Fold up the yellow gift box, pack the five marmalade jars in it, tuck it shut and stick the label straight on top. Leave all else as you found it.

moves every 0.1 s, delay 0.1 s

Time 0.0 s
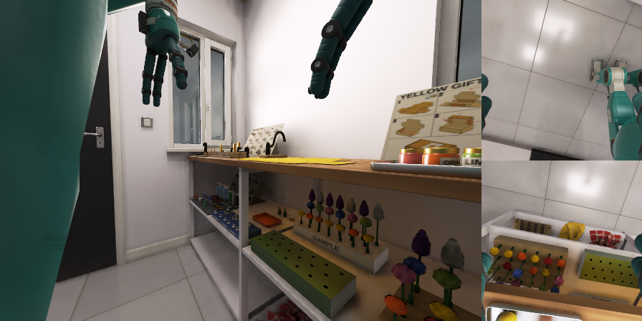C502 R537480286500600500427500568126t500425646i512574647m488574647e594455250 L460470335499600500573500432126t500575645i512426647m488426647e397446317 E543503

hold
R500497500 L500497500e499497499
R500490500e499489499 L499490499e499490498
R499481499e498481497 L499481499e499484499
R499475499501500499500e497476497 L500475499501500499500e501480501
R500473500e496475497 L500473500e501477500
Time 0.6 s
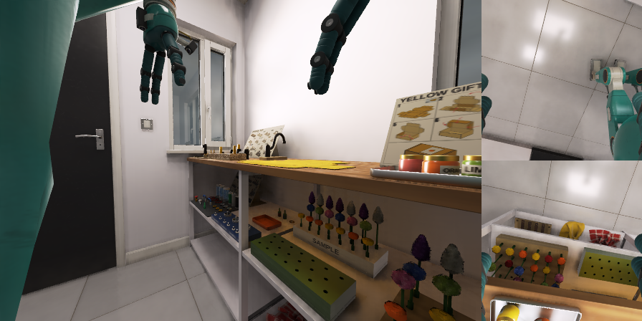C502 R536479285500600500427500568126t500425646i512574647m488574647e593455249 L459468334500600500573500432126t500575645i512426647m488426647e397447316 E543503

R500475500e497477497 L500476500e501477500
R500479500e498479496 L500480500e501478500
R500485500e499482496 L501485501e499479499
R501494501499500501500e501491497 L501493501499500501500e499484498
L501499501
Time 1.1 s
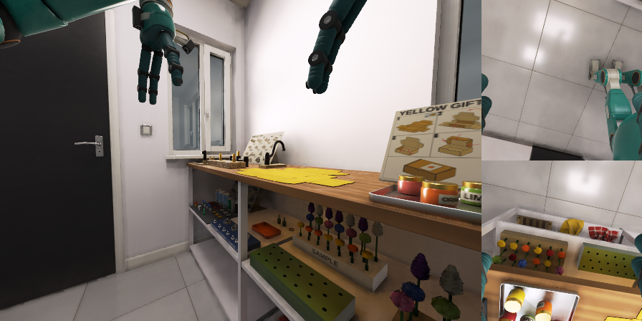C502 R535479284501600500427500568126t500425646i512574647m488574647e590454246 L458469334500600501573500432126t500575645i512426647m488426647e396447315 E543503

hold
R500499500
hold
hold
hold
hold
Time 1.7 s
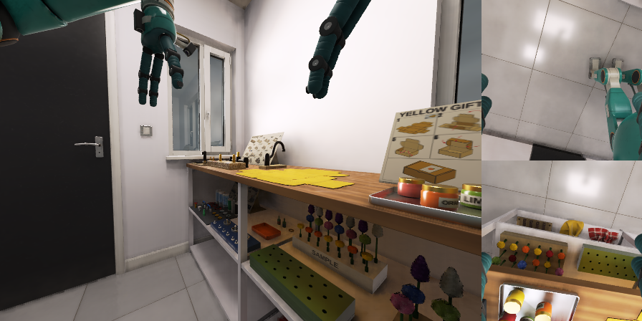C502 R535480284500600500427500568126t500425646i512574647m488574647e590455246 L458470334499600500573500432126t500575645i512426647m488426647e396446315 E543503

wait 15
R499501505502500504500t500501500i500499500m500499500e505498496 L516503489493499489500t500498500i500502500m500502500e496505499
R500502509504500507500t500510500i500490500m500490500e510496491 L533507479486498478500t500490500i500510500m500510500e492510497
R508502507t500512500i500488500m500488500e512493487 L538507476482497475500t500488500i500512500m500512500e490515497
R515503503t500511499i500489499m500489499e512490486 L538505476480495475500t500489500i500511500m500511500e491518498
R518503501499499500500t500508499i500490499m500490499e511489485 L537497479478492475500t500492500i500511500m500511500e491516497
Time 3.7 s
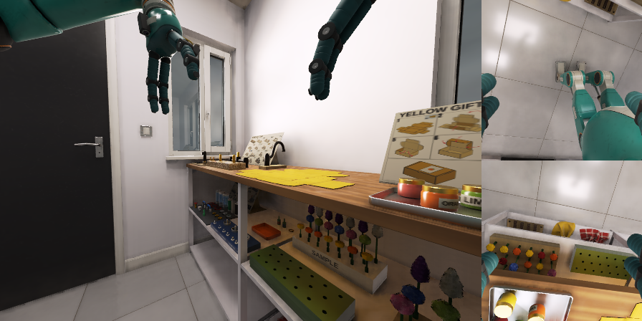C502 R536481287494600503427493568114t500434646i512565647m488565647e594454243 L470473326523596484572472436114t500566646i512435647m488435647e393450314 E543503

R519504500t500506500i500489500m500489500e510489486 L536490482477490475500t500494500i500511500m500511500e490513494
R519503500499500499500t500506500i500488500m500488500e509489486 L534483487476489475500t500495500i500511500m500511500
R519504500499500499500t500506500i500488498m500488498e509489485 L532478492476488475500t500494499i500511499m500511499
R518503500t500507500i500488494m500488494e508488485 L529473500474485475500t500493500i500511495m500511495
R517503500t500508500i500487488m500487488e507491487 L526470507473484475500t500492500i500512490m500512490
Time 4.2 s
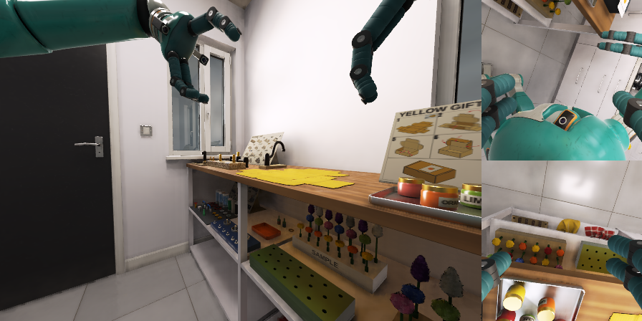C502 R546483287495600501427495568085t500445646i512547646m488547646e599448235 L490466317566562458556422471087t500555646i512452647m488452647e388456312 E543503

R516504501500500501500t500509499i500488486m500488486e507498490 L521469515472484476500t500491499i500513485m500513485
R516504502500500502500t500509495i500496493m500496493 L518469523471484478500t500491496i500507491m500507491
R516504501500500502500t500509491i500497495m500497495 L514471531469483479500t500491492i500503494m500503494
R516503501t500510488i500498498m500498498 L511474536469483481500t500491489i500502498m500502498
R515504501501500501500t500511491i500499499m500499499 L507479542468483482500t500490490i500499500m500499500
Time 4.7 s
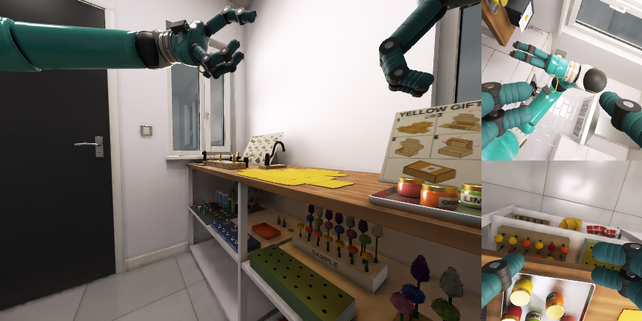C502 R555485288492600501427493568057t500459641i512532632m488532632e603447229 L502448326593506464518407531057t500542642i512468632m488468632e385461309 E543503

R515504500t500511499i500493498m500493498 L504485548466484483500t500490498i500504498m500504498
R516504500501500501500t500499501i500499500m500499500 L504494552465485485500t500504503i500501499m500501499
R516504500501500501500t500499496i500501500m500501500 L504502553464486487500t500502499
R516504500501500501500t500500497i500500499m500500499 L506510551464488490500t500498496i500502500m500502500e508520512
R515504500501500501500t500497499i500502500m500502500 L508516546466490492500t500500497i500499500m500499500
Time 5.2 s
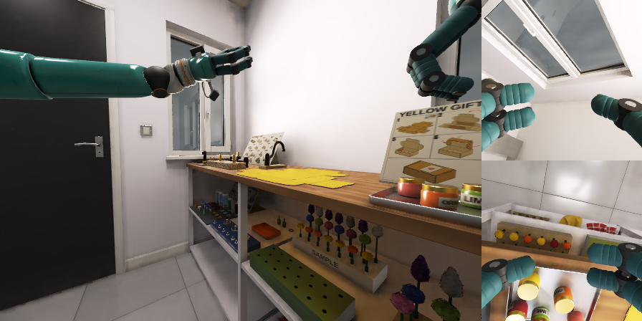C502 R564487288490599503427491567044t500468633i512529630m488529630e607450225 L505441353594467503478445581048t500535636i512470630m488470630e387471313 E543503

R514503499501500501500t500500498 L511522539469492494500t500499498i500501500m500501500
R512503499t500500498 L513525532472494496500t500499497i500499500m500499500
R511503500500500501500 L515527528473496498500
R513503499501500501500 L522533524471497500500e537564516
R515504498501500501500 L530541521467498501500e547566515
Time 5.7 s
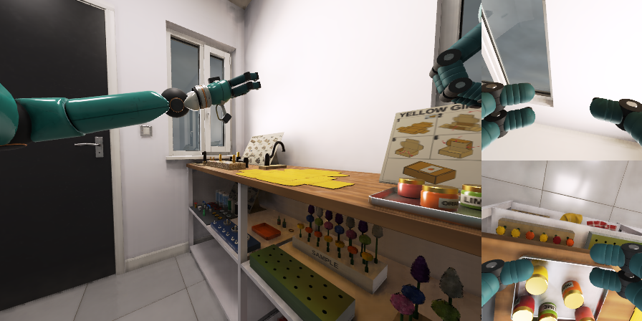C502 R571489287488599504427489567045t500468630i512531630m488531630e610452221 L512453374589470534464499593044t500532630i512470630m488470630e396491321 E543503

R516504498501500501500 L539545512465500504500e550548515
R517504498501500501500 L546548503465502507500
R517504497502500501500 L549547491467504510500
R517505497 L551547481469506513500
R517504496501501500500 L550543469472508516500e538493520
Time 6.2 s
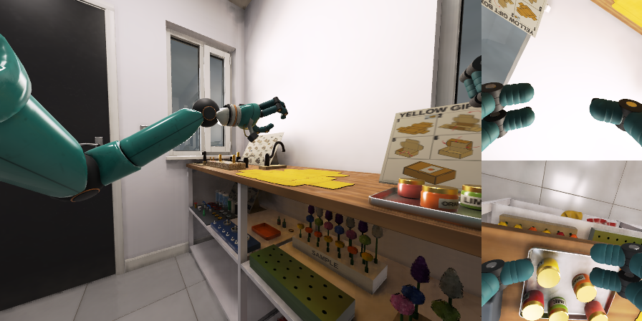C502 R579491286486599507427485567045t500468629i512531630m488531630e613455215 L534479378591504541462551578044t500531629i512470630m488470630e421513329 E543503

R517504496501501500500 L548539460474510519500e542489520
R517504496502500501500 L543534452477512522500e544485519
R517504496502500501500 L536529446481513524500
R517505495 L526524444484512526500
R517504495501500500500 L517518444488512528500
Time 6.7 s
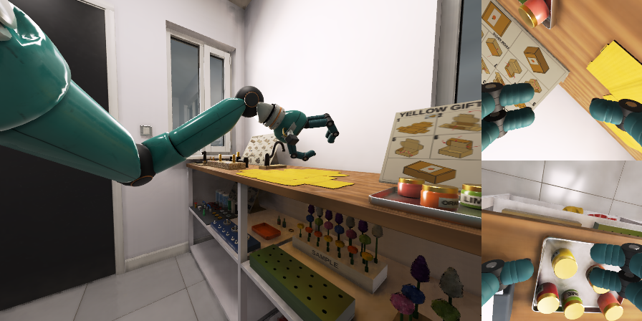C502 R589493284485598510428483567045t500468629i512531630m488531630e616457209 L558500354585551512452566558044t500531629i512470630m488470630e444507339 E543503

R517504495502501500500 L505512448492512530500
R517504495502501500500e504501487 L495507452495511532500
R517504494e504499486 L485499459499509533500
R517505493501500500500 L477492466503508533500e538457502
R517505493502500500500 L469484475506506534500e529442501
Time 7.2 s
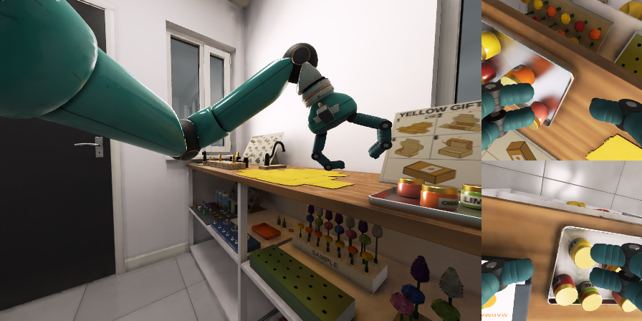C502 R598495282485598512429481567045t500468629i512531630m488531630e618458203 L558506326544589491433540562044t500531629i512470630m488470630e469492343 E543503

R517503493 L464475484508503533500e522436498
R511503495501501500500 L473482492506501523500e513457497
L488492498
hold
R500500501 L500500501500500500500
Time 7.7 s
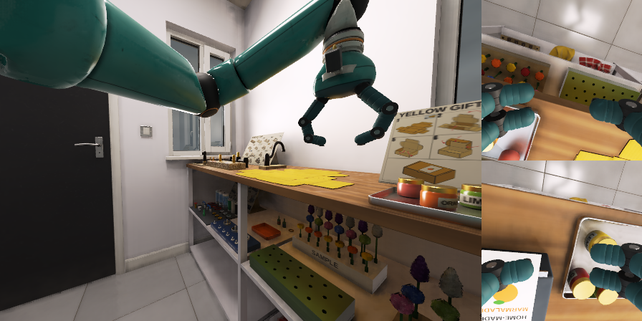C502 R604497279485598515429479567045t500468629i512531630m488531630e619459198 L544499319501600500427500568044t500531629i512470630m488470630e478469343 E543503

hold
B500501500
B501503499
B503505499
L500500501 B504508498
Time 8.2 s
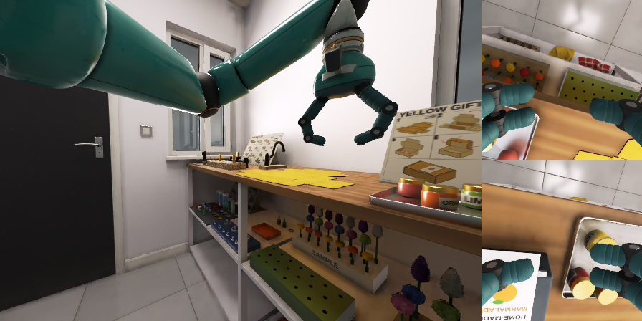C502 R605497279485598515429479567045t500468629i512531630m488531630e619459198 L544499319500600500427500568044t500531629i512470630m488470630e478469343 E543503

B505510497
B506513497
B507515496
B508517496
B509519495
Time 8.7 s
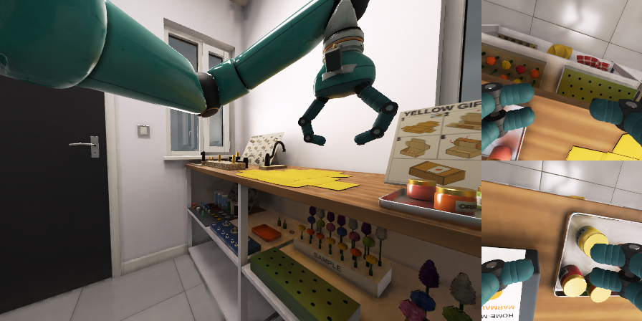C502 R605497279485598515429479567045t500468629i512531630m488531630e619459198 L544499319500600500427500568044t500531629i512470630m488470630e478469343 E543503

R500500500 B509521495
B510523494
B512526494
B513527493
B514529492
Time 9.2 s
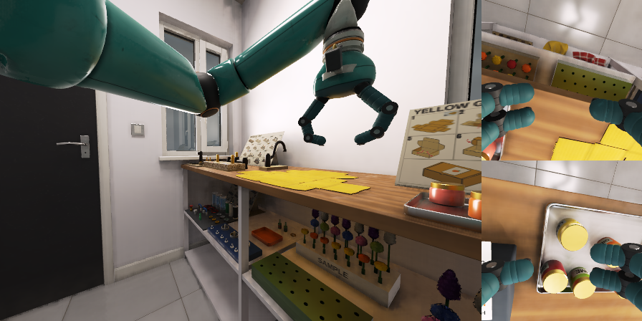C502 R605497279485598515429479567045t500468629i512531630m488531630e619459198 L544499319500600500427500568044t500531629i512470630m488470630e478469343 E543503

B514531492
B515532492
B516533492
B516534491
B517536491
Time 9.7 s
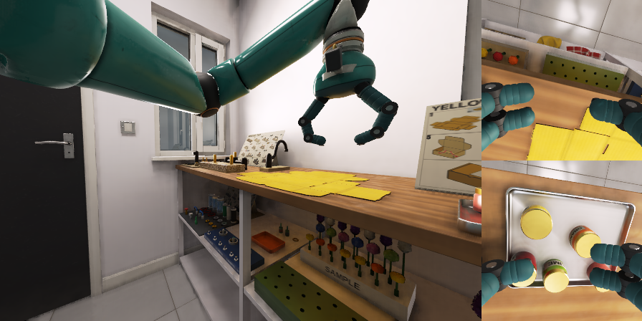C502 R605497279485598515429479567045t500468629i512531630m488531630e619459198 L544499319501600500427500568044t500531629i512470630m488470630e479469343 E543503

B517538491
B518538491
B518538490
B518539490
B519540490
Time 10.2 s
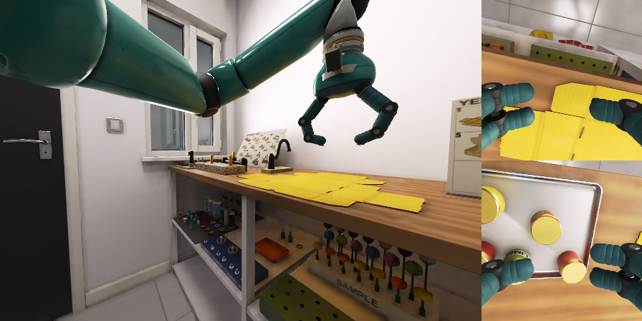C502 R605497279485598515429479567045t500468629i512531630m488531630e619459198 L544499319501600500427500568044t500531629i512470630m488470630e478469342 E543503

B519540490
B519540490
B519540490
B519540490
B518539490
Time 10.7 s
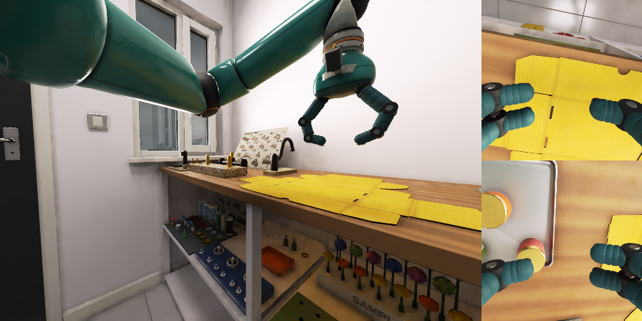C502 R605497279485598515429479567045t500468629i512531630m488531630e619459198 L544499319500600500427500568044t500531629i512470630m488470630e478469343 E543503

B518539490
B518539490
B518538490
B518537490
B517536491
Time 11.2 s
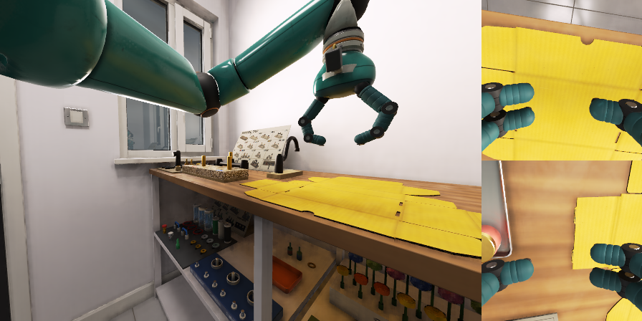C502 R605497279485598515429479567045t500468629i512531630m488531630e619459198 L544499319500600500427500568044t500531629i512470630m488470630e478469343 E543503

B516535491
B516534491
B515533492
B514531493
B514529493
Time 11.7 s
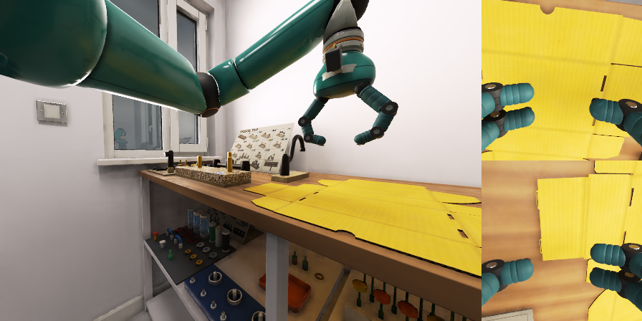C502 R605497279485598515429479567045t500468629i512531630m488531630e619459198 L544499319500600500427500568044t500531629i512470630m488470630e478469342 E543503

B513528493
B512526493
B511524494
B510522494
B509520495
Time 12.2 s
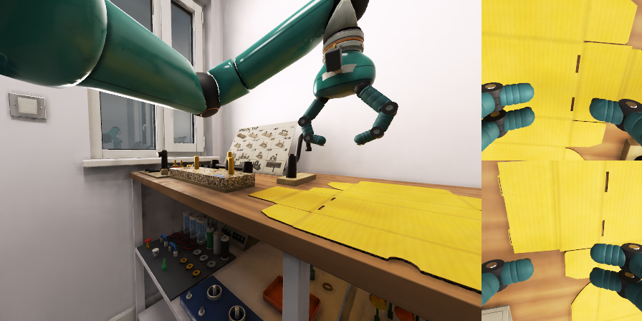C502 R605497279485598515429479567045t500468629i512531630m488531630e619459198 L544499319501600500427500568044t500531629i512470630m488470630e478469342 E543503

B508517496
B508515496
B506513496
B505511497
B504509498
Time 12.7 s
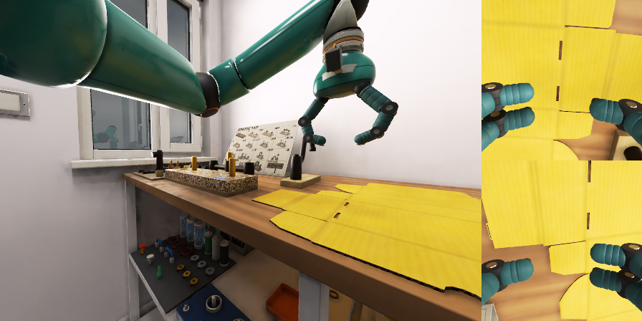C502 R605497279485598515429479567045t500468629i512531630m488531630e619459198 L544499319501600500427500568044t500531629i512470630m488470630e478469343 E543503

B503506499
B502504499
hold
hold
hold
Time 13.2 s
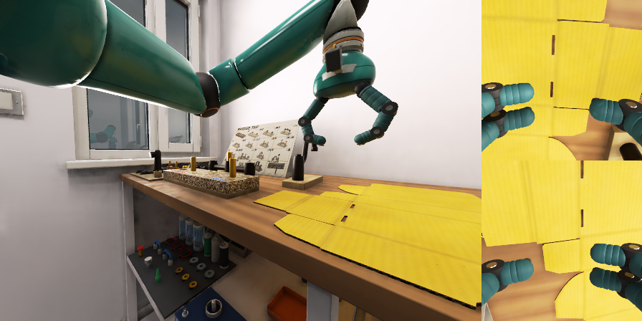C502 R605497279485598515429479567045t500468629i512531630m488531630e619459198 L544499319501600500427500568044t500531629i512470630m488470630e478469342 E543503

E491500
E467500
E433500
E400500
E377500
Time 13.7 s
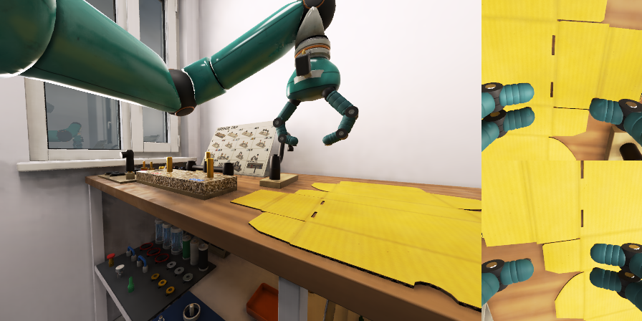C502 R594497296483598512419479555045t500468629i512531630m488531630e622459218 L528499325500600500417500555044t500531629i512470630m488470630e459469337 E533503

E368500
E375500
E398500
E433500
hold
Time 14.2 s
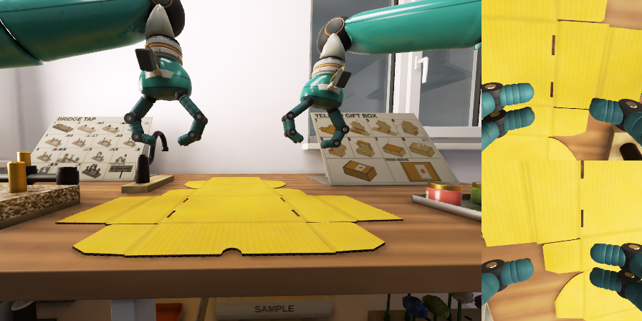C502 R533497339479598499402479495045t500468629i512531630m488531630e602459294 L462499323500600500400500494044t500531629i512470630m488470630e400469291 E496503

hold
hold
hold
hold
hold
R497520513 L507515510e505495503
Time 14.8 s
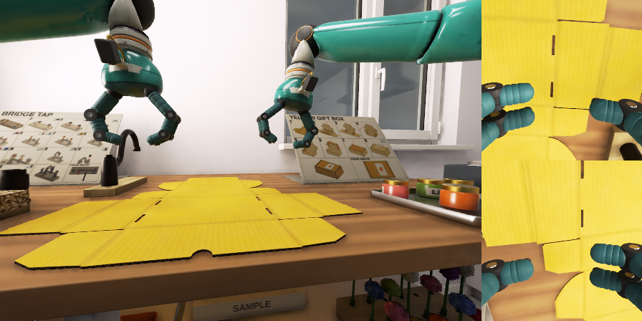C502 R524497341479598498403479488045t500468629i512531630m488531630e596459302 L455499320500600500401500486044t500531629i512470630m488470630e395469284 E492503

R494541526 L514530520e510491506
R493550531 L517536526e513493508
R493547529 L517534525e516500510
R495541518 L516534523500501500500
R498534509 L514534521
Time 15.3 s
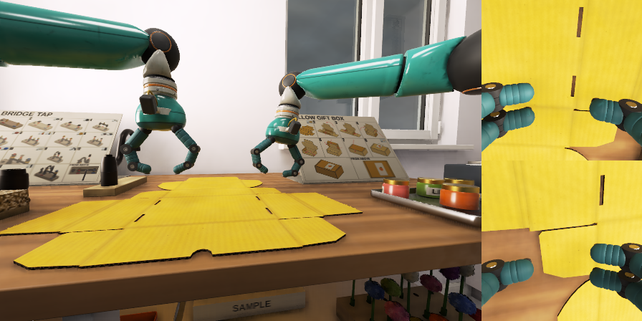C502 R521518354479598497403479488045t500468629i512531630m488531630e590468306 L462514330500600500401500487044t500531629i512470630m488470630e401467287 E492503

R500523503 L509532513
R500513500 L504528506
R500506499 L501523501
L501517500
Rt500500501 L500510500i500499501m500499501
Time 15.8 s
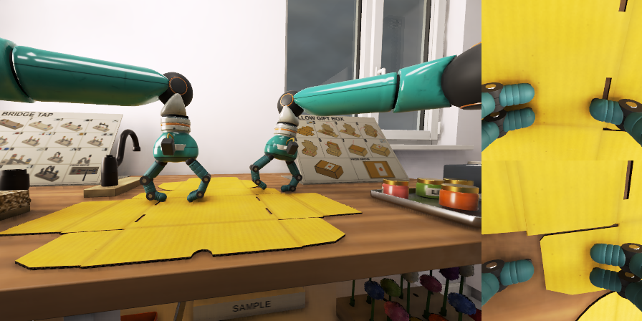C502 R521527356479598498403479488045t500469629i512531630m488531630e589473307 L466529336500600500401500487044t500532629i512471630m488471630e407475290 E492503

Lt500500501
Lm500498502
R499503500499500500500t500499502 Lt500499502i500498502
Li500498503
R499503500499500499500 L499510500t500499503i500497503m500497503
R499504500500500496500t500499502 L499511500
R498504500500500494500 L499512500i500497503m500497503
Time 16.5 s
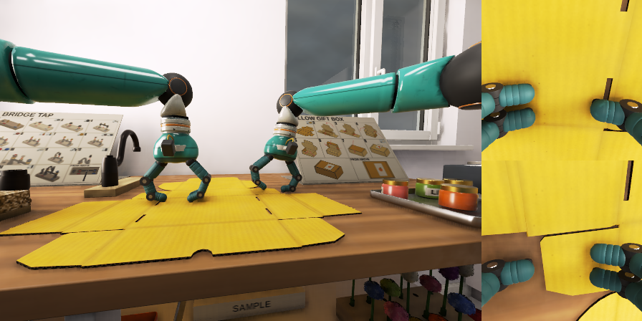C502 R521527356480598498403480488045t500469629i512531630m488531630e588473307 L466529336500600501401500487044t500532628i512471629m488471629e406475290 E492503

R492502499500500496500 Li500497503m500497503
R486501499
R488500500 Li500497504
R494499500500500500500 Lt500499503i500496504m500496503
R495496501500500498500t500503500
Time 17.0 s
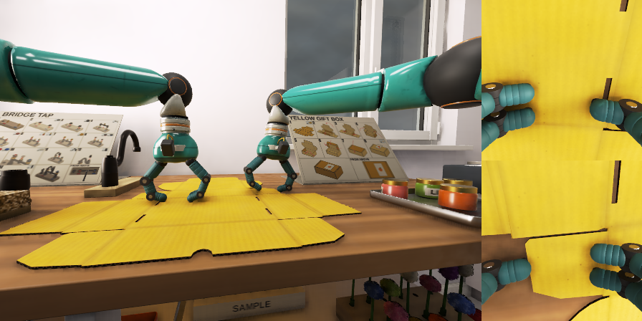C502 R518527355487599499402487488048t500465631i512531630m488531630e584473309 L466529336500600501401500487044t500532629i512470630m488471630e406475290 E492503

R495492501500500495500t500504499
R494489501501500491500t500506498
R492488500502500487500t500507498 Lt500500503m500495504
R490489500502499482500e466483506 Li500495504
R488490499503499478500t500508497e457483506 Lm500495503
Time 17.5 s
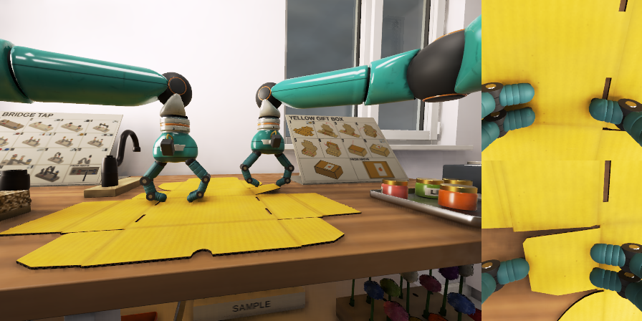C502 R517523355500600500401500488049t500464632i512531630m488531630e577469311 L466528336500600501401500487044t500531629i512470630m488470630e406475290 E492503

R487490499503500479500t500509496e456486504 L500514500
R489491500502500486500
R505494502499500502500t500509496
R521498504497500517500t500509497
R527511505496500525500t500504499 Lt500501502i500495503m500495503
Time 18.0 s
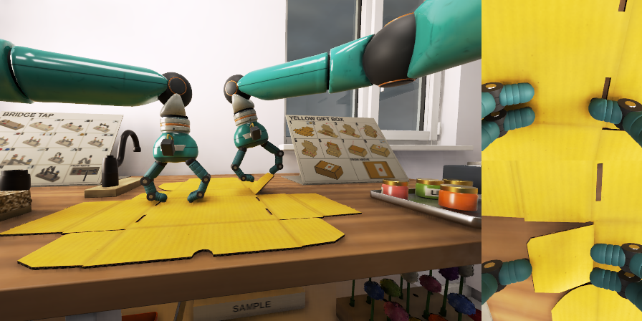C502 R515518355525597503404525487044t500469629i512531630m488531630e564463313 L466528336500600501401500487044t500531630i512470631m488470631e407475290 E492503

R519523504497500525500t500497501
R508525503497500521500t500495502
R499518502498500515500 Lt500501502i500494503
R490509500498500510500 Lm500494502
R482503499499500507500 Lt500502502
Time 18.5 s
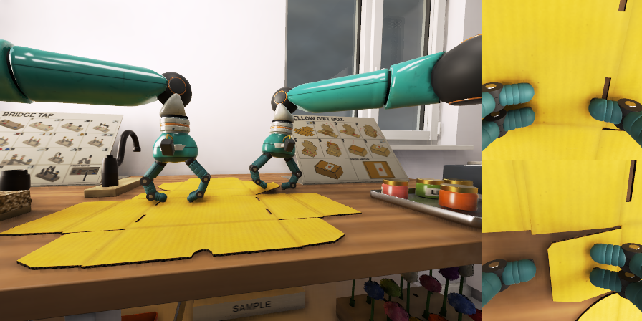C502 R522526356486599498402485487044t500470629i512531630m488531630e587472308 L466528336500600501401500487044t500531630i512470631m488470631e406475290 E492503

R480496499
R481490499t500499500e488493504
R481481499e485487505 Lm500494503
R480476499
R476477498 Li500493504m500493503
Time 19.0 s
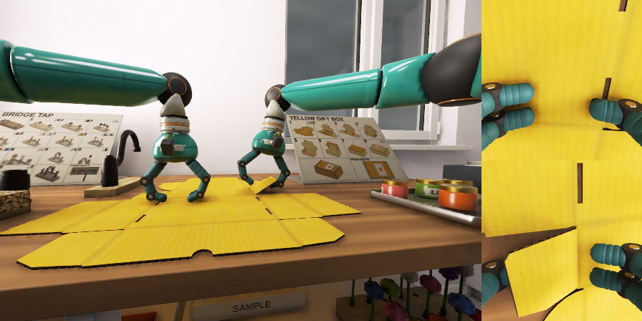C502 R513523354480598498403479488045t500468629i512531630m488531630e582471310 L466528336500600501401500487044t500531629i512470630m488470630e406475290 E492503

R470482497t500501500
R466492497
R465502497 Lt500502503
R470511498t500502500
R476516499 Lt500503503
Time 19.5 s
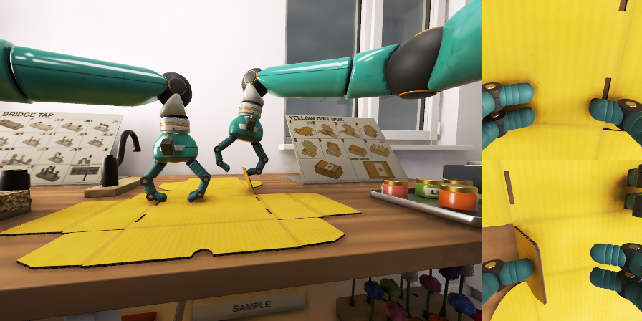C502 R496515352480598497403480487046t500468630i512531630m488531630e569468313 L466528336500600501401500487044t500531629i512470630m488470630e406475290 E492503

R484516499
R490514500e492503501 Li500492504
R494514501
R495513501 L500511500m500493504
R497510501 L500499500
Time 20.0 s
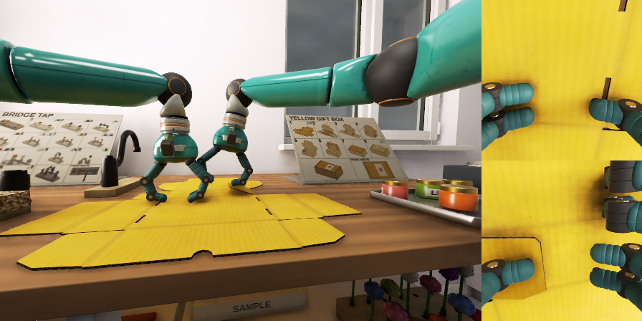C502 R487522351480598498403480488044t500469630i512531630m488531630e563471313 L466529336500600501401500487044t500531629i512470630m488470630e406476290 E492503

R499501501 L501487497
R504485501 L504486480t500502501m500495502
R508470501t500499500 L506491461t500499498i500504498m500503498e485493492
R516464502 L506498452t500498498i500506497m500506497e483496491
R525465501 L505501455t500498498i500506497e486499492
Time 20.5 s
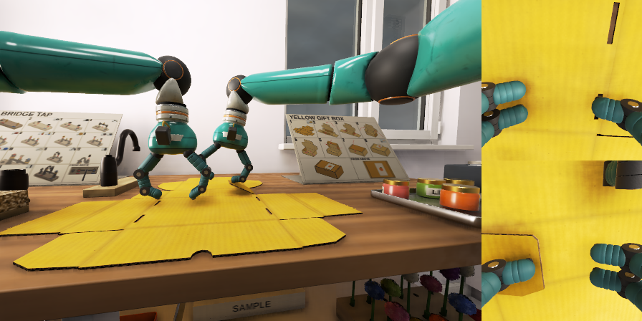C502 R488517351480598498403479488044t500469629i512531630m488531630e563469313 L467524327500600500401500488053t500534632i512463634m488464634e403473288 E492503

R533472492 L504509470
R538480479 L502516486
R540492467e550496487 L501519495
R540499459e553496482 L500516499
R538505454e551499479 L499513499t500502502
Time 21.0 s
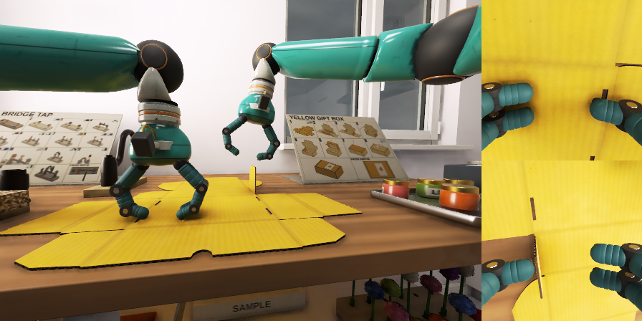C502 R506504343479598498403479487045t500469629i512531630m488531630e582463309 L469528313500600501401500487045t500532629i512470630m488470630e399475286 E492503

R532509453e544499478 L499513499t500496500i500502500m500502500
R527514452 Lt500495500i500503500m500503500
R523517450 Lt500496501i500502501m500502501
R521519450
R518518454 Lt500499502i500501502m500501502
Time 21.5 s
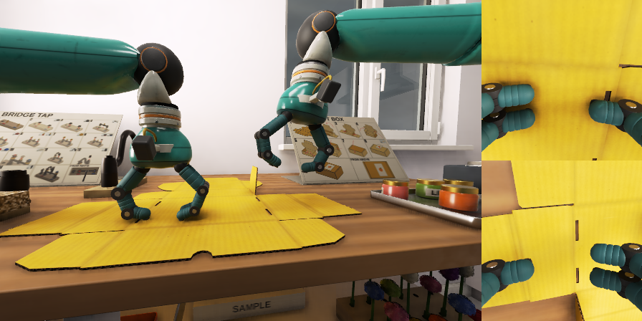C502 R523510317480598498403480487045t500469629i512531630m488531630e605462296 L469529313500600501401501487043t500530627i512471628m488471628e399475286 E492503

R511511472 Lm500500502
R504504491 Lt500500502i500500502
hold
hold
hold
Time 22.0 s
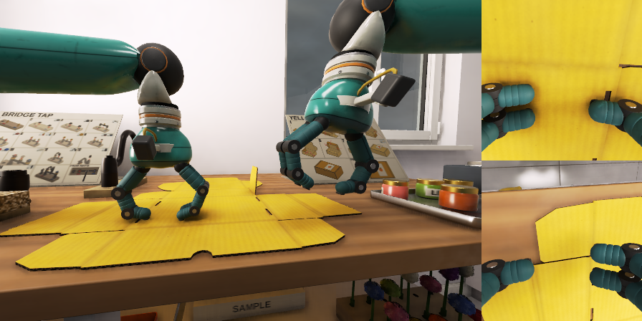C502 R528515304480598498403480488045t500469629i512531630m488531630e613463290 L469529314500600501401501487043t500530627i512471628m488471628e399475286 E492503

hold
R499501502
R498501502
Lm500499502
hold
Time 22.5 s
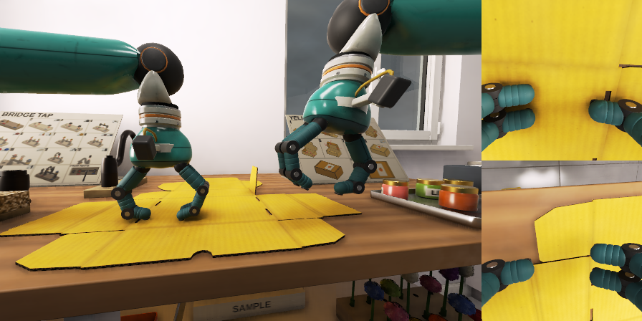C502 R528515304480598497403480488045t500469629i512531630m488531630e612463290 L469529313500600501401501487043t500530627i512471628m488471628e399475286 E492503

hold
R501515501500499498500
R502529501501499495500e495508506
R501529501501500495500
R499521501501500497500
R500515500
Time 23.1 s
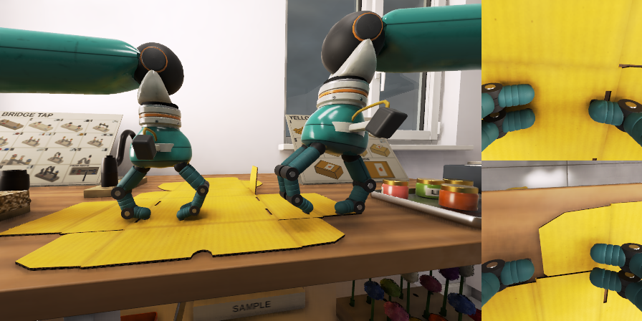C502 R528523304485599498402485487045t500469629i512531630m488531630e611466293 L469529313500600501401501487043t500530627i512471628m488471628e399475286 E492503

R499509500
R492503500
R486500499
R489499500t500500501
R493498500499500500500
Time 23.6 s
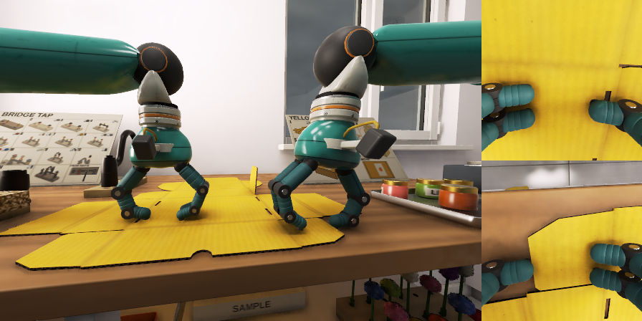C502 R526527304487599499402486487047t500467629i512531630m488531630e608468295 L469529314500600501401501487043t500530627i512471628m488471628e399475286 E492503

R495495500500500498500t500504500
R495492500501500495500t500506499
R494489500501500491500 Li500499502
R492488500502500487500t500508497
R489489500502500482500t500509497
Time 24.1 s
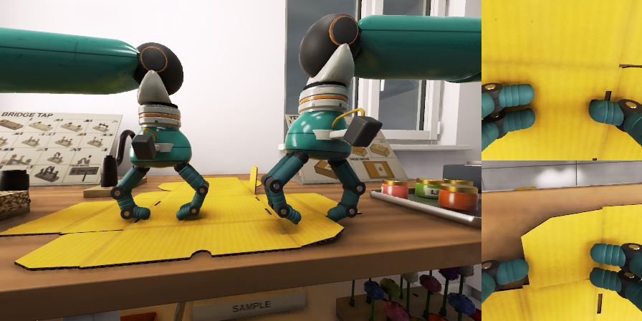C502 R524524304495600499401495487050t500464631i512531630m488531630e602467299 L469529313500600501401500487043t500530627i512471628m488471628e399475286 E492503

R488491499503500478500e446485523
R487491499503500480500t500510496e449482518
R489492499502499487500t500511496e463481509 Lt500501502
R505493502499500502500t500511496e511487495
R522495505498500517500t500508498 Lt500500502m500499502
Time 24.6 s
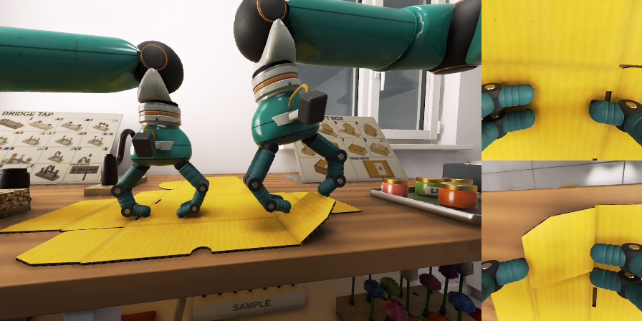C502 R521518303527596503405527487047t500467629i512531630m488531630e580459309 L469528314500600501401500487042t500530627i512471628m488471628e399475287 E492503

R527511504496500524500t500498501
R519523504497500525500t500495502e565522465 Li500500502m500500502e500505499
R508524503497500520500t500495502
R500518501498500515500
R489510499499500510500
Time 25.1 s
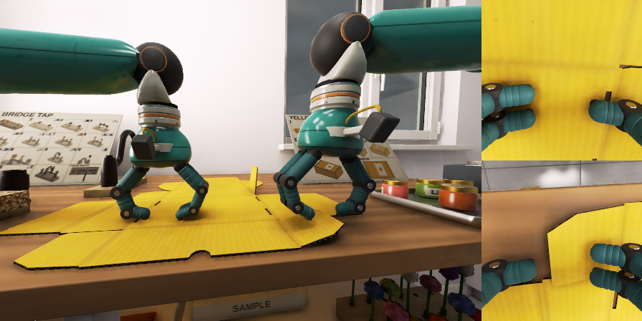C502 R529525304490600499401490487043t500470629i512531630m488531630e609464294 L469529313500600501401500488042t500530627i512471628m488471628e399476286 E492503

R482501498499500506500t500499500
R479495498499500503500
R480490499 Lt500501502m500499502
R481481498
R481475498
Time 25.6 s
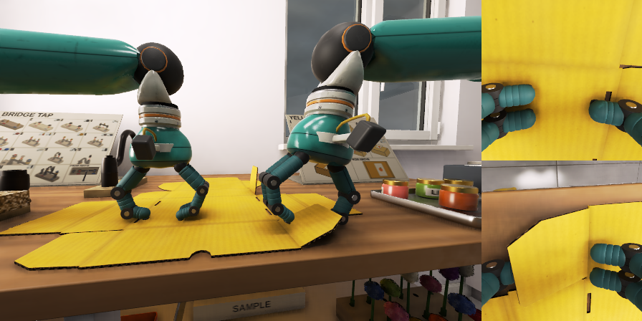C502 R521525303480598497403480487045t500468629i512531630m488531630e607467296 L469529313500600501401500488042t500531627i512471628m488471628e399476286 E492503

R475476498 Li500499503
R469482497
R465492495e466495518
R465501496e467497516
R470509497t500502499
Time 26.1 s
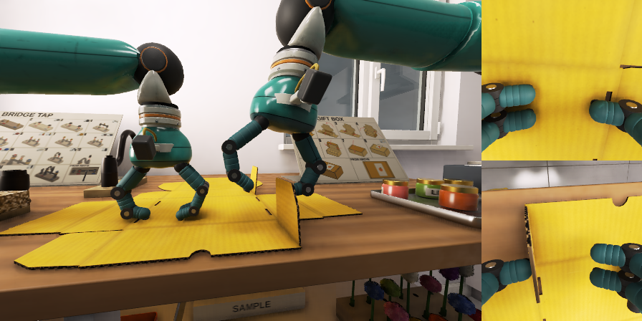C502 R507515301480598497403480487046t500468630i512531630m488531630e593463304 L469529313500600501401500488042t500531627i512472628m488472628e399476286 E492503

R476515497
R483515498500500501500t500502500
R489514499
R493513500
R495513500 L498508500
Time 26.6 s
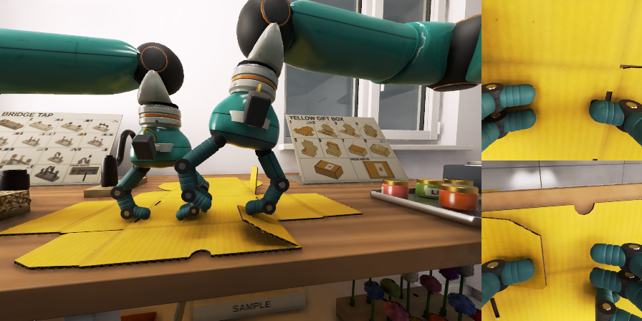C502 R495521300480598497403480487044t500469629i512531630m488531630e581466309 L469529313500600501401501488042t500531627i512472628m488472628e399476286 E492503

R497509501 L498493502
R499501501t500499500 L496476505499500500500
R501487501t500499501 L487469516501500497500i500499501m500499501
R504476503t500499501 L477476526501500495500t500500501
R508477515500500497500 L470487532501500494500e486493490
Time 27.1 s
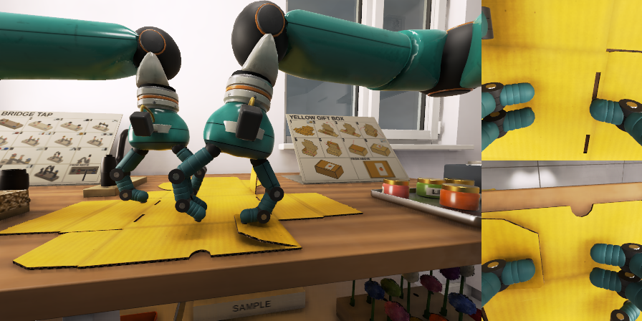C502 R494522299480598497403479487044t500469629i512531630m488531630e580467310 L467521316502600500401502487044t500531629i512470631m488470630e398472285 E492503

R513483528501500493500t500499500 L468494536501500493500
R514490535501500492500 L467497537501500493500
R514495539501500491500 L466498537501500493500
R509504543501500492500 L467497537501500493500
R503513546501500493500e484504505 L469497534502500493500
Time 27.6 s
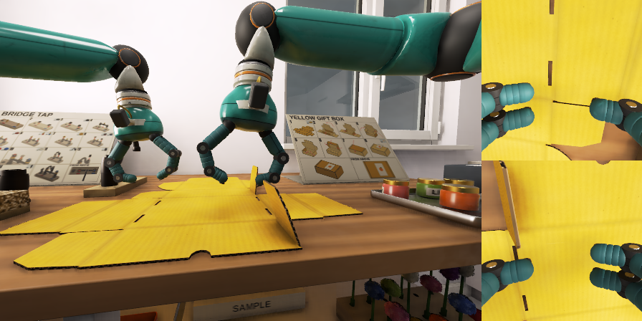C502 R500514312489599498402488487045t500468630i512531630m488531630e581462309 L452517333513599501402513488045t500531630i512470631m488470630e391472281 E492503

R498520548501500494500e479507506 L480499521
R496523545502500496500e478510506 L493500507
R498524530502500497500e485511504
R499526514e493511502
R499521505e498510501
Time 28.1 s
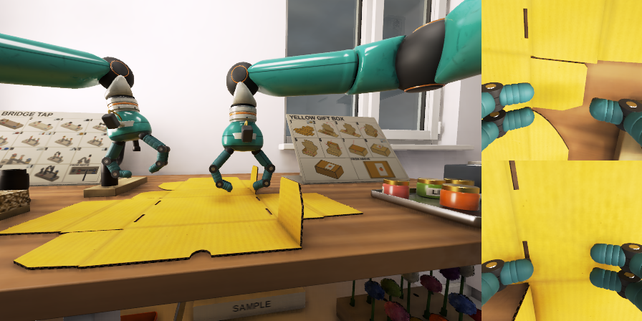C502 R501523337500600499401500487046t500468630i512531630m488531630e571466312 L441516345521598503403521488045t500531630i512470631m488470630e391472281 E492503

R499516501
R500512500i500500501m500500501
R501511500t500501501
hold
Rm500501502
Rt500502502i500501503
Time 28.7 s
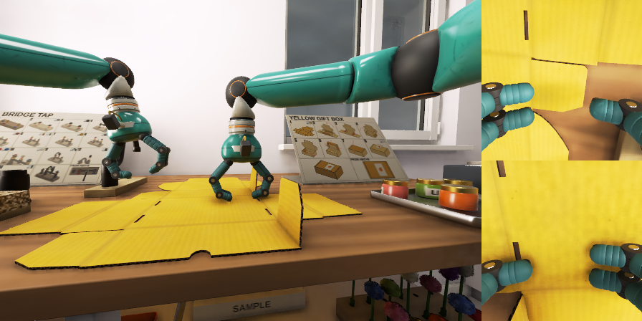C502 R500528338500600501401500487045t500467629i512530629m488530629e571469312 L442516345520598503403521488045t500531630i512470631m488470630e391472281 E492503

Rm500501503
L500500502
Rt500502502i500502504 L500501503
Rm500502503
Rt500503502
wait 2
L500515501499500503500
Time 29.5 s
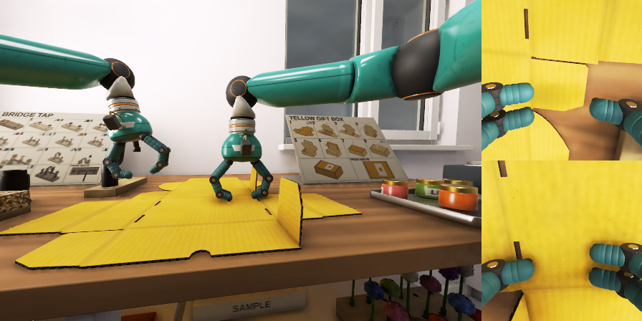C502 R500528338499600501401499487044t500469630i512530630m488530630e571468312 L442516345520598503403521488045t500531630i512470631m488470630e391472281 E492503

L500529501499500505500
Rt500501501 L500530501499500505500
Ri500503503 L500523501
Rm500503502 L500515501500500501500e500502500
L501509502
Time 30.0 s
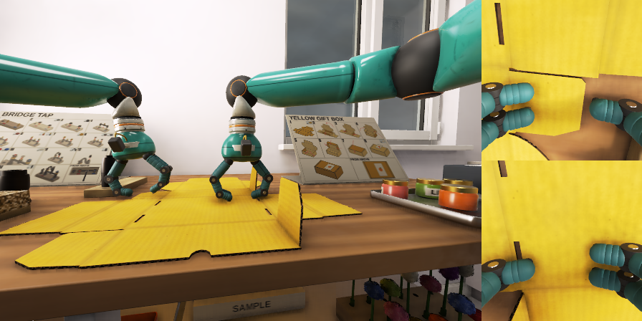C502 R500528338499600501401499487044t500469630i512530630m488530631e571468312 L442528345514599502402514488045t500531630i512470631m488470630e393477282 E492503

Rt500500501 L507504503
L513503503
L511501503
L507500502
L505497502499500502500
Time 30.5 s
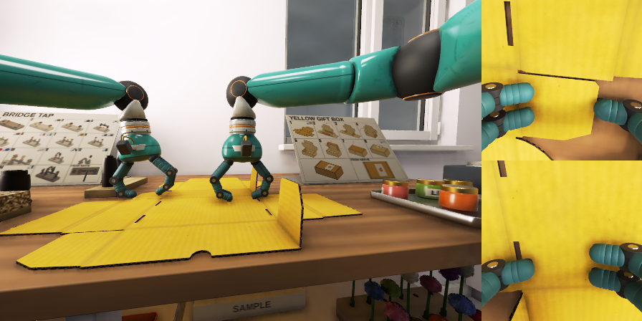C502 R500528338499600501401499487044t500469629i512530630m488530630e571469312 L444528346513599502402513488048t500535630i512470631m488470630e395477283 E492503

L506494502499500505500t500495500
Ri500504504 L507490502499500509500t500494499
Rm500504503 L509489502498501513500t500492498
L511489502497501518500t500491497
Rt500500502i500505504 L513491503497500521500t500490497
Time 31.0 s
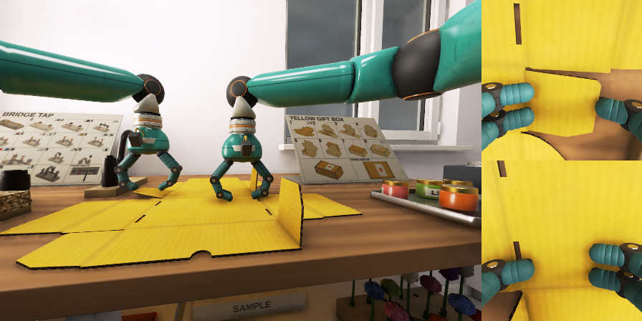C502 R500528338499600501401499487044t500469629i512530630m488530630e571469312 L446524346499600500401499487050t500537631i512470631m488470630e401473287 E492503

L514492503497500520500e538482516
Rt500499501m500505502 L512493502498500514500t500489496e528482510
L496493500500501498500t500488496e493489496
L480497498502501482500t500488496e460499482
Ri500505504 L475511498503500475500t500491497
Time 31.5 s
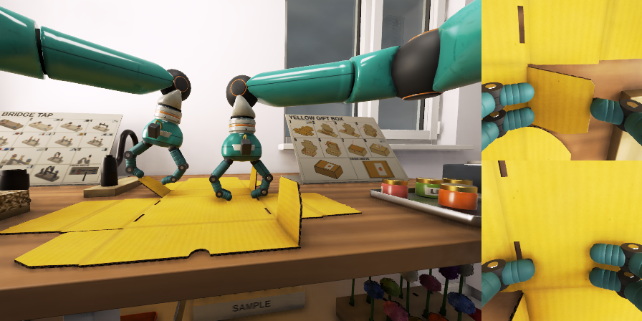C502 R500527338499600500401499487044t500469629i512530630m488530630e571468312 L446519346479598498403479488042t500529629i512470631m488470630e411465292 E492503

L481523499503500475500t500502501
L492525500503500479500t500506502e469527481
Ri500506504 L500517502503499484500t500507502
L510510503501500489500
Rt500498502m500505503 L517502504501500494500
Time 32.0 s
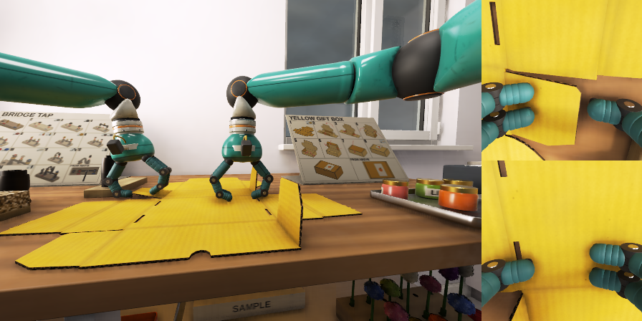C502 R500528338499600500401499487044t500469629i512530630m488530630e571469312 L441528345517599502402517487044t500530629i512470631m488470630e392475281 E492503

L521497503500500497500
L520491503
L518482504
Ri500507504 L519475504
L524477505
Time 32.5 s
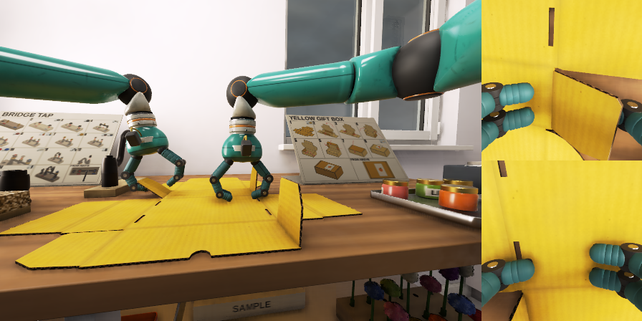C502 R500528338499600500401499487044t500469629i512530630m488530630e571469312 L452522347521598503403521488046t500532630i512470631m488470630e396475284 E492503

L530482506t500499500
Rt500497502 L533493506
Rm500506503 L535501506e524497512
L530510505
L524515505t500498499
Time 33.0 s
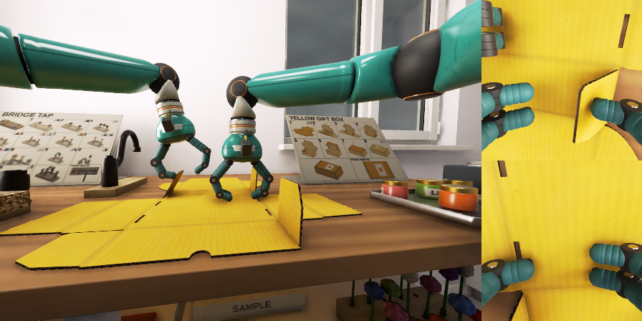C502 R500528338499600500401499487044t500469629i512530630m488530630e571469312 L469517349521598503403521488046t500532630i512470631m488470630e407471291 E492503

L515516504
L510514503
Ri500508505 L506514502t500499500
R500510500 L505514502
R500497500t500496502 L503510502
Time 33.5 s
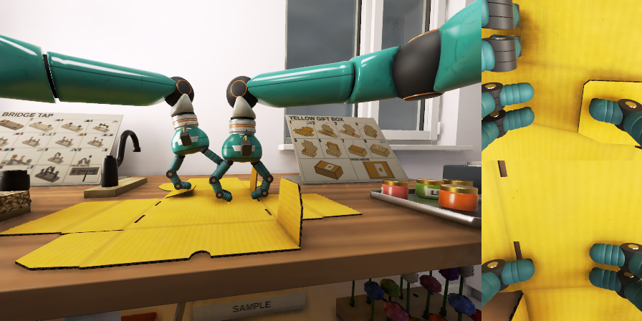C502 R500528338499600500401499487044t500469629i512530630m488530630e571469312 L476524350520598503403521488044t500531629i512470631m488470630e413474293 E492503

R500485496i500508504 L500502501
R502485479t500500499m500501500 L497487500t500501501
R505492461t500502498i500496497m500496498 L492472499t500501502
R507498453i500494497e517494496 L484463497t500501501
R507501455i500494497 L476465494e483480492
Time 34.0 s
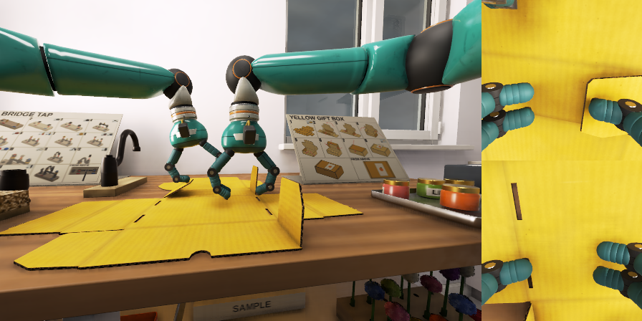C502 R502523327500600500401500487049t500467630i512535633m488533632e574466311 L474517349521598503403521488044t500531630i512470631m488470630e413472293 E492503

R505509469t500501500m500498499 L470472484
R502517485 L468480472
R500519495 L469490460
R500515499 L471498452
R501511500t500501500i500500501 L475505448
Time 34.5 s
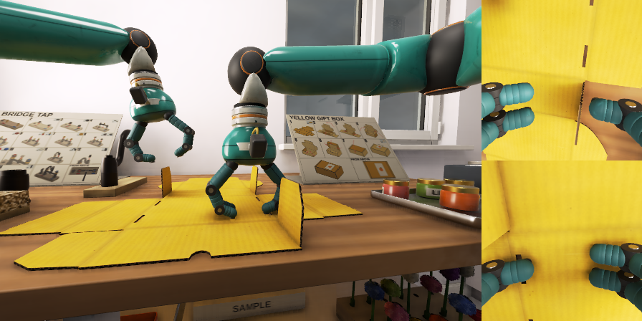C502 R503528316500600501401500487044t500468629i512530630m488530630e578467310 L458506335521598503403521488044t500531630i512470631m488470630e396466284 E492503

R501511500t500503500i500498501m500498501 L481510447e463498465
Rt500504500m500498501 L487515448
Rt500503501 L491518447
Rt500501501i500500501m500500501 L494519448
L495517452499500500500
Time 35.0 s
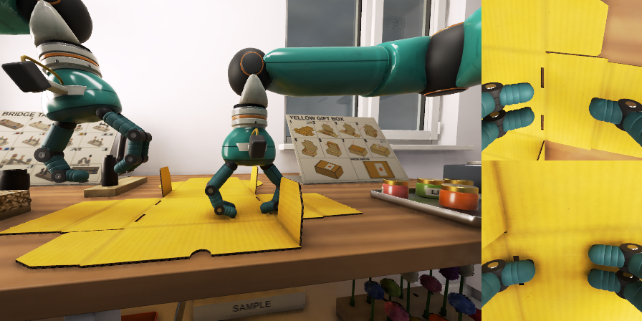C502 R503528316499600501401499487042t500470628i512529629m488529629e578467310 L449512307521598503403521488044t500531630i512470631m488470630e376466265 E492503

Ri500501502 L497511470
Rt500500502 L499504490
Rm500501502
Rt500499502
L500503501499500501500
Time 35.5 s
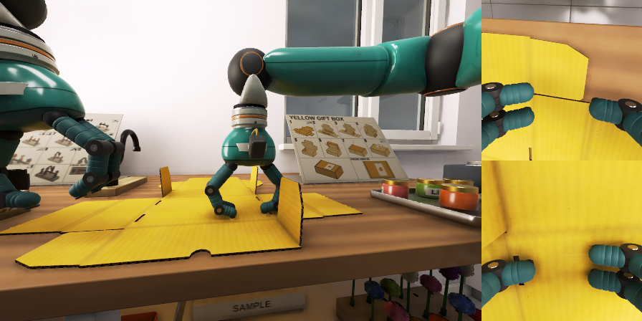C502 R503528316499600501401499487042t500470628i512529628m488529629e578467310 L448516296521598503403521488044t500531630i512470631m488470630e371466257 E492503

L501515501499501503500
L501527502499501505500
L501528501500501505500
L501522501500501503500
L500515501500500502500
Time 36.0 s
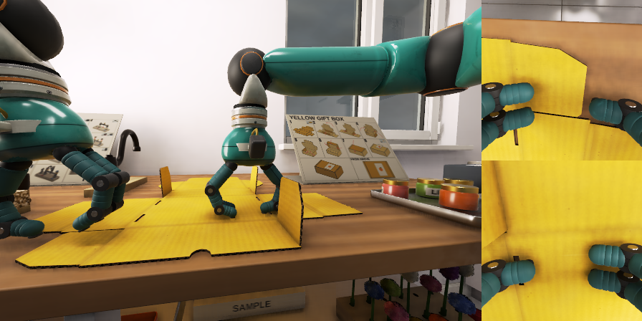C502 R503528316499600501401500487042t500470628i512529628m488529629e578467310 L448526296515599502402515489044t500531630i512470631m488470630e373470260 E492503

L501509501e501501502
L507504502e505500507
L514503503t500501501e508502512
L512501502e506503509
L507500501
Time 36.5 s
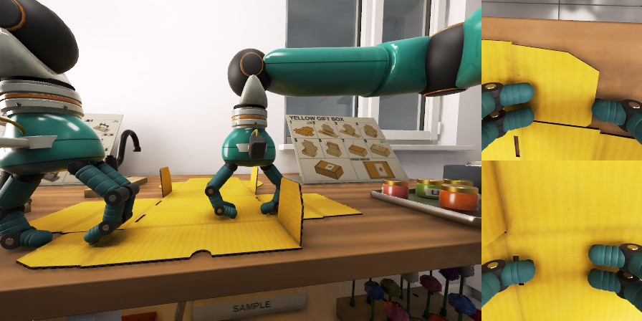C502 R503528316500600501401500487042t500470628i512529628m488529629e578467311 L451528296512599502401512489048t500535629i512470631m488470630e375471264 E492503

L505497501499500501500t500496501
L505494501499500505500t500494501
L506490501499500509500t500493499
L508488502498500512500t500491498
L510489502497500517500t500490497
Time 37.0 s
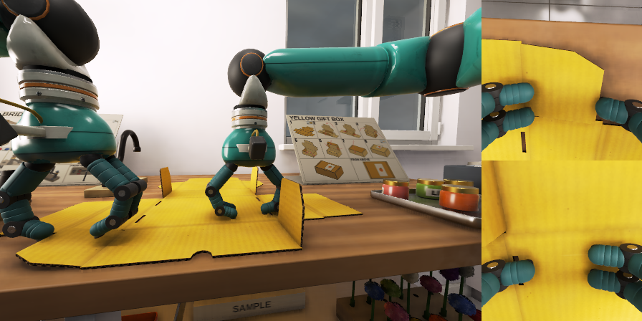C502 R503528316500600501401500487042t500470628i512529628m488529629e578467310 L452526296505600501401505488050t500537632i512470631m488470630e379471269 E492503

L512490502497501522500e542483538
L514491503498501520500t500489496e545476533
L511491503499500514500t500488496e532475520
L495492501500500497500t500487495e492480490
L479497498502500482500t500487495e454493461
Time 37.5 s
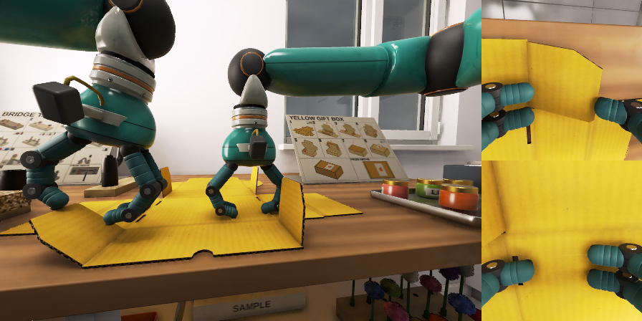C502 R503528316500600501401500486042t500469628i512528628m488528629e578467311 L455520296472596497405472489049t500536631i512470631m488470630e398461284 E492503

L475510497503500475500t500493497e442509447
L481523498503501475500t500504501e450521448
L492523501503500479500t500507503e466517459
L501518502502500485500
L510509502501500490500
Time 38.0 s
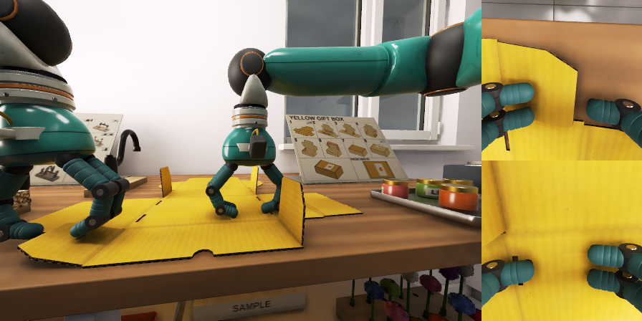C502 R503528316500600501401500486042t500469628i512528628m488528629e578467310 L447527296513599501401513488043t500530629i512470631m488470630e374465262 E492503

L517502503501500494500
L521497503500500497500t500501501
L521492503
L519482503500500499500
L519474503
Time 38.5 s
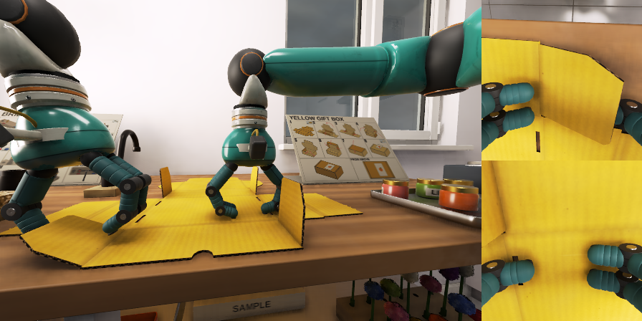C502 R503528316500600501401500486042t500469628i512528628m488528629e578467310 L456525296520598502403520489045t500532630i512470631m488470630e375467264 E492503

L524475504
L531482505
L534492505e527494527
L535501505e527499526
L530510505e524506522
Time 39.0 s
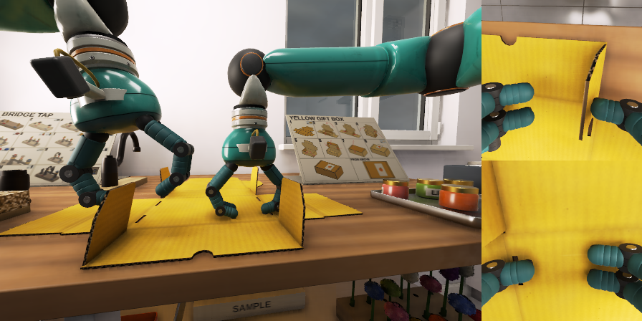C502 R503528316500600501401500486042t500469628i512528628m488528629e578467310 L471516298521598503403521489046t500533630i512470631m488470630e386464275 E492503

L524515504t500498499
L516515503
L510513502
L506513502
R501507500 L505513502
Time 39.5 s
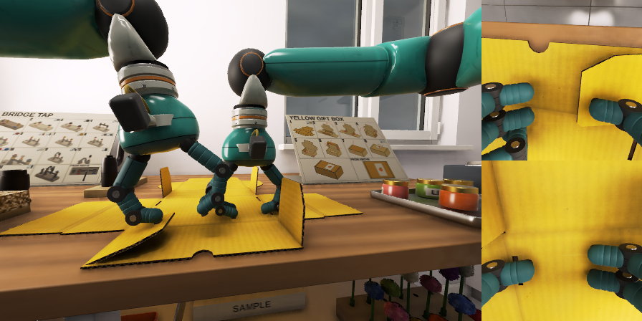C502 R503528316500600501401500487042t500469628i512528628m488528629e578467310 L482523299520598503403521489044t500531629i512470631m488470630e396467284 E492503

R501495500 L503509501
R499483503 L500501501
R489483515i500501501 L498488500t500500502
R481492527m500501500 L495475499501500501500t500501502
R477499532 L487468498506500504500
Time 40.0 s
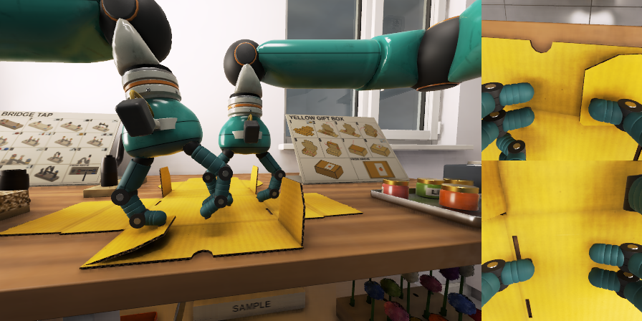C502 R500523320500600500401500487044t500469629i512530631m488530631e576465311 L482522300520598503403521489044t500531629i512470631m488470630e396468284 E492503

R478503530 L480468497511499508500
R486510518 L475472494514499510500
R495516507e494505501 L472479492515499511500e490473485
R499517501 L468489489516498512500t500500499
R500514500 L467498487516497512500
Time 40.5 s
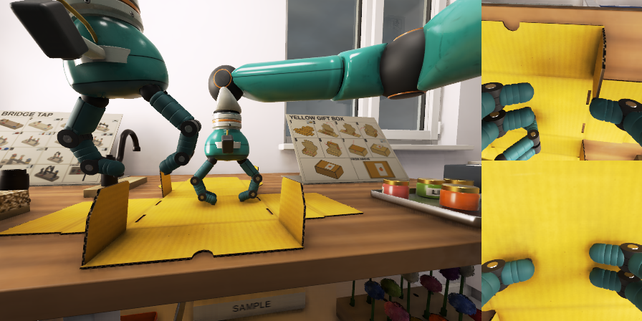C502 R493527330500600500401500487044t500469630i512530630m488530630e566468313 L469507297505596526401507491045t500531630i512470631m488470630e392455279 E492503

R501512500i500501501 L478502491510498507500
Rt500500501
Ri500502502m500501502 L499501501
hold
Ri500503503 L500502502t500495500i500504500m500504500
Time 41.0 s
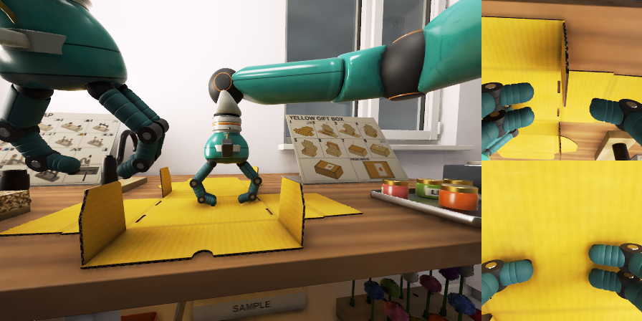C502 R493528330500600500401500487044t500468628i512529629m488530629e566468313 L461507295496593537401500489045t500531629i512470631m488470630e388451275 E492503

Rt500500502m500502503 L500508504t500494500i500505500m500505500
L499515507i500505500m500505500
R501512500t500501503i500504504 L499518508t500497500i500505500m500505500
Rm500502503 L499518508t500498500i500505500m500505500
L499519508t500498500i500505500m500505500
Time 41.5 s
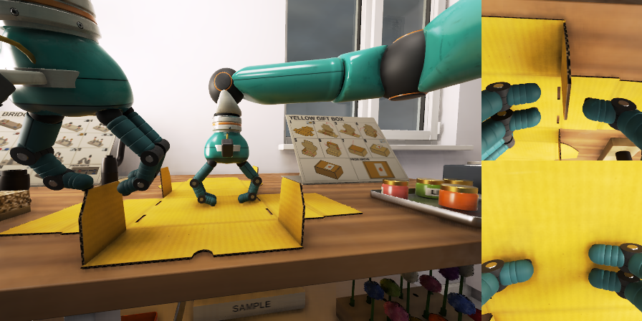C502 R493528330499600501401500487044t500468629i512529629m488530630e566468313 L461513297496593537401500489032t500525629i512476631m488476630e388455276 E492503

Rm500503503 L499517508t500497500i500505500m500505500
Ri500505504 L499511506t500497500i500505500m500505500
Rm500503503 Lt500497500i500505500m500505500
Lt500496500i500505500m500505500
Rm500503503 Lt500496500i500505500m500505500
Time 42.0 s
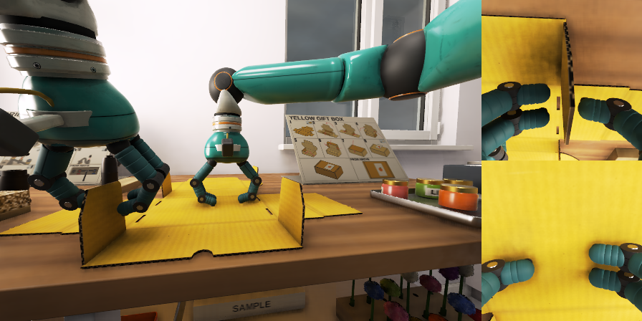C502 R493528330499600501401499487044t500469629i512529630m488530630e566468313 L461519299496593537401500489021t500522629i512483631m488483630e388460277 E492503

Rt500500503m500503504 Lt500496500i500505500m500505500
Ri500506505 Lt500496500i500505500m500505500
Lt500496500i500505500m500505500
Rm500504503 Lt500496500i500505500m500505500
Rt500499502i500507504 Lt500495500i500505500m500505500
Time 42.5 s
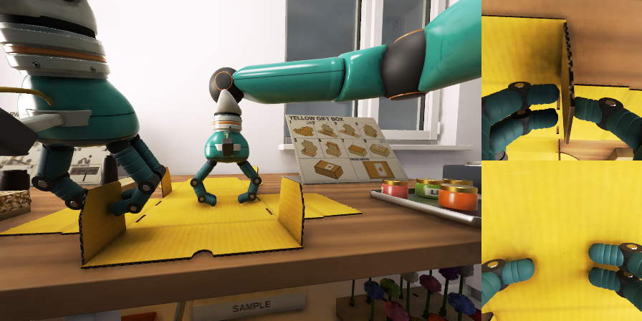C502 R493528331499600501401499487043t500469630i512529631m488530631e566468313 L461519299496593537401500489008t500515630i512491631m488491630e388460277 E492503

Lt500495500i500505500m500505500
Lt500495500i500503500m500503500
Lt500497498i500503498m500502499
Ri500508504 Lt500491493i500508494m500507495
Rm500505502 L499501502499500500500t500485488i500514490m500512491
L499499504493500500500t500483486i500515489m500513490
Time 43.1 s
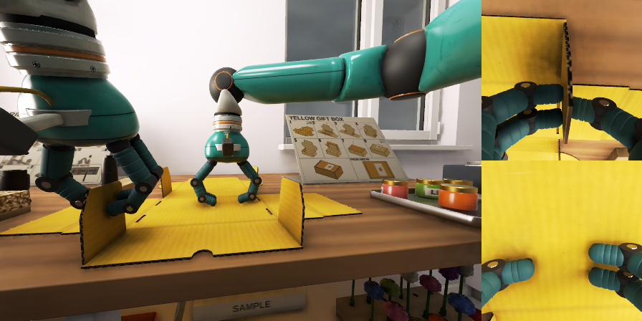C502 R493527331499600501401499487044t500469630i512529631m488530631e566468313 L461519299496593537401500489000t500511630i512494631m488495630e388460277 E492503

L498497507486500499500t500483487i500516489m500515490
Rt500498501i500508503 L498496510481500498500t500483488m500515491
Ri500509503m500505502 L497496511478500497500
L498497513475500497500i500516489
L498498515473500497500
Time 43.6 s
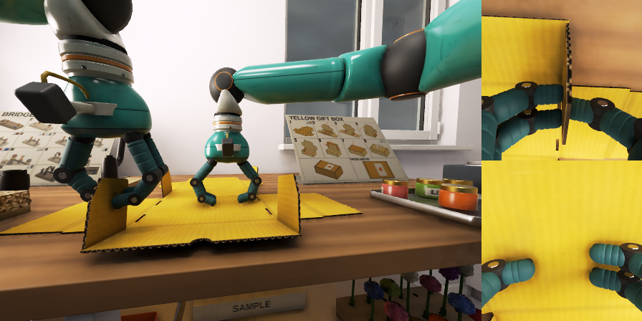C502 R493528331499600501401499487044t500469629i512530630m488530630e566468313 L461518302499599512401500489000t500510629i512495631m488495630e388460277 E492503

Rt500497502 L498499516471500496500e517507515
L497501517470500496500
Ri500508504 L498502517470500496500
L498504516473500496500
L498506515484500497500e520510513
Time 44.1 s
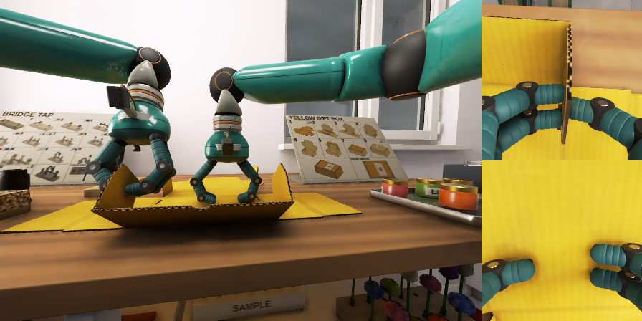C502 R493527331499600501401499487044t500469629i512531630m488531630e566468313 L460518307504594465401500489000t500510629i512495631m488495630e398466285 E492503

Rt500496503i500509505m500504503 L498508514494500499500e513500507
L498510514e509499505
L498511513e507500504
L498512512e505503503
L498512510t500483487m500515488e505503503
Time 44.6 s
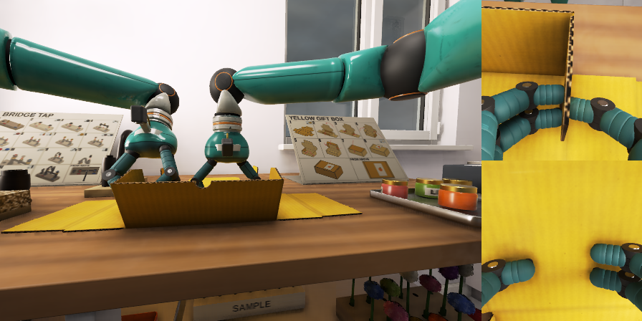C502 R492527331499600501401499487044t500469629i512531630m488531630e566468313 L459521313506584446401501489000t500510629i512495630m488496631e405468290 E492503

Rt500495502m500504503 L499511508
L499509506
hold
Rt500495503i500509505 L499505504i500515491m500515487
hold
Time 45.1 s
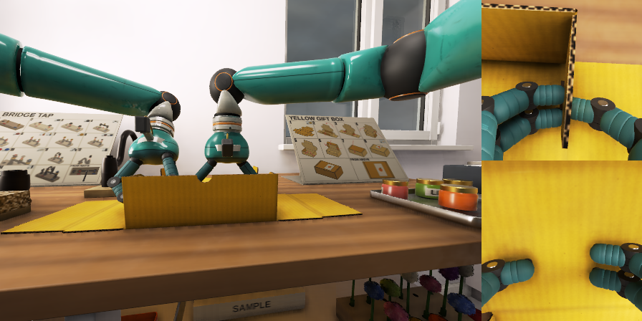C502 R492528331499600501401499487045t500469629i512530630m488530630e566468313 L459524315506584447401501489000t500510629i512496629m488496632e406470290 E492503

hold
R502513499501499499500m500505503 Lt500487490i500511494m500512490
R502513498503499499500 Lt500495497i500504498m500504497
R501513498504500499500 Lt500501500i500499500m500499500
R501513499504500499500 Lt500502500i500498500m500498500
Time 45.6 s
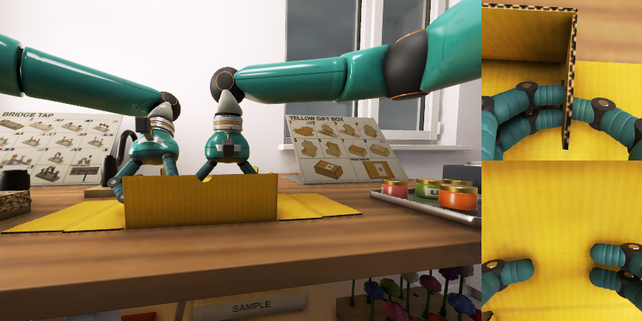C502 R492528331498600503401498487045t500468629i512531630m488531631e567468313 L459525315506584447401501489000t500511629i512496629m488496631e407470290 E492503

R501513499504499499500 Lt500503500i500497500m500497500
R501513499504500499500i500510506 L499500502t500504500i500496500m500496500
R502513499504500499500 L499488505t500511501i500487501m500486500
R502513499504500499500m500503501 L499475509t500513501i500484501m500484499
R502514499503500498500 L498472517502500501500t500508501e511479503
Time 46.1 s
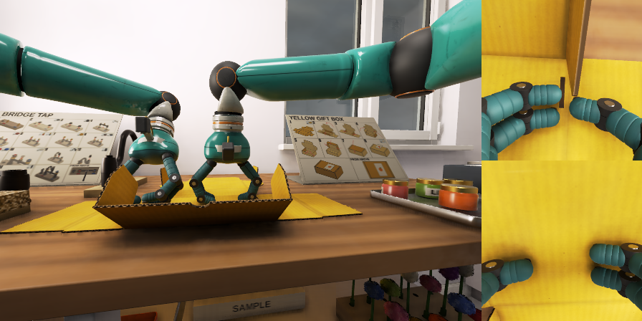C502 R492527331497599511401498487046t500468630i512530630m488532632e568467313 L459524316506585447401500489007t500515630i512492629m488491632e407469290 E492503

Rt500497502m500501500 L497477526504500501500e516478504
Ri500511506m500500499 L496482534507500501500t500501499i500497500e519483505
Rm500499499 L495487539508500501500t500500499e523491507
Rm500498498 L495489541509500501500e527494509
Rm500497499 L496491538508500501500e529493507
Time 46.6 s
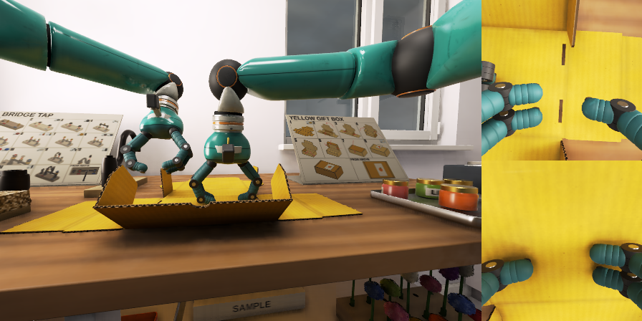C502 R492527331497599514401498487047t500468630i512530630m488533632e569467313 L457511331505589455401500488032t500525630i512477630m488476631e416460293 E492503

Ri500512507 L497495524505500501500e520494504
L499499509e506499500
hold
Rt500498502
hold
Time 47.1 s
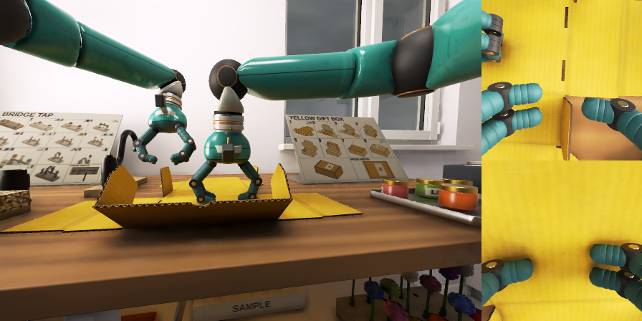C502 R492527331497599514401498487045t500468630i512530630m488530631e569467313 L456508341505593462401500488032t500525630i512477630m488476631e424458295 E492503

hold
Ri500512508 L498507505500501500500t500494500i500505500m500505500
Ri500513508 L498513509
L498517510i500505500m500505500
L498516511t500497500i500505500m500505500
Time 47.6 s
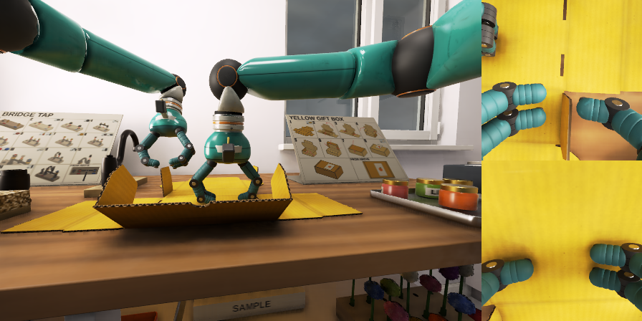C502 R492527331496599514401498487045t500468630i512530630m488530631e569467313 L456510343504593462401500489024t500521630i512480630m488480631e426460296 E492503

L498516511i500505500m500505500
L498515510t500498500i500505500m500505500
L499509506t500497500i500505500m500505500
Rt500498502 L499503503t500496500i500505500m500505500
Ri500514508 Lt500496499i500505500m500505500
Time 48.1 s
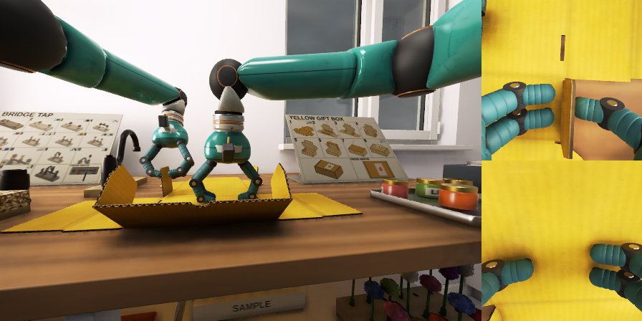C502 R492527331496599514401498487045t500468630i512530630m488530631e569467312 L455517347504593462401500489012t500517630i512487631m488487631e433465297 E492503

Lt500496499i500505500m500505500
Lt500496500i500505500m500505500
L500501501t500496500i500505500m500505500
Lt500496500
Lt500497498i500502498m500502498
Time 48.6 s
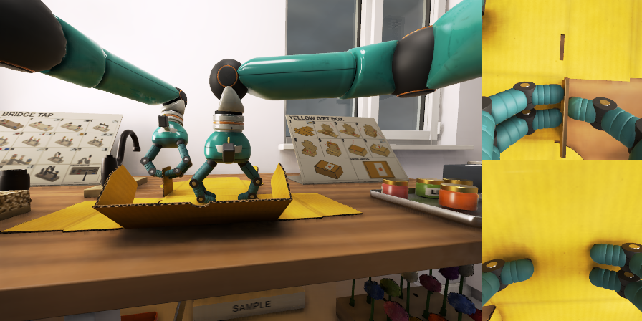C502 R492527331496599514401498487045t500468630i512530630m488530631e569467312 L455517347504593463401500489000t500511630i512494631m488494631e433465297 E492503

Lt500491493i500507495m500508495
L500501501501501500500t500485488i500513491m500513491
L500499499505500501500t500484487i500514490m500514490
L500498497510500501500t500483488i500515491m500515491
L500497494513500501500
L500497491516500502500m500515490
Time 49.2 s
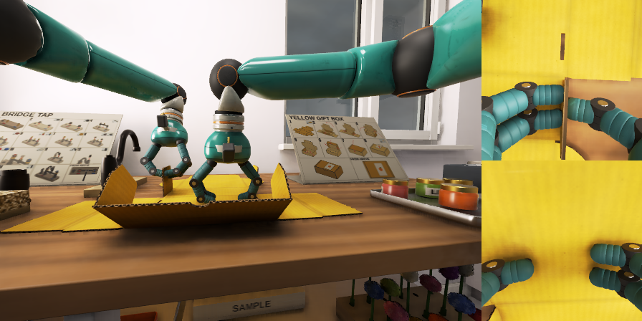C502 R492527331496599514401498487045t500468630i512531630m488530631e569467312 L455517347503595470401500490000t500510629i512495630m488495630e424463296 E492503

L500497489519500503500t500483487e457481480
L501499486521500503500
R501514500 L501500485522500502500
Ri500514508 L501502484522500502500
L501504484519500502500
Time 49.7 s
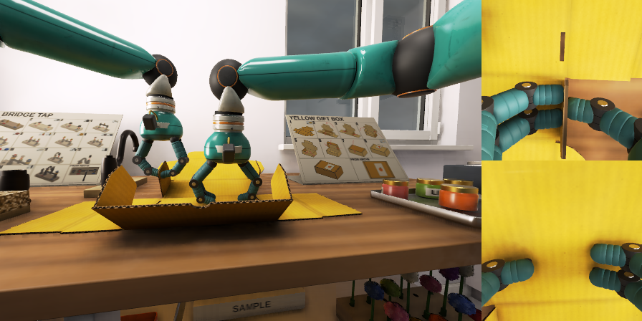C502 R492527331496599513401498486045t500468630i512531630m488530631e569467312 L455516342499600506401500489000t500510629i512495630m488495631e402455286 E492503

L502507484511500501500
L502509484
L502512485497500500500
L501514486495500500500i500515488
L501516487493500500500
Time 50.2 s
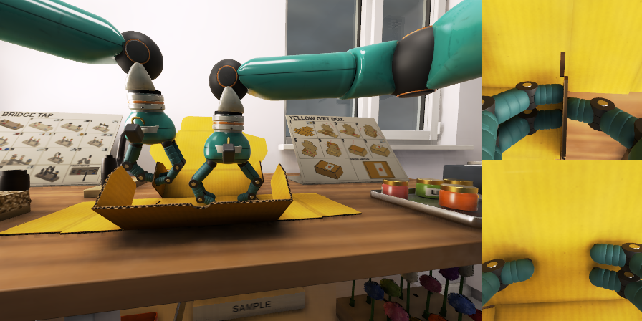C502 R492527331496599513401498486045t500468630i512531630m488530631e569467312 L456518335498597525401501489000t500510629i512495631m488495630e394453280 E492503

L501518489492500500500
L500519491492500500500e503505503
L500518493493500500500m500514492
L500517496
L499515497
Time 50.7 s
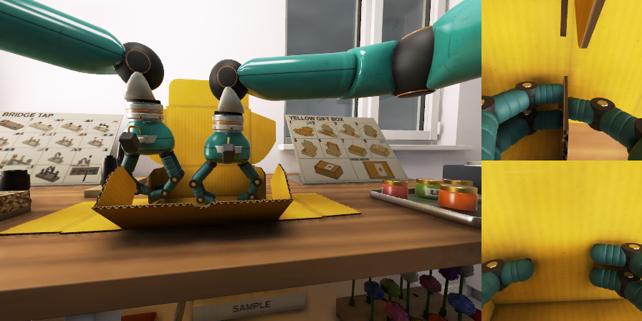C502 R492527331496599514401498486045t500468630i512531630m488530631e569467313 L457524330498599517401500489000t500510629i512495631m488495629e395455281 E492503

L499511499
hold
Lt500483488i500516487m500514493
hold
R502509500
R503494499
R503479498
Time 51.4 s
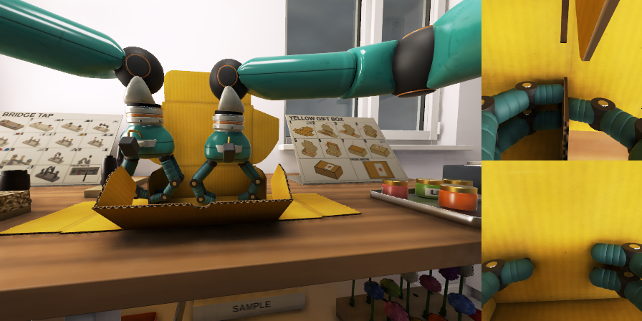C502 R493527331497599513401499486047t500467631i512532632m488530631e569467313 L457525329499599516401500489000t500510628i512495631m488495629e395456281 E492503

R503467496501501499500t500501499i500506503 Li500515489m500515492
R506461494t500502498i500491495e504476496
R512463489501501499500i500488493e512475494
R518468482502500500500i500490494
R524474478503500500500
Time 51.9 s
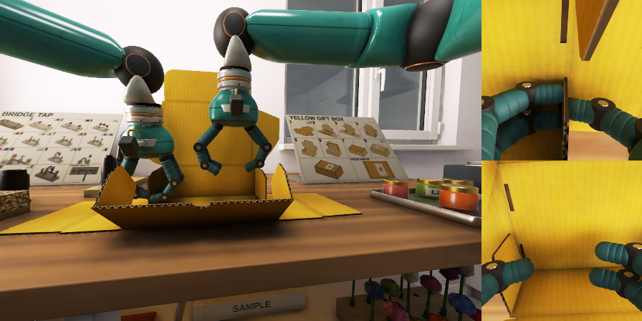C502 R497509326498599515401500487046t500468630i512533632m488530631e572457310 L457525329499599515401500489000t500510628i512495631m488495629e395456281 E492503

R528482477503500500500
R532493476503500500500
R530501478502500500500
R517503488
R505502498
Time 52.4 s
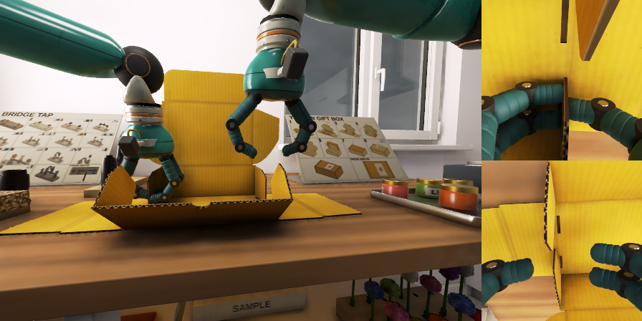C502 R512503314497598521401500487045t500468629i512531631m488530631e587452304 L457525329499599515401500489000t500510628i512495631m488495629e394456281 E492503

R500501501
hold
R500503501t500507500i500495500m500495500
R499511502500501500500
R499519502t500506500i500495500m500495500
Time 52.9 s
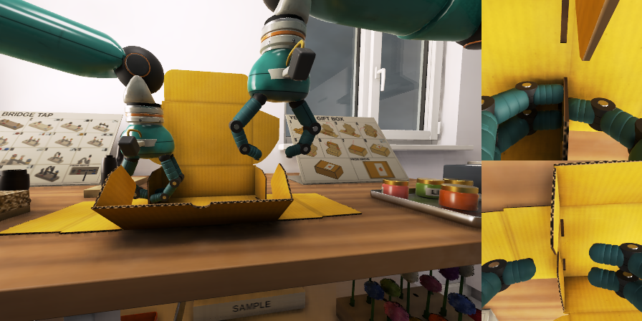C502 R513504313498598521401500487039t500472630i512529631m488528631e589452304 L457525329499599515401500489000t500510628i512495631m488495629e395456281 E492503

R499522502t500503500i500495500m500495500
R499522502i500495500m500495500
R500523502500501500500t500501500i500495500m500495500
R500520501t500502500i500495500m500495500e500508502
R499511501t500503500i500495500m500495500e501501500
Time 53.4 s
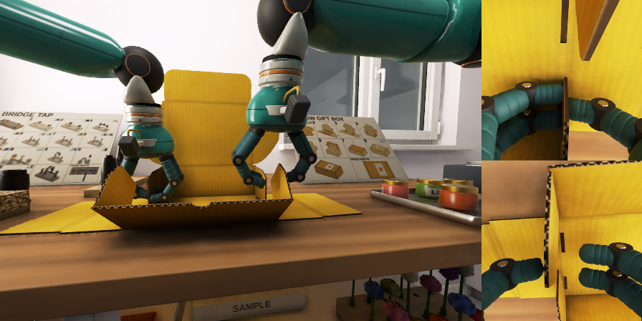C502 R513515314498598521401500489027t500476630i512521631m488521631e589458305 L457525329499599515401500489000t500510628i512495631m488495629e395456281 E492503

Rt500503500i500495500m500495500
Rt500504500i500495500m500495500
Rt500504500i500495500m500495500
Rt500504500i500495500m500495500
R500500501t500504500i500495500m500495500
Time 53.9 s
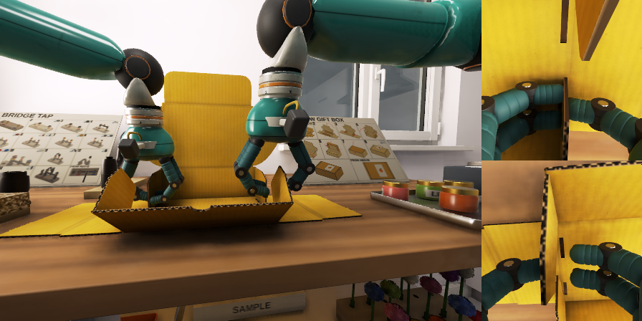C502 R512518314498598521401500489016t500481630i512515631m488514631e589460305 L457526328499599515401500489000t500510628i512495631m488495629e395456281 E492503

Rt500504500i500495500m500495500
Rt500505500i500495500m500495500
Rt500505500i500495500m500495500
Rt500505500i500495500m500496500
Rt500505500
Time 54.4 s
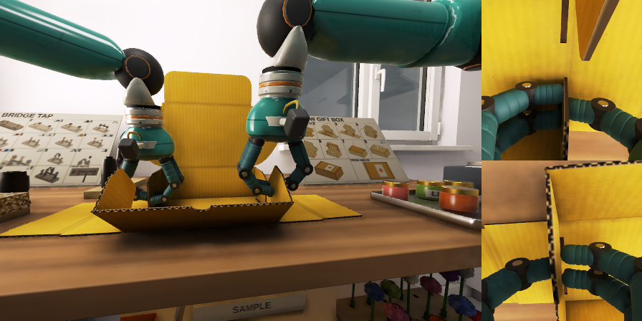C502 R512518314498598521401500489002t500488630i512507631m488506631e589459305 L457526328499599515401500489000t500510628i512495631m488495629e395456281 E492503

R500501502498500500500t500504496i500497497m500496497
R499504507492500499500t500511491i500492494m500490493
R499506511486500498500t500516486i500487490m500485489
R498508513484500498500t500516487i500487491
R498509512484500498500t500517488i500486492m500484490
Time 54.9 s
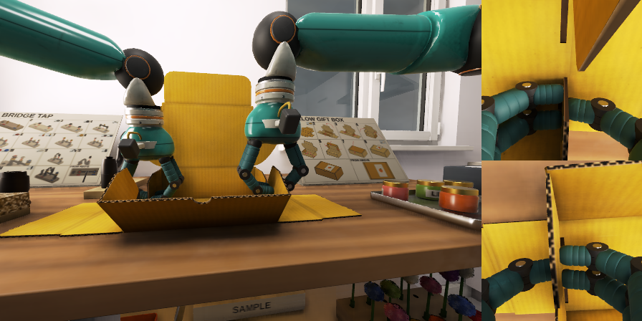C502 R512519316499600510401500489000t500490629i512505629m488505630e588461306 L457526328499599515401500489000t500510628i512495631m488495629e395456281 E492503

R499511511484500498500
R499513511484500498500
R499515510485501498500
R499516508487501498500
R499518506491500498500
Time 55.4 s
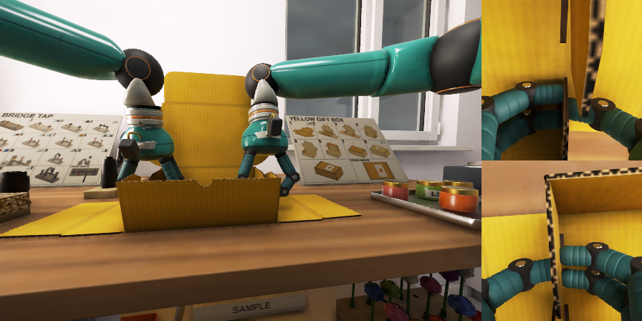C502 R512524321502597477401499489000t500490629i512505629m488505631e582467309 L457526329499599515401500489000t500510628i512495631m488495629e395456281 E492503

R500517504496500498500
R500512502m500484487
Rt500517488i500486492m500485489
hold
hold
L499511499505501501500
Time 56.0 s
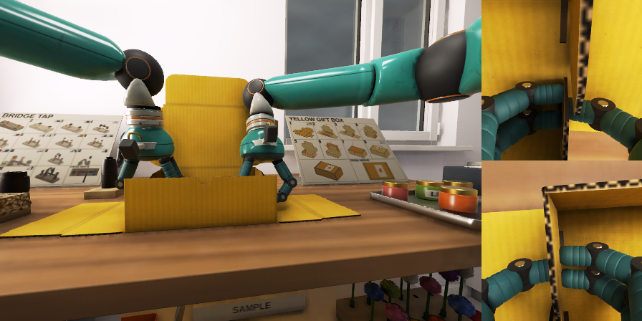C502 R511526322503596471401500489000t500490628i512505629m488505631e579470310 L457526329499599515401500489000t500510628i512495631m488495629e395456281 E492503

L499511499512502502500
L499510499514502502500
L499510500514501502500
L499510500514500502500
L499510500513500502500i500514491
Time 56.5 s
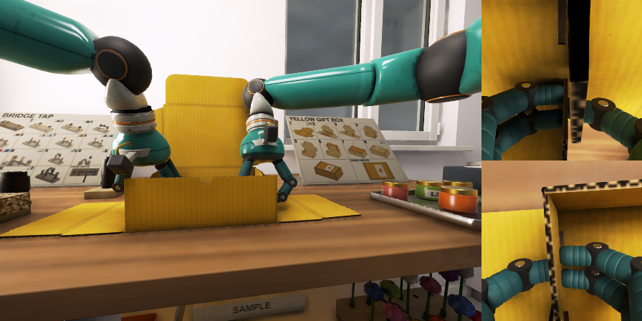C502 R511526322503596471401500489000t500490628i512505629m488505631e579470310 L457526329497592539400501491000t500510628i512495629m488495630e391456279 E492503

L498510501511500502500
L498509501508500502500
L499509501500500501500i500514493m500515489
L499509501494500500500
hold
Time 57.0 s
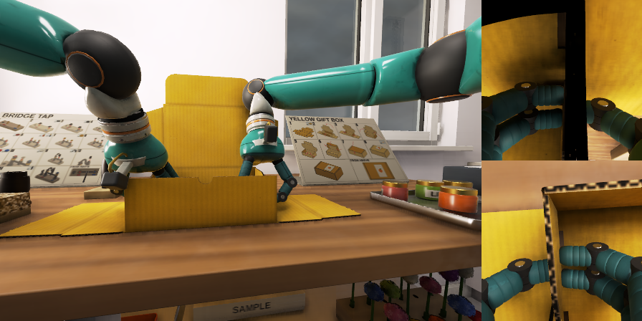C502 R511526322503596471401500489000t500490628i512505629m488505631e579470310 L457527329496587550400501491000t500510628i512495629m488495630e390457278 E492503

hold
L499509501498500501500
hold
Lt500482487i500513494m500515488
Rt500513491i500489494m500488492
Rt500505497i500496498m500496497
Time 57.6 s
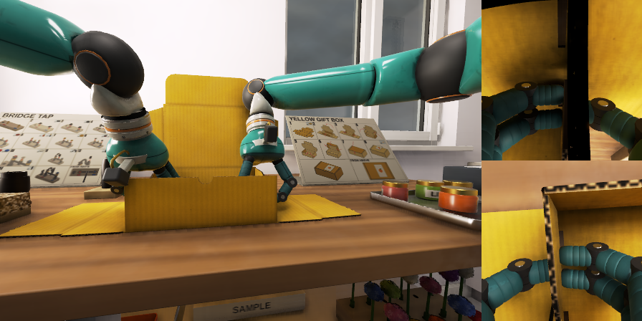C502 R511526322503596471401500489000t500490628i512505629m488505631e579470310 L457527329496588547400501491000t500510628i512495629m488495630e390457278 E492503

Rt500499500i500501500m500501500
Rt500498500i500502500m500502500
Rt500496501i500504501m500503501
Rt500496500i500504500m500505501
Rt500487502i500513501m500517501
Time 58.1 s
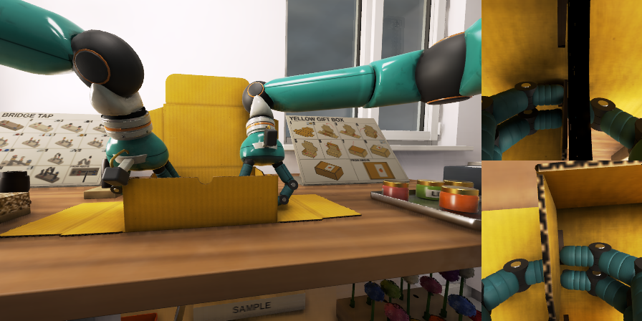C502 R511528322503596471401500489002t500487628i512507629m488506629e579471310 L457526329496588547400501491000t500510628i512495629m488495630e390457278 E492503

Rt500480502i500520502m500528501
Rt500485502i500519502m500529501
Rt500493501m500526500 Li500512495m500516487
Rt500497501i500506500m500519500
Rt500497500m500508502
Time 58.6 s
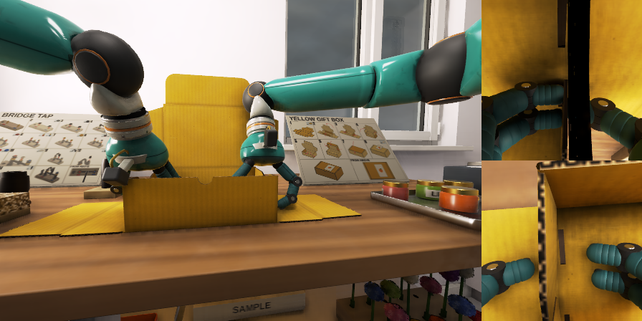C502 R512528322503596471401500489046t500469630i512529631m488535628e579471310 L457526329496588547400501491000t500510628i512495629m488495630e390457278 E492503

Rt500498502i500499499m500495502
Rt500503501i500496499m500489502
R501501500t500508499i500494498m500487500
R501487500
R500470501t500499499i500504501m500500502
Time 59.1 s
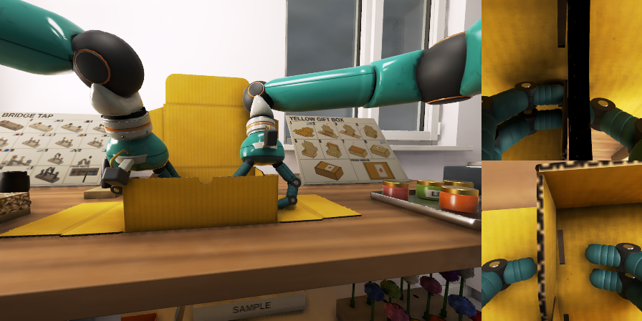C502 R512527322503596471401500489038t500472630i512526629m488529629e579471310 L457526329496588547400501491000t500510628i512495630m488495630e390457278 E492503

R500460501
R504461502500500501500t500496500e503477497
R518470506504500504500e523482491 Le500501502
R535480511509501507500e543489483 Lt500483488i500515491m500515491
R545487514511501510500
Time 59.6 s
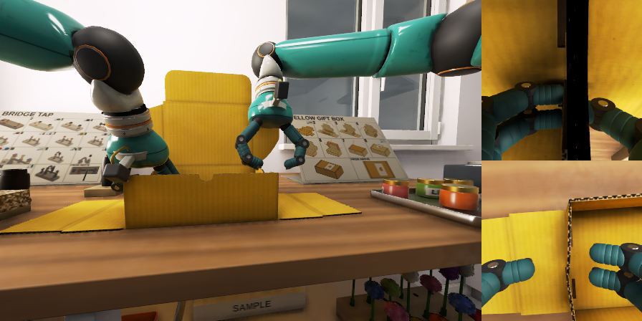C502 R517508324499597476401497489044t500469630i512530631m488530631e583460308 L457525329496588547400501491000t500510628i512495630m488495630e391456278 E492503

R549492515511501511500
R549494515511501511500
R546494515512502510500
R528497509507501506500
R510500503
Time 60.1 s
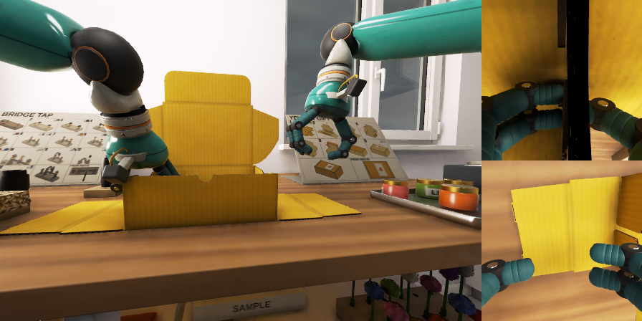C502 R539503331481598496402481489044t500469630i512530631m488530631e611459291 L457526329496588547400501491000t500510628i512495630m488495630e390455278 E492503

R500501501
hold
R500504501500500499500
R505521504500499498500
R509538506500498496500e502509500
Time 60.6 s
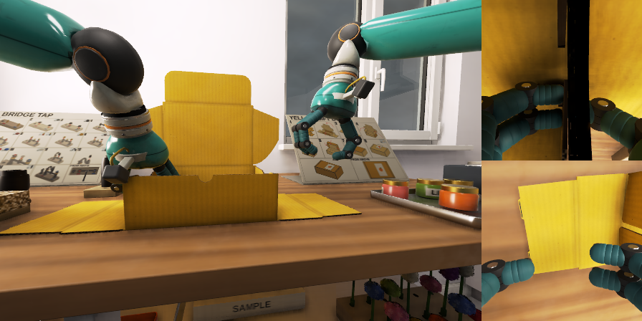C502 R542505332480598498403480489044t500469630i512530631m488530631e613459289 L457526329496588547400501491000t500510628i512495630m488495630e391455278 E492503

R508545505501498495500e501509501
R505541503501499496500e500510502
R503532501e500510501
R501522501e500508501
R499513501e500507501
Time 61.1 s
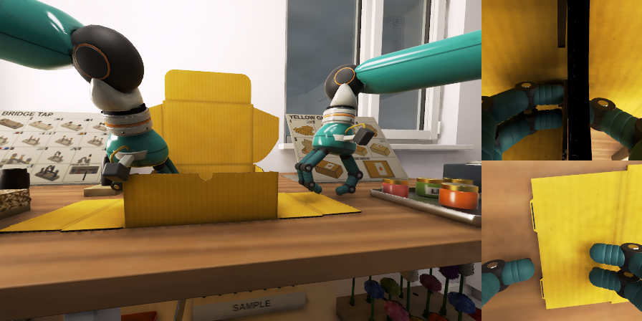C502 R546524333486599498402486487044t500469630i512530631m488530631e614464289 L457525329496588547400501491000t500510628i512495630m488495630e390455278 E492503

R498509500e498503502
R492504499e496502504
R487501499
R489500499
R493500500500500500500
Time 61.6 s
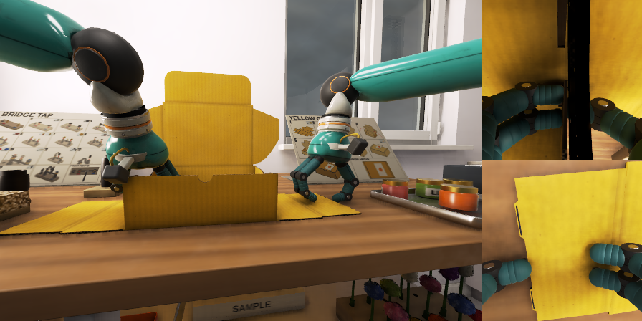C502 R543527333487599498402486487048t500465630i512530631m488530631e612466291 L457526329496588548400501491000t500510628i512495630m488495630e390455278 E492503

R495498500500500499500t500505499
R496496500500500498500t500506499
R495493500500500497500t500508498
R495492500501500495500t500509498
R493490500502500492500t500510497
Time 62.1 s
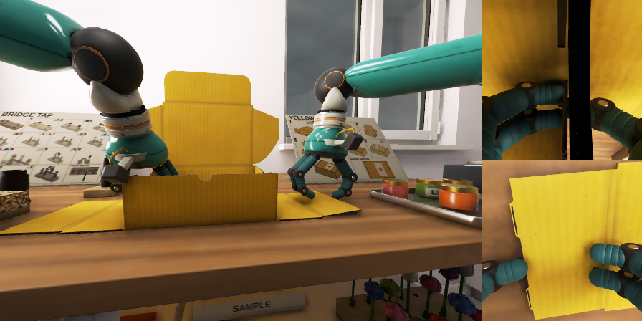C502 R542525333490600498401490487050t500463631i512530631m488530631e611466293 L457526329496588548400501491000t500510628i512495630m488495630e390455278 E492503

R492490500502500489500t500511497
R489489500502500485500t500511496
R487490499502500481500t500512496
R485490499503499479500
R483491499503499479500t500513496e454486521
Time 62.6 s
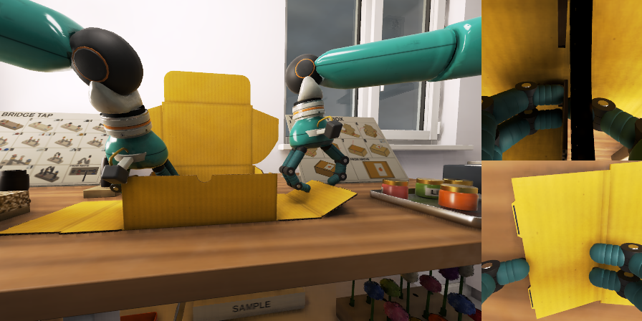C502 R540520332515599502402515488049t500464631i512530631m488530631e600463300 L457526329496588548400501491000t500510628i512495630m488495630e390455278 E492503

R482492498503500481500t500513495e454482517
R482494498502500484500t500514495e458481512
R485497499501500488500e466485508
R488500499501499492500t500513497e475491505
R493503500501499496500
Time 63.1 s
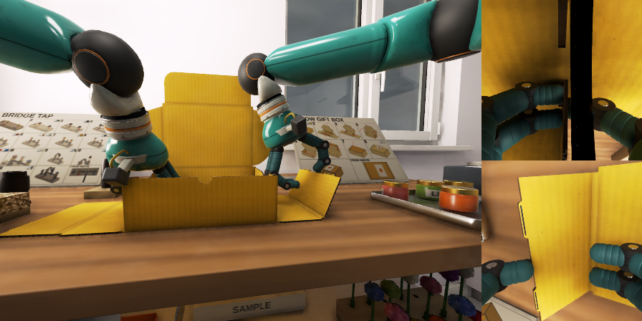C502 R534515332548588506413548489044t500469628i512530631m488530631e579455308 L457527329496588548400501491000t500510628i512495630m488495630e391456278 E492503

R496504500500500499500
hold
Rt500507500
Rt500506500
R500505501499500502500t500505500m500502499
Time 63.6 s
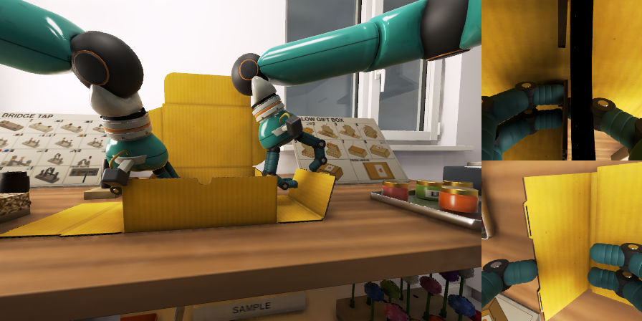C502 R533515331550586507414551489041t500472628i512530631m488529631e576454309 L457527329496588548400501491000t500510628i512495630m488495630e391456278 E492503

R515503503497500512500t500505500e532492488
R532502505496500525500t500504501e565490473
R537509505496500531500
R531518505496500531500t500496501m500500501
R518527502495500529500t500494501
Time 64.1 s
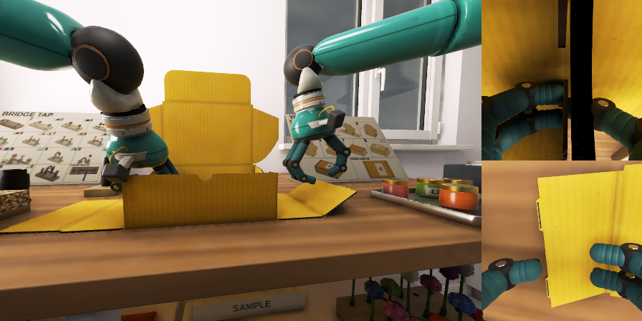C502 R545517333516599502402516487038t500475629i512530631m488531630e598452299 L457525329496588548400500491000t500510628i512495630m488495630e390455278 E492503

R507527502496500527500t500494500
R498519501497500520500
R492509500499500511500
R482502498500500505500
R473498497
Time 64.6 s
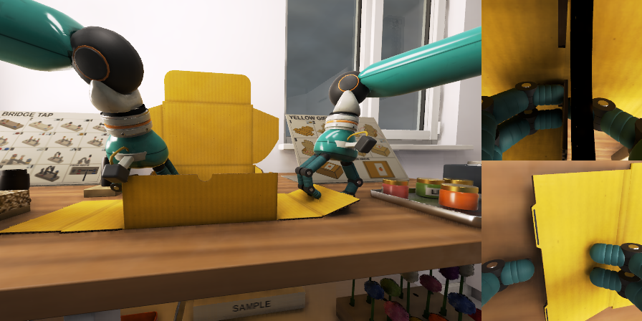C502 R544526333480598498403480487045t500469629i512530631m488531631e614459288 L457525329496588548400501491000t500510628i512495630m488495630e390455278 E492503

R469494497
R470491497
R475488497
R480487498
R488491499
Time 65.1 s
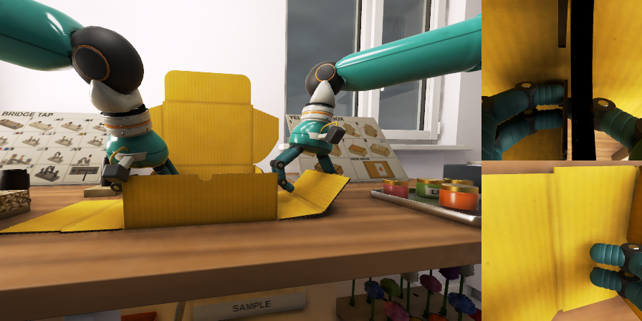C502 R531522331480598498403480487046t500468629i512530631m488531631e607459295 L457525329496588548400501491000t500510628i512495630m488495630e391455278 E492503

hold
Rt500502500
hold
R499500501t500503500
R496492500
R491482499
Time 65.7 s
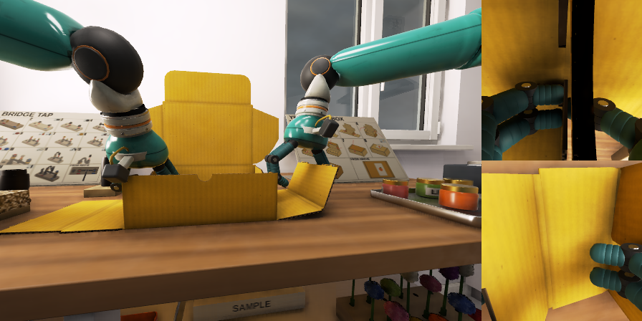C502 R528519330480598498403480487047t500467630i512530631m488531631e605458296 L457525329496588548400501491000t500510628i512495630m488495630e390455278 E492503

R483475499t500503500
R477473498500500498500
R471475497t500504499e474485512
R467479496500500498500
R465485496500500498500
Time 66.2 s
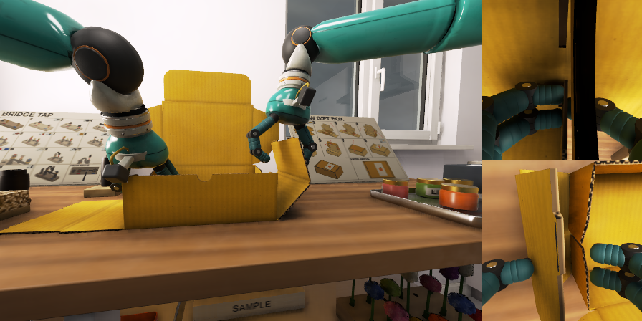C502 R517506329482598498403482487045t500469630i512530631m488531631e597453300 L457526329496588548400501491000t500510628i512495630m488495630e390455278 E492503

R466491496500500498500
R469496497500500498500
R473500497500500498500t500501499
R475500498
R477499498e480494504
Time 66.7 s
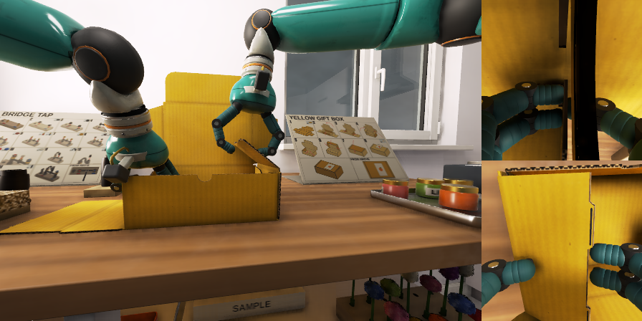C502 R501503327486599498402486487044t500470629i512530631m488531631e582450306 L457526329496588548400501491000t500510628i512495630m488495630e391455278 E492503

R480504498500500500500t500501500e482498504
R483511498t500500501e485502504
R489516500e491507504
R493514500
R496498500500500502500
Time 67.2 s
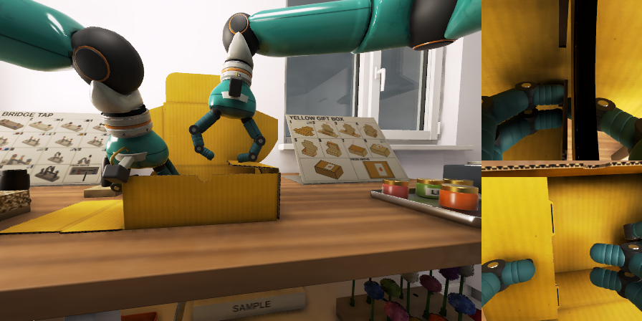C502 R492505326487599498402487487044t500469629i512530631m488531631e573450309 L457526329496588548400501491000t500510628i512495630m488495630e391455278 E492503

R501479501500500503500
R513470503499500504500t500499501
R526472505499500505500
R539479507499500506500
R547485507499500506500e547500482
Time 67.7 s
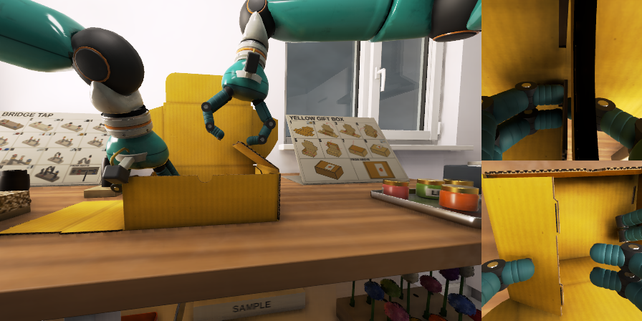C502 R499495327480598498403480487045t500469630i512530631m488531631e579448306 L457526329496588548400501491000t500510628i512495630m488495630e391455278 E492503

R551488507498500507500e548501478
R550490508498500507500e545503476
R551496509499500508500
R551502508499500509500
R552507507498500509500
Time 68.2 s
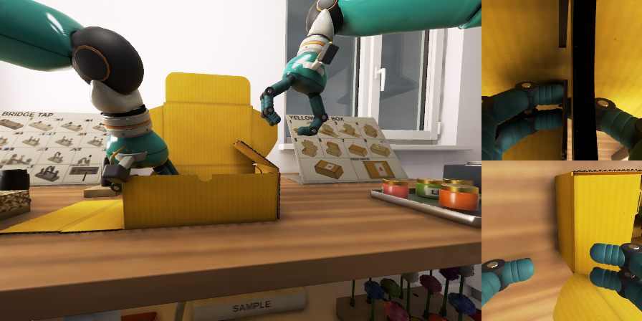C502 R523490330467594496406467488045t500469630i512530631m488531631e605450294 L457526329496588548400501491000t500510628i512495630m488495630e391455278 E492503

R549509507498500509500
R531506505499500506500
R511503503
R500501502
hold
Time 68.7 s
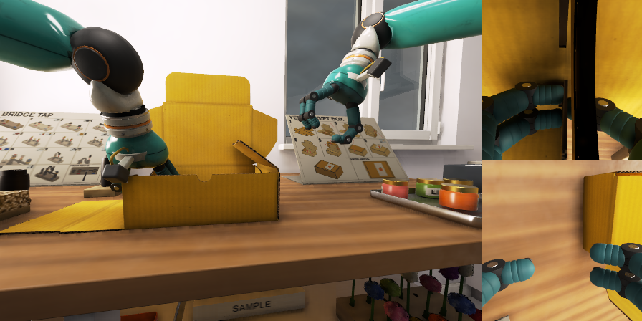C502 R542492332455589495412455488045t500469630i512530631m488531631e618454281 L457526329496588548400501491000t500510628i512495630m488495630e390455278 E492503

R498501501
R483503499
R464505496e485498516
R455506495e481499520
R454507495500500501500e477499522
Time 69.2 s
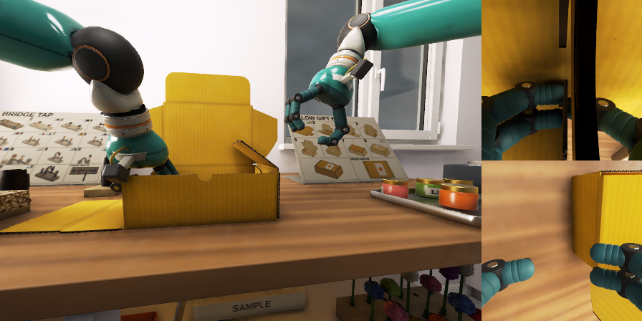C502 R535493331456589494411455488045t500469630i512530631m488531631e615454285 L457525329496588548400501491000t500510628i512495630m488495630e390455278 E492503

R456509495
R459511495
R465514496
R472518497
R482520499
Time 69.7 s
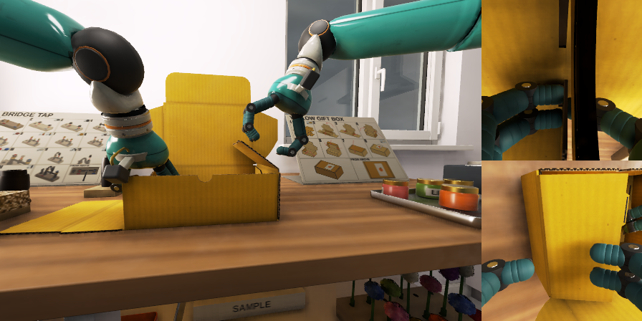C502 R511500328455589494411455489045t500469630i512530631m488531631e604455296 L457526329496588548400501491000t500510628i512495630m488495630e391455278 E492503

R490520499
R495519500500500499500
R497518500500500497500
R496515501501500490500m500499500e484495509
R495514500502500482500e470489513
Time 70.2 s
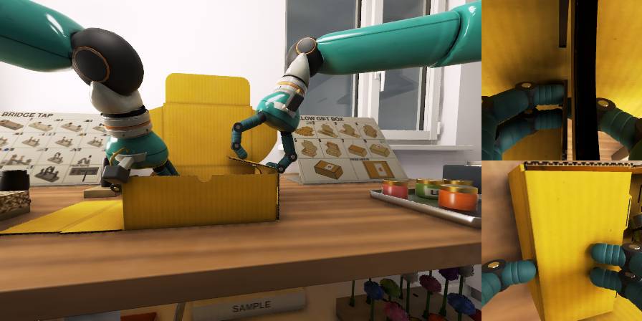C502 R506507328457590495411456488044t500470627i512531631m488531631e600459300 L457526329496588548400501491000t500510628i512495630m488495630e390455278 E492503

R493515500503500477500t500496504e461487516
R494517500503500475500t500496505e456490516
R495520500503500475500t500496506e455492514
R496522501502500478500t500496507
R497521501501500486500
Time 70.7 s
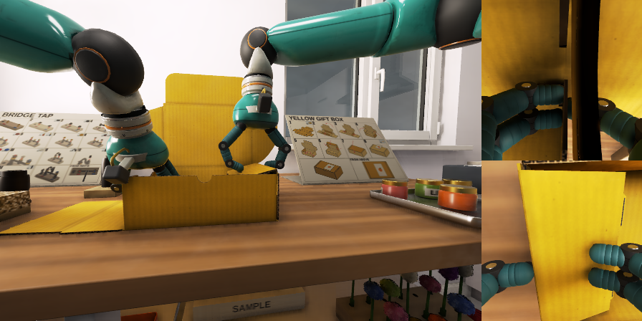C502 R506511328501600501401501487044t500469624i512530630m488529630e580451307 L457526329496588548400501490000t500510628i512495630m488495630e390456278 E492503

Rt500497509i500501501m500501500
hold
R499517501499500501500t500499510
Rt500499511
R500511501499500502500t500499511
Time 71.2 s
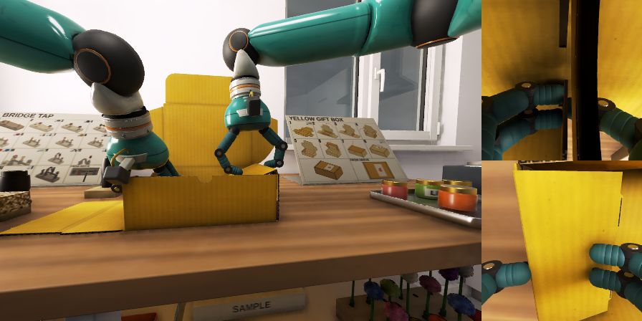C502 R506512328510599502401510488045t500468625i512530630m488530630e572450309 L457526329496588548400501490000t500510628i512495630m488495630e391456278 E492503

R501504501498500504500t500499511
R504505502t500498511i500501501
R507509502499500504500t500497509
R506515502499500502500
R503521501499499500500t500493507
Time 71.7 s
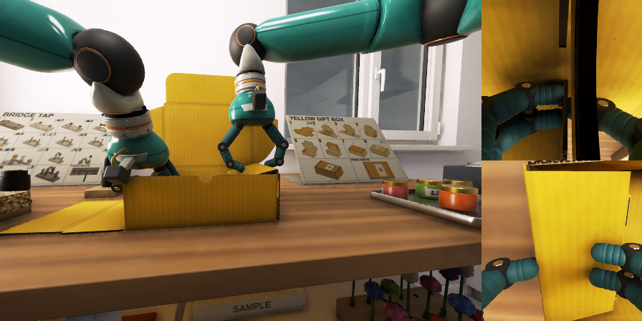C502 R507510328506600502401507488040t500473631i512532631m488530630e575449308 L457526329496588548400501490000t500510628i512495630m488495630e391455278 E492503

R499524501499499499500t500490507i500499500
R496525500499500498500t500489508
R496524501t500490508
hold
hold
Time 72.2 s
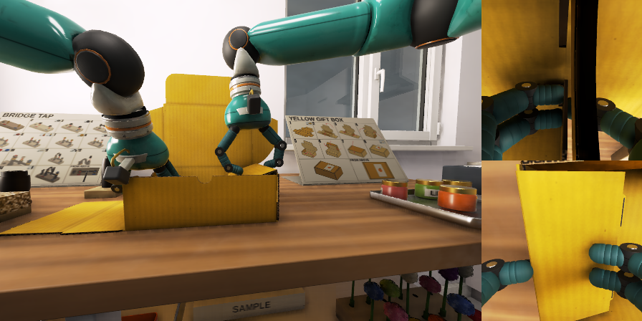C502 R506511328511599502401511487045t500468628i512529630m488530630e572450309 L457526329496588548400501491000t500510628i512495630m488495630e391456278 E492503

R501522501
R501520501t500495509i500502501
R501512501498500504500
R501501501498500507500
R502494501498500512500i500502501e524499494
R504490502497500517500i500501500
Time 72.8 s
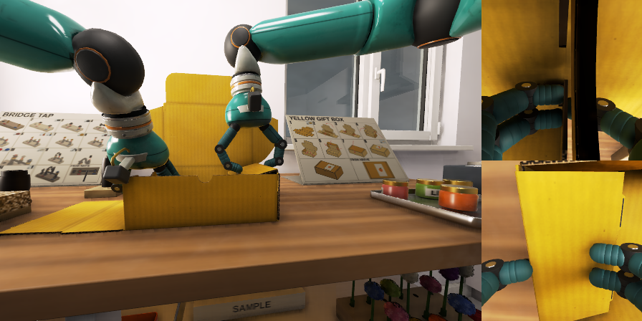C502 R506510328507600501401508487046t500467631i512531631m488530630e574450308 L457526329496588548400501491000t500510628i512495630m488495630e391455278 E492503

R511485503497499523500t500503497
R519489503496499526500t500505494
R526496504496500526500i500499499
R526502505496500523500t500502497i500499500
R518503504498500515500i500499500
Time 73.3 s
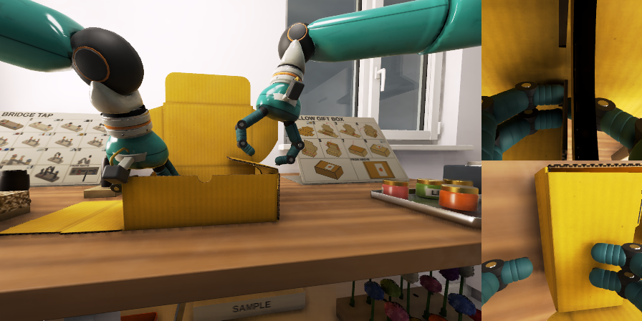C502 R511505328472596496405472487047t500467632i512531631m488530630e599455299 L457526329496588548400501491000t500510628i512495630m488495630e390455278 E492503

hold
hold
hold
hold
hold
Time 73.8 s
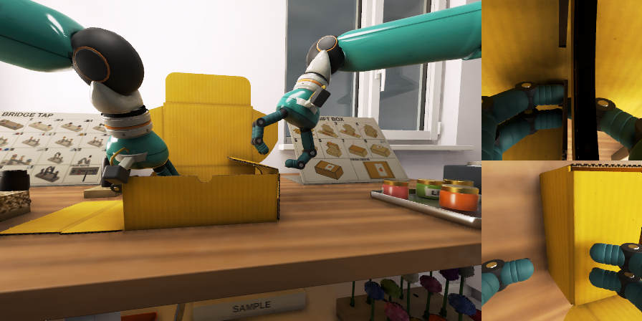C502 R517505329455589494412455488045t500468630i512530631m488530630e607458294 L457526329496588548400501491000t500510628i512495630m488495630e391455278 E492503

R500502500
hold
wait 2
R489507499
R479512498e487502510
R476513497e486503511
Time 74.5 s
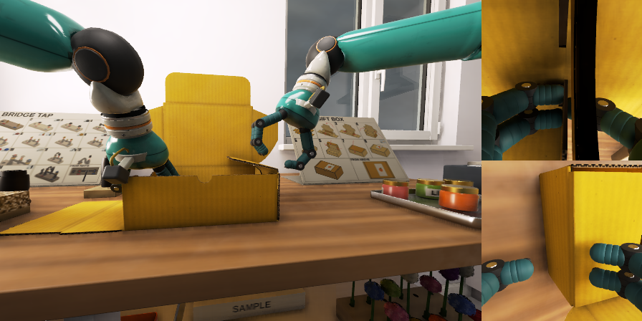C502 R516506329455589495412455488045t500468630i512530631m488530630e606458295 L457526329496588548400501491000t500510628i512495630m488495630e391455278 E492503

R480510498500500499500e485501510
R486509499501500490500
R490508500502500480500i500501501
R494509500503500475500
R496510500504501474500i500502501
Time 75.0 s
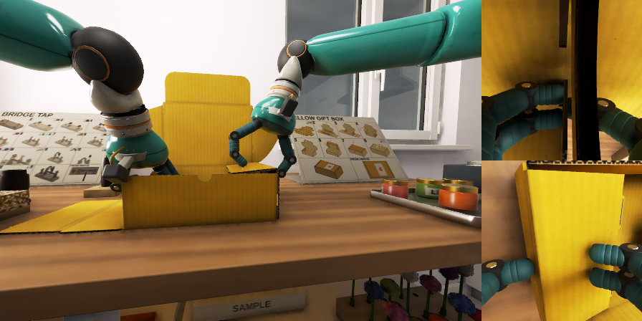C502 R506511328469595495406468488045t500468630i512530630m488530630e594456303 L457525329496588548400501491000t500510628i512495630m488495630e390455278 E492503

R498511501504501475500
R499512501504500478500e460490509
R499509501502500486500t500502499
R500504501501500494500
Rm500500501
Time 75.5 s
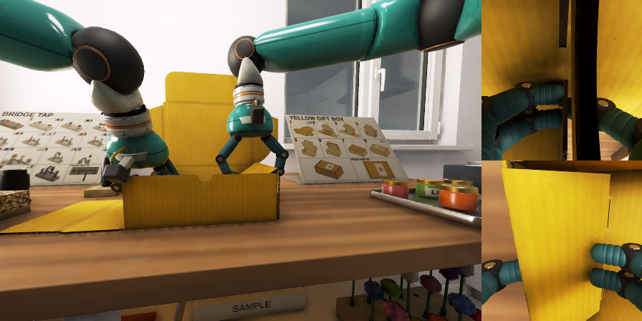C502 R506516328508600501401508487047t500467630i512531630m488530630e574451308 L457526329496588548400501491000t500510628i512495630m488495630e391455278 E492503

Rt500503500i500500501
hold
R500505502502500501500t500503500
R501508503506500503500
R502510504510500504500t500503500i500499500
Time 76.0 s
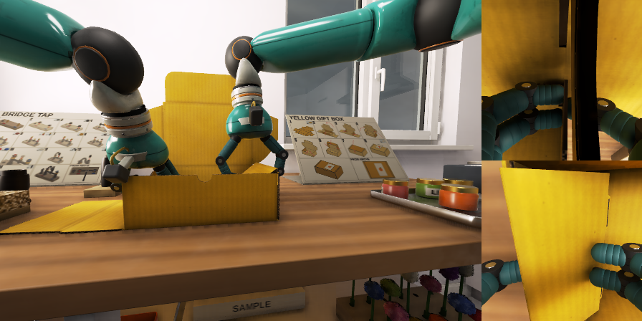C502 R506516328508600503401509488046t500468629i512531631m488530631e574451309 L457526329496588548400501491000t500510628i512495630m488495630e391455278 E492503

R502509504512500504500
R503509504514499505500
R503508504515499506500
R503508503515499507500
R503507502516498506500t500499500i500499500
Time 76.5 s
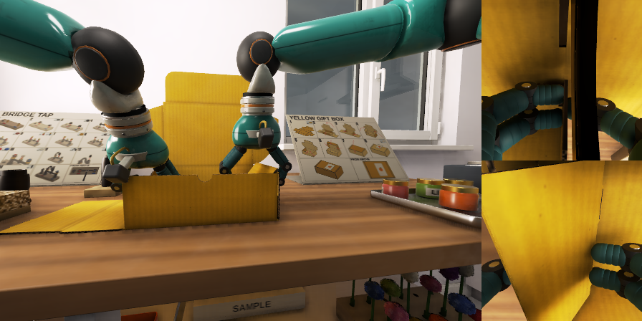C502 R508520330500597526401503488043t500470629i512531631m488530631e581452307 L457526329496588548400501491000t500510628i512495630m488495630e391455278 E492503

R504506502515498506500t500498500i500498500
R504505501513498506500e511503496
R503505501512498505500e510504497
R503504501512498504500e509505498
R503504501509499503500
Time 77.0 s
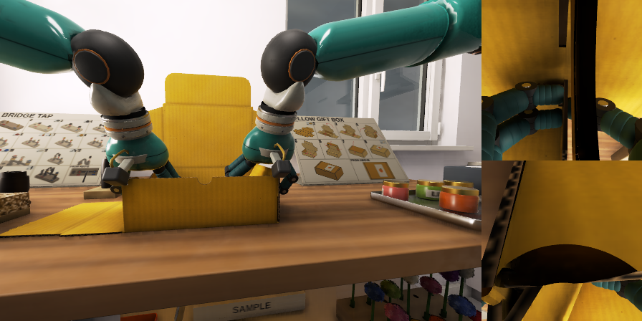C502 R509523331488586550401496485045t500469629i512531631m488530631e588454304 L457526329496588548400501491000t500510628i512495630m488495630e391455278 E492503

R503501501506500502500
R503502501
Ri500497499
R502503502500500499500
Ri500496499
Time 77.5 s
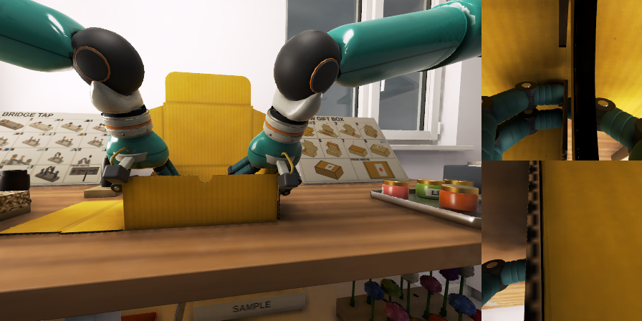C502 R510523331485580558402494483046t500469629i512532631m488530631e590455304 L457526329496588548400501491000t500510628i512495630m488495630e391455278 E492503

hold
Ri500495499
hold
R500502501t500497502i500498501m500503502
R494501500499500500500
R488500500497500500500i500499502
R489500500
Ri500500501
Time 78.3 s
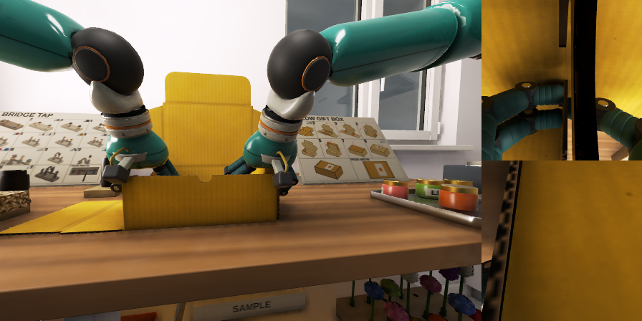C502 R507523331486581556402494484049t500466631i512531632m488533633e587455305 L457526329496588548400501491000t500510628i512495630m488495630e390455278 E492503

Ri500501500
Ri500502500
hold
hold
R501501501t500505498i500496498
R502501501
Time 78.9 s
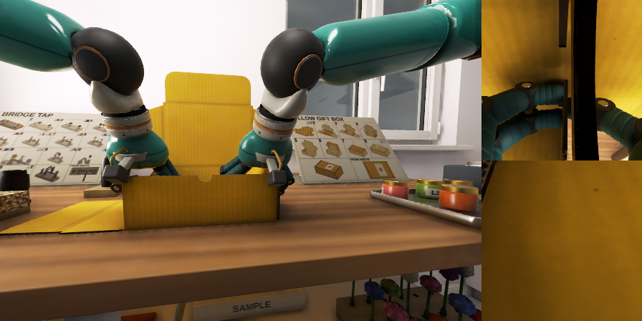C502 R506523331486581556402494483050t500466631i512533633m488533633e586455306 L457526329496588547400501491000t500510628i512495630m488495630e391455278 E492503

R502501501
R502501502t500501500i500499500m500496499
R503501502501500500500t500508498i500492498m500489497
R503501501t500516494i500486495m500483494
R503500501t500517493i500484494m500483494
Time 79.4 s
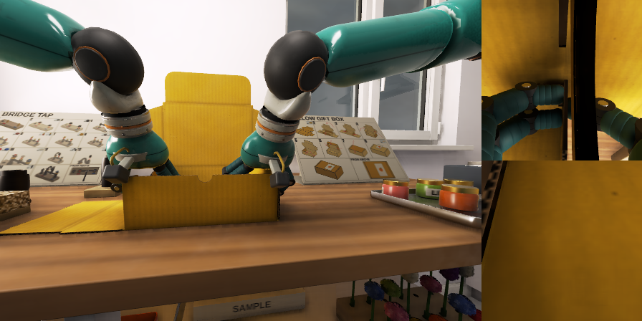C502 R507523331486581557402494483043t500471630i512530632m488532632e587456305 L457526329496588547400501491000t500510628i512495630m488495630e391455278 E492503

R503499501t500518491i500482491m500481491
R503499501501500501500m500481491
Rt500517492i500483491m500481491
R502498501t500517492m500481491
R503497501t500517492
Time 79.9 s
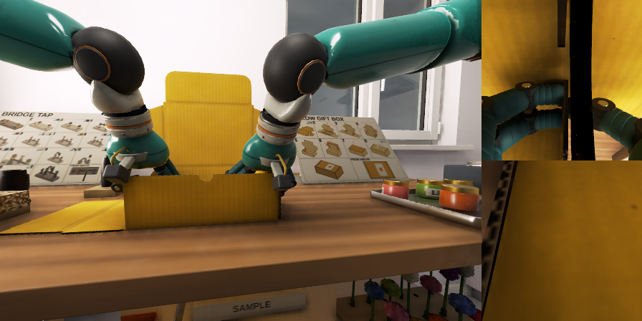C502 R509524331489581557401497484032t500476628i512524632m488527632e587456306 L457526329496588548400501491000t500510628i512495630m488495630e391455278 E492503

R504497501501499504500
R504498501502499504500i500483490
R503498501
R503498501
R503497502
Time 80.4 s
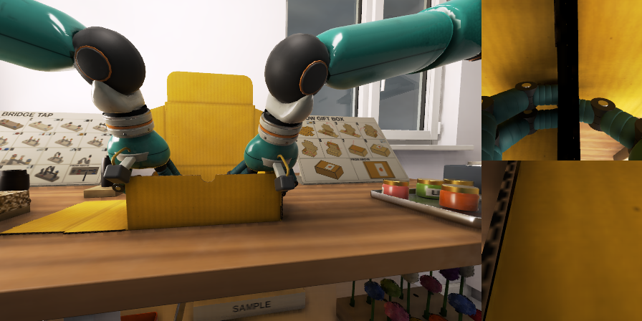C502 R510524331489581557401498484031t500477628i512524633m488527632e587456305 L458526329496588548400501491000t500510628i512495630m488495630e391455278 E492503

hold
hold
hold
R501496501499499504500t500508497i500491495m500490496
R500494501496499503500t500500499i500499500m500499500
R500493501491500501500t500498500i500501500m500502500
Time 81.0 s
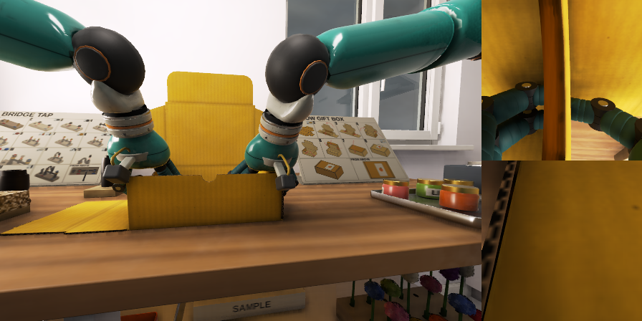C502 R510524331489581557401499484031t500477628i512524633m488527632e588455305 L458526329497588548400501492000t500510628i512495630m488495630e391455278 E492503

R500494500486501499500t500497500i500503499m500503500
R499495500484502497500t500496500i500503498m500504499e496490499
R499495501484501495500t500495501i500505498e490491501
R499496501485501495500i500502497e492495502
R500497501487501497500t500497501i500500496m500500499e492498502
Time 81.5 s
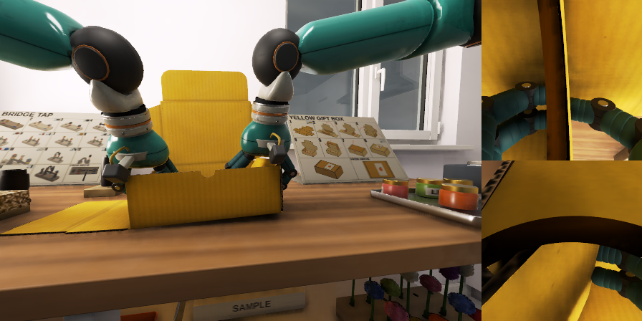C502 R509522331494592539401500487040t500473628i512530634m488532632e585451305 L457525329497588548400501492000t500510628i512495630m488495630e390455278 E492503

R500500500492500498500m500499499
Ri500496496
R500500501t500499500i500495497m500498500
Ri500495498m500498500
Rt500502500i500498499m500499500
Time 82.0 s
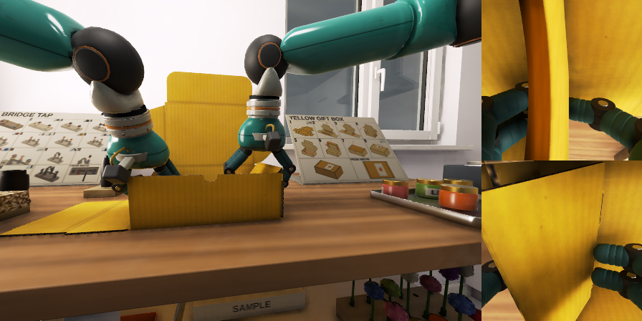C502 R509521331499597524401502487045t500470629i512532629m488532630e583450306 L458526329497588548400501492000t500510628i512495630m488495630e391455278 E492503

R499500502t500506500i500500501m500495500
R498498503500499500500i500501502
R498497503m500495500
R499498502500499500500t500497500m500498500
R500500501500499501500t500505497i500494498m500494498
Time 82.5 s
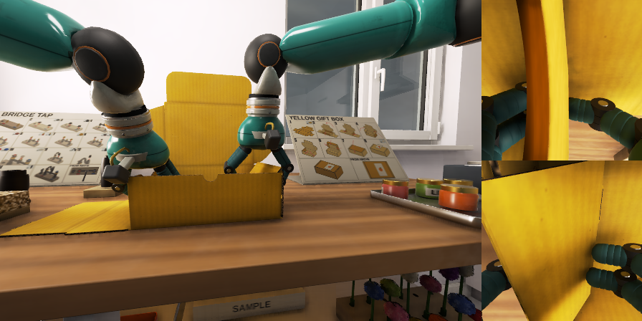C502 R509520331499597524401502486039t500474630i512532630m488527631e583450306 L457526329497588548400501492000t500510628i512495630m488495630e391455278 E492503

R501501501t500513493i500487495m500489495
R502502501500500501500t500518491i500484494m500485493
R501502501501500501500i500489496m500488495
R500502500502499501500t500515494i500490498m500489497
R501501500502499502500m500489497
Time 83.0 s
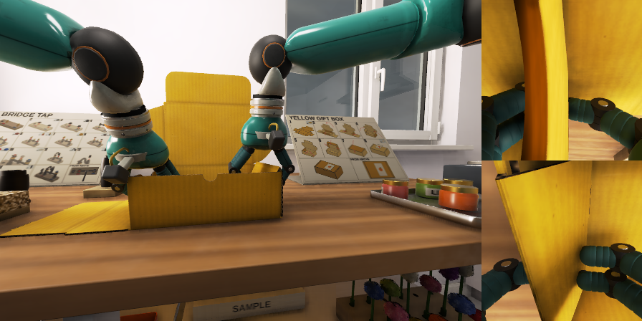C502 R510520332497597525401500485023t500480627i512522627m488519627e585451305 L457526329497588548400501492000t500510628i512495630m488495630e390455278 E492503

R501501500502499502500t500515493i500489497m500488496
R502502501502500501500t500516492i500487496m500486495
R502503501502500501500i500486495m500485494
R502503501502500501500t500515492i500486494m500484493
R501503501501500501500t500515492m500484492
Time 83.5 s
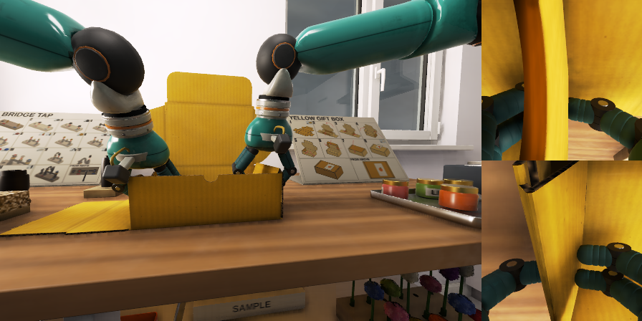C502 R511520332493595529401498484017t500484627i512520629m488518630e588451304 L457526329497588548400501492000t500510628i512495630m488495630e391455278 E492503

Ri500486493
hold
R500502501500500500500
hold
Rt500514493m500484491
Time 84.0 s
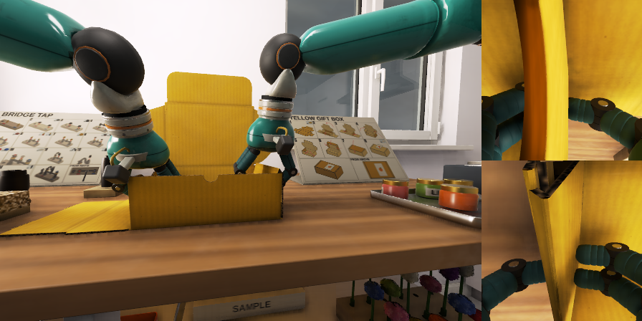C502 R512520332492595530401497484015t500486627i512519629m488517630e589451304 L457526329497588548400501492000t500510628i512495630m488495630e391455278 E492503

Rt500513493
R499503501501500500500t500506497i500493497m500492496
R498503501503500500500t500499500i500501500m500501500
R497505501505500501500t500498500i500502500m500502500
R497509501507500501500t500498500i500503500m500503500
R498510501508500501500
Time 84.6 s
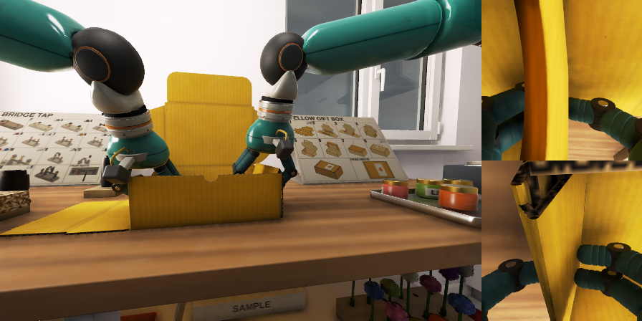C502 R511521332491594534401497484018t500483627i512520629m488518630e589452304 L457526329497588548400501492000t500510628i512495630m488495630e391455278 E492503

R499508500506499502500
R499505500504499502500
Ri500499500
hold
hold
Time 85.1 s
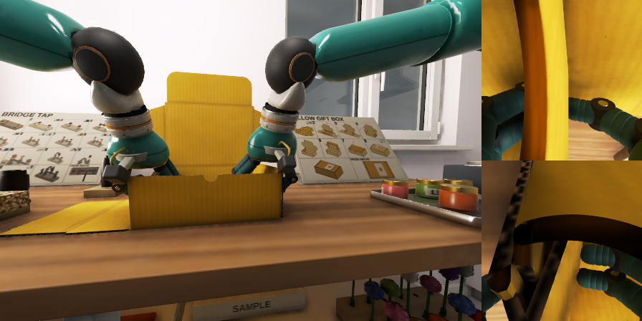C502 R511523332489590543402496483023t500481627i512523629m488520630e590453304 L457526329497588548400501492000t500510628i512495630m488495630e391455278 E492503

Rt500498502i500501501m500499500
Rm500495500
R500502501
R501502501t500503499i500497499m500498499
R502501502t500511495i500491497m500493496
R503501502499500500500t500517490i500486494m500487493
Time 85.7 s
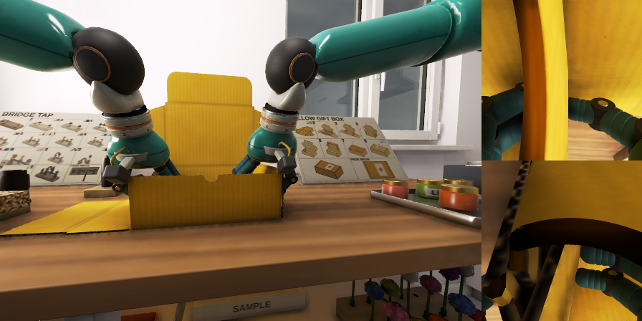C502 R511524332489590543402496482022t500481629i512522630m488519631e590454304 L457526329497588548400501492000t500510628i512495630m488495630e391455278 E492503

R502501501499500501500t500516490i500486493m500485492
Rt500515491i500486493m500484492
R500500500
Rt500515492i500487494m500484492
Ri500486494
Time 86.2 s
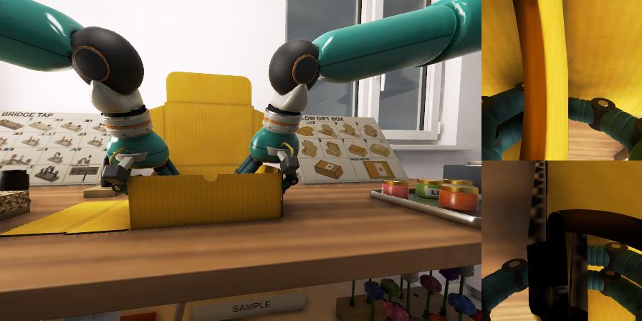C502 R512524333488590542402495482014t500486627i512518629m488516630e591454303 L457526329497588548400501492000t500510628i512495630m488495630e391455278 E492503

Ri500486493m500483491
hold
Lm500515489
R499500501503499501500
R499501501508499502500
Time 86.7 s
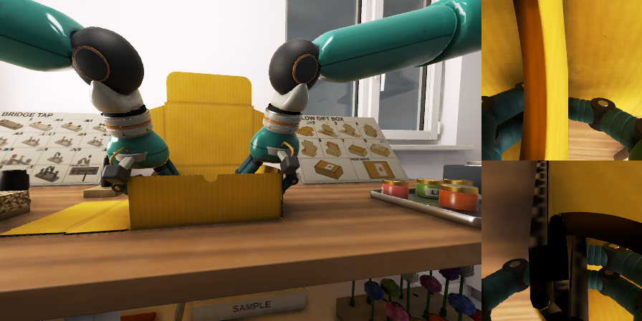C502 R512524333488590543402495482013t500486627i512517630m488515631e591454303 L457526329497588548400501492000t500510628i512495630m488495630e391455278 E492503

R499502501511500502500
R500502500511500503500
R500502500509499503500t500516491i500487494m500484490e502503499
R500502500505499501500
R499503500502500500500
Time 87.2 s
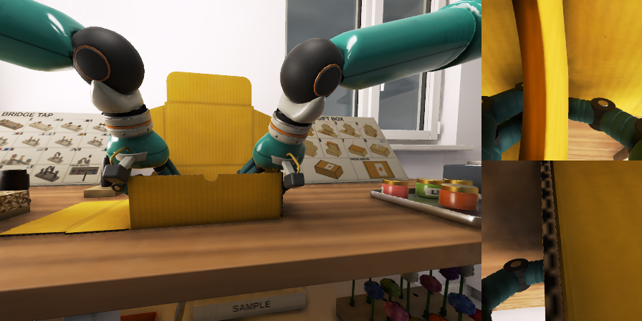C502 R512524333484580557402494480010t500487628i512515629m488513631e593455303 L457525329497588547400501492000t500510628i512495630m488495630e391455278 E492503

hold
R499504500
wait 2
R499502500t500514491i500489495 Lt500487492i500511494m500511493
R499501500t500511494i500492497m500488492 Lt500496498i500503498m500504498
Rt500507496i500495499m500491494 Lt500501500i500499500m500499500
Rt500505498i500497500m500493496 L497509501498499500500t500503500i500498500m500498500
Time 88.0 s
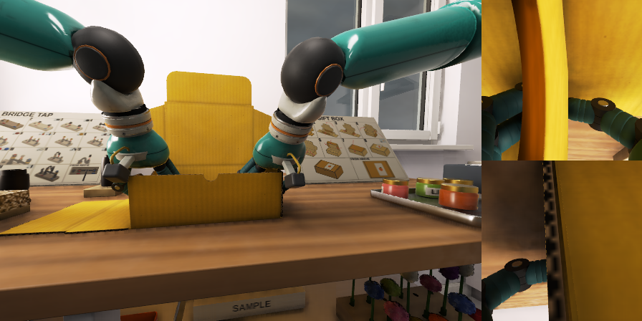C502 R512524333484580557402495481009t500488628i512515629m488513631e593455303 L457525329496588547400501492000t500510628i512495629m488495630e391455278 E492503

Rt500504499i500498500m500494496 L498507501492497500500t500504500i500496500m500497500
Rt500503499i500499500m500495496 L498503501485495499500t500504500i500494501m500495500
Rt500502499m500495497 L500502502480496498500t500505501i500490503m500491500
R500502500501500500500i500499500m500496497 L501498502479498498500t500502501i500490503m500494500
Rt500502499i500500501 L501479500482500498500t500500501i500491503
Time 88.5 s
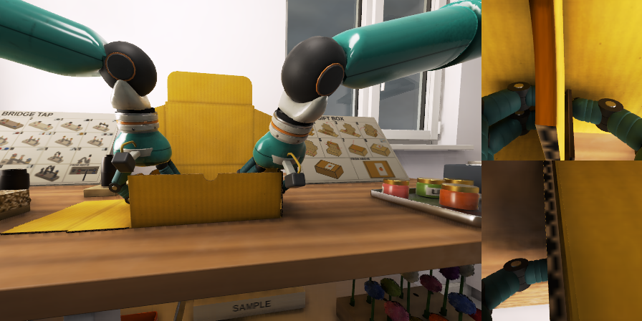C502 R512523333484580558402494480011t500487628i512516630m488513631e593455303 L457527328496596526401500487012t500516629i512488629m488487630e393455279 E492503

L501458499487500498500i500497501
Rt500501500m500497498 L501448498493500499500i500501500e506475496
Ri500500499 L505451500i500503499
L524467507
L544483514
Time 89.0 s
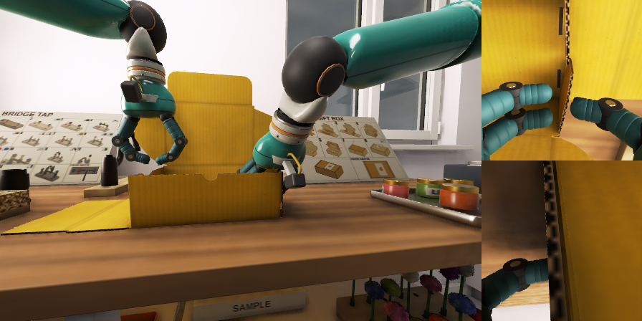C502 R512523333484580558402495480012t500486629i512517631m488514631e593455303 L459505328499599511401500487014t500516630i512485631m488485630e397447279 E492503

L553490517
L554491517e551495521
L553493516e551495516
L551496515e550499513
L548501512500500499500e547502510
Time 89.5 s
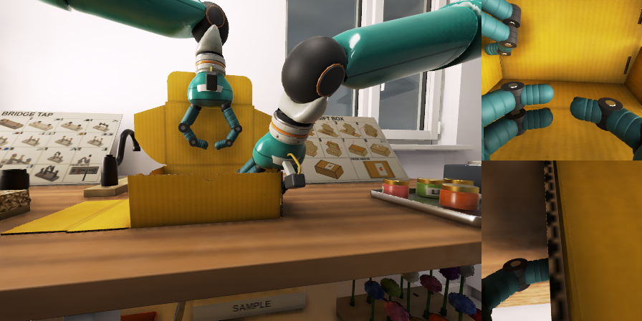C502 R512523333484580558402495480012t500486629i512517630m488514630e593455303 L487500336498599510401499487013t500516630i512485630m488485630e422444290 E492503

L546504510e545504507
L544508508
L541509506
L524507503
L508502501
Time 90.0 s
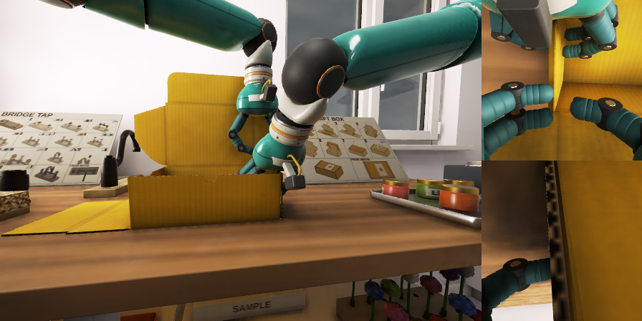C502 R512524333484580558402495480012t500486629i512517630m488514630e593455303 L511503340498600510401500487013t500516630i512485630m488485630e447448293 E492503

hold
hold
hold
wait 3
L500501499
hold
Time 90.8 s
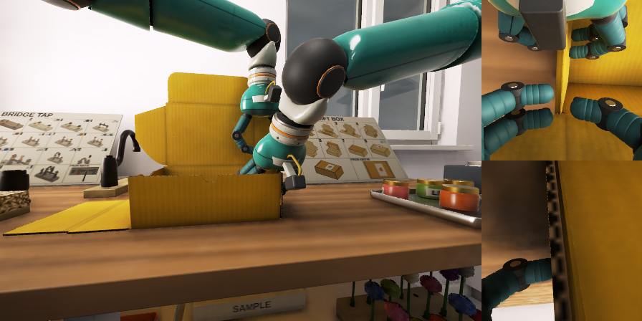C502 R512524333484580558402495480012t500486629i512517630m488514630e593455303 L511503340499599510401500487013t500516630i512485630m488485630e449448294 E492503

L500500500
hold
L499503500t500495500i500505500m500505500
L498507499500502500500
L497510500i500505500m500505500
L498510501500501500500t500496500i500505500m500505500
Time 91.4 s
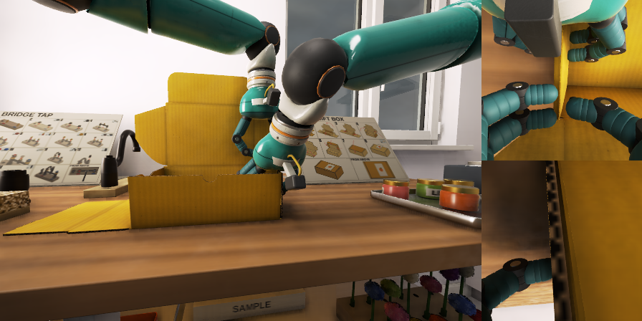C502 R512524333484580558402495480012t500486629i512517630m488514630e593455303 L511505340499599510401500488005t500512630i512489630m488489630e448449294 E492503

L499509500i500505500m500505500
L500507500t500496500i500505500m500505500
L500507500t500498500i500501500m500501500
Rm500498499 L500509500t500496497i500503498m500503498
L499513500t500490493i500508496m500508495
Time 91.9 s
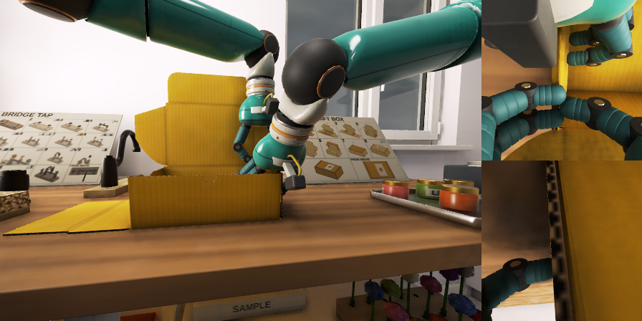C502 R512524333484580558402495480012t500486629i512517630m488514630e593455303 L510509340499599510401500489000t500507630i512495629m488495631e447451295 E492503

L498516500t500485488i500512495m500513492
Rm500498499 L497516500
Ri500499500 L496516500t500488492i500509498m500507496
L495515499t500491494i500507500m500504498
Rm500499500 L493515499t500493496i500506501m500502499
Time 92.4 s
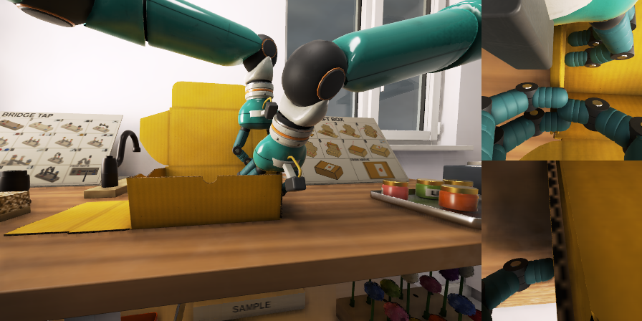C502 R512524333484580558402495480011t500487629i512516630m488513630e593456303 L510511340500599510401501488000t500505627i512496625m488500627e446452295 E492503

L491515499t500496498i500504503m500500501
L490515499t500498500i500503504m500499501
Lt500499500i500502504m500498501
L492515500m500499501
Lm500500501
Lt500498499i500504503
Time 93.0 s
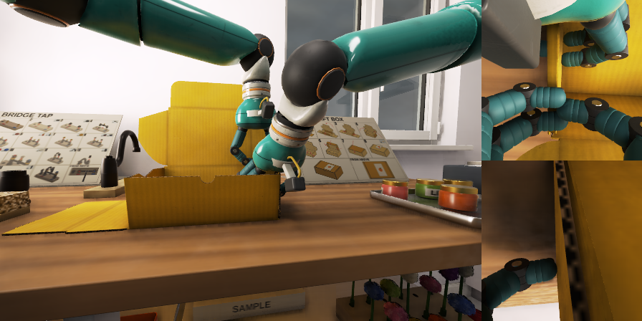C502 R512524333484580558402495480010t500487628i512516630m488513630e593456303 L509511340501599510401502488000t500505627i512495625m488498628e444452295 E492503

L493515500t500497499m500501500
L493516500500500502500t500497498i500505503m500502500
L493517500500499502500t500500501i500502504m500499501
L493518500t500502501i500501505m500498502
L493519500500499503500e499504502
Lm500498502e499504501
L499501501500500500500
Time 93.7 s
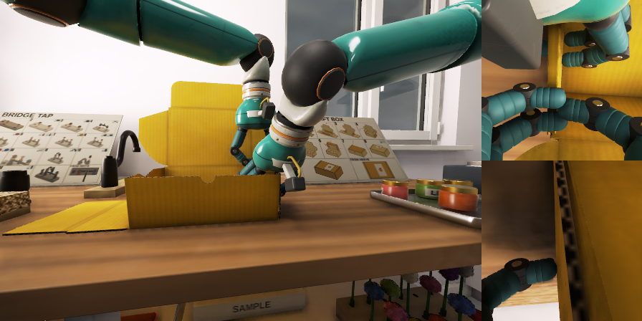C502 R512524333484580558402495480010t500487628i512516630m488513630e593456303 L509511340501599511401502486000t500506628i512495624m488498627e444452295 E492503

L499501501499501499500
hold
hold
hold
R499500500 L498503501
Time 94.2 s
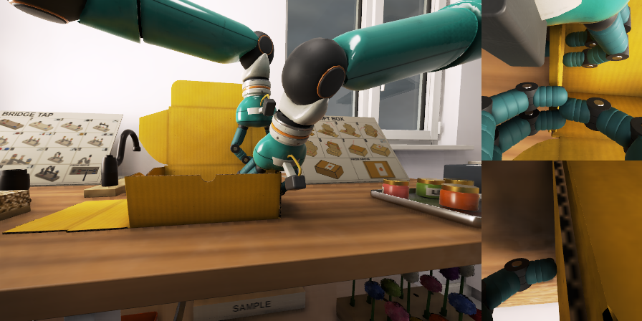C502 R512524333484580558402495480010t500487628i512516630m488513630e593456303 L509509340502599510401503487000t500507628i512496627m488496629e444451295 E492503

R499499500t500497501i500501501m500501500 L498501501
R499497500499500500500t500493501i500504500m500505500 L499500501
R500497500498500500500t500491501i500505501m500507500 L499500501t500497498i500502500m500502499
R500498500i500504500m500507500 L499500500t500490494i500508497m500507496
Ri500503500m500504500 Lt500490493i500508496m500508496
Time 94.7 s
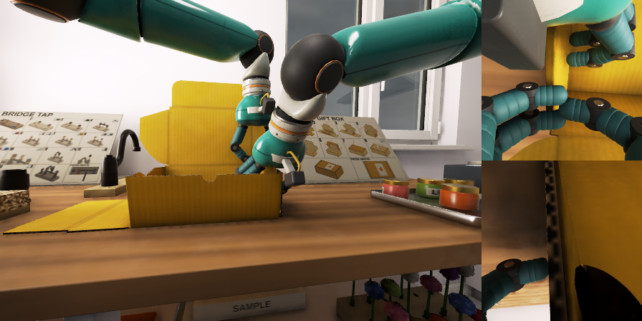C502 R512523333484581557402494481022t500480630i512520631m488518631e593455302 L509509340501599510401503487000t500506628i512497629m488497629e445451295 E492503

Lt500494496i500505498m500504498
Lt500498499i500501500m500501500
Lt500502502i500498502m500499502
Lt500501501m500499501
Ri500499500
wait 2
R501500500i500498500 Li500501500m500501500
hold
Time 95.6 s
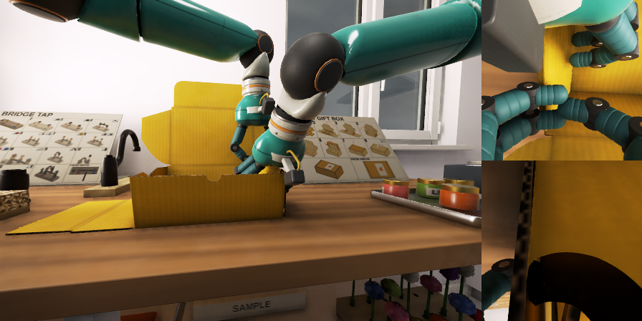C502 R512523333484581557402494480027t500478630i512522631m488521631e593455302 L509509340501599510401503487000t500506629i512496630m488497630e444451295 E492503

hold
Ri500499499
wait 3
Rt500505500m500495500
R500501499
Rt500499500m500495500
Ri500500501m500495500
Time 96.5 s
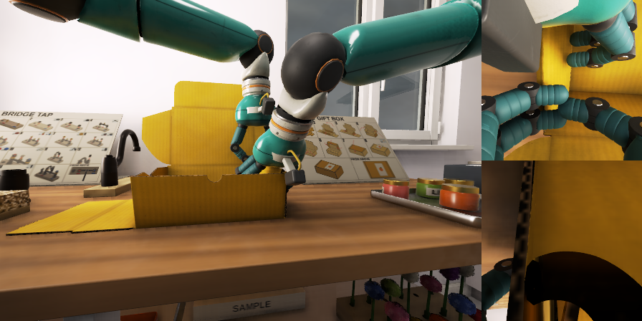C502 R512523332484581557402494481023t500480630i512522630m488518631e593455302 L509509340501599510401503487000t500506629i512497630m488497630e444451295 E492503

R500500500t500502498i500498499m500498499
Rt500511494i500492496m500492495
Rt500518490i500486493m500488492
Rt500517490i500487494m500486492
Rt500515493i500489496m500486494
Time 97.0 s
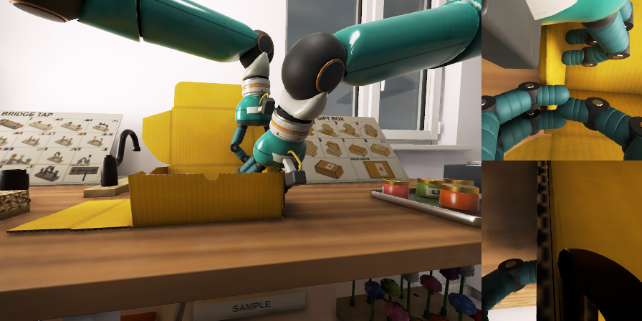C502 R512523332484581557402494481015t500483628i512517628m488514629e593455302 L509509340501599510401503487000t500506629i512497630m488497630e444451295 E492503

Ri500491497
Rt500513493i500490497m500486494
Rt500514492i500489496m500485492
Rt500515491i500489495m500484491
R500501500501500500500t500516490i500488494m500483491
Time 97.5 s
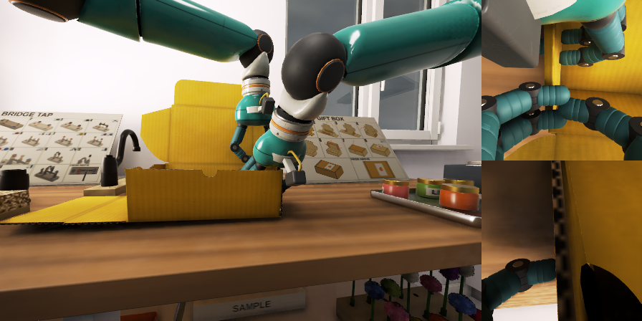C502 R512523332484581557402495481005t500489628i512511628m488510630e593455302 L509509340501599510401503487000t500506629i512498629m488497630e444451295 E492503

R500502500502500500500
R500504500
R500504500
R500505500
hold
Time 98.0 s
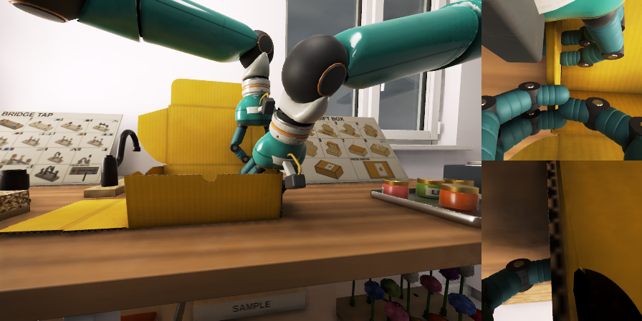C502 R512523333484579559402495480004t500489628i512510629m488509630e593455303 L509509340501599510401503487000t500506629i512497630m488497630e444451295 E492503

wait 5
Rm500483489
L500502501500500501500
L500506502500500503500
L500510502501500503500
R500506500 L499512502
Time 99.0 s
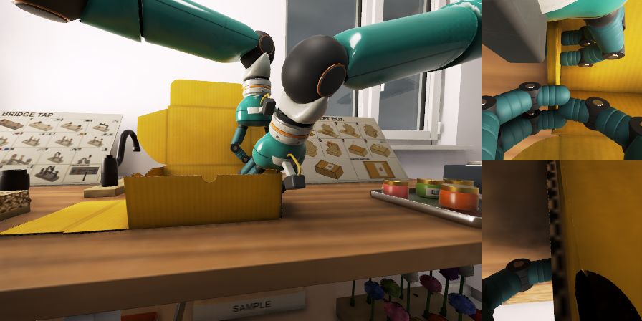C502 R512523333484579559402495480004t500489628i512510629m488510630e593456303 L509509340500599510401501487000t500506629i512498628m488497630e445451295 E492503

R500507500 L498515501t500499500
L498518501499500501500
R500508500 L497520501
L496520501
R500501502500500500500 L500501502500500500500
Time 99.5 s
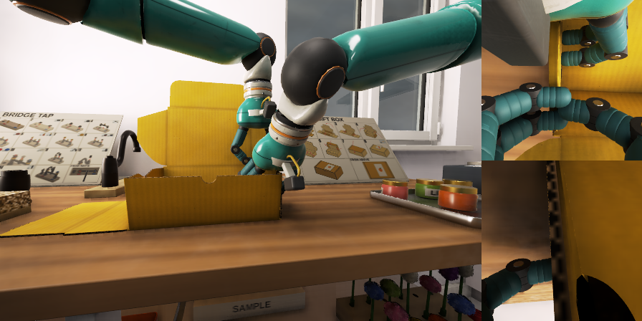C502 R512524333484579560402495480004t500489628i512510629m488510630e592456303 L509510340500599512401501487000t500506627i512499626m488498628e445452295 E492503

hold
hold
hold
hold
Rt500515491i500490494m500485490 L500500500
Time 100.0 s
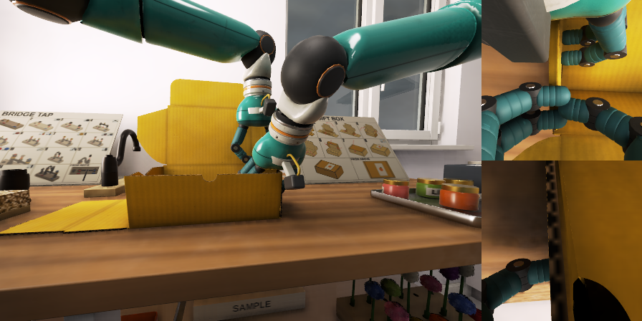C502 R512523333485579560402496481004t500489628i512510629m488509630e592456303 L509509340500599511401502487000t500506629i512498628m488497630e445451295 E492503

R500500500t500511494i500493495m500487492 L500497500i500498502
Rt500509496i500494497m500489494 L500494501i500499501
Rt500507497i500496498m500490495 L500493501
Rt500506498m500491495
Ri500497498m500492495 L500499500
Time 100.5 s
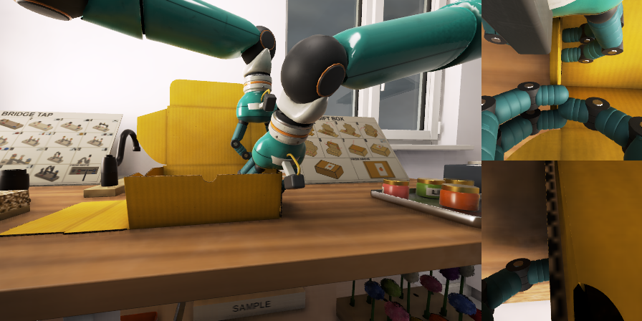C502 R512523333484579560402496480004t500488629i512510629m488509631e592456303 L509507340500599512401501487000t500506629i512497630m488497630e445450295 E492503

Rt500505498m500491494 L500500500
Ri500498498
Rt500504499m500492495
hold
Ri500498499
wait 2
L501504499499500501500
L502508499
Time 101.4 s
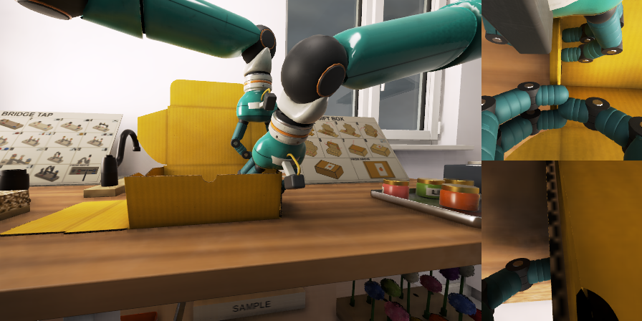C502 R512523333484579560402495480005t500488629i512511629m488509631e593456303 L509507340500599512401501487000t500506629i512497630m488497630e445450294 E492503

L502511499499500501500
R500500500 L500511500
L499513500i500500501
L498515500
L496516499
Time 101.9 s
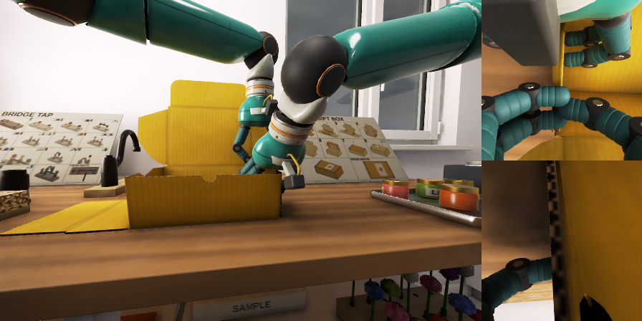C502 R512523333484579560402495480005t500488629i512511629m488509631e592456303 L510509340499599511401500487000t500506628i512498627m488498629e447452295 E492503

L495516499
R500500501 L493516499
L491516499
L491516498
L490516498
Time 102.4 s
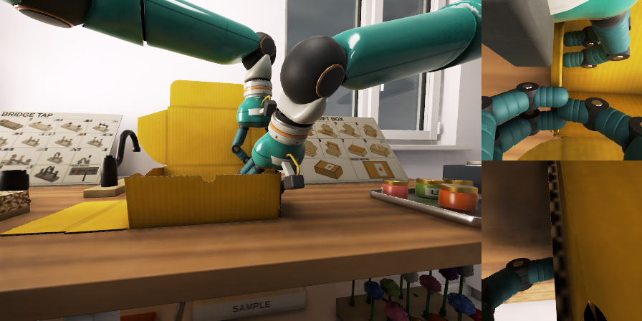C502 R512523333484579560402495480005t500488629i512511629m488510631e592456303 L510510340500599511401501487000t500505628i512497626m488497629e445452295 E492503

Le494502501
hold
hold
hold
R500501501t500502499i500499499m500494496
Rt500501499
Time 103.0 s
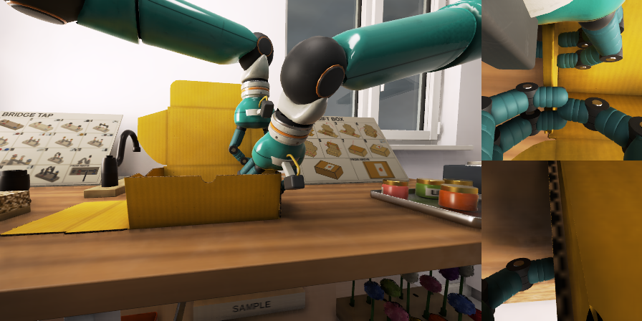C502 R512523333484579560402495480005t500488629i512511629m488510631e592456303 L508510340500599511401502487000t500505628i512496626m488497629e444451295 E492503

R500502501t500501500m500495497
Rt500501500i500499500
R500503501i500501500
Rt500501500m500496497
hold
Rm500496498
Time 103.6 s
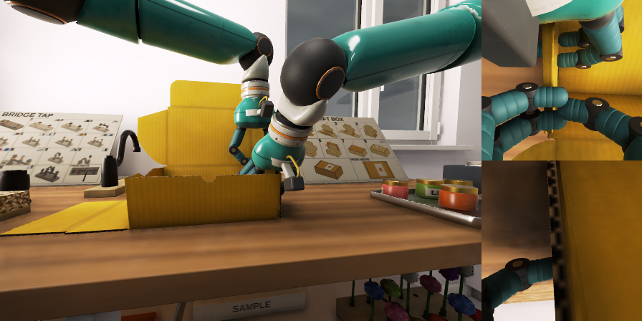C502 R512524333484579560402495480006t500488630i512512629m488510631e592456303 L508510340500599511401502487000t500505628i512496626m488497629e444452295 E492503

hold
hold
L499508501
L502501501
R501501501 L503492501
R500499501 L500484501
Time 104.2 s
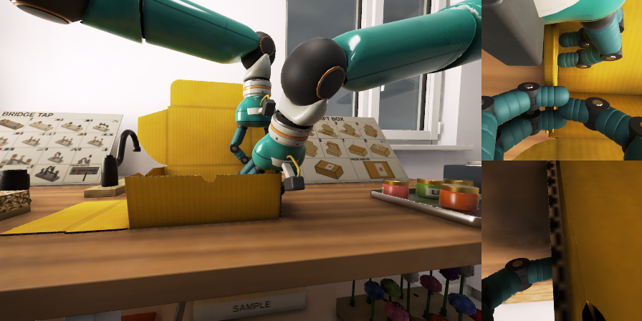C502 R512524333484579560402495480006t500488630i512512629m488510630e592456303 L509510340499599510401500487000t500506629i512497628m488497630e445451295 E492503

R500498500 L487482498
R500498500t500501500 L472485496
L465488495e466491496
R499499500 L467490495e468490494
L480494497
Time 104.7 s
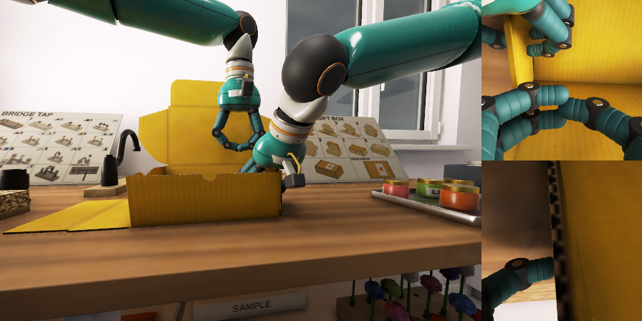C502 R512523333484579560402495480007t500487630i512512629m488510631e593455303 L499501339499599510401500487000t500506629i512497629m488497630e436447293 E492503

hold
L500502500
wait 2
L500500500
hold
R500500500
hold
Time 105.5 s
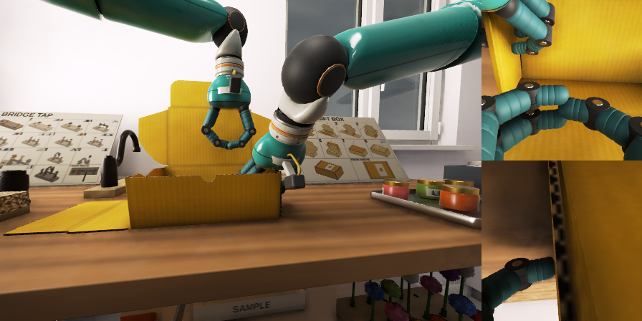C502 R512523333484579560402495480007t500487630i512512629m488510631e593456303 L494500338498599510401500487000t500506629i512497629m488497630e431446292 E492503

hold
hold
hold
hold
hold
hold
hold
hold
hold
hold
Rt500502499m500497499
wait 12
R500501500 L478503497
R500502500t500504497i500498500m500495497 L455505495
R499503500t500507495i500496498m500493496 L445506494
R499503500t500509494i500494497m500491495 L446506493e453501483
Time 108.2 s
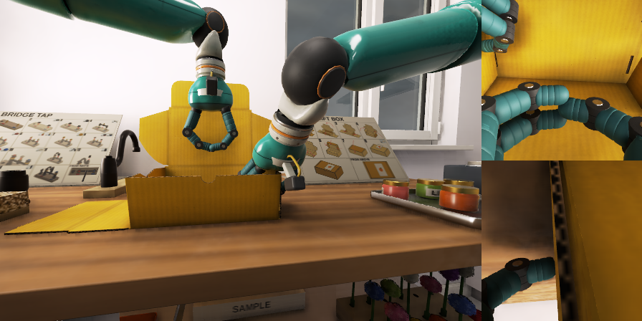C502 R512524333484579560402495480006t500488630i512512629m488510631e593456303 L482502337498599510401500487000t500506629i512497629m488497630e422447291 E492503

R500504500t500508495i500495498 L447507493
R500505500 L451506493
L470504496
L490501499
hold
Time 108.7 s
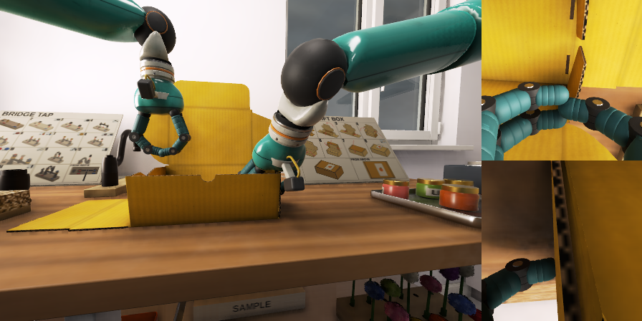C502 R512524333484578560402495481005t500488629i512511629m488509630e593456303 L459504334499599510401500487000t500506629i512497629m488497630e401448282 E492503

hold
hold
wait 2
L496508505500501500500
L493515509500502500500
L494516507500502500500
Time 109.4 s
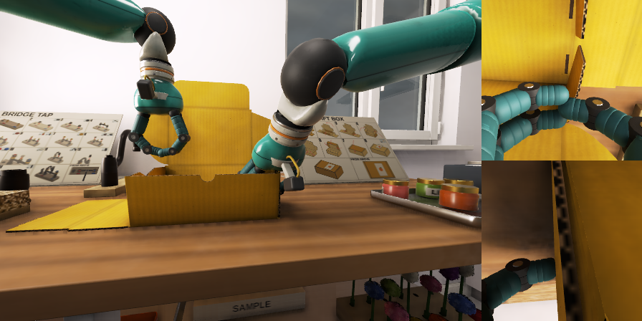C502 R512524333484578560402495480005t500488629i512511629m488509630e592456303 L459505335499599510401500488000t500506629i512497629m488497630e400449283 E492503

L499512502
L501510498
L501508496
L500508495t500496498i500503499m500503498
L500509495t500490494i500508496m500508495
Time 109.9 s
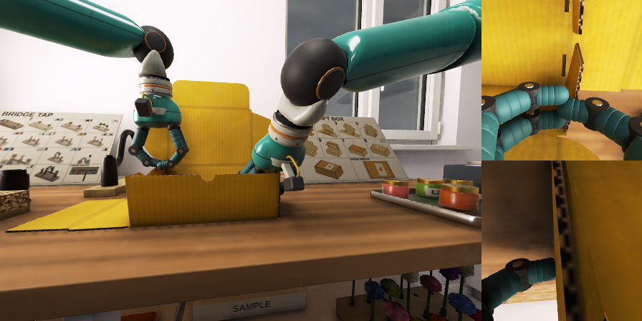C502 R512524333484578560402495480005t500488629i512511629m488509630e592456303 L458511335499599511401500489000t500505628i512497629m488497630e399452283 E492503

L500508496t500485489i500513492m500513491e498498498
L500506497t500487491i500511492m500511492e499499499
L500497498t500488491i500511492m500512492e499499499
L499489496e499496498
L501484487t500494497i500506497m500506497e495490493
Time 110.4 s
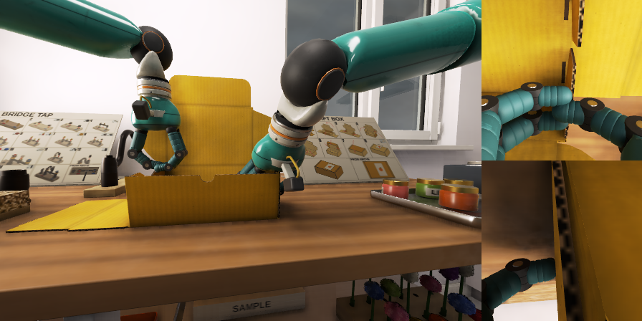C502 R512524333484579560402495480005t500488629i512511629m488509630e592456303 L458512333499599510401500489000t500501625i512499628m488499628e399451282 E492503

L503486475e492488490
L504492465t500494497i500505497m500505497
L505499462t500496498i500503498m500503498
L503506471t500497499i500502499
L502508484t500496498i500503498
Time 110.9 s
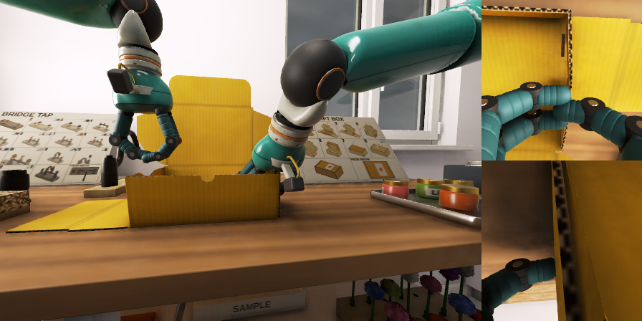C502 R512524333484579560402495480005t500488629i512511629m488509630e592456303 L459506321499599511401500489000t500502627i512499629m488499629e394447277 E492503

L501509494t500496498
L500509499t500499499i500502499m500501499
L500508503t500501500i500500499m500500499
L500507505t500501500i500499500m500499500
L499508506t500502501i500498501m500499500
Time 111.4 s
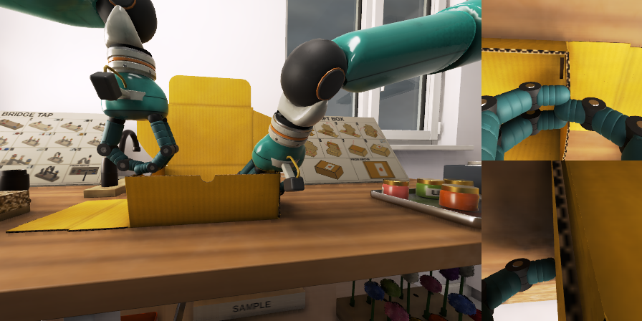C502 R512524333484579560402495481005t500488629i512511629m488509630e592456303 L460511315499599510401500489000t500503627i512498629m488497630e393448277 E492503

L498509506t500495497i500504499m500505497
L499508504t500488492i500509496m500510493
L499507503t500485489i500511494m500513491
Lt500487491i500509496
Lt500493496i500506498m500508496
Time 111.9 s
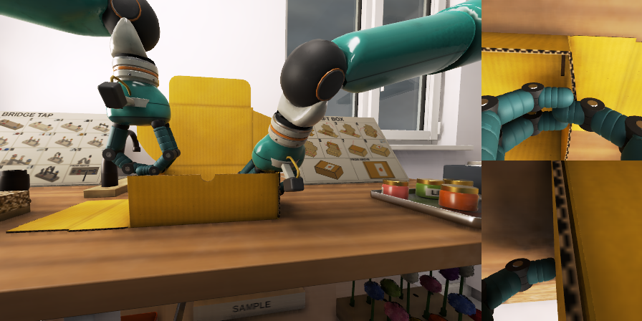C502 R512524333484578560402495480005t500488629i512511629m488509630e592456303 L460512317499600510401500489000t500501625i512500625m488499628e393450278 E492503

Lt500489493i500511495m500512493
Lt500495498i500505498m500506497
Lt500498499i500503499m500503498
Lt500499501i500501500m500501499
R500505500499500498500 Lt500496499i500503499m500504498
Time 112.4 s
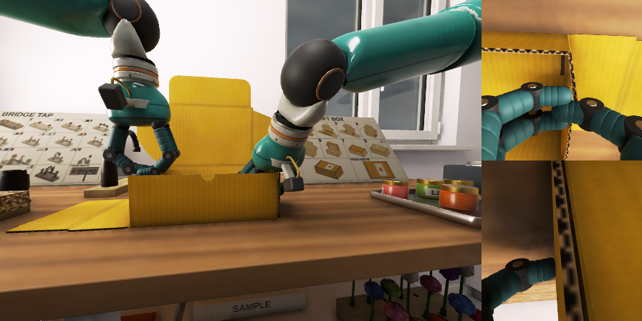C502 R512524333484579560402495480005t500488629i512511629m488509630e592456303 L460512317499599510401500489000t500501626i512499628m488499629e393450278 E492503

R500506500500500496500 Lt500494497i500506497m500506496
R500508500500500496500 Li500505498m500506497
R500509500500500497500 Lt500497499i500503499m500504498
R500510499
R500512499t500507497i500495498m500492497 Lt500498499i500502499m500503498
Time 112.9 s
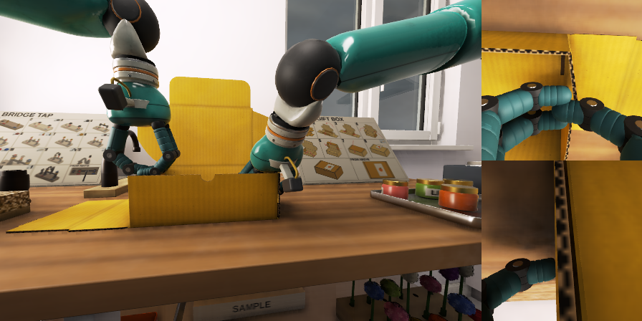C502 R512524333487579560402499480005t500488628i512511629m488509630e590456304 L459512318499599510401500489000t500501626i512499629m488498629e393450278 E492503

Rt500508496 Lt500500501i500501500m500501499
R500512500 Lt500501500i500499500m500500499
Lt500502501m500499500
R500512500 Lt500500499i500500499m500501499
Lt500499499i500501499m500502498
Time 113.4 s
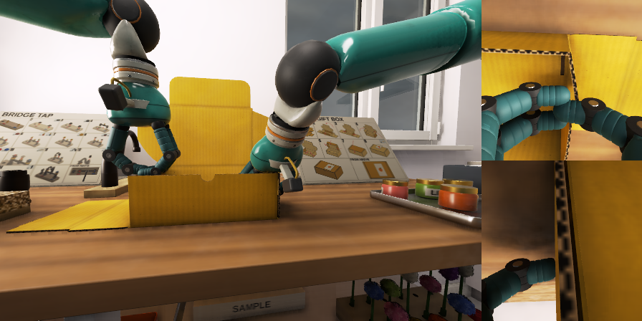C502 R512524333487579560402499480005t500488628i512511629m488509630e591456304 L459513318499599510401500489000t500502626i512498628m488498629e393450278 E492503

Lt500492494i500506496m500507495
Lt500493495m500506496
Lt500498498i500502499m500503498
Lt500502501i500498501m500499500
R500511500500501499500t500514492i500491496m500488494 L499498501t500506503i500495503m500496502
R500509500500501501500t500517489i500488494m500485492 L499490501i500495503m500495503
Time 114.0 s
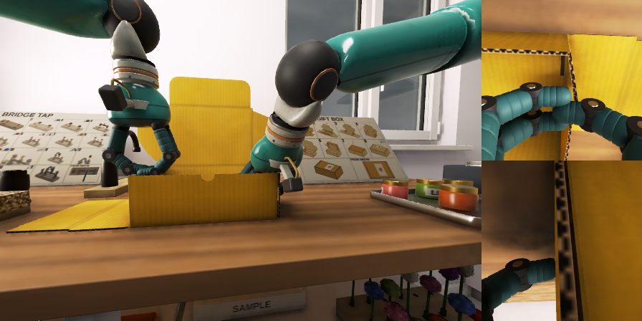C502 R512524333487579560402499480005t500488628i512511629m488509630e591456304 L459513318499599510401500489000t500502624i512499627m488499628e393450278 E492503

R500507500500501502500t500518488m500485491 L498484512t500505503i500495503
R500505500500500502500 L497484527e510493505
R500504500500500502500i500488493m500484491 L497491536t500497499i500502499m500503499
L496498536t500489493i500509494m500509494
L496505528t500483488i500515490m500514490
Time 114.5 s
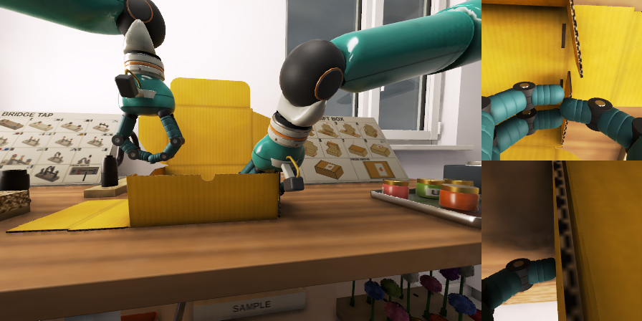C502 R512524333485579559402496481004t500489629i512510629m488509630e592457303 L459507325499599510401500489000t500507628i512494630m488494630e397448280 E492503

L498509518t500488491i500511493m500511493
L499511509t500493496i500506497m500506497
L500511502t500498499i500503499m500503499
L500509499t500501501i500500501m500500501
L500507497t500505503i500497502m500497502
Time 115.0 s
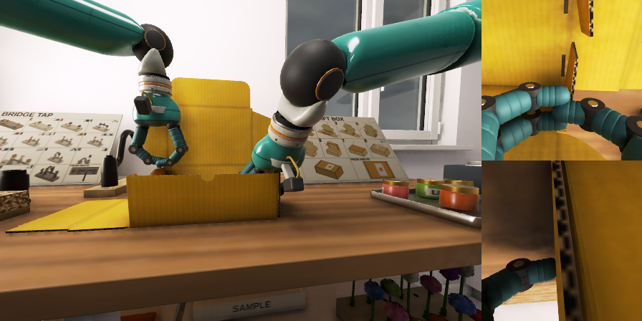C502 R512524333485579560402495481004t500489629i512510629m488509630e592457303 L458511335499600510401500489000t500502625i512498628m488498628e400451283 E492503

L500507496i500496501m500497501
L501508494t500500499i500500499m500500499
L500509494t500493495i500506496m500506496
L500508496t500488490i500511492m500511492
L500500499t500489491m500510493
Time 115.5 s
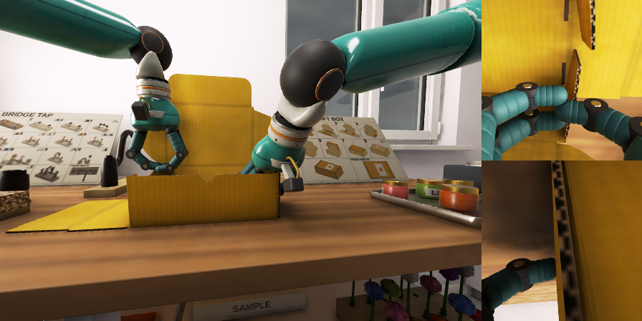C502 R512524333485579560402495481004t500489629i512510629m488509630e592457303 L458513333499599511401500489000t500503625i512497628m488497628e398452282 E492503

L500488500t500491493i500509495m500508495
L511478504t500490493m500509495e511488503
L527474508i500509495e525485510
L542477510t500489494i500510495m500510495e536489516
L549484510t500489493e544491518
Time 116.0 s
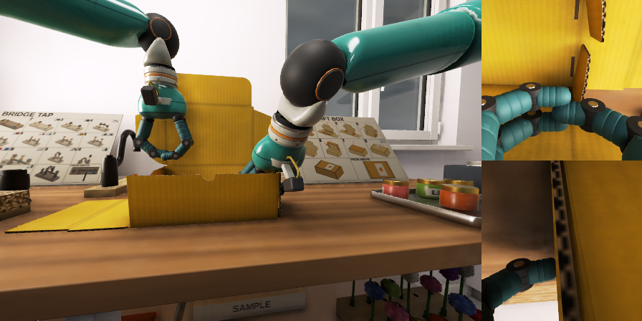C502 R512524333485579560402495481004t500489629i512510629m488509630e593457303 L463505335499599510401500489000t500501624i512499627m488499627e404448284 E492503

L553491509i500510494m500510494
L556496508t500491494i500509495m500509495
L555501507t500493496i500507496m500507496
L550506506t500496498i500504498m500504498
L545510506t500499500i500501499m500501499e543506506
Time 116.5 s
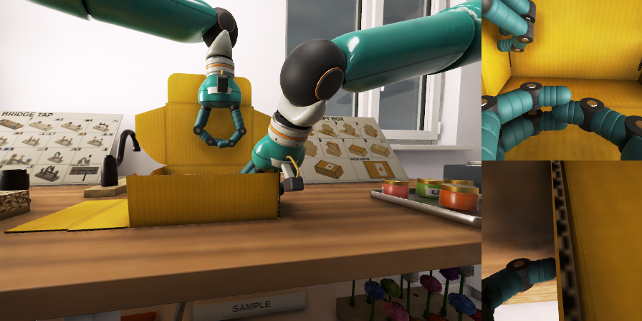C502 R512524333485579560402495481004t500489629i512510629m488509630e592457303 L492500339498600510401499489000t500501625i512499628m488499628e430446293 E492503

L543513506t500502501i500499500m500499500e543505503
L531511504t500505502i500497501m500497501
L513506502i500497501m500497501
hold
hold
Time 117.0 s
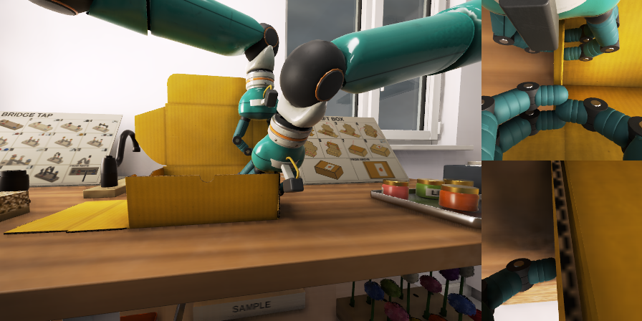C502 R511524333484579560402495481004t500489629i512510629m488509630e592457303 L510505340498599510401499489000t500504627i512497629m488497629e448449294 E492503

L500501500t500500501i500501500m500501500
L500506500t500492495i500507496m500507496
L499511501t500486490i500512492m500512492
L499514501t500486490i500512492m500512492
L500513500t500492494i500507495m500507495
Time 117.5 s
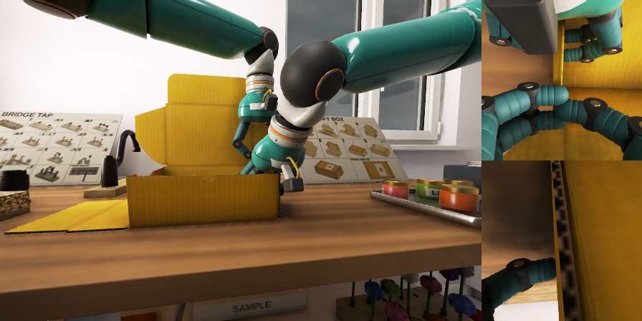C502 R512524333485579560402495481004t500489629i512510629m488509630e592457303 L510508341499599510401500489000t500503626i512498628m488498628e447451294 E492503

L500512500t500497498i500504498m500504498
L498514500t500501500i500500501m500501500
L497514500t500504503i500496505m500497502
L495514499t500504503i500495505m500496503
L494514499
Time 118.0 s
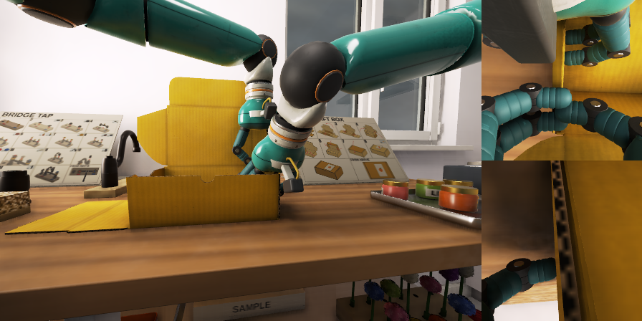C502 R512524333485579560402495481004t500489629i512510629m488509630e592457303 L510510341500599511401501489000t500503625i512499625m488498627e447452295 E492503

L493514499t500503503
L493514499i500496505
L493514499i500497505
Lm500500502
Lt500493496i500504502m500506499
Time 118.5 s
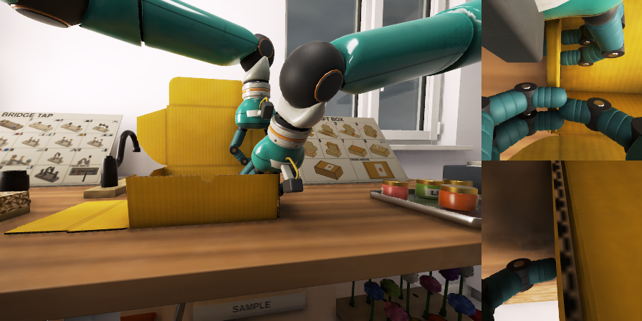C502 R512524333485579560402495481004t500489629i512511629m488510631e592457304 L509510341500599511401501489000t500507628i512495626m488495628e444452295 E492503

Rm500483489 Lt500486491i500510498m500511495
Lt500484488i500513496m500514493
Rt500516489i500489494m500484490 Lt500490492i500510498m500509495
R500505500t500512492i500492496m500487492 Lt500495496i500505501m500505498
R500506500t500509494i500495497m500490494 Lt500499499i500502503m500501500
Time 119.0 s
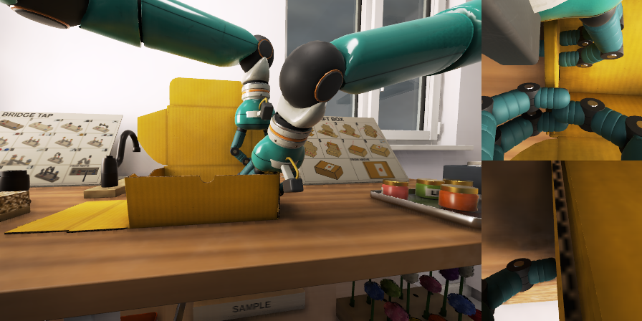C502 R512524333485579560402495481004t500489629i512511629m488510631e592457304 L509511340500599511401501489000t500501625i512498624m488499627e444453295 E492503

Rt500507496i500497498m500492495 Lt500503502i500499505m500498502
R500507500t500505497i500498499m500493496 Lt500505503i500496506m500496503
Rt500504499m500494497 Lm500496503
Rt500503499i500498500
Ri500499500m500495497
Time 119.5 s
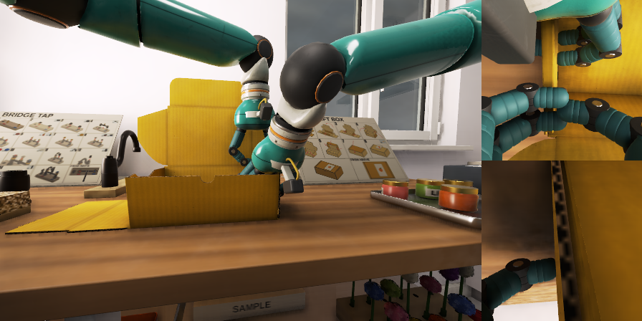C502 R512525333484579559402495481005t500488629i512511629m488510631e592457304 L508511340500599511401501489000t500505626i512497625m488497628e444453295 E492503

Rt500503499m500495498
Rt500502499m500496498 L498511501
Rt500501500i500499500m500499500 L500506501
Rt500499500i500501500m500501500 L502499501i500498505
Rt500498500i500502500m500502500 L504490501m500498502
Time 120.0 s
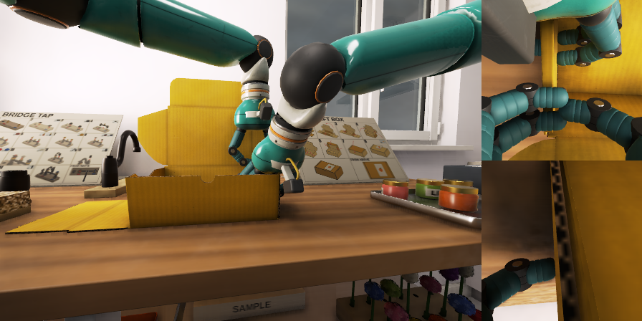C502 R511525333484579559402495480006t500488629i512511630m488510631e592457303 L508511340500599510401501489000t500507627i512497626m488497628e445453295 E492503

Rt500497500i500504500m500503500 L502482501
R501502500t500497500m500503500 L487481499t500493496i500505498m500506497
R501500501 L472485497t500486491i500511493m500512493e472487496
R500497501 L465488496t500484488i500514491m500514491
R500495500m500502500 L467489496t500489492i500509494m500509494
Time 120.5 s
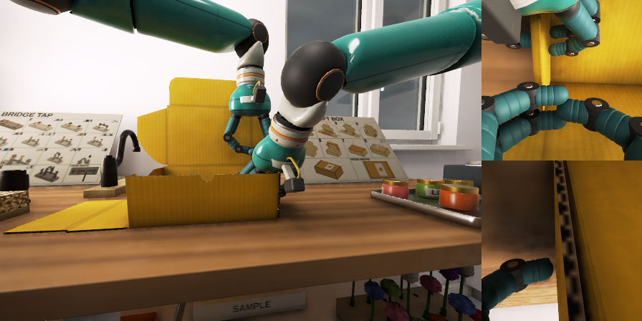C502 R512525333484580558402495480013t500484629i512515630m488514631e593457303 L503503340499599511401500489000t500504626i512498629m488498629e440448294 E492503

R500497500 L480494498t500495496i500505497m500505497
Ri500500501 L493499499t500499499i500501499m500501499
Lt500502501i500498501m500499501
Rt500499501 Lt500504503i500496502m500497502
Lt500504502
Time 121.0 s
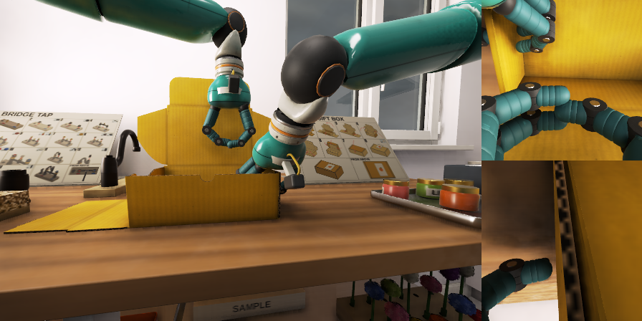C502 R512523333484579560402495481015t500484629i512515631m488516631e593456303 L494500339499599510401500489000t500504626i512497629m488498629e431446293 E492503

Lm500498501
Rt500492500i500508500m500508500 L486500496t500504501i500497501m500496501
Rt500486500i500515500m500515500 L460498489499500500500t500512503i500488502m500486502e460496490
L440497483t500522502i500479501m500479501e442495482
L434498481498500499500t500523501i500477500m500479500e438498476
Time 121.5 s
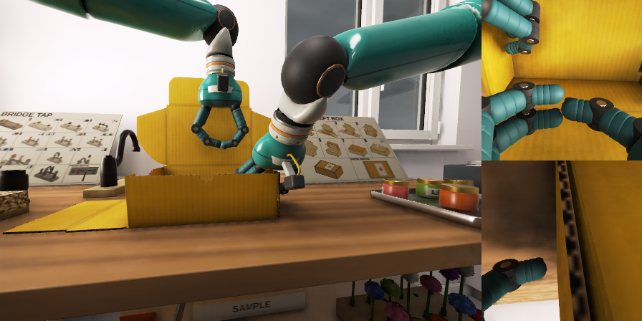C502 R512523333484579560402495481029t500476630i512522631m488522631e593456303 L486500337499599510401500489002t500511629i512491631m488491631e423445291 E492503

R500500501496502498500t500497500 L435498481m500484499e444501474
R501501502489505494500 L437499482497500498500t500507499e447504470
R500499503482506492500 L438498484497500495500t500502500e449505465
R500498502476505491500 L439500485497500492500i500499500m500499500e451509461
R499498500475502493500 L441500486497501489500t500499500e455511458
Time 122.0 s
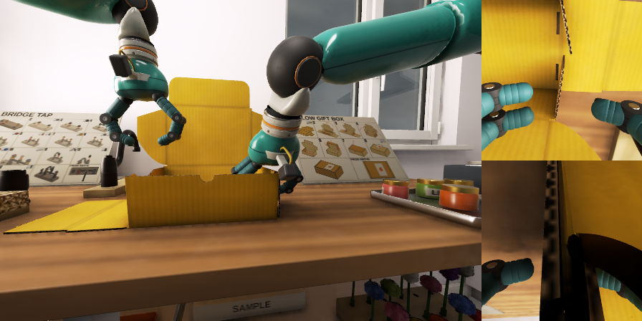C502 R512523333493588548401499486045t500468630i512530631m488531631e589454304 L452498327503600507401504489047t500533629i512469631m488469631e392446275 E492503

R496500498477500495500 L442500488497501487500i500501500e462510458
R494502497479500496500 L456500491497500490500t500499500m500501500
R493502496479500497500 L479500496t500499500
R494505496484500497500 L496501499
R495510496493501496500 L501501500500500500500
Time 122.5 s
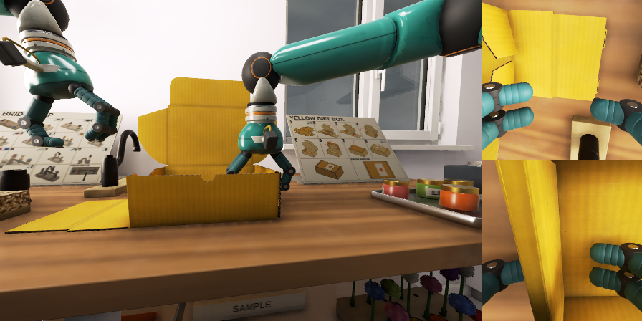C502 R510523331502600507401503487045t500468630i512530631m488531631e580454308 L427498322521598502403521489046t500532629i512469631m488469631e375450258 E492503

R496514496499501496500
R498517497500500498500 L500500500
R499514500
hold
R502510500i500503503m500503503
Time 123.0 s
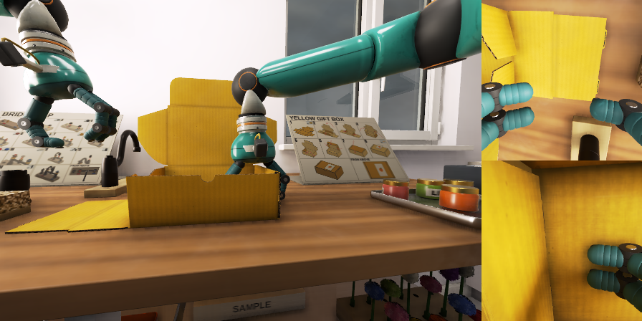C502 R508528330506600501401506487042t500468630i512528628m488528628e575457310 L427498322521598502403521489045t500532629i512469631m488470631e375451258 E492503

Ri500504504m500504504
Ri500505504m500505504
Ri500506505
Rm500506505
Ri500507505m500507505
Ri500508505m500507505 L500500502
Ri500508506m500508506
Ri500509506
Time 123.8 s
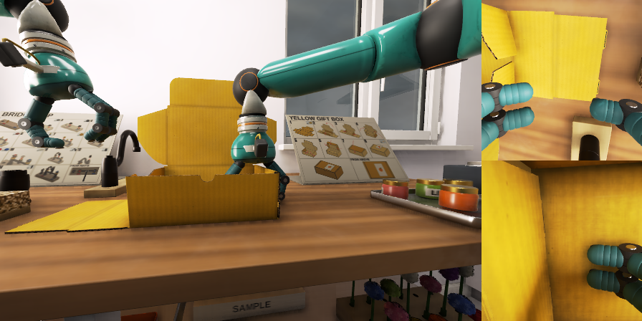C502 R507528330505600501401505487043t500468630i512528628m488528629e576457310 L427498322521598502403521489045t500532629i512469631m488470631e375451258 E492503

R502510500i500509506m500509506
R503509500500500498500i500509506 L501501501
R511503502499500501500i500510506e510497497 L505504501
R519497503499499504500m500509505 L509507502
R523497504 L512507502
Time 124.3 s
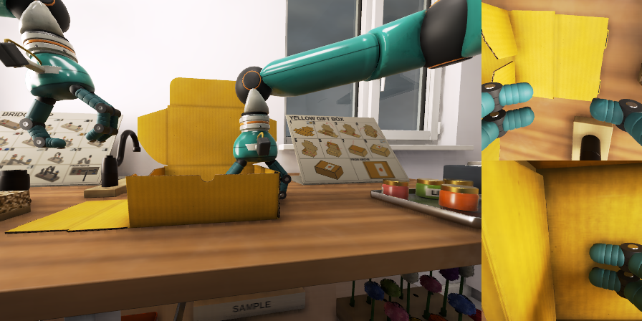C502 R509527330503600500401503487047t500468630i512532632m488533632e578456309 L428499322521598502403521489045t500532629i512469631m488470631e375451259 E492503

R521498504500500501500i500500501m500499500 L513507501
R517499503i500498499m500494497 L512507500500499500500
R516499502i500494497m500493496 L511508500
R516500502i500493496 L512508501
R517500503m500497498 L512507501
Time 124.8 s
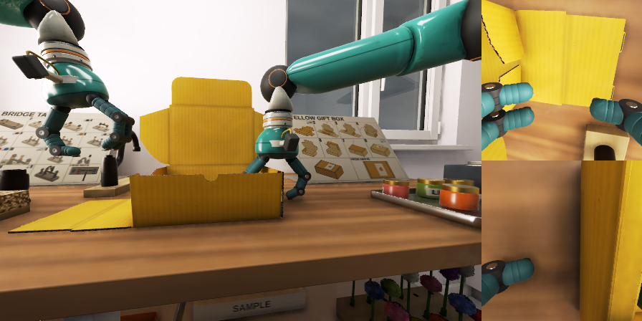C502 R518526331499600500401499486050t500469630i512537634m488534633e589456305 L434502322521598502403521489045t500532629i512469631m488470631e377452262 E492503

R517500503 L507504501
R514500502m500498499
R501501500500500498500m500499500 L500500500
R488501498500500496500
R481501498501500495500
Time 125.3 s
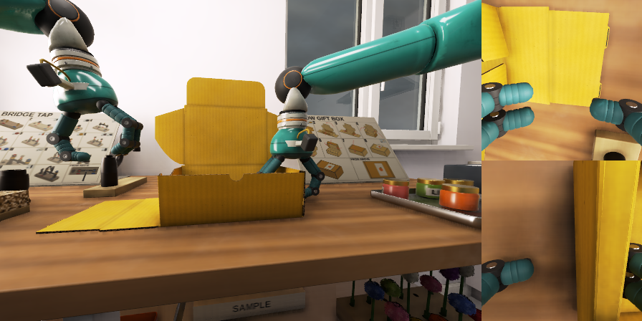C502 R526526332500600500401500486045t500468630i512531631m488530630e593456303 L438505323521598502403521489045t500532629i512469631m488470631e378452263 E492503

R481502498501500496500e477496508
R488509498500500497500
R495514499
R499512499500500500500
R501511500m500503502
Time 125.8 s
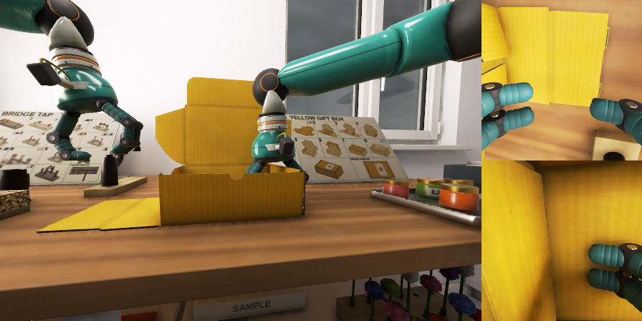C502 R518528332506600501401506486042t500468630i512528629m488528629e584456307 L438504323521598502403521489045t500532629i512469631m488470631e378452264 E492503

R502510500i500504503m500505503
Ri500505504m500506504
Ri500506505 L499504500
Rm500507505 L494520498500499502500
Ri500507506m500508506 L489538495499498504500e495507496
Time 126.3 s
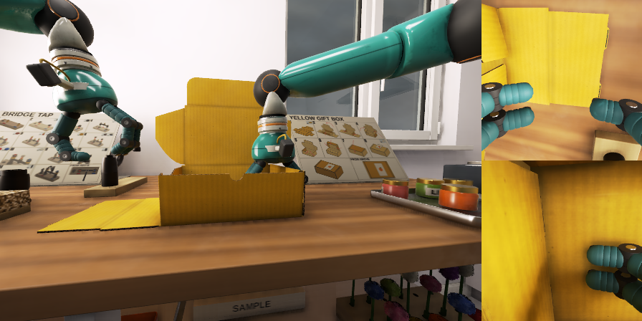C502 R518528332505600501401505486042t500468630i512528628m488527628e585456307 L438505322521598502403521489045t500532629i512469631m488470631e378453264 E492503

Ri500507506m500508506 L490544496499498505500
Ri500508506m500509506 L494540499500499504500
L497532500
Ri500509506m500510506 L499522501500500501500
Rm500511506 L501514501
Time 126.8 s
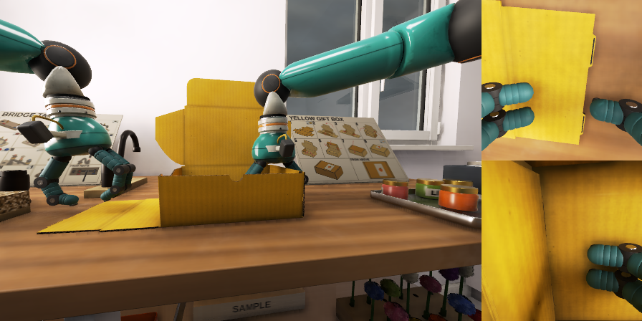C502 R518528332504600501401504486042t500468630i512528629m488528629e585456307 L434525320514599502402514486045t500532629i512469631m488470631e376458263 E492503

Ri500510507 L502509502
Rm500512506 L507504503
Ri500511506m500512505 L512502503
Rm500513505 L511501503
Lt500497501
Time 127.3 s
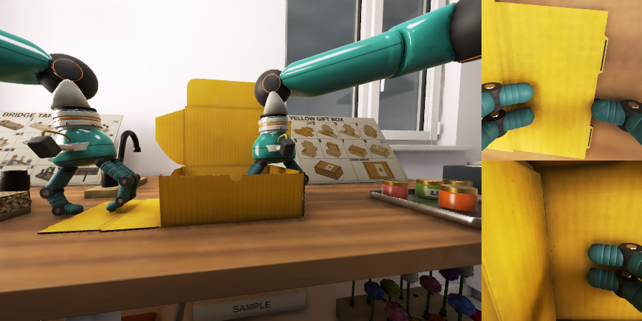C502 R518528332504600501401504486043t500468630i512529630m488528630e585456307 L435529321513599502402513486046t500533629i512469631m488470631e378460266 E492503

Ri500512506m500514505 L505499502499500500500t500494501
L505497501499500501500t500493501
Ri500513506m500515505 L505494502499501503500t500491500
L505492502499501505500t500490498
Ri500513506m500515505 L507491502499500508500t500489497
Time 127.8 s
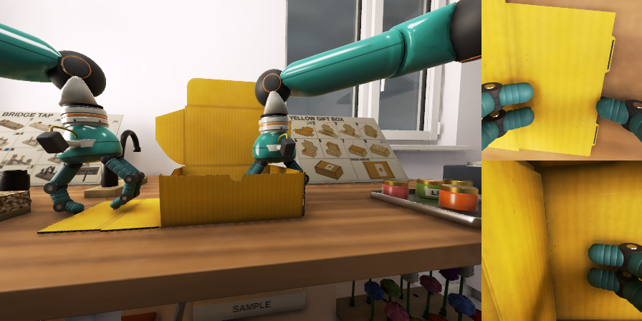C502 R518528332504600501401504486043t500468630i512529630m488529630e585456306 L437527321511599501402511486051t500538632i512469631m488470631e379459268 E492503

Ri500514506 L508490502499500510500t500488496
Rm500515505 L511489502498501514500t500487496e523487520
L513489503497501518500t500486495e533485527
Ri500515506 L516490503496500521500t500486494
L517492503496500522500t500485494
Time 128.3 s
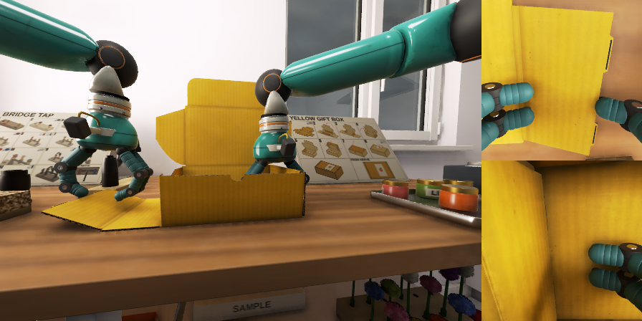C502 R519528332505600501401505486044t500468630i512529630m488530630e585456306 L439521321486599498402486486050t500537632i512469631m488470631e389454276 E492503

L519493503497501520500t500484493
Ri500515506 L519495503497501516500t500484493e542490521
Ri500516506 L517498503498500511500t500484493e535488514
L513501502499500508500t500491498i500501500m500501500e526491509
Rm500513506 L508504502t500496501i500503499m500502499
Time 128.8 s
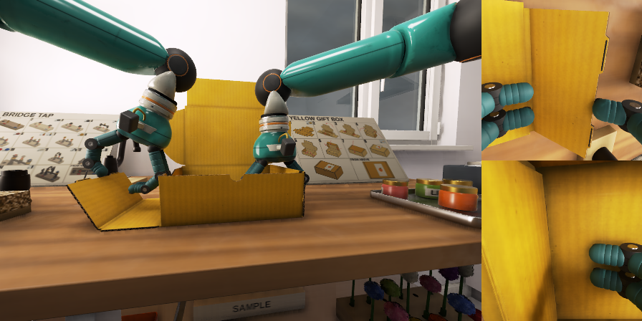C502 R519527332504600501401504486045t500468630i512530630m488531630e585456307 L444516322453588494413453487046t500533628i512469631m488470631e410448288 E492503

L504505501t500498502m500503499
L502506500499500499500
Lt500496500m500501500
Ri500516506
Rm500512506 Lt500495500m500499500
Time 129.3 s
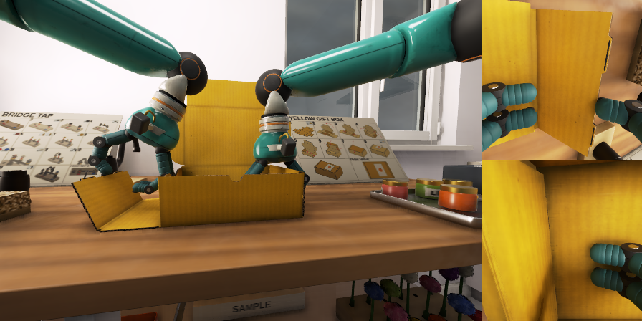C502 R519528332504600501401504486046t500468630i512530630m488532630e585456306 L446516323450586493415449488047t500536630i512472630m488472630e413447289 E492503

L498503500500500497500t500495500i500499500
L483501498502500486500
Rm500511506 L467500496503500474500t500496499
Rm500511505 L462509496504500469500t500496498i500498500m500498500
Rm500510505 L470520497505500469500m500498501
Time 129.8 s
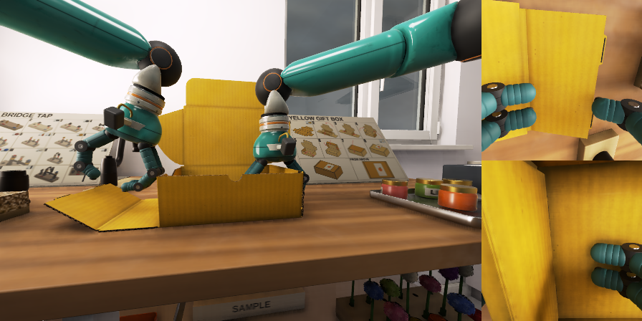C502 R518527332504600501401504486046t500468630i512531631m488532631e585456306 L440516321467594495406467487045t500533631i512471630m488471630e398448281 E492503

L483527499504500470500e454520459
Ri500515505 L494526501504500473500e469516468
L502518502503500481500e483513482
Rm500510505 L509508503502500490500e494506494
L519503504500500495500
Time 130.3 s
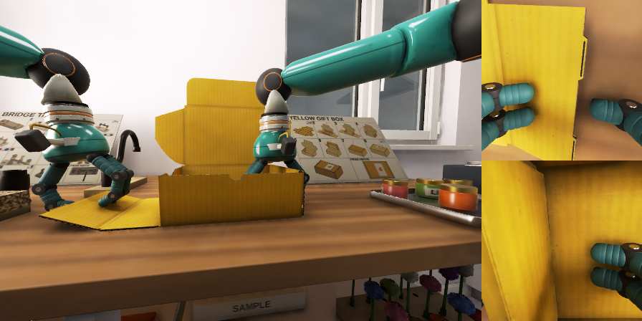C502 R519527332504600501401504486046t500468630i512531631m488532631e585456306 L433527320514599502402514486045t500531629i512470630m488470631e376456263 E492503

L527498505
L529494506
L528490506
Rm500509504 L524488505
Ri500514505 L518488504
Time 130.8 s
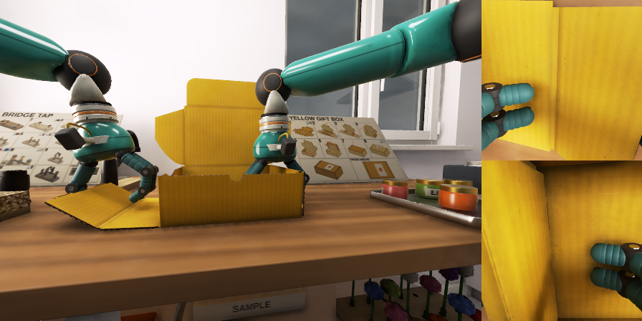C502 R518527332504600501401504486046t500468630i512531631m488531631e585456306 L445526322521598502403521487045t500531629i512470630m488469631e381457269 E492503

L511492503500500500500t500499500
hold
Rm500509504
hold
L501500501t500497500
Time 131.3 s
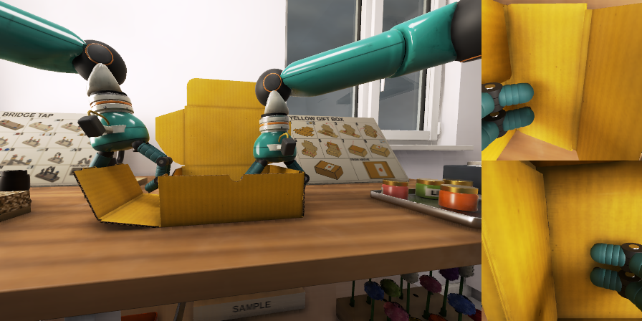C502 R519527332504600501401504486045t500468630i512531631m488531631e585456306 L452521323520598503403521487047t500533630i512470630m488469631e384456272 E492503

L504492502
L509482502
Rm500508504 L517475503500500501500t500496500e511485506
L523473505500499502500
L529475505499500502500
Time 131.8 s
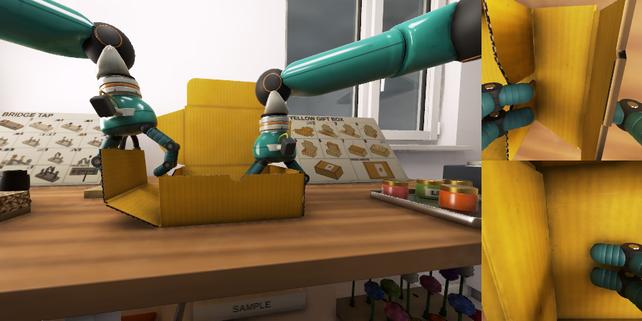C502 R519528332504600501401504486045t500468630i512531631m488531631e585456306 L457513324520598503403520487045t500532630i512470630m488469631e387452273 E492503

Ri500514505 L532480506499500502500t500497499
L534487506499500502500
L534492506499500502500
L530496506500500502500e529492515
L525500506500500502500
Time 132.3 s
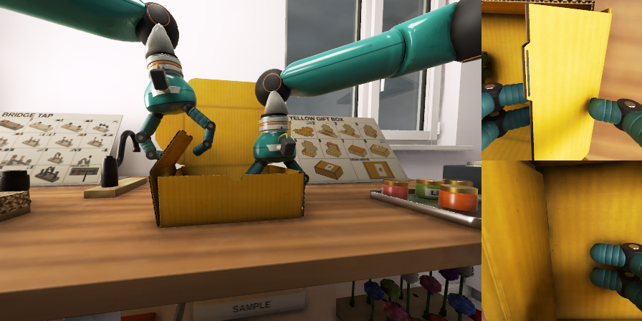C502 R518528332504600501401504486045t500468630i512531630m488531631e585456306 L472505326516599502402516486044t500530629i512470630m488469631e401447283 E492503

L523499505
L522499505t500500499
Rm500508504 L519505504500500500500t500501500
L515513504
L510517503
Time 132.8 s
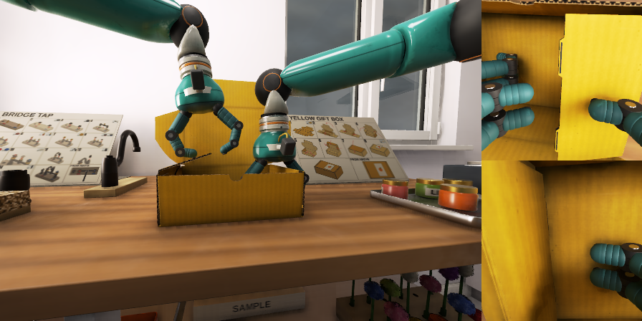C502 R518527332504600501401504486045t500468630i512531630m488531631e585456306 L486505328514599502402514486044t500531629i512470630m488469631e412446288 E492503

L506513503t500500501
Ri500515505 L503495502500500498500
L498477501500500497500e495489494
L485470500501500496500t500500501e483487488
Rm500507504 L472473497501500495500e469491482
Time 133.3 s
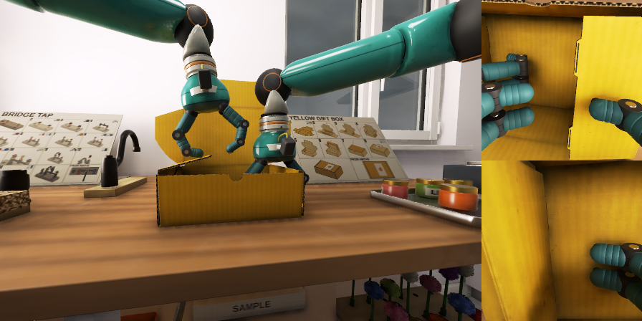C502 R518527332504600501401504486045t500468630i512531630m488531631e585456306 L487501328516599502402516486044t500531629i512470630m488469631e414446288 E492503

L460480495501500493500e459499478
L452485494501500493500e456502474
L450489494500500493500e457503470
L449490494500500493500
L448497494501500492500
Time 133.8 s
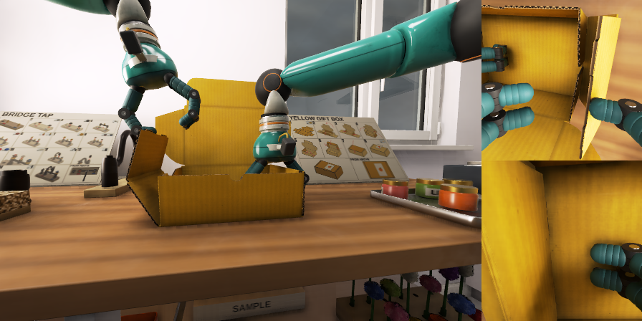C502 R518527332504600501401504486045t500468630i512531630m488531630e585456306 L464492325528596504405529486045t500531630i512470630m488469631e393444276 E492503

L448504493501501491500
L448508494501501490500
L452508494501500490500e472510462
Rm500506504 L470506497
L490503500500500498500
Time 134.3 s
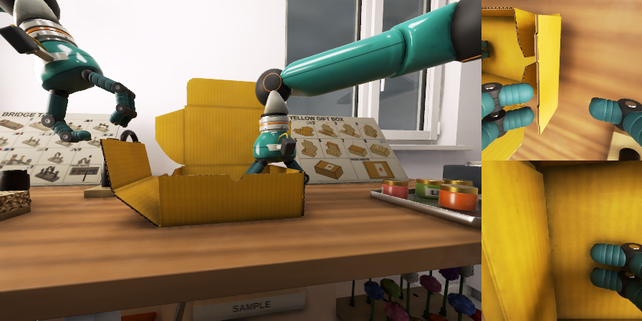C502 R518527332504600501401504486045t500468630i512531630m488531630e585456306 L440493321543590506411544488045t500531630i512470630m488469631e374451256 E492503

hold
L500501502
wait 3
Ri500514506 L499502502
hold
hold
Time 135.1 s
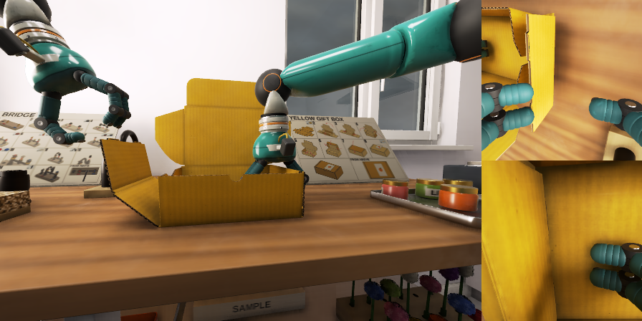C502 R518528332504600501401504486045t500468630i512531630m488531630e585456306 L437494321545589506412545488045t500531630i512470630m488469631e372451254 E492503

hold
L496519501
L494537501
L500539502
L511530504
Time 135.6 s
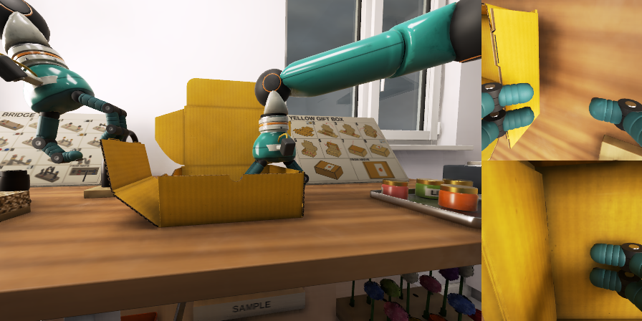C502 R518528332504600501401504486045t500468630i512530630m488531630e585456306 L436504321545589506412545488045t500531630i512470630m488469631e371454253 E492503

Ri500515506 L524516506
L534503507e512498520
L539497507e516494523
L539496507
L537498507
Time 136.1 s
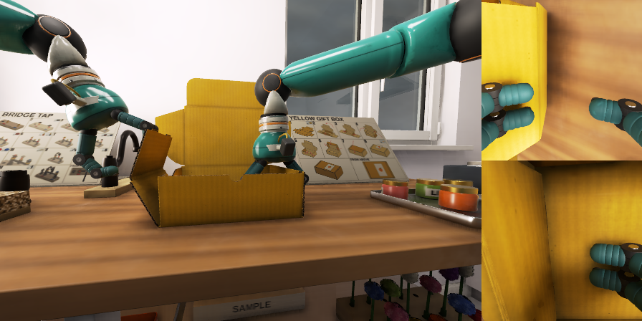C502 R518527332504600501401504486045t500468630i512530630m488530630e585456307 L452508323545589506412545488045t500531630i512470630m488470631e376455262 E492503

L535499507
L531503506
L527506506
L522509505m500499500
L517511504499500501500e514499513
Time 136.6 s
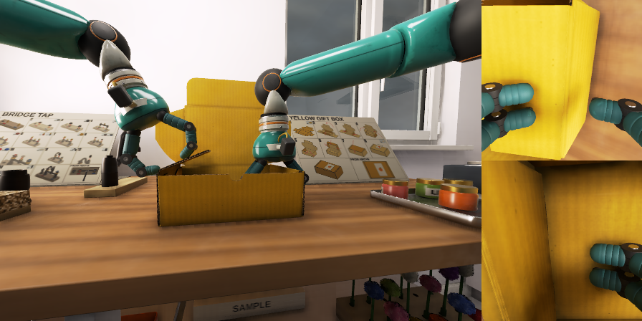C502 R518527332504600501401504486045t500468630i512530630m488530630e585456307 L469509326545589506412545488044t500531630i512470630m488471630e385456273 E492503

L511511503498500510500
Ri500516506 L507510502497500520500m500498501
L504510501496500525500
Rm500507504 L503510502496500525500t500500499i500500501
L501512502496500525500
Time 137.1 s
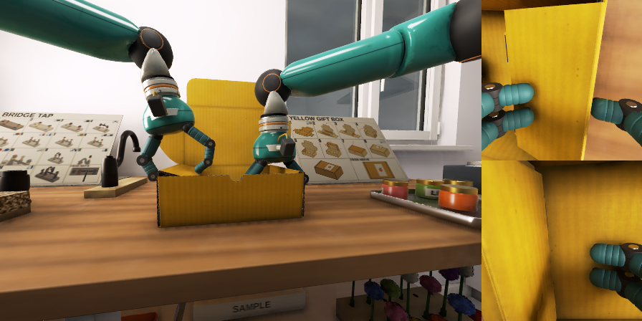C502 R518528332504600501401504486045t500468630i512530630m488531630e585456306 L473514326518598502403518486045t500532630i512470630m488469630e398451282 E492503

L500513501496500523500m500499501e542489517
L500509501498500514500m500501500e525494509
Lt500499500m500501500
L499502501500500501500t500498500
hold
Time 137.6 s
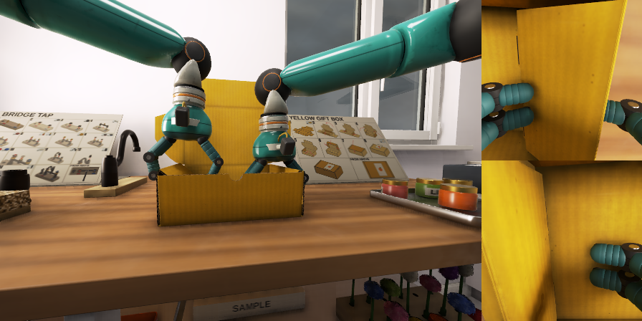C502 R518527332504600501401504486045t500468630i512531630m488531630e585456307 L473517326492600499401492486046t500533629i512470631m488469631e414447289 E492503

Lt500500501i500497502m500498501
L499503503502500500500t500501501i500496502
L498506504505500499500t500501502i500496502m500498501
L497508504509500499500
L497509504512500500500i500499501
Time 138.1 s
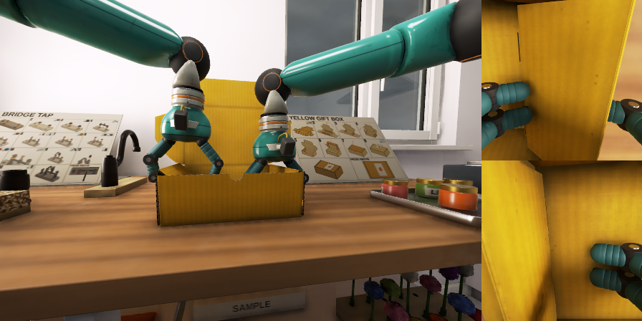C502 R518527332504600501401504486045t500468630i512531630m488531630e585456306 L472519327492600504401493486050t500534631i512466632m488468632e413447289 E492503

L497507503513500499500
L498505503513501498500i500501500
L498503503508501498500t500500499i500502499
hold
Li500503499
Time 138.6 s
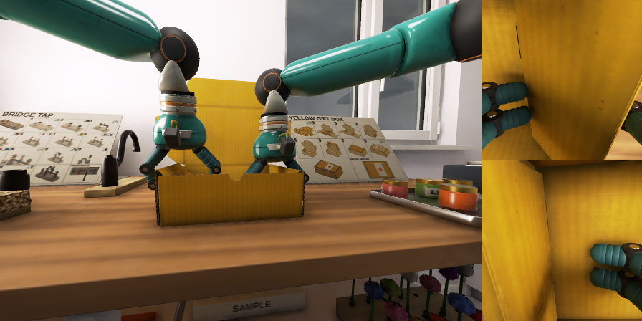C502 R518527332504600501401504486045t500468630i512531630m488531630e585456307 L472521328495597523401498486051t500534632i512465633m488467632e407447286 E492503

hold
Lt500498499i500502500m500503499
L499502502502500501500t500496499m500505499
Ri500516507 L500503502505500501500t500496499
L500503502508500500500i500501500m500499500e498494497
L499503501509500499500t500501501i500503500m500502499
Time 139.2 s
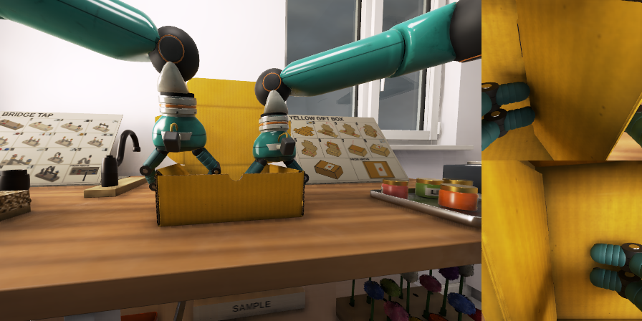C502 R518527332504600501401504486045t500468630i512531630m488531631e585456306 L472521329494596528401498486045t500531630i512466632m488470631e407447286 E492503

L497503501508501499500t500493498i500509497m500508496
L496504501507501500500t500485494i500516495m500515494
L496504501507500500500t500488495i500513496m500511496
L497503501507501499500t500488495i500514495m500510498
Ri500516506 L498503501507501499500t500489496i500511496m500508499
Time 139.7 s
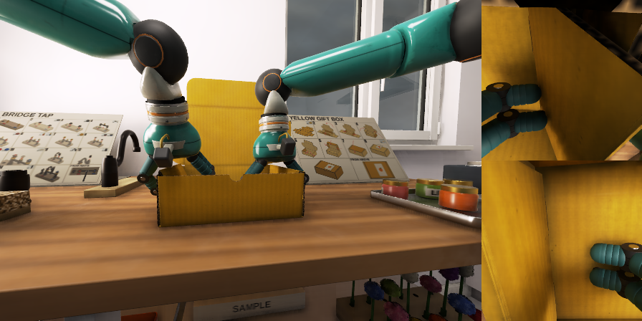C502 R518527332504600501401504486045t500468630i512531631m488531631e585456306 L470522329496590543401502487027t500522627i512476629m488481627e405446284 E492503

L498504501507501499500t500489496m500509498
L497504501507501499500t500488496i500511497m500511497
L497505500507501500500t500487495i500511496m500512495
L497505501506501500500t500487495i500511496m500513494
L497505501505501499500t500487495i500511496m500514493
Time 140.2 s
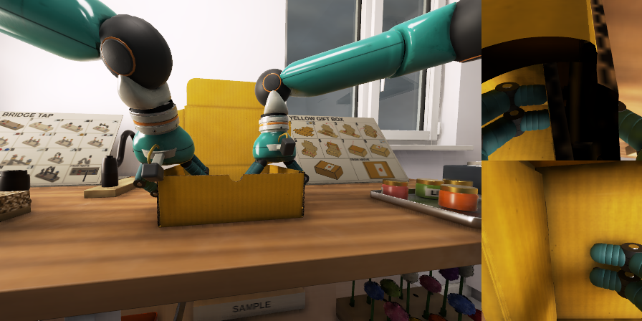C502 R518527332504600501401504486045t500468630i512531631m488531631e585456306 L469523329498584555401505489015t500517626i512483628m488485628e401447283 E492503

L498505501504500500500t500487495i500511496m500515492
L499505501504500500500t500487495i500511496m500516491
L499505501503500500500t500487494i500511496m500516490
Rm500506504 Lt500486494i500510497m500516490
Lm500517489
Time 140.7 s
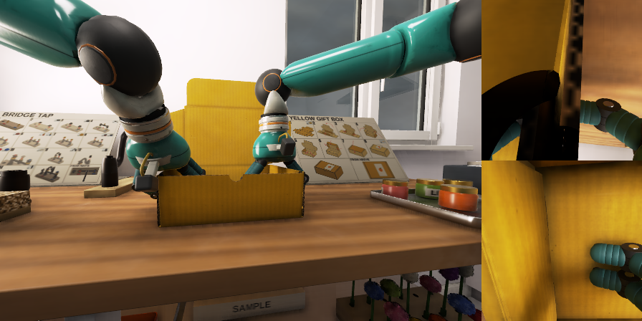C502 R518527332504600501401504486045t500468630i512531631m488531631e585456307 L468524329499579561401506490008t500513626i512487628m488488629e400449283 E492503

hold
hold
R505489502499499500500t500504500i500508505m500501503 Lt500487494m500517487
R510465504499498502500t500506500i500497502m500496501
R509446505500499502500t500506500i500494497m500496498
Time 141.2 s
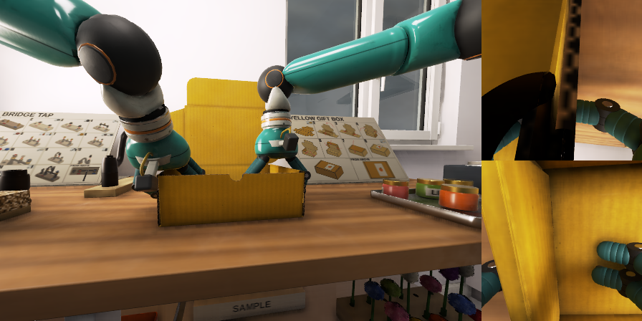C502 R520523332503600500401503485048t500470630i512538635m488533633e587455306 L468523329499580561401506490007t500512626i512488628m488489629e400449282 E492503

R505443502i500494496e503475491
R500452500t500503500i500497498m500497499e497478494 Lt500488495i500508497m500518486
R493467500500500500500t500504500i500497499m500494499e492485498
R474483503502500501500t500503500i500494500e477491506
R454493505504500501500m500494500e461495512
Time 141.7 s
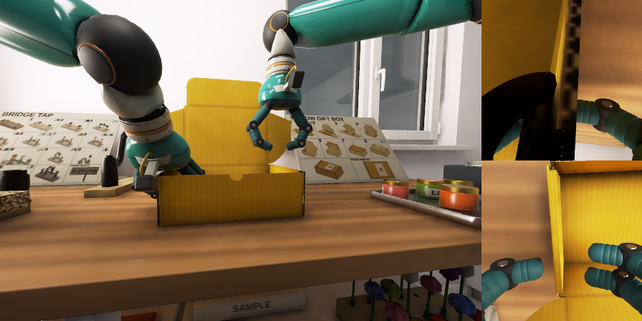C502 R519499333501600501401501485033t500477630i512528631m488525631e588445302 L468524329499579561401506490007t500513626i512489629m488489629e400449282 E492503

R444498506504500501500i500495500m500495500e454496512 Lt500488495i500507498m500518485
R444500506504500501500i500494500m500495500
R447500504504500502500t500501500i500494500m500495500
R449503502504500502500t500502500i500494500m500495500
R452505499t500503500i500494500m500495500e458501501 Lt500488496m500518484
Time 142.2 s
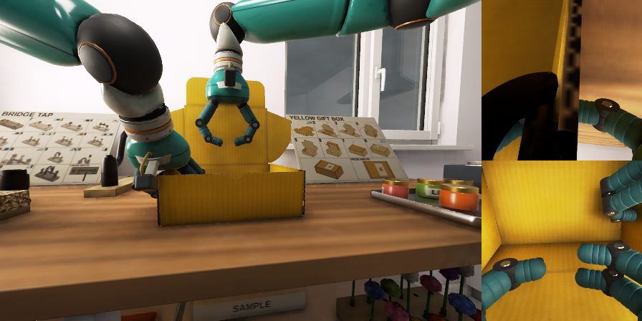C502 R490498335499600508401500484023t500479630i512520631m488518631e564443307 L468523329499580561401506490006t500512626i512489629m488489629e400449282 E492503

R455507497t500504500i500494500m500495500e458502499
R458508495501500501500t500504500i500494500m500495500e461505498
R462510494t500504500i500494500m500495500e463506497 Lm500519483
R476506496t500504500i500494500m500495500
Rt500504500i500494500m500495500
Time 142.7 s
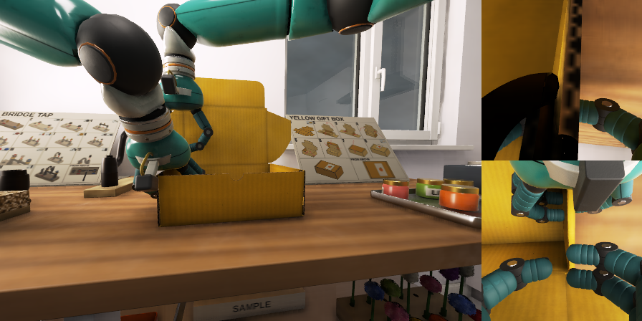C502 R468502333498600509401500484010t500484630i512511631m488510631e542445307 L468524329499580561401506490006t500512627i512489629m488490628e400449282 E492503

R500501501t500505499i500494499m500495499 Li500506499m500519482
Rt500505499
Rt500505500m500497500
Rt500504500
R501501501t500504500
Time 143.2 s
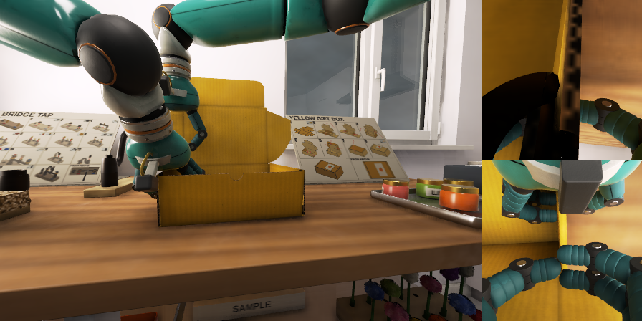C502 R467502333498599510401499484000t500491630i512505630m488505630e540446307 L468524329499580561401506490006t500512627i512489629m488490628e400449282 E492503

R501501502t500504497i500496498m500496498 Lt500489496i500505499m500519481
Rt500510493i500491495m500491495
Rt500515488i500487491m500487491
Rt500511492i500491494m500491494
Rt500503498i500497499m500497498 L500504501
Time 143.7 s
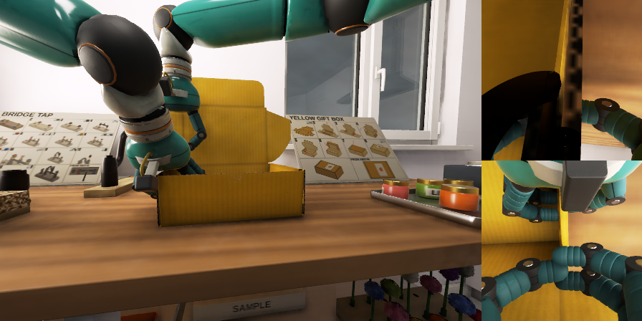C502 R467502334498599510401499484000t500497627i512501628m488501629e540446307 L468524329499580561401506490006t500512627i512489630m488490628e400449282 E492503

Rt500499500i500500501m500501500
R500505500t500498501i500502501m500502501
R501511499501499499500t500498501i500503501m500502501
R501513500
R500512500i500501500
R500510500
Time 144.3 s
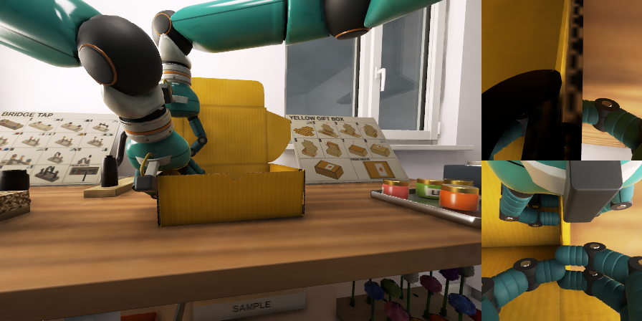C502 R467506333499599511401500484000t500494628i512503630m488503630e541447307 L468524329499580561401506490006t500513627i512489630m488490628e400449282 E492503

R501509500
R501507501i500499500 Lt500489497i500504499
R502507501
R503507501t500501500 Lt500487497i500506500m500521481
R504507501m500499500
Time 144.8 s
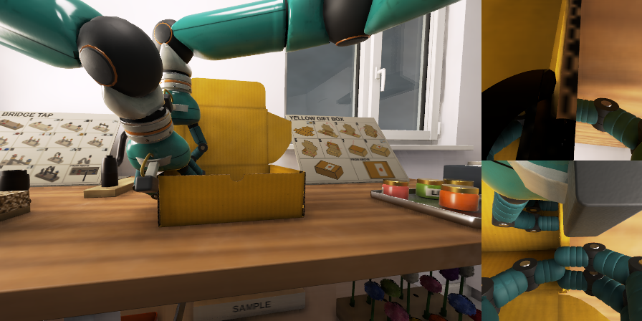C502 R467509333498599511401500484000t500494628i512503628m488503630e541449308 L468524329499580561401506490005t500512628i512490630m488490627e400449283 E492503

hold
hold
R504510502
R505512502
R507514502
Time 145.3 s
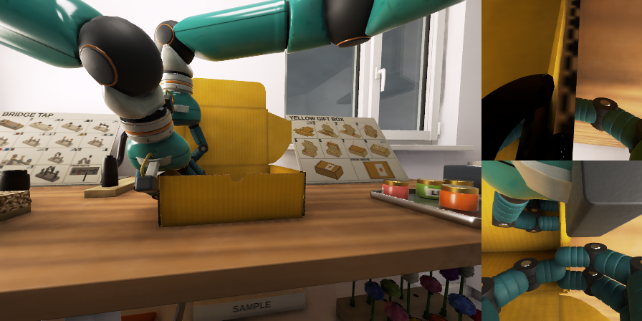C502 R468509333498599511401499484000t500494628i512503627m488503630e542449308 L468524329499580561401505490004t500512629i512490631m488490627e401449283 E492503

R508514502
R508514502
hold
R507514502
hold
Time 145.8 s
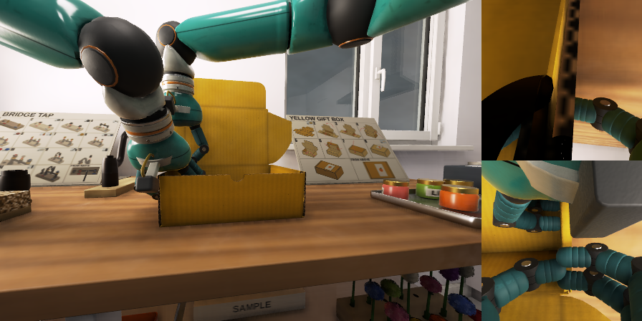C502 R468509333497599511401499484000t500495628i512504627m488503629e543449309 L468524329499580561401505491004t500512629i512490631m488490628e401449283 E492503

Lt500488495i500505498m500520482
Lt500492497i500503499m500517487
Lt500494498i500499500m500513491
Lt500496499i500498501m500510495
Lt500498499i500498500m500509496
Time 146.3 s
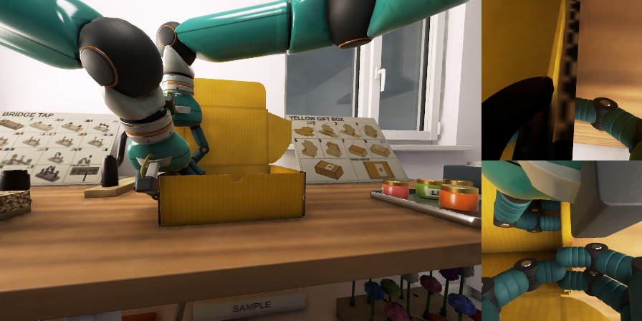C502 R468510333497599511401499484000t500495628i512504627m488503629e543450309 L468524329499580560401505491005t500512629i512489632m488490628e401449283 E492503

Lm500507497
Lt500499500i500502497m500506498
Lt500499500
Lm500505498
Lt500499500i500500499m500504499
R504506501t500494502i500504505m500505502 Li500500501m500502499
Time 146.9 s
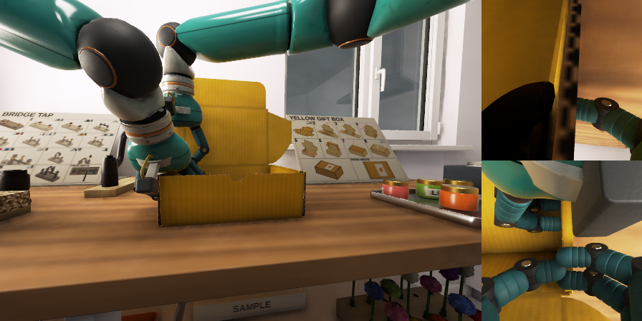C502 R468510333497599511401499484000t500495628i512504627m488503629e543450309 L468524329499579561401506491006t500513630i512489630m488490629e401449283 E492503

R502499501t500484504i500516505m500515502 Lt500501500i500499501m500499500
R500491501t500477502i500523504m500520501 Lt500502500i500498500m500498500
R500482501t500480501i500520502m500522500e499488496 Lt500503500i500496500m500497500
R518473502500500500500i500516500e516481497 Lt500504500i500495500m500496500
R540470504i500508500m500509500 L500500500499500501500t500511501i500489500m500488500
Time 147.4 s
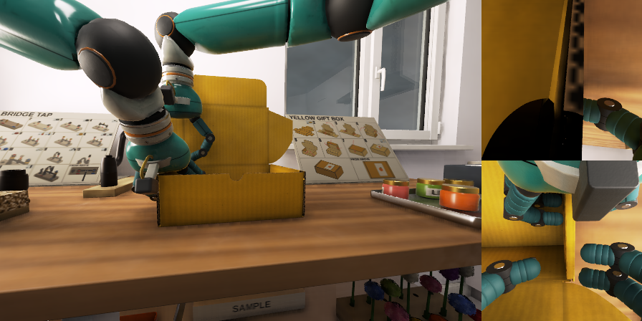C502 R469504333499599510401500484036t500472631i512525631m488524631e542447308 L468525329499580561401506490012t500516630i512486630m488488629e400449282 E492503

R555478502i500504500 L501500500493498503500t500515500i500484500m500483501
R560487497t500499500 L501498501486496504500
R561494494t500500499e559496494 L501498501479496503500
R560495493499500499500e557496489 L500496500475498501500
R561496492e556498485 L501483498479500498500
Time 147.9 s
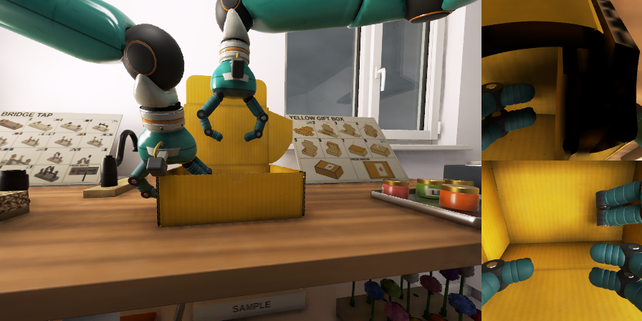C502 R499495332498599511401500484045t500468630i512531631m488530631e569441306 L468524329492591540401498485043t500531630i512470631m488471630e404447284 E492503

R561496492e555501481 L502470496486500497500
R561496492498500499500e553502477 L500464495489500497500
R558497493e548503475 L499463494490501497500
R537498495 L493465491492501497500
R514500498 L487467487493500498500
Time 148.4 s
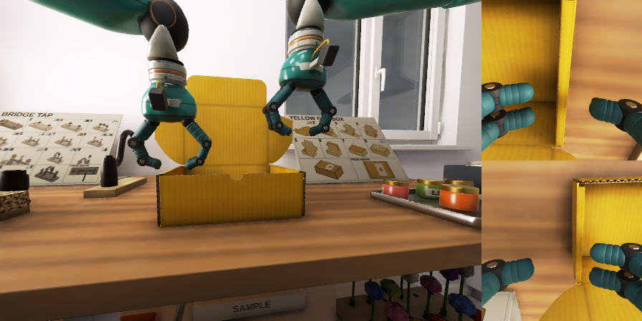C502 R531493328499600509401500484045t500469630i512531631m488530631e598442294 L468507326497599516401499487044t500531630i512470631m488470630e404441281 E492503

L480470483494500499500
L478472482496500499500
L486483488e489491486
L495494496e498495495
L500500500499500501500
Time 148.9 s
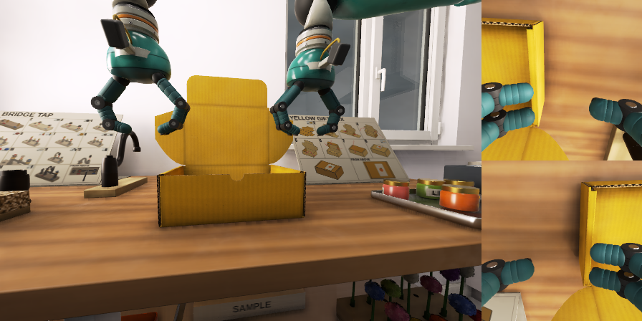C502 R532493328499600509401501484045t500469630i512531631m488530631e601442293 L460494318500600509401501486044t500531630i512470631m488470630e396436273 E492503

hold
hold
hold
L500500499
R500499499 L501500499
L501499499
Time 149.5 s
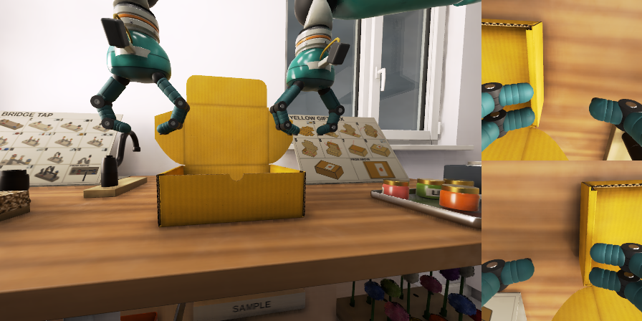C502 R532493328499600509401501484045t500469630i512531631m488530631e601442293 L459494318499600509401500486044t500531630i512470631m488470630e397436273 E492503

hold
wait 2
Rt500499501i500501501m500502501
Rt500491509i500509509m500510509
Rt500477516i500525516m500525516
Rt500463514i500536514m500536514
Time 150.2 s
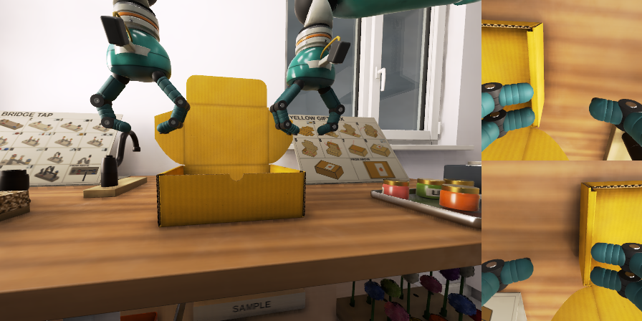C502 R532492327499600509401501484050t500466633i512533634m488534634e601442293 L460494318499600509401500486044t500531630i512470631m488470630e397435273 E492503

Rt500468506i500531506m500531506
hold
Rt500492499i500507499m500507499
hold
hold
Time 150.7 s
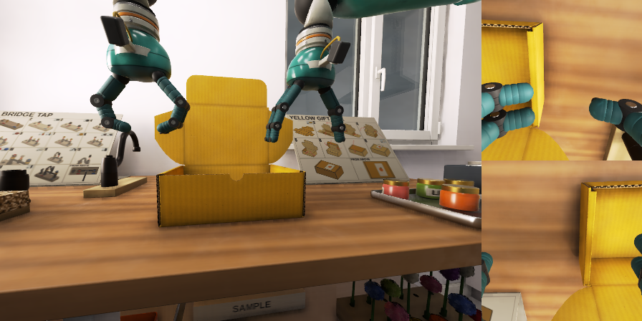C502 R532492327499600509401501484126t500426646i512574647m488574646e601442293 L460494318499600509401500486044t500531630i512470631m488470630e397435273 E492503

Lt500501502i500499502m500498502
Lt500509509i500490509m500490509
Lt500523516i500475516m500475516
Lt500536513i500464513m500464513
Lt500533506i500469506m500469506
Lm500482501
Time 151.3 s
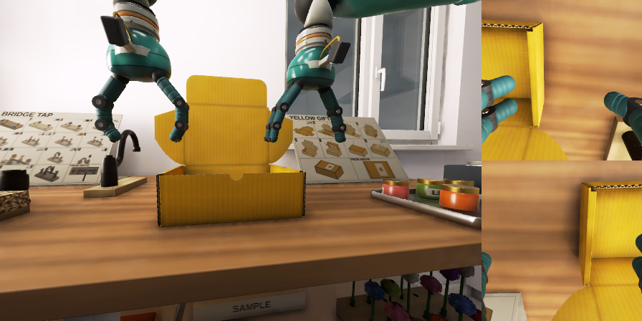C502 R532492327499600509401501484126t500425646i512574646m488574646e601442293 L460494318499600509401500486093t500554646i512444646m488445646e397435273 E492503

Lt500508499m500493500
Li500498500
hold
R511498497t500508500i500492500m500492500 L493498494501506500500t500492500i500508500m500508500
R536494491499500500500t500512500i500488500m500488500 L479494483502520499500t500488500i500512500m500512500
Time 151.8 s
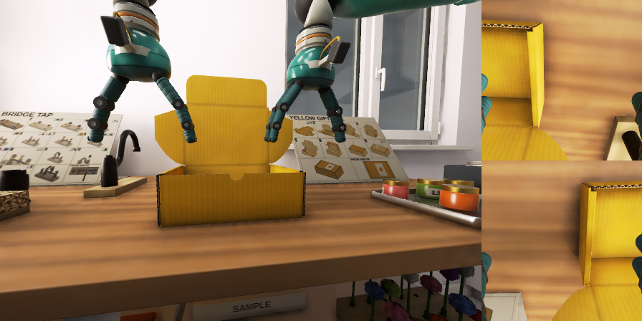C502 R533492327499600509401501484126t500425646i512574647m488574646e601442293 L460494318499600509401500487126t500574646i512426647m488427647e397435273 E492503

R557491485498500500500t500511499i500489500m500488500 L468489474502531499500t500489500i500511500m500511500
R563490482498500500500t500508499i500489500m500489500 L466488470503534499500t500492499i500511499m500510499
R563490483498500499500t500506500i500489500m500489500 L466488471503535499500t500494500i500511500m500511500e466505457
R563491484497500499500t500506500i500489500m500489500 L465489472502535499500t500494500i500511500m500511500
R563490484497500499500t500506500i500496500m500496500 L464488471502535500500t500494500i500512500m500512500
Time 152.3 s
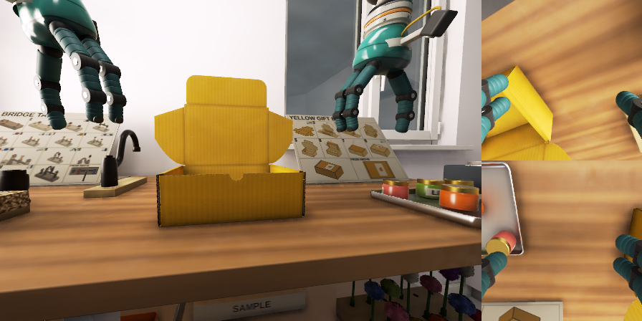C502 R559488320499600507401500483099t500440646i512556647m488556647e620445274 L445489305506599512407501538099t500560646i512444647m488444647e379439256 E492503

R562490484498500499500t500507500i500496500m500495500 L465489471502535500500t500493500i500512500m500511500
R562490483498500499500t500507500i500496500 L473491477502528499500t500492500i500512500m500511500
R563490483497500499500t500503501i500494500m500494500 L486495489501514500500t500492500i500512500m500512500
R564490484497500499500t500499500i500498500m500498500e512511466 Lt500491500i500512500m500512500
R563491485t500502500 Lt500491500i500512500m500512500
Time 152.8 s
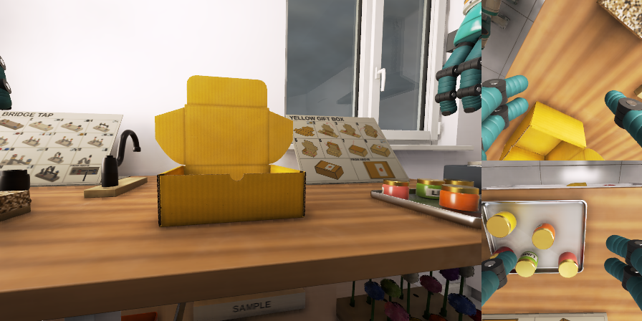C502 R597482310499600502401499483081t500449646i512547647m488547647e633450250 L429484293514598511439500579068t500548646i512464647m488463647e368443237 E492503

R550493487498500499500t500511500i500491500m500491500 Lt500491500i500505500m500506500
R525497492t500502500i500501500m500501500 Lt500489500i500505500m500506500
R506499499i500502500 Lt500488500i500504500m500504500
Rt500497499 Lt500495500i500501500m500501500
R500500501500500499500 Lt500492498i500508498m500508498
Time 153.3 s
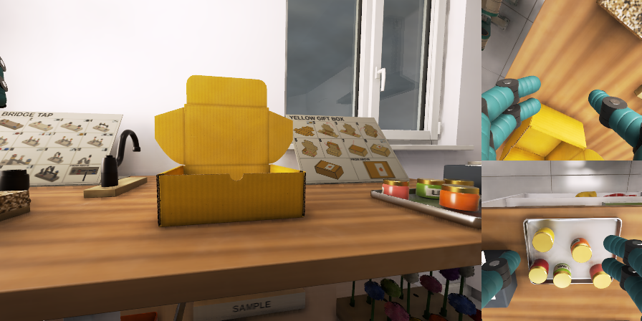C502 R614480305500600500401499483077t500452646i512546647m488546647e635453241 L429484293513599511438500579042t500532646i512473647m488473647e368443237 E492503

R497502503501500499500t500504500i500495500m500495500 Lt500495500i500501500m500501500
R485512517503500500500t500506500i500490500m500490500 Lt500491498i500506499m500506499
R474523530504500501500i500496500m500495500 Lt500484495i500511497m500511497
R469527536505500501500i500495500m500495500 Lt500501500i500498500m500498500
R469527536506500501500t500504500i500497500m500497500
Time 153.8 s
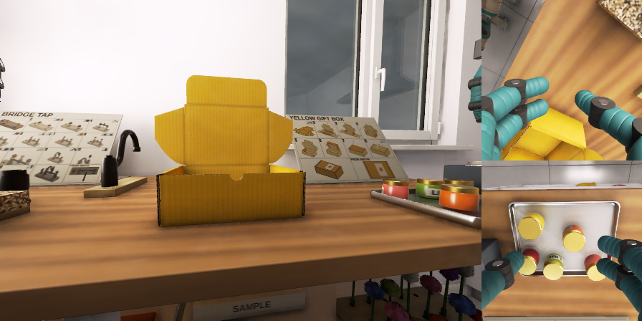C502 R606486314500600504401500483066t500457646i512541647m488540647e634452245 L429484293513599511438500579018t500518643i512483645m488482645e368443237 E492503

R469527536506500501500t500504500m500497500 Lt500508503
R468527536506500501500t500504500i500497500m500497500
R468527536505499501500t500512499i500491499m500491499
R472524533505499501500t500504499i500497499m500497499
R483514519504500501500t500498500i500502500m500502500
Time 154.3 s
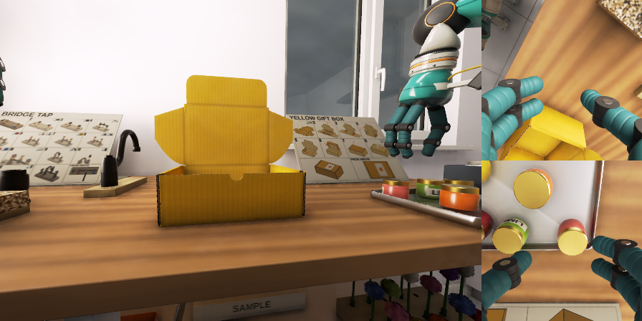C502 R589501334498599513402501482050t500466645i512533646m488533646e629450260 L429484293513599511438500579034t500526646i512475646m488475646e368443237 E492503

R494504506
hold
Ri500501500
hold
Rt500501500i500499500m500499500
R501509499t500505500i500495500m500495500
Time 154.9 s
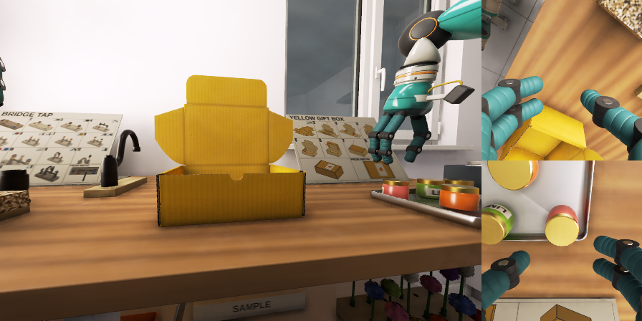C502 R587503337498599516401501483058t500462645i512537647m488537647e628450264 L429483293513599511438500579034t500526646i512475646m488475646e368443237 E492503

R501522498
R501528498t500505500i500495500m500495500
R500525499t500505500i500495500m500495500
R500518500t500505500i500495500m500495500
R500511500t500505500i500495500m500495500
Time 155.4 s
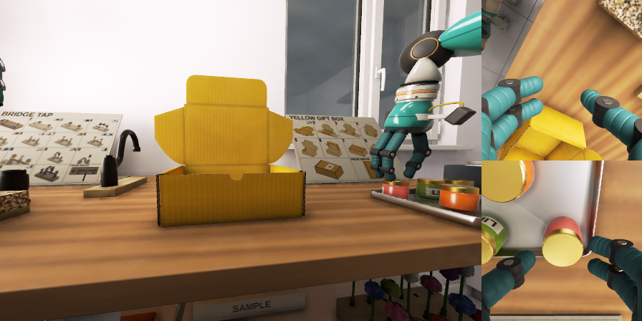C502 R587513336498599516401500483046t500468646i512531647m488531647e628452264 L429484293513599511438500579034t500526646i512475646m488475646e368443237 E492503

R500506499t500505500i500495500m500495500
Rt500505500i500495500m500495500
R500500500t500501500i500495500m500499500
Rt500501500i500499500
Rt500508498i500495499m500494499
Rt500514496i500491497m500489497
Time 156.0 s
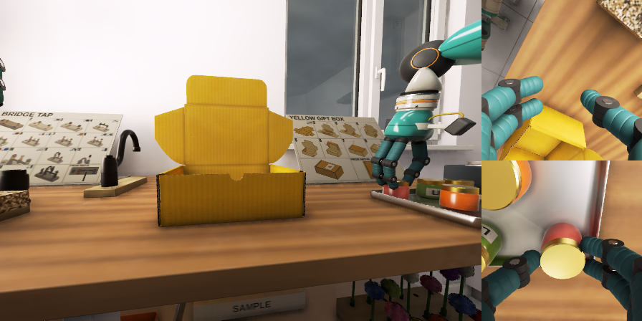C502 R587516336498599516401500483036t500473646i512525647m488527647e628452264 L429484293513599511438500579034t500526646i512475646m488475646e368443237 E492503

R499489500t500518494i500487496m500486496
R499471500
R497458500i500487496m500486496
R492455499
R473465497e491490512
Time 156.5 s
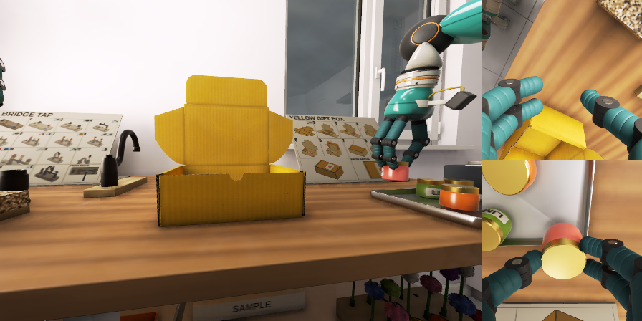C502 R586503336498599516401500483033t500475645i512524647m488526647e628451264 L429483293513599511438500579034t500526646i512475646m488475646e368443237 E492503

R450478494e484489523
R435487492e478489531
R431492492e474490534
R430492492500500501500e467487536
R430493491e463487535
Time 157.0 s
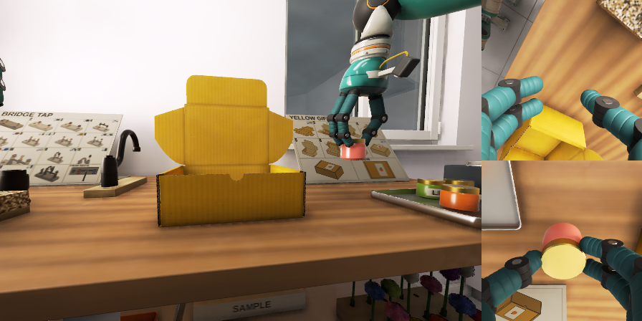C502 R556494333498599516402501483033t500475645i512524646m488526647e619445277 L429484293513599511438500579034t500526646i512475646m488475646e368443237 E492503

R432494493e458488534
R433496495e454489532
R436498497e451491529
R437501498e449493526
R438502499e447495522
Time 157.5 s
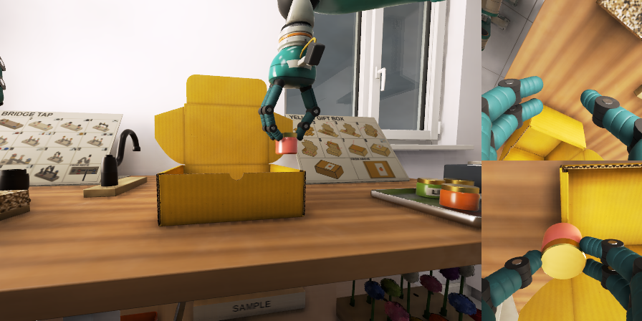C502 R520491330498599515401501483033t500475645i512524646m488526647e595439295 L429483293513599511438500579034t500526646i512475646m488475646e369443237 E492503

R437502500e445496518
R438504500e444499514
R440504500e445501510
R455515499e459506507
R475528500
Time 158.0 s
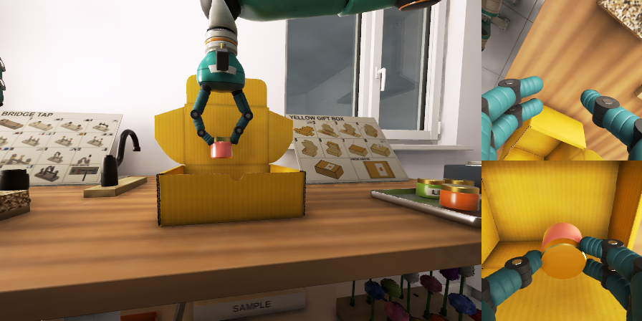C502 R487494330498599515401501483033t500475645i512524646m488526647e564438305 L429484293513599511438500579034t500526646i512475646m488475646e369443237 E492503

R493528501
R499513500 L501500500
hold
hold
R501502500
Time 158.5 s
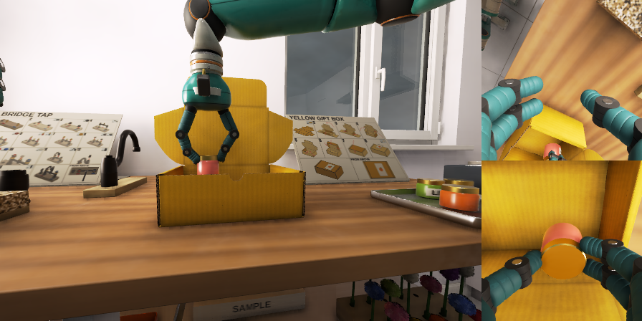C502 R483502330498599516401501483033t500475645i512524646m488526647e558442307 L430484293513599511438500579034t500526646i512475646m488475646e368443237 E492503

R501513500
R501524500
R500527500
R500524500
R499517500e498506502
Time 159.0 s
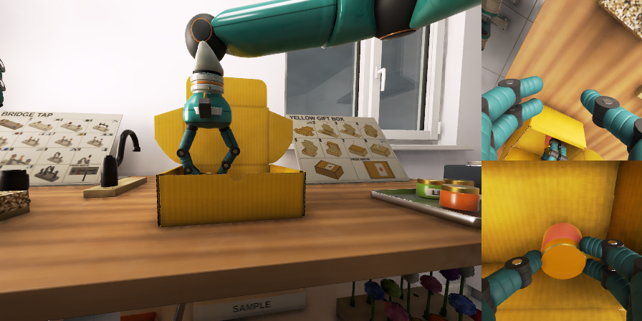C502 R484511330498599515401501483033t500475645i512524646m488526647e559446309 L430484293513599511438500579034t500526646i512475646m488475646e368443237 E492503

R500512500e499503501
R500506500e500500500
R500504500e500500500
R500501500e500500500
hold
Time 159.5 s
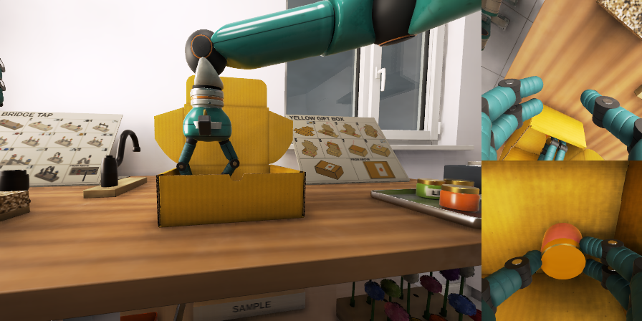C502 R484517330498599516401501483033t500475645i512524646m488526647e558448309 L430484293513599511438500579034t500526646i512475646m488475646e368443237 E492503

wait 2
R500501500t500508497i500494498m500493498
Rt500499500i500499500m500499500
Rt500499500i500501500m500501500
Rt500498500i500503500m500503500
Rt500497500i500504500m500504500
Rt500492500i500509500m500508500
Rt500490500i500510500m500509500
Rm500506500
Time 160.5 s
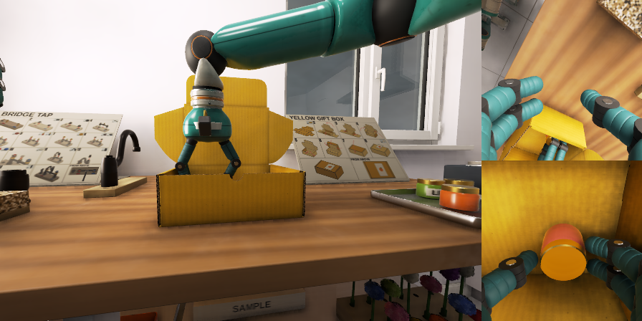C502 R484517330498599515401501483047t500468645i512531647m488532647e558448309 L430484293513599511438500579034t500526646i512475646m488475646e368443237 E492503

Rt500496500
Rm500502500
hold
Ri500502500
R500488500i500501500
R500468500
R504455500
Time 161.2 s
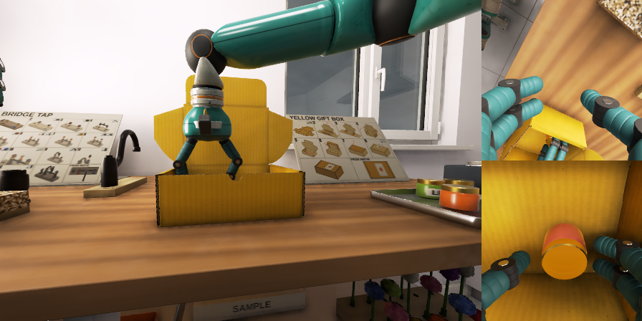C502 R484515330498599515401500483058t500462645i512537647m488537647e558447309 L430484293513599511438500579034t500526646i512475646m488475646e368443237 E492503

R511453500
R528464500e528483491
R551482501e548490490
R566494501e560498487
R570497500e563502482
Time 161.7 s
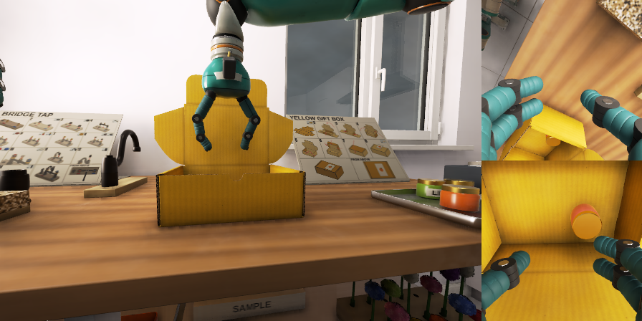C502 R496496330498599516401500483058t500462645i512537647m488537647e571439304 L429484293514598511438500579034t500526646i512475646m488475646e369443237 E492503

R569498500e563504476
R568498500e558506472
R570499498e556508467
R569500495e552508462
R569501493
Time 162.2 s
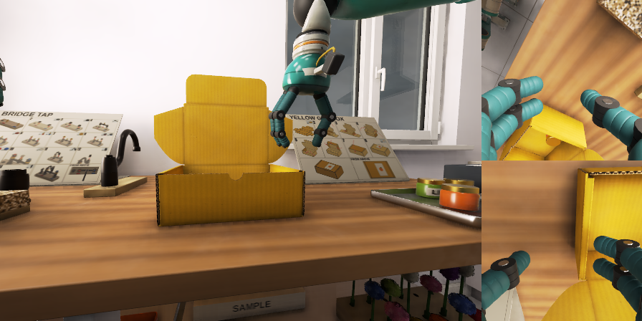C502 R534495330497599516402500483058t500462645i512537647m488537647e604441290 L430484293514598511438500579034t500526646i512475646m488475646e368443237 E492503

R569502492
R570502492
R569502492
R569502492
R569502492
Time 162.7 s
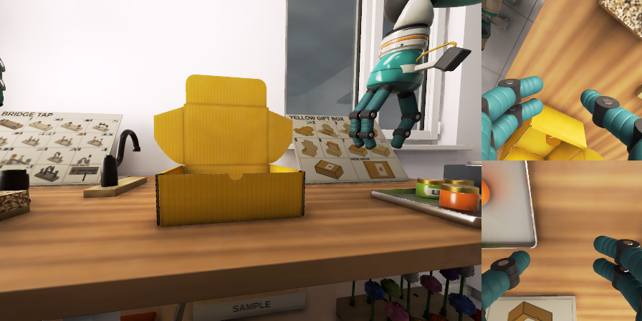C502 R568495326497599516402500483058t500462645i512537647m488537647e627448264 L430484293514598511438500579034t500526646i512475646m488475646e368443237 E492503

R563509492
R550521494
R532522497
R514512499
R503503500500500499500
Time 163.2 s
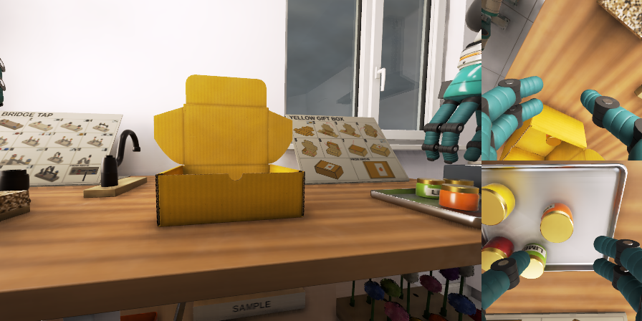C502 R600502321497599516402499483058t500462645i512537647m488537647e634452245 L430484293513598511438500579034t500526646i512475646m488475646e368443237 E492503

R499500500
hold
R500507499t500505500i500495500m500495500
R500521499e501504499
R500528498t500505500i500495500m500495500e501505499
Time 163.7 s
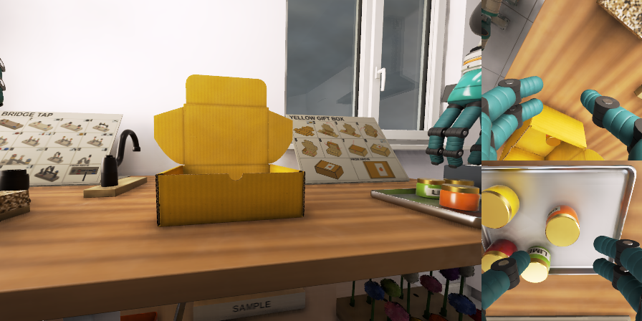C502 R601504321497599516402500483056t500463645i512536647m488536647e634452244 L430484293513599511438500579034t500526646i512475646m488475646e368443237 E492503

R500525499t500505500i500495500m500495500
R500518499t500505500i500495500m500495500
R500512500t500505500i500495500m500495500
R500506500t500505500i500495500m500495500
R500502500t500505500i500495500m500495500
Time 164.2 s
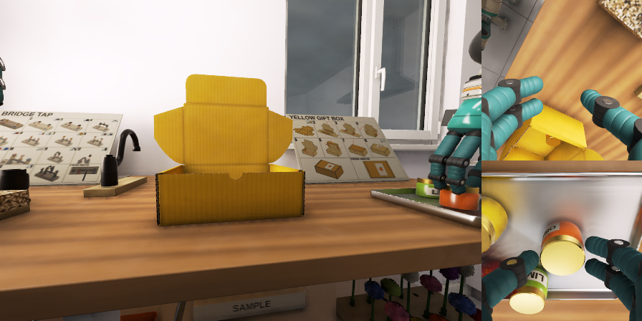C502 R601515321497599516402500483041t500471645i512528647m488529647e635453244 L430483293513599511438500579034t500526646i512475646m488475646e368443237 E492503

Rt500502500i500495500m500498500
Rt500499500i500495500m500500499
Rt500506498i500496499m500495499
Rt500514496i500493497m500490497
R500491500
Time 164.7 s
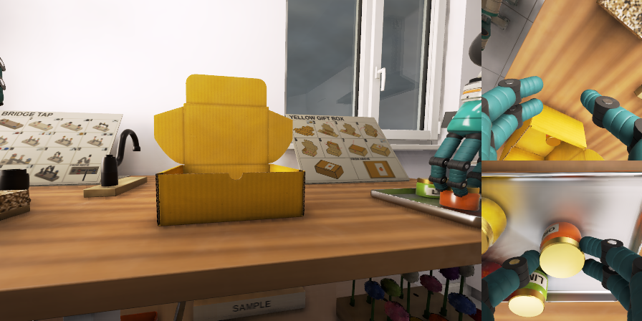C502 R601516321497599516402500483035t500473645i512524647m488526646e635453244 L430483293513599511438500579034t500526646i512475646m488475646e368443237 E492503

R500475500i500493498m500491498
R498462500i500492498m500490498
R495457500t500513496i500491498
R481464503t500514495i500489497m500488497
R459477506t500516495i500488497m500487497
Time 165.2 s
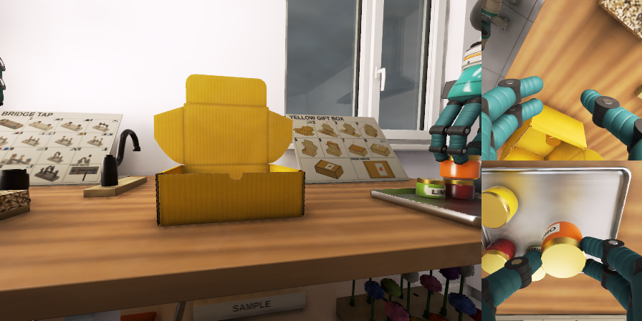C502 R600500321497599516401500483033t500475645i512524646m488526647e634452244 L430483293513599511438500579034t500526646i512475646m488475646e368443237 E492503

R442487508m500486496
R436492509
R434493509e477487547
R434494508e472485546
R435494508e467486545
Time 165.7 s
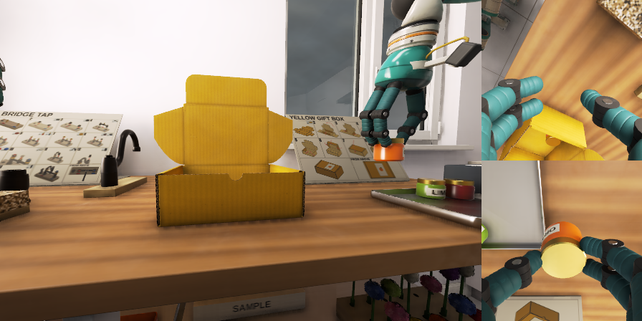C502 R568494325498599516402501483033t500475645i512524646m488526647e626448265 L430484293513599511438500579034t500526646i512475646m488475646e368443237 E492503

R435495508e462488545
R434495508500500501500e458488542
R436497508e454489538
R439498508e453493534
R440500508e451494530
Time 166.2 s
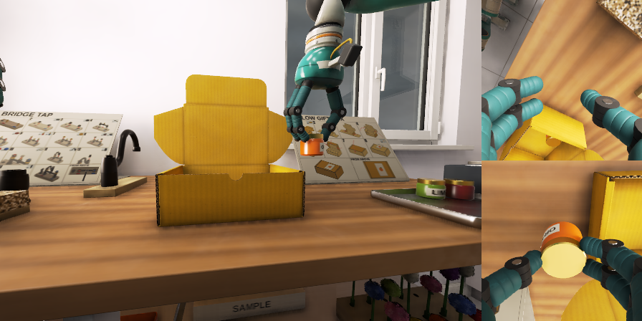C502 R533491330498599515401501483033t500475645i512524646m488526647e605441289 L430484293513599511438500579034t500526646i512475646m488475646e368443237 E492503

R443504507e452496525
R445507507e453499521
R458515506e463504516
R477528503e481511511
R493527501e496511506
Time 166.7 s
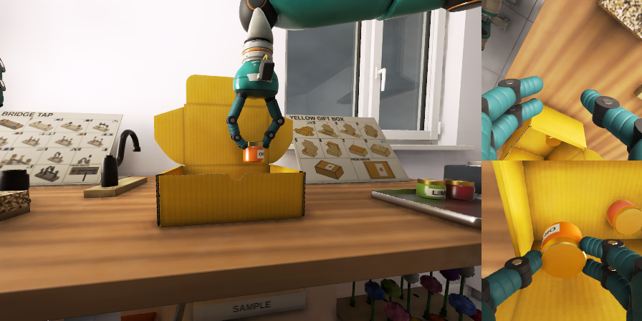C502 R506497334498599515401501483033t500475645i512524646m488526647e580440303 L430484293513599511438500579034t500526646i512475646m488475646e369443237 E492503

R500513500
hold
R500500500
hold
hold
R501513500
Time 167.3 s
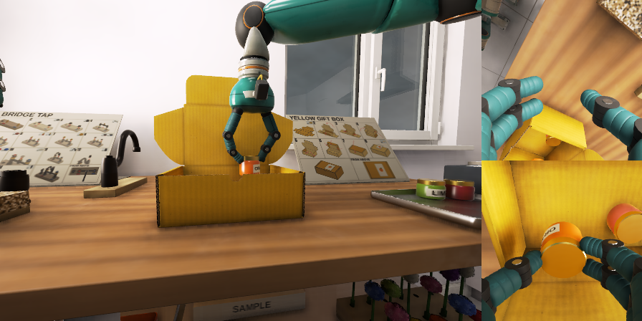C502 R505503334498599515401501483033t500475645i512524646m488526647e578443304 L430484293513599511438500579034t500526646i512475646m488475646e368443237 E492503

R500525500
R500528500
R500523500
R500517500
R500512500
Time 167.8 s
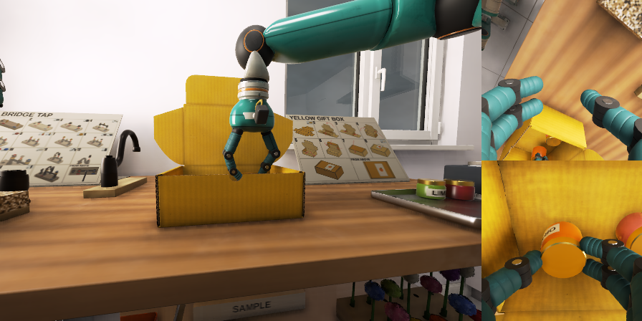C502 R505513334498599515401501483033t500475645i512524646m488526647e578448306 L430484293513599511438500579034t500526646i512475646m488475646e368443237 E492503

R500507500
R500504500
hold
hold
Rt500512496i500491497m500490497
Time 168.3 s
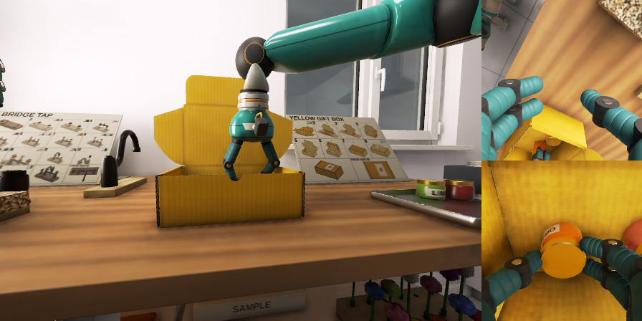C502 R505517334498599515401500483033t500475645i512524646m488525646e578450307 L430484293513599511438500579034t500526646i512475646m488475646e368443237 E492503

Rt500504499i500497499m500497499
Rt500499500i500501500m500501500
Rt500498500i500502500m500502500
Rt500497500i500503500m500503500
R500501500t500496500i500504500m500504500
Rt500490500i500511500m500510500
Rm500508500
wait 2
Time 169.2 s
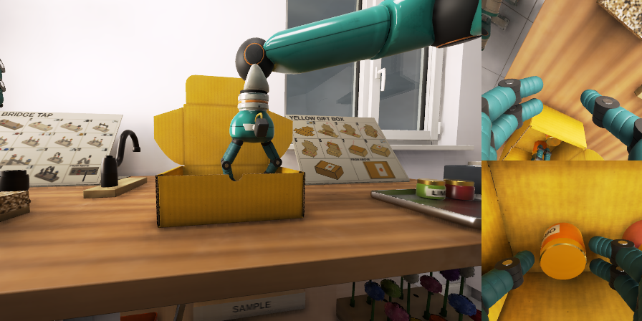C502 R505517334498599515401501483053t500464645i512534646m488535647e578450307 L430484293513599511438500579034t500526646i512475646m488475646e368443237 E492503

hold
hold
R500496500e500494498
R500479500
R501460500
R507451499
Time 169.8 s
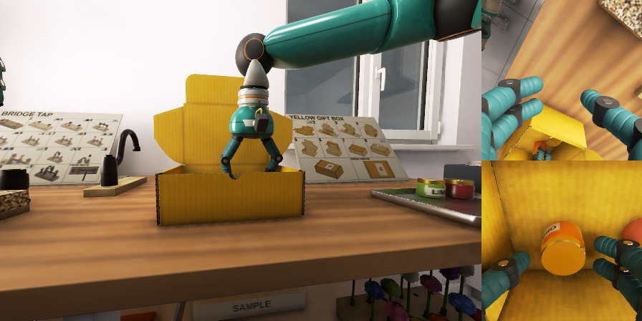C502 R505513334498599515401501483058t500462645i512537646m488537647e578447306 L430483293513599511438500579034t500526646i512475646m488475646e368443237 E492503

R518456498
R539471495e535488482
R559487492e553495474
R569496491e560503468
R570499491e556508465
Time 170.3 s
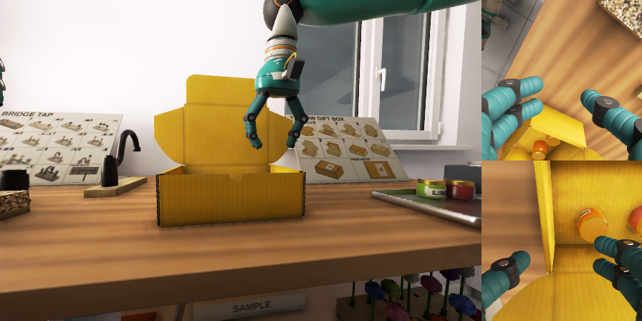C502 R521495332497599516402500483058t500462645i512537646m488537647e593440297 L430484293514598511438500579034t500526646i512475646m488475646e369443237 E492503

R568499491e552508460
R568501491
R570502490
R569502491
R569501491
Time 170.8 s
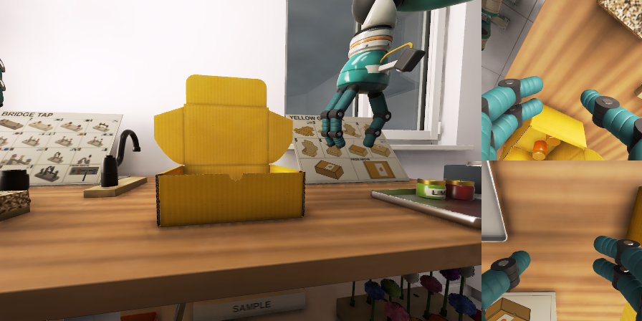C502 R559495326497599516402500483058t500462645i512537646m488537647e621446274 L430484293514598511438500579034t500526646i512475646m488475646e368443237 E492503

R569501491
R569501491
R570502491
R569502490e511510461
R566504491e508511467
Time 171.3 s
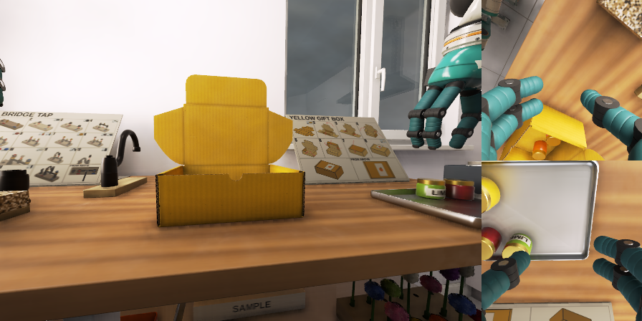C502 R592495322497599516402499483058t500462645i512537646m488537647e633451247 L430484293513598511438500579034t500526646i512475646m488475646e368443237 E492503

R555514493500500499500
R543524494
R523518497
R507506499
hold
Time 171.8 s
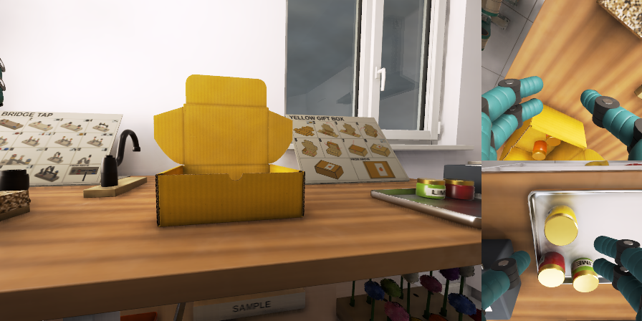C502 R622503317497599516402500483058t500462645i512537646m488537647e636454235 L430484293513599511438500579034t500526646i512475646m488475646e368443237 E492503

hold
hold
R500514500t500504500i500496500m500496500
R500527500t500505500i500495500m500495500
R500528499t500505500m500495500
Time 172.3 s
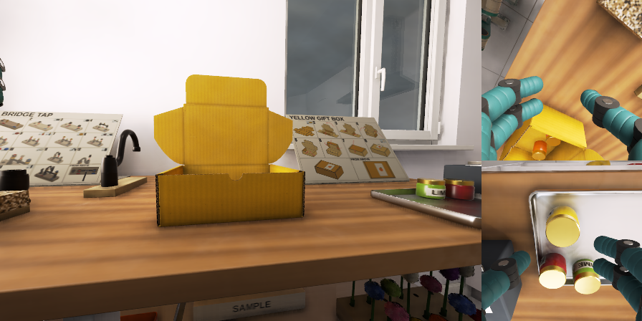C502 R622505317497599516402500483056t500463645i512536646m488536647e636454234 L430484293513599511438500579034t500526646i512475646m488475646e368443237 E492503

R500522499t500505500i500495500m500495500
R500515500t500505500i500495500m500495500
R500509500t500505500i500495500m500495500
R500504500t500505500i500495500m500495500
Rt500505500i500495500m500495500
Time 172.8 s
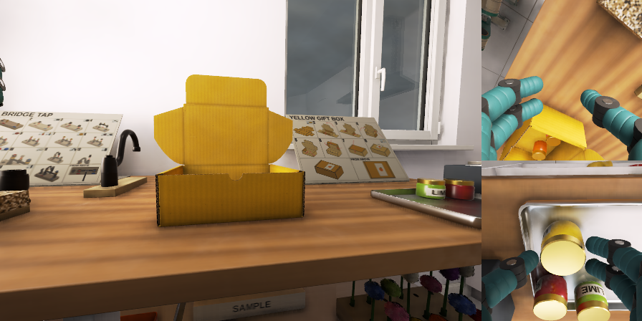C502 R622516317497599516401500483041t500471645i512529646m488529647e636454234 L430484293513599511438500579034t500526646i512475646m488475646e368443237 E492503

Rt500502500i500496500m500495500
Ri500500501m500499500
Rt500507498i500496499m500495499
R500497500t500513496i500491497m500491497
R500482500t500517494i500488496m500487496e501504500
R499464500m500487496
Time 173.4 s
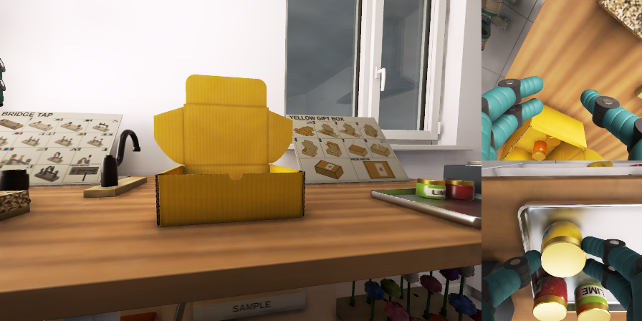C502 R622516317497599516401500483035t500474645i512525646m488526647e636454234 L430484293513599511438500579034t500526646i512475646m488475646e368443237 E492503

R494456501t500516495i500488497m500487496
R484458502
R461471504
R440486506
R430494506
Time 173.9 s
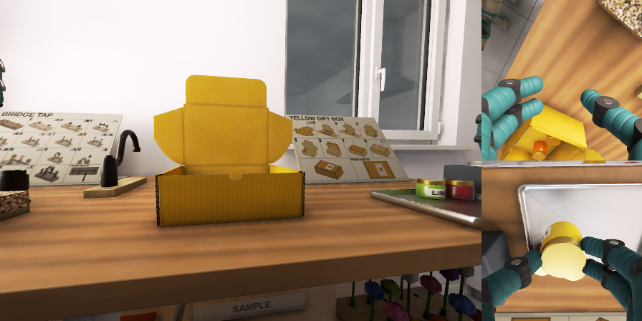C502 R614497318497599516402500483033t500475645i512525646m488526646e635454238 L430484293513599511438500579034t500526646i512475646m488475646e368443237 E492503

R429495506
R429495506
R429495507
R429495507e475488550
R429496506e469485549
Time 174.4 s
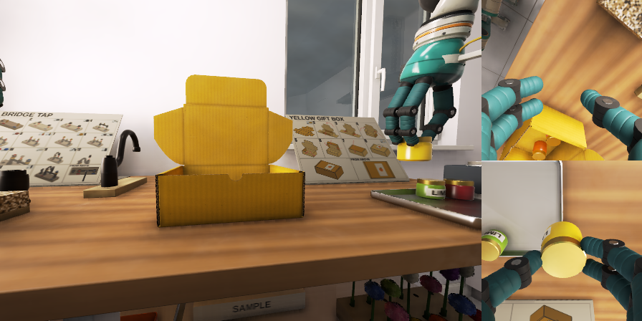C502 R579494321498599515402501483033t500475645i512525646m488526646e629449260 L430484293513599511438500579034t500526646i512475646m488475646e368443237 E492503

R429495506e462485549
R429495505e457486547
R430496503e453487543
R431498499e452488537
R435500494501500501500e450490531
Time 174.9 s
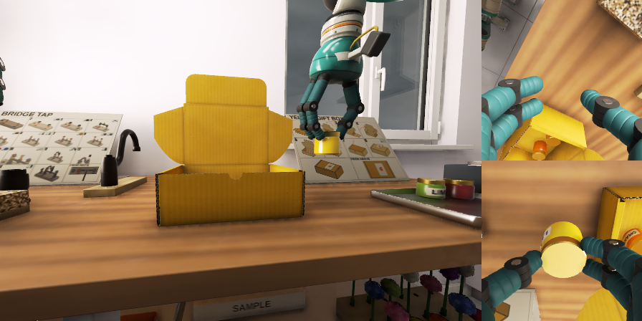C502 R537491325499599515401501483033t500475645i512525646m488526646e607441287 L430483293513599511438500579034t500526646i512475646m488475646e368443237 E492503

R437501491e450492526
R438501489e447493522
R437503488e445493518
R439504489e444494513
R444508490e449498509
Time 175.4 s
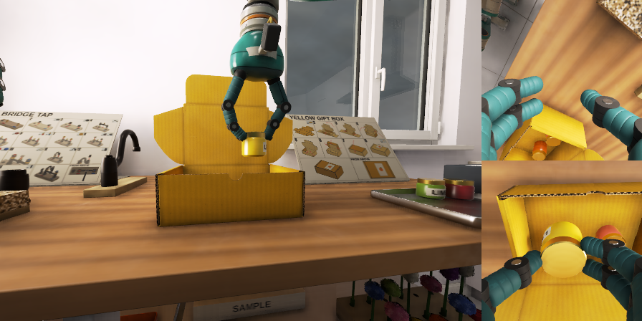C502 R506492321498599516401501483033t500475645i512525646m488526646e578436301 L430484293513599511438500579034t500526646i512475646m488475646e368443237 E492503

R463521493
R483529497500499501500
R496522499
R500508499500500501500
hold
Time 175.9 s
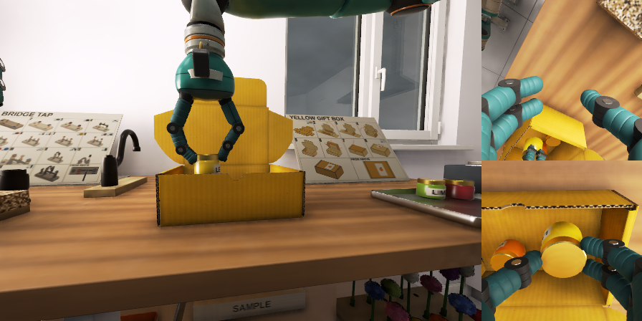C502 R486502317498599515402501482033t500475645i512525646m488526646e561439306 L430484293513599511438500579034t500526646i512475646m488475646e368443237 E492503

hold
R500513501
R500526501 L500500500
R500528500e498510504
R500523500
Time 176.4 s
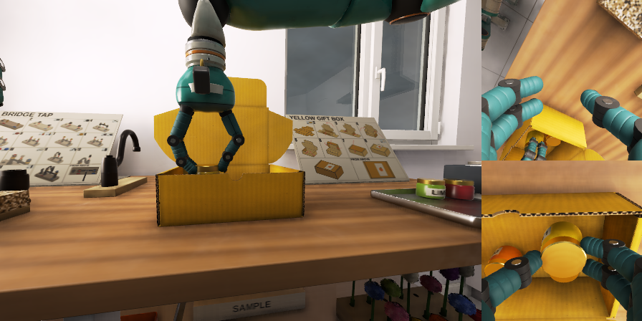C502 R486508317498599516402500483033t500475645i512525646m488526646e562442307 L430484293513599511438500579034t500526646i512475646m488475646e368443237 E492503

R500516499
R500512499
R500507500
R500504500
R500501500
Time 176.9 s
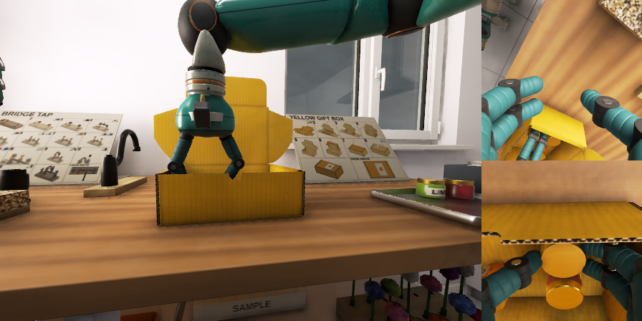C502 R486516317498599516401500483033t500475645i512525646m488526646e561445308 L429483293513599511438500579034t500526646i512475646m488475646e368443237 E492503

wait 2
R500501500t500508498i500494498m500493498
Rt500499500i500499500m500499500
Rt500499500i500501500m500501500
Rt500498500i500503500m500503500
Rt500497500i500504500m500504500
Rt500492500i500509500m500508500
Rt500491500i500509500m500508500
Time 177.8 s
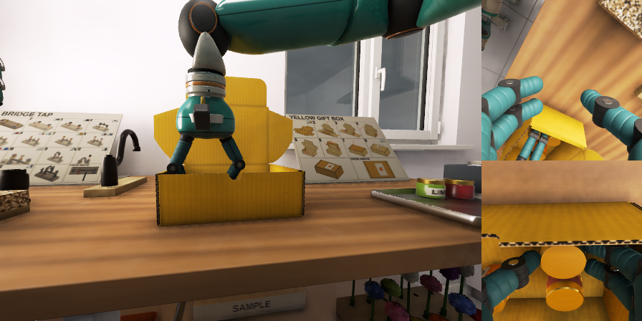C502 R486517317498599516401500483038t500472645i512527646m488528647e561446309 L429483293513599511438500579034t500526646i512475646m488475646e368443237 E492503

Rt500493500i500507500
hold
hold
Rm500501500
hold
R500489500
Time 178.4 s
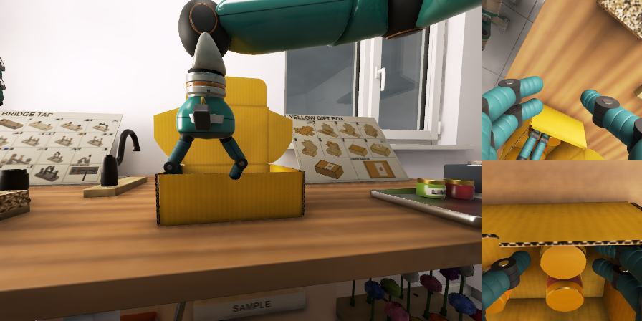C502 R486517317498599516401500483056t500463645i512536646m488536647e561446309 L429483293513599511438500579034t500526646i512475646m488475646e368443237 E492503

R500469500
R503456501
R507454501500499500500e509477490
R523463504500498500500
R545480509500496500500
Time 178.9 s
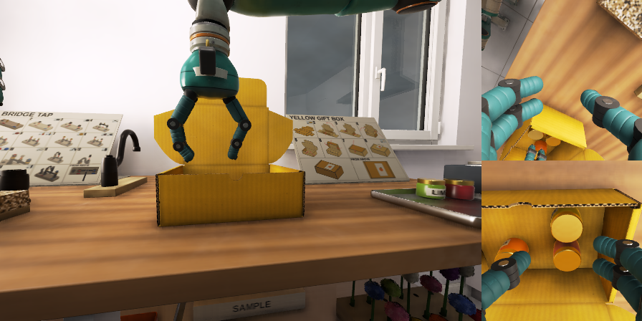C502 R488498318497599516402500482057t500463645i512536646m488537647e564439305 L430484293513598511438500579034t500526646i512475646m488475646e369443237 E492503

R562494512499494499500
R566497513500494499500e563506482
R567498512500494499500e560505476
R565498511500494499500
R565498512500493499500
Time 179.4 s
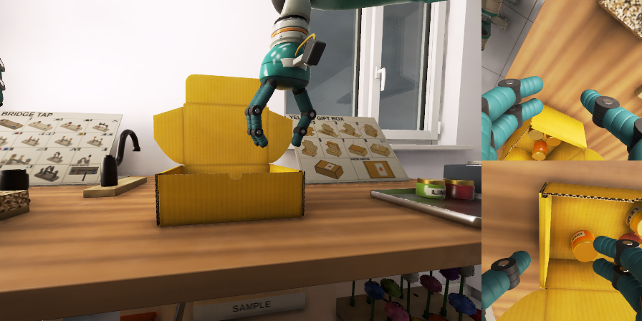C502 R518495323496599516404500472057t500463645i512536646m488537647e593439296 L429484293513599511438500579034t500526646i512475646m488475646e368443237 E492503

R565500513499492499500
R565501513499492499500
R565501512500492499500
R566502512500491499500
R566502512500491499500
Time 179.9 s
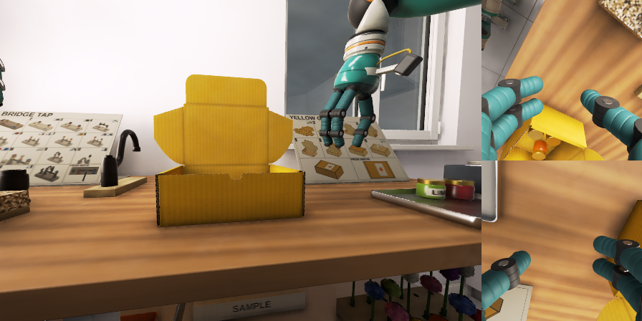C502 R557495330493599514410500457057t500463645i512536646m488537647e618446278 L429484293513598511438500579034t500526646i512475646m488475646e368443237 E492503

R565502513500491500500
R565502513500491500500
R565502512500491499500
R566501512500491499500
R559508511500491499500
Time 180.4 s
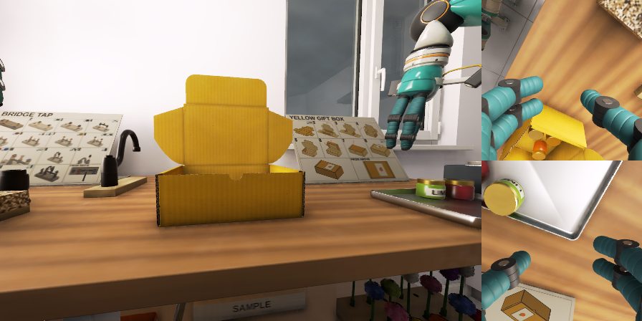C502 R592496336490599513418499443057t500463645i512536646m488537647e628450263 L429484293513598511438500579034t500526646i512475646m488475646e368443237 E492503

R546521509500493499500
R529523505500496499500
R513512502
hold
hold
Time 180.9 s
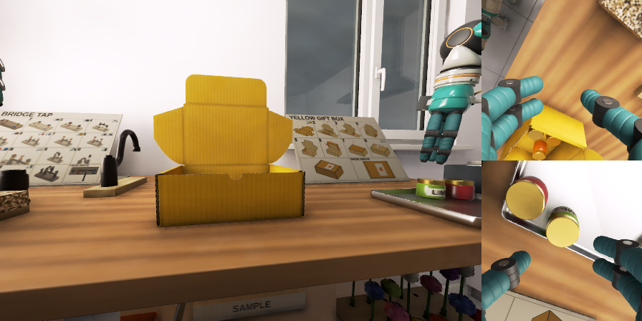C502 R610503339489599512423499436057t500463645i512536646m488537647e630452259 L429484293513599511438500579034t500526646i512475646m488475646e368443237 E492503

hold
hold
R500514500t500505500i500495500m500495500
R501527500
R501529500i500495500m500495500
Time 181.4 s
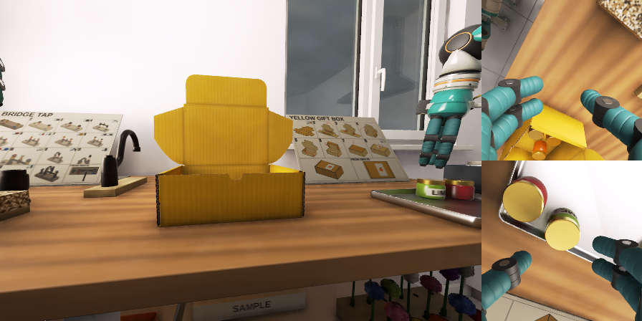C502 R610507339490599512423500436053t500465645i512534646m488535647e630452259 L429484293513599511438500579034t500526646i512475646m488475646e368443237 E492503

R500522500t500504500i500495500m500495500
R500515500t500504500i500495500m500495500
R500509500t500504500i500495500m500495500
R500504500t500504500i500495500m500495500
R500501500t500504500i500495500m500495500
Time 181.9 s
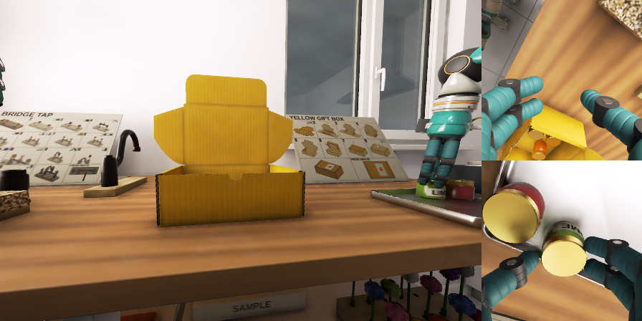C502 R610516339490599512423500436040t500471645i512527646m488527647e631453259 L429484293513599511438500579034t500526646i512475646m488475646e368443237 E492503

Rt500504500i500495500m500495500
Rt500502500i500499500m500498500
Rt500508497i500495498m500494498
R500497500t500515496i500490497m500490497
R500482500t500516494i500488496m500488496
R499465500t500516495i500487497m500487496
R495457499
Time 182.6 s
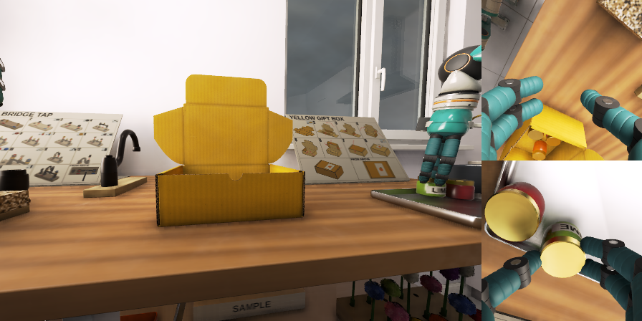C502 R610513339490599512423500436033t500474645i512524646m488524647e631453259 L429484293513599511438500579034t500526646i512475646m488475646e368443237 E492503

R487459498500502500500
R466471494500505500500
R444484490500509500500
R434492488500510500500
R432494488500510500500
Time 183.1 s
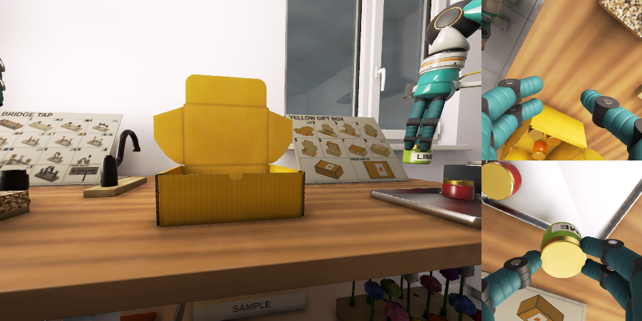C502 R595496337491599513419500442033t500474645i512524647m488524646e629451261 L430484293513599511438500579034t500526646i512475646m488475646e368443237 E492503

R432495488500511500500e485494526
R432494487500511501500
R432494487500511501500
R432495487500511501500
R433496488500511501500e464492538
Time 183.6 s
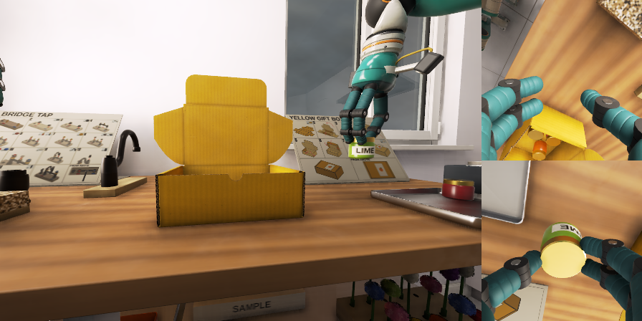C502 R559493330495599515409501459033t500474645i512524647m488524646e620449276 L429484293513599511438500579034t500526646i512475646m488475646e368443237 E492503

R434497488500510501500e459489536
R435498488500509501500e455490534
R437501488500508501500e452492531
R441505489500508501500e451493526
R445509490500507501500e453496522
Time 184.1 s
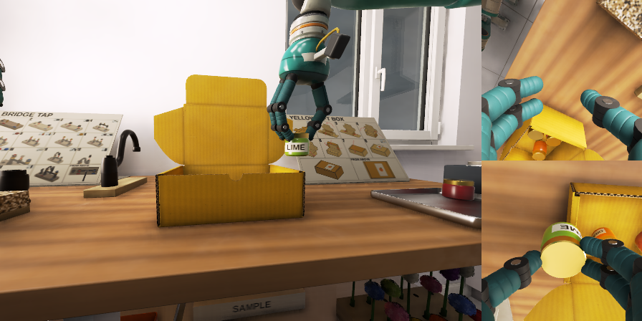C502 R524492324497599515403501476033t500474645i512524647m488524646e597444296 L429484293513599511438500579034t500526646i512475646m488475646e368443237 E492503

R465521493e469504515
R485530497500501501500
R497523499
R500508500
hold
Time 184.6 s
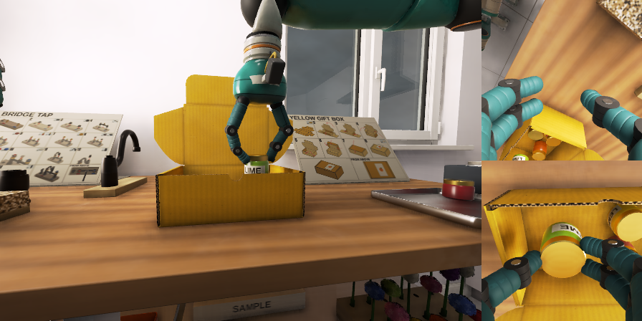C502 R507502321498599515402501483033t500474645i512524647m488524646e583446304 L429484293513599511438500579034t500526646i512475646m488475646e368443237 E492503

hold
R501512500
R501525500
R500528500
R500524501
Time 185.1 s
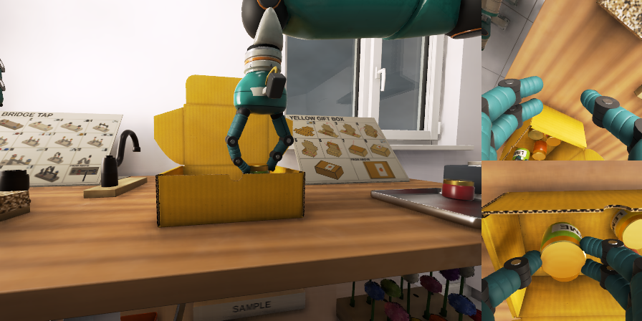C502 R507508321497599516402500482033t500474645i512524647m488524646e583449305 L429484293513599511438500579034t500526646i512475646m488475646e368443237 E492503

R500517500
R500512499
R500507500
R500504500
hold
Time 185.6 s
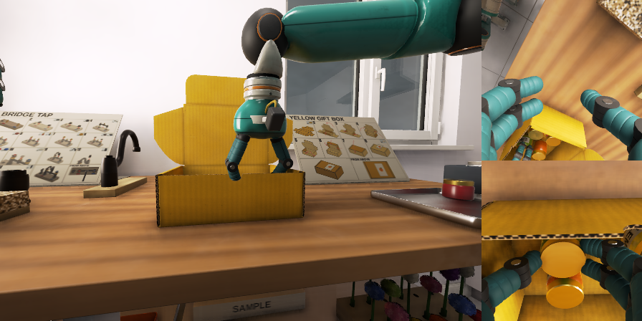C502 R507517321497599516402500482033t500474645i512524647m488524646e583453306 L429484293513599511438500579034t500526646i512475646m488475646e368443237 E492503

hold
R500502500t500508498i500493498m500493498
Rt500501500i500500501m500500501
Rt500499500i500502500m500502500
Rt500498500i500503500m500503500
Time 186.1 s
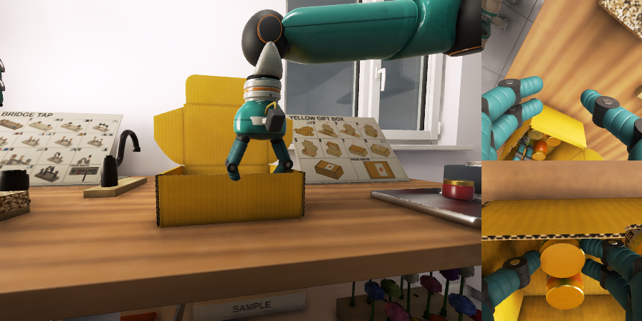C502 R507517321497599516402500482035t500473645i512525647m488525647e584454306 L429484293513599511438500579034t500526646i512475646m488475646e368443237 E492503

Rt500497500i500504500m500504500
Rt500492500i500509500m500508500
Rt500490500i500510500m500510500
Rt500493500
Rm500504500
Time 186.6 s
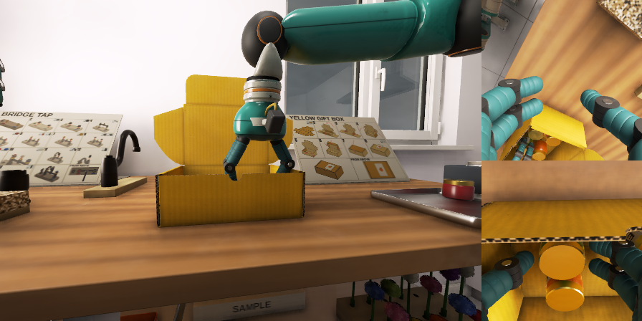C502 R507517321497599516402500482050t500466645i512533647m488533647e583454306 L429484293513599511438500579034t500526646i512475646m488475646e368443237 E492503

Rt500497501
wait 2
R500488500t500498500e501490497
R500468500
R504454500t500500499
R511452502500498500500
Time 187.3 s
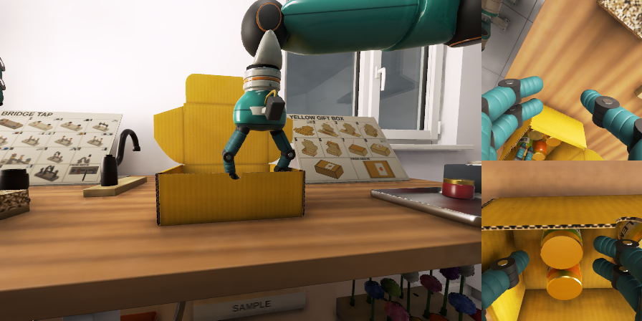C502 R507511321497599516402500482059t500461646i512537647m488537647e583449305 L429483293513599511438500579034t500526646i512475646m488475646e368443237 E492503

R527463505500494500500t500501500
R549480509500489499500e545496477
R565492512499486499500
R569497512499486500500
R569500511500487499500
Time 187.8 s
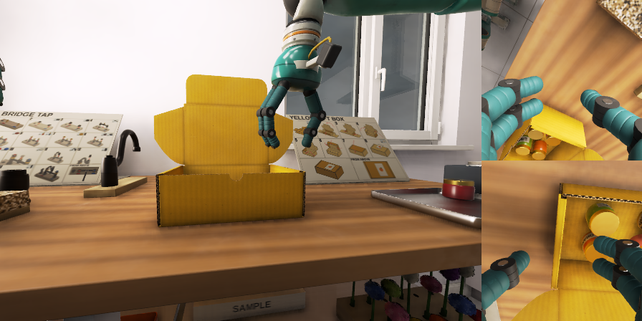C502 R527495325495599515405500468058t500462646i512537647m488537647e601445294 L430484293513598511438500579034t500526646i512475646m488475646e368443237 E492503

R568500510500488499500
R569501510500488499500
R569502510500489499500
R569502510500489499500
R569501510500489499500
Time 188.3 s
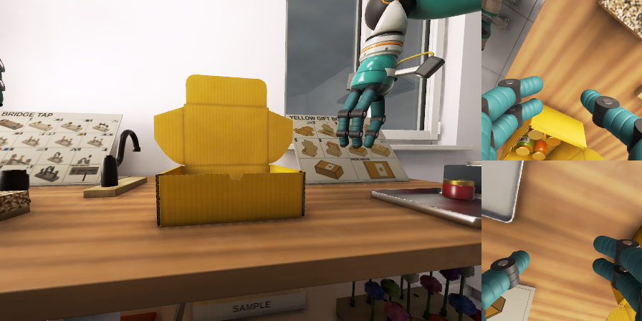C502 R564495330492599513415500448058t500462646i512537647m488537647e623450272 L429484293513598511438500579034t500526646i512475646m488475646e368443237 E492503

R569501510500489499500
R569502510500489499500
R568502510500489499500
R568502509500489499500
R561509508500490499500
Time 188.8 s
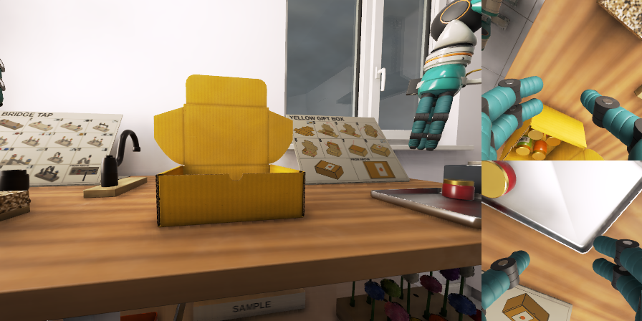C502 R601496335489599512427500432058t500462646i512537647m488537647e630451258 L429484293513598511438500579034t500526646i512475646m488475646e368443237 E492503

R549521507500492499500
R532522505500495499500
R514512503
hold
hold
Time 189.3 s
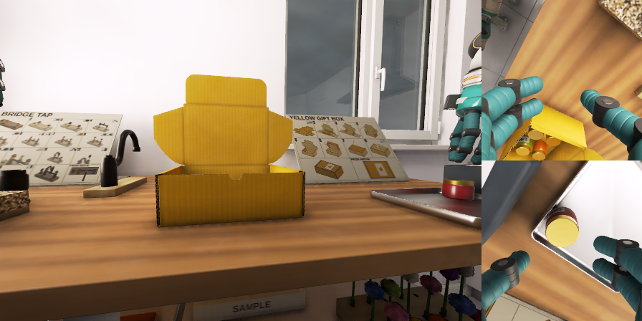C502 R624503338488599510436500423058t500462646i512537647m488537647e631452257 L429484293513599511438500579034t500526646i512475646m488475646e368443237 E492503

hold
R500514500t500505500i500495500m500495500
R500527501
R500529501t500505500i500495500m500495500
R500522501t500505500i500495500m500495500
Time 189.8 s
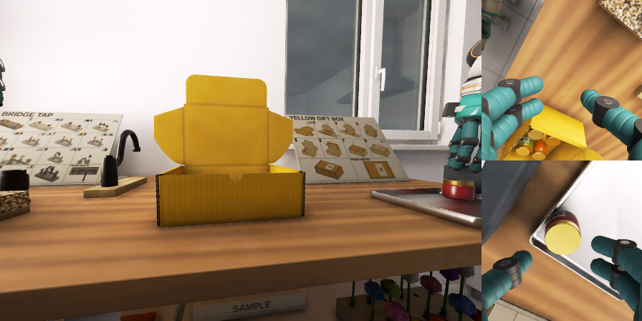C502 R624509338488599510436500424052t500465646i512534647m488534647e631453257 L429484293513599511438500579034t500526646i512475646m488475646e368443237 E492503

R500515500t500505500i500495500m500494500
R500509500t500506500i500495500m500494500
R500504500t500506500i500494500m500494500
Rt500506500i500494500m500494500
Rt500501500i500499500m500498500
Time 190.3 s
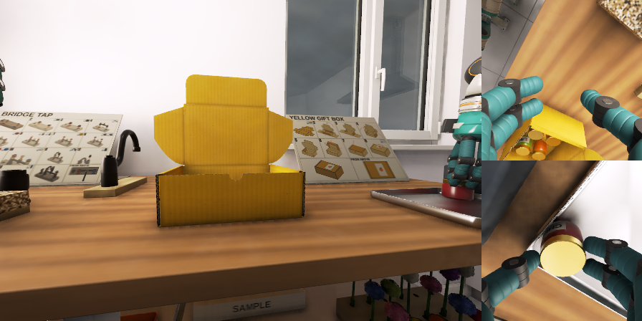C502 R624516338488599510436500424038t500472646i512528647m488527647e631454258 L429484293513599511438500579034t500526646i512475646m488475646e368443237 E492503

Rt500507498i500495499m500495499
Rt500513496i500491497m500491497
R500497500t500518494i500487496m500487496
R500483500i500487496m500487496
R500466500t500517494i500486496m500487496
R496458499500499500500
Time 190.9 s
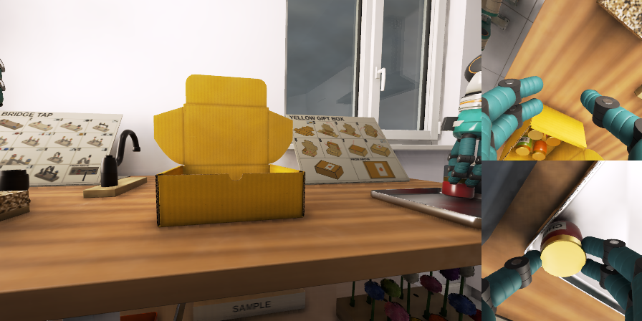C502 R623513338488599510436500424033t500474645i512525647m488524647e631453257 L429484293513599511438500579034t500526646i512475646m488475646e368443237 E492503

R488459499500497500500
R467471498500493500500
R447484496500488500500
R435492494499486500500
R432495494499485500500
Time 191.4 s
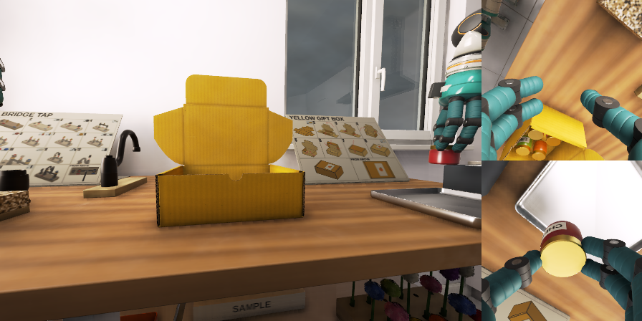C502 R610496337487599509444501417033t500475645i512525647m488524647e630452259 L430484293513599511438500579034t500526646i512475646m488475646e368443237 E492503

R433496495500485500500
R433496494500485501500e487498525
R433495494500485501500
R432494494500485501500
R432496494499485501500
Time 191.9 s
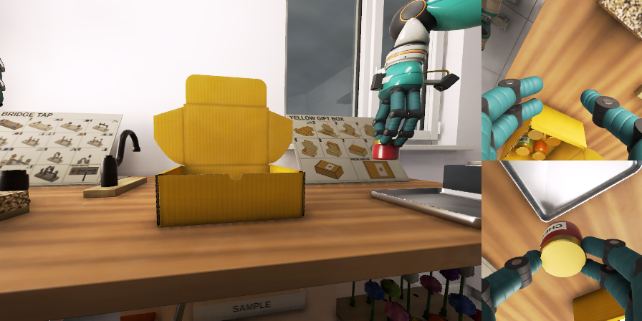C502 R578494334486599505466500406033t500475645i512525647m488524647e625452271 L430484293513599511438500579034t500526646i512475646m488475646e368443237 E492503

R433496495500486501500
R434497494500486500500e466500537
R434497494500486500500e462497535
R435498494500488501500e458497533
R438500493500490501500e459501529
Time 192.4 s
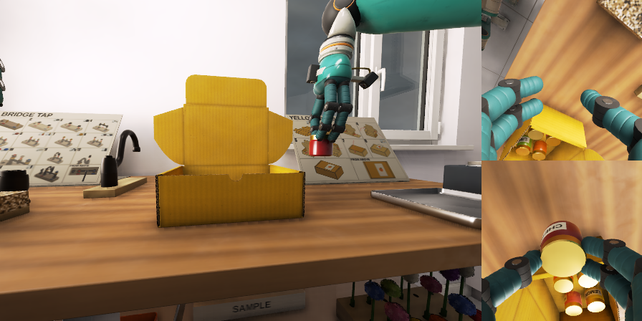C502 R537492331485599501496500400033t500475645i512525647m488524647e608452292 L430484293513599511438500579034t500526646i512475646m488475646e368443237 E492503

R440501492500491501500e457501526
R441502492500492501500e454500523
R442505493500492500500e454500519
R447509493500493500500e456500515
R466521495500495500500
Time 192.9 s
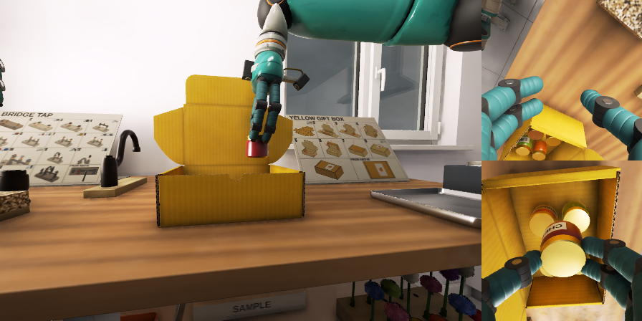C502 R505493327485599498513500401033t500475645i512525647m488524647e583452306 L429484293513599511438500579034t500526646i512475646m488475646e368443237 E492503

R485529498
R497523500
hold
hold
hold
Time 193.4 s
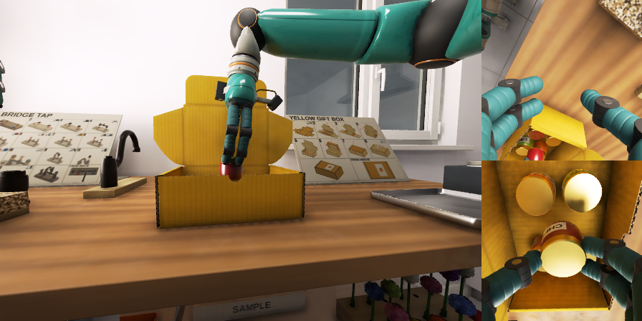C502 R495503326485599497517500402033t500475645i512525647m488524647e575457309 L430484293513599511438500579034t500526646i512475646m488475646e368443237 E492503

R500513500
R501526500
R501529500
R500523500
R500517500
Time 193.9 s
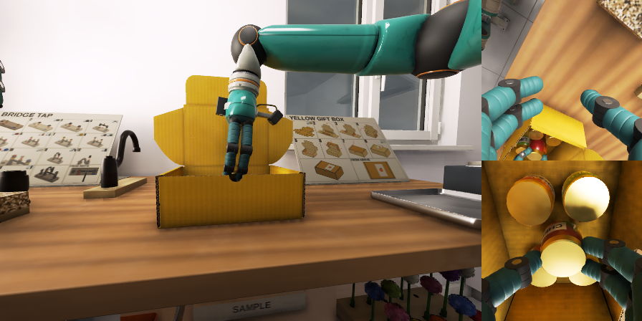C502 R495511326485599497517500401033t500475645i512525647m488524647e576461310 L429484293513599511438500579034t500526646i512475646m488475646e368443237 E492503

R500512500
R500507500
R500504500
hold
hold
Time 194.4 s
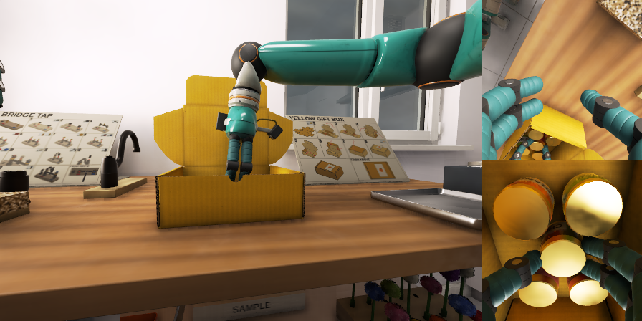C502 R495517326485599497517500401033t500475645i512525647m488524647e577465310 L429484293513599511438500579034t500526646i512475646m488475646e368443237 E492503

Rt500513496i500489497m500490497
Rt500504499i500496499m500496499
Rt500499500i500501500m500501500
Rt500498500i500502500m500502500
Rt500497500i500503500m500503500
Rt500496500i500504500m500504500
Rt500494500i500505500m500506500
Rt500496500
Ri500502500
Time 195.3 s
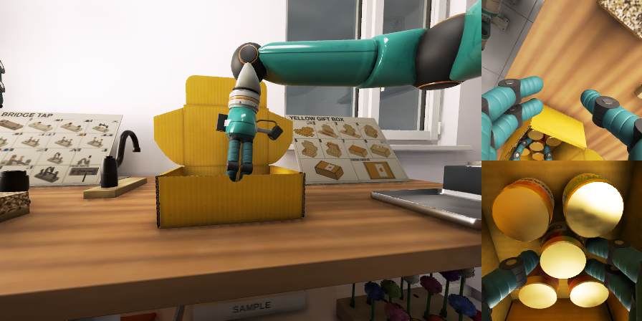C502 R495517326485599497517500401044t500469645i512530647m488529647e577465310 L429484293513599511438500579034t500526646i512475646m488475646e368443237 E492503

hold
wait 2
R500497500
R500481500e499488499
R500463500e499477497
R501454500
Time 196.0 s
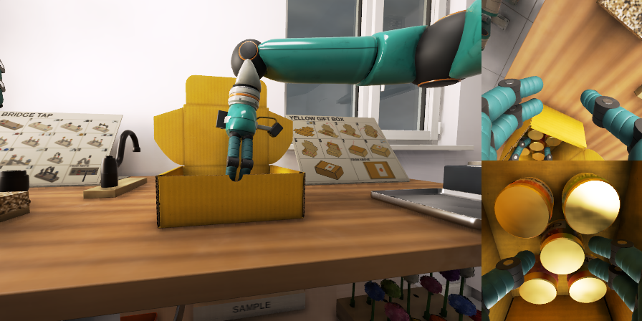C502 R495514326485599497517500402048t500467645i512532647m488532647e577462310 L430484293513599511438500579034t500526646i512475646m488475646e368443237 E492503

R505454500500501501500
R521464499500505501500
R537472500500509500500
R545476500500511500500
R547478499500512501500e540490480
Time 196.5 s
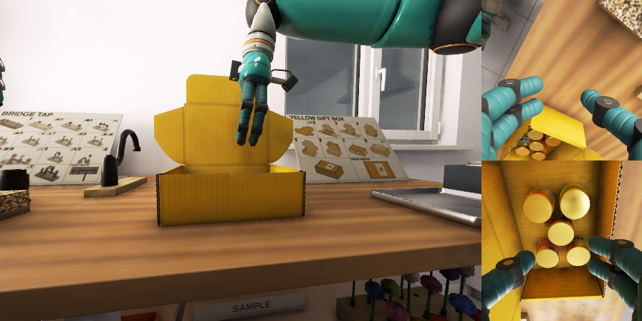C502 R504492326484599499510500401048t500467645i512532647m488532647e583452306 L429484293513598511438500579034t500526646i512475646m488475646e369443237 E492503

R546479499500511501500e538490478
R543481499499510500500e534492478
R527488499499507500500
hold
R500500500
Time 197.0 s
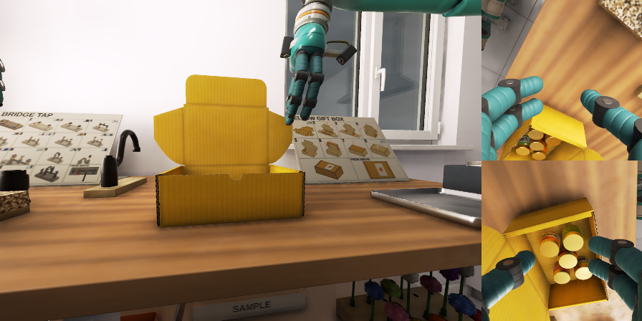C502 R525483325483598502492500400048t500467645i512532647m488532647e601448295 L429484293513598511438500579034t500526646i512475646m488475646e368443237 E492503

hold
B499499500
B492495500
B479487501
B466480502
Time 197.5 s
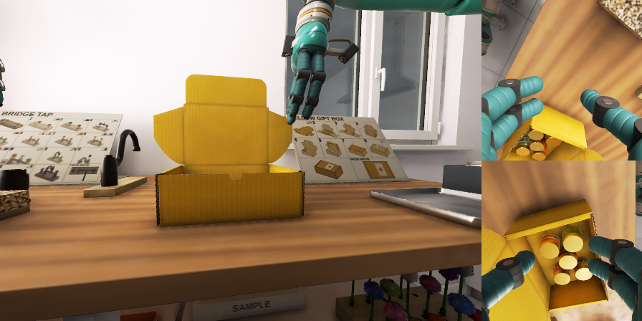C502 R526482325483599501491500400048t500467645i512532647m488532647e602448294 L429484293513599511438500579034t500526646i512475646m488475646e369443236 E492503

B460477503
B464478502
B476485501
B490494501
hold
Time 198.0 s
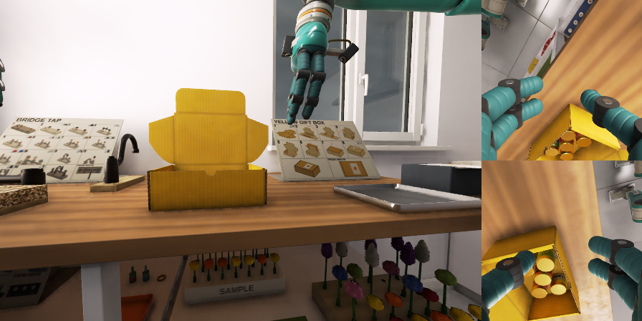C502 R526482325483598502491500400048t500467645i512532647m488532647e601448296 L430483293513598511438499579034t500526646i512475646m488475646e368444237 E492503

hold
hold
hold
hold
hold
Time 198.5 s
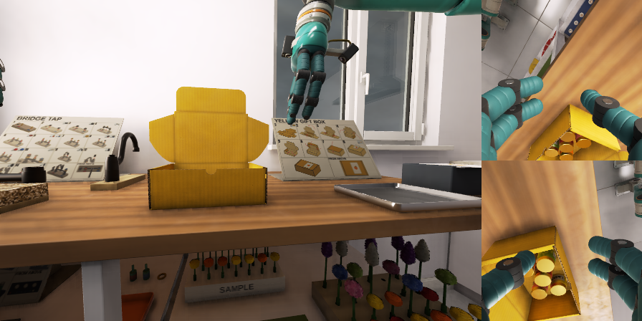C502 R526482325483598502491500400048t500467645i512532647m488532647e601448295 L429484293513599511438500579034t500526646i512475646m488475646e368443237 E492503

R499499503t500501500i500499500m500499500 L500499504500501500500
R499494515500497500500t500505500i500495500m500495500 L503494521500506500500
R499488528500495501500 L506489540500510499500
R498486536500494501500t500505500i500495500m500495500 L508488551500513499500
R497486537500493501500t500504499i500497499m500497499 L508487552501513499500e523494542
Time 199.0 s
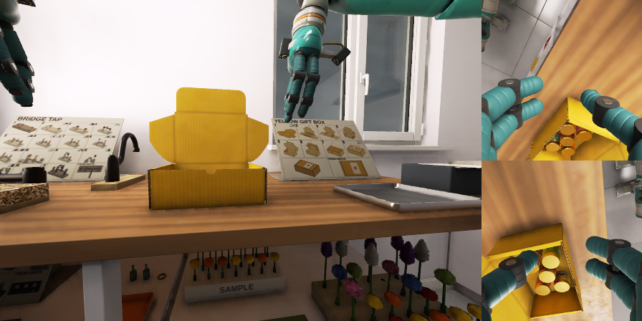C502 R525480331482598501495500400042t500470645i512529647m488529647e598448298 L431481302515598509445500583034t500526646i512475646m488475646e371442245 E492503

R497485535500493501500t500512497i500491498m500491498 L508487551501513499500e525494539
R498485534500494501500t500503499i500497499m500497499 L508486550501513499500e528496539
R498485536501494501500t500508498i500493499m500493499 L508487550501513499500e531497538
R497487536501494500500t500495502i500503501m500503501 L508487551502513499500
R495491532501496500500 L508488550502513499500
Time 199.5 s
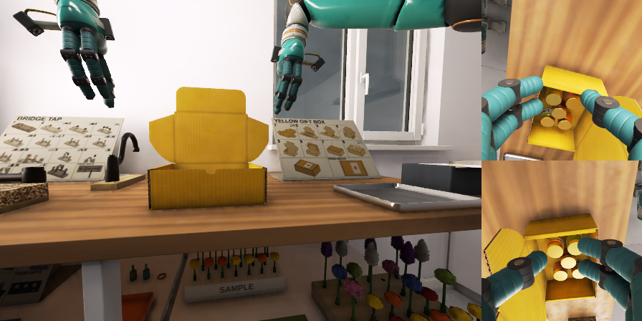C502 R524471351480598498508499400026t500479644i512522645m488522645e583446304 L436474330519598505467501594034t500526646i512475646m488475646e386440267 E492503

R494496529501497500500m500504501 L507489547501512499500
R494501525501498500500 L506494542501508500500
R494505520 L505499537501505500500
R493508515 L504505531
R493514510 L505516522
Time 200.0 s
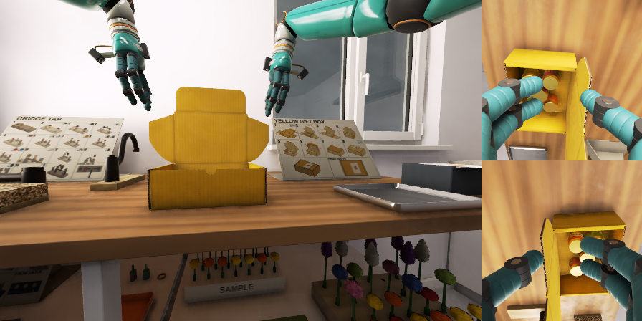C502 R522470365480598497513499401034t500474646i512525646m488525646e565444307 L439470351521598502484501599034t500526646i512475646m488475646e411441284 E492503

R494516507 L505521513
R496510504500500500500 L503514505
hold
R500500499 L500499500501500500500
hold
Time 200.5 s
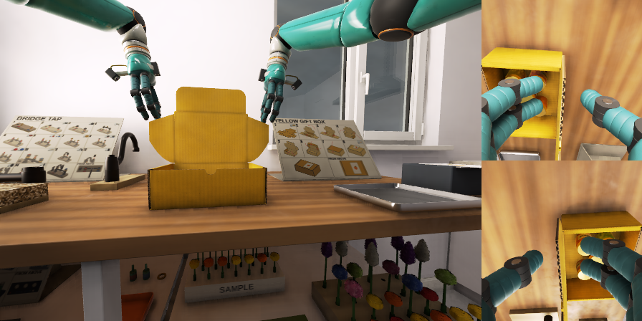C502 R519475369480598497513500401034t500474646i512525646m488525646e561446309 L441477360521598503485501599034t500526646i512475646m488475646e417444288 E492503

R500503500t500505500i500496500m500495500 L500503500t500495500i500504501m500504501
R499510500 L501510500e494500498
R498515500t500505500i500496500 L501515500t500495500i500505500m500505500e492503499
R499514500t500505500i500496500m500495500 L501513500t500495500i500506500m500506500
R500509500t500505500i500496500m500495500 L500509500t500495500i500506500m500506500
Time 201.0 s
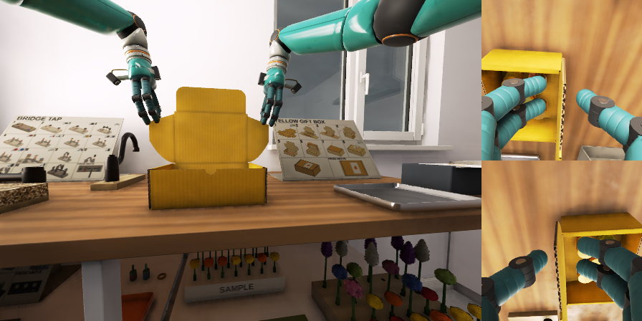C502 R518479369480598497513500401025t500479646i512521646m488521646e563449309 L442480360521598503486500599026t500521646i512479647m488479647e415445288 E492503

R500504500t500505500i500496500m500495500 L500505500t500495500i500505500m500506500
Rt500505500i500496500m500495500 Lt500495500i500506500m500506500
Rt500505500i500496500m500495500 Lt500495500i500506500m500506500
R500501500t500505500i500496500m500495500 Lt500495500i500506500m500506500
Rt500505500i500496500m500495500 Lt500495500i500506500m500506500
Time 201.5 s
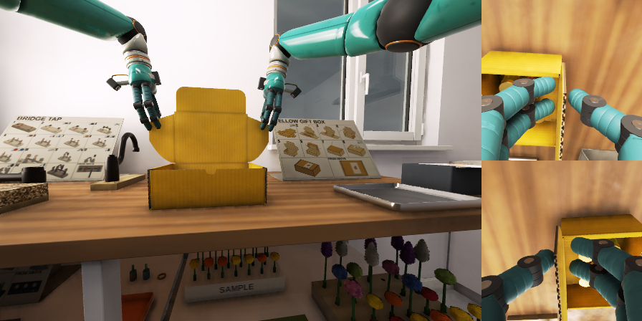C502 R518481369480598497513500401013t500485646i512516646m488514647e565450309 L442483360521598503486500599011t500515646i512486647m488486647e413446288 E492503

Rt500505500i500496500m500495500 Lt500495500i500506500m500506500
Rt500505500i500496500m500495500 Lt500495500i500505500m500505500
R500500498500503500500t500499500i500496500m500495500e506497498 L500500499500497500500t500492496i500506497m500507497
R500500495500511500500i500496500m500500499 L501501495500489500500t500481489i500515492m500516492
R500500490500521500500t500499499i500495500m500500499 L503500490500479500500t500471481i500522487m500524486
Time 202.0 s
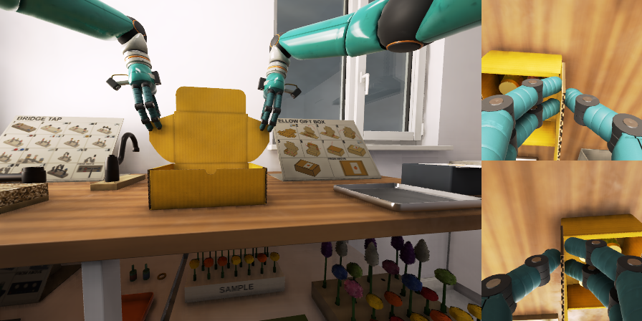C502 R518482369480598497513500401001t500491646i512511646m488508647e566450309 L442483360521598503485500599000t500509646i512493648m488492648e413446288 E492503

R499500486501530500500i500495500 L505500487499470500500t500471480i500522487m500524485
R497499484501535501500t500510496i500495498m500493498 L508499485499464500500t500471480i500523487m500526485
R494499482500539501500t500522489i500488493m500484493e520494493 L511499485500461500500t500471481e484489486
R491499482499541501500t500531481i500481488m500476487e512491494 L513499486500459500500i500522488e491486488
R488499484500541501500t500531480m500475486e503491496 L516498488499458500500e500486493
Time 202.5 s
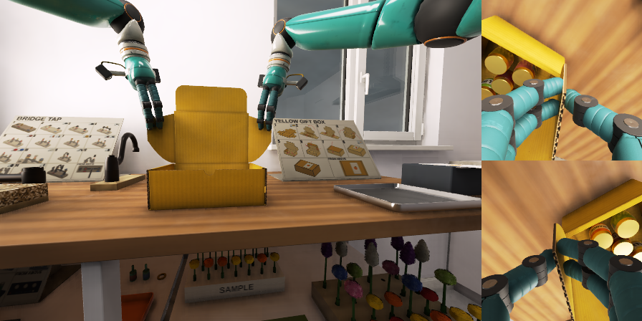C502 R518482363481598508464501407000t500489646i512504646m488508647e579449306 L444483354516598512440500580000t500507645i512495646m488493647e401443280 E492503

R485499487500542501500i500481489e495491498 L518499491499457500500e507488498
R483499489500542501500e488490500 L519500494499458500500e513488502
R482499491500541501500e483490501 L519499496500459500500
R483499494500537500500 L517499499500463500500
R486499497500530500500 L514500501500470500500
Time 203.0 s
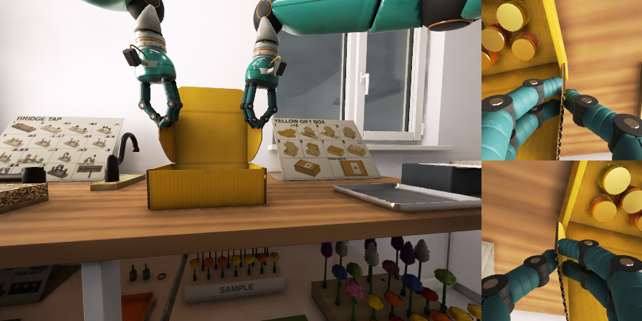C502 R511482355491598519409500459000t500491645i512504645m488506646e576444305 L453483349503598520401500515000t500507645i512494646m488494647e405436279 E492503

R490499499500521500500 L510500502500479500500
R494500497502513501500 L507501499502487500500
R498504491508506502500t500527484i500484491m500479489 L504505492508494500500
R501507485514501503500t500522488i500488494m500483492 L503509485513498501500
R502511482517500504500 L503512481516500502500e477493482
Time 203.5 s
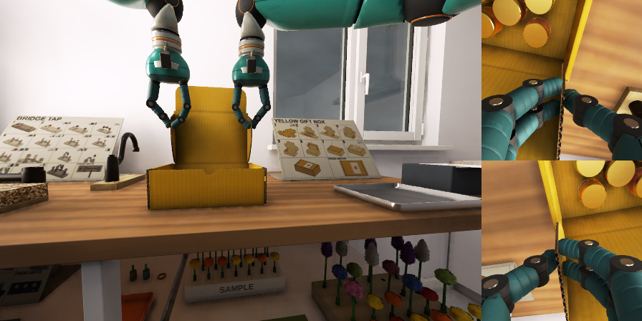C502 R506483353500597525400499500000t500491645i512504645m488506646e572442306 L458484348494597525404501472000t500507645i512494646m488494646e409434280 E492503

R502513482517499504500 L503514482517501502500
R503515483517499504500t500524486i500485492m500481490 L502517483517501502500
R502517484517499504500t500526485i500484492m500479489e518502494 L502518484517500502500
R502517487516499503500t500523487i500487493m500482490 L502519486517500502500
R502517489515499503500 L502519488515501502500
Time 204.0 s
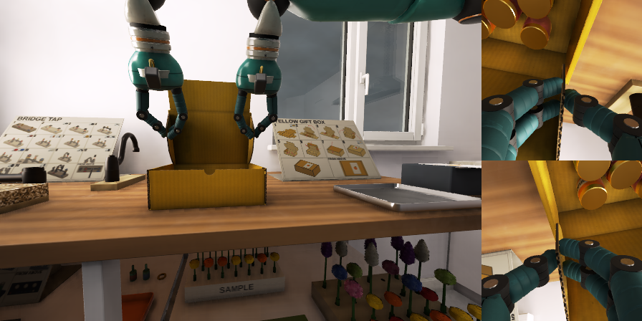C502 R507490344493583555400493498000t500491645i512504645m488506646e585444302 L460490339491583555404507474000t500507645i512494646m488494646e399432273 E492503

R501517491514499503500m500482491 L501519490514501502500
R501516492514500503500i500486493 L501519492513501501500
R501515493513500503500 L501518494512500501500
R501513495510499502500 L500515495510500501500e504507507
R501507498t500522488i500486493m500483491 L500510498505500501500i500524486m500524486
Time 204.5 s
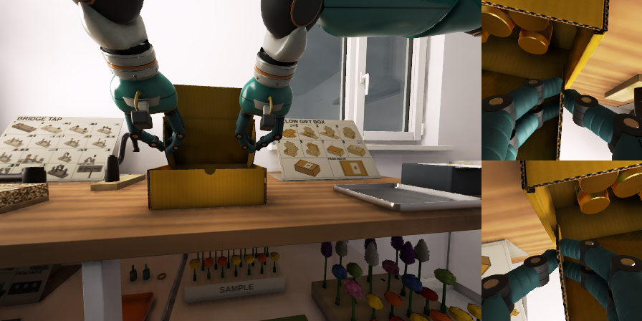C502 R508497339489567574401489495000t500491645i512505645m488506646e588449303 L460498334491567574403512478000t500507645i512494646m488494646e396437274 E492503

R500502500501500500500m500482491
Rt500525485i500483491m500480489
Rt500528483i500481490m500478488
Rt500519490i500487494m500485493
Rt500505498i500497499m500496499
Rt500499500i500501500m500501500
Rt500498500i500503500m500502500
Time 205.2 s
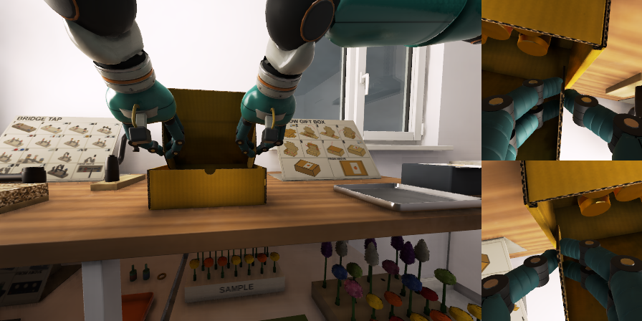C502 R508499338488561578401489493000t500491645i512505646m488506646e588451304 L461500333491561579403513479000t500507645i512494646m488494646e397437275 E492503

Rt500497500i500504500m500504500
Rt500496499i500506500m500506500
Rt500488499i500513500m500512500
Rt500488499i500512501m500511500
Rt500492500
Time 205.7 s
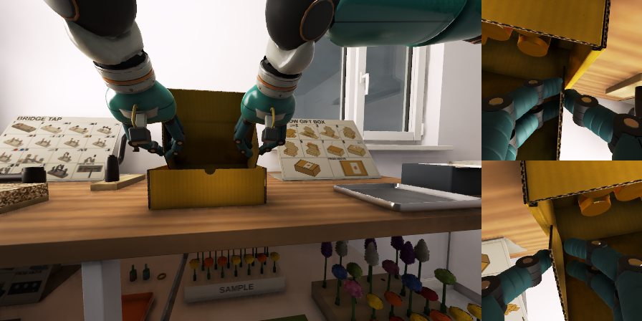C502 R508499338488561578401489493013t500482645i512512646m488513646e588450303 L461500333491561579403513479000t500507645i512494646m488494646e397437275 E492503

Rt500499501
Rt500502500
hold
R500498497
R502491490t500501500
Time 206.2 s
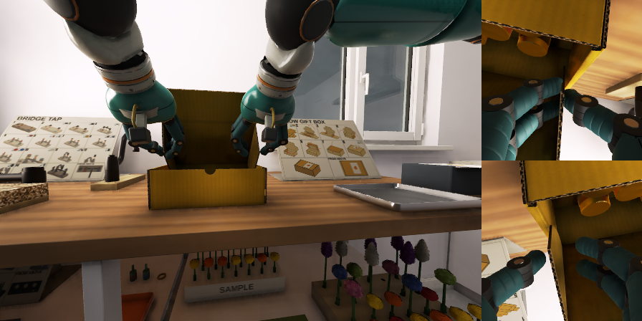C502 R508499338488561578401489493027t500477645i512521647m488521646e588450303 L461500333491561579403513479000t500507645i512494646m488494646e397437275 E492503

R505484484
R511482484
R519486489
R531491497e534494479
R534496502e538498476
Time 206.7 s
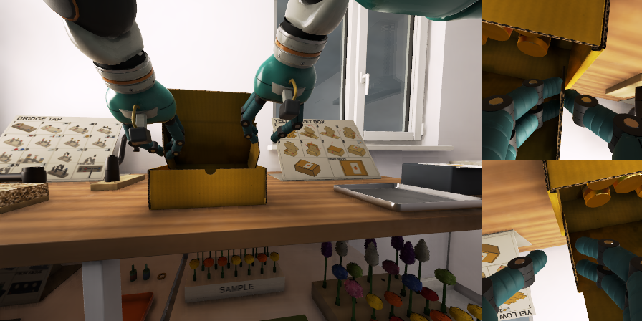C502 R514492331487561578401489493026t500478645i512521647m488521646e593446300 L461500333491561579403513479000t500507645i512494646m488494646e397437275 E492503

R521499502
hold
hold
hold
hold
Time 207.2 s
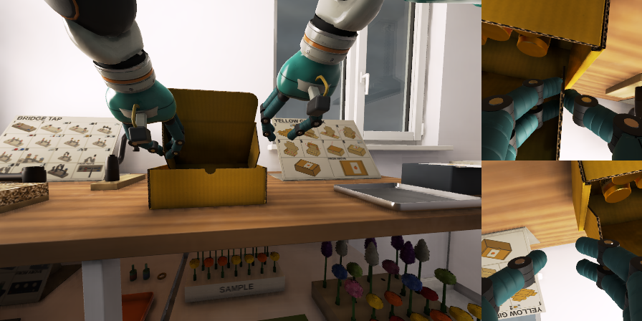C502 R522491332488561578401489493026t500478645i512521647m488521646e603446293 L461500333491561579403513479000t500507645i512494647m488494646e397437275 E492503

hold
R500500501
R501500502
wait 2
Li500525485m500523487
Rt500498500i500503500m500502500
R512495502497499501500t500490500i500511500m500511500
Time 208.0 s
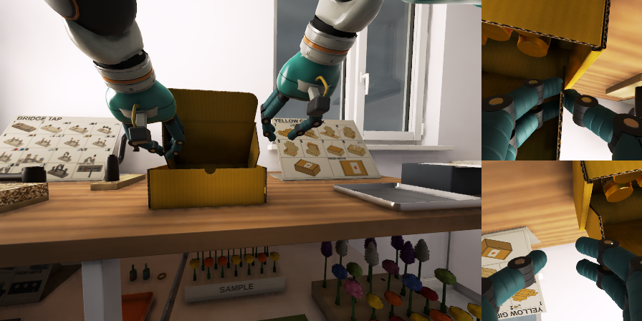C502 R522491333488561578401489493026t500478645i512521647m488521646e603446293 L461500333491561579403513479000t500507645i512494646m488494646e397437275 E492503

R528486504493497500500t500484500i500516500m500516500
R526475505486494500500m500514500
R509465504478491501500i500508500
R494457504473488502500
R487455503471487502500
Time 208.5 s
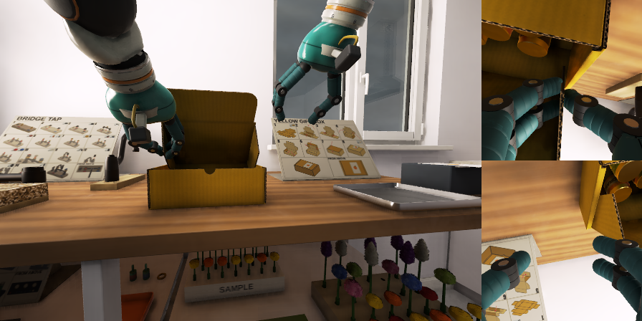C502 R529479334479579558402484487058t500462645i512537647m488537646e614443282 L461500333491561579403513479000t500507645i512494646m488494646e397437275 E492503

R476462503472488502500e467483522
R458476504476490504500
R445487505481493504500
R441495505484495504500
R443499503487496504500e450498522
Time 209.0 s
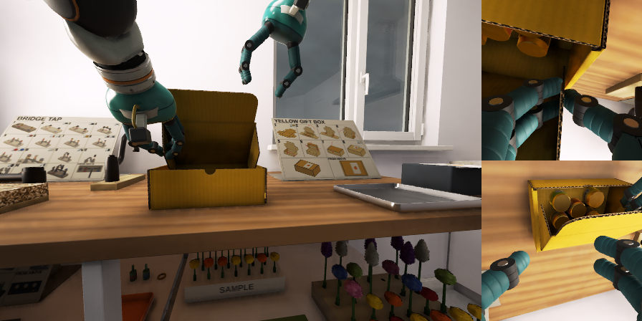C502 R512465335467593517407471478059t500462645i512537647m488538646e595436294 L461500333491561579403513479000t500507645i512494646m488494646e397437275 E492503

R449505497491498504500
R457509490495499502500
R465512484
R475511485500500501500
R489506492
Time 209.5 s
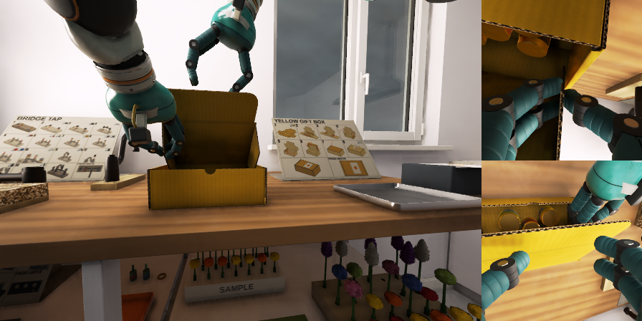C502 R485468330463593501409464479059t500462645i512537647m488538646e574437303 L461500333491561579403513479000t500507645i512494646m488494646e397437275 E492503

R498502498
hold
R500501500
hold
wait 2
R499501500t500499501
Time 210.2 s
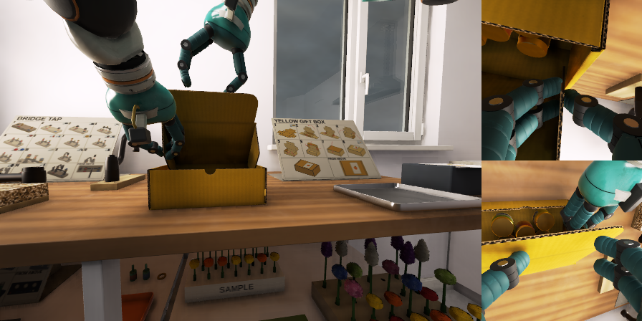C502 R483469329462592501409463479059t500462645i512537647m488538646e573437303 L461501333491561579403513479000t500507645i512494646m488494646e397437275 E492503

Lt500472482i500526484m500523488
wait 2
Lt500483491i500515492m500513494
Lt500498500i500502500m500501500
Lt500501500i500499500m500499500
Lt500502500i500497500m500498500
Rt500500499 Lt500503499i500496499m500497499
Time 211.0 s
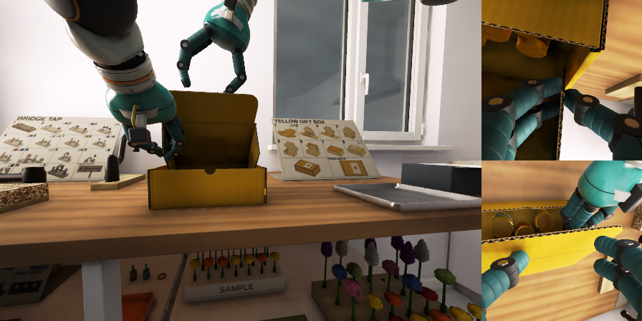C502 R483469329462592501409463479060t500461646i512537647m488538646e572437303 L461501333491561579403512479000t500509646i512493647m488492646e397437275 E492503

Lt500507500i500492500m500493500
Lt500513500i500488500m500488501
Lt500514500
Lt500511499m500493500
Lt500502500
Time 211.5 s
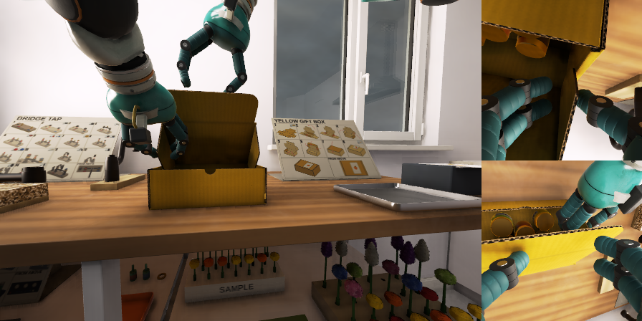C502 R483469329462592501409463479059t500461645i512537647m488538646e572437303 L460501333491562578403512479024t500522645i512482647m488482647e397437275 E492503

Lt500497500
hold
L501496496t500497500
L502489488
L499483482
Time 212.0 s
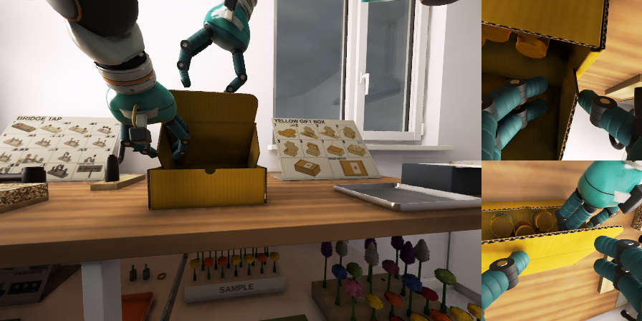C502 R483469329462592501409463479059t500461645i512537647m488538646e572437303 L461500333491562578403512479027t500523645i512479647m488479646e397437275 E492503

Rt500500501 L492483481
L482487483
L470493488
L469497493
L483499497
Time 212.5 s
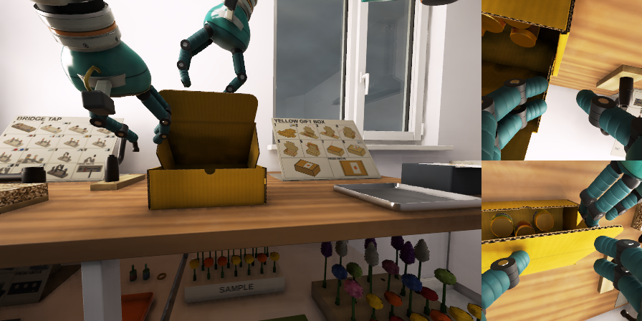C502 R483469329462592501410463479059t500461646i512537647m488538646e572437303 L455493325491561578403512479026t500522645i512479647m488479646e388434265 E492503

L496500500
hold
Rt500500499
hold
hold
hold
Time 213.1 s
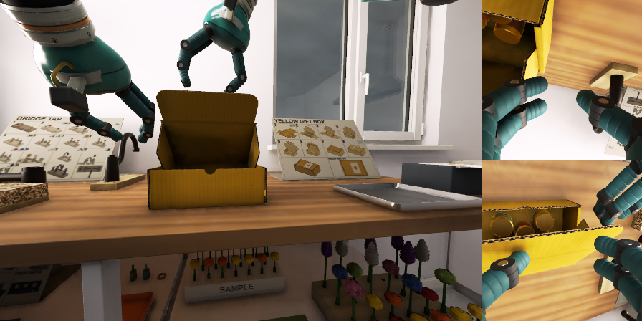C502 R483469329462592501409463479059t500461645i512537647m488538646e572437303 L449493324491562578403512479026t500522645i512479647m488479646e384435261 E492503

L500499500
hold
L499500500
hold
L498500501t500504500i500496500m500496500
Rt500499501 L483498503497502499500t500512500i500487500m500488500e485501479
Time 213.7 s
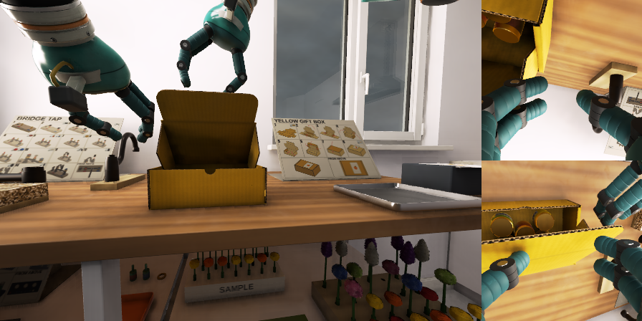C502 R483469329462592501409463479059t500461645i512537647m488538646e572437303 L449492324491562578403512479026t500522645i512479647m488479646e384435261 E492503

R500501499 L467496507493504498500t500519500i500481500m500481500
R500505495 L468493521486507495500i500484500
R501510490e507499498 L479492538478511493500t500509500
R502514489 L490491546477512491500
R503516489t500501500 L495493544479511491500
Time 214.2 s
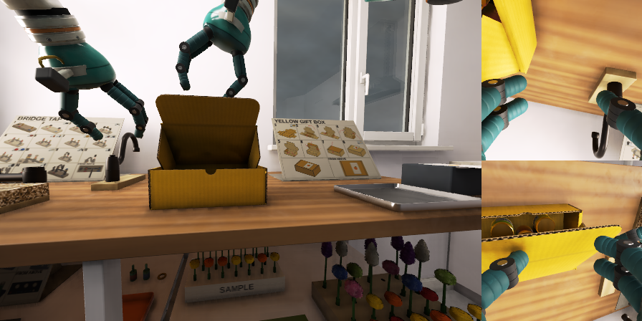C502 R483471327462593502409463479060t500460646i512537647m488538646e574437303 L437491333502577564402515486063t500541645i512460647m488461646e377437251 E492503

R502518488 L500498542480510490500
R501520488 L514506543482506489500
R502522488 L528513543485502489500
R502524488t500500499 L537518542487500489500e546516551
R502525489 L539520540488499489500e549520545
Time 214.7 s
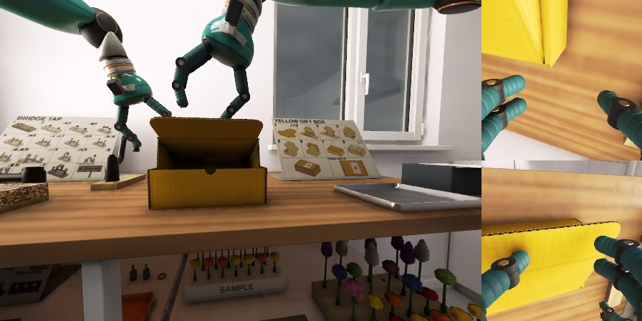C502 R484483320462593502409463479059t500462646i512537647m488538646e578440303 L445493358527592529405531491066t500542645i512459647m488459646e391441272 E492503

R502526490 L538521536490498490500
R501525492t500499500 L537523530492498492500
R501525493500500501500 L537527519495499495500
R500523494503501502500 L537528510499499498500
R499523494509504503500t500498501e507501498 L535528505
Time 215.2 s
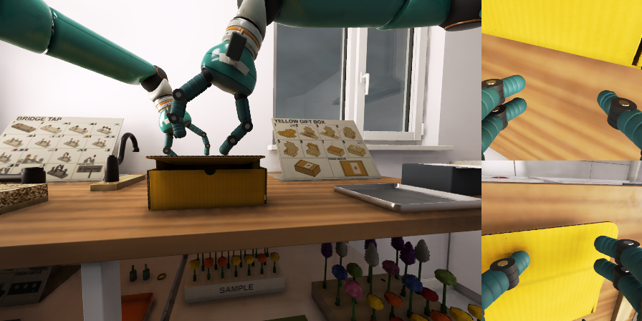C502 R485495315462592502410463479058t500462645i512537647m488538646e581445304 L464505371540591514411542483066t500542645i512459647m488459646e418455292 E492503

R499524493514505504500e506497497 L532526500e513507505
R500525492517503504500 L520519491
R500528492517501502500 L509509486
R499530493517500500500 L501503490
R499528496515501500500 L500501497
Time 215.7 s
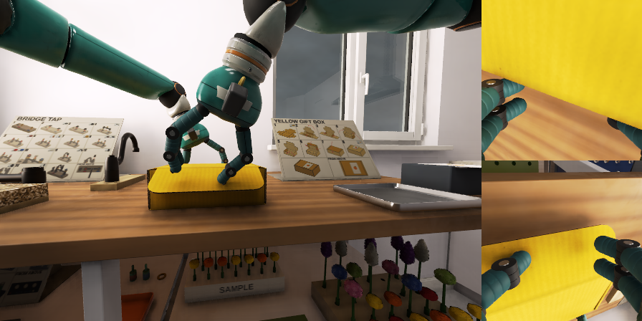C502 R484509312458586530410466473057t500463645i512537647m488538646e583446304 L478516369540590516411542483066t500542645i512459647m488459646e421457294 E492503

R499522499510501501500
R499516502505500501500t500496501
R499508508502500500500
R498498514e502497499
R498490516t500497500
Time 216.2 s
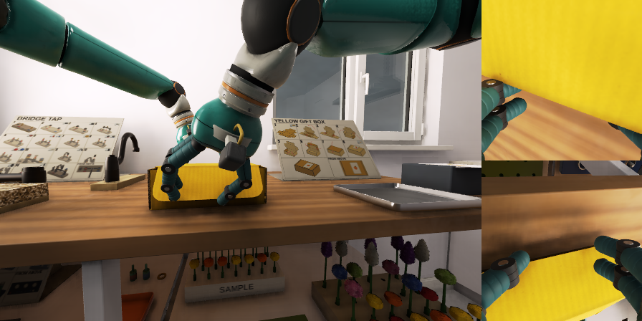C502 R484517312458581541410469469059t500461646i512537647m488538646e579451307 L478516369540590516411542483066t500542645i512459647m488459646e420457293 E492503

R498485516
R499482515
R499480513t500499500
R499479511
R499479509
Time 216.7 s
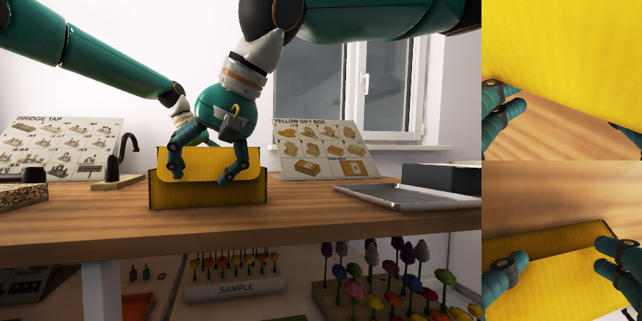C502 R483509318458581541410469470060t500460646i512537647m488538646e580447305 L478516369540590516411542483066t500542645i512459647m488459646e420457293 E492503

R500479509t500499499
R500482510499500500500 Lt500500501
R499487514495500500500
R498493518490499500500
R499497519486499500500 Li500500499
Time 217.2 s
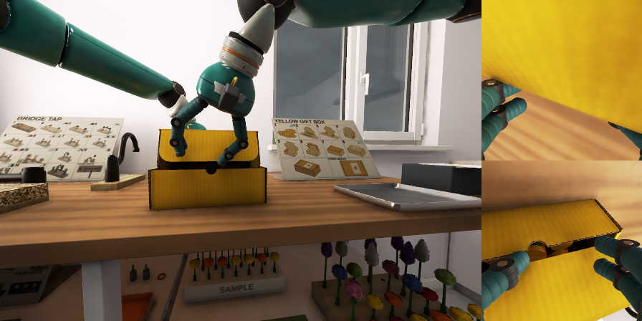C502 R483501323458583536410467471059t500461645i512537647m488538646e582443303 L478516369540590516411542483066t500542646i512459647m488459646e420457293 E492503

R499502517485499500500t500498501
R500507512485499499500e495507504
R500510507488499499500 Lt500500499
R499506504493500500500t500501500 Li500499500
R500502503t500501500
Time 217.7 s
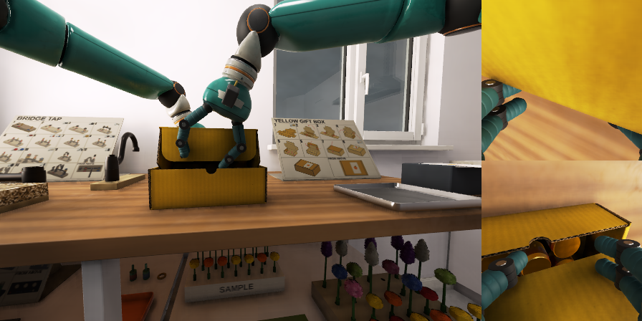C502 R482504328458590514410461478062t500460646i512537647m488539646e580447305 L478516369540590516411542483066t500542646i512459646m488459646e420457293 E492503

Rt500504500i500498500m500497501 Li500499501
Rt500507499i500495499m500494500
L500495499
Ri500498500m500495500 L499479500
Rt500497501i500502501m500498500 L498462500
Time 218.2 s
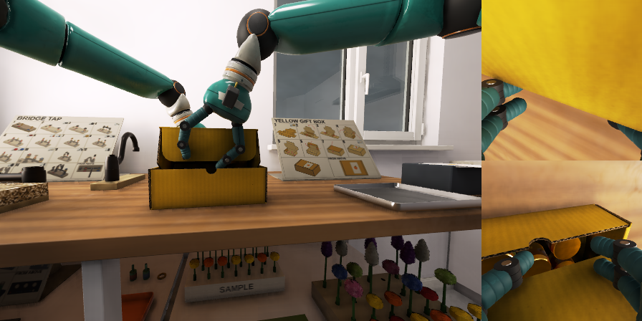C502 R482504328457590513411461479052t500466645i512533646m488537646e580447305 L478515368540591515411542483066t500542645i512459647m488459646e420457293 E492503

Rt500495501i500505501m500501500 L497455496
Rt500494501i500504500 L496459487e491475490
Rt500495500 L496465472e478470483
L496470461
L496471456
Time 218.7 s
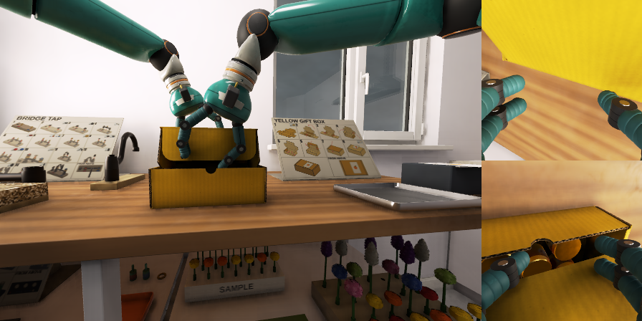C502 R482504329458590513410461479060t500461646i512538647m488538646e580447305 L476494360540590516411542483066t500542645i512459647m488459646e415445288 E492503

L497477459
L500495472
L502511485e491499494
L501518491e495501498
R500498500 L501517493
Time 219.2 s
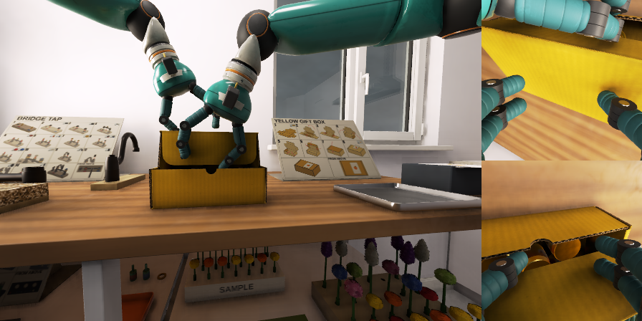C502 R482504329458590513410461479061t500460645i512538647m488538646e580448305 L475489345540590516411542483065t500541645i512459647m488459646e403438279 E492503

R500491497502501500500t500501500 L502513496
R501485491504501501500 L502509497t500502501
R503484482503501501500m500502500 L502508497t500503501
R506486475500501500500 L502510496t500503501
R510482473497501498500m500501500 L501512495t500502501
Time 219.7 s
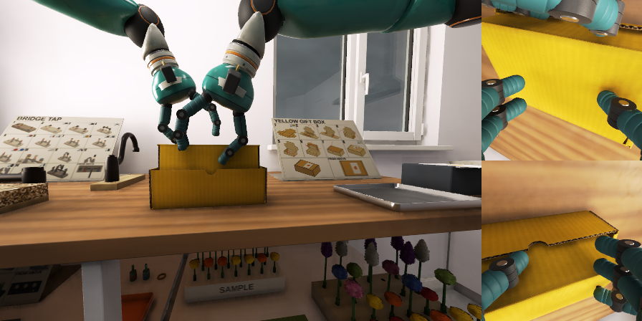C502 R483500324458589517410462478060t500460645i512538647m488537647e582444304 L475493343539591516411542483065t500542645i512459647m488459646e401438278 E492503

R520478478496501495500 L501515493
R536479493496501489500 L501516493
R549483507496502484500e516487487 L501516495
R554484513497503483500m500499500e515487486 L501514497
R555485514497503482500e513490488 L500511498
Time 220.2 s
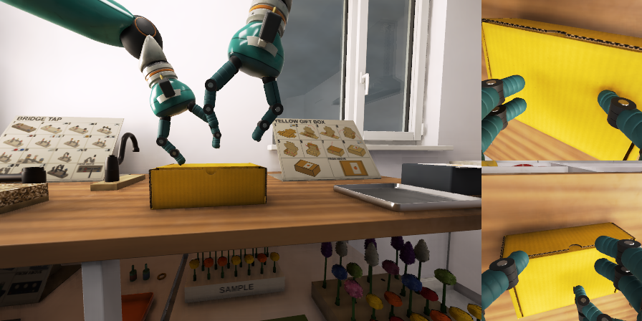C502 R498490317471595512405474482060t500461645i512538646m488538647e589438298 L476500339540590516411542483066t500542646i512459647m488459646e399441278 E492503

R555485513497503482500e511493490 Lt500501500
R549487511497502484500e509495492 L501499499499500500500t500502500
R528493507498501490500e504497496 L502484498498500502500t500503500
R509498503 L503469497497501506500
L506465495495503514500t500500499e532473505
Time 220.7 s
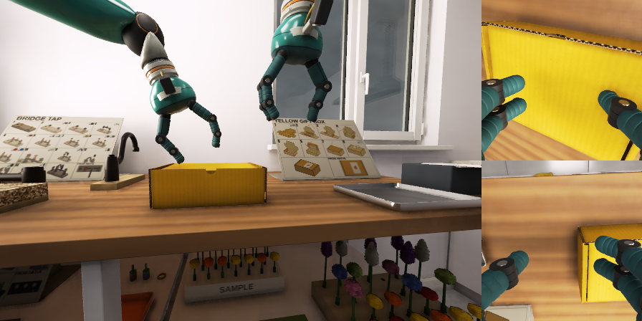C502 R523483323498600508401499486060t500461645i512538646m488538647e595434293 L476500339538591515410540482067t500543646i512459647m488459646e400440278 E492503

L508470494492504522500t500499500
L510472494491504525500t500499500
L508478494492503522500
L504487496496502513500
L501496499499500505500
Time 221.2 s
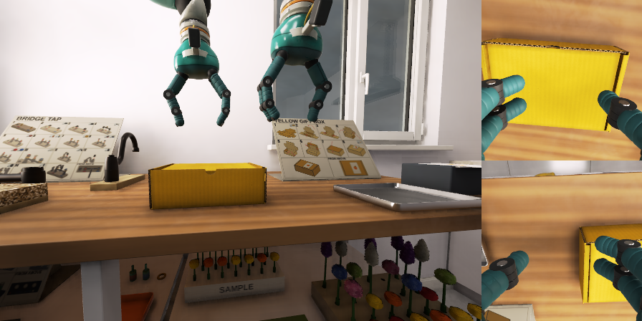C502 R524483323499600508401500486060t500461645i512538646m488538647e594434293 L479483335502600500401502486066t500542646i512459647m488459646e422428282 E492503

L499500500
L500501500500500500500
L500501500 B500499498
B500495490
B498488476
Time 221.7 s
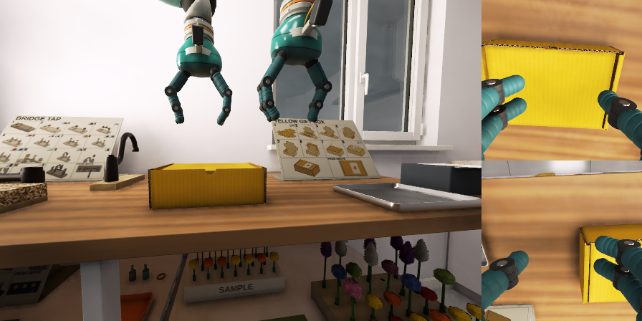C502 R524483323499600508401500486060t500461645i512538646m488538647e594434293 L479483335500600500401500486066t500542646i512459647m488459646e425428282 E492503

B497480461
B496474449
B495470441
B494468438
B494469439
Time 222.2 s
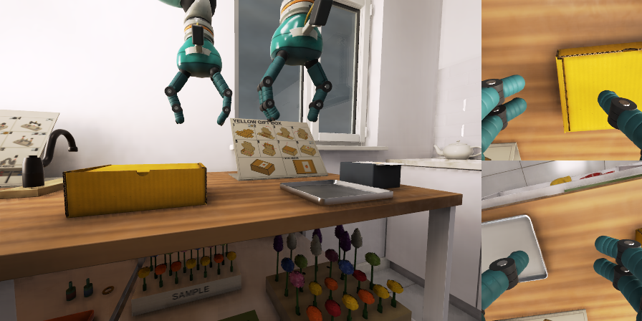C502 R524483323499600508401500486060t500461645i512538646m488538647e590434295 L479483335500600500401500486066t500542646i512459647m488459646e421428280 E492503

B494472444
B496477454
B497483466
B499491481
hold
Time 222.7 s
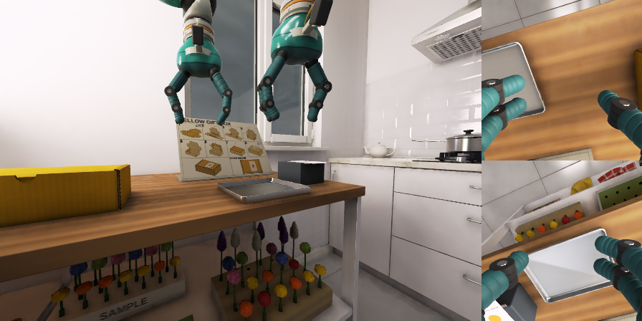C502 R524483323499600508401500486060t500461645i512538646m488538647e593434294 L479483335500600500401500486066t500542646i512459647m488459646e424428282 E492503

hold
hold
hold
hold
hold
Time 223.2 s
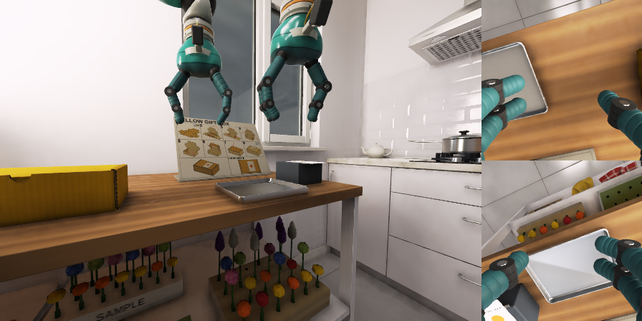C502 R524483323499600508401500486060t500461645i512538646m488538647e594434293 L479483335500600500401500486066t500542646i512459647m488459646e425428282 E492503

hold
R518501514503503500500
R536502528506506500500
R544502533507507500500
R543502533507507500500
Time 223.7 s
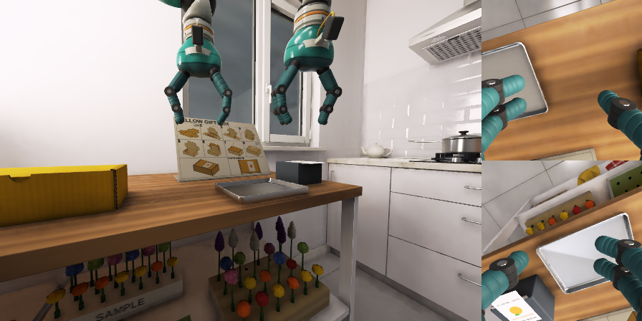C502 R531483329499599513400501491060t500461645i512538646m488538647e599436291 L479483335500600500401500486066t500542646i512459647m488459646e425428282 E492503

R542502533507508500500e520506487
R542502533507508500500e518505487
R543501533508507500500e516507489
R543502533508507499500e514508491
R542502533507507499500e511506492
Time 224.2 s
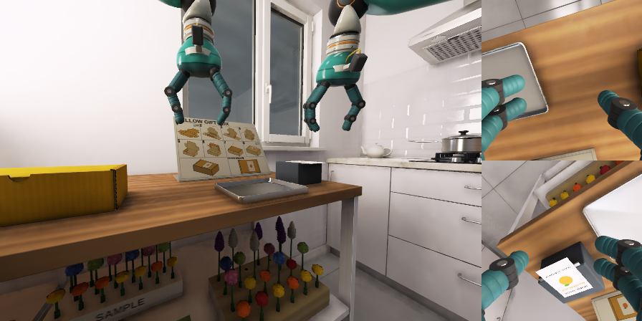C502 R557484349502596527400500506060t500461645i512538646m488538647e610441284 L479483335500600500401500486066t500542646i512459647m488459646e425428282 E492503

R539502530507507500500
R525501519
R509500506502502500500
hold
hold
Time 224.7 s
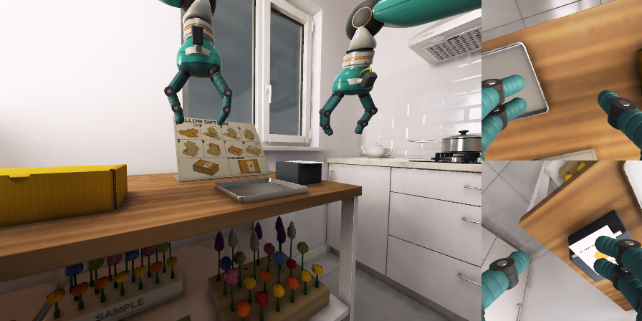C502 R570485359504594533401500514060t500461645i512538646m488538647e614443282 L479483335500600500401500486066t500542646i512459647m488459646e425428282 E492503

R499500500
hold
hold
R499499500
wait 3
R501508500505508513500t500508500i500492500m500492500
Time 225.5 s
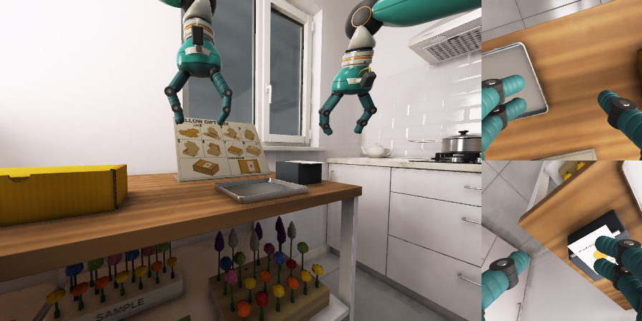C502 R570485359505594534401500514060t500461645i512538646m488538647e614443282 L479483335500600500401500486066t500542646i512459647m488459646e425428282 E492503

R502517499509517527500t500512500i500488500m500488500
R504520498510521533500t500512500i500488500m500488500
R503520498511521534500t500504499i500497499m500497499
R501520499511521534500t500514496i500489497m500489497
R500521500511521533500t500503500i500498500m500497500
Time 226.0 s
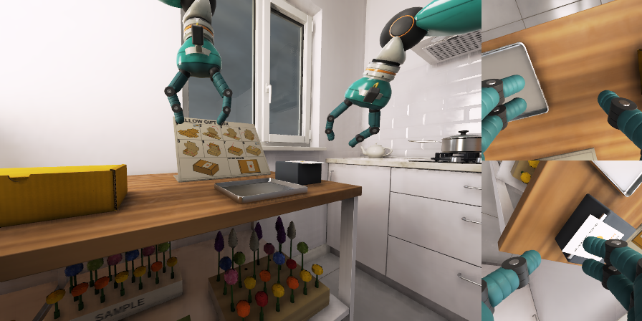C502 R570492359477584550418456537037t500472645i512527646m488526646e625449268 L479483335500600500401500486066t500542646i512459647m488459646e425428282 E492503

R498522504510518529500t500512497i500491498m500491498
R496522507509516525500t500496502i500502502m500502502
R494522510507513521500i500502501m500503501
R492520513505509516500
R491518514504506512500
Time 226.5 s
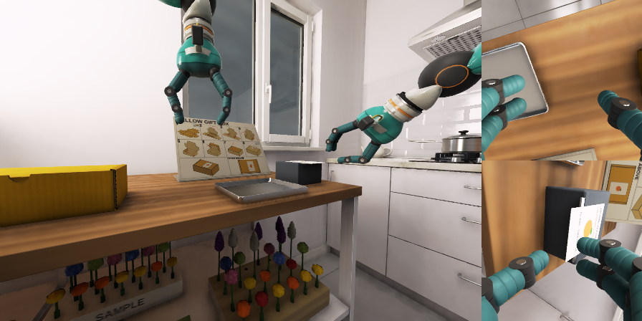C502 R569503363462557573465418546027t500478645i512523646m488522646e631453259 L479483335500600500401500486066t500542646i512459647m488459646e425428282 E492503

R494510508
R498503502501501502500
hold
hold
R496501508500501500500
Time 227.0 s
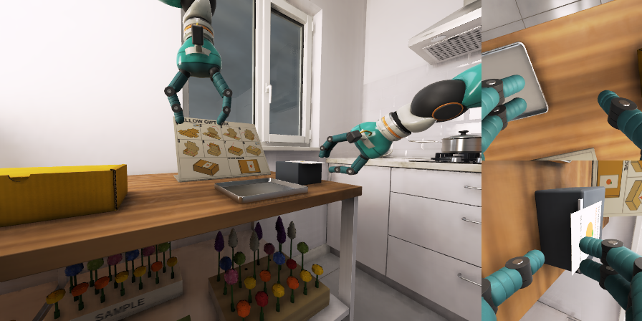C502 R566508366460550577477413544031t500475645i512524646m488524646e630455263 L479483335500600500401500486066t500542646i512459647m488459646e425428282 E492503

R492501516
R490502518
R492501515
R494500512
R496500508
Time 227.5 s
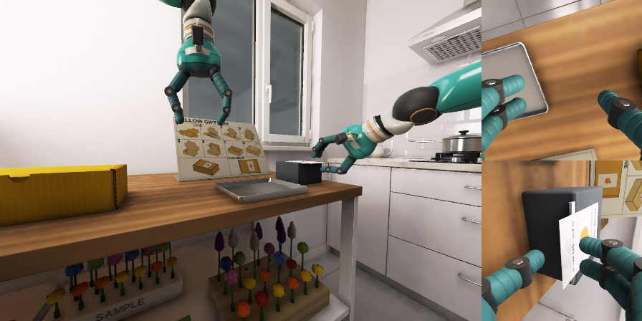C502 R563508372461550577477413544031t500475645i512524646m488524646e627457269 L479483335500600500401500486066t500542646i512459647m488459646e425428282 E492503

R498500504
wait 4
R501500500
hold
hold
hold
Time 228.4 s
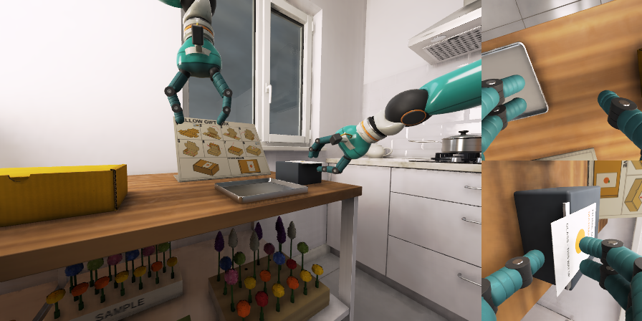C502 R562508375461550577477413544031t500475645i512524646m488524646e626457271 L479483335500600500401500486066t500542646i512459647m488459646e425428282 E492503

Rt500505500i500496500m500495500
hold
Rt500505500i500496500
Rt500505500i500496500m500495500
Rt500505500i500496500m500495500
Rt500505500i500496500
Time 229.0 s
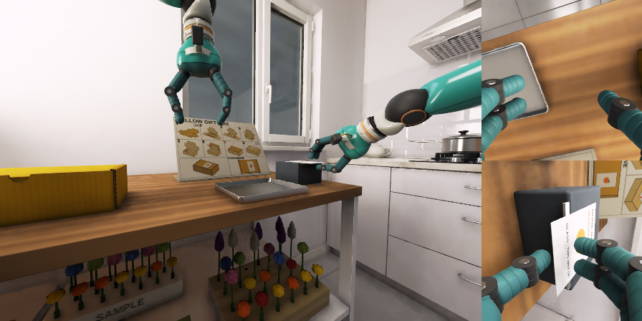C502 R562508375461550577477413544019t500482645i512519646m488518646e626457271 L479483335500600500401500486066t500542646i512459647m488459646e425428282 E492503

Rt500505500i500496500m500495500
Rt500505500i500496500m500495500
Rt500505500i500496500m500495500
Rt500505500i500496500m500495500
Rt500505500i500496500m500495500
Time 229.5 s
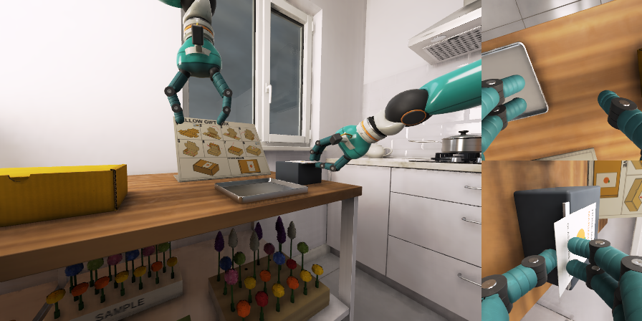C502 R562508375461550577477413544005t500490645i512513646m488511647e626457271 L479483335500600500401500486066t500542646i512459647m488459646e425428282 E492503

Rt500504500i500496500m500495500
Rt500501500i500495500m500500499
Rt500500499i500495500m500500499
Rt500502499i500499500m500498499
Rt500509496i500496498m500493498
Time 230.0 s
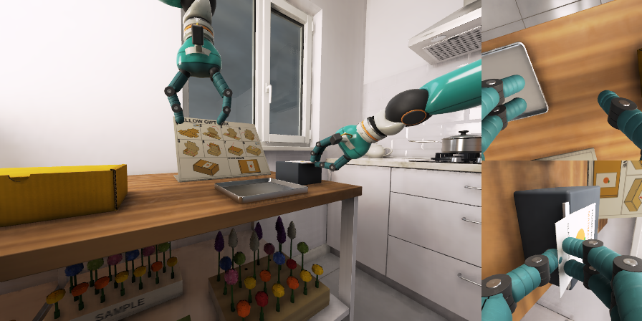C502 R562508375461550577477413544000t500491646i512508647m488509646e626457271 L479483335500600500401500486066t500542646i512459647m488459646e425428282 E492503

Rt500515493i500492496m500489496
Rt500517491i500488494m500486494
Rt500516492
hold
R501500499
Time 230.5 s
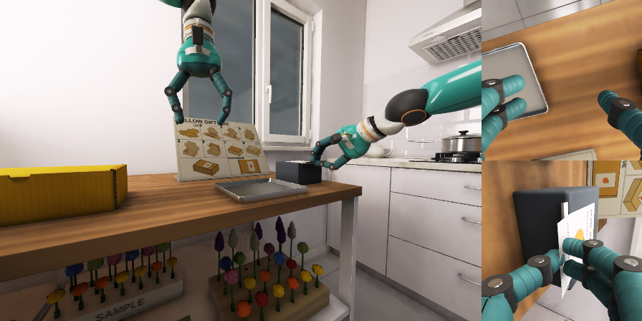C502 R562508375461550578477413544000t500494645i512508646m488508646e626457271 L479483335500600500401500486066t500542646i512459647m488459646e425428282 E492503

R501497499
R501494498
R502491497
R503487495
R502484495
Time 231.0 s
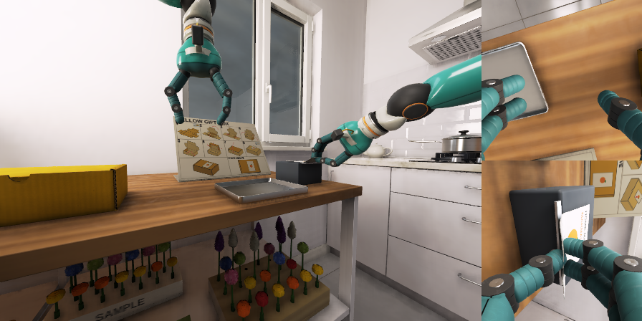C502 R562505374461550577477413544000t500496644i512508646m488507646e626456270 L479483335500600500401500486066t500542646i512459647m488459646e425428282 E492503

R502481496
R502478495
R503474494t500508496i500492496m500491496
R504471493
R504471492i500491496
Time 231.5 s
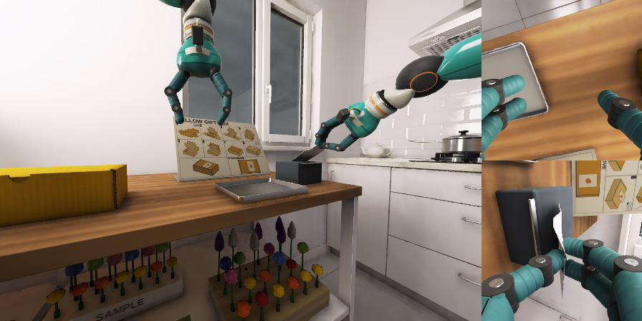C502 R563495372461550577477413544000t500496645i512508646m488507646e628453265 L479483335500600500401500486066t500542646i512459647m488459646e425428282 E492503

R504472493
R502478495
R501490498
hold
R500500500
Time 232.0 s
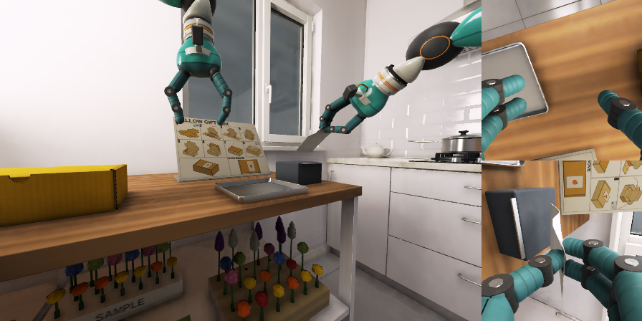C502 R565483369461550577477413544000t500495645i512508646m488507646e629451261 L479483335500600500401500486066t500542646i512459647m488459646e425428282 E492503

R500500500
R487499496501501501500 L490500500499499500500t500492500i500508500m500508500
R463499488503501502500 L473501501498496499500t500488500i500512500m500512500
R444499482504500502500e491495517 L461502503497495498500t500497499i500502499m500502500
R439498481505499502500 L457502503497495498500t500486497i500511498m500511498
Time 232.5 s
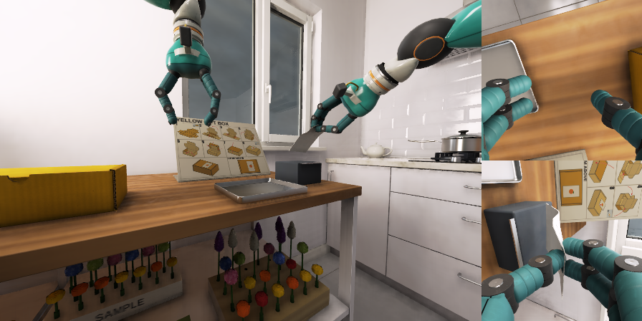C502 R554483365461547579479412542000t500495645i512508646m488507646e628451263 L471483335501600498402501482050t500534646i512466647m488467646e421428282 E492503

R440497481505500503500 L458502503497494498500t500497500i500502500m500502500e474504491
R441499481505500504500 L458502502497494498500t500486497i500512498m500511498e476504491
R441497481506500504500 L458502502497495498500t500502501i500500501m500500501e478505492
R440498480505500503500t500508497m500490496 L457502503497494498500e479507492
R440498481505500503500 L457502503497494498500i500497501e481507493
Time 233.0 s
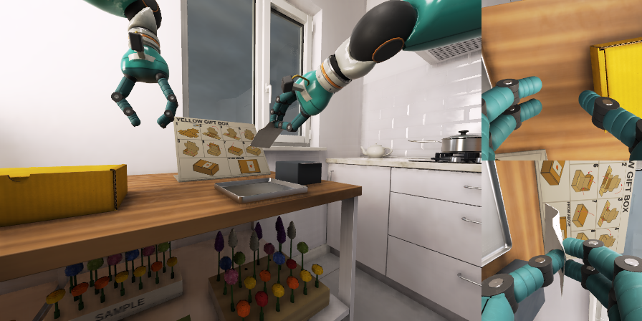C502 R525481356458538582483408534000t500495645i512508646m488507646e618450280 L451484337505600493404503473033t500524644i512474646m488474645e407431278 E492503

R440498481505499503500 L458503502497495499500e483507493
R440498480505499503500 L458502502497495499500e485507494
R442499481505500503500 L458502502497494498500e487508496
R445500482504500502500 L457502503497494498500e489508497
R447501481503500502500 L458502503497495498500e492507498
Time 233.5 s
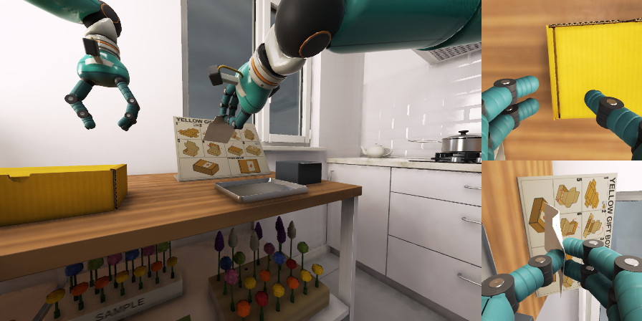C502 R490480345456528586488404525000t500495645i512508646m488506646e592452302 L425485338511599488408505461041t500530645i512471647m488471647e398435274 E492503

R449502481503500502500 L459502502497495499500
R450504481503500501500 L458502502497494499500
R453504482502500501500e445505507 L467502502498495499500
R454504482502500501500e447501502 L484501501
R456504482e448503498
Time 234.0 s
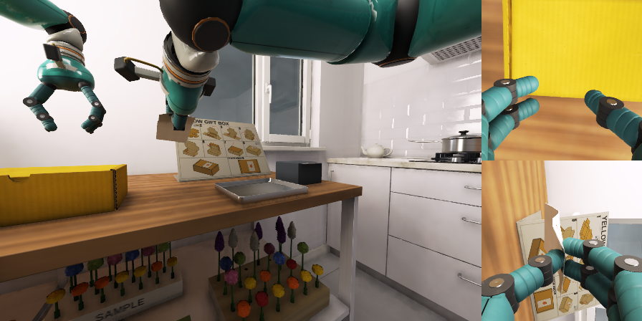C502 R463482336456522587490403520000t500495645i512508646m488506646e561455311 L406487339515598484412506453041t500530645i512471647m488471647e395440274 E492503

R456505482501500501500e449507495 L501500500
R455505482501499501500e452507492
R455505482501499501500e454506489
R456505482502500500500e455505486
R455504482e456505483
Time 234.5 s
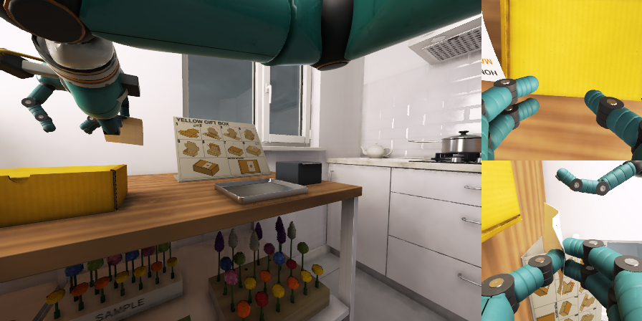C502 R438484326455520587491402518000t500495645i512508646m488506646e533458308 L405487339514598484412505453041t500530645i512471647m488471647e395440274 E492503

R455505482501499501500e457506480
R456504482501499501500m500489494
R466504486501500501500t500510495i500489495m500488494
R483502493t500511494i500488494m500487493
Rt500510495i500489495m500488494
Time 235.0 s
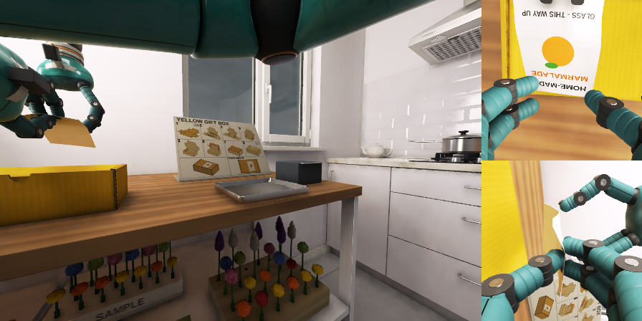C502 R417486318455518588492402516000t500495645i512508646m488506646e511462298 L405486339514598484412505453041t500530645i512471647m488471647e395440275 E492503

R501500500500499500500t500507497i500491496m500490495
R501500500
hold
R501506499t500504498i500495498m500495498
R501518497499500499500t500501500i500499500m500499500
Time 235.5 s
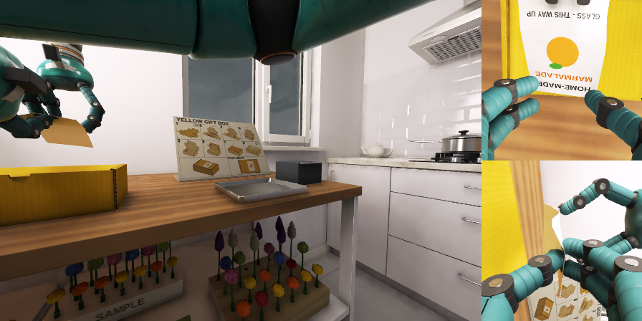C502 R417486318455517587492402515000t500495645i512508646m488506646e510462297 L405486339514598484412505453041t500530645i512471647m488471647e395440274 E492503

R502524495496500498500t500499500i500502500m500502500e497509499
R502521496494500497500t500498500i500503500m500502500
R502517497492500496500
R501515497490500495500i500501500
R501509498492500496500t500499500i500498500
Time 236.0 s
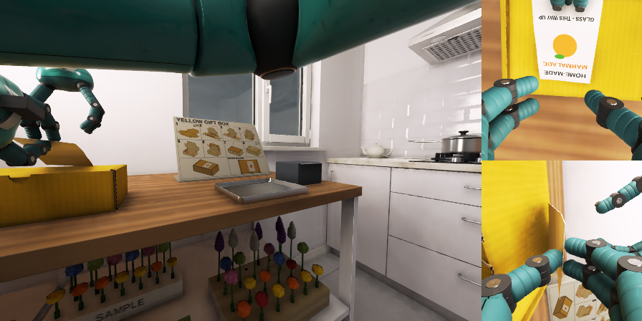C502 R418498316456529585487404525000t500492645i512511646m488508646e510466298 L405487339514598484412505453041t500530645i512471647m488471647e395440274 E492503

R500504499
R500501500499500499500
hold
hold
hold
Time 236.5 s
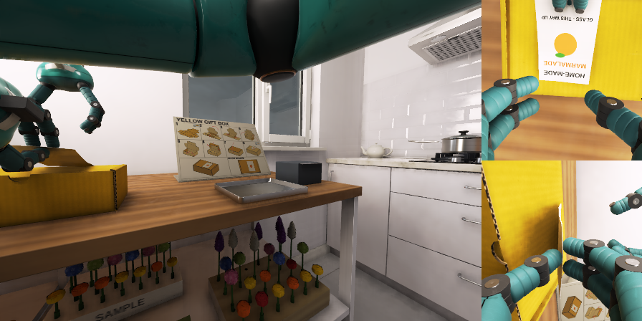C502 R418499315457535583484406531000t500492645i512509646m488508646e510467298 L405487339514598484412505453041t500530645i512471647m488471647e395440274 E492503

R500500504t500500499
R500500507
R500500506
hold
hold
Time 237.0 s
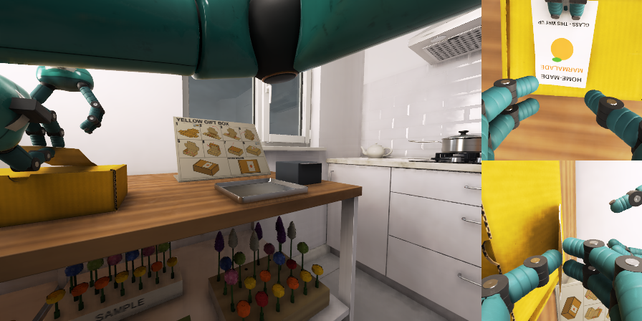C502 R418499317457535583484406531000t500492644i512509646m488508646e511467298 L405487339514598484412505453041t500530645i512471647m488471647e395440274 E492503

hold
R502500501
R503500501
R502500501t500500501
hold
hold
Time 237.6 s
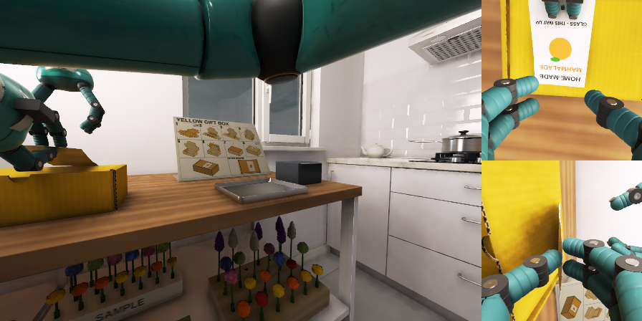C502 R419499317457534583484406531000t500492645i512509646m488508646e511467299 L405487339514598484412505453041t500530645i512471647m488471647e395440274 E492503

hold
R501500501
R502500501
R502500501
hold
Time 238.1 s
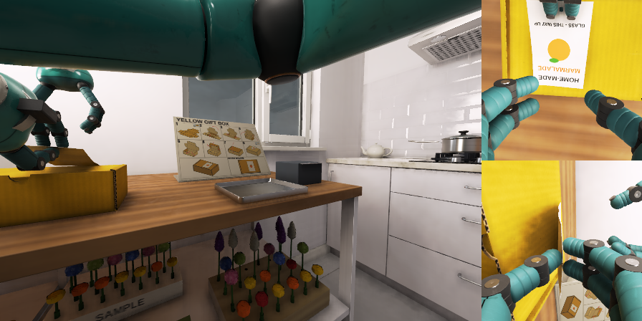C502 R419499318457534583484406531000t500492645i512509646m488508646e512467299 L405487339514598484412505453041t500530645i512471647m488471647e395440274 E492503

hold
hold
R499500499
R497500498500498500500
R496500498t500500499
R497500499500498500500
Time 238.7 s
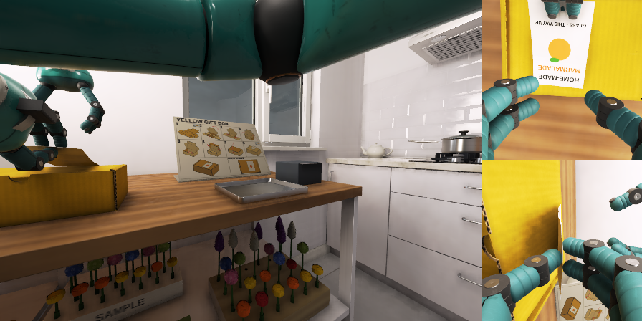C502 R418499317456534583484406530000t500492645i512509646m488508646e512468299 L405487339514598484412505453041t500530645i512471647m488471647e395440274 E492503

R498500499
hold
hold
hold
L503519495
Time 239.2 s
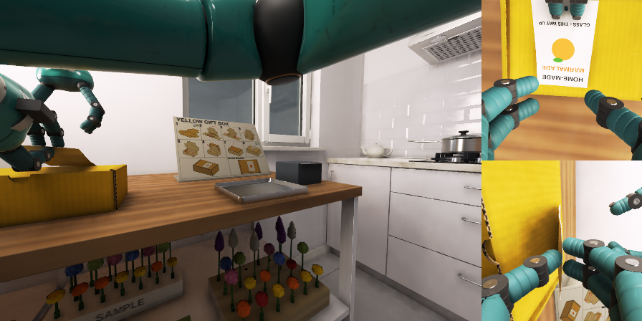C502 R418499317455534582483406530000t500492644i512509646m488508646e512468299 L405487339514598484412505453041t500530645i512471647m488471647e395440274 E492503

Rt500501501 L506538491499499500500
L504541493e487510493
L501532498
L500523500
L500516500
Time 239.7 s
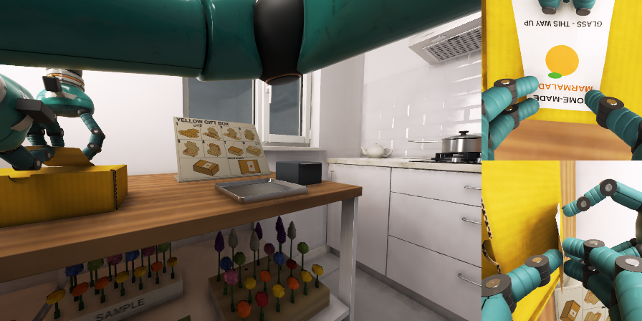C502 R418499317455534582483406530000t500492645i512509646m488508646e512468299 L407503337514598483412505452041t500530645i512471647m488471647e389444272 E492503

L500509500
Rt500501499 L499509500
Rt500502498 Lt500501501
hold
hold
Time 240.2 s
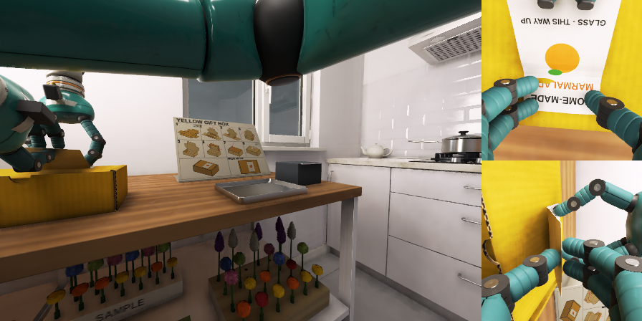C502 R418500317455534582483406530002t500490646i512509646m488508646e512468299 L407506337514598484412505452041t500529645i512471647m488471646e389446272 E492503

Rt500504498
Rt500500498i500503500m500503500
Rt500489498i500512500m500512500 L499509500t500502502
Rt500486498m500512500 L500509500
Rt500487499 L501509497
Rt500492499 L503510494
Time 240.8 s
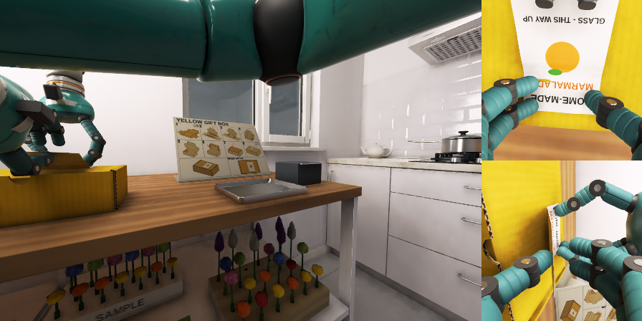C502 R418500317455534582483406530019t500481644i512517646m488517646e512468299 L407505337514598484412504452041t500529645i512471647m488471646e389446272 E492503

Rt500496500 L504510491
Rm500501500 L505510490t500503502
R500501500t500500501 L505509490m500500501
R501501499t500502501 L505509491t500504502
R501501498 L503509493
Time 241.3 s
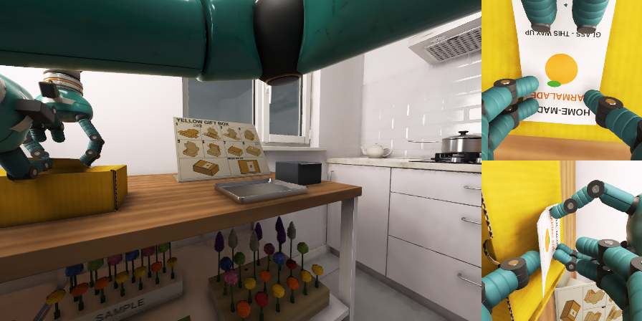C502 R418499317455534582484406530031t500473644i512521646m488521646e512468299 L409505334513598484412504452041t500529645i512471647m488471647e386445270 E492503

R502501497t500503501 L501509496
R502500495t500503501e500497500 Lt500504501m500499500
R503500494t500504500e500496500
R503499492e499497499 Lt500504501
R504498491t500505499
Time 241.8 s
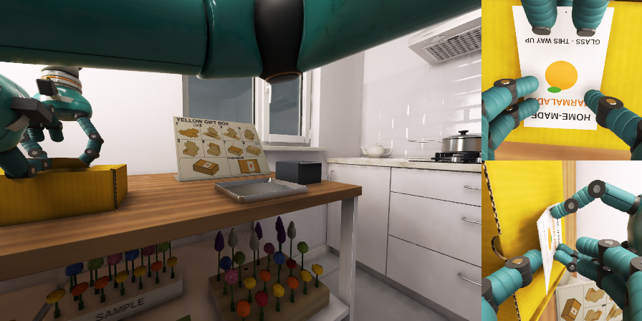C502 R419500315455534582484406530029t500474647i512521646m488521646e512467299 L410505332513598484412504452041t500529645i512471647m488471647e386444269 E492503

R505499490 Lt500505501
R505500491t500505498
R503499493
hold
hold
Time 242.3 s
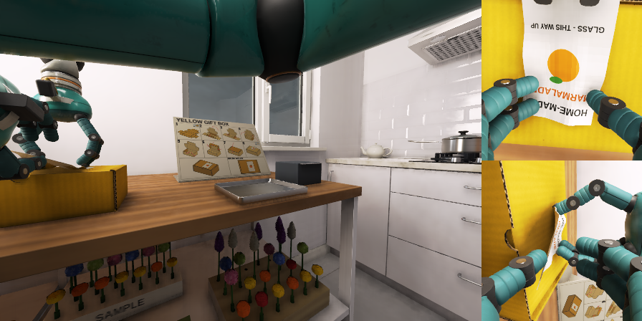C502 R421499312455534582484406530026t500478646i512521646m488521646e512467299 L410506332514598484412504452043t500532645i512471647m488472646e385445269 E492503

hold
hold
Rt500501499 Lt500502502m500498501
Lt500501502
hold
Rt500501500 L499509500t500501501
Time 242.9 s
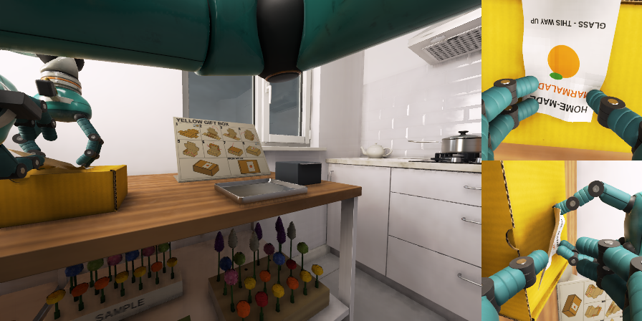C502 R421499311455534582483406530025t500479645i512521646m488521646e512467299 L410506332514598484412504452043t500531646i512471647m488471647e385445269 E492503

Rt500499500 L498509501t500504501i500498500m500497501
L497509503t500504500
L496509505i500498500m500496500
L495509506t500505500
L494509507
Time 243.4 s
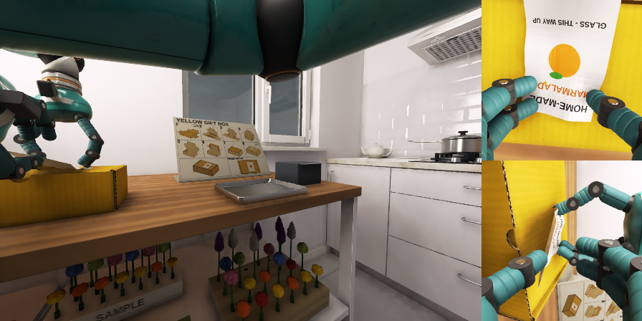C502 R421499311455534582483406530026t500478645i512521646m488521646e512467299 L409506333514598484412504452045t500532646i512470647m488470647e386445269 E492503

L494509507m500497501
L495509506
hold
L496509503
hold
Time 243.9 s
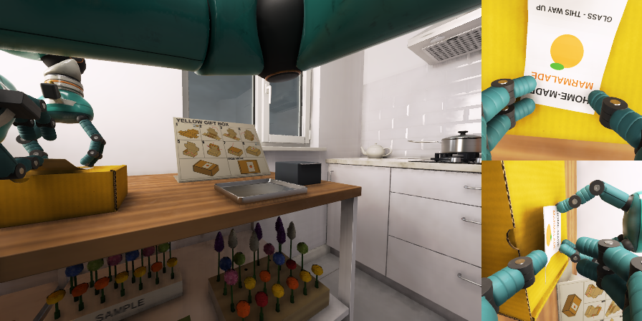C502 R421499311455534582483406530026t500478645i512521646m488521646e512467299 L408506335514598483413504452048t500533645i512469647m488468647e387446271 E492503

Lt500503502m500499501
L497506502t500499501i500502500m500502500
L498499500t500489498i500509498m500509498e500496498
L498489501t500480494i500516496m500517496e502492497
L497474504t500481494i500515496m500515496
R500499500 L496463507t500507502i500494502m500495502
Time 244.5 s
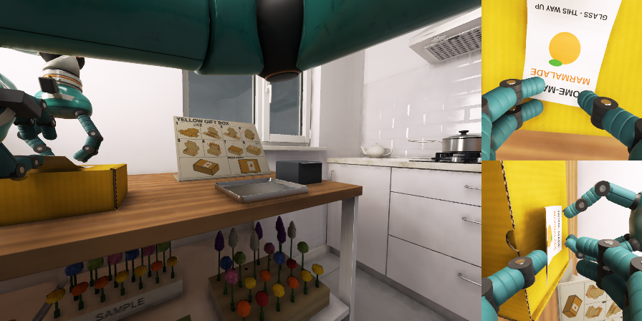C502 R421499311455535582483406530026t500478645i512521646m488521646e512467299 L408502335514598483412504452022t500519642i512480644m488479644e388444270 E492503

R500500501 L497472506m500490503
L499489503
hold
Li500498500
R500500500 L500499500
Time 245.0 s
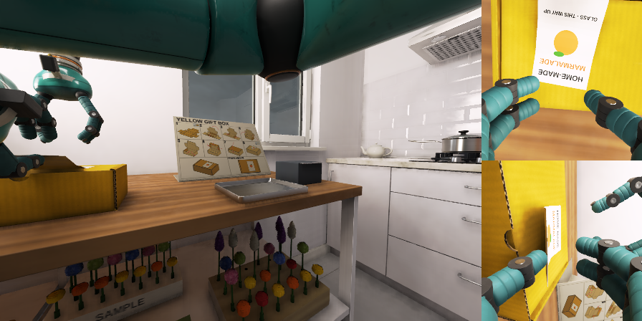C502 R421499311455534582483406530026t500478645i512521646m488521646e512467299 L407493337514598484412505452040t500529645i512472647m488472647e391441272 E492503

R499500502 L499491502
R498501503 L498483504
R498501504 L499487503501500500500
R498501504 L500495501
R498500505
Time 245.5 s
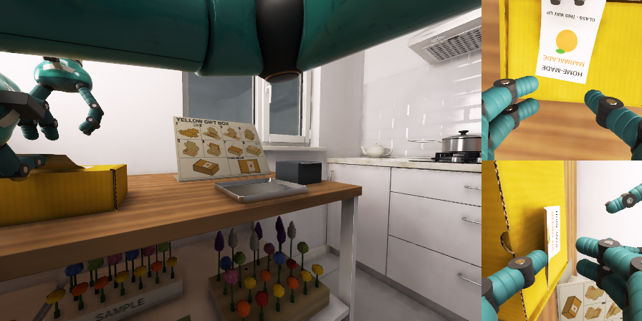C502 R420499313455534582483406530026t500478645i512521646m488521646e512467299 L406488338514598484412505452041t500530645i512471647m488471647e393440273 E492503

R498500505
R498500503
R499500501
hold
hold
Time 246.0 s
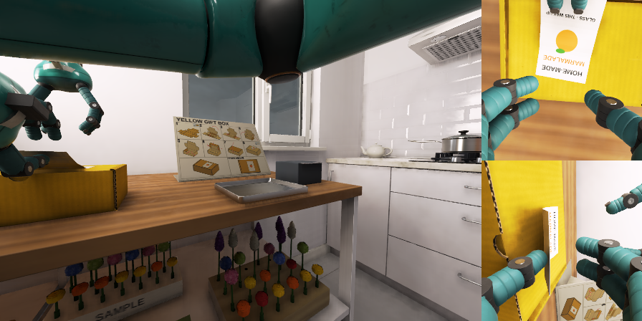C502 R419499314455534582483406530026t500478645i512521646m488521646e512467299 L406488338514598484412505452041t500530645i512471647m488471647e393440273 E492503

R500501500t500504500i500496500m500495500 L487511487t500495500i500505500m500505500
L473522475
R498502500i500496500 L466527469t500495500i500505500m500505500
Rt500503500i500496500m500495500 L470526471m500502500e474505470
R499502501t500503500i500496500m500495500 L480526480t500493498i500506499m500506499e483505480
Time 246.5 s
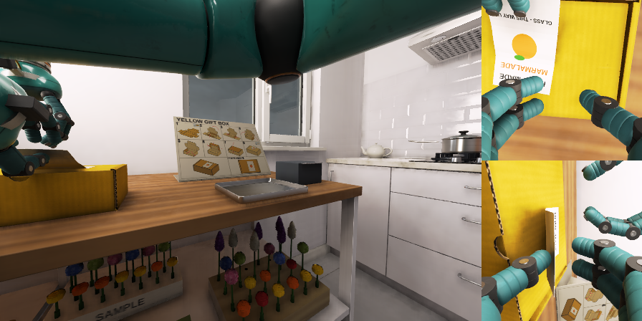C502 R419499315455534582483406530018t500482645i512517646m488516646e512467299 L395497328514598484412505452031t500524645i512476647m488476647e383443264 E492503

Rt500504500i500496500m500495500 L490524490t500497499i500503499m500502499
R499502500t500503501i500496500m500495500 L496519496t500501500i500501500m500500501
Rt500503501i500496500m500495500 L498511499t500503501i500498500m500498500
R500501500t500504500i500496500m500495500 L500506500m500499500
R500501501t500505500i500495500m500495500 Lt500502501
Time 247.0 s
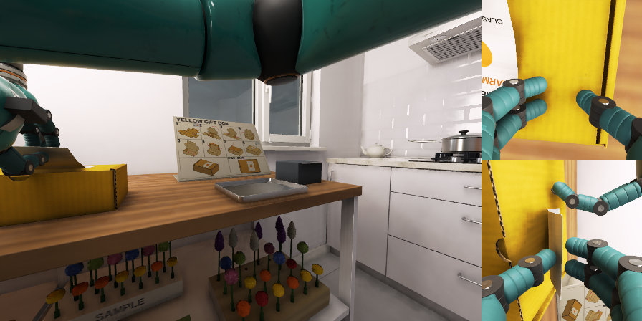C502 R418500315455534582483406530006t500487646i512511646m488509647e511468299 L391505324515598485412506452026t500522645i512478646m488479646e377445258 E492503

Rt500505500i500495500m500496500 Lm500499501
Rt500505500i500495500m500497500 Lm500498501
Rt500502499i500499499m500498499 Lt500503502
Rt500508496i500495498m500493497
Rt500513492i500491495m500489494 Lt500504502m500498502
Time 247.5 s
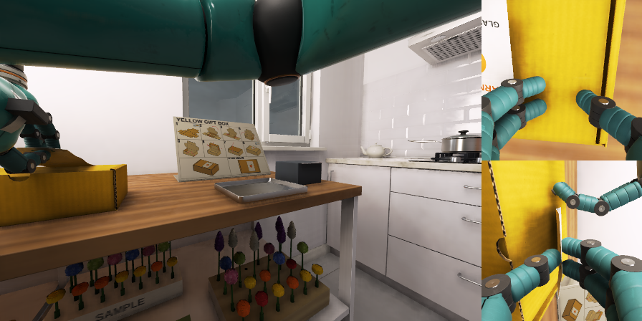C502 R418500315455534582483406530000t500491646i512507647m488506647e511468299 L391505324514598485412505452027t500522645i512477646m488479646e377445258 E492503

Rt500515492i500489495m500488494
Ri500489495m500487494 Lt500505502m500497502
hold
Lm500496501
R499500501 Lt500505501
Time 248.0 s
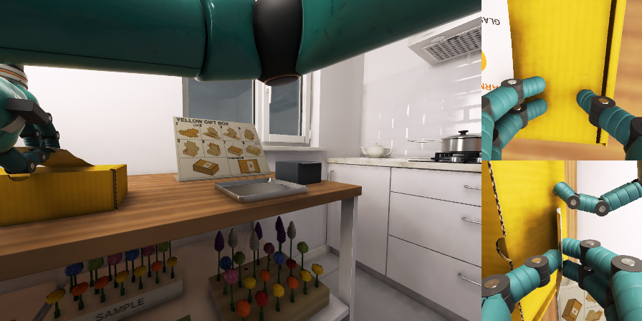C502 R418500315455534582483406530000t500492645i512506646m488504646e511468299 L391505324514598485412505452027t500522645i512477646m488479647e377445258 E492503

Lm500495501
Lt500506501
hold
Lt500506502m500494502
R499497501498500499500 Lt500506502
R498491502495500497500
R497485505493500496500 Lm500493501
R496484507491500495500 Lt500507502
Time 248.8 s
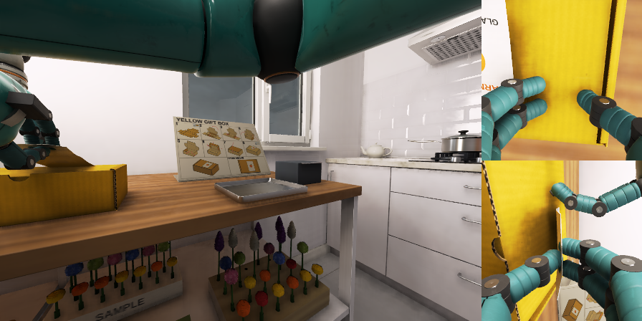C502 R418499315455537581482407532000t500492645i512505646m488504646e511467299 L391505324514598485412505452028t500523645i512477646m488479646e377445258 E492503

R495484509489500495500e502485499
R495486510489500495500 Lm500495501
R495488510490500495500 Lm500497501
R495489508491500495500 Lt500507502
R496490507493499496500 Lm500498501
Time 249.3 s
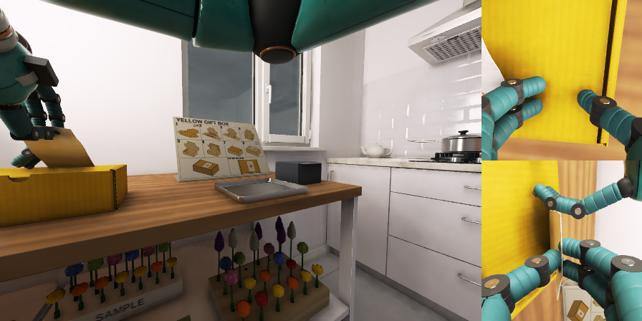C502 R416491319460556572474417550000t500492645i512505646m488504646e511461298 L391505324514598485412505452030t500523645i512477646m488475647e377445258 E492503

R496491506495499497500 Lm500499501
R497491506497500498500
R497491505 Lt500507502m500500501
R497491504
R498491503502500502500 Lt500507502m500500501
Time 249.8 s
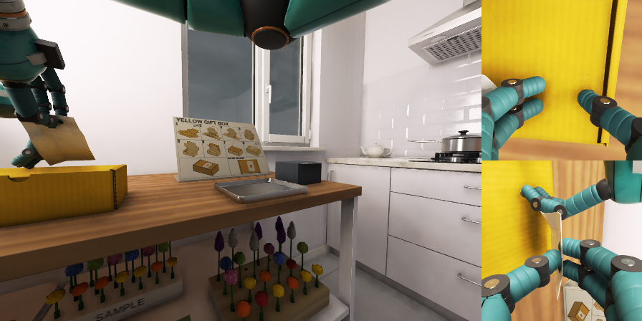C502 R414486322462564567470423556000t500492645i512505646m488504646e510457296 L391505324514598485412505452030t500523645i512477646m488475647e377445258 E492503

R498493502503500502500
R499497501 Lm500501500
hold
Lm500501500
hold
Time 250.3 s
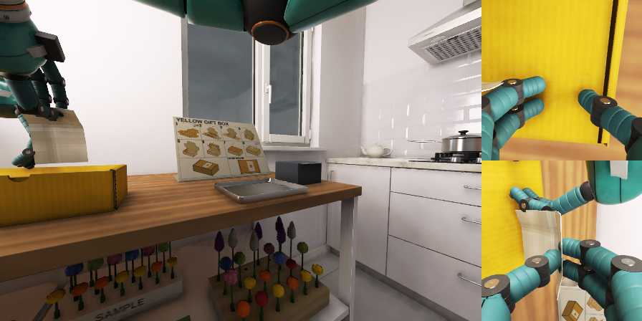C502 R414482323461562568471421554000t500492645i512505646m488504646e510456296 L391505324514598485412506452030t500524646i512477646m488476647e377445258 E492503

L495503498m500502500
L490499495
L486491494m500502499
L486482495
R501501498505501502500 L488475496t500498499
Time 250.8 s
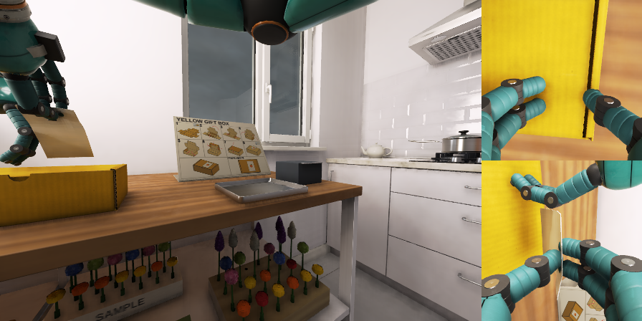C502 R414482323461562568471421554000t500492645i512505646m488504646e510456296 L387502322514598484412505452035t500529647i512477646m488478647e376445257 E492503

R504504494512501506500 L489473498t500495498m500499500
R505507491517501509500e506503505 L491478499t500495498
R505507490519502510500e503506503 L496490500
R505507489519502510500e498507500 L499498500t500498500
R505508489519501510500
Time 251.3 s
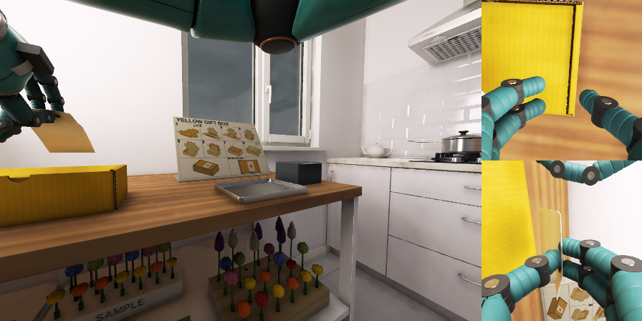C502 R416484320457540581482408535000t500492645i512505646m488504646e511458298 L383493321515598484412505452030t500525645i512477646m488478646e377443256 E492503

R504505491515501508500
R502503495507501504500
R500501499
hold
hold
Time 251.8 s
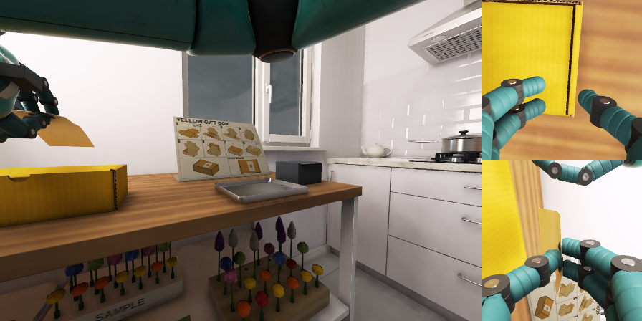C502 R417486317455517588493401516000t500492645i512505646m488504646e510461297 L383493321514598484412505452029t500524646i512477646m488478646e377443256 E492503

hold
R502507502500496499500 L505489509t500504500i500496500m500495500
R503513504499492499500 L511479519t500507500i500494500m500493500
R505516506499491499500 L520482524t500506500
R505516505499491499500 L526492522m500497500e520494522
R503517502496494498500e512503508 L529498520e520494521
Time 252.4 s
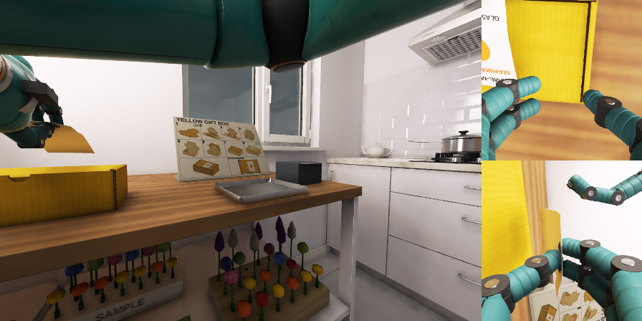C502 R418490318448519583490402516000t500492645i512505646m488504646e515463300 L387487328515598484412505452040t500529646i512473646m488472647e383441263 E492503

R501516500493498496500 L531500519
R500515498492500494500 L532501519
R501513499492500494500 L529502518
R501507499494500496500 L518501512
hold
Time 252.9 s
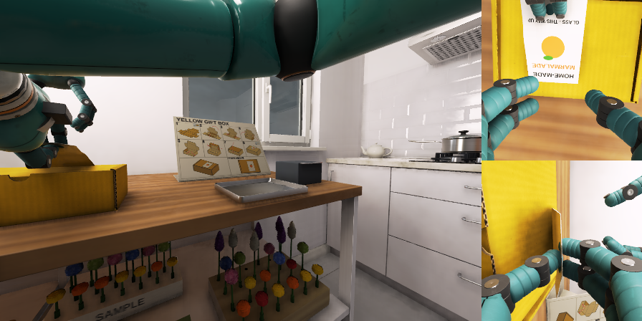C502 R419499318445532578482405526000t500492645i512505646m488504646e518465303 L404486338514598484412505452042t500530646i512471646m488471647e393440273 E492503

L500500500
hold
hold
R498500502
R497500503
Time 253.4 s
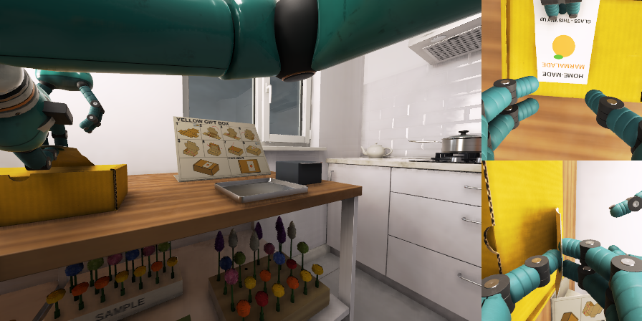C502 R419499318446534577480406528000t500492645i512505646m488504646e518465303 L405486339514598484412505452042t500530646i512471646m488471647e394440274 E492503

R497501504
R497501503
R498500502
hold
hold
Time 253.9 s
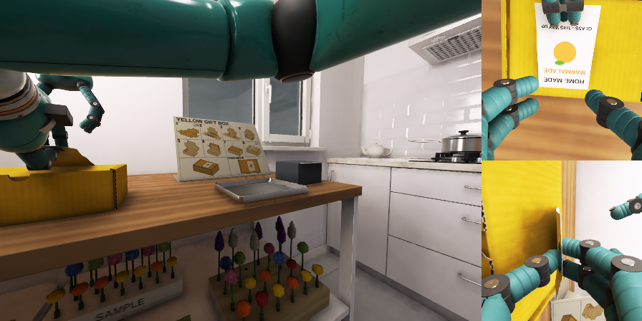C502 R418499319446534577480406528000t500492645i512505646m488504646e517465302 L405486339514598484412505452042t500530646i512471646m488471647e394440274 E492503

R500500500
hold
hold
hold
R500500499
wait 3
L502519496
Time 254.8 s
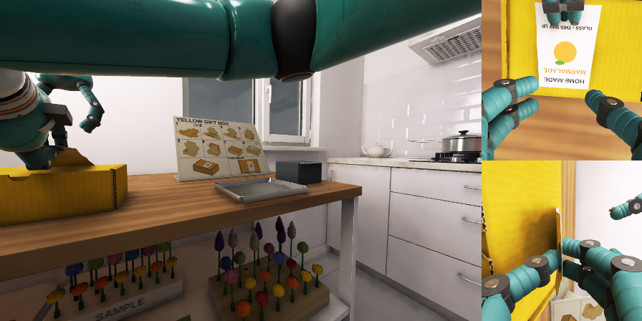C502 R417499319446534577481406528000t500492645i512505646m488504646e517465302 L405486339514598484412505452042t500530646i512471646m488471647e394440274 E492503

L504538493
L502541494e487510494
L501532498
L501523500
L500515500
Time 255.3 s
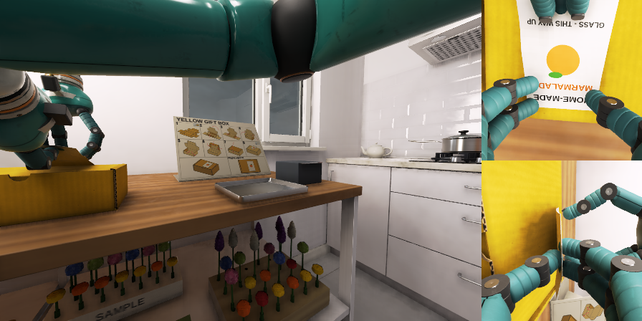C502 R417499319446534577480406528000t500492645i512505646m488504646e517465302 L407502337514598484412505452042t500530646i512471646m488471647e389444272 E492503

L499510500
L499509500
L499510500
R500500500
hold
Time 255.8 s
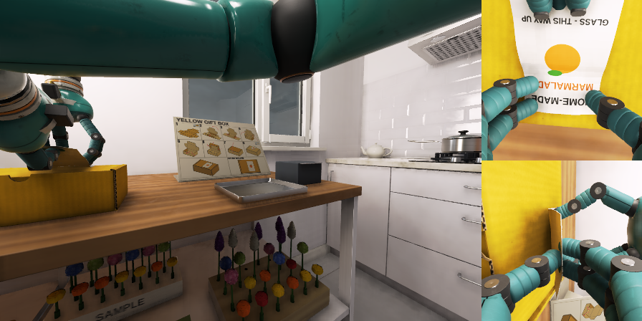C502 R417499319446534577481406528000t500492645i512505646m488504646e517466303 L406505337514598485412505452042t500530645i512471646m488470646e388446272 E492503

hold
hold
Rt500507497i500495498m500494497 Lm500502501
Rt500501500i500499500m500499500 Lt500500501
Rt500499500i500502500m500502500
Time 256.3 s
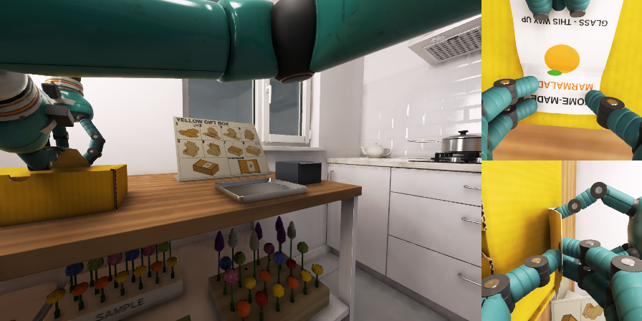C502 R418500319446534577481406528000t500492645i512506646m488504646e517466303 L406505337514598485412505452043t500530645i512471646m488470646e388446272 E492503

Rt500498500i500503500m500503500
Rt500497499i500504500m500504500 Lm500503500
Rt500493499i500508500m500511500 Lt500501501
Rt500488498i500512500m500514500
Rt500488499i500511501
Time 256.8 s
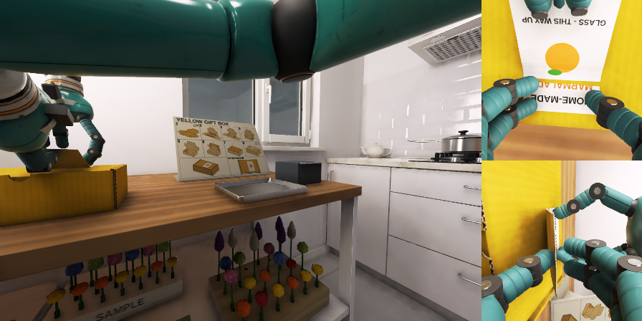C502 R418499319446534577481406528011t500483646i512512646m488511646e517466303 L406505337514598485412505452042t500530645i512471646m488470647e388446272 E492503

Rt500490499m500507500 Lm500504500
Lt500501502
hold
hold
R500501500t500502501 Lm500502499
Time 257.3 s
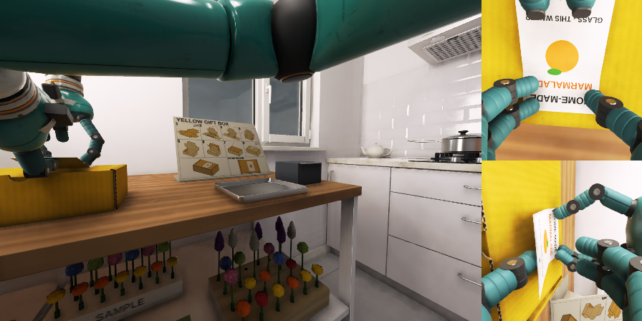C502 R418499319446534577481406528032t500471645i512521647m488521646e517465303 L406505337514598485412505452040t500529646i512471646m488472647e388446272 E492503

Rt500503501 Lt500502501
R501502499t500504501 Lm500500499
R501502497t500503500 Lt500503501m500498500
R502502496t500503500 Lm500497501
R503501493t500504500e499496499
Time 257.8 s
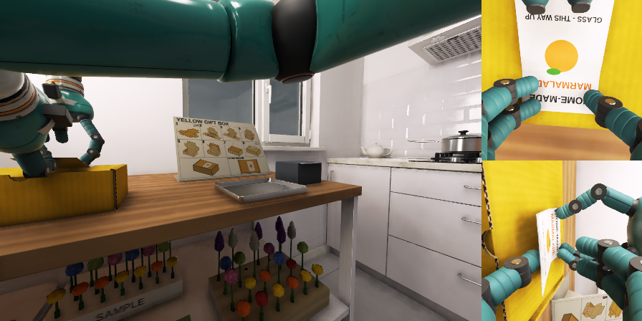C502 R418500318446534577481406528030t500473646i512521647m488521646e517466303 L406505337513598484412504452040t500529646i512471646m488473646e388446272 E492503

R504500491t500504499 Lt500504501
R505499489 L499509501m500498500
R506498488t500504498
R507498487t500504498
R505498490 Lt500504501
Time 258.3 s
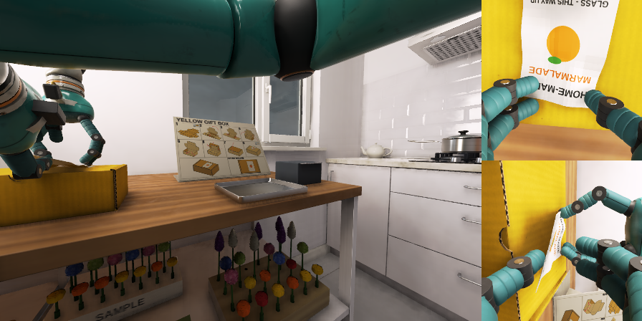C502 R420500314446534577481406528027t500476646i512521647m488521646e517465303 L407505337513598484413504452041t500530645i512471646m488471646e389446272 E492503

hold
hold
hold
hold
Rt500499500 Lm500499501
R498501502 Lt500504502
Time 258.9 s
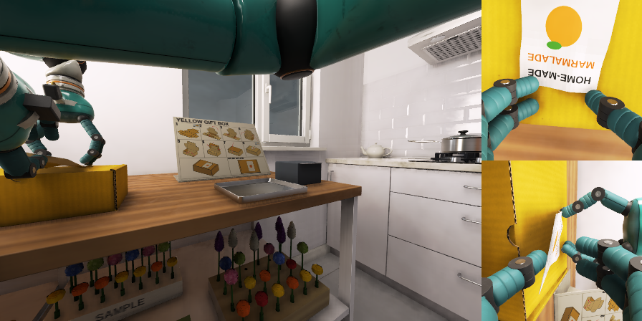C502 R421499312446534577481406528025t500478645i512521647m488521646e517465303 L407505337513598484412504452042t500530645i512471646m488471646e388446272 E492503

hold
Rt500499501
hold
Rt500499501
Rt500499500
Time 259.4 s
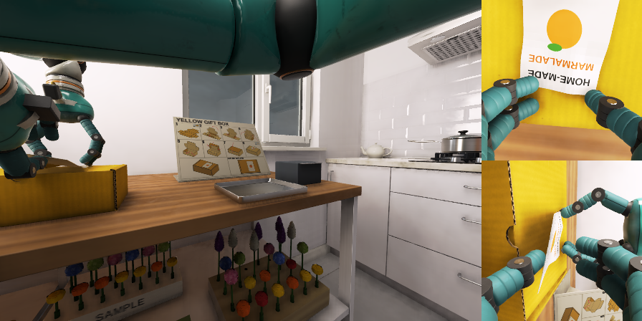C502 R421499312446534577481406528027t500477646i512521647m488521646e517465303 L407505337513598484412504452042t500530646i512471646m488471647e388446272 E492503

hold
Rt500501500i500494500m500496501 L499507501t500510501i500494500m500493500
R498503501t500501500 L498500501t500521500i500486500m500482499
R498504501i500494500m500495500 L498491501t500533498i500478500m500471498
R499504501i500494500m500494500 L498481501t500540495i500474500m500473499
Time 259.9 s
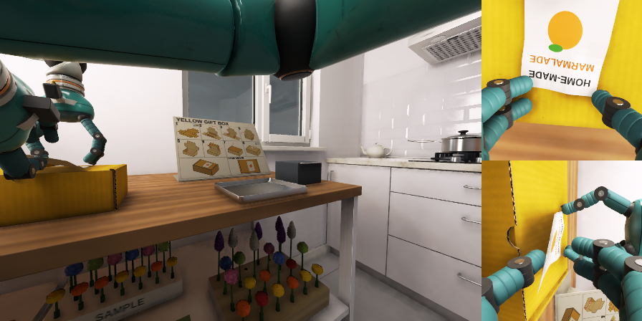C502 R421499312446534577481406528024t500477646i512517647m488518647e517465302 L407505337513598484412504452054t500536646i512466646m488465647e389446272 E492503

R500503500i500494500m500494500 L499474502t500525498i500473500m500478500
Ri500494500m500494500 L499473503t500513501i500479500m500485501
R500502500i500494500m500494500 L499474503t500502503i500487500m500489501
Ri500494500m500494500 L498475503t500502501i500492499m500492500e511489505
Rm500494500 L499478503i500496500
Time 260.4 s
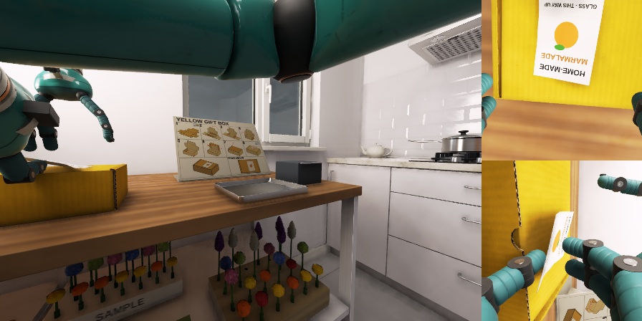C502 R421501312446534577480406528015t500477646i512508647m488509647e517466302 L406491338515598484412505452126t500574645i512429647m488429647e391442273 E492503

Rt500504499i500498499m500498499 L500487502t500501500
R500499501501499500500t500509497i500495497m500496497
R499492505503498502500t500514495i500492495m500493495 L499501500
R497487508505498504500t500513495i500491495m500492495e505493502
R496488510504498503500t500508498i500494498m500494498
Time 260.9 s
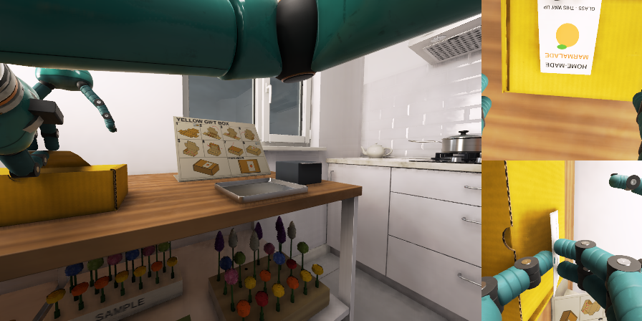C502 R420499313444531577482405525000t500487642i512500644m488502644e518465303 L405486339514598484412505452126t500575645i512426647m488426647e394440274 E492503

R495492512503497502500t500506498i500494498
R495499512500498500500t500507498m500494498
R495504511498499499500t500508497i500493497m500493497
R496509506496499497500t500509497i500493497m500492497
R499511503495499496500i500492497
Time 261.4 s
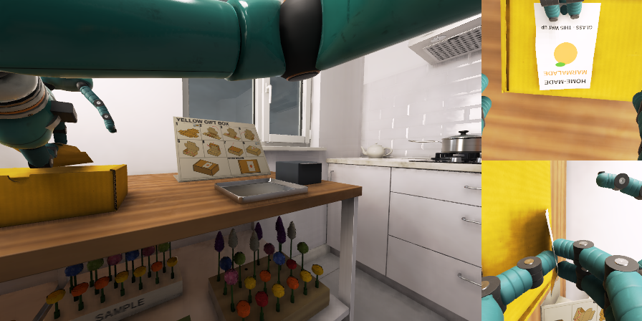C502 R418497319441529575482404523000t500487643i512500644m488501644e520464303 L405487339514598484412505452126t500575645i512426647m488426647e394440274 E492503

Rt500510496i500492496m500492496
R500502500499500499500t500511496i500491496m500491496
hold
hold
Rt500511495i500490495m500490495
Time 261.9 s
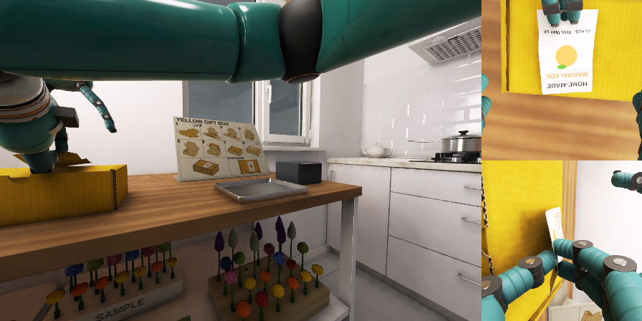C502 R417500319442534574479406527000t500488644i512499645m488501645e520465304 L405487339514598484412505452126t500575645i512426647m488426647e394440274 E492503

hold
R501499500
R501499499
hold
hold
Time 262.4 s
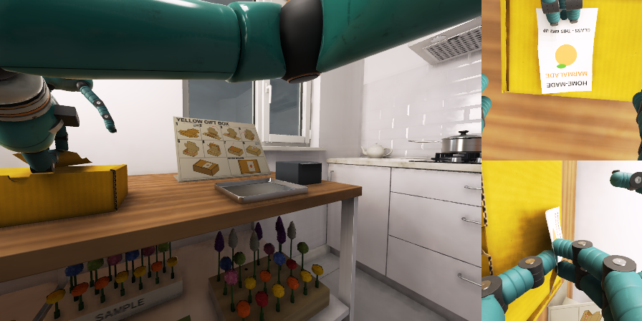C502 R418499319442534574479406527000t500488644i512499645m488501645e520465304 L405487339514598484412505452126t500575645i512426647m488426647e394440274 E492503

R500500498500503500500
R499500496500506500500e490497494
R498500496500506500500
R498501496500506500500
R499500496500507500500
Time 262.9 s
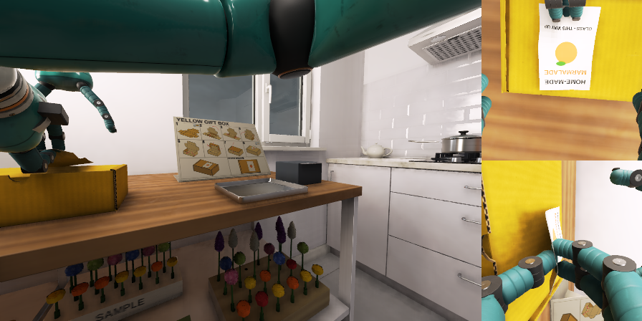C502 R417499318447534578481406528000t500488644i512499645m488501645e516464302 L405487339514598484412505452126t500575645i512426647m488426647e394440274 E492503

R499500496500506500500
R499500497500504500500
hold
hold
hold
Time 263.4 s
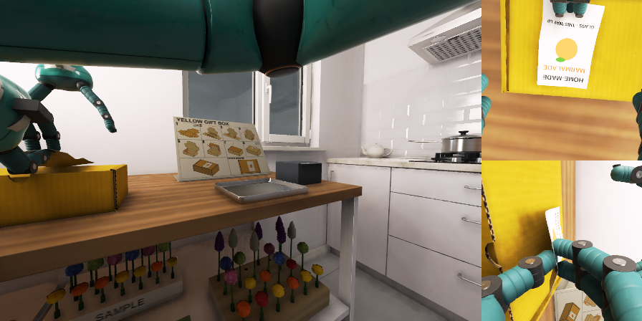C502 R417499316453534582483406530000t500488644i512499645m488501645e512465299 L405487339514598484412505452126t500575645i512426647m488426647e394440274 E492503

L485510489503501504500
L471520478507501508500
L466524474509500508500
L471526477508500507500
L483527486504500504500
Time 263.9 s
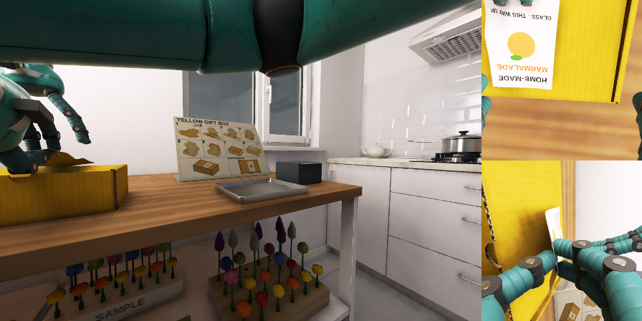C502 R417499316453534582483406529000t500488644i512499645m488501645e512465299 L395494332506600493412501453126t500575646i512426647m488426647e383441262 E492503

L493527495502500502500e492505491
L498521499
L500513500
L500508500
L500506500
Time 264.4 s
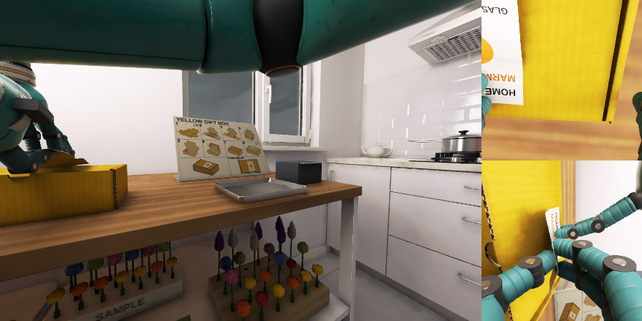C502 R417499316453534582483406530000t500488644i512499645m488501645e512465299 L390506328501600497412500453126t500575646i512426647m488426646e377443256 E492503

L500506500
L500506500499500500500
Lm500502501
hold
hold
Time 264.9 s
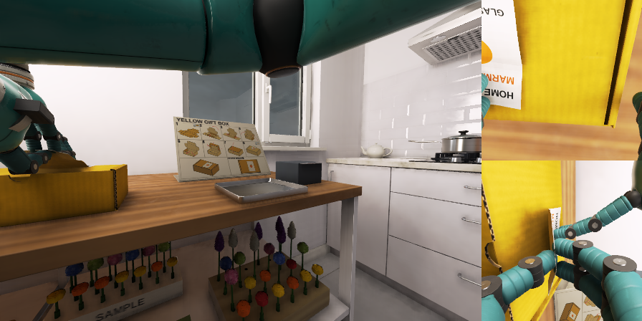C502 R417499317453534582483406530000t500487644i512500645m488500645e512465299 L390507328503600498412502453126t500575646i512426647m488425646e376444256 E492503

L501493501m500503501
Rt500512494m500492496 L503481502497500501500
L513473510495500498500
L523472517493500494500m500499500
L530473521492500492500
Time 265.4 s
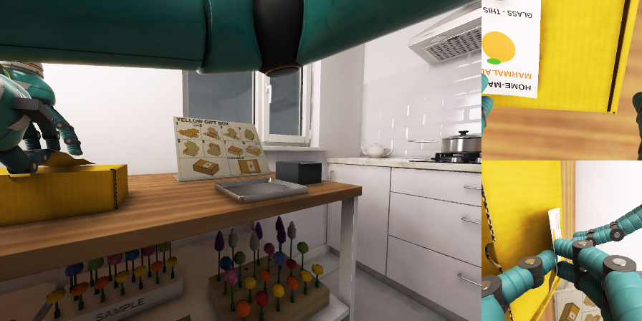C502 R417499316453534582483406529000t500488644i512500645m488500645e512465299 L394498331506600493412502453126t500575646i512426647m488427647e379442259 E492503

L529476520492500493500e533496535
L518485512495500496500e523497523
L506495504498500498500e509499508
hold
hold
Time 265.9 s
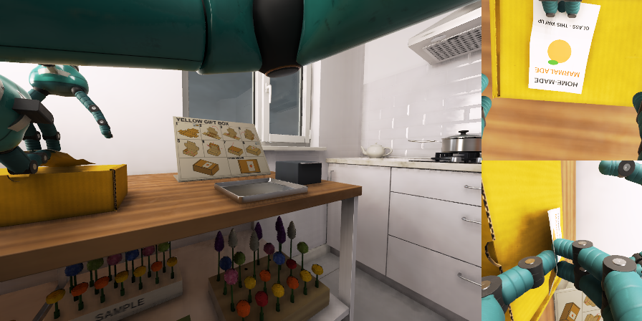C502 R417499316453534582483406530000t500488644i512500645m488500645e512465299 L404490337515598484412505453126t500575646i512426647m488426647e392441272 E492503

hold
hold
R501500501500498500500
R502500501500496500500
R502500502500495500500
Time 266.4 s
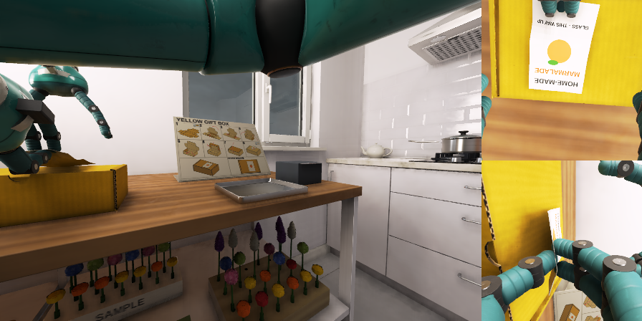C502 R417499317452534581482406529000t500488644i512500645m488500645e512465299 L404490337515598484412505453126t500575646i512426647m488426647e392441272 E492503

R501500501500496500500
R501500501500498500500
hold
hold
L488507490504500504500
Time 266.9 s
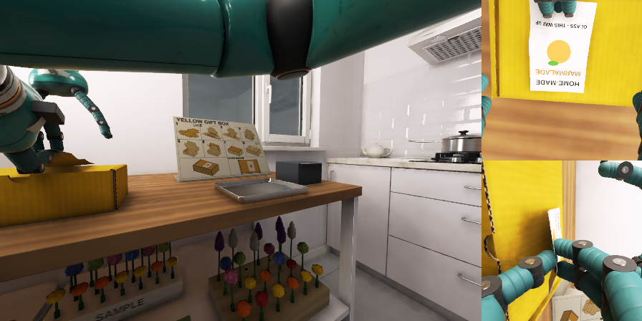C502 R418499317448534578481406528000t500488644i512499645m488500645e516465301 L404490337515598484412505453126t500575646i512426647m488426647e391441272 E492503

L476515481507500508500
L472518476508500508500
L475519479507501507500
L484521487505500504500
L493522494502500502500
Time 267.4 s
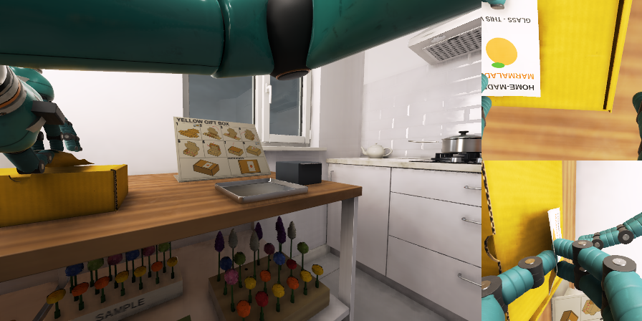C502 R418499317448534578481406528000t500488644i512499645m488500645e516465301 L392499328503600496411500454126t500575646i512426647m488426647e379442258 E492503

L497519498e497503496
L499513500
L500509500
L500507500
L500507500
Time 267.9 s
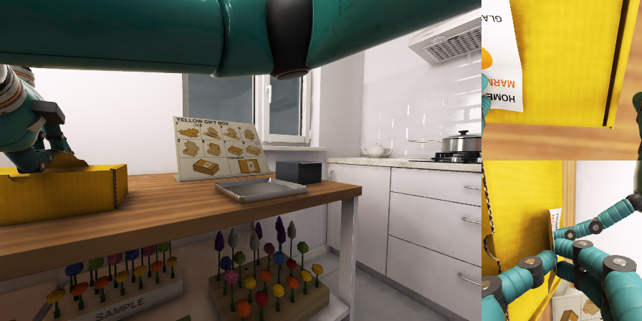C502 R418499317448534578481406528000t500487644i512500645m488500645e516465301 L391506327502600497411500454126t500575646i512426647m488425646e376443256 E492503

L500508500
Lm500502500
Rt500512495i500488494m500493497
Lm500503501
Li500501500m500504502
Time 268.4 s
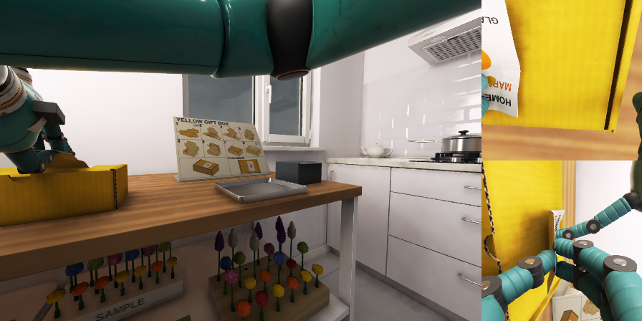C502 R418499317448534578481406528000t500487644i512500646m488499645e516465301 L391507327504600498411502454126t500575646i512426647m488424645e376444255 E492503

hold
Lm500505502
Rt500509496i500490495m500495498 Lm500505502
Rt500503499i500497499m500498500
Rt500499500i500501500m500501500 Lm500505502
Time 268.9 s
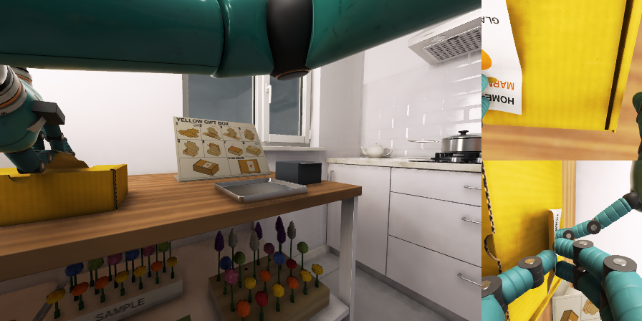C502 R418499317448534578481406528000t500487644i512500646m488499645e515465301 L391507327504600498411503454126t500575645i512426646m488424646e376444255 E492503

Rt500498500i500502500m500502500 Lm500506503
Rt500497500i500503500m500504500
Rt500496500i500505500m500505500
Rt500487501i500518501m500518501 Lm500507503
Rt500485501m500518501
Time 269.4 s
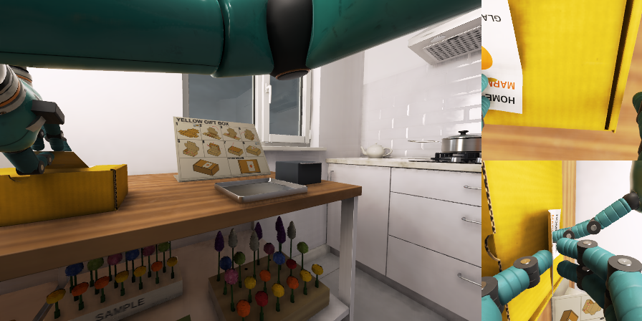C502 R418499317448534578481406528005t500483644i512505646m488504645e515465302 L391507328504600498411503454126t500575645i512426646m488424646e376444255 E492503

Rt500485500i500513500
Rt500490500 Lm500507503
Ri500503500m500503500 Lm500508503
hold
Rt500498501 Li500501501
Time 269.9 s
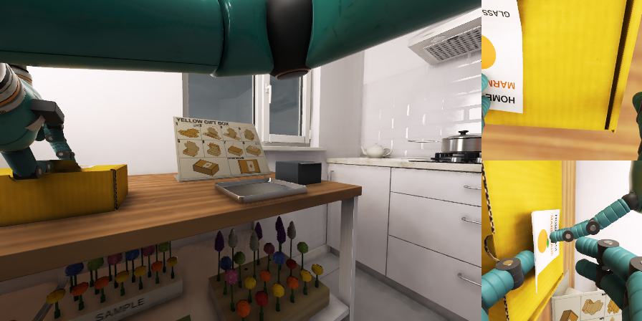C502 R418499317448534578481406528036t500467645i512521646m488520646e515465301 L391507328504600498411503454126t500575645i512426646m488425646e376444255 E492503

R500502500t500499501 Lm500508503
R501502499
R501502498t500500501 Lm500509503
R502502497t500501500
R503502495t500501500
R504502492t500501500e501496500
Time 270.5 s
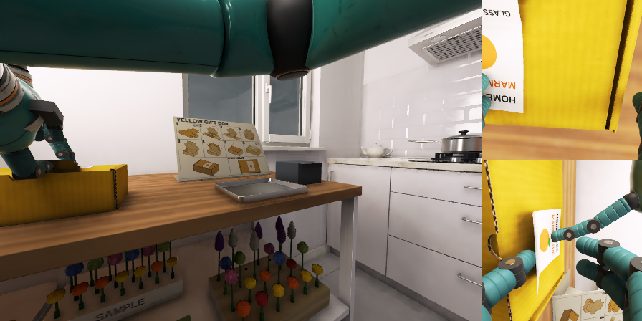C502 R418499316448534578481406528036t500468646i512521647m488521646e515465301 L391507328504600498411503454126t500575645i512426647m488425646e376444255 E492503

R505501489
R506500487t500501499
R506499486 Li500500499m500509503
R506498485
R506496484t500502498
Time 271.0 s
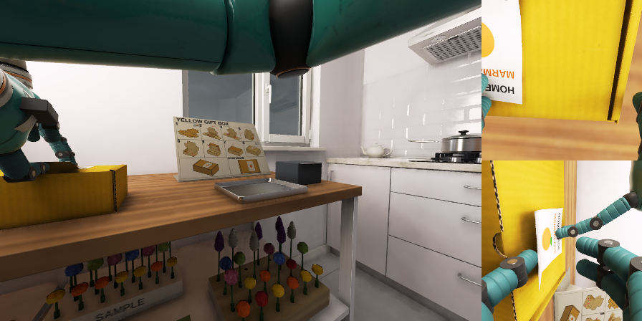C502 R421500312448534579481406528035t500469646i512521647m488521646e516464301 L391507327504600498411503455126t500575645i512426647m488426646e376444255 E492503

R506496487t500502499
R503498494t500504500 Li500501501m500509503
Rt500505501
Rt500506500
Rt500504500 Lm500510503
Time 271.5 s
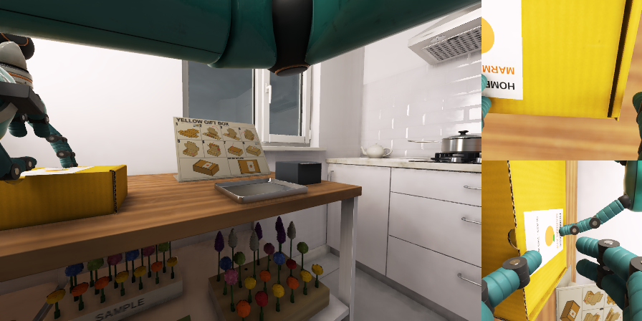C502 R423498307448534578481406528030t500474645i512521647m488521646e515464301 L391507327504600498411503454126t500575645i512425646m488425646e376444255 E492503

hold
hold
R499501501 Li500502501m500510504
R498501501
hold
hold
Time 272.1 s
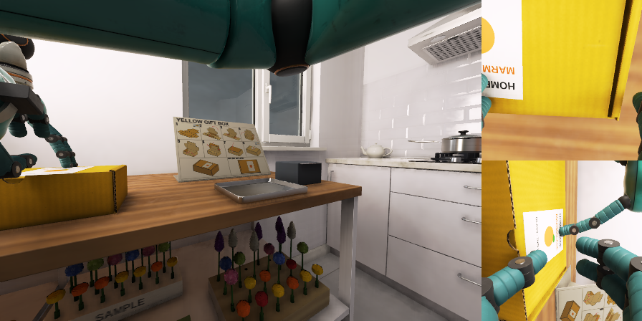C502 R423498307448534578481406528026t500478645i512521647m488521646e515464301 L391507327504600498411503454126t500575645i512426647m488426646e376444255 E492503

hold
R505494499t500491500i500509500m500509500 L499493499
R512487499t500483500i500517500m500517500e511488505 L503481498497499502500
R525479504t500476500i500524500m500524500e521483509 L518473495495499498500m500504502
R537475511t500481500i500519500m500519500e534482514 L533472493493500494500i500499499m500495498
R546475519t500489500e548484518 L539472492491500493500m500492497
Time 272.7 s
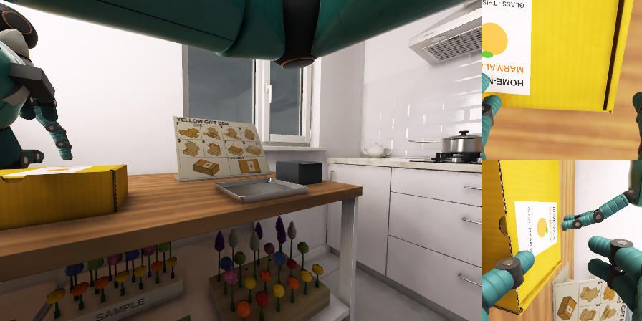C502 R428493307448534578481406528057t500462646i512536647m488536647e520460303 L395500326505600495412502453126t500575646i512427647m488434650e377442256 E492503

R549478524e556485517 L536475493491500493500
R545482525e555488513 L522485495i500499500
R538485523e548493509 L507495498498500498500
R522491515e531497504 L500500499
Re509499501
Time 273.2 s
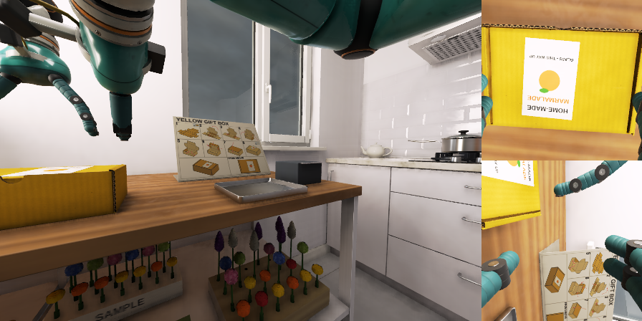C502 R452482319448534578481406528078t500452646i512547647m488547647e547453310 L409490323514598484412505453126t500575646i512425646m488427647e382438260 E492503

R500501501500500500500
hold
hold
hold
hold
R500500499 L501501500
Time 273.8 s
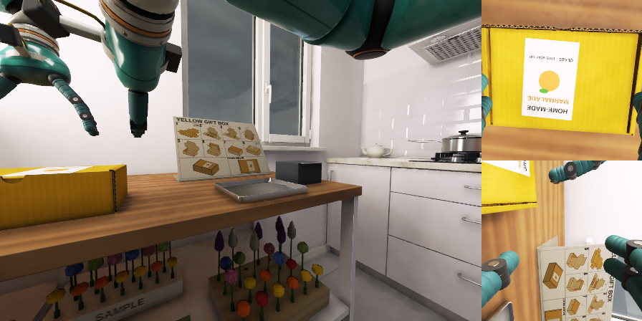C502 R454481320448534578481406528078t500452646i512547647m488547647e550453310 L409490323514598484412505453126t500575645i512426647m488427647e382438260 E492503

hold
hold
hold
L489509492504500504500
L478518484507500507500
L474521480509500508500
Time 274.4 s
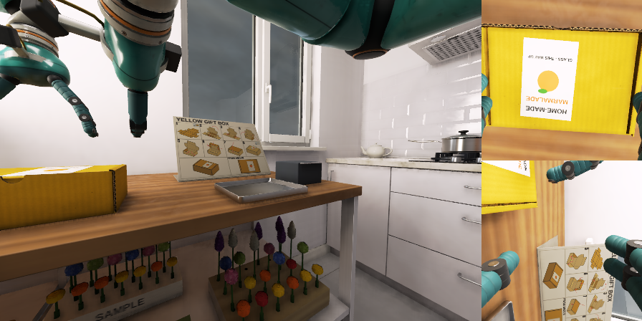C502 R454481320448534578481406528078t500452646i512547647m488547647e550453310 L407492321512598486412504453126t500575646i512426647m488426647e380439257 E492503

R500500500 L476522482508499508500
L485521490505500505500
L495519497e497502495
L499516500500500500500
L501512500
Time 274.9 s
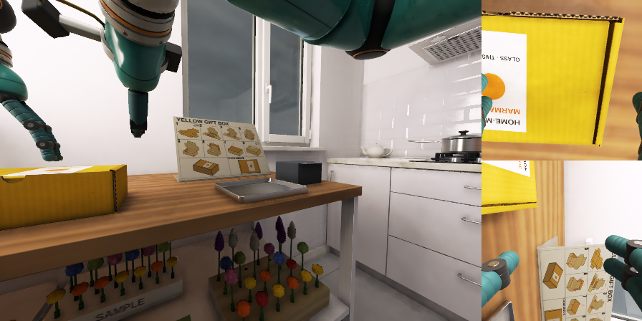C502 R454481320448534578481406528078t500452646i512547647m488547647e550453310 L397503315502600497411500453126t500575646i512426647m488426647e372442246 E492503

L500510500
L500508500
hold
L500504500
L500498500i500501500
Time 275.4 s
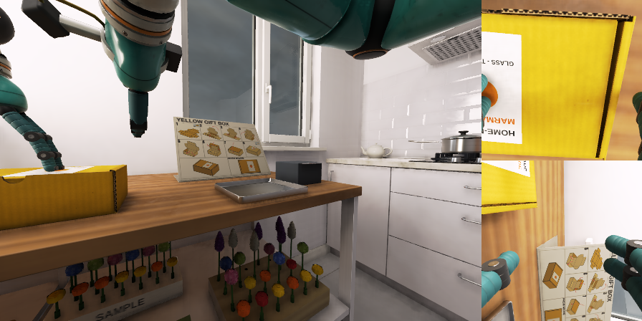C502 R454481320448534578481406528078t500452646i512547647m488547647e550453311 L397507315503600498412501453126t500575646i512425647m488425646e371443246 E492503

L501493498
L508492486
L514494473
L510501479
L503507493
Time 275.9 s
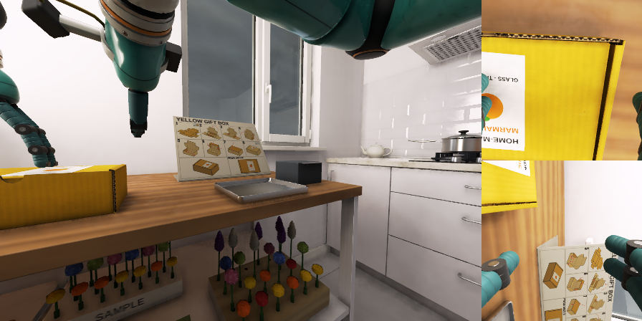C502 R454481320448534578481406528078t500452646i512547647m488547647e550453310 L400504309502600497412500453126t500575645i512426647m488426647e370443241 E492503

L500510500
L500508501
L500505500
L500503500
L500498500
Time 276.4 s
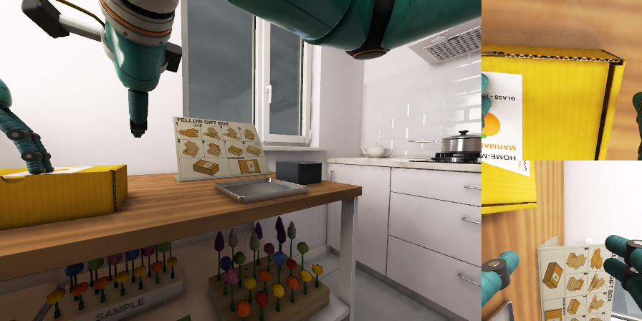C502 R454481320448534578481406528078t500452646i512547647m488547647e550453311 L401507307503600498412501453126t500575646i512426647m488425646e369444240 E492503

L500492500
L500493500
hold
L500499500
hold
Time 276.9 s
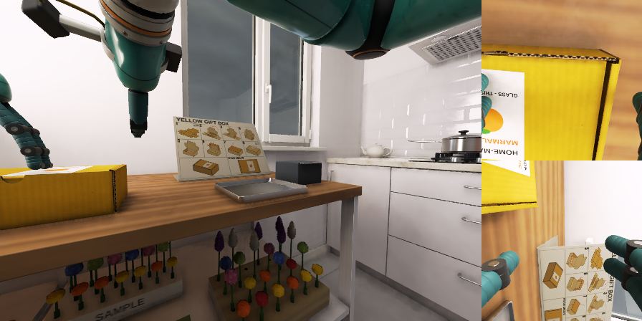C502 R454481320448534578481406528078t500452646i512547647m488547647e550453310 L401505307502600497412500453126t500575646i512426647m488426647e369444240 E492503

hold
hold
L503486503499500499500
L507472508498500498500e508488510
L513466515496500496500
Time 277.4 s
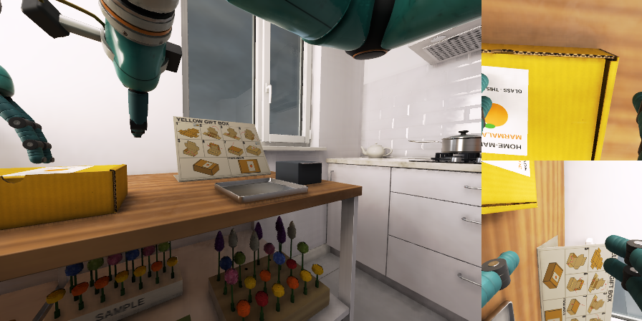C502 R454481320448534578481406528078t500452646i512547647m488547647e550453310 L402501308503600496412501453126t500575646i512426647m488426647e370443241 E492503

L517468521493500494500
L519470523492500493500
L518472522493500493500
L512482513496500495500
hold
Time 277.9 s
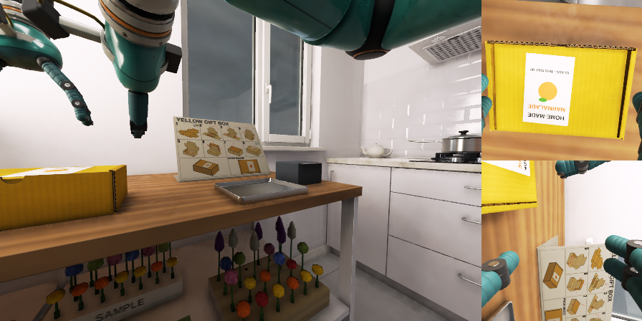C502 R454481320448534578481406528078t500452646i512547647m488547647e550453310 L411486317513598485412504453126t500575646i512426647m488426647e380437255 E492503

hold
hold
hold
hold
L490510491502500504500
L480520482504500507500
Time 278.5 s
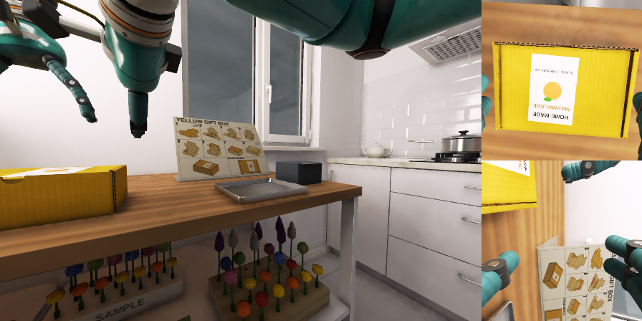C502 R454481320448534578481406528078t500452646i512547647m488547647e550453310 L412484318515598484412505453126t500575646i512426647m488426647e381437257 E492503

L475524477505500507500
L476523477505500507500
L477523478505500508500
L479523480505500507500
L486522487503500504500
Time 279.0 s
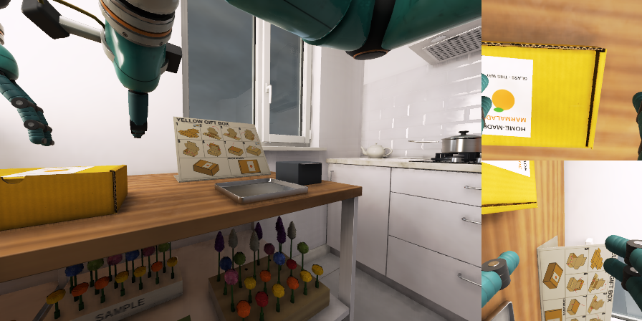C502 R454481320448534578481406528078t500452646i512547647m488547647e550453310 L399496308501600493412498453126t500575646i512426647m488426647e371442242 E492503

L495520496e497503493
L500518500
L501514501
L500509500
hold
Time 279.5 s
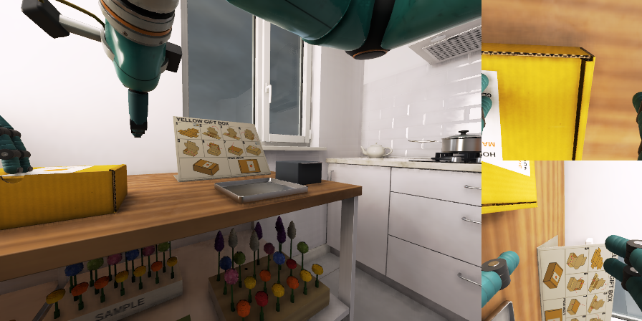C502 R454481320448534578481406528078t500452646i512547647m488547647e550453310 L396506304498600495412496453126t500575646i512426647m488426646e368444238 E492503

L500498500
L498492503
L492491516
L487496527
L490505521
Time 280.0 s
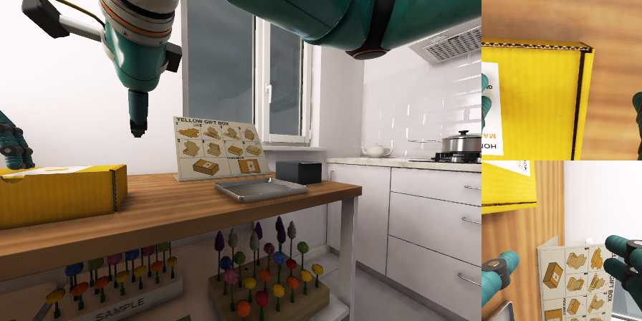C502 R454481320448534578481406528078t500452646i512547647m488547647e550453310 L394504307498600496412496453126t500575646i512426646m488426647e369444240 E492503

L496511509
L500509501
hold
L500499499
L499493502
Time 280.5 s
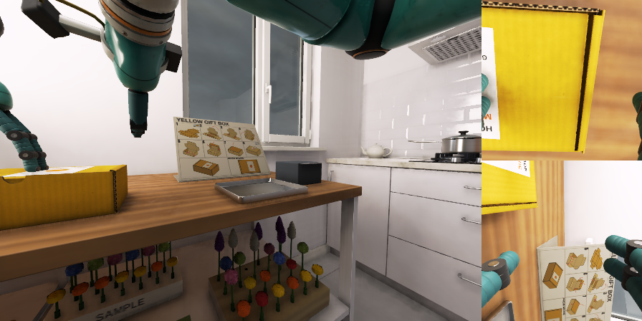C502 R454481320448534578481406528078t500452646i512547647m488547647e550453311 L392506313499600496412497453126t500575646i512426646m488425646e370444244 E492503

L493492516m500502501e508493513
L487496528m500501500
L490505521
L496511508
L499509501m500499500
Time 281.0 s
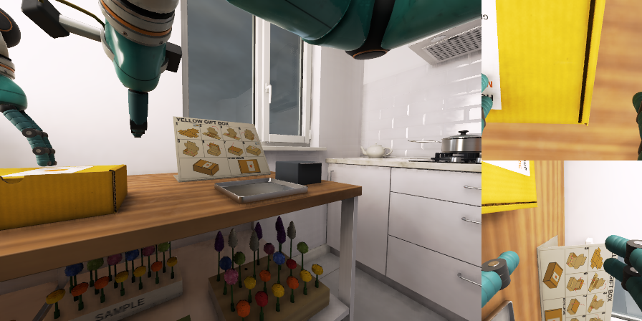C502 R454481320448534578481406528078t500452646i512547647m488547647e550453310 L388505321498600495412496453126t500575646i512426646m488427647e374443250 E492503

L500506499
L500499499m500501501
L504493502
L523493511m500502501
L540497519m500501500
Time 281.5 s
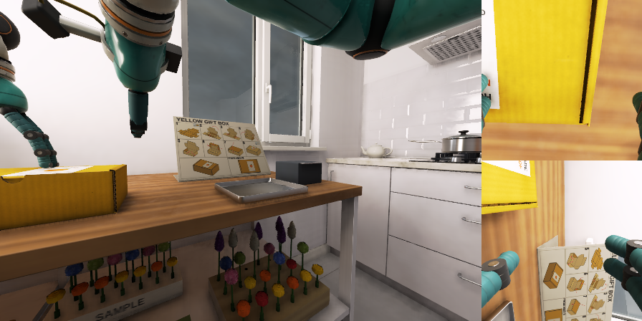C502 R454481320448534578481406528078t500452646i512547647m488547647e550453310 L388505321499600496412497453126t500575646i512426646m488425646e374443251 E492503

L531505514e514495520
L511511506
L500509500m500499500
hold
L499499499
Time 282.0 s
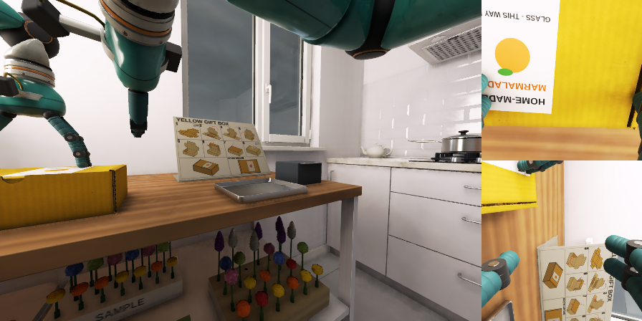C502 R454481320448534578481406528078t500452646i512547647m488547647e550453311 L400506327498600496412497453126t500575646i512426646m488425646e379442258 E492503

L501493497m500502501
L508493484
L513497472
L510505477
L503510492
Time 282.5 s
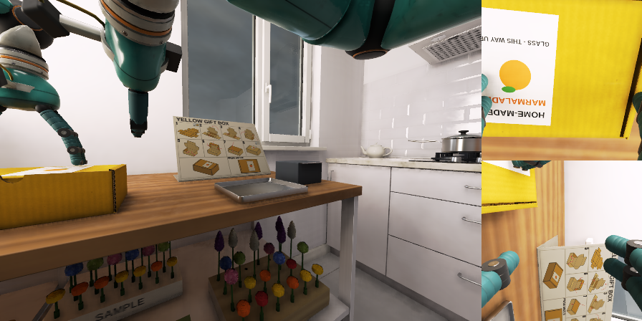C502 R454481320448534578481406528078t500452646i512547647m488547647e550453310 L402504322498600496412496453126t500575646i512426646m488426647e376441253 E492503

L500509500
hold
L500499500
L501493498499500501500
L508492485
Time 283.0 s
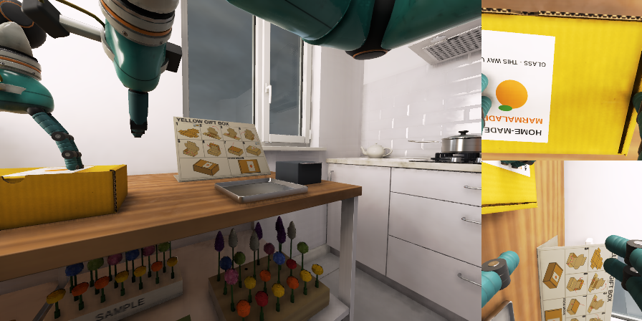C502 R454481320448534578481406528078t500452646i512547647m488547647e550453310 L404506318498600496412497453126t500575645i512426646m488426647e375442252 E492503

L514496472e494495483
L510505478
L504511491
L500510500
hold
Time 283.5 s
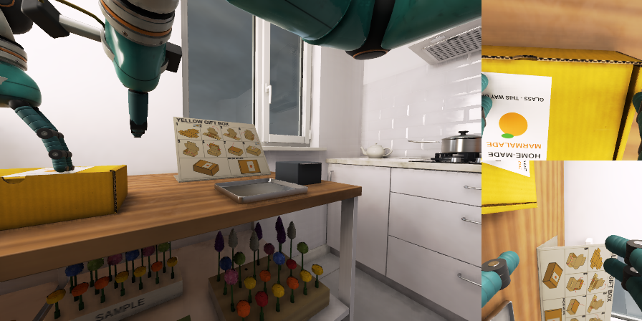C502 R454481320448534578481406528078t500452646i512547647m488547647e550453310 L408506310498600496412496453126t500575645i512426646m488426647e373441247 E492503

L499498501
L499492501
L500492501
hold
hold
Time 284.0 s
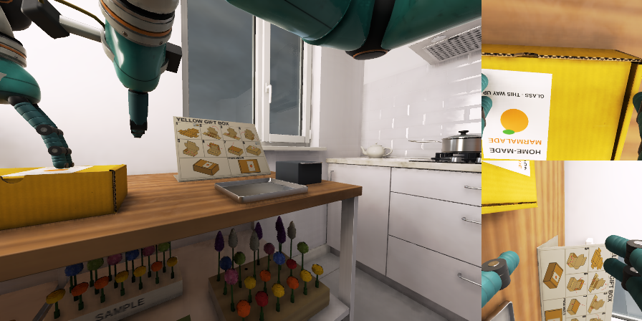C502 R454481320448534578481406528078t500452646i512547647m488547647e550453310 L408504310498600496412496453126t500576645i512426646m488426647e373441247 E492503

hold
L500487501499500499500
L501473503498500498500
L503465509497500495500
L505464515494500492500
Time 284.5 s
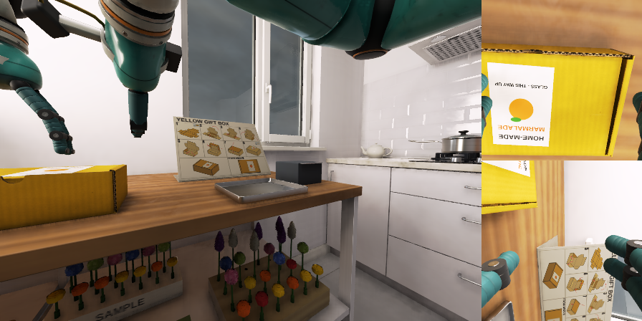C502 R454481320448534578481406528078t500452646i512547647m488547647e550453310 L408498310499600494412497453126t500575645i512426646m488426647e374439247 E492503

L505466518493500490500e516490521
L505468517493499490500e517490520
L504480510496499494500
L502493503499500498500
hold
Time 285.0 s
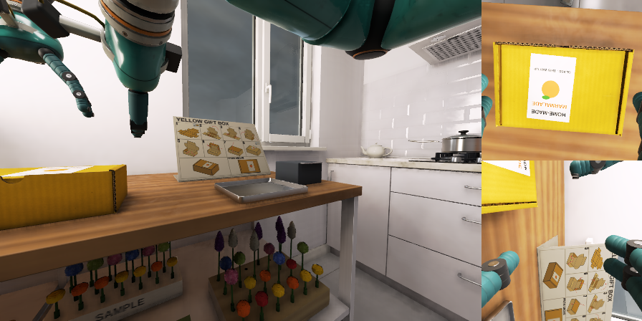C502 R454481320448534578481406528078t500452646i512547647m488547647e550453310 L411481318514598484412505452126t500575645i512426646m488426647e381435256 E492503

hold
hold
hold
hold
hold
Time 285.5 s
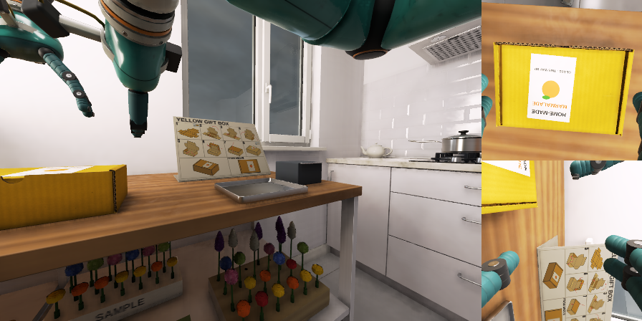C502 R454481320448534578481406528078t500452646i512547647m488547647e550453310 L411481318514598484412505452126t500575645i512426646m488426647e381435256 E492503

hold
hold
hold
hold
hold
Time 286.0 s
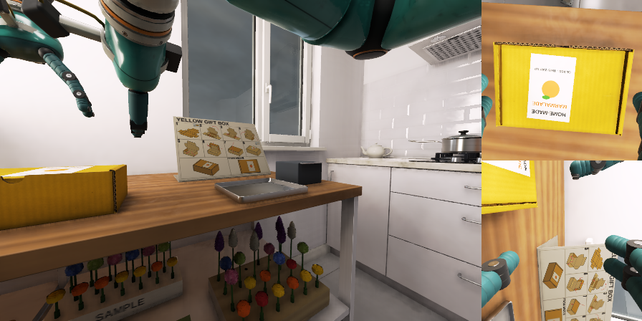C502 R454481320448534578481406528078t500452646i512547647m488547647e550453310 L411481318514598484412505452126t500575645i512426646m488426647e381435256 E492503

done
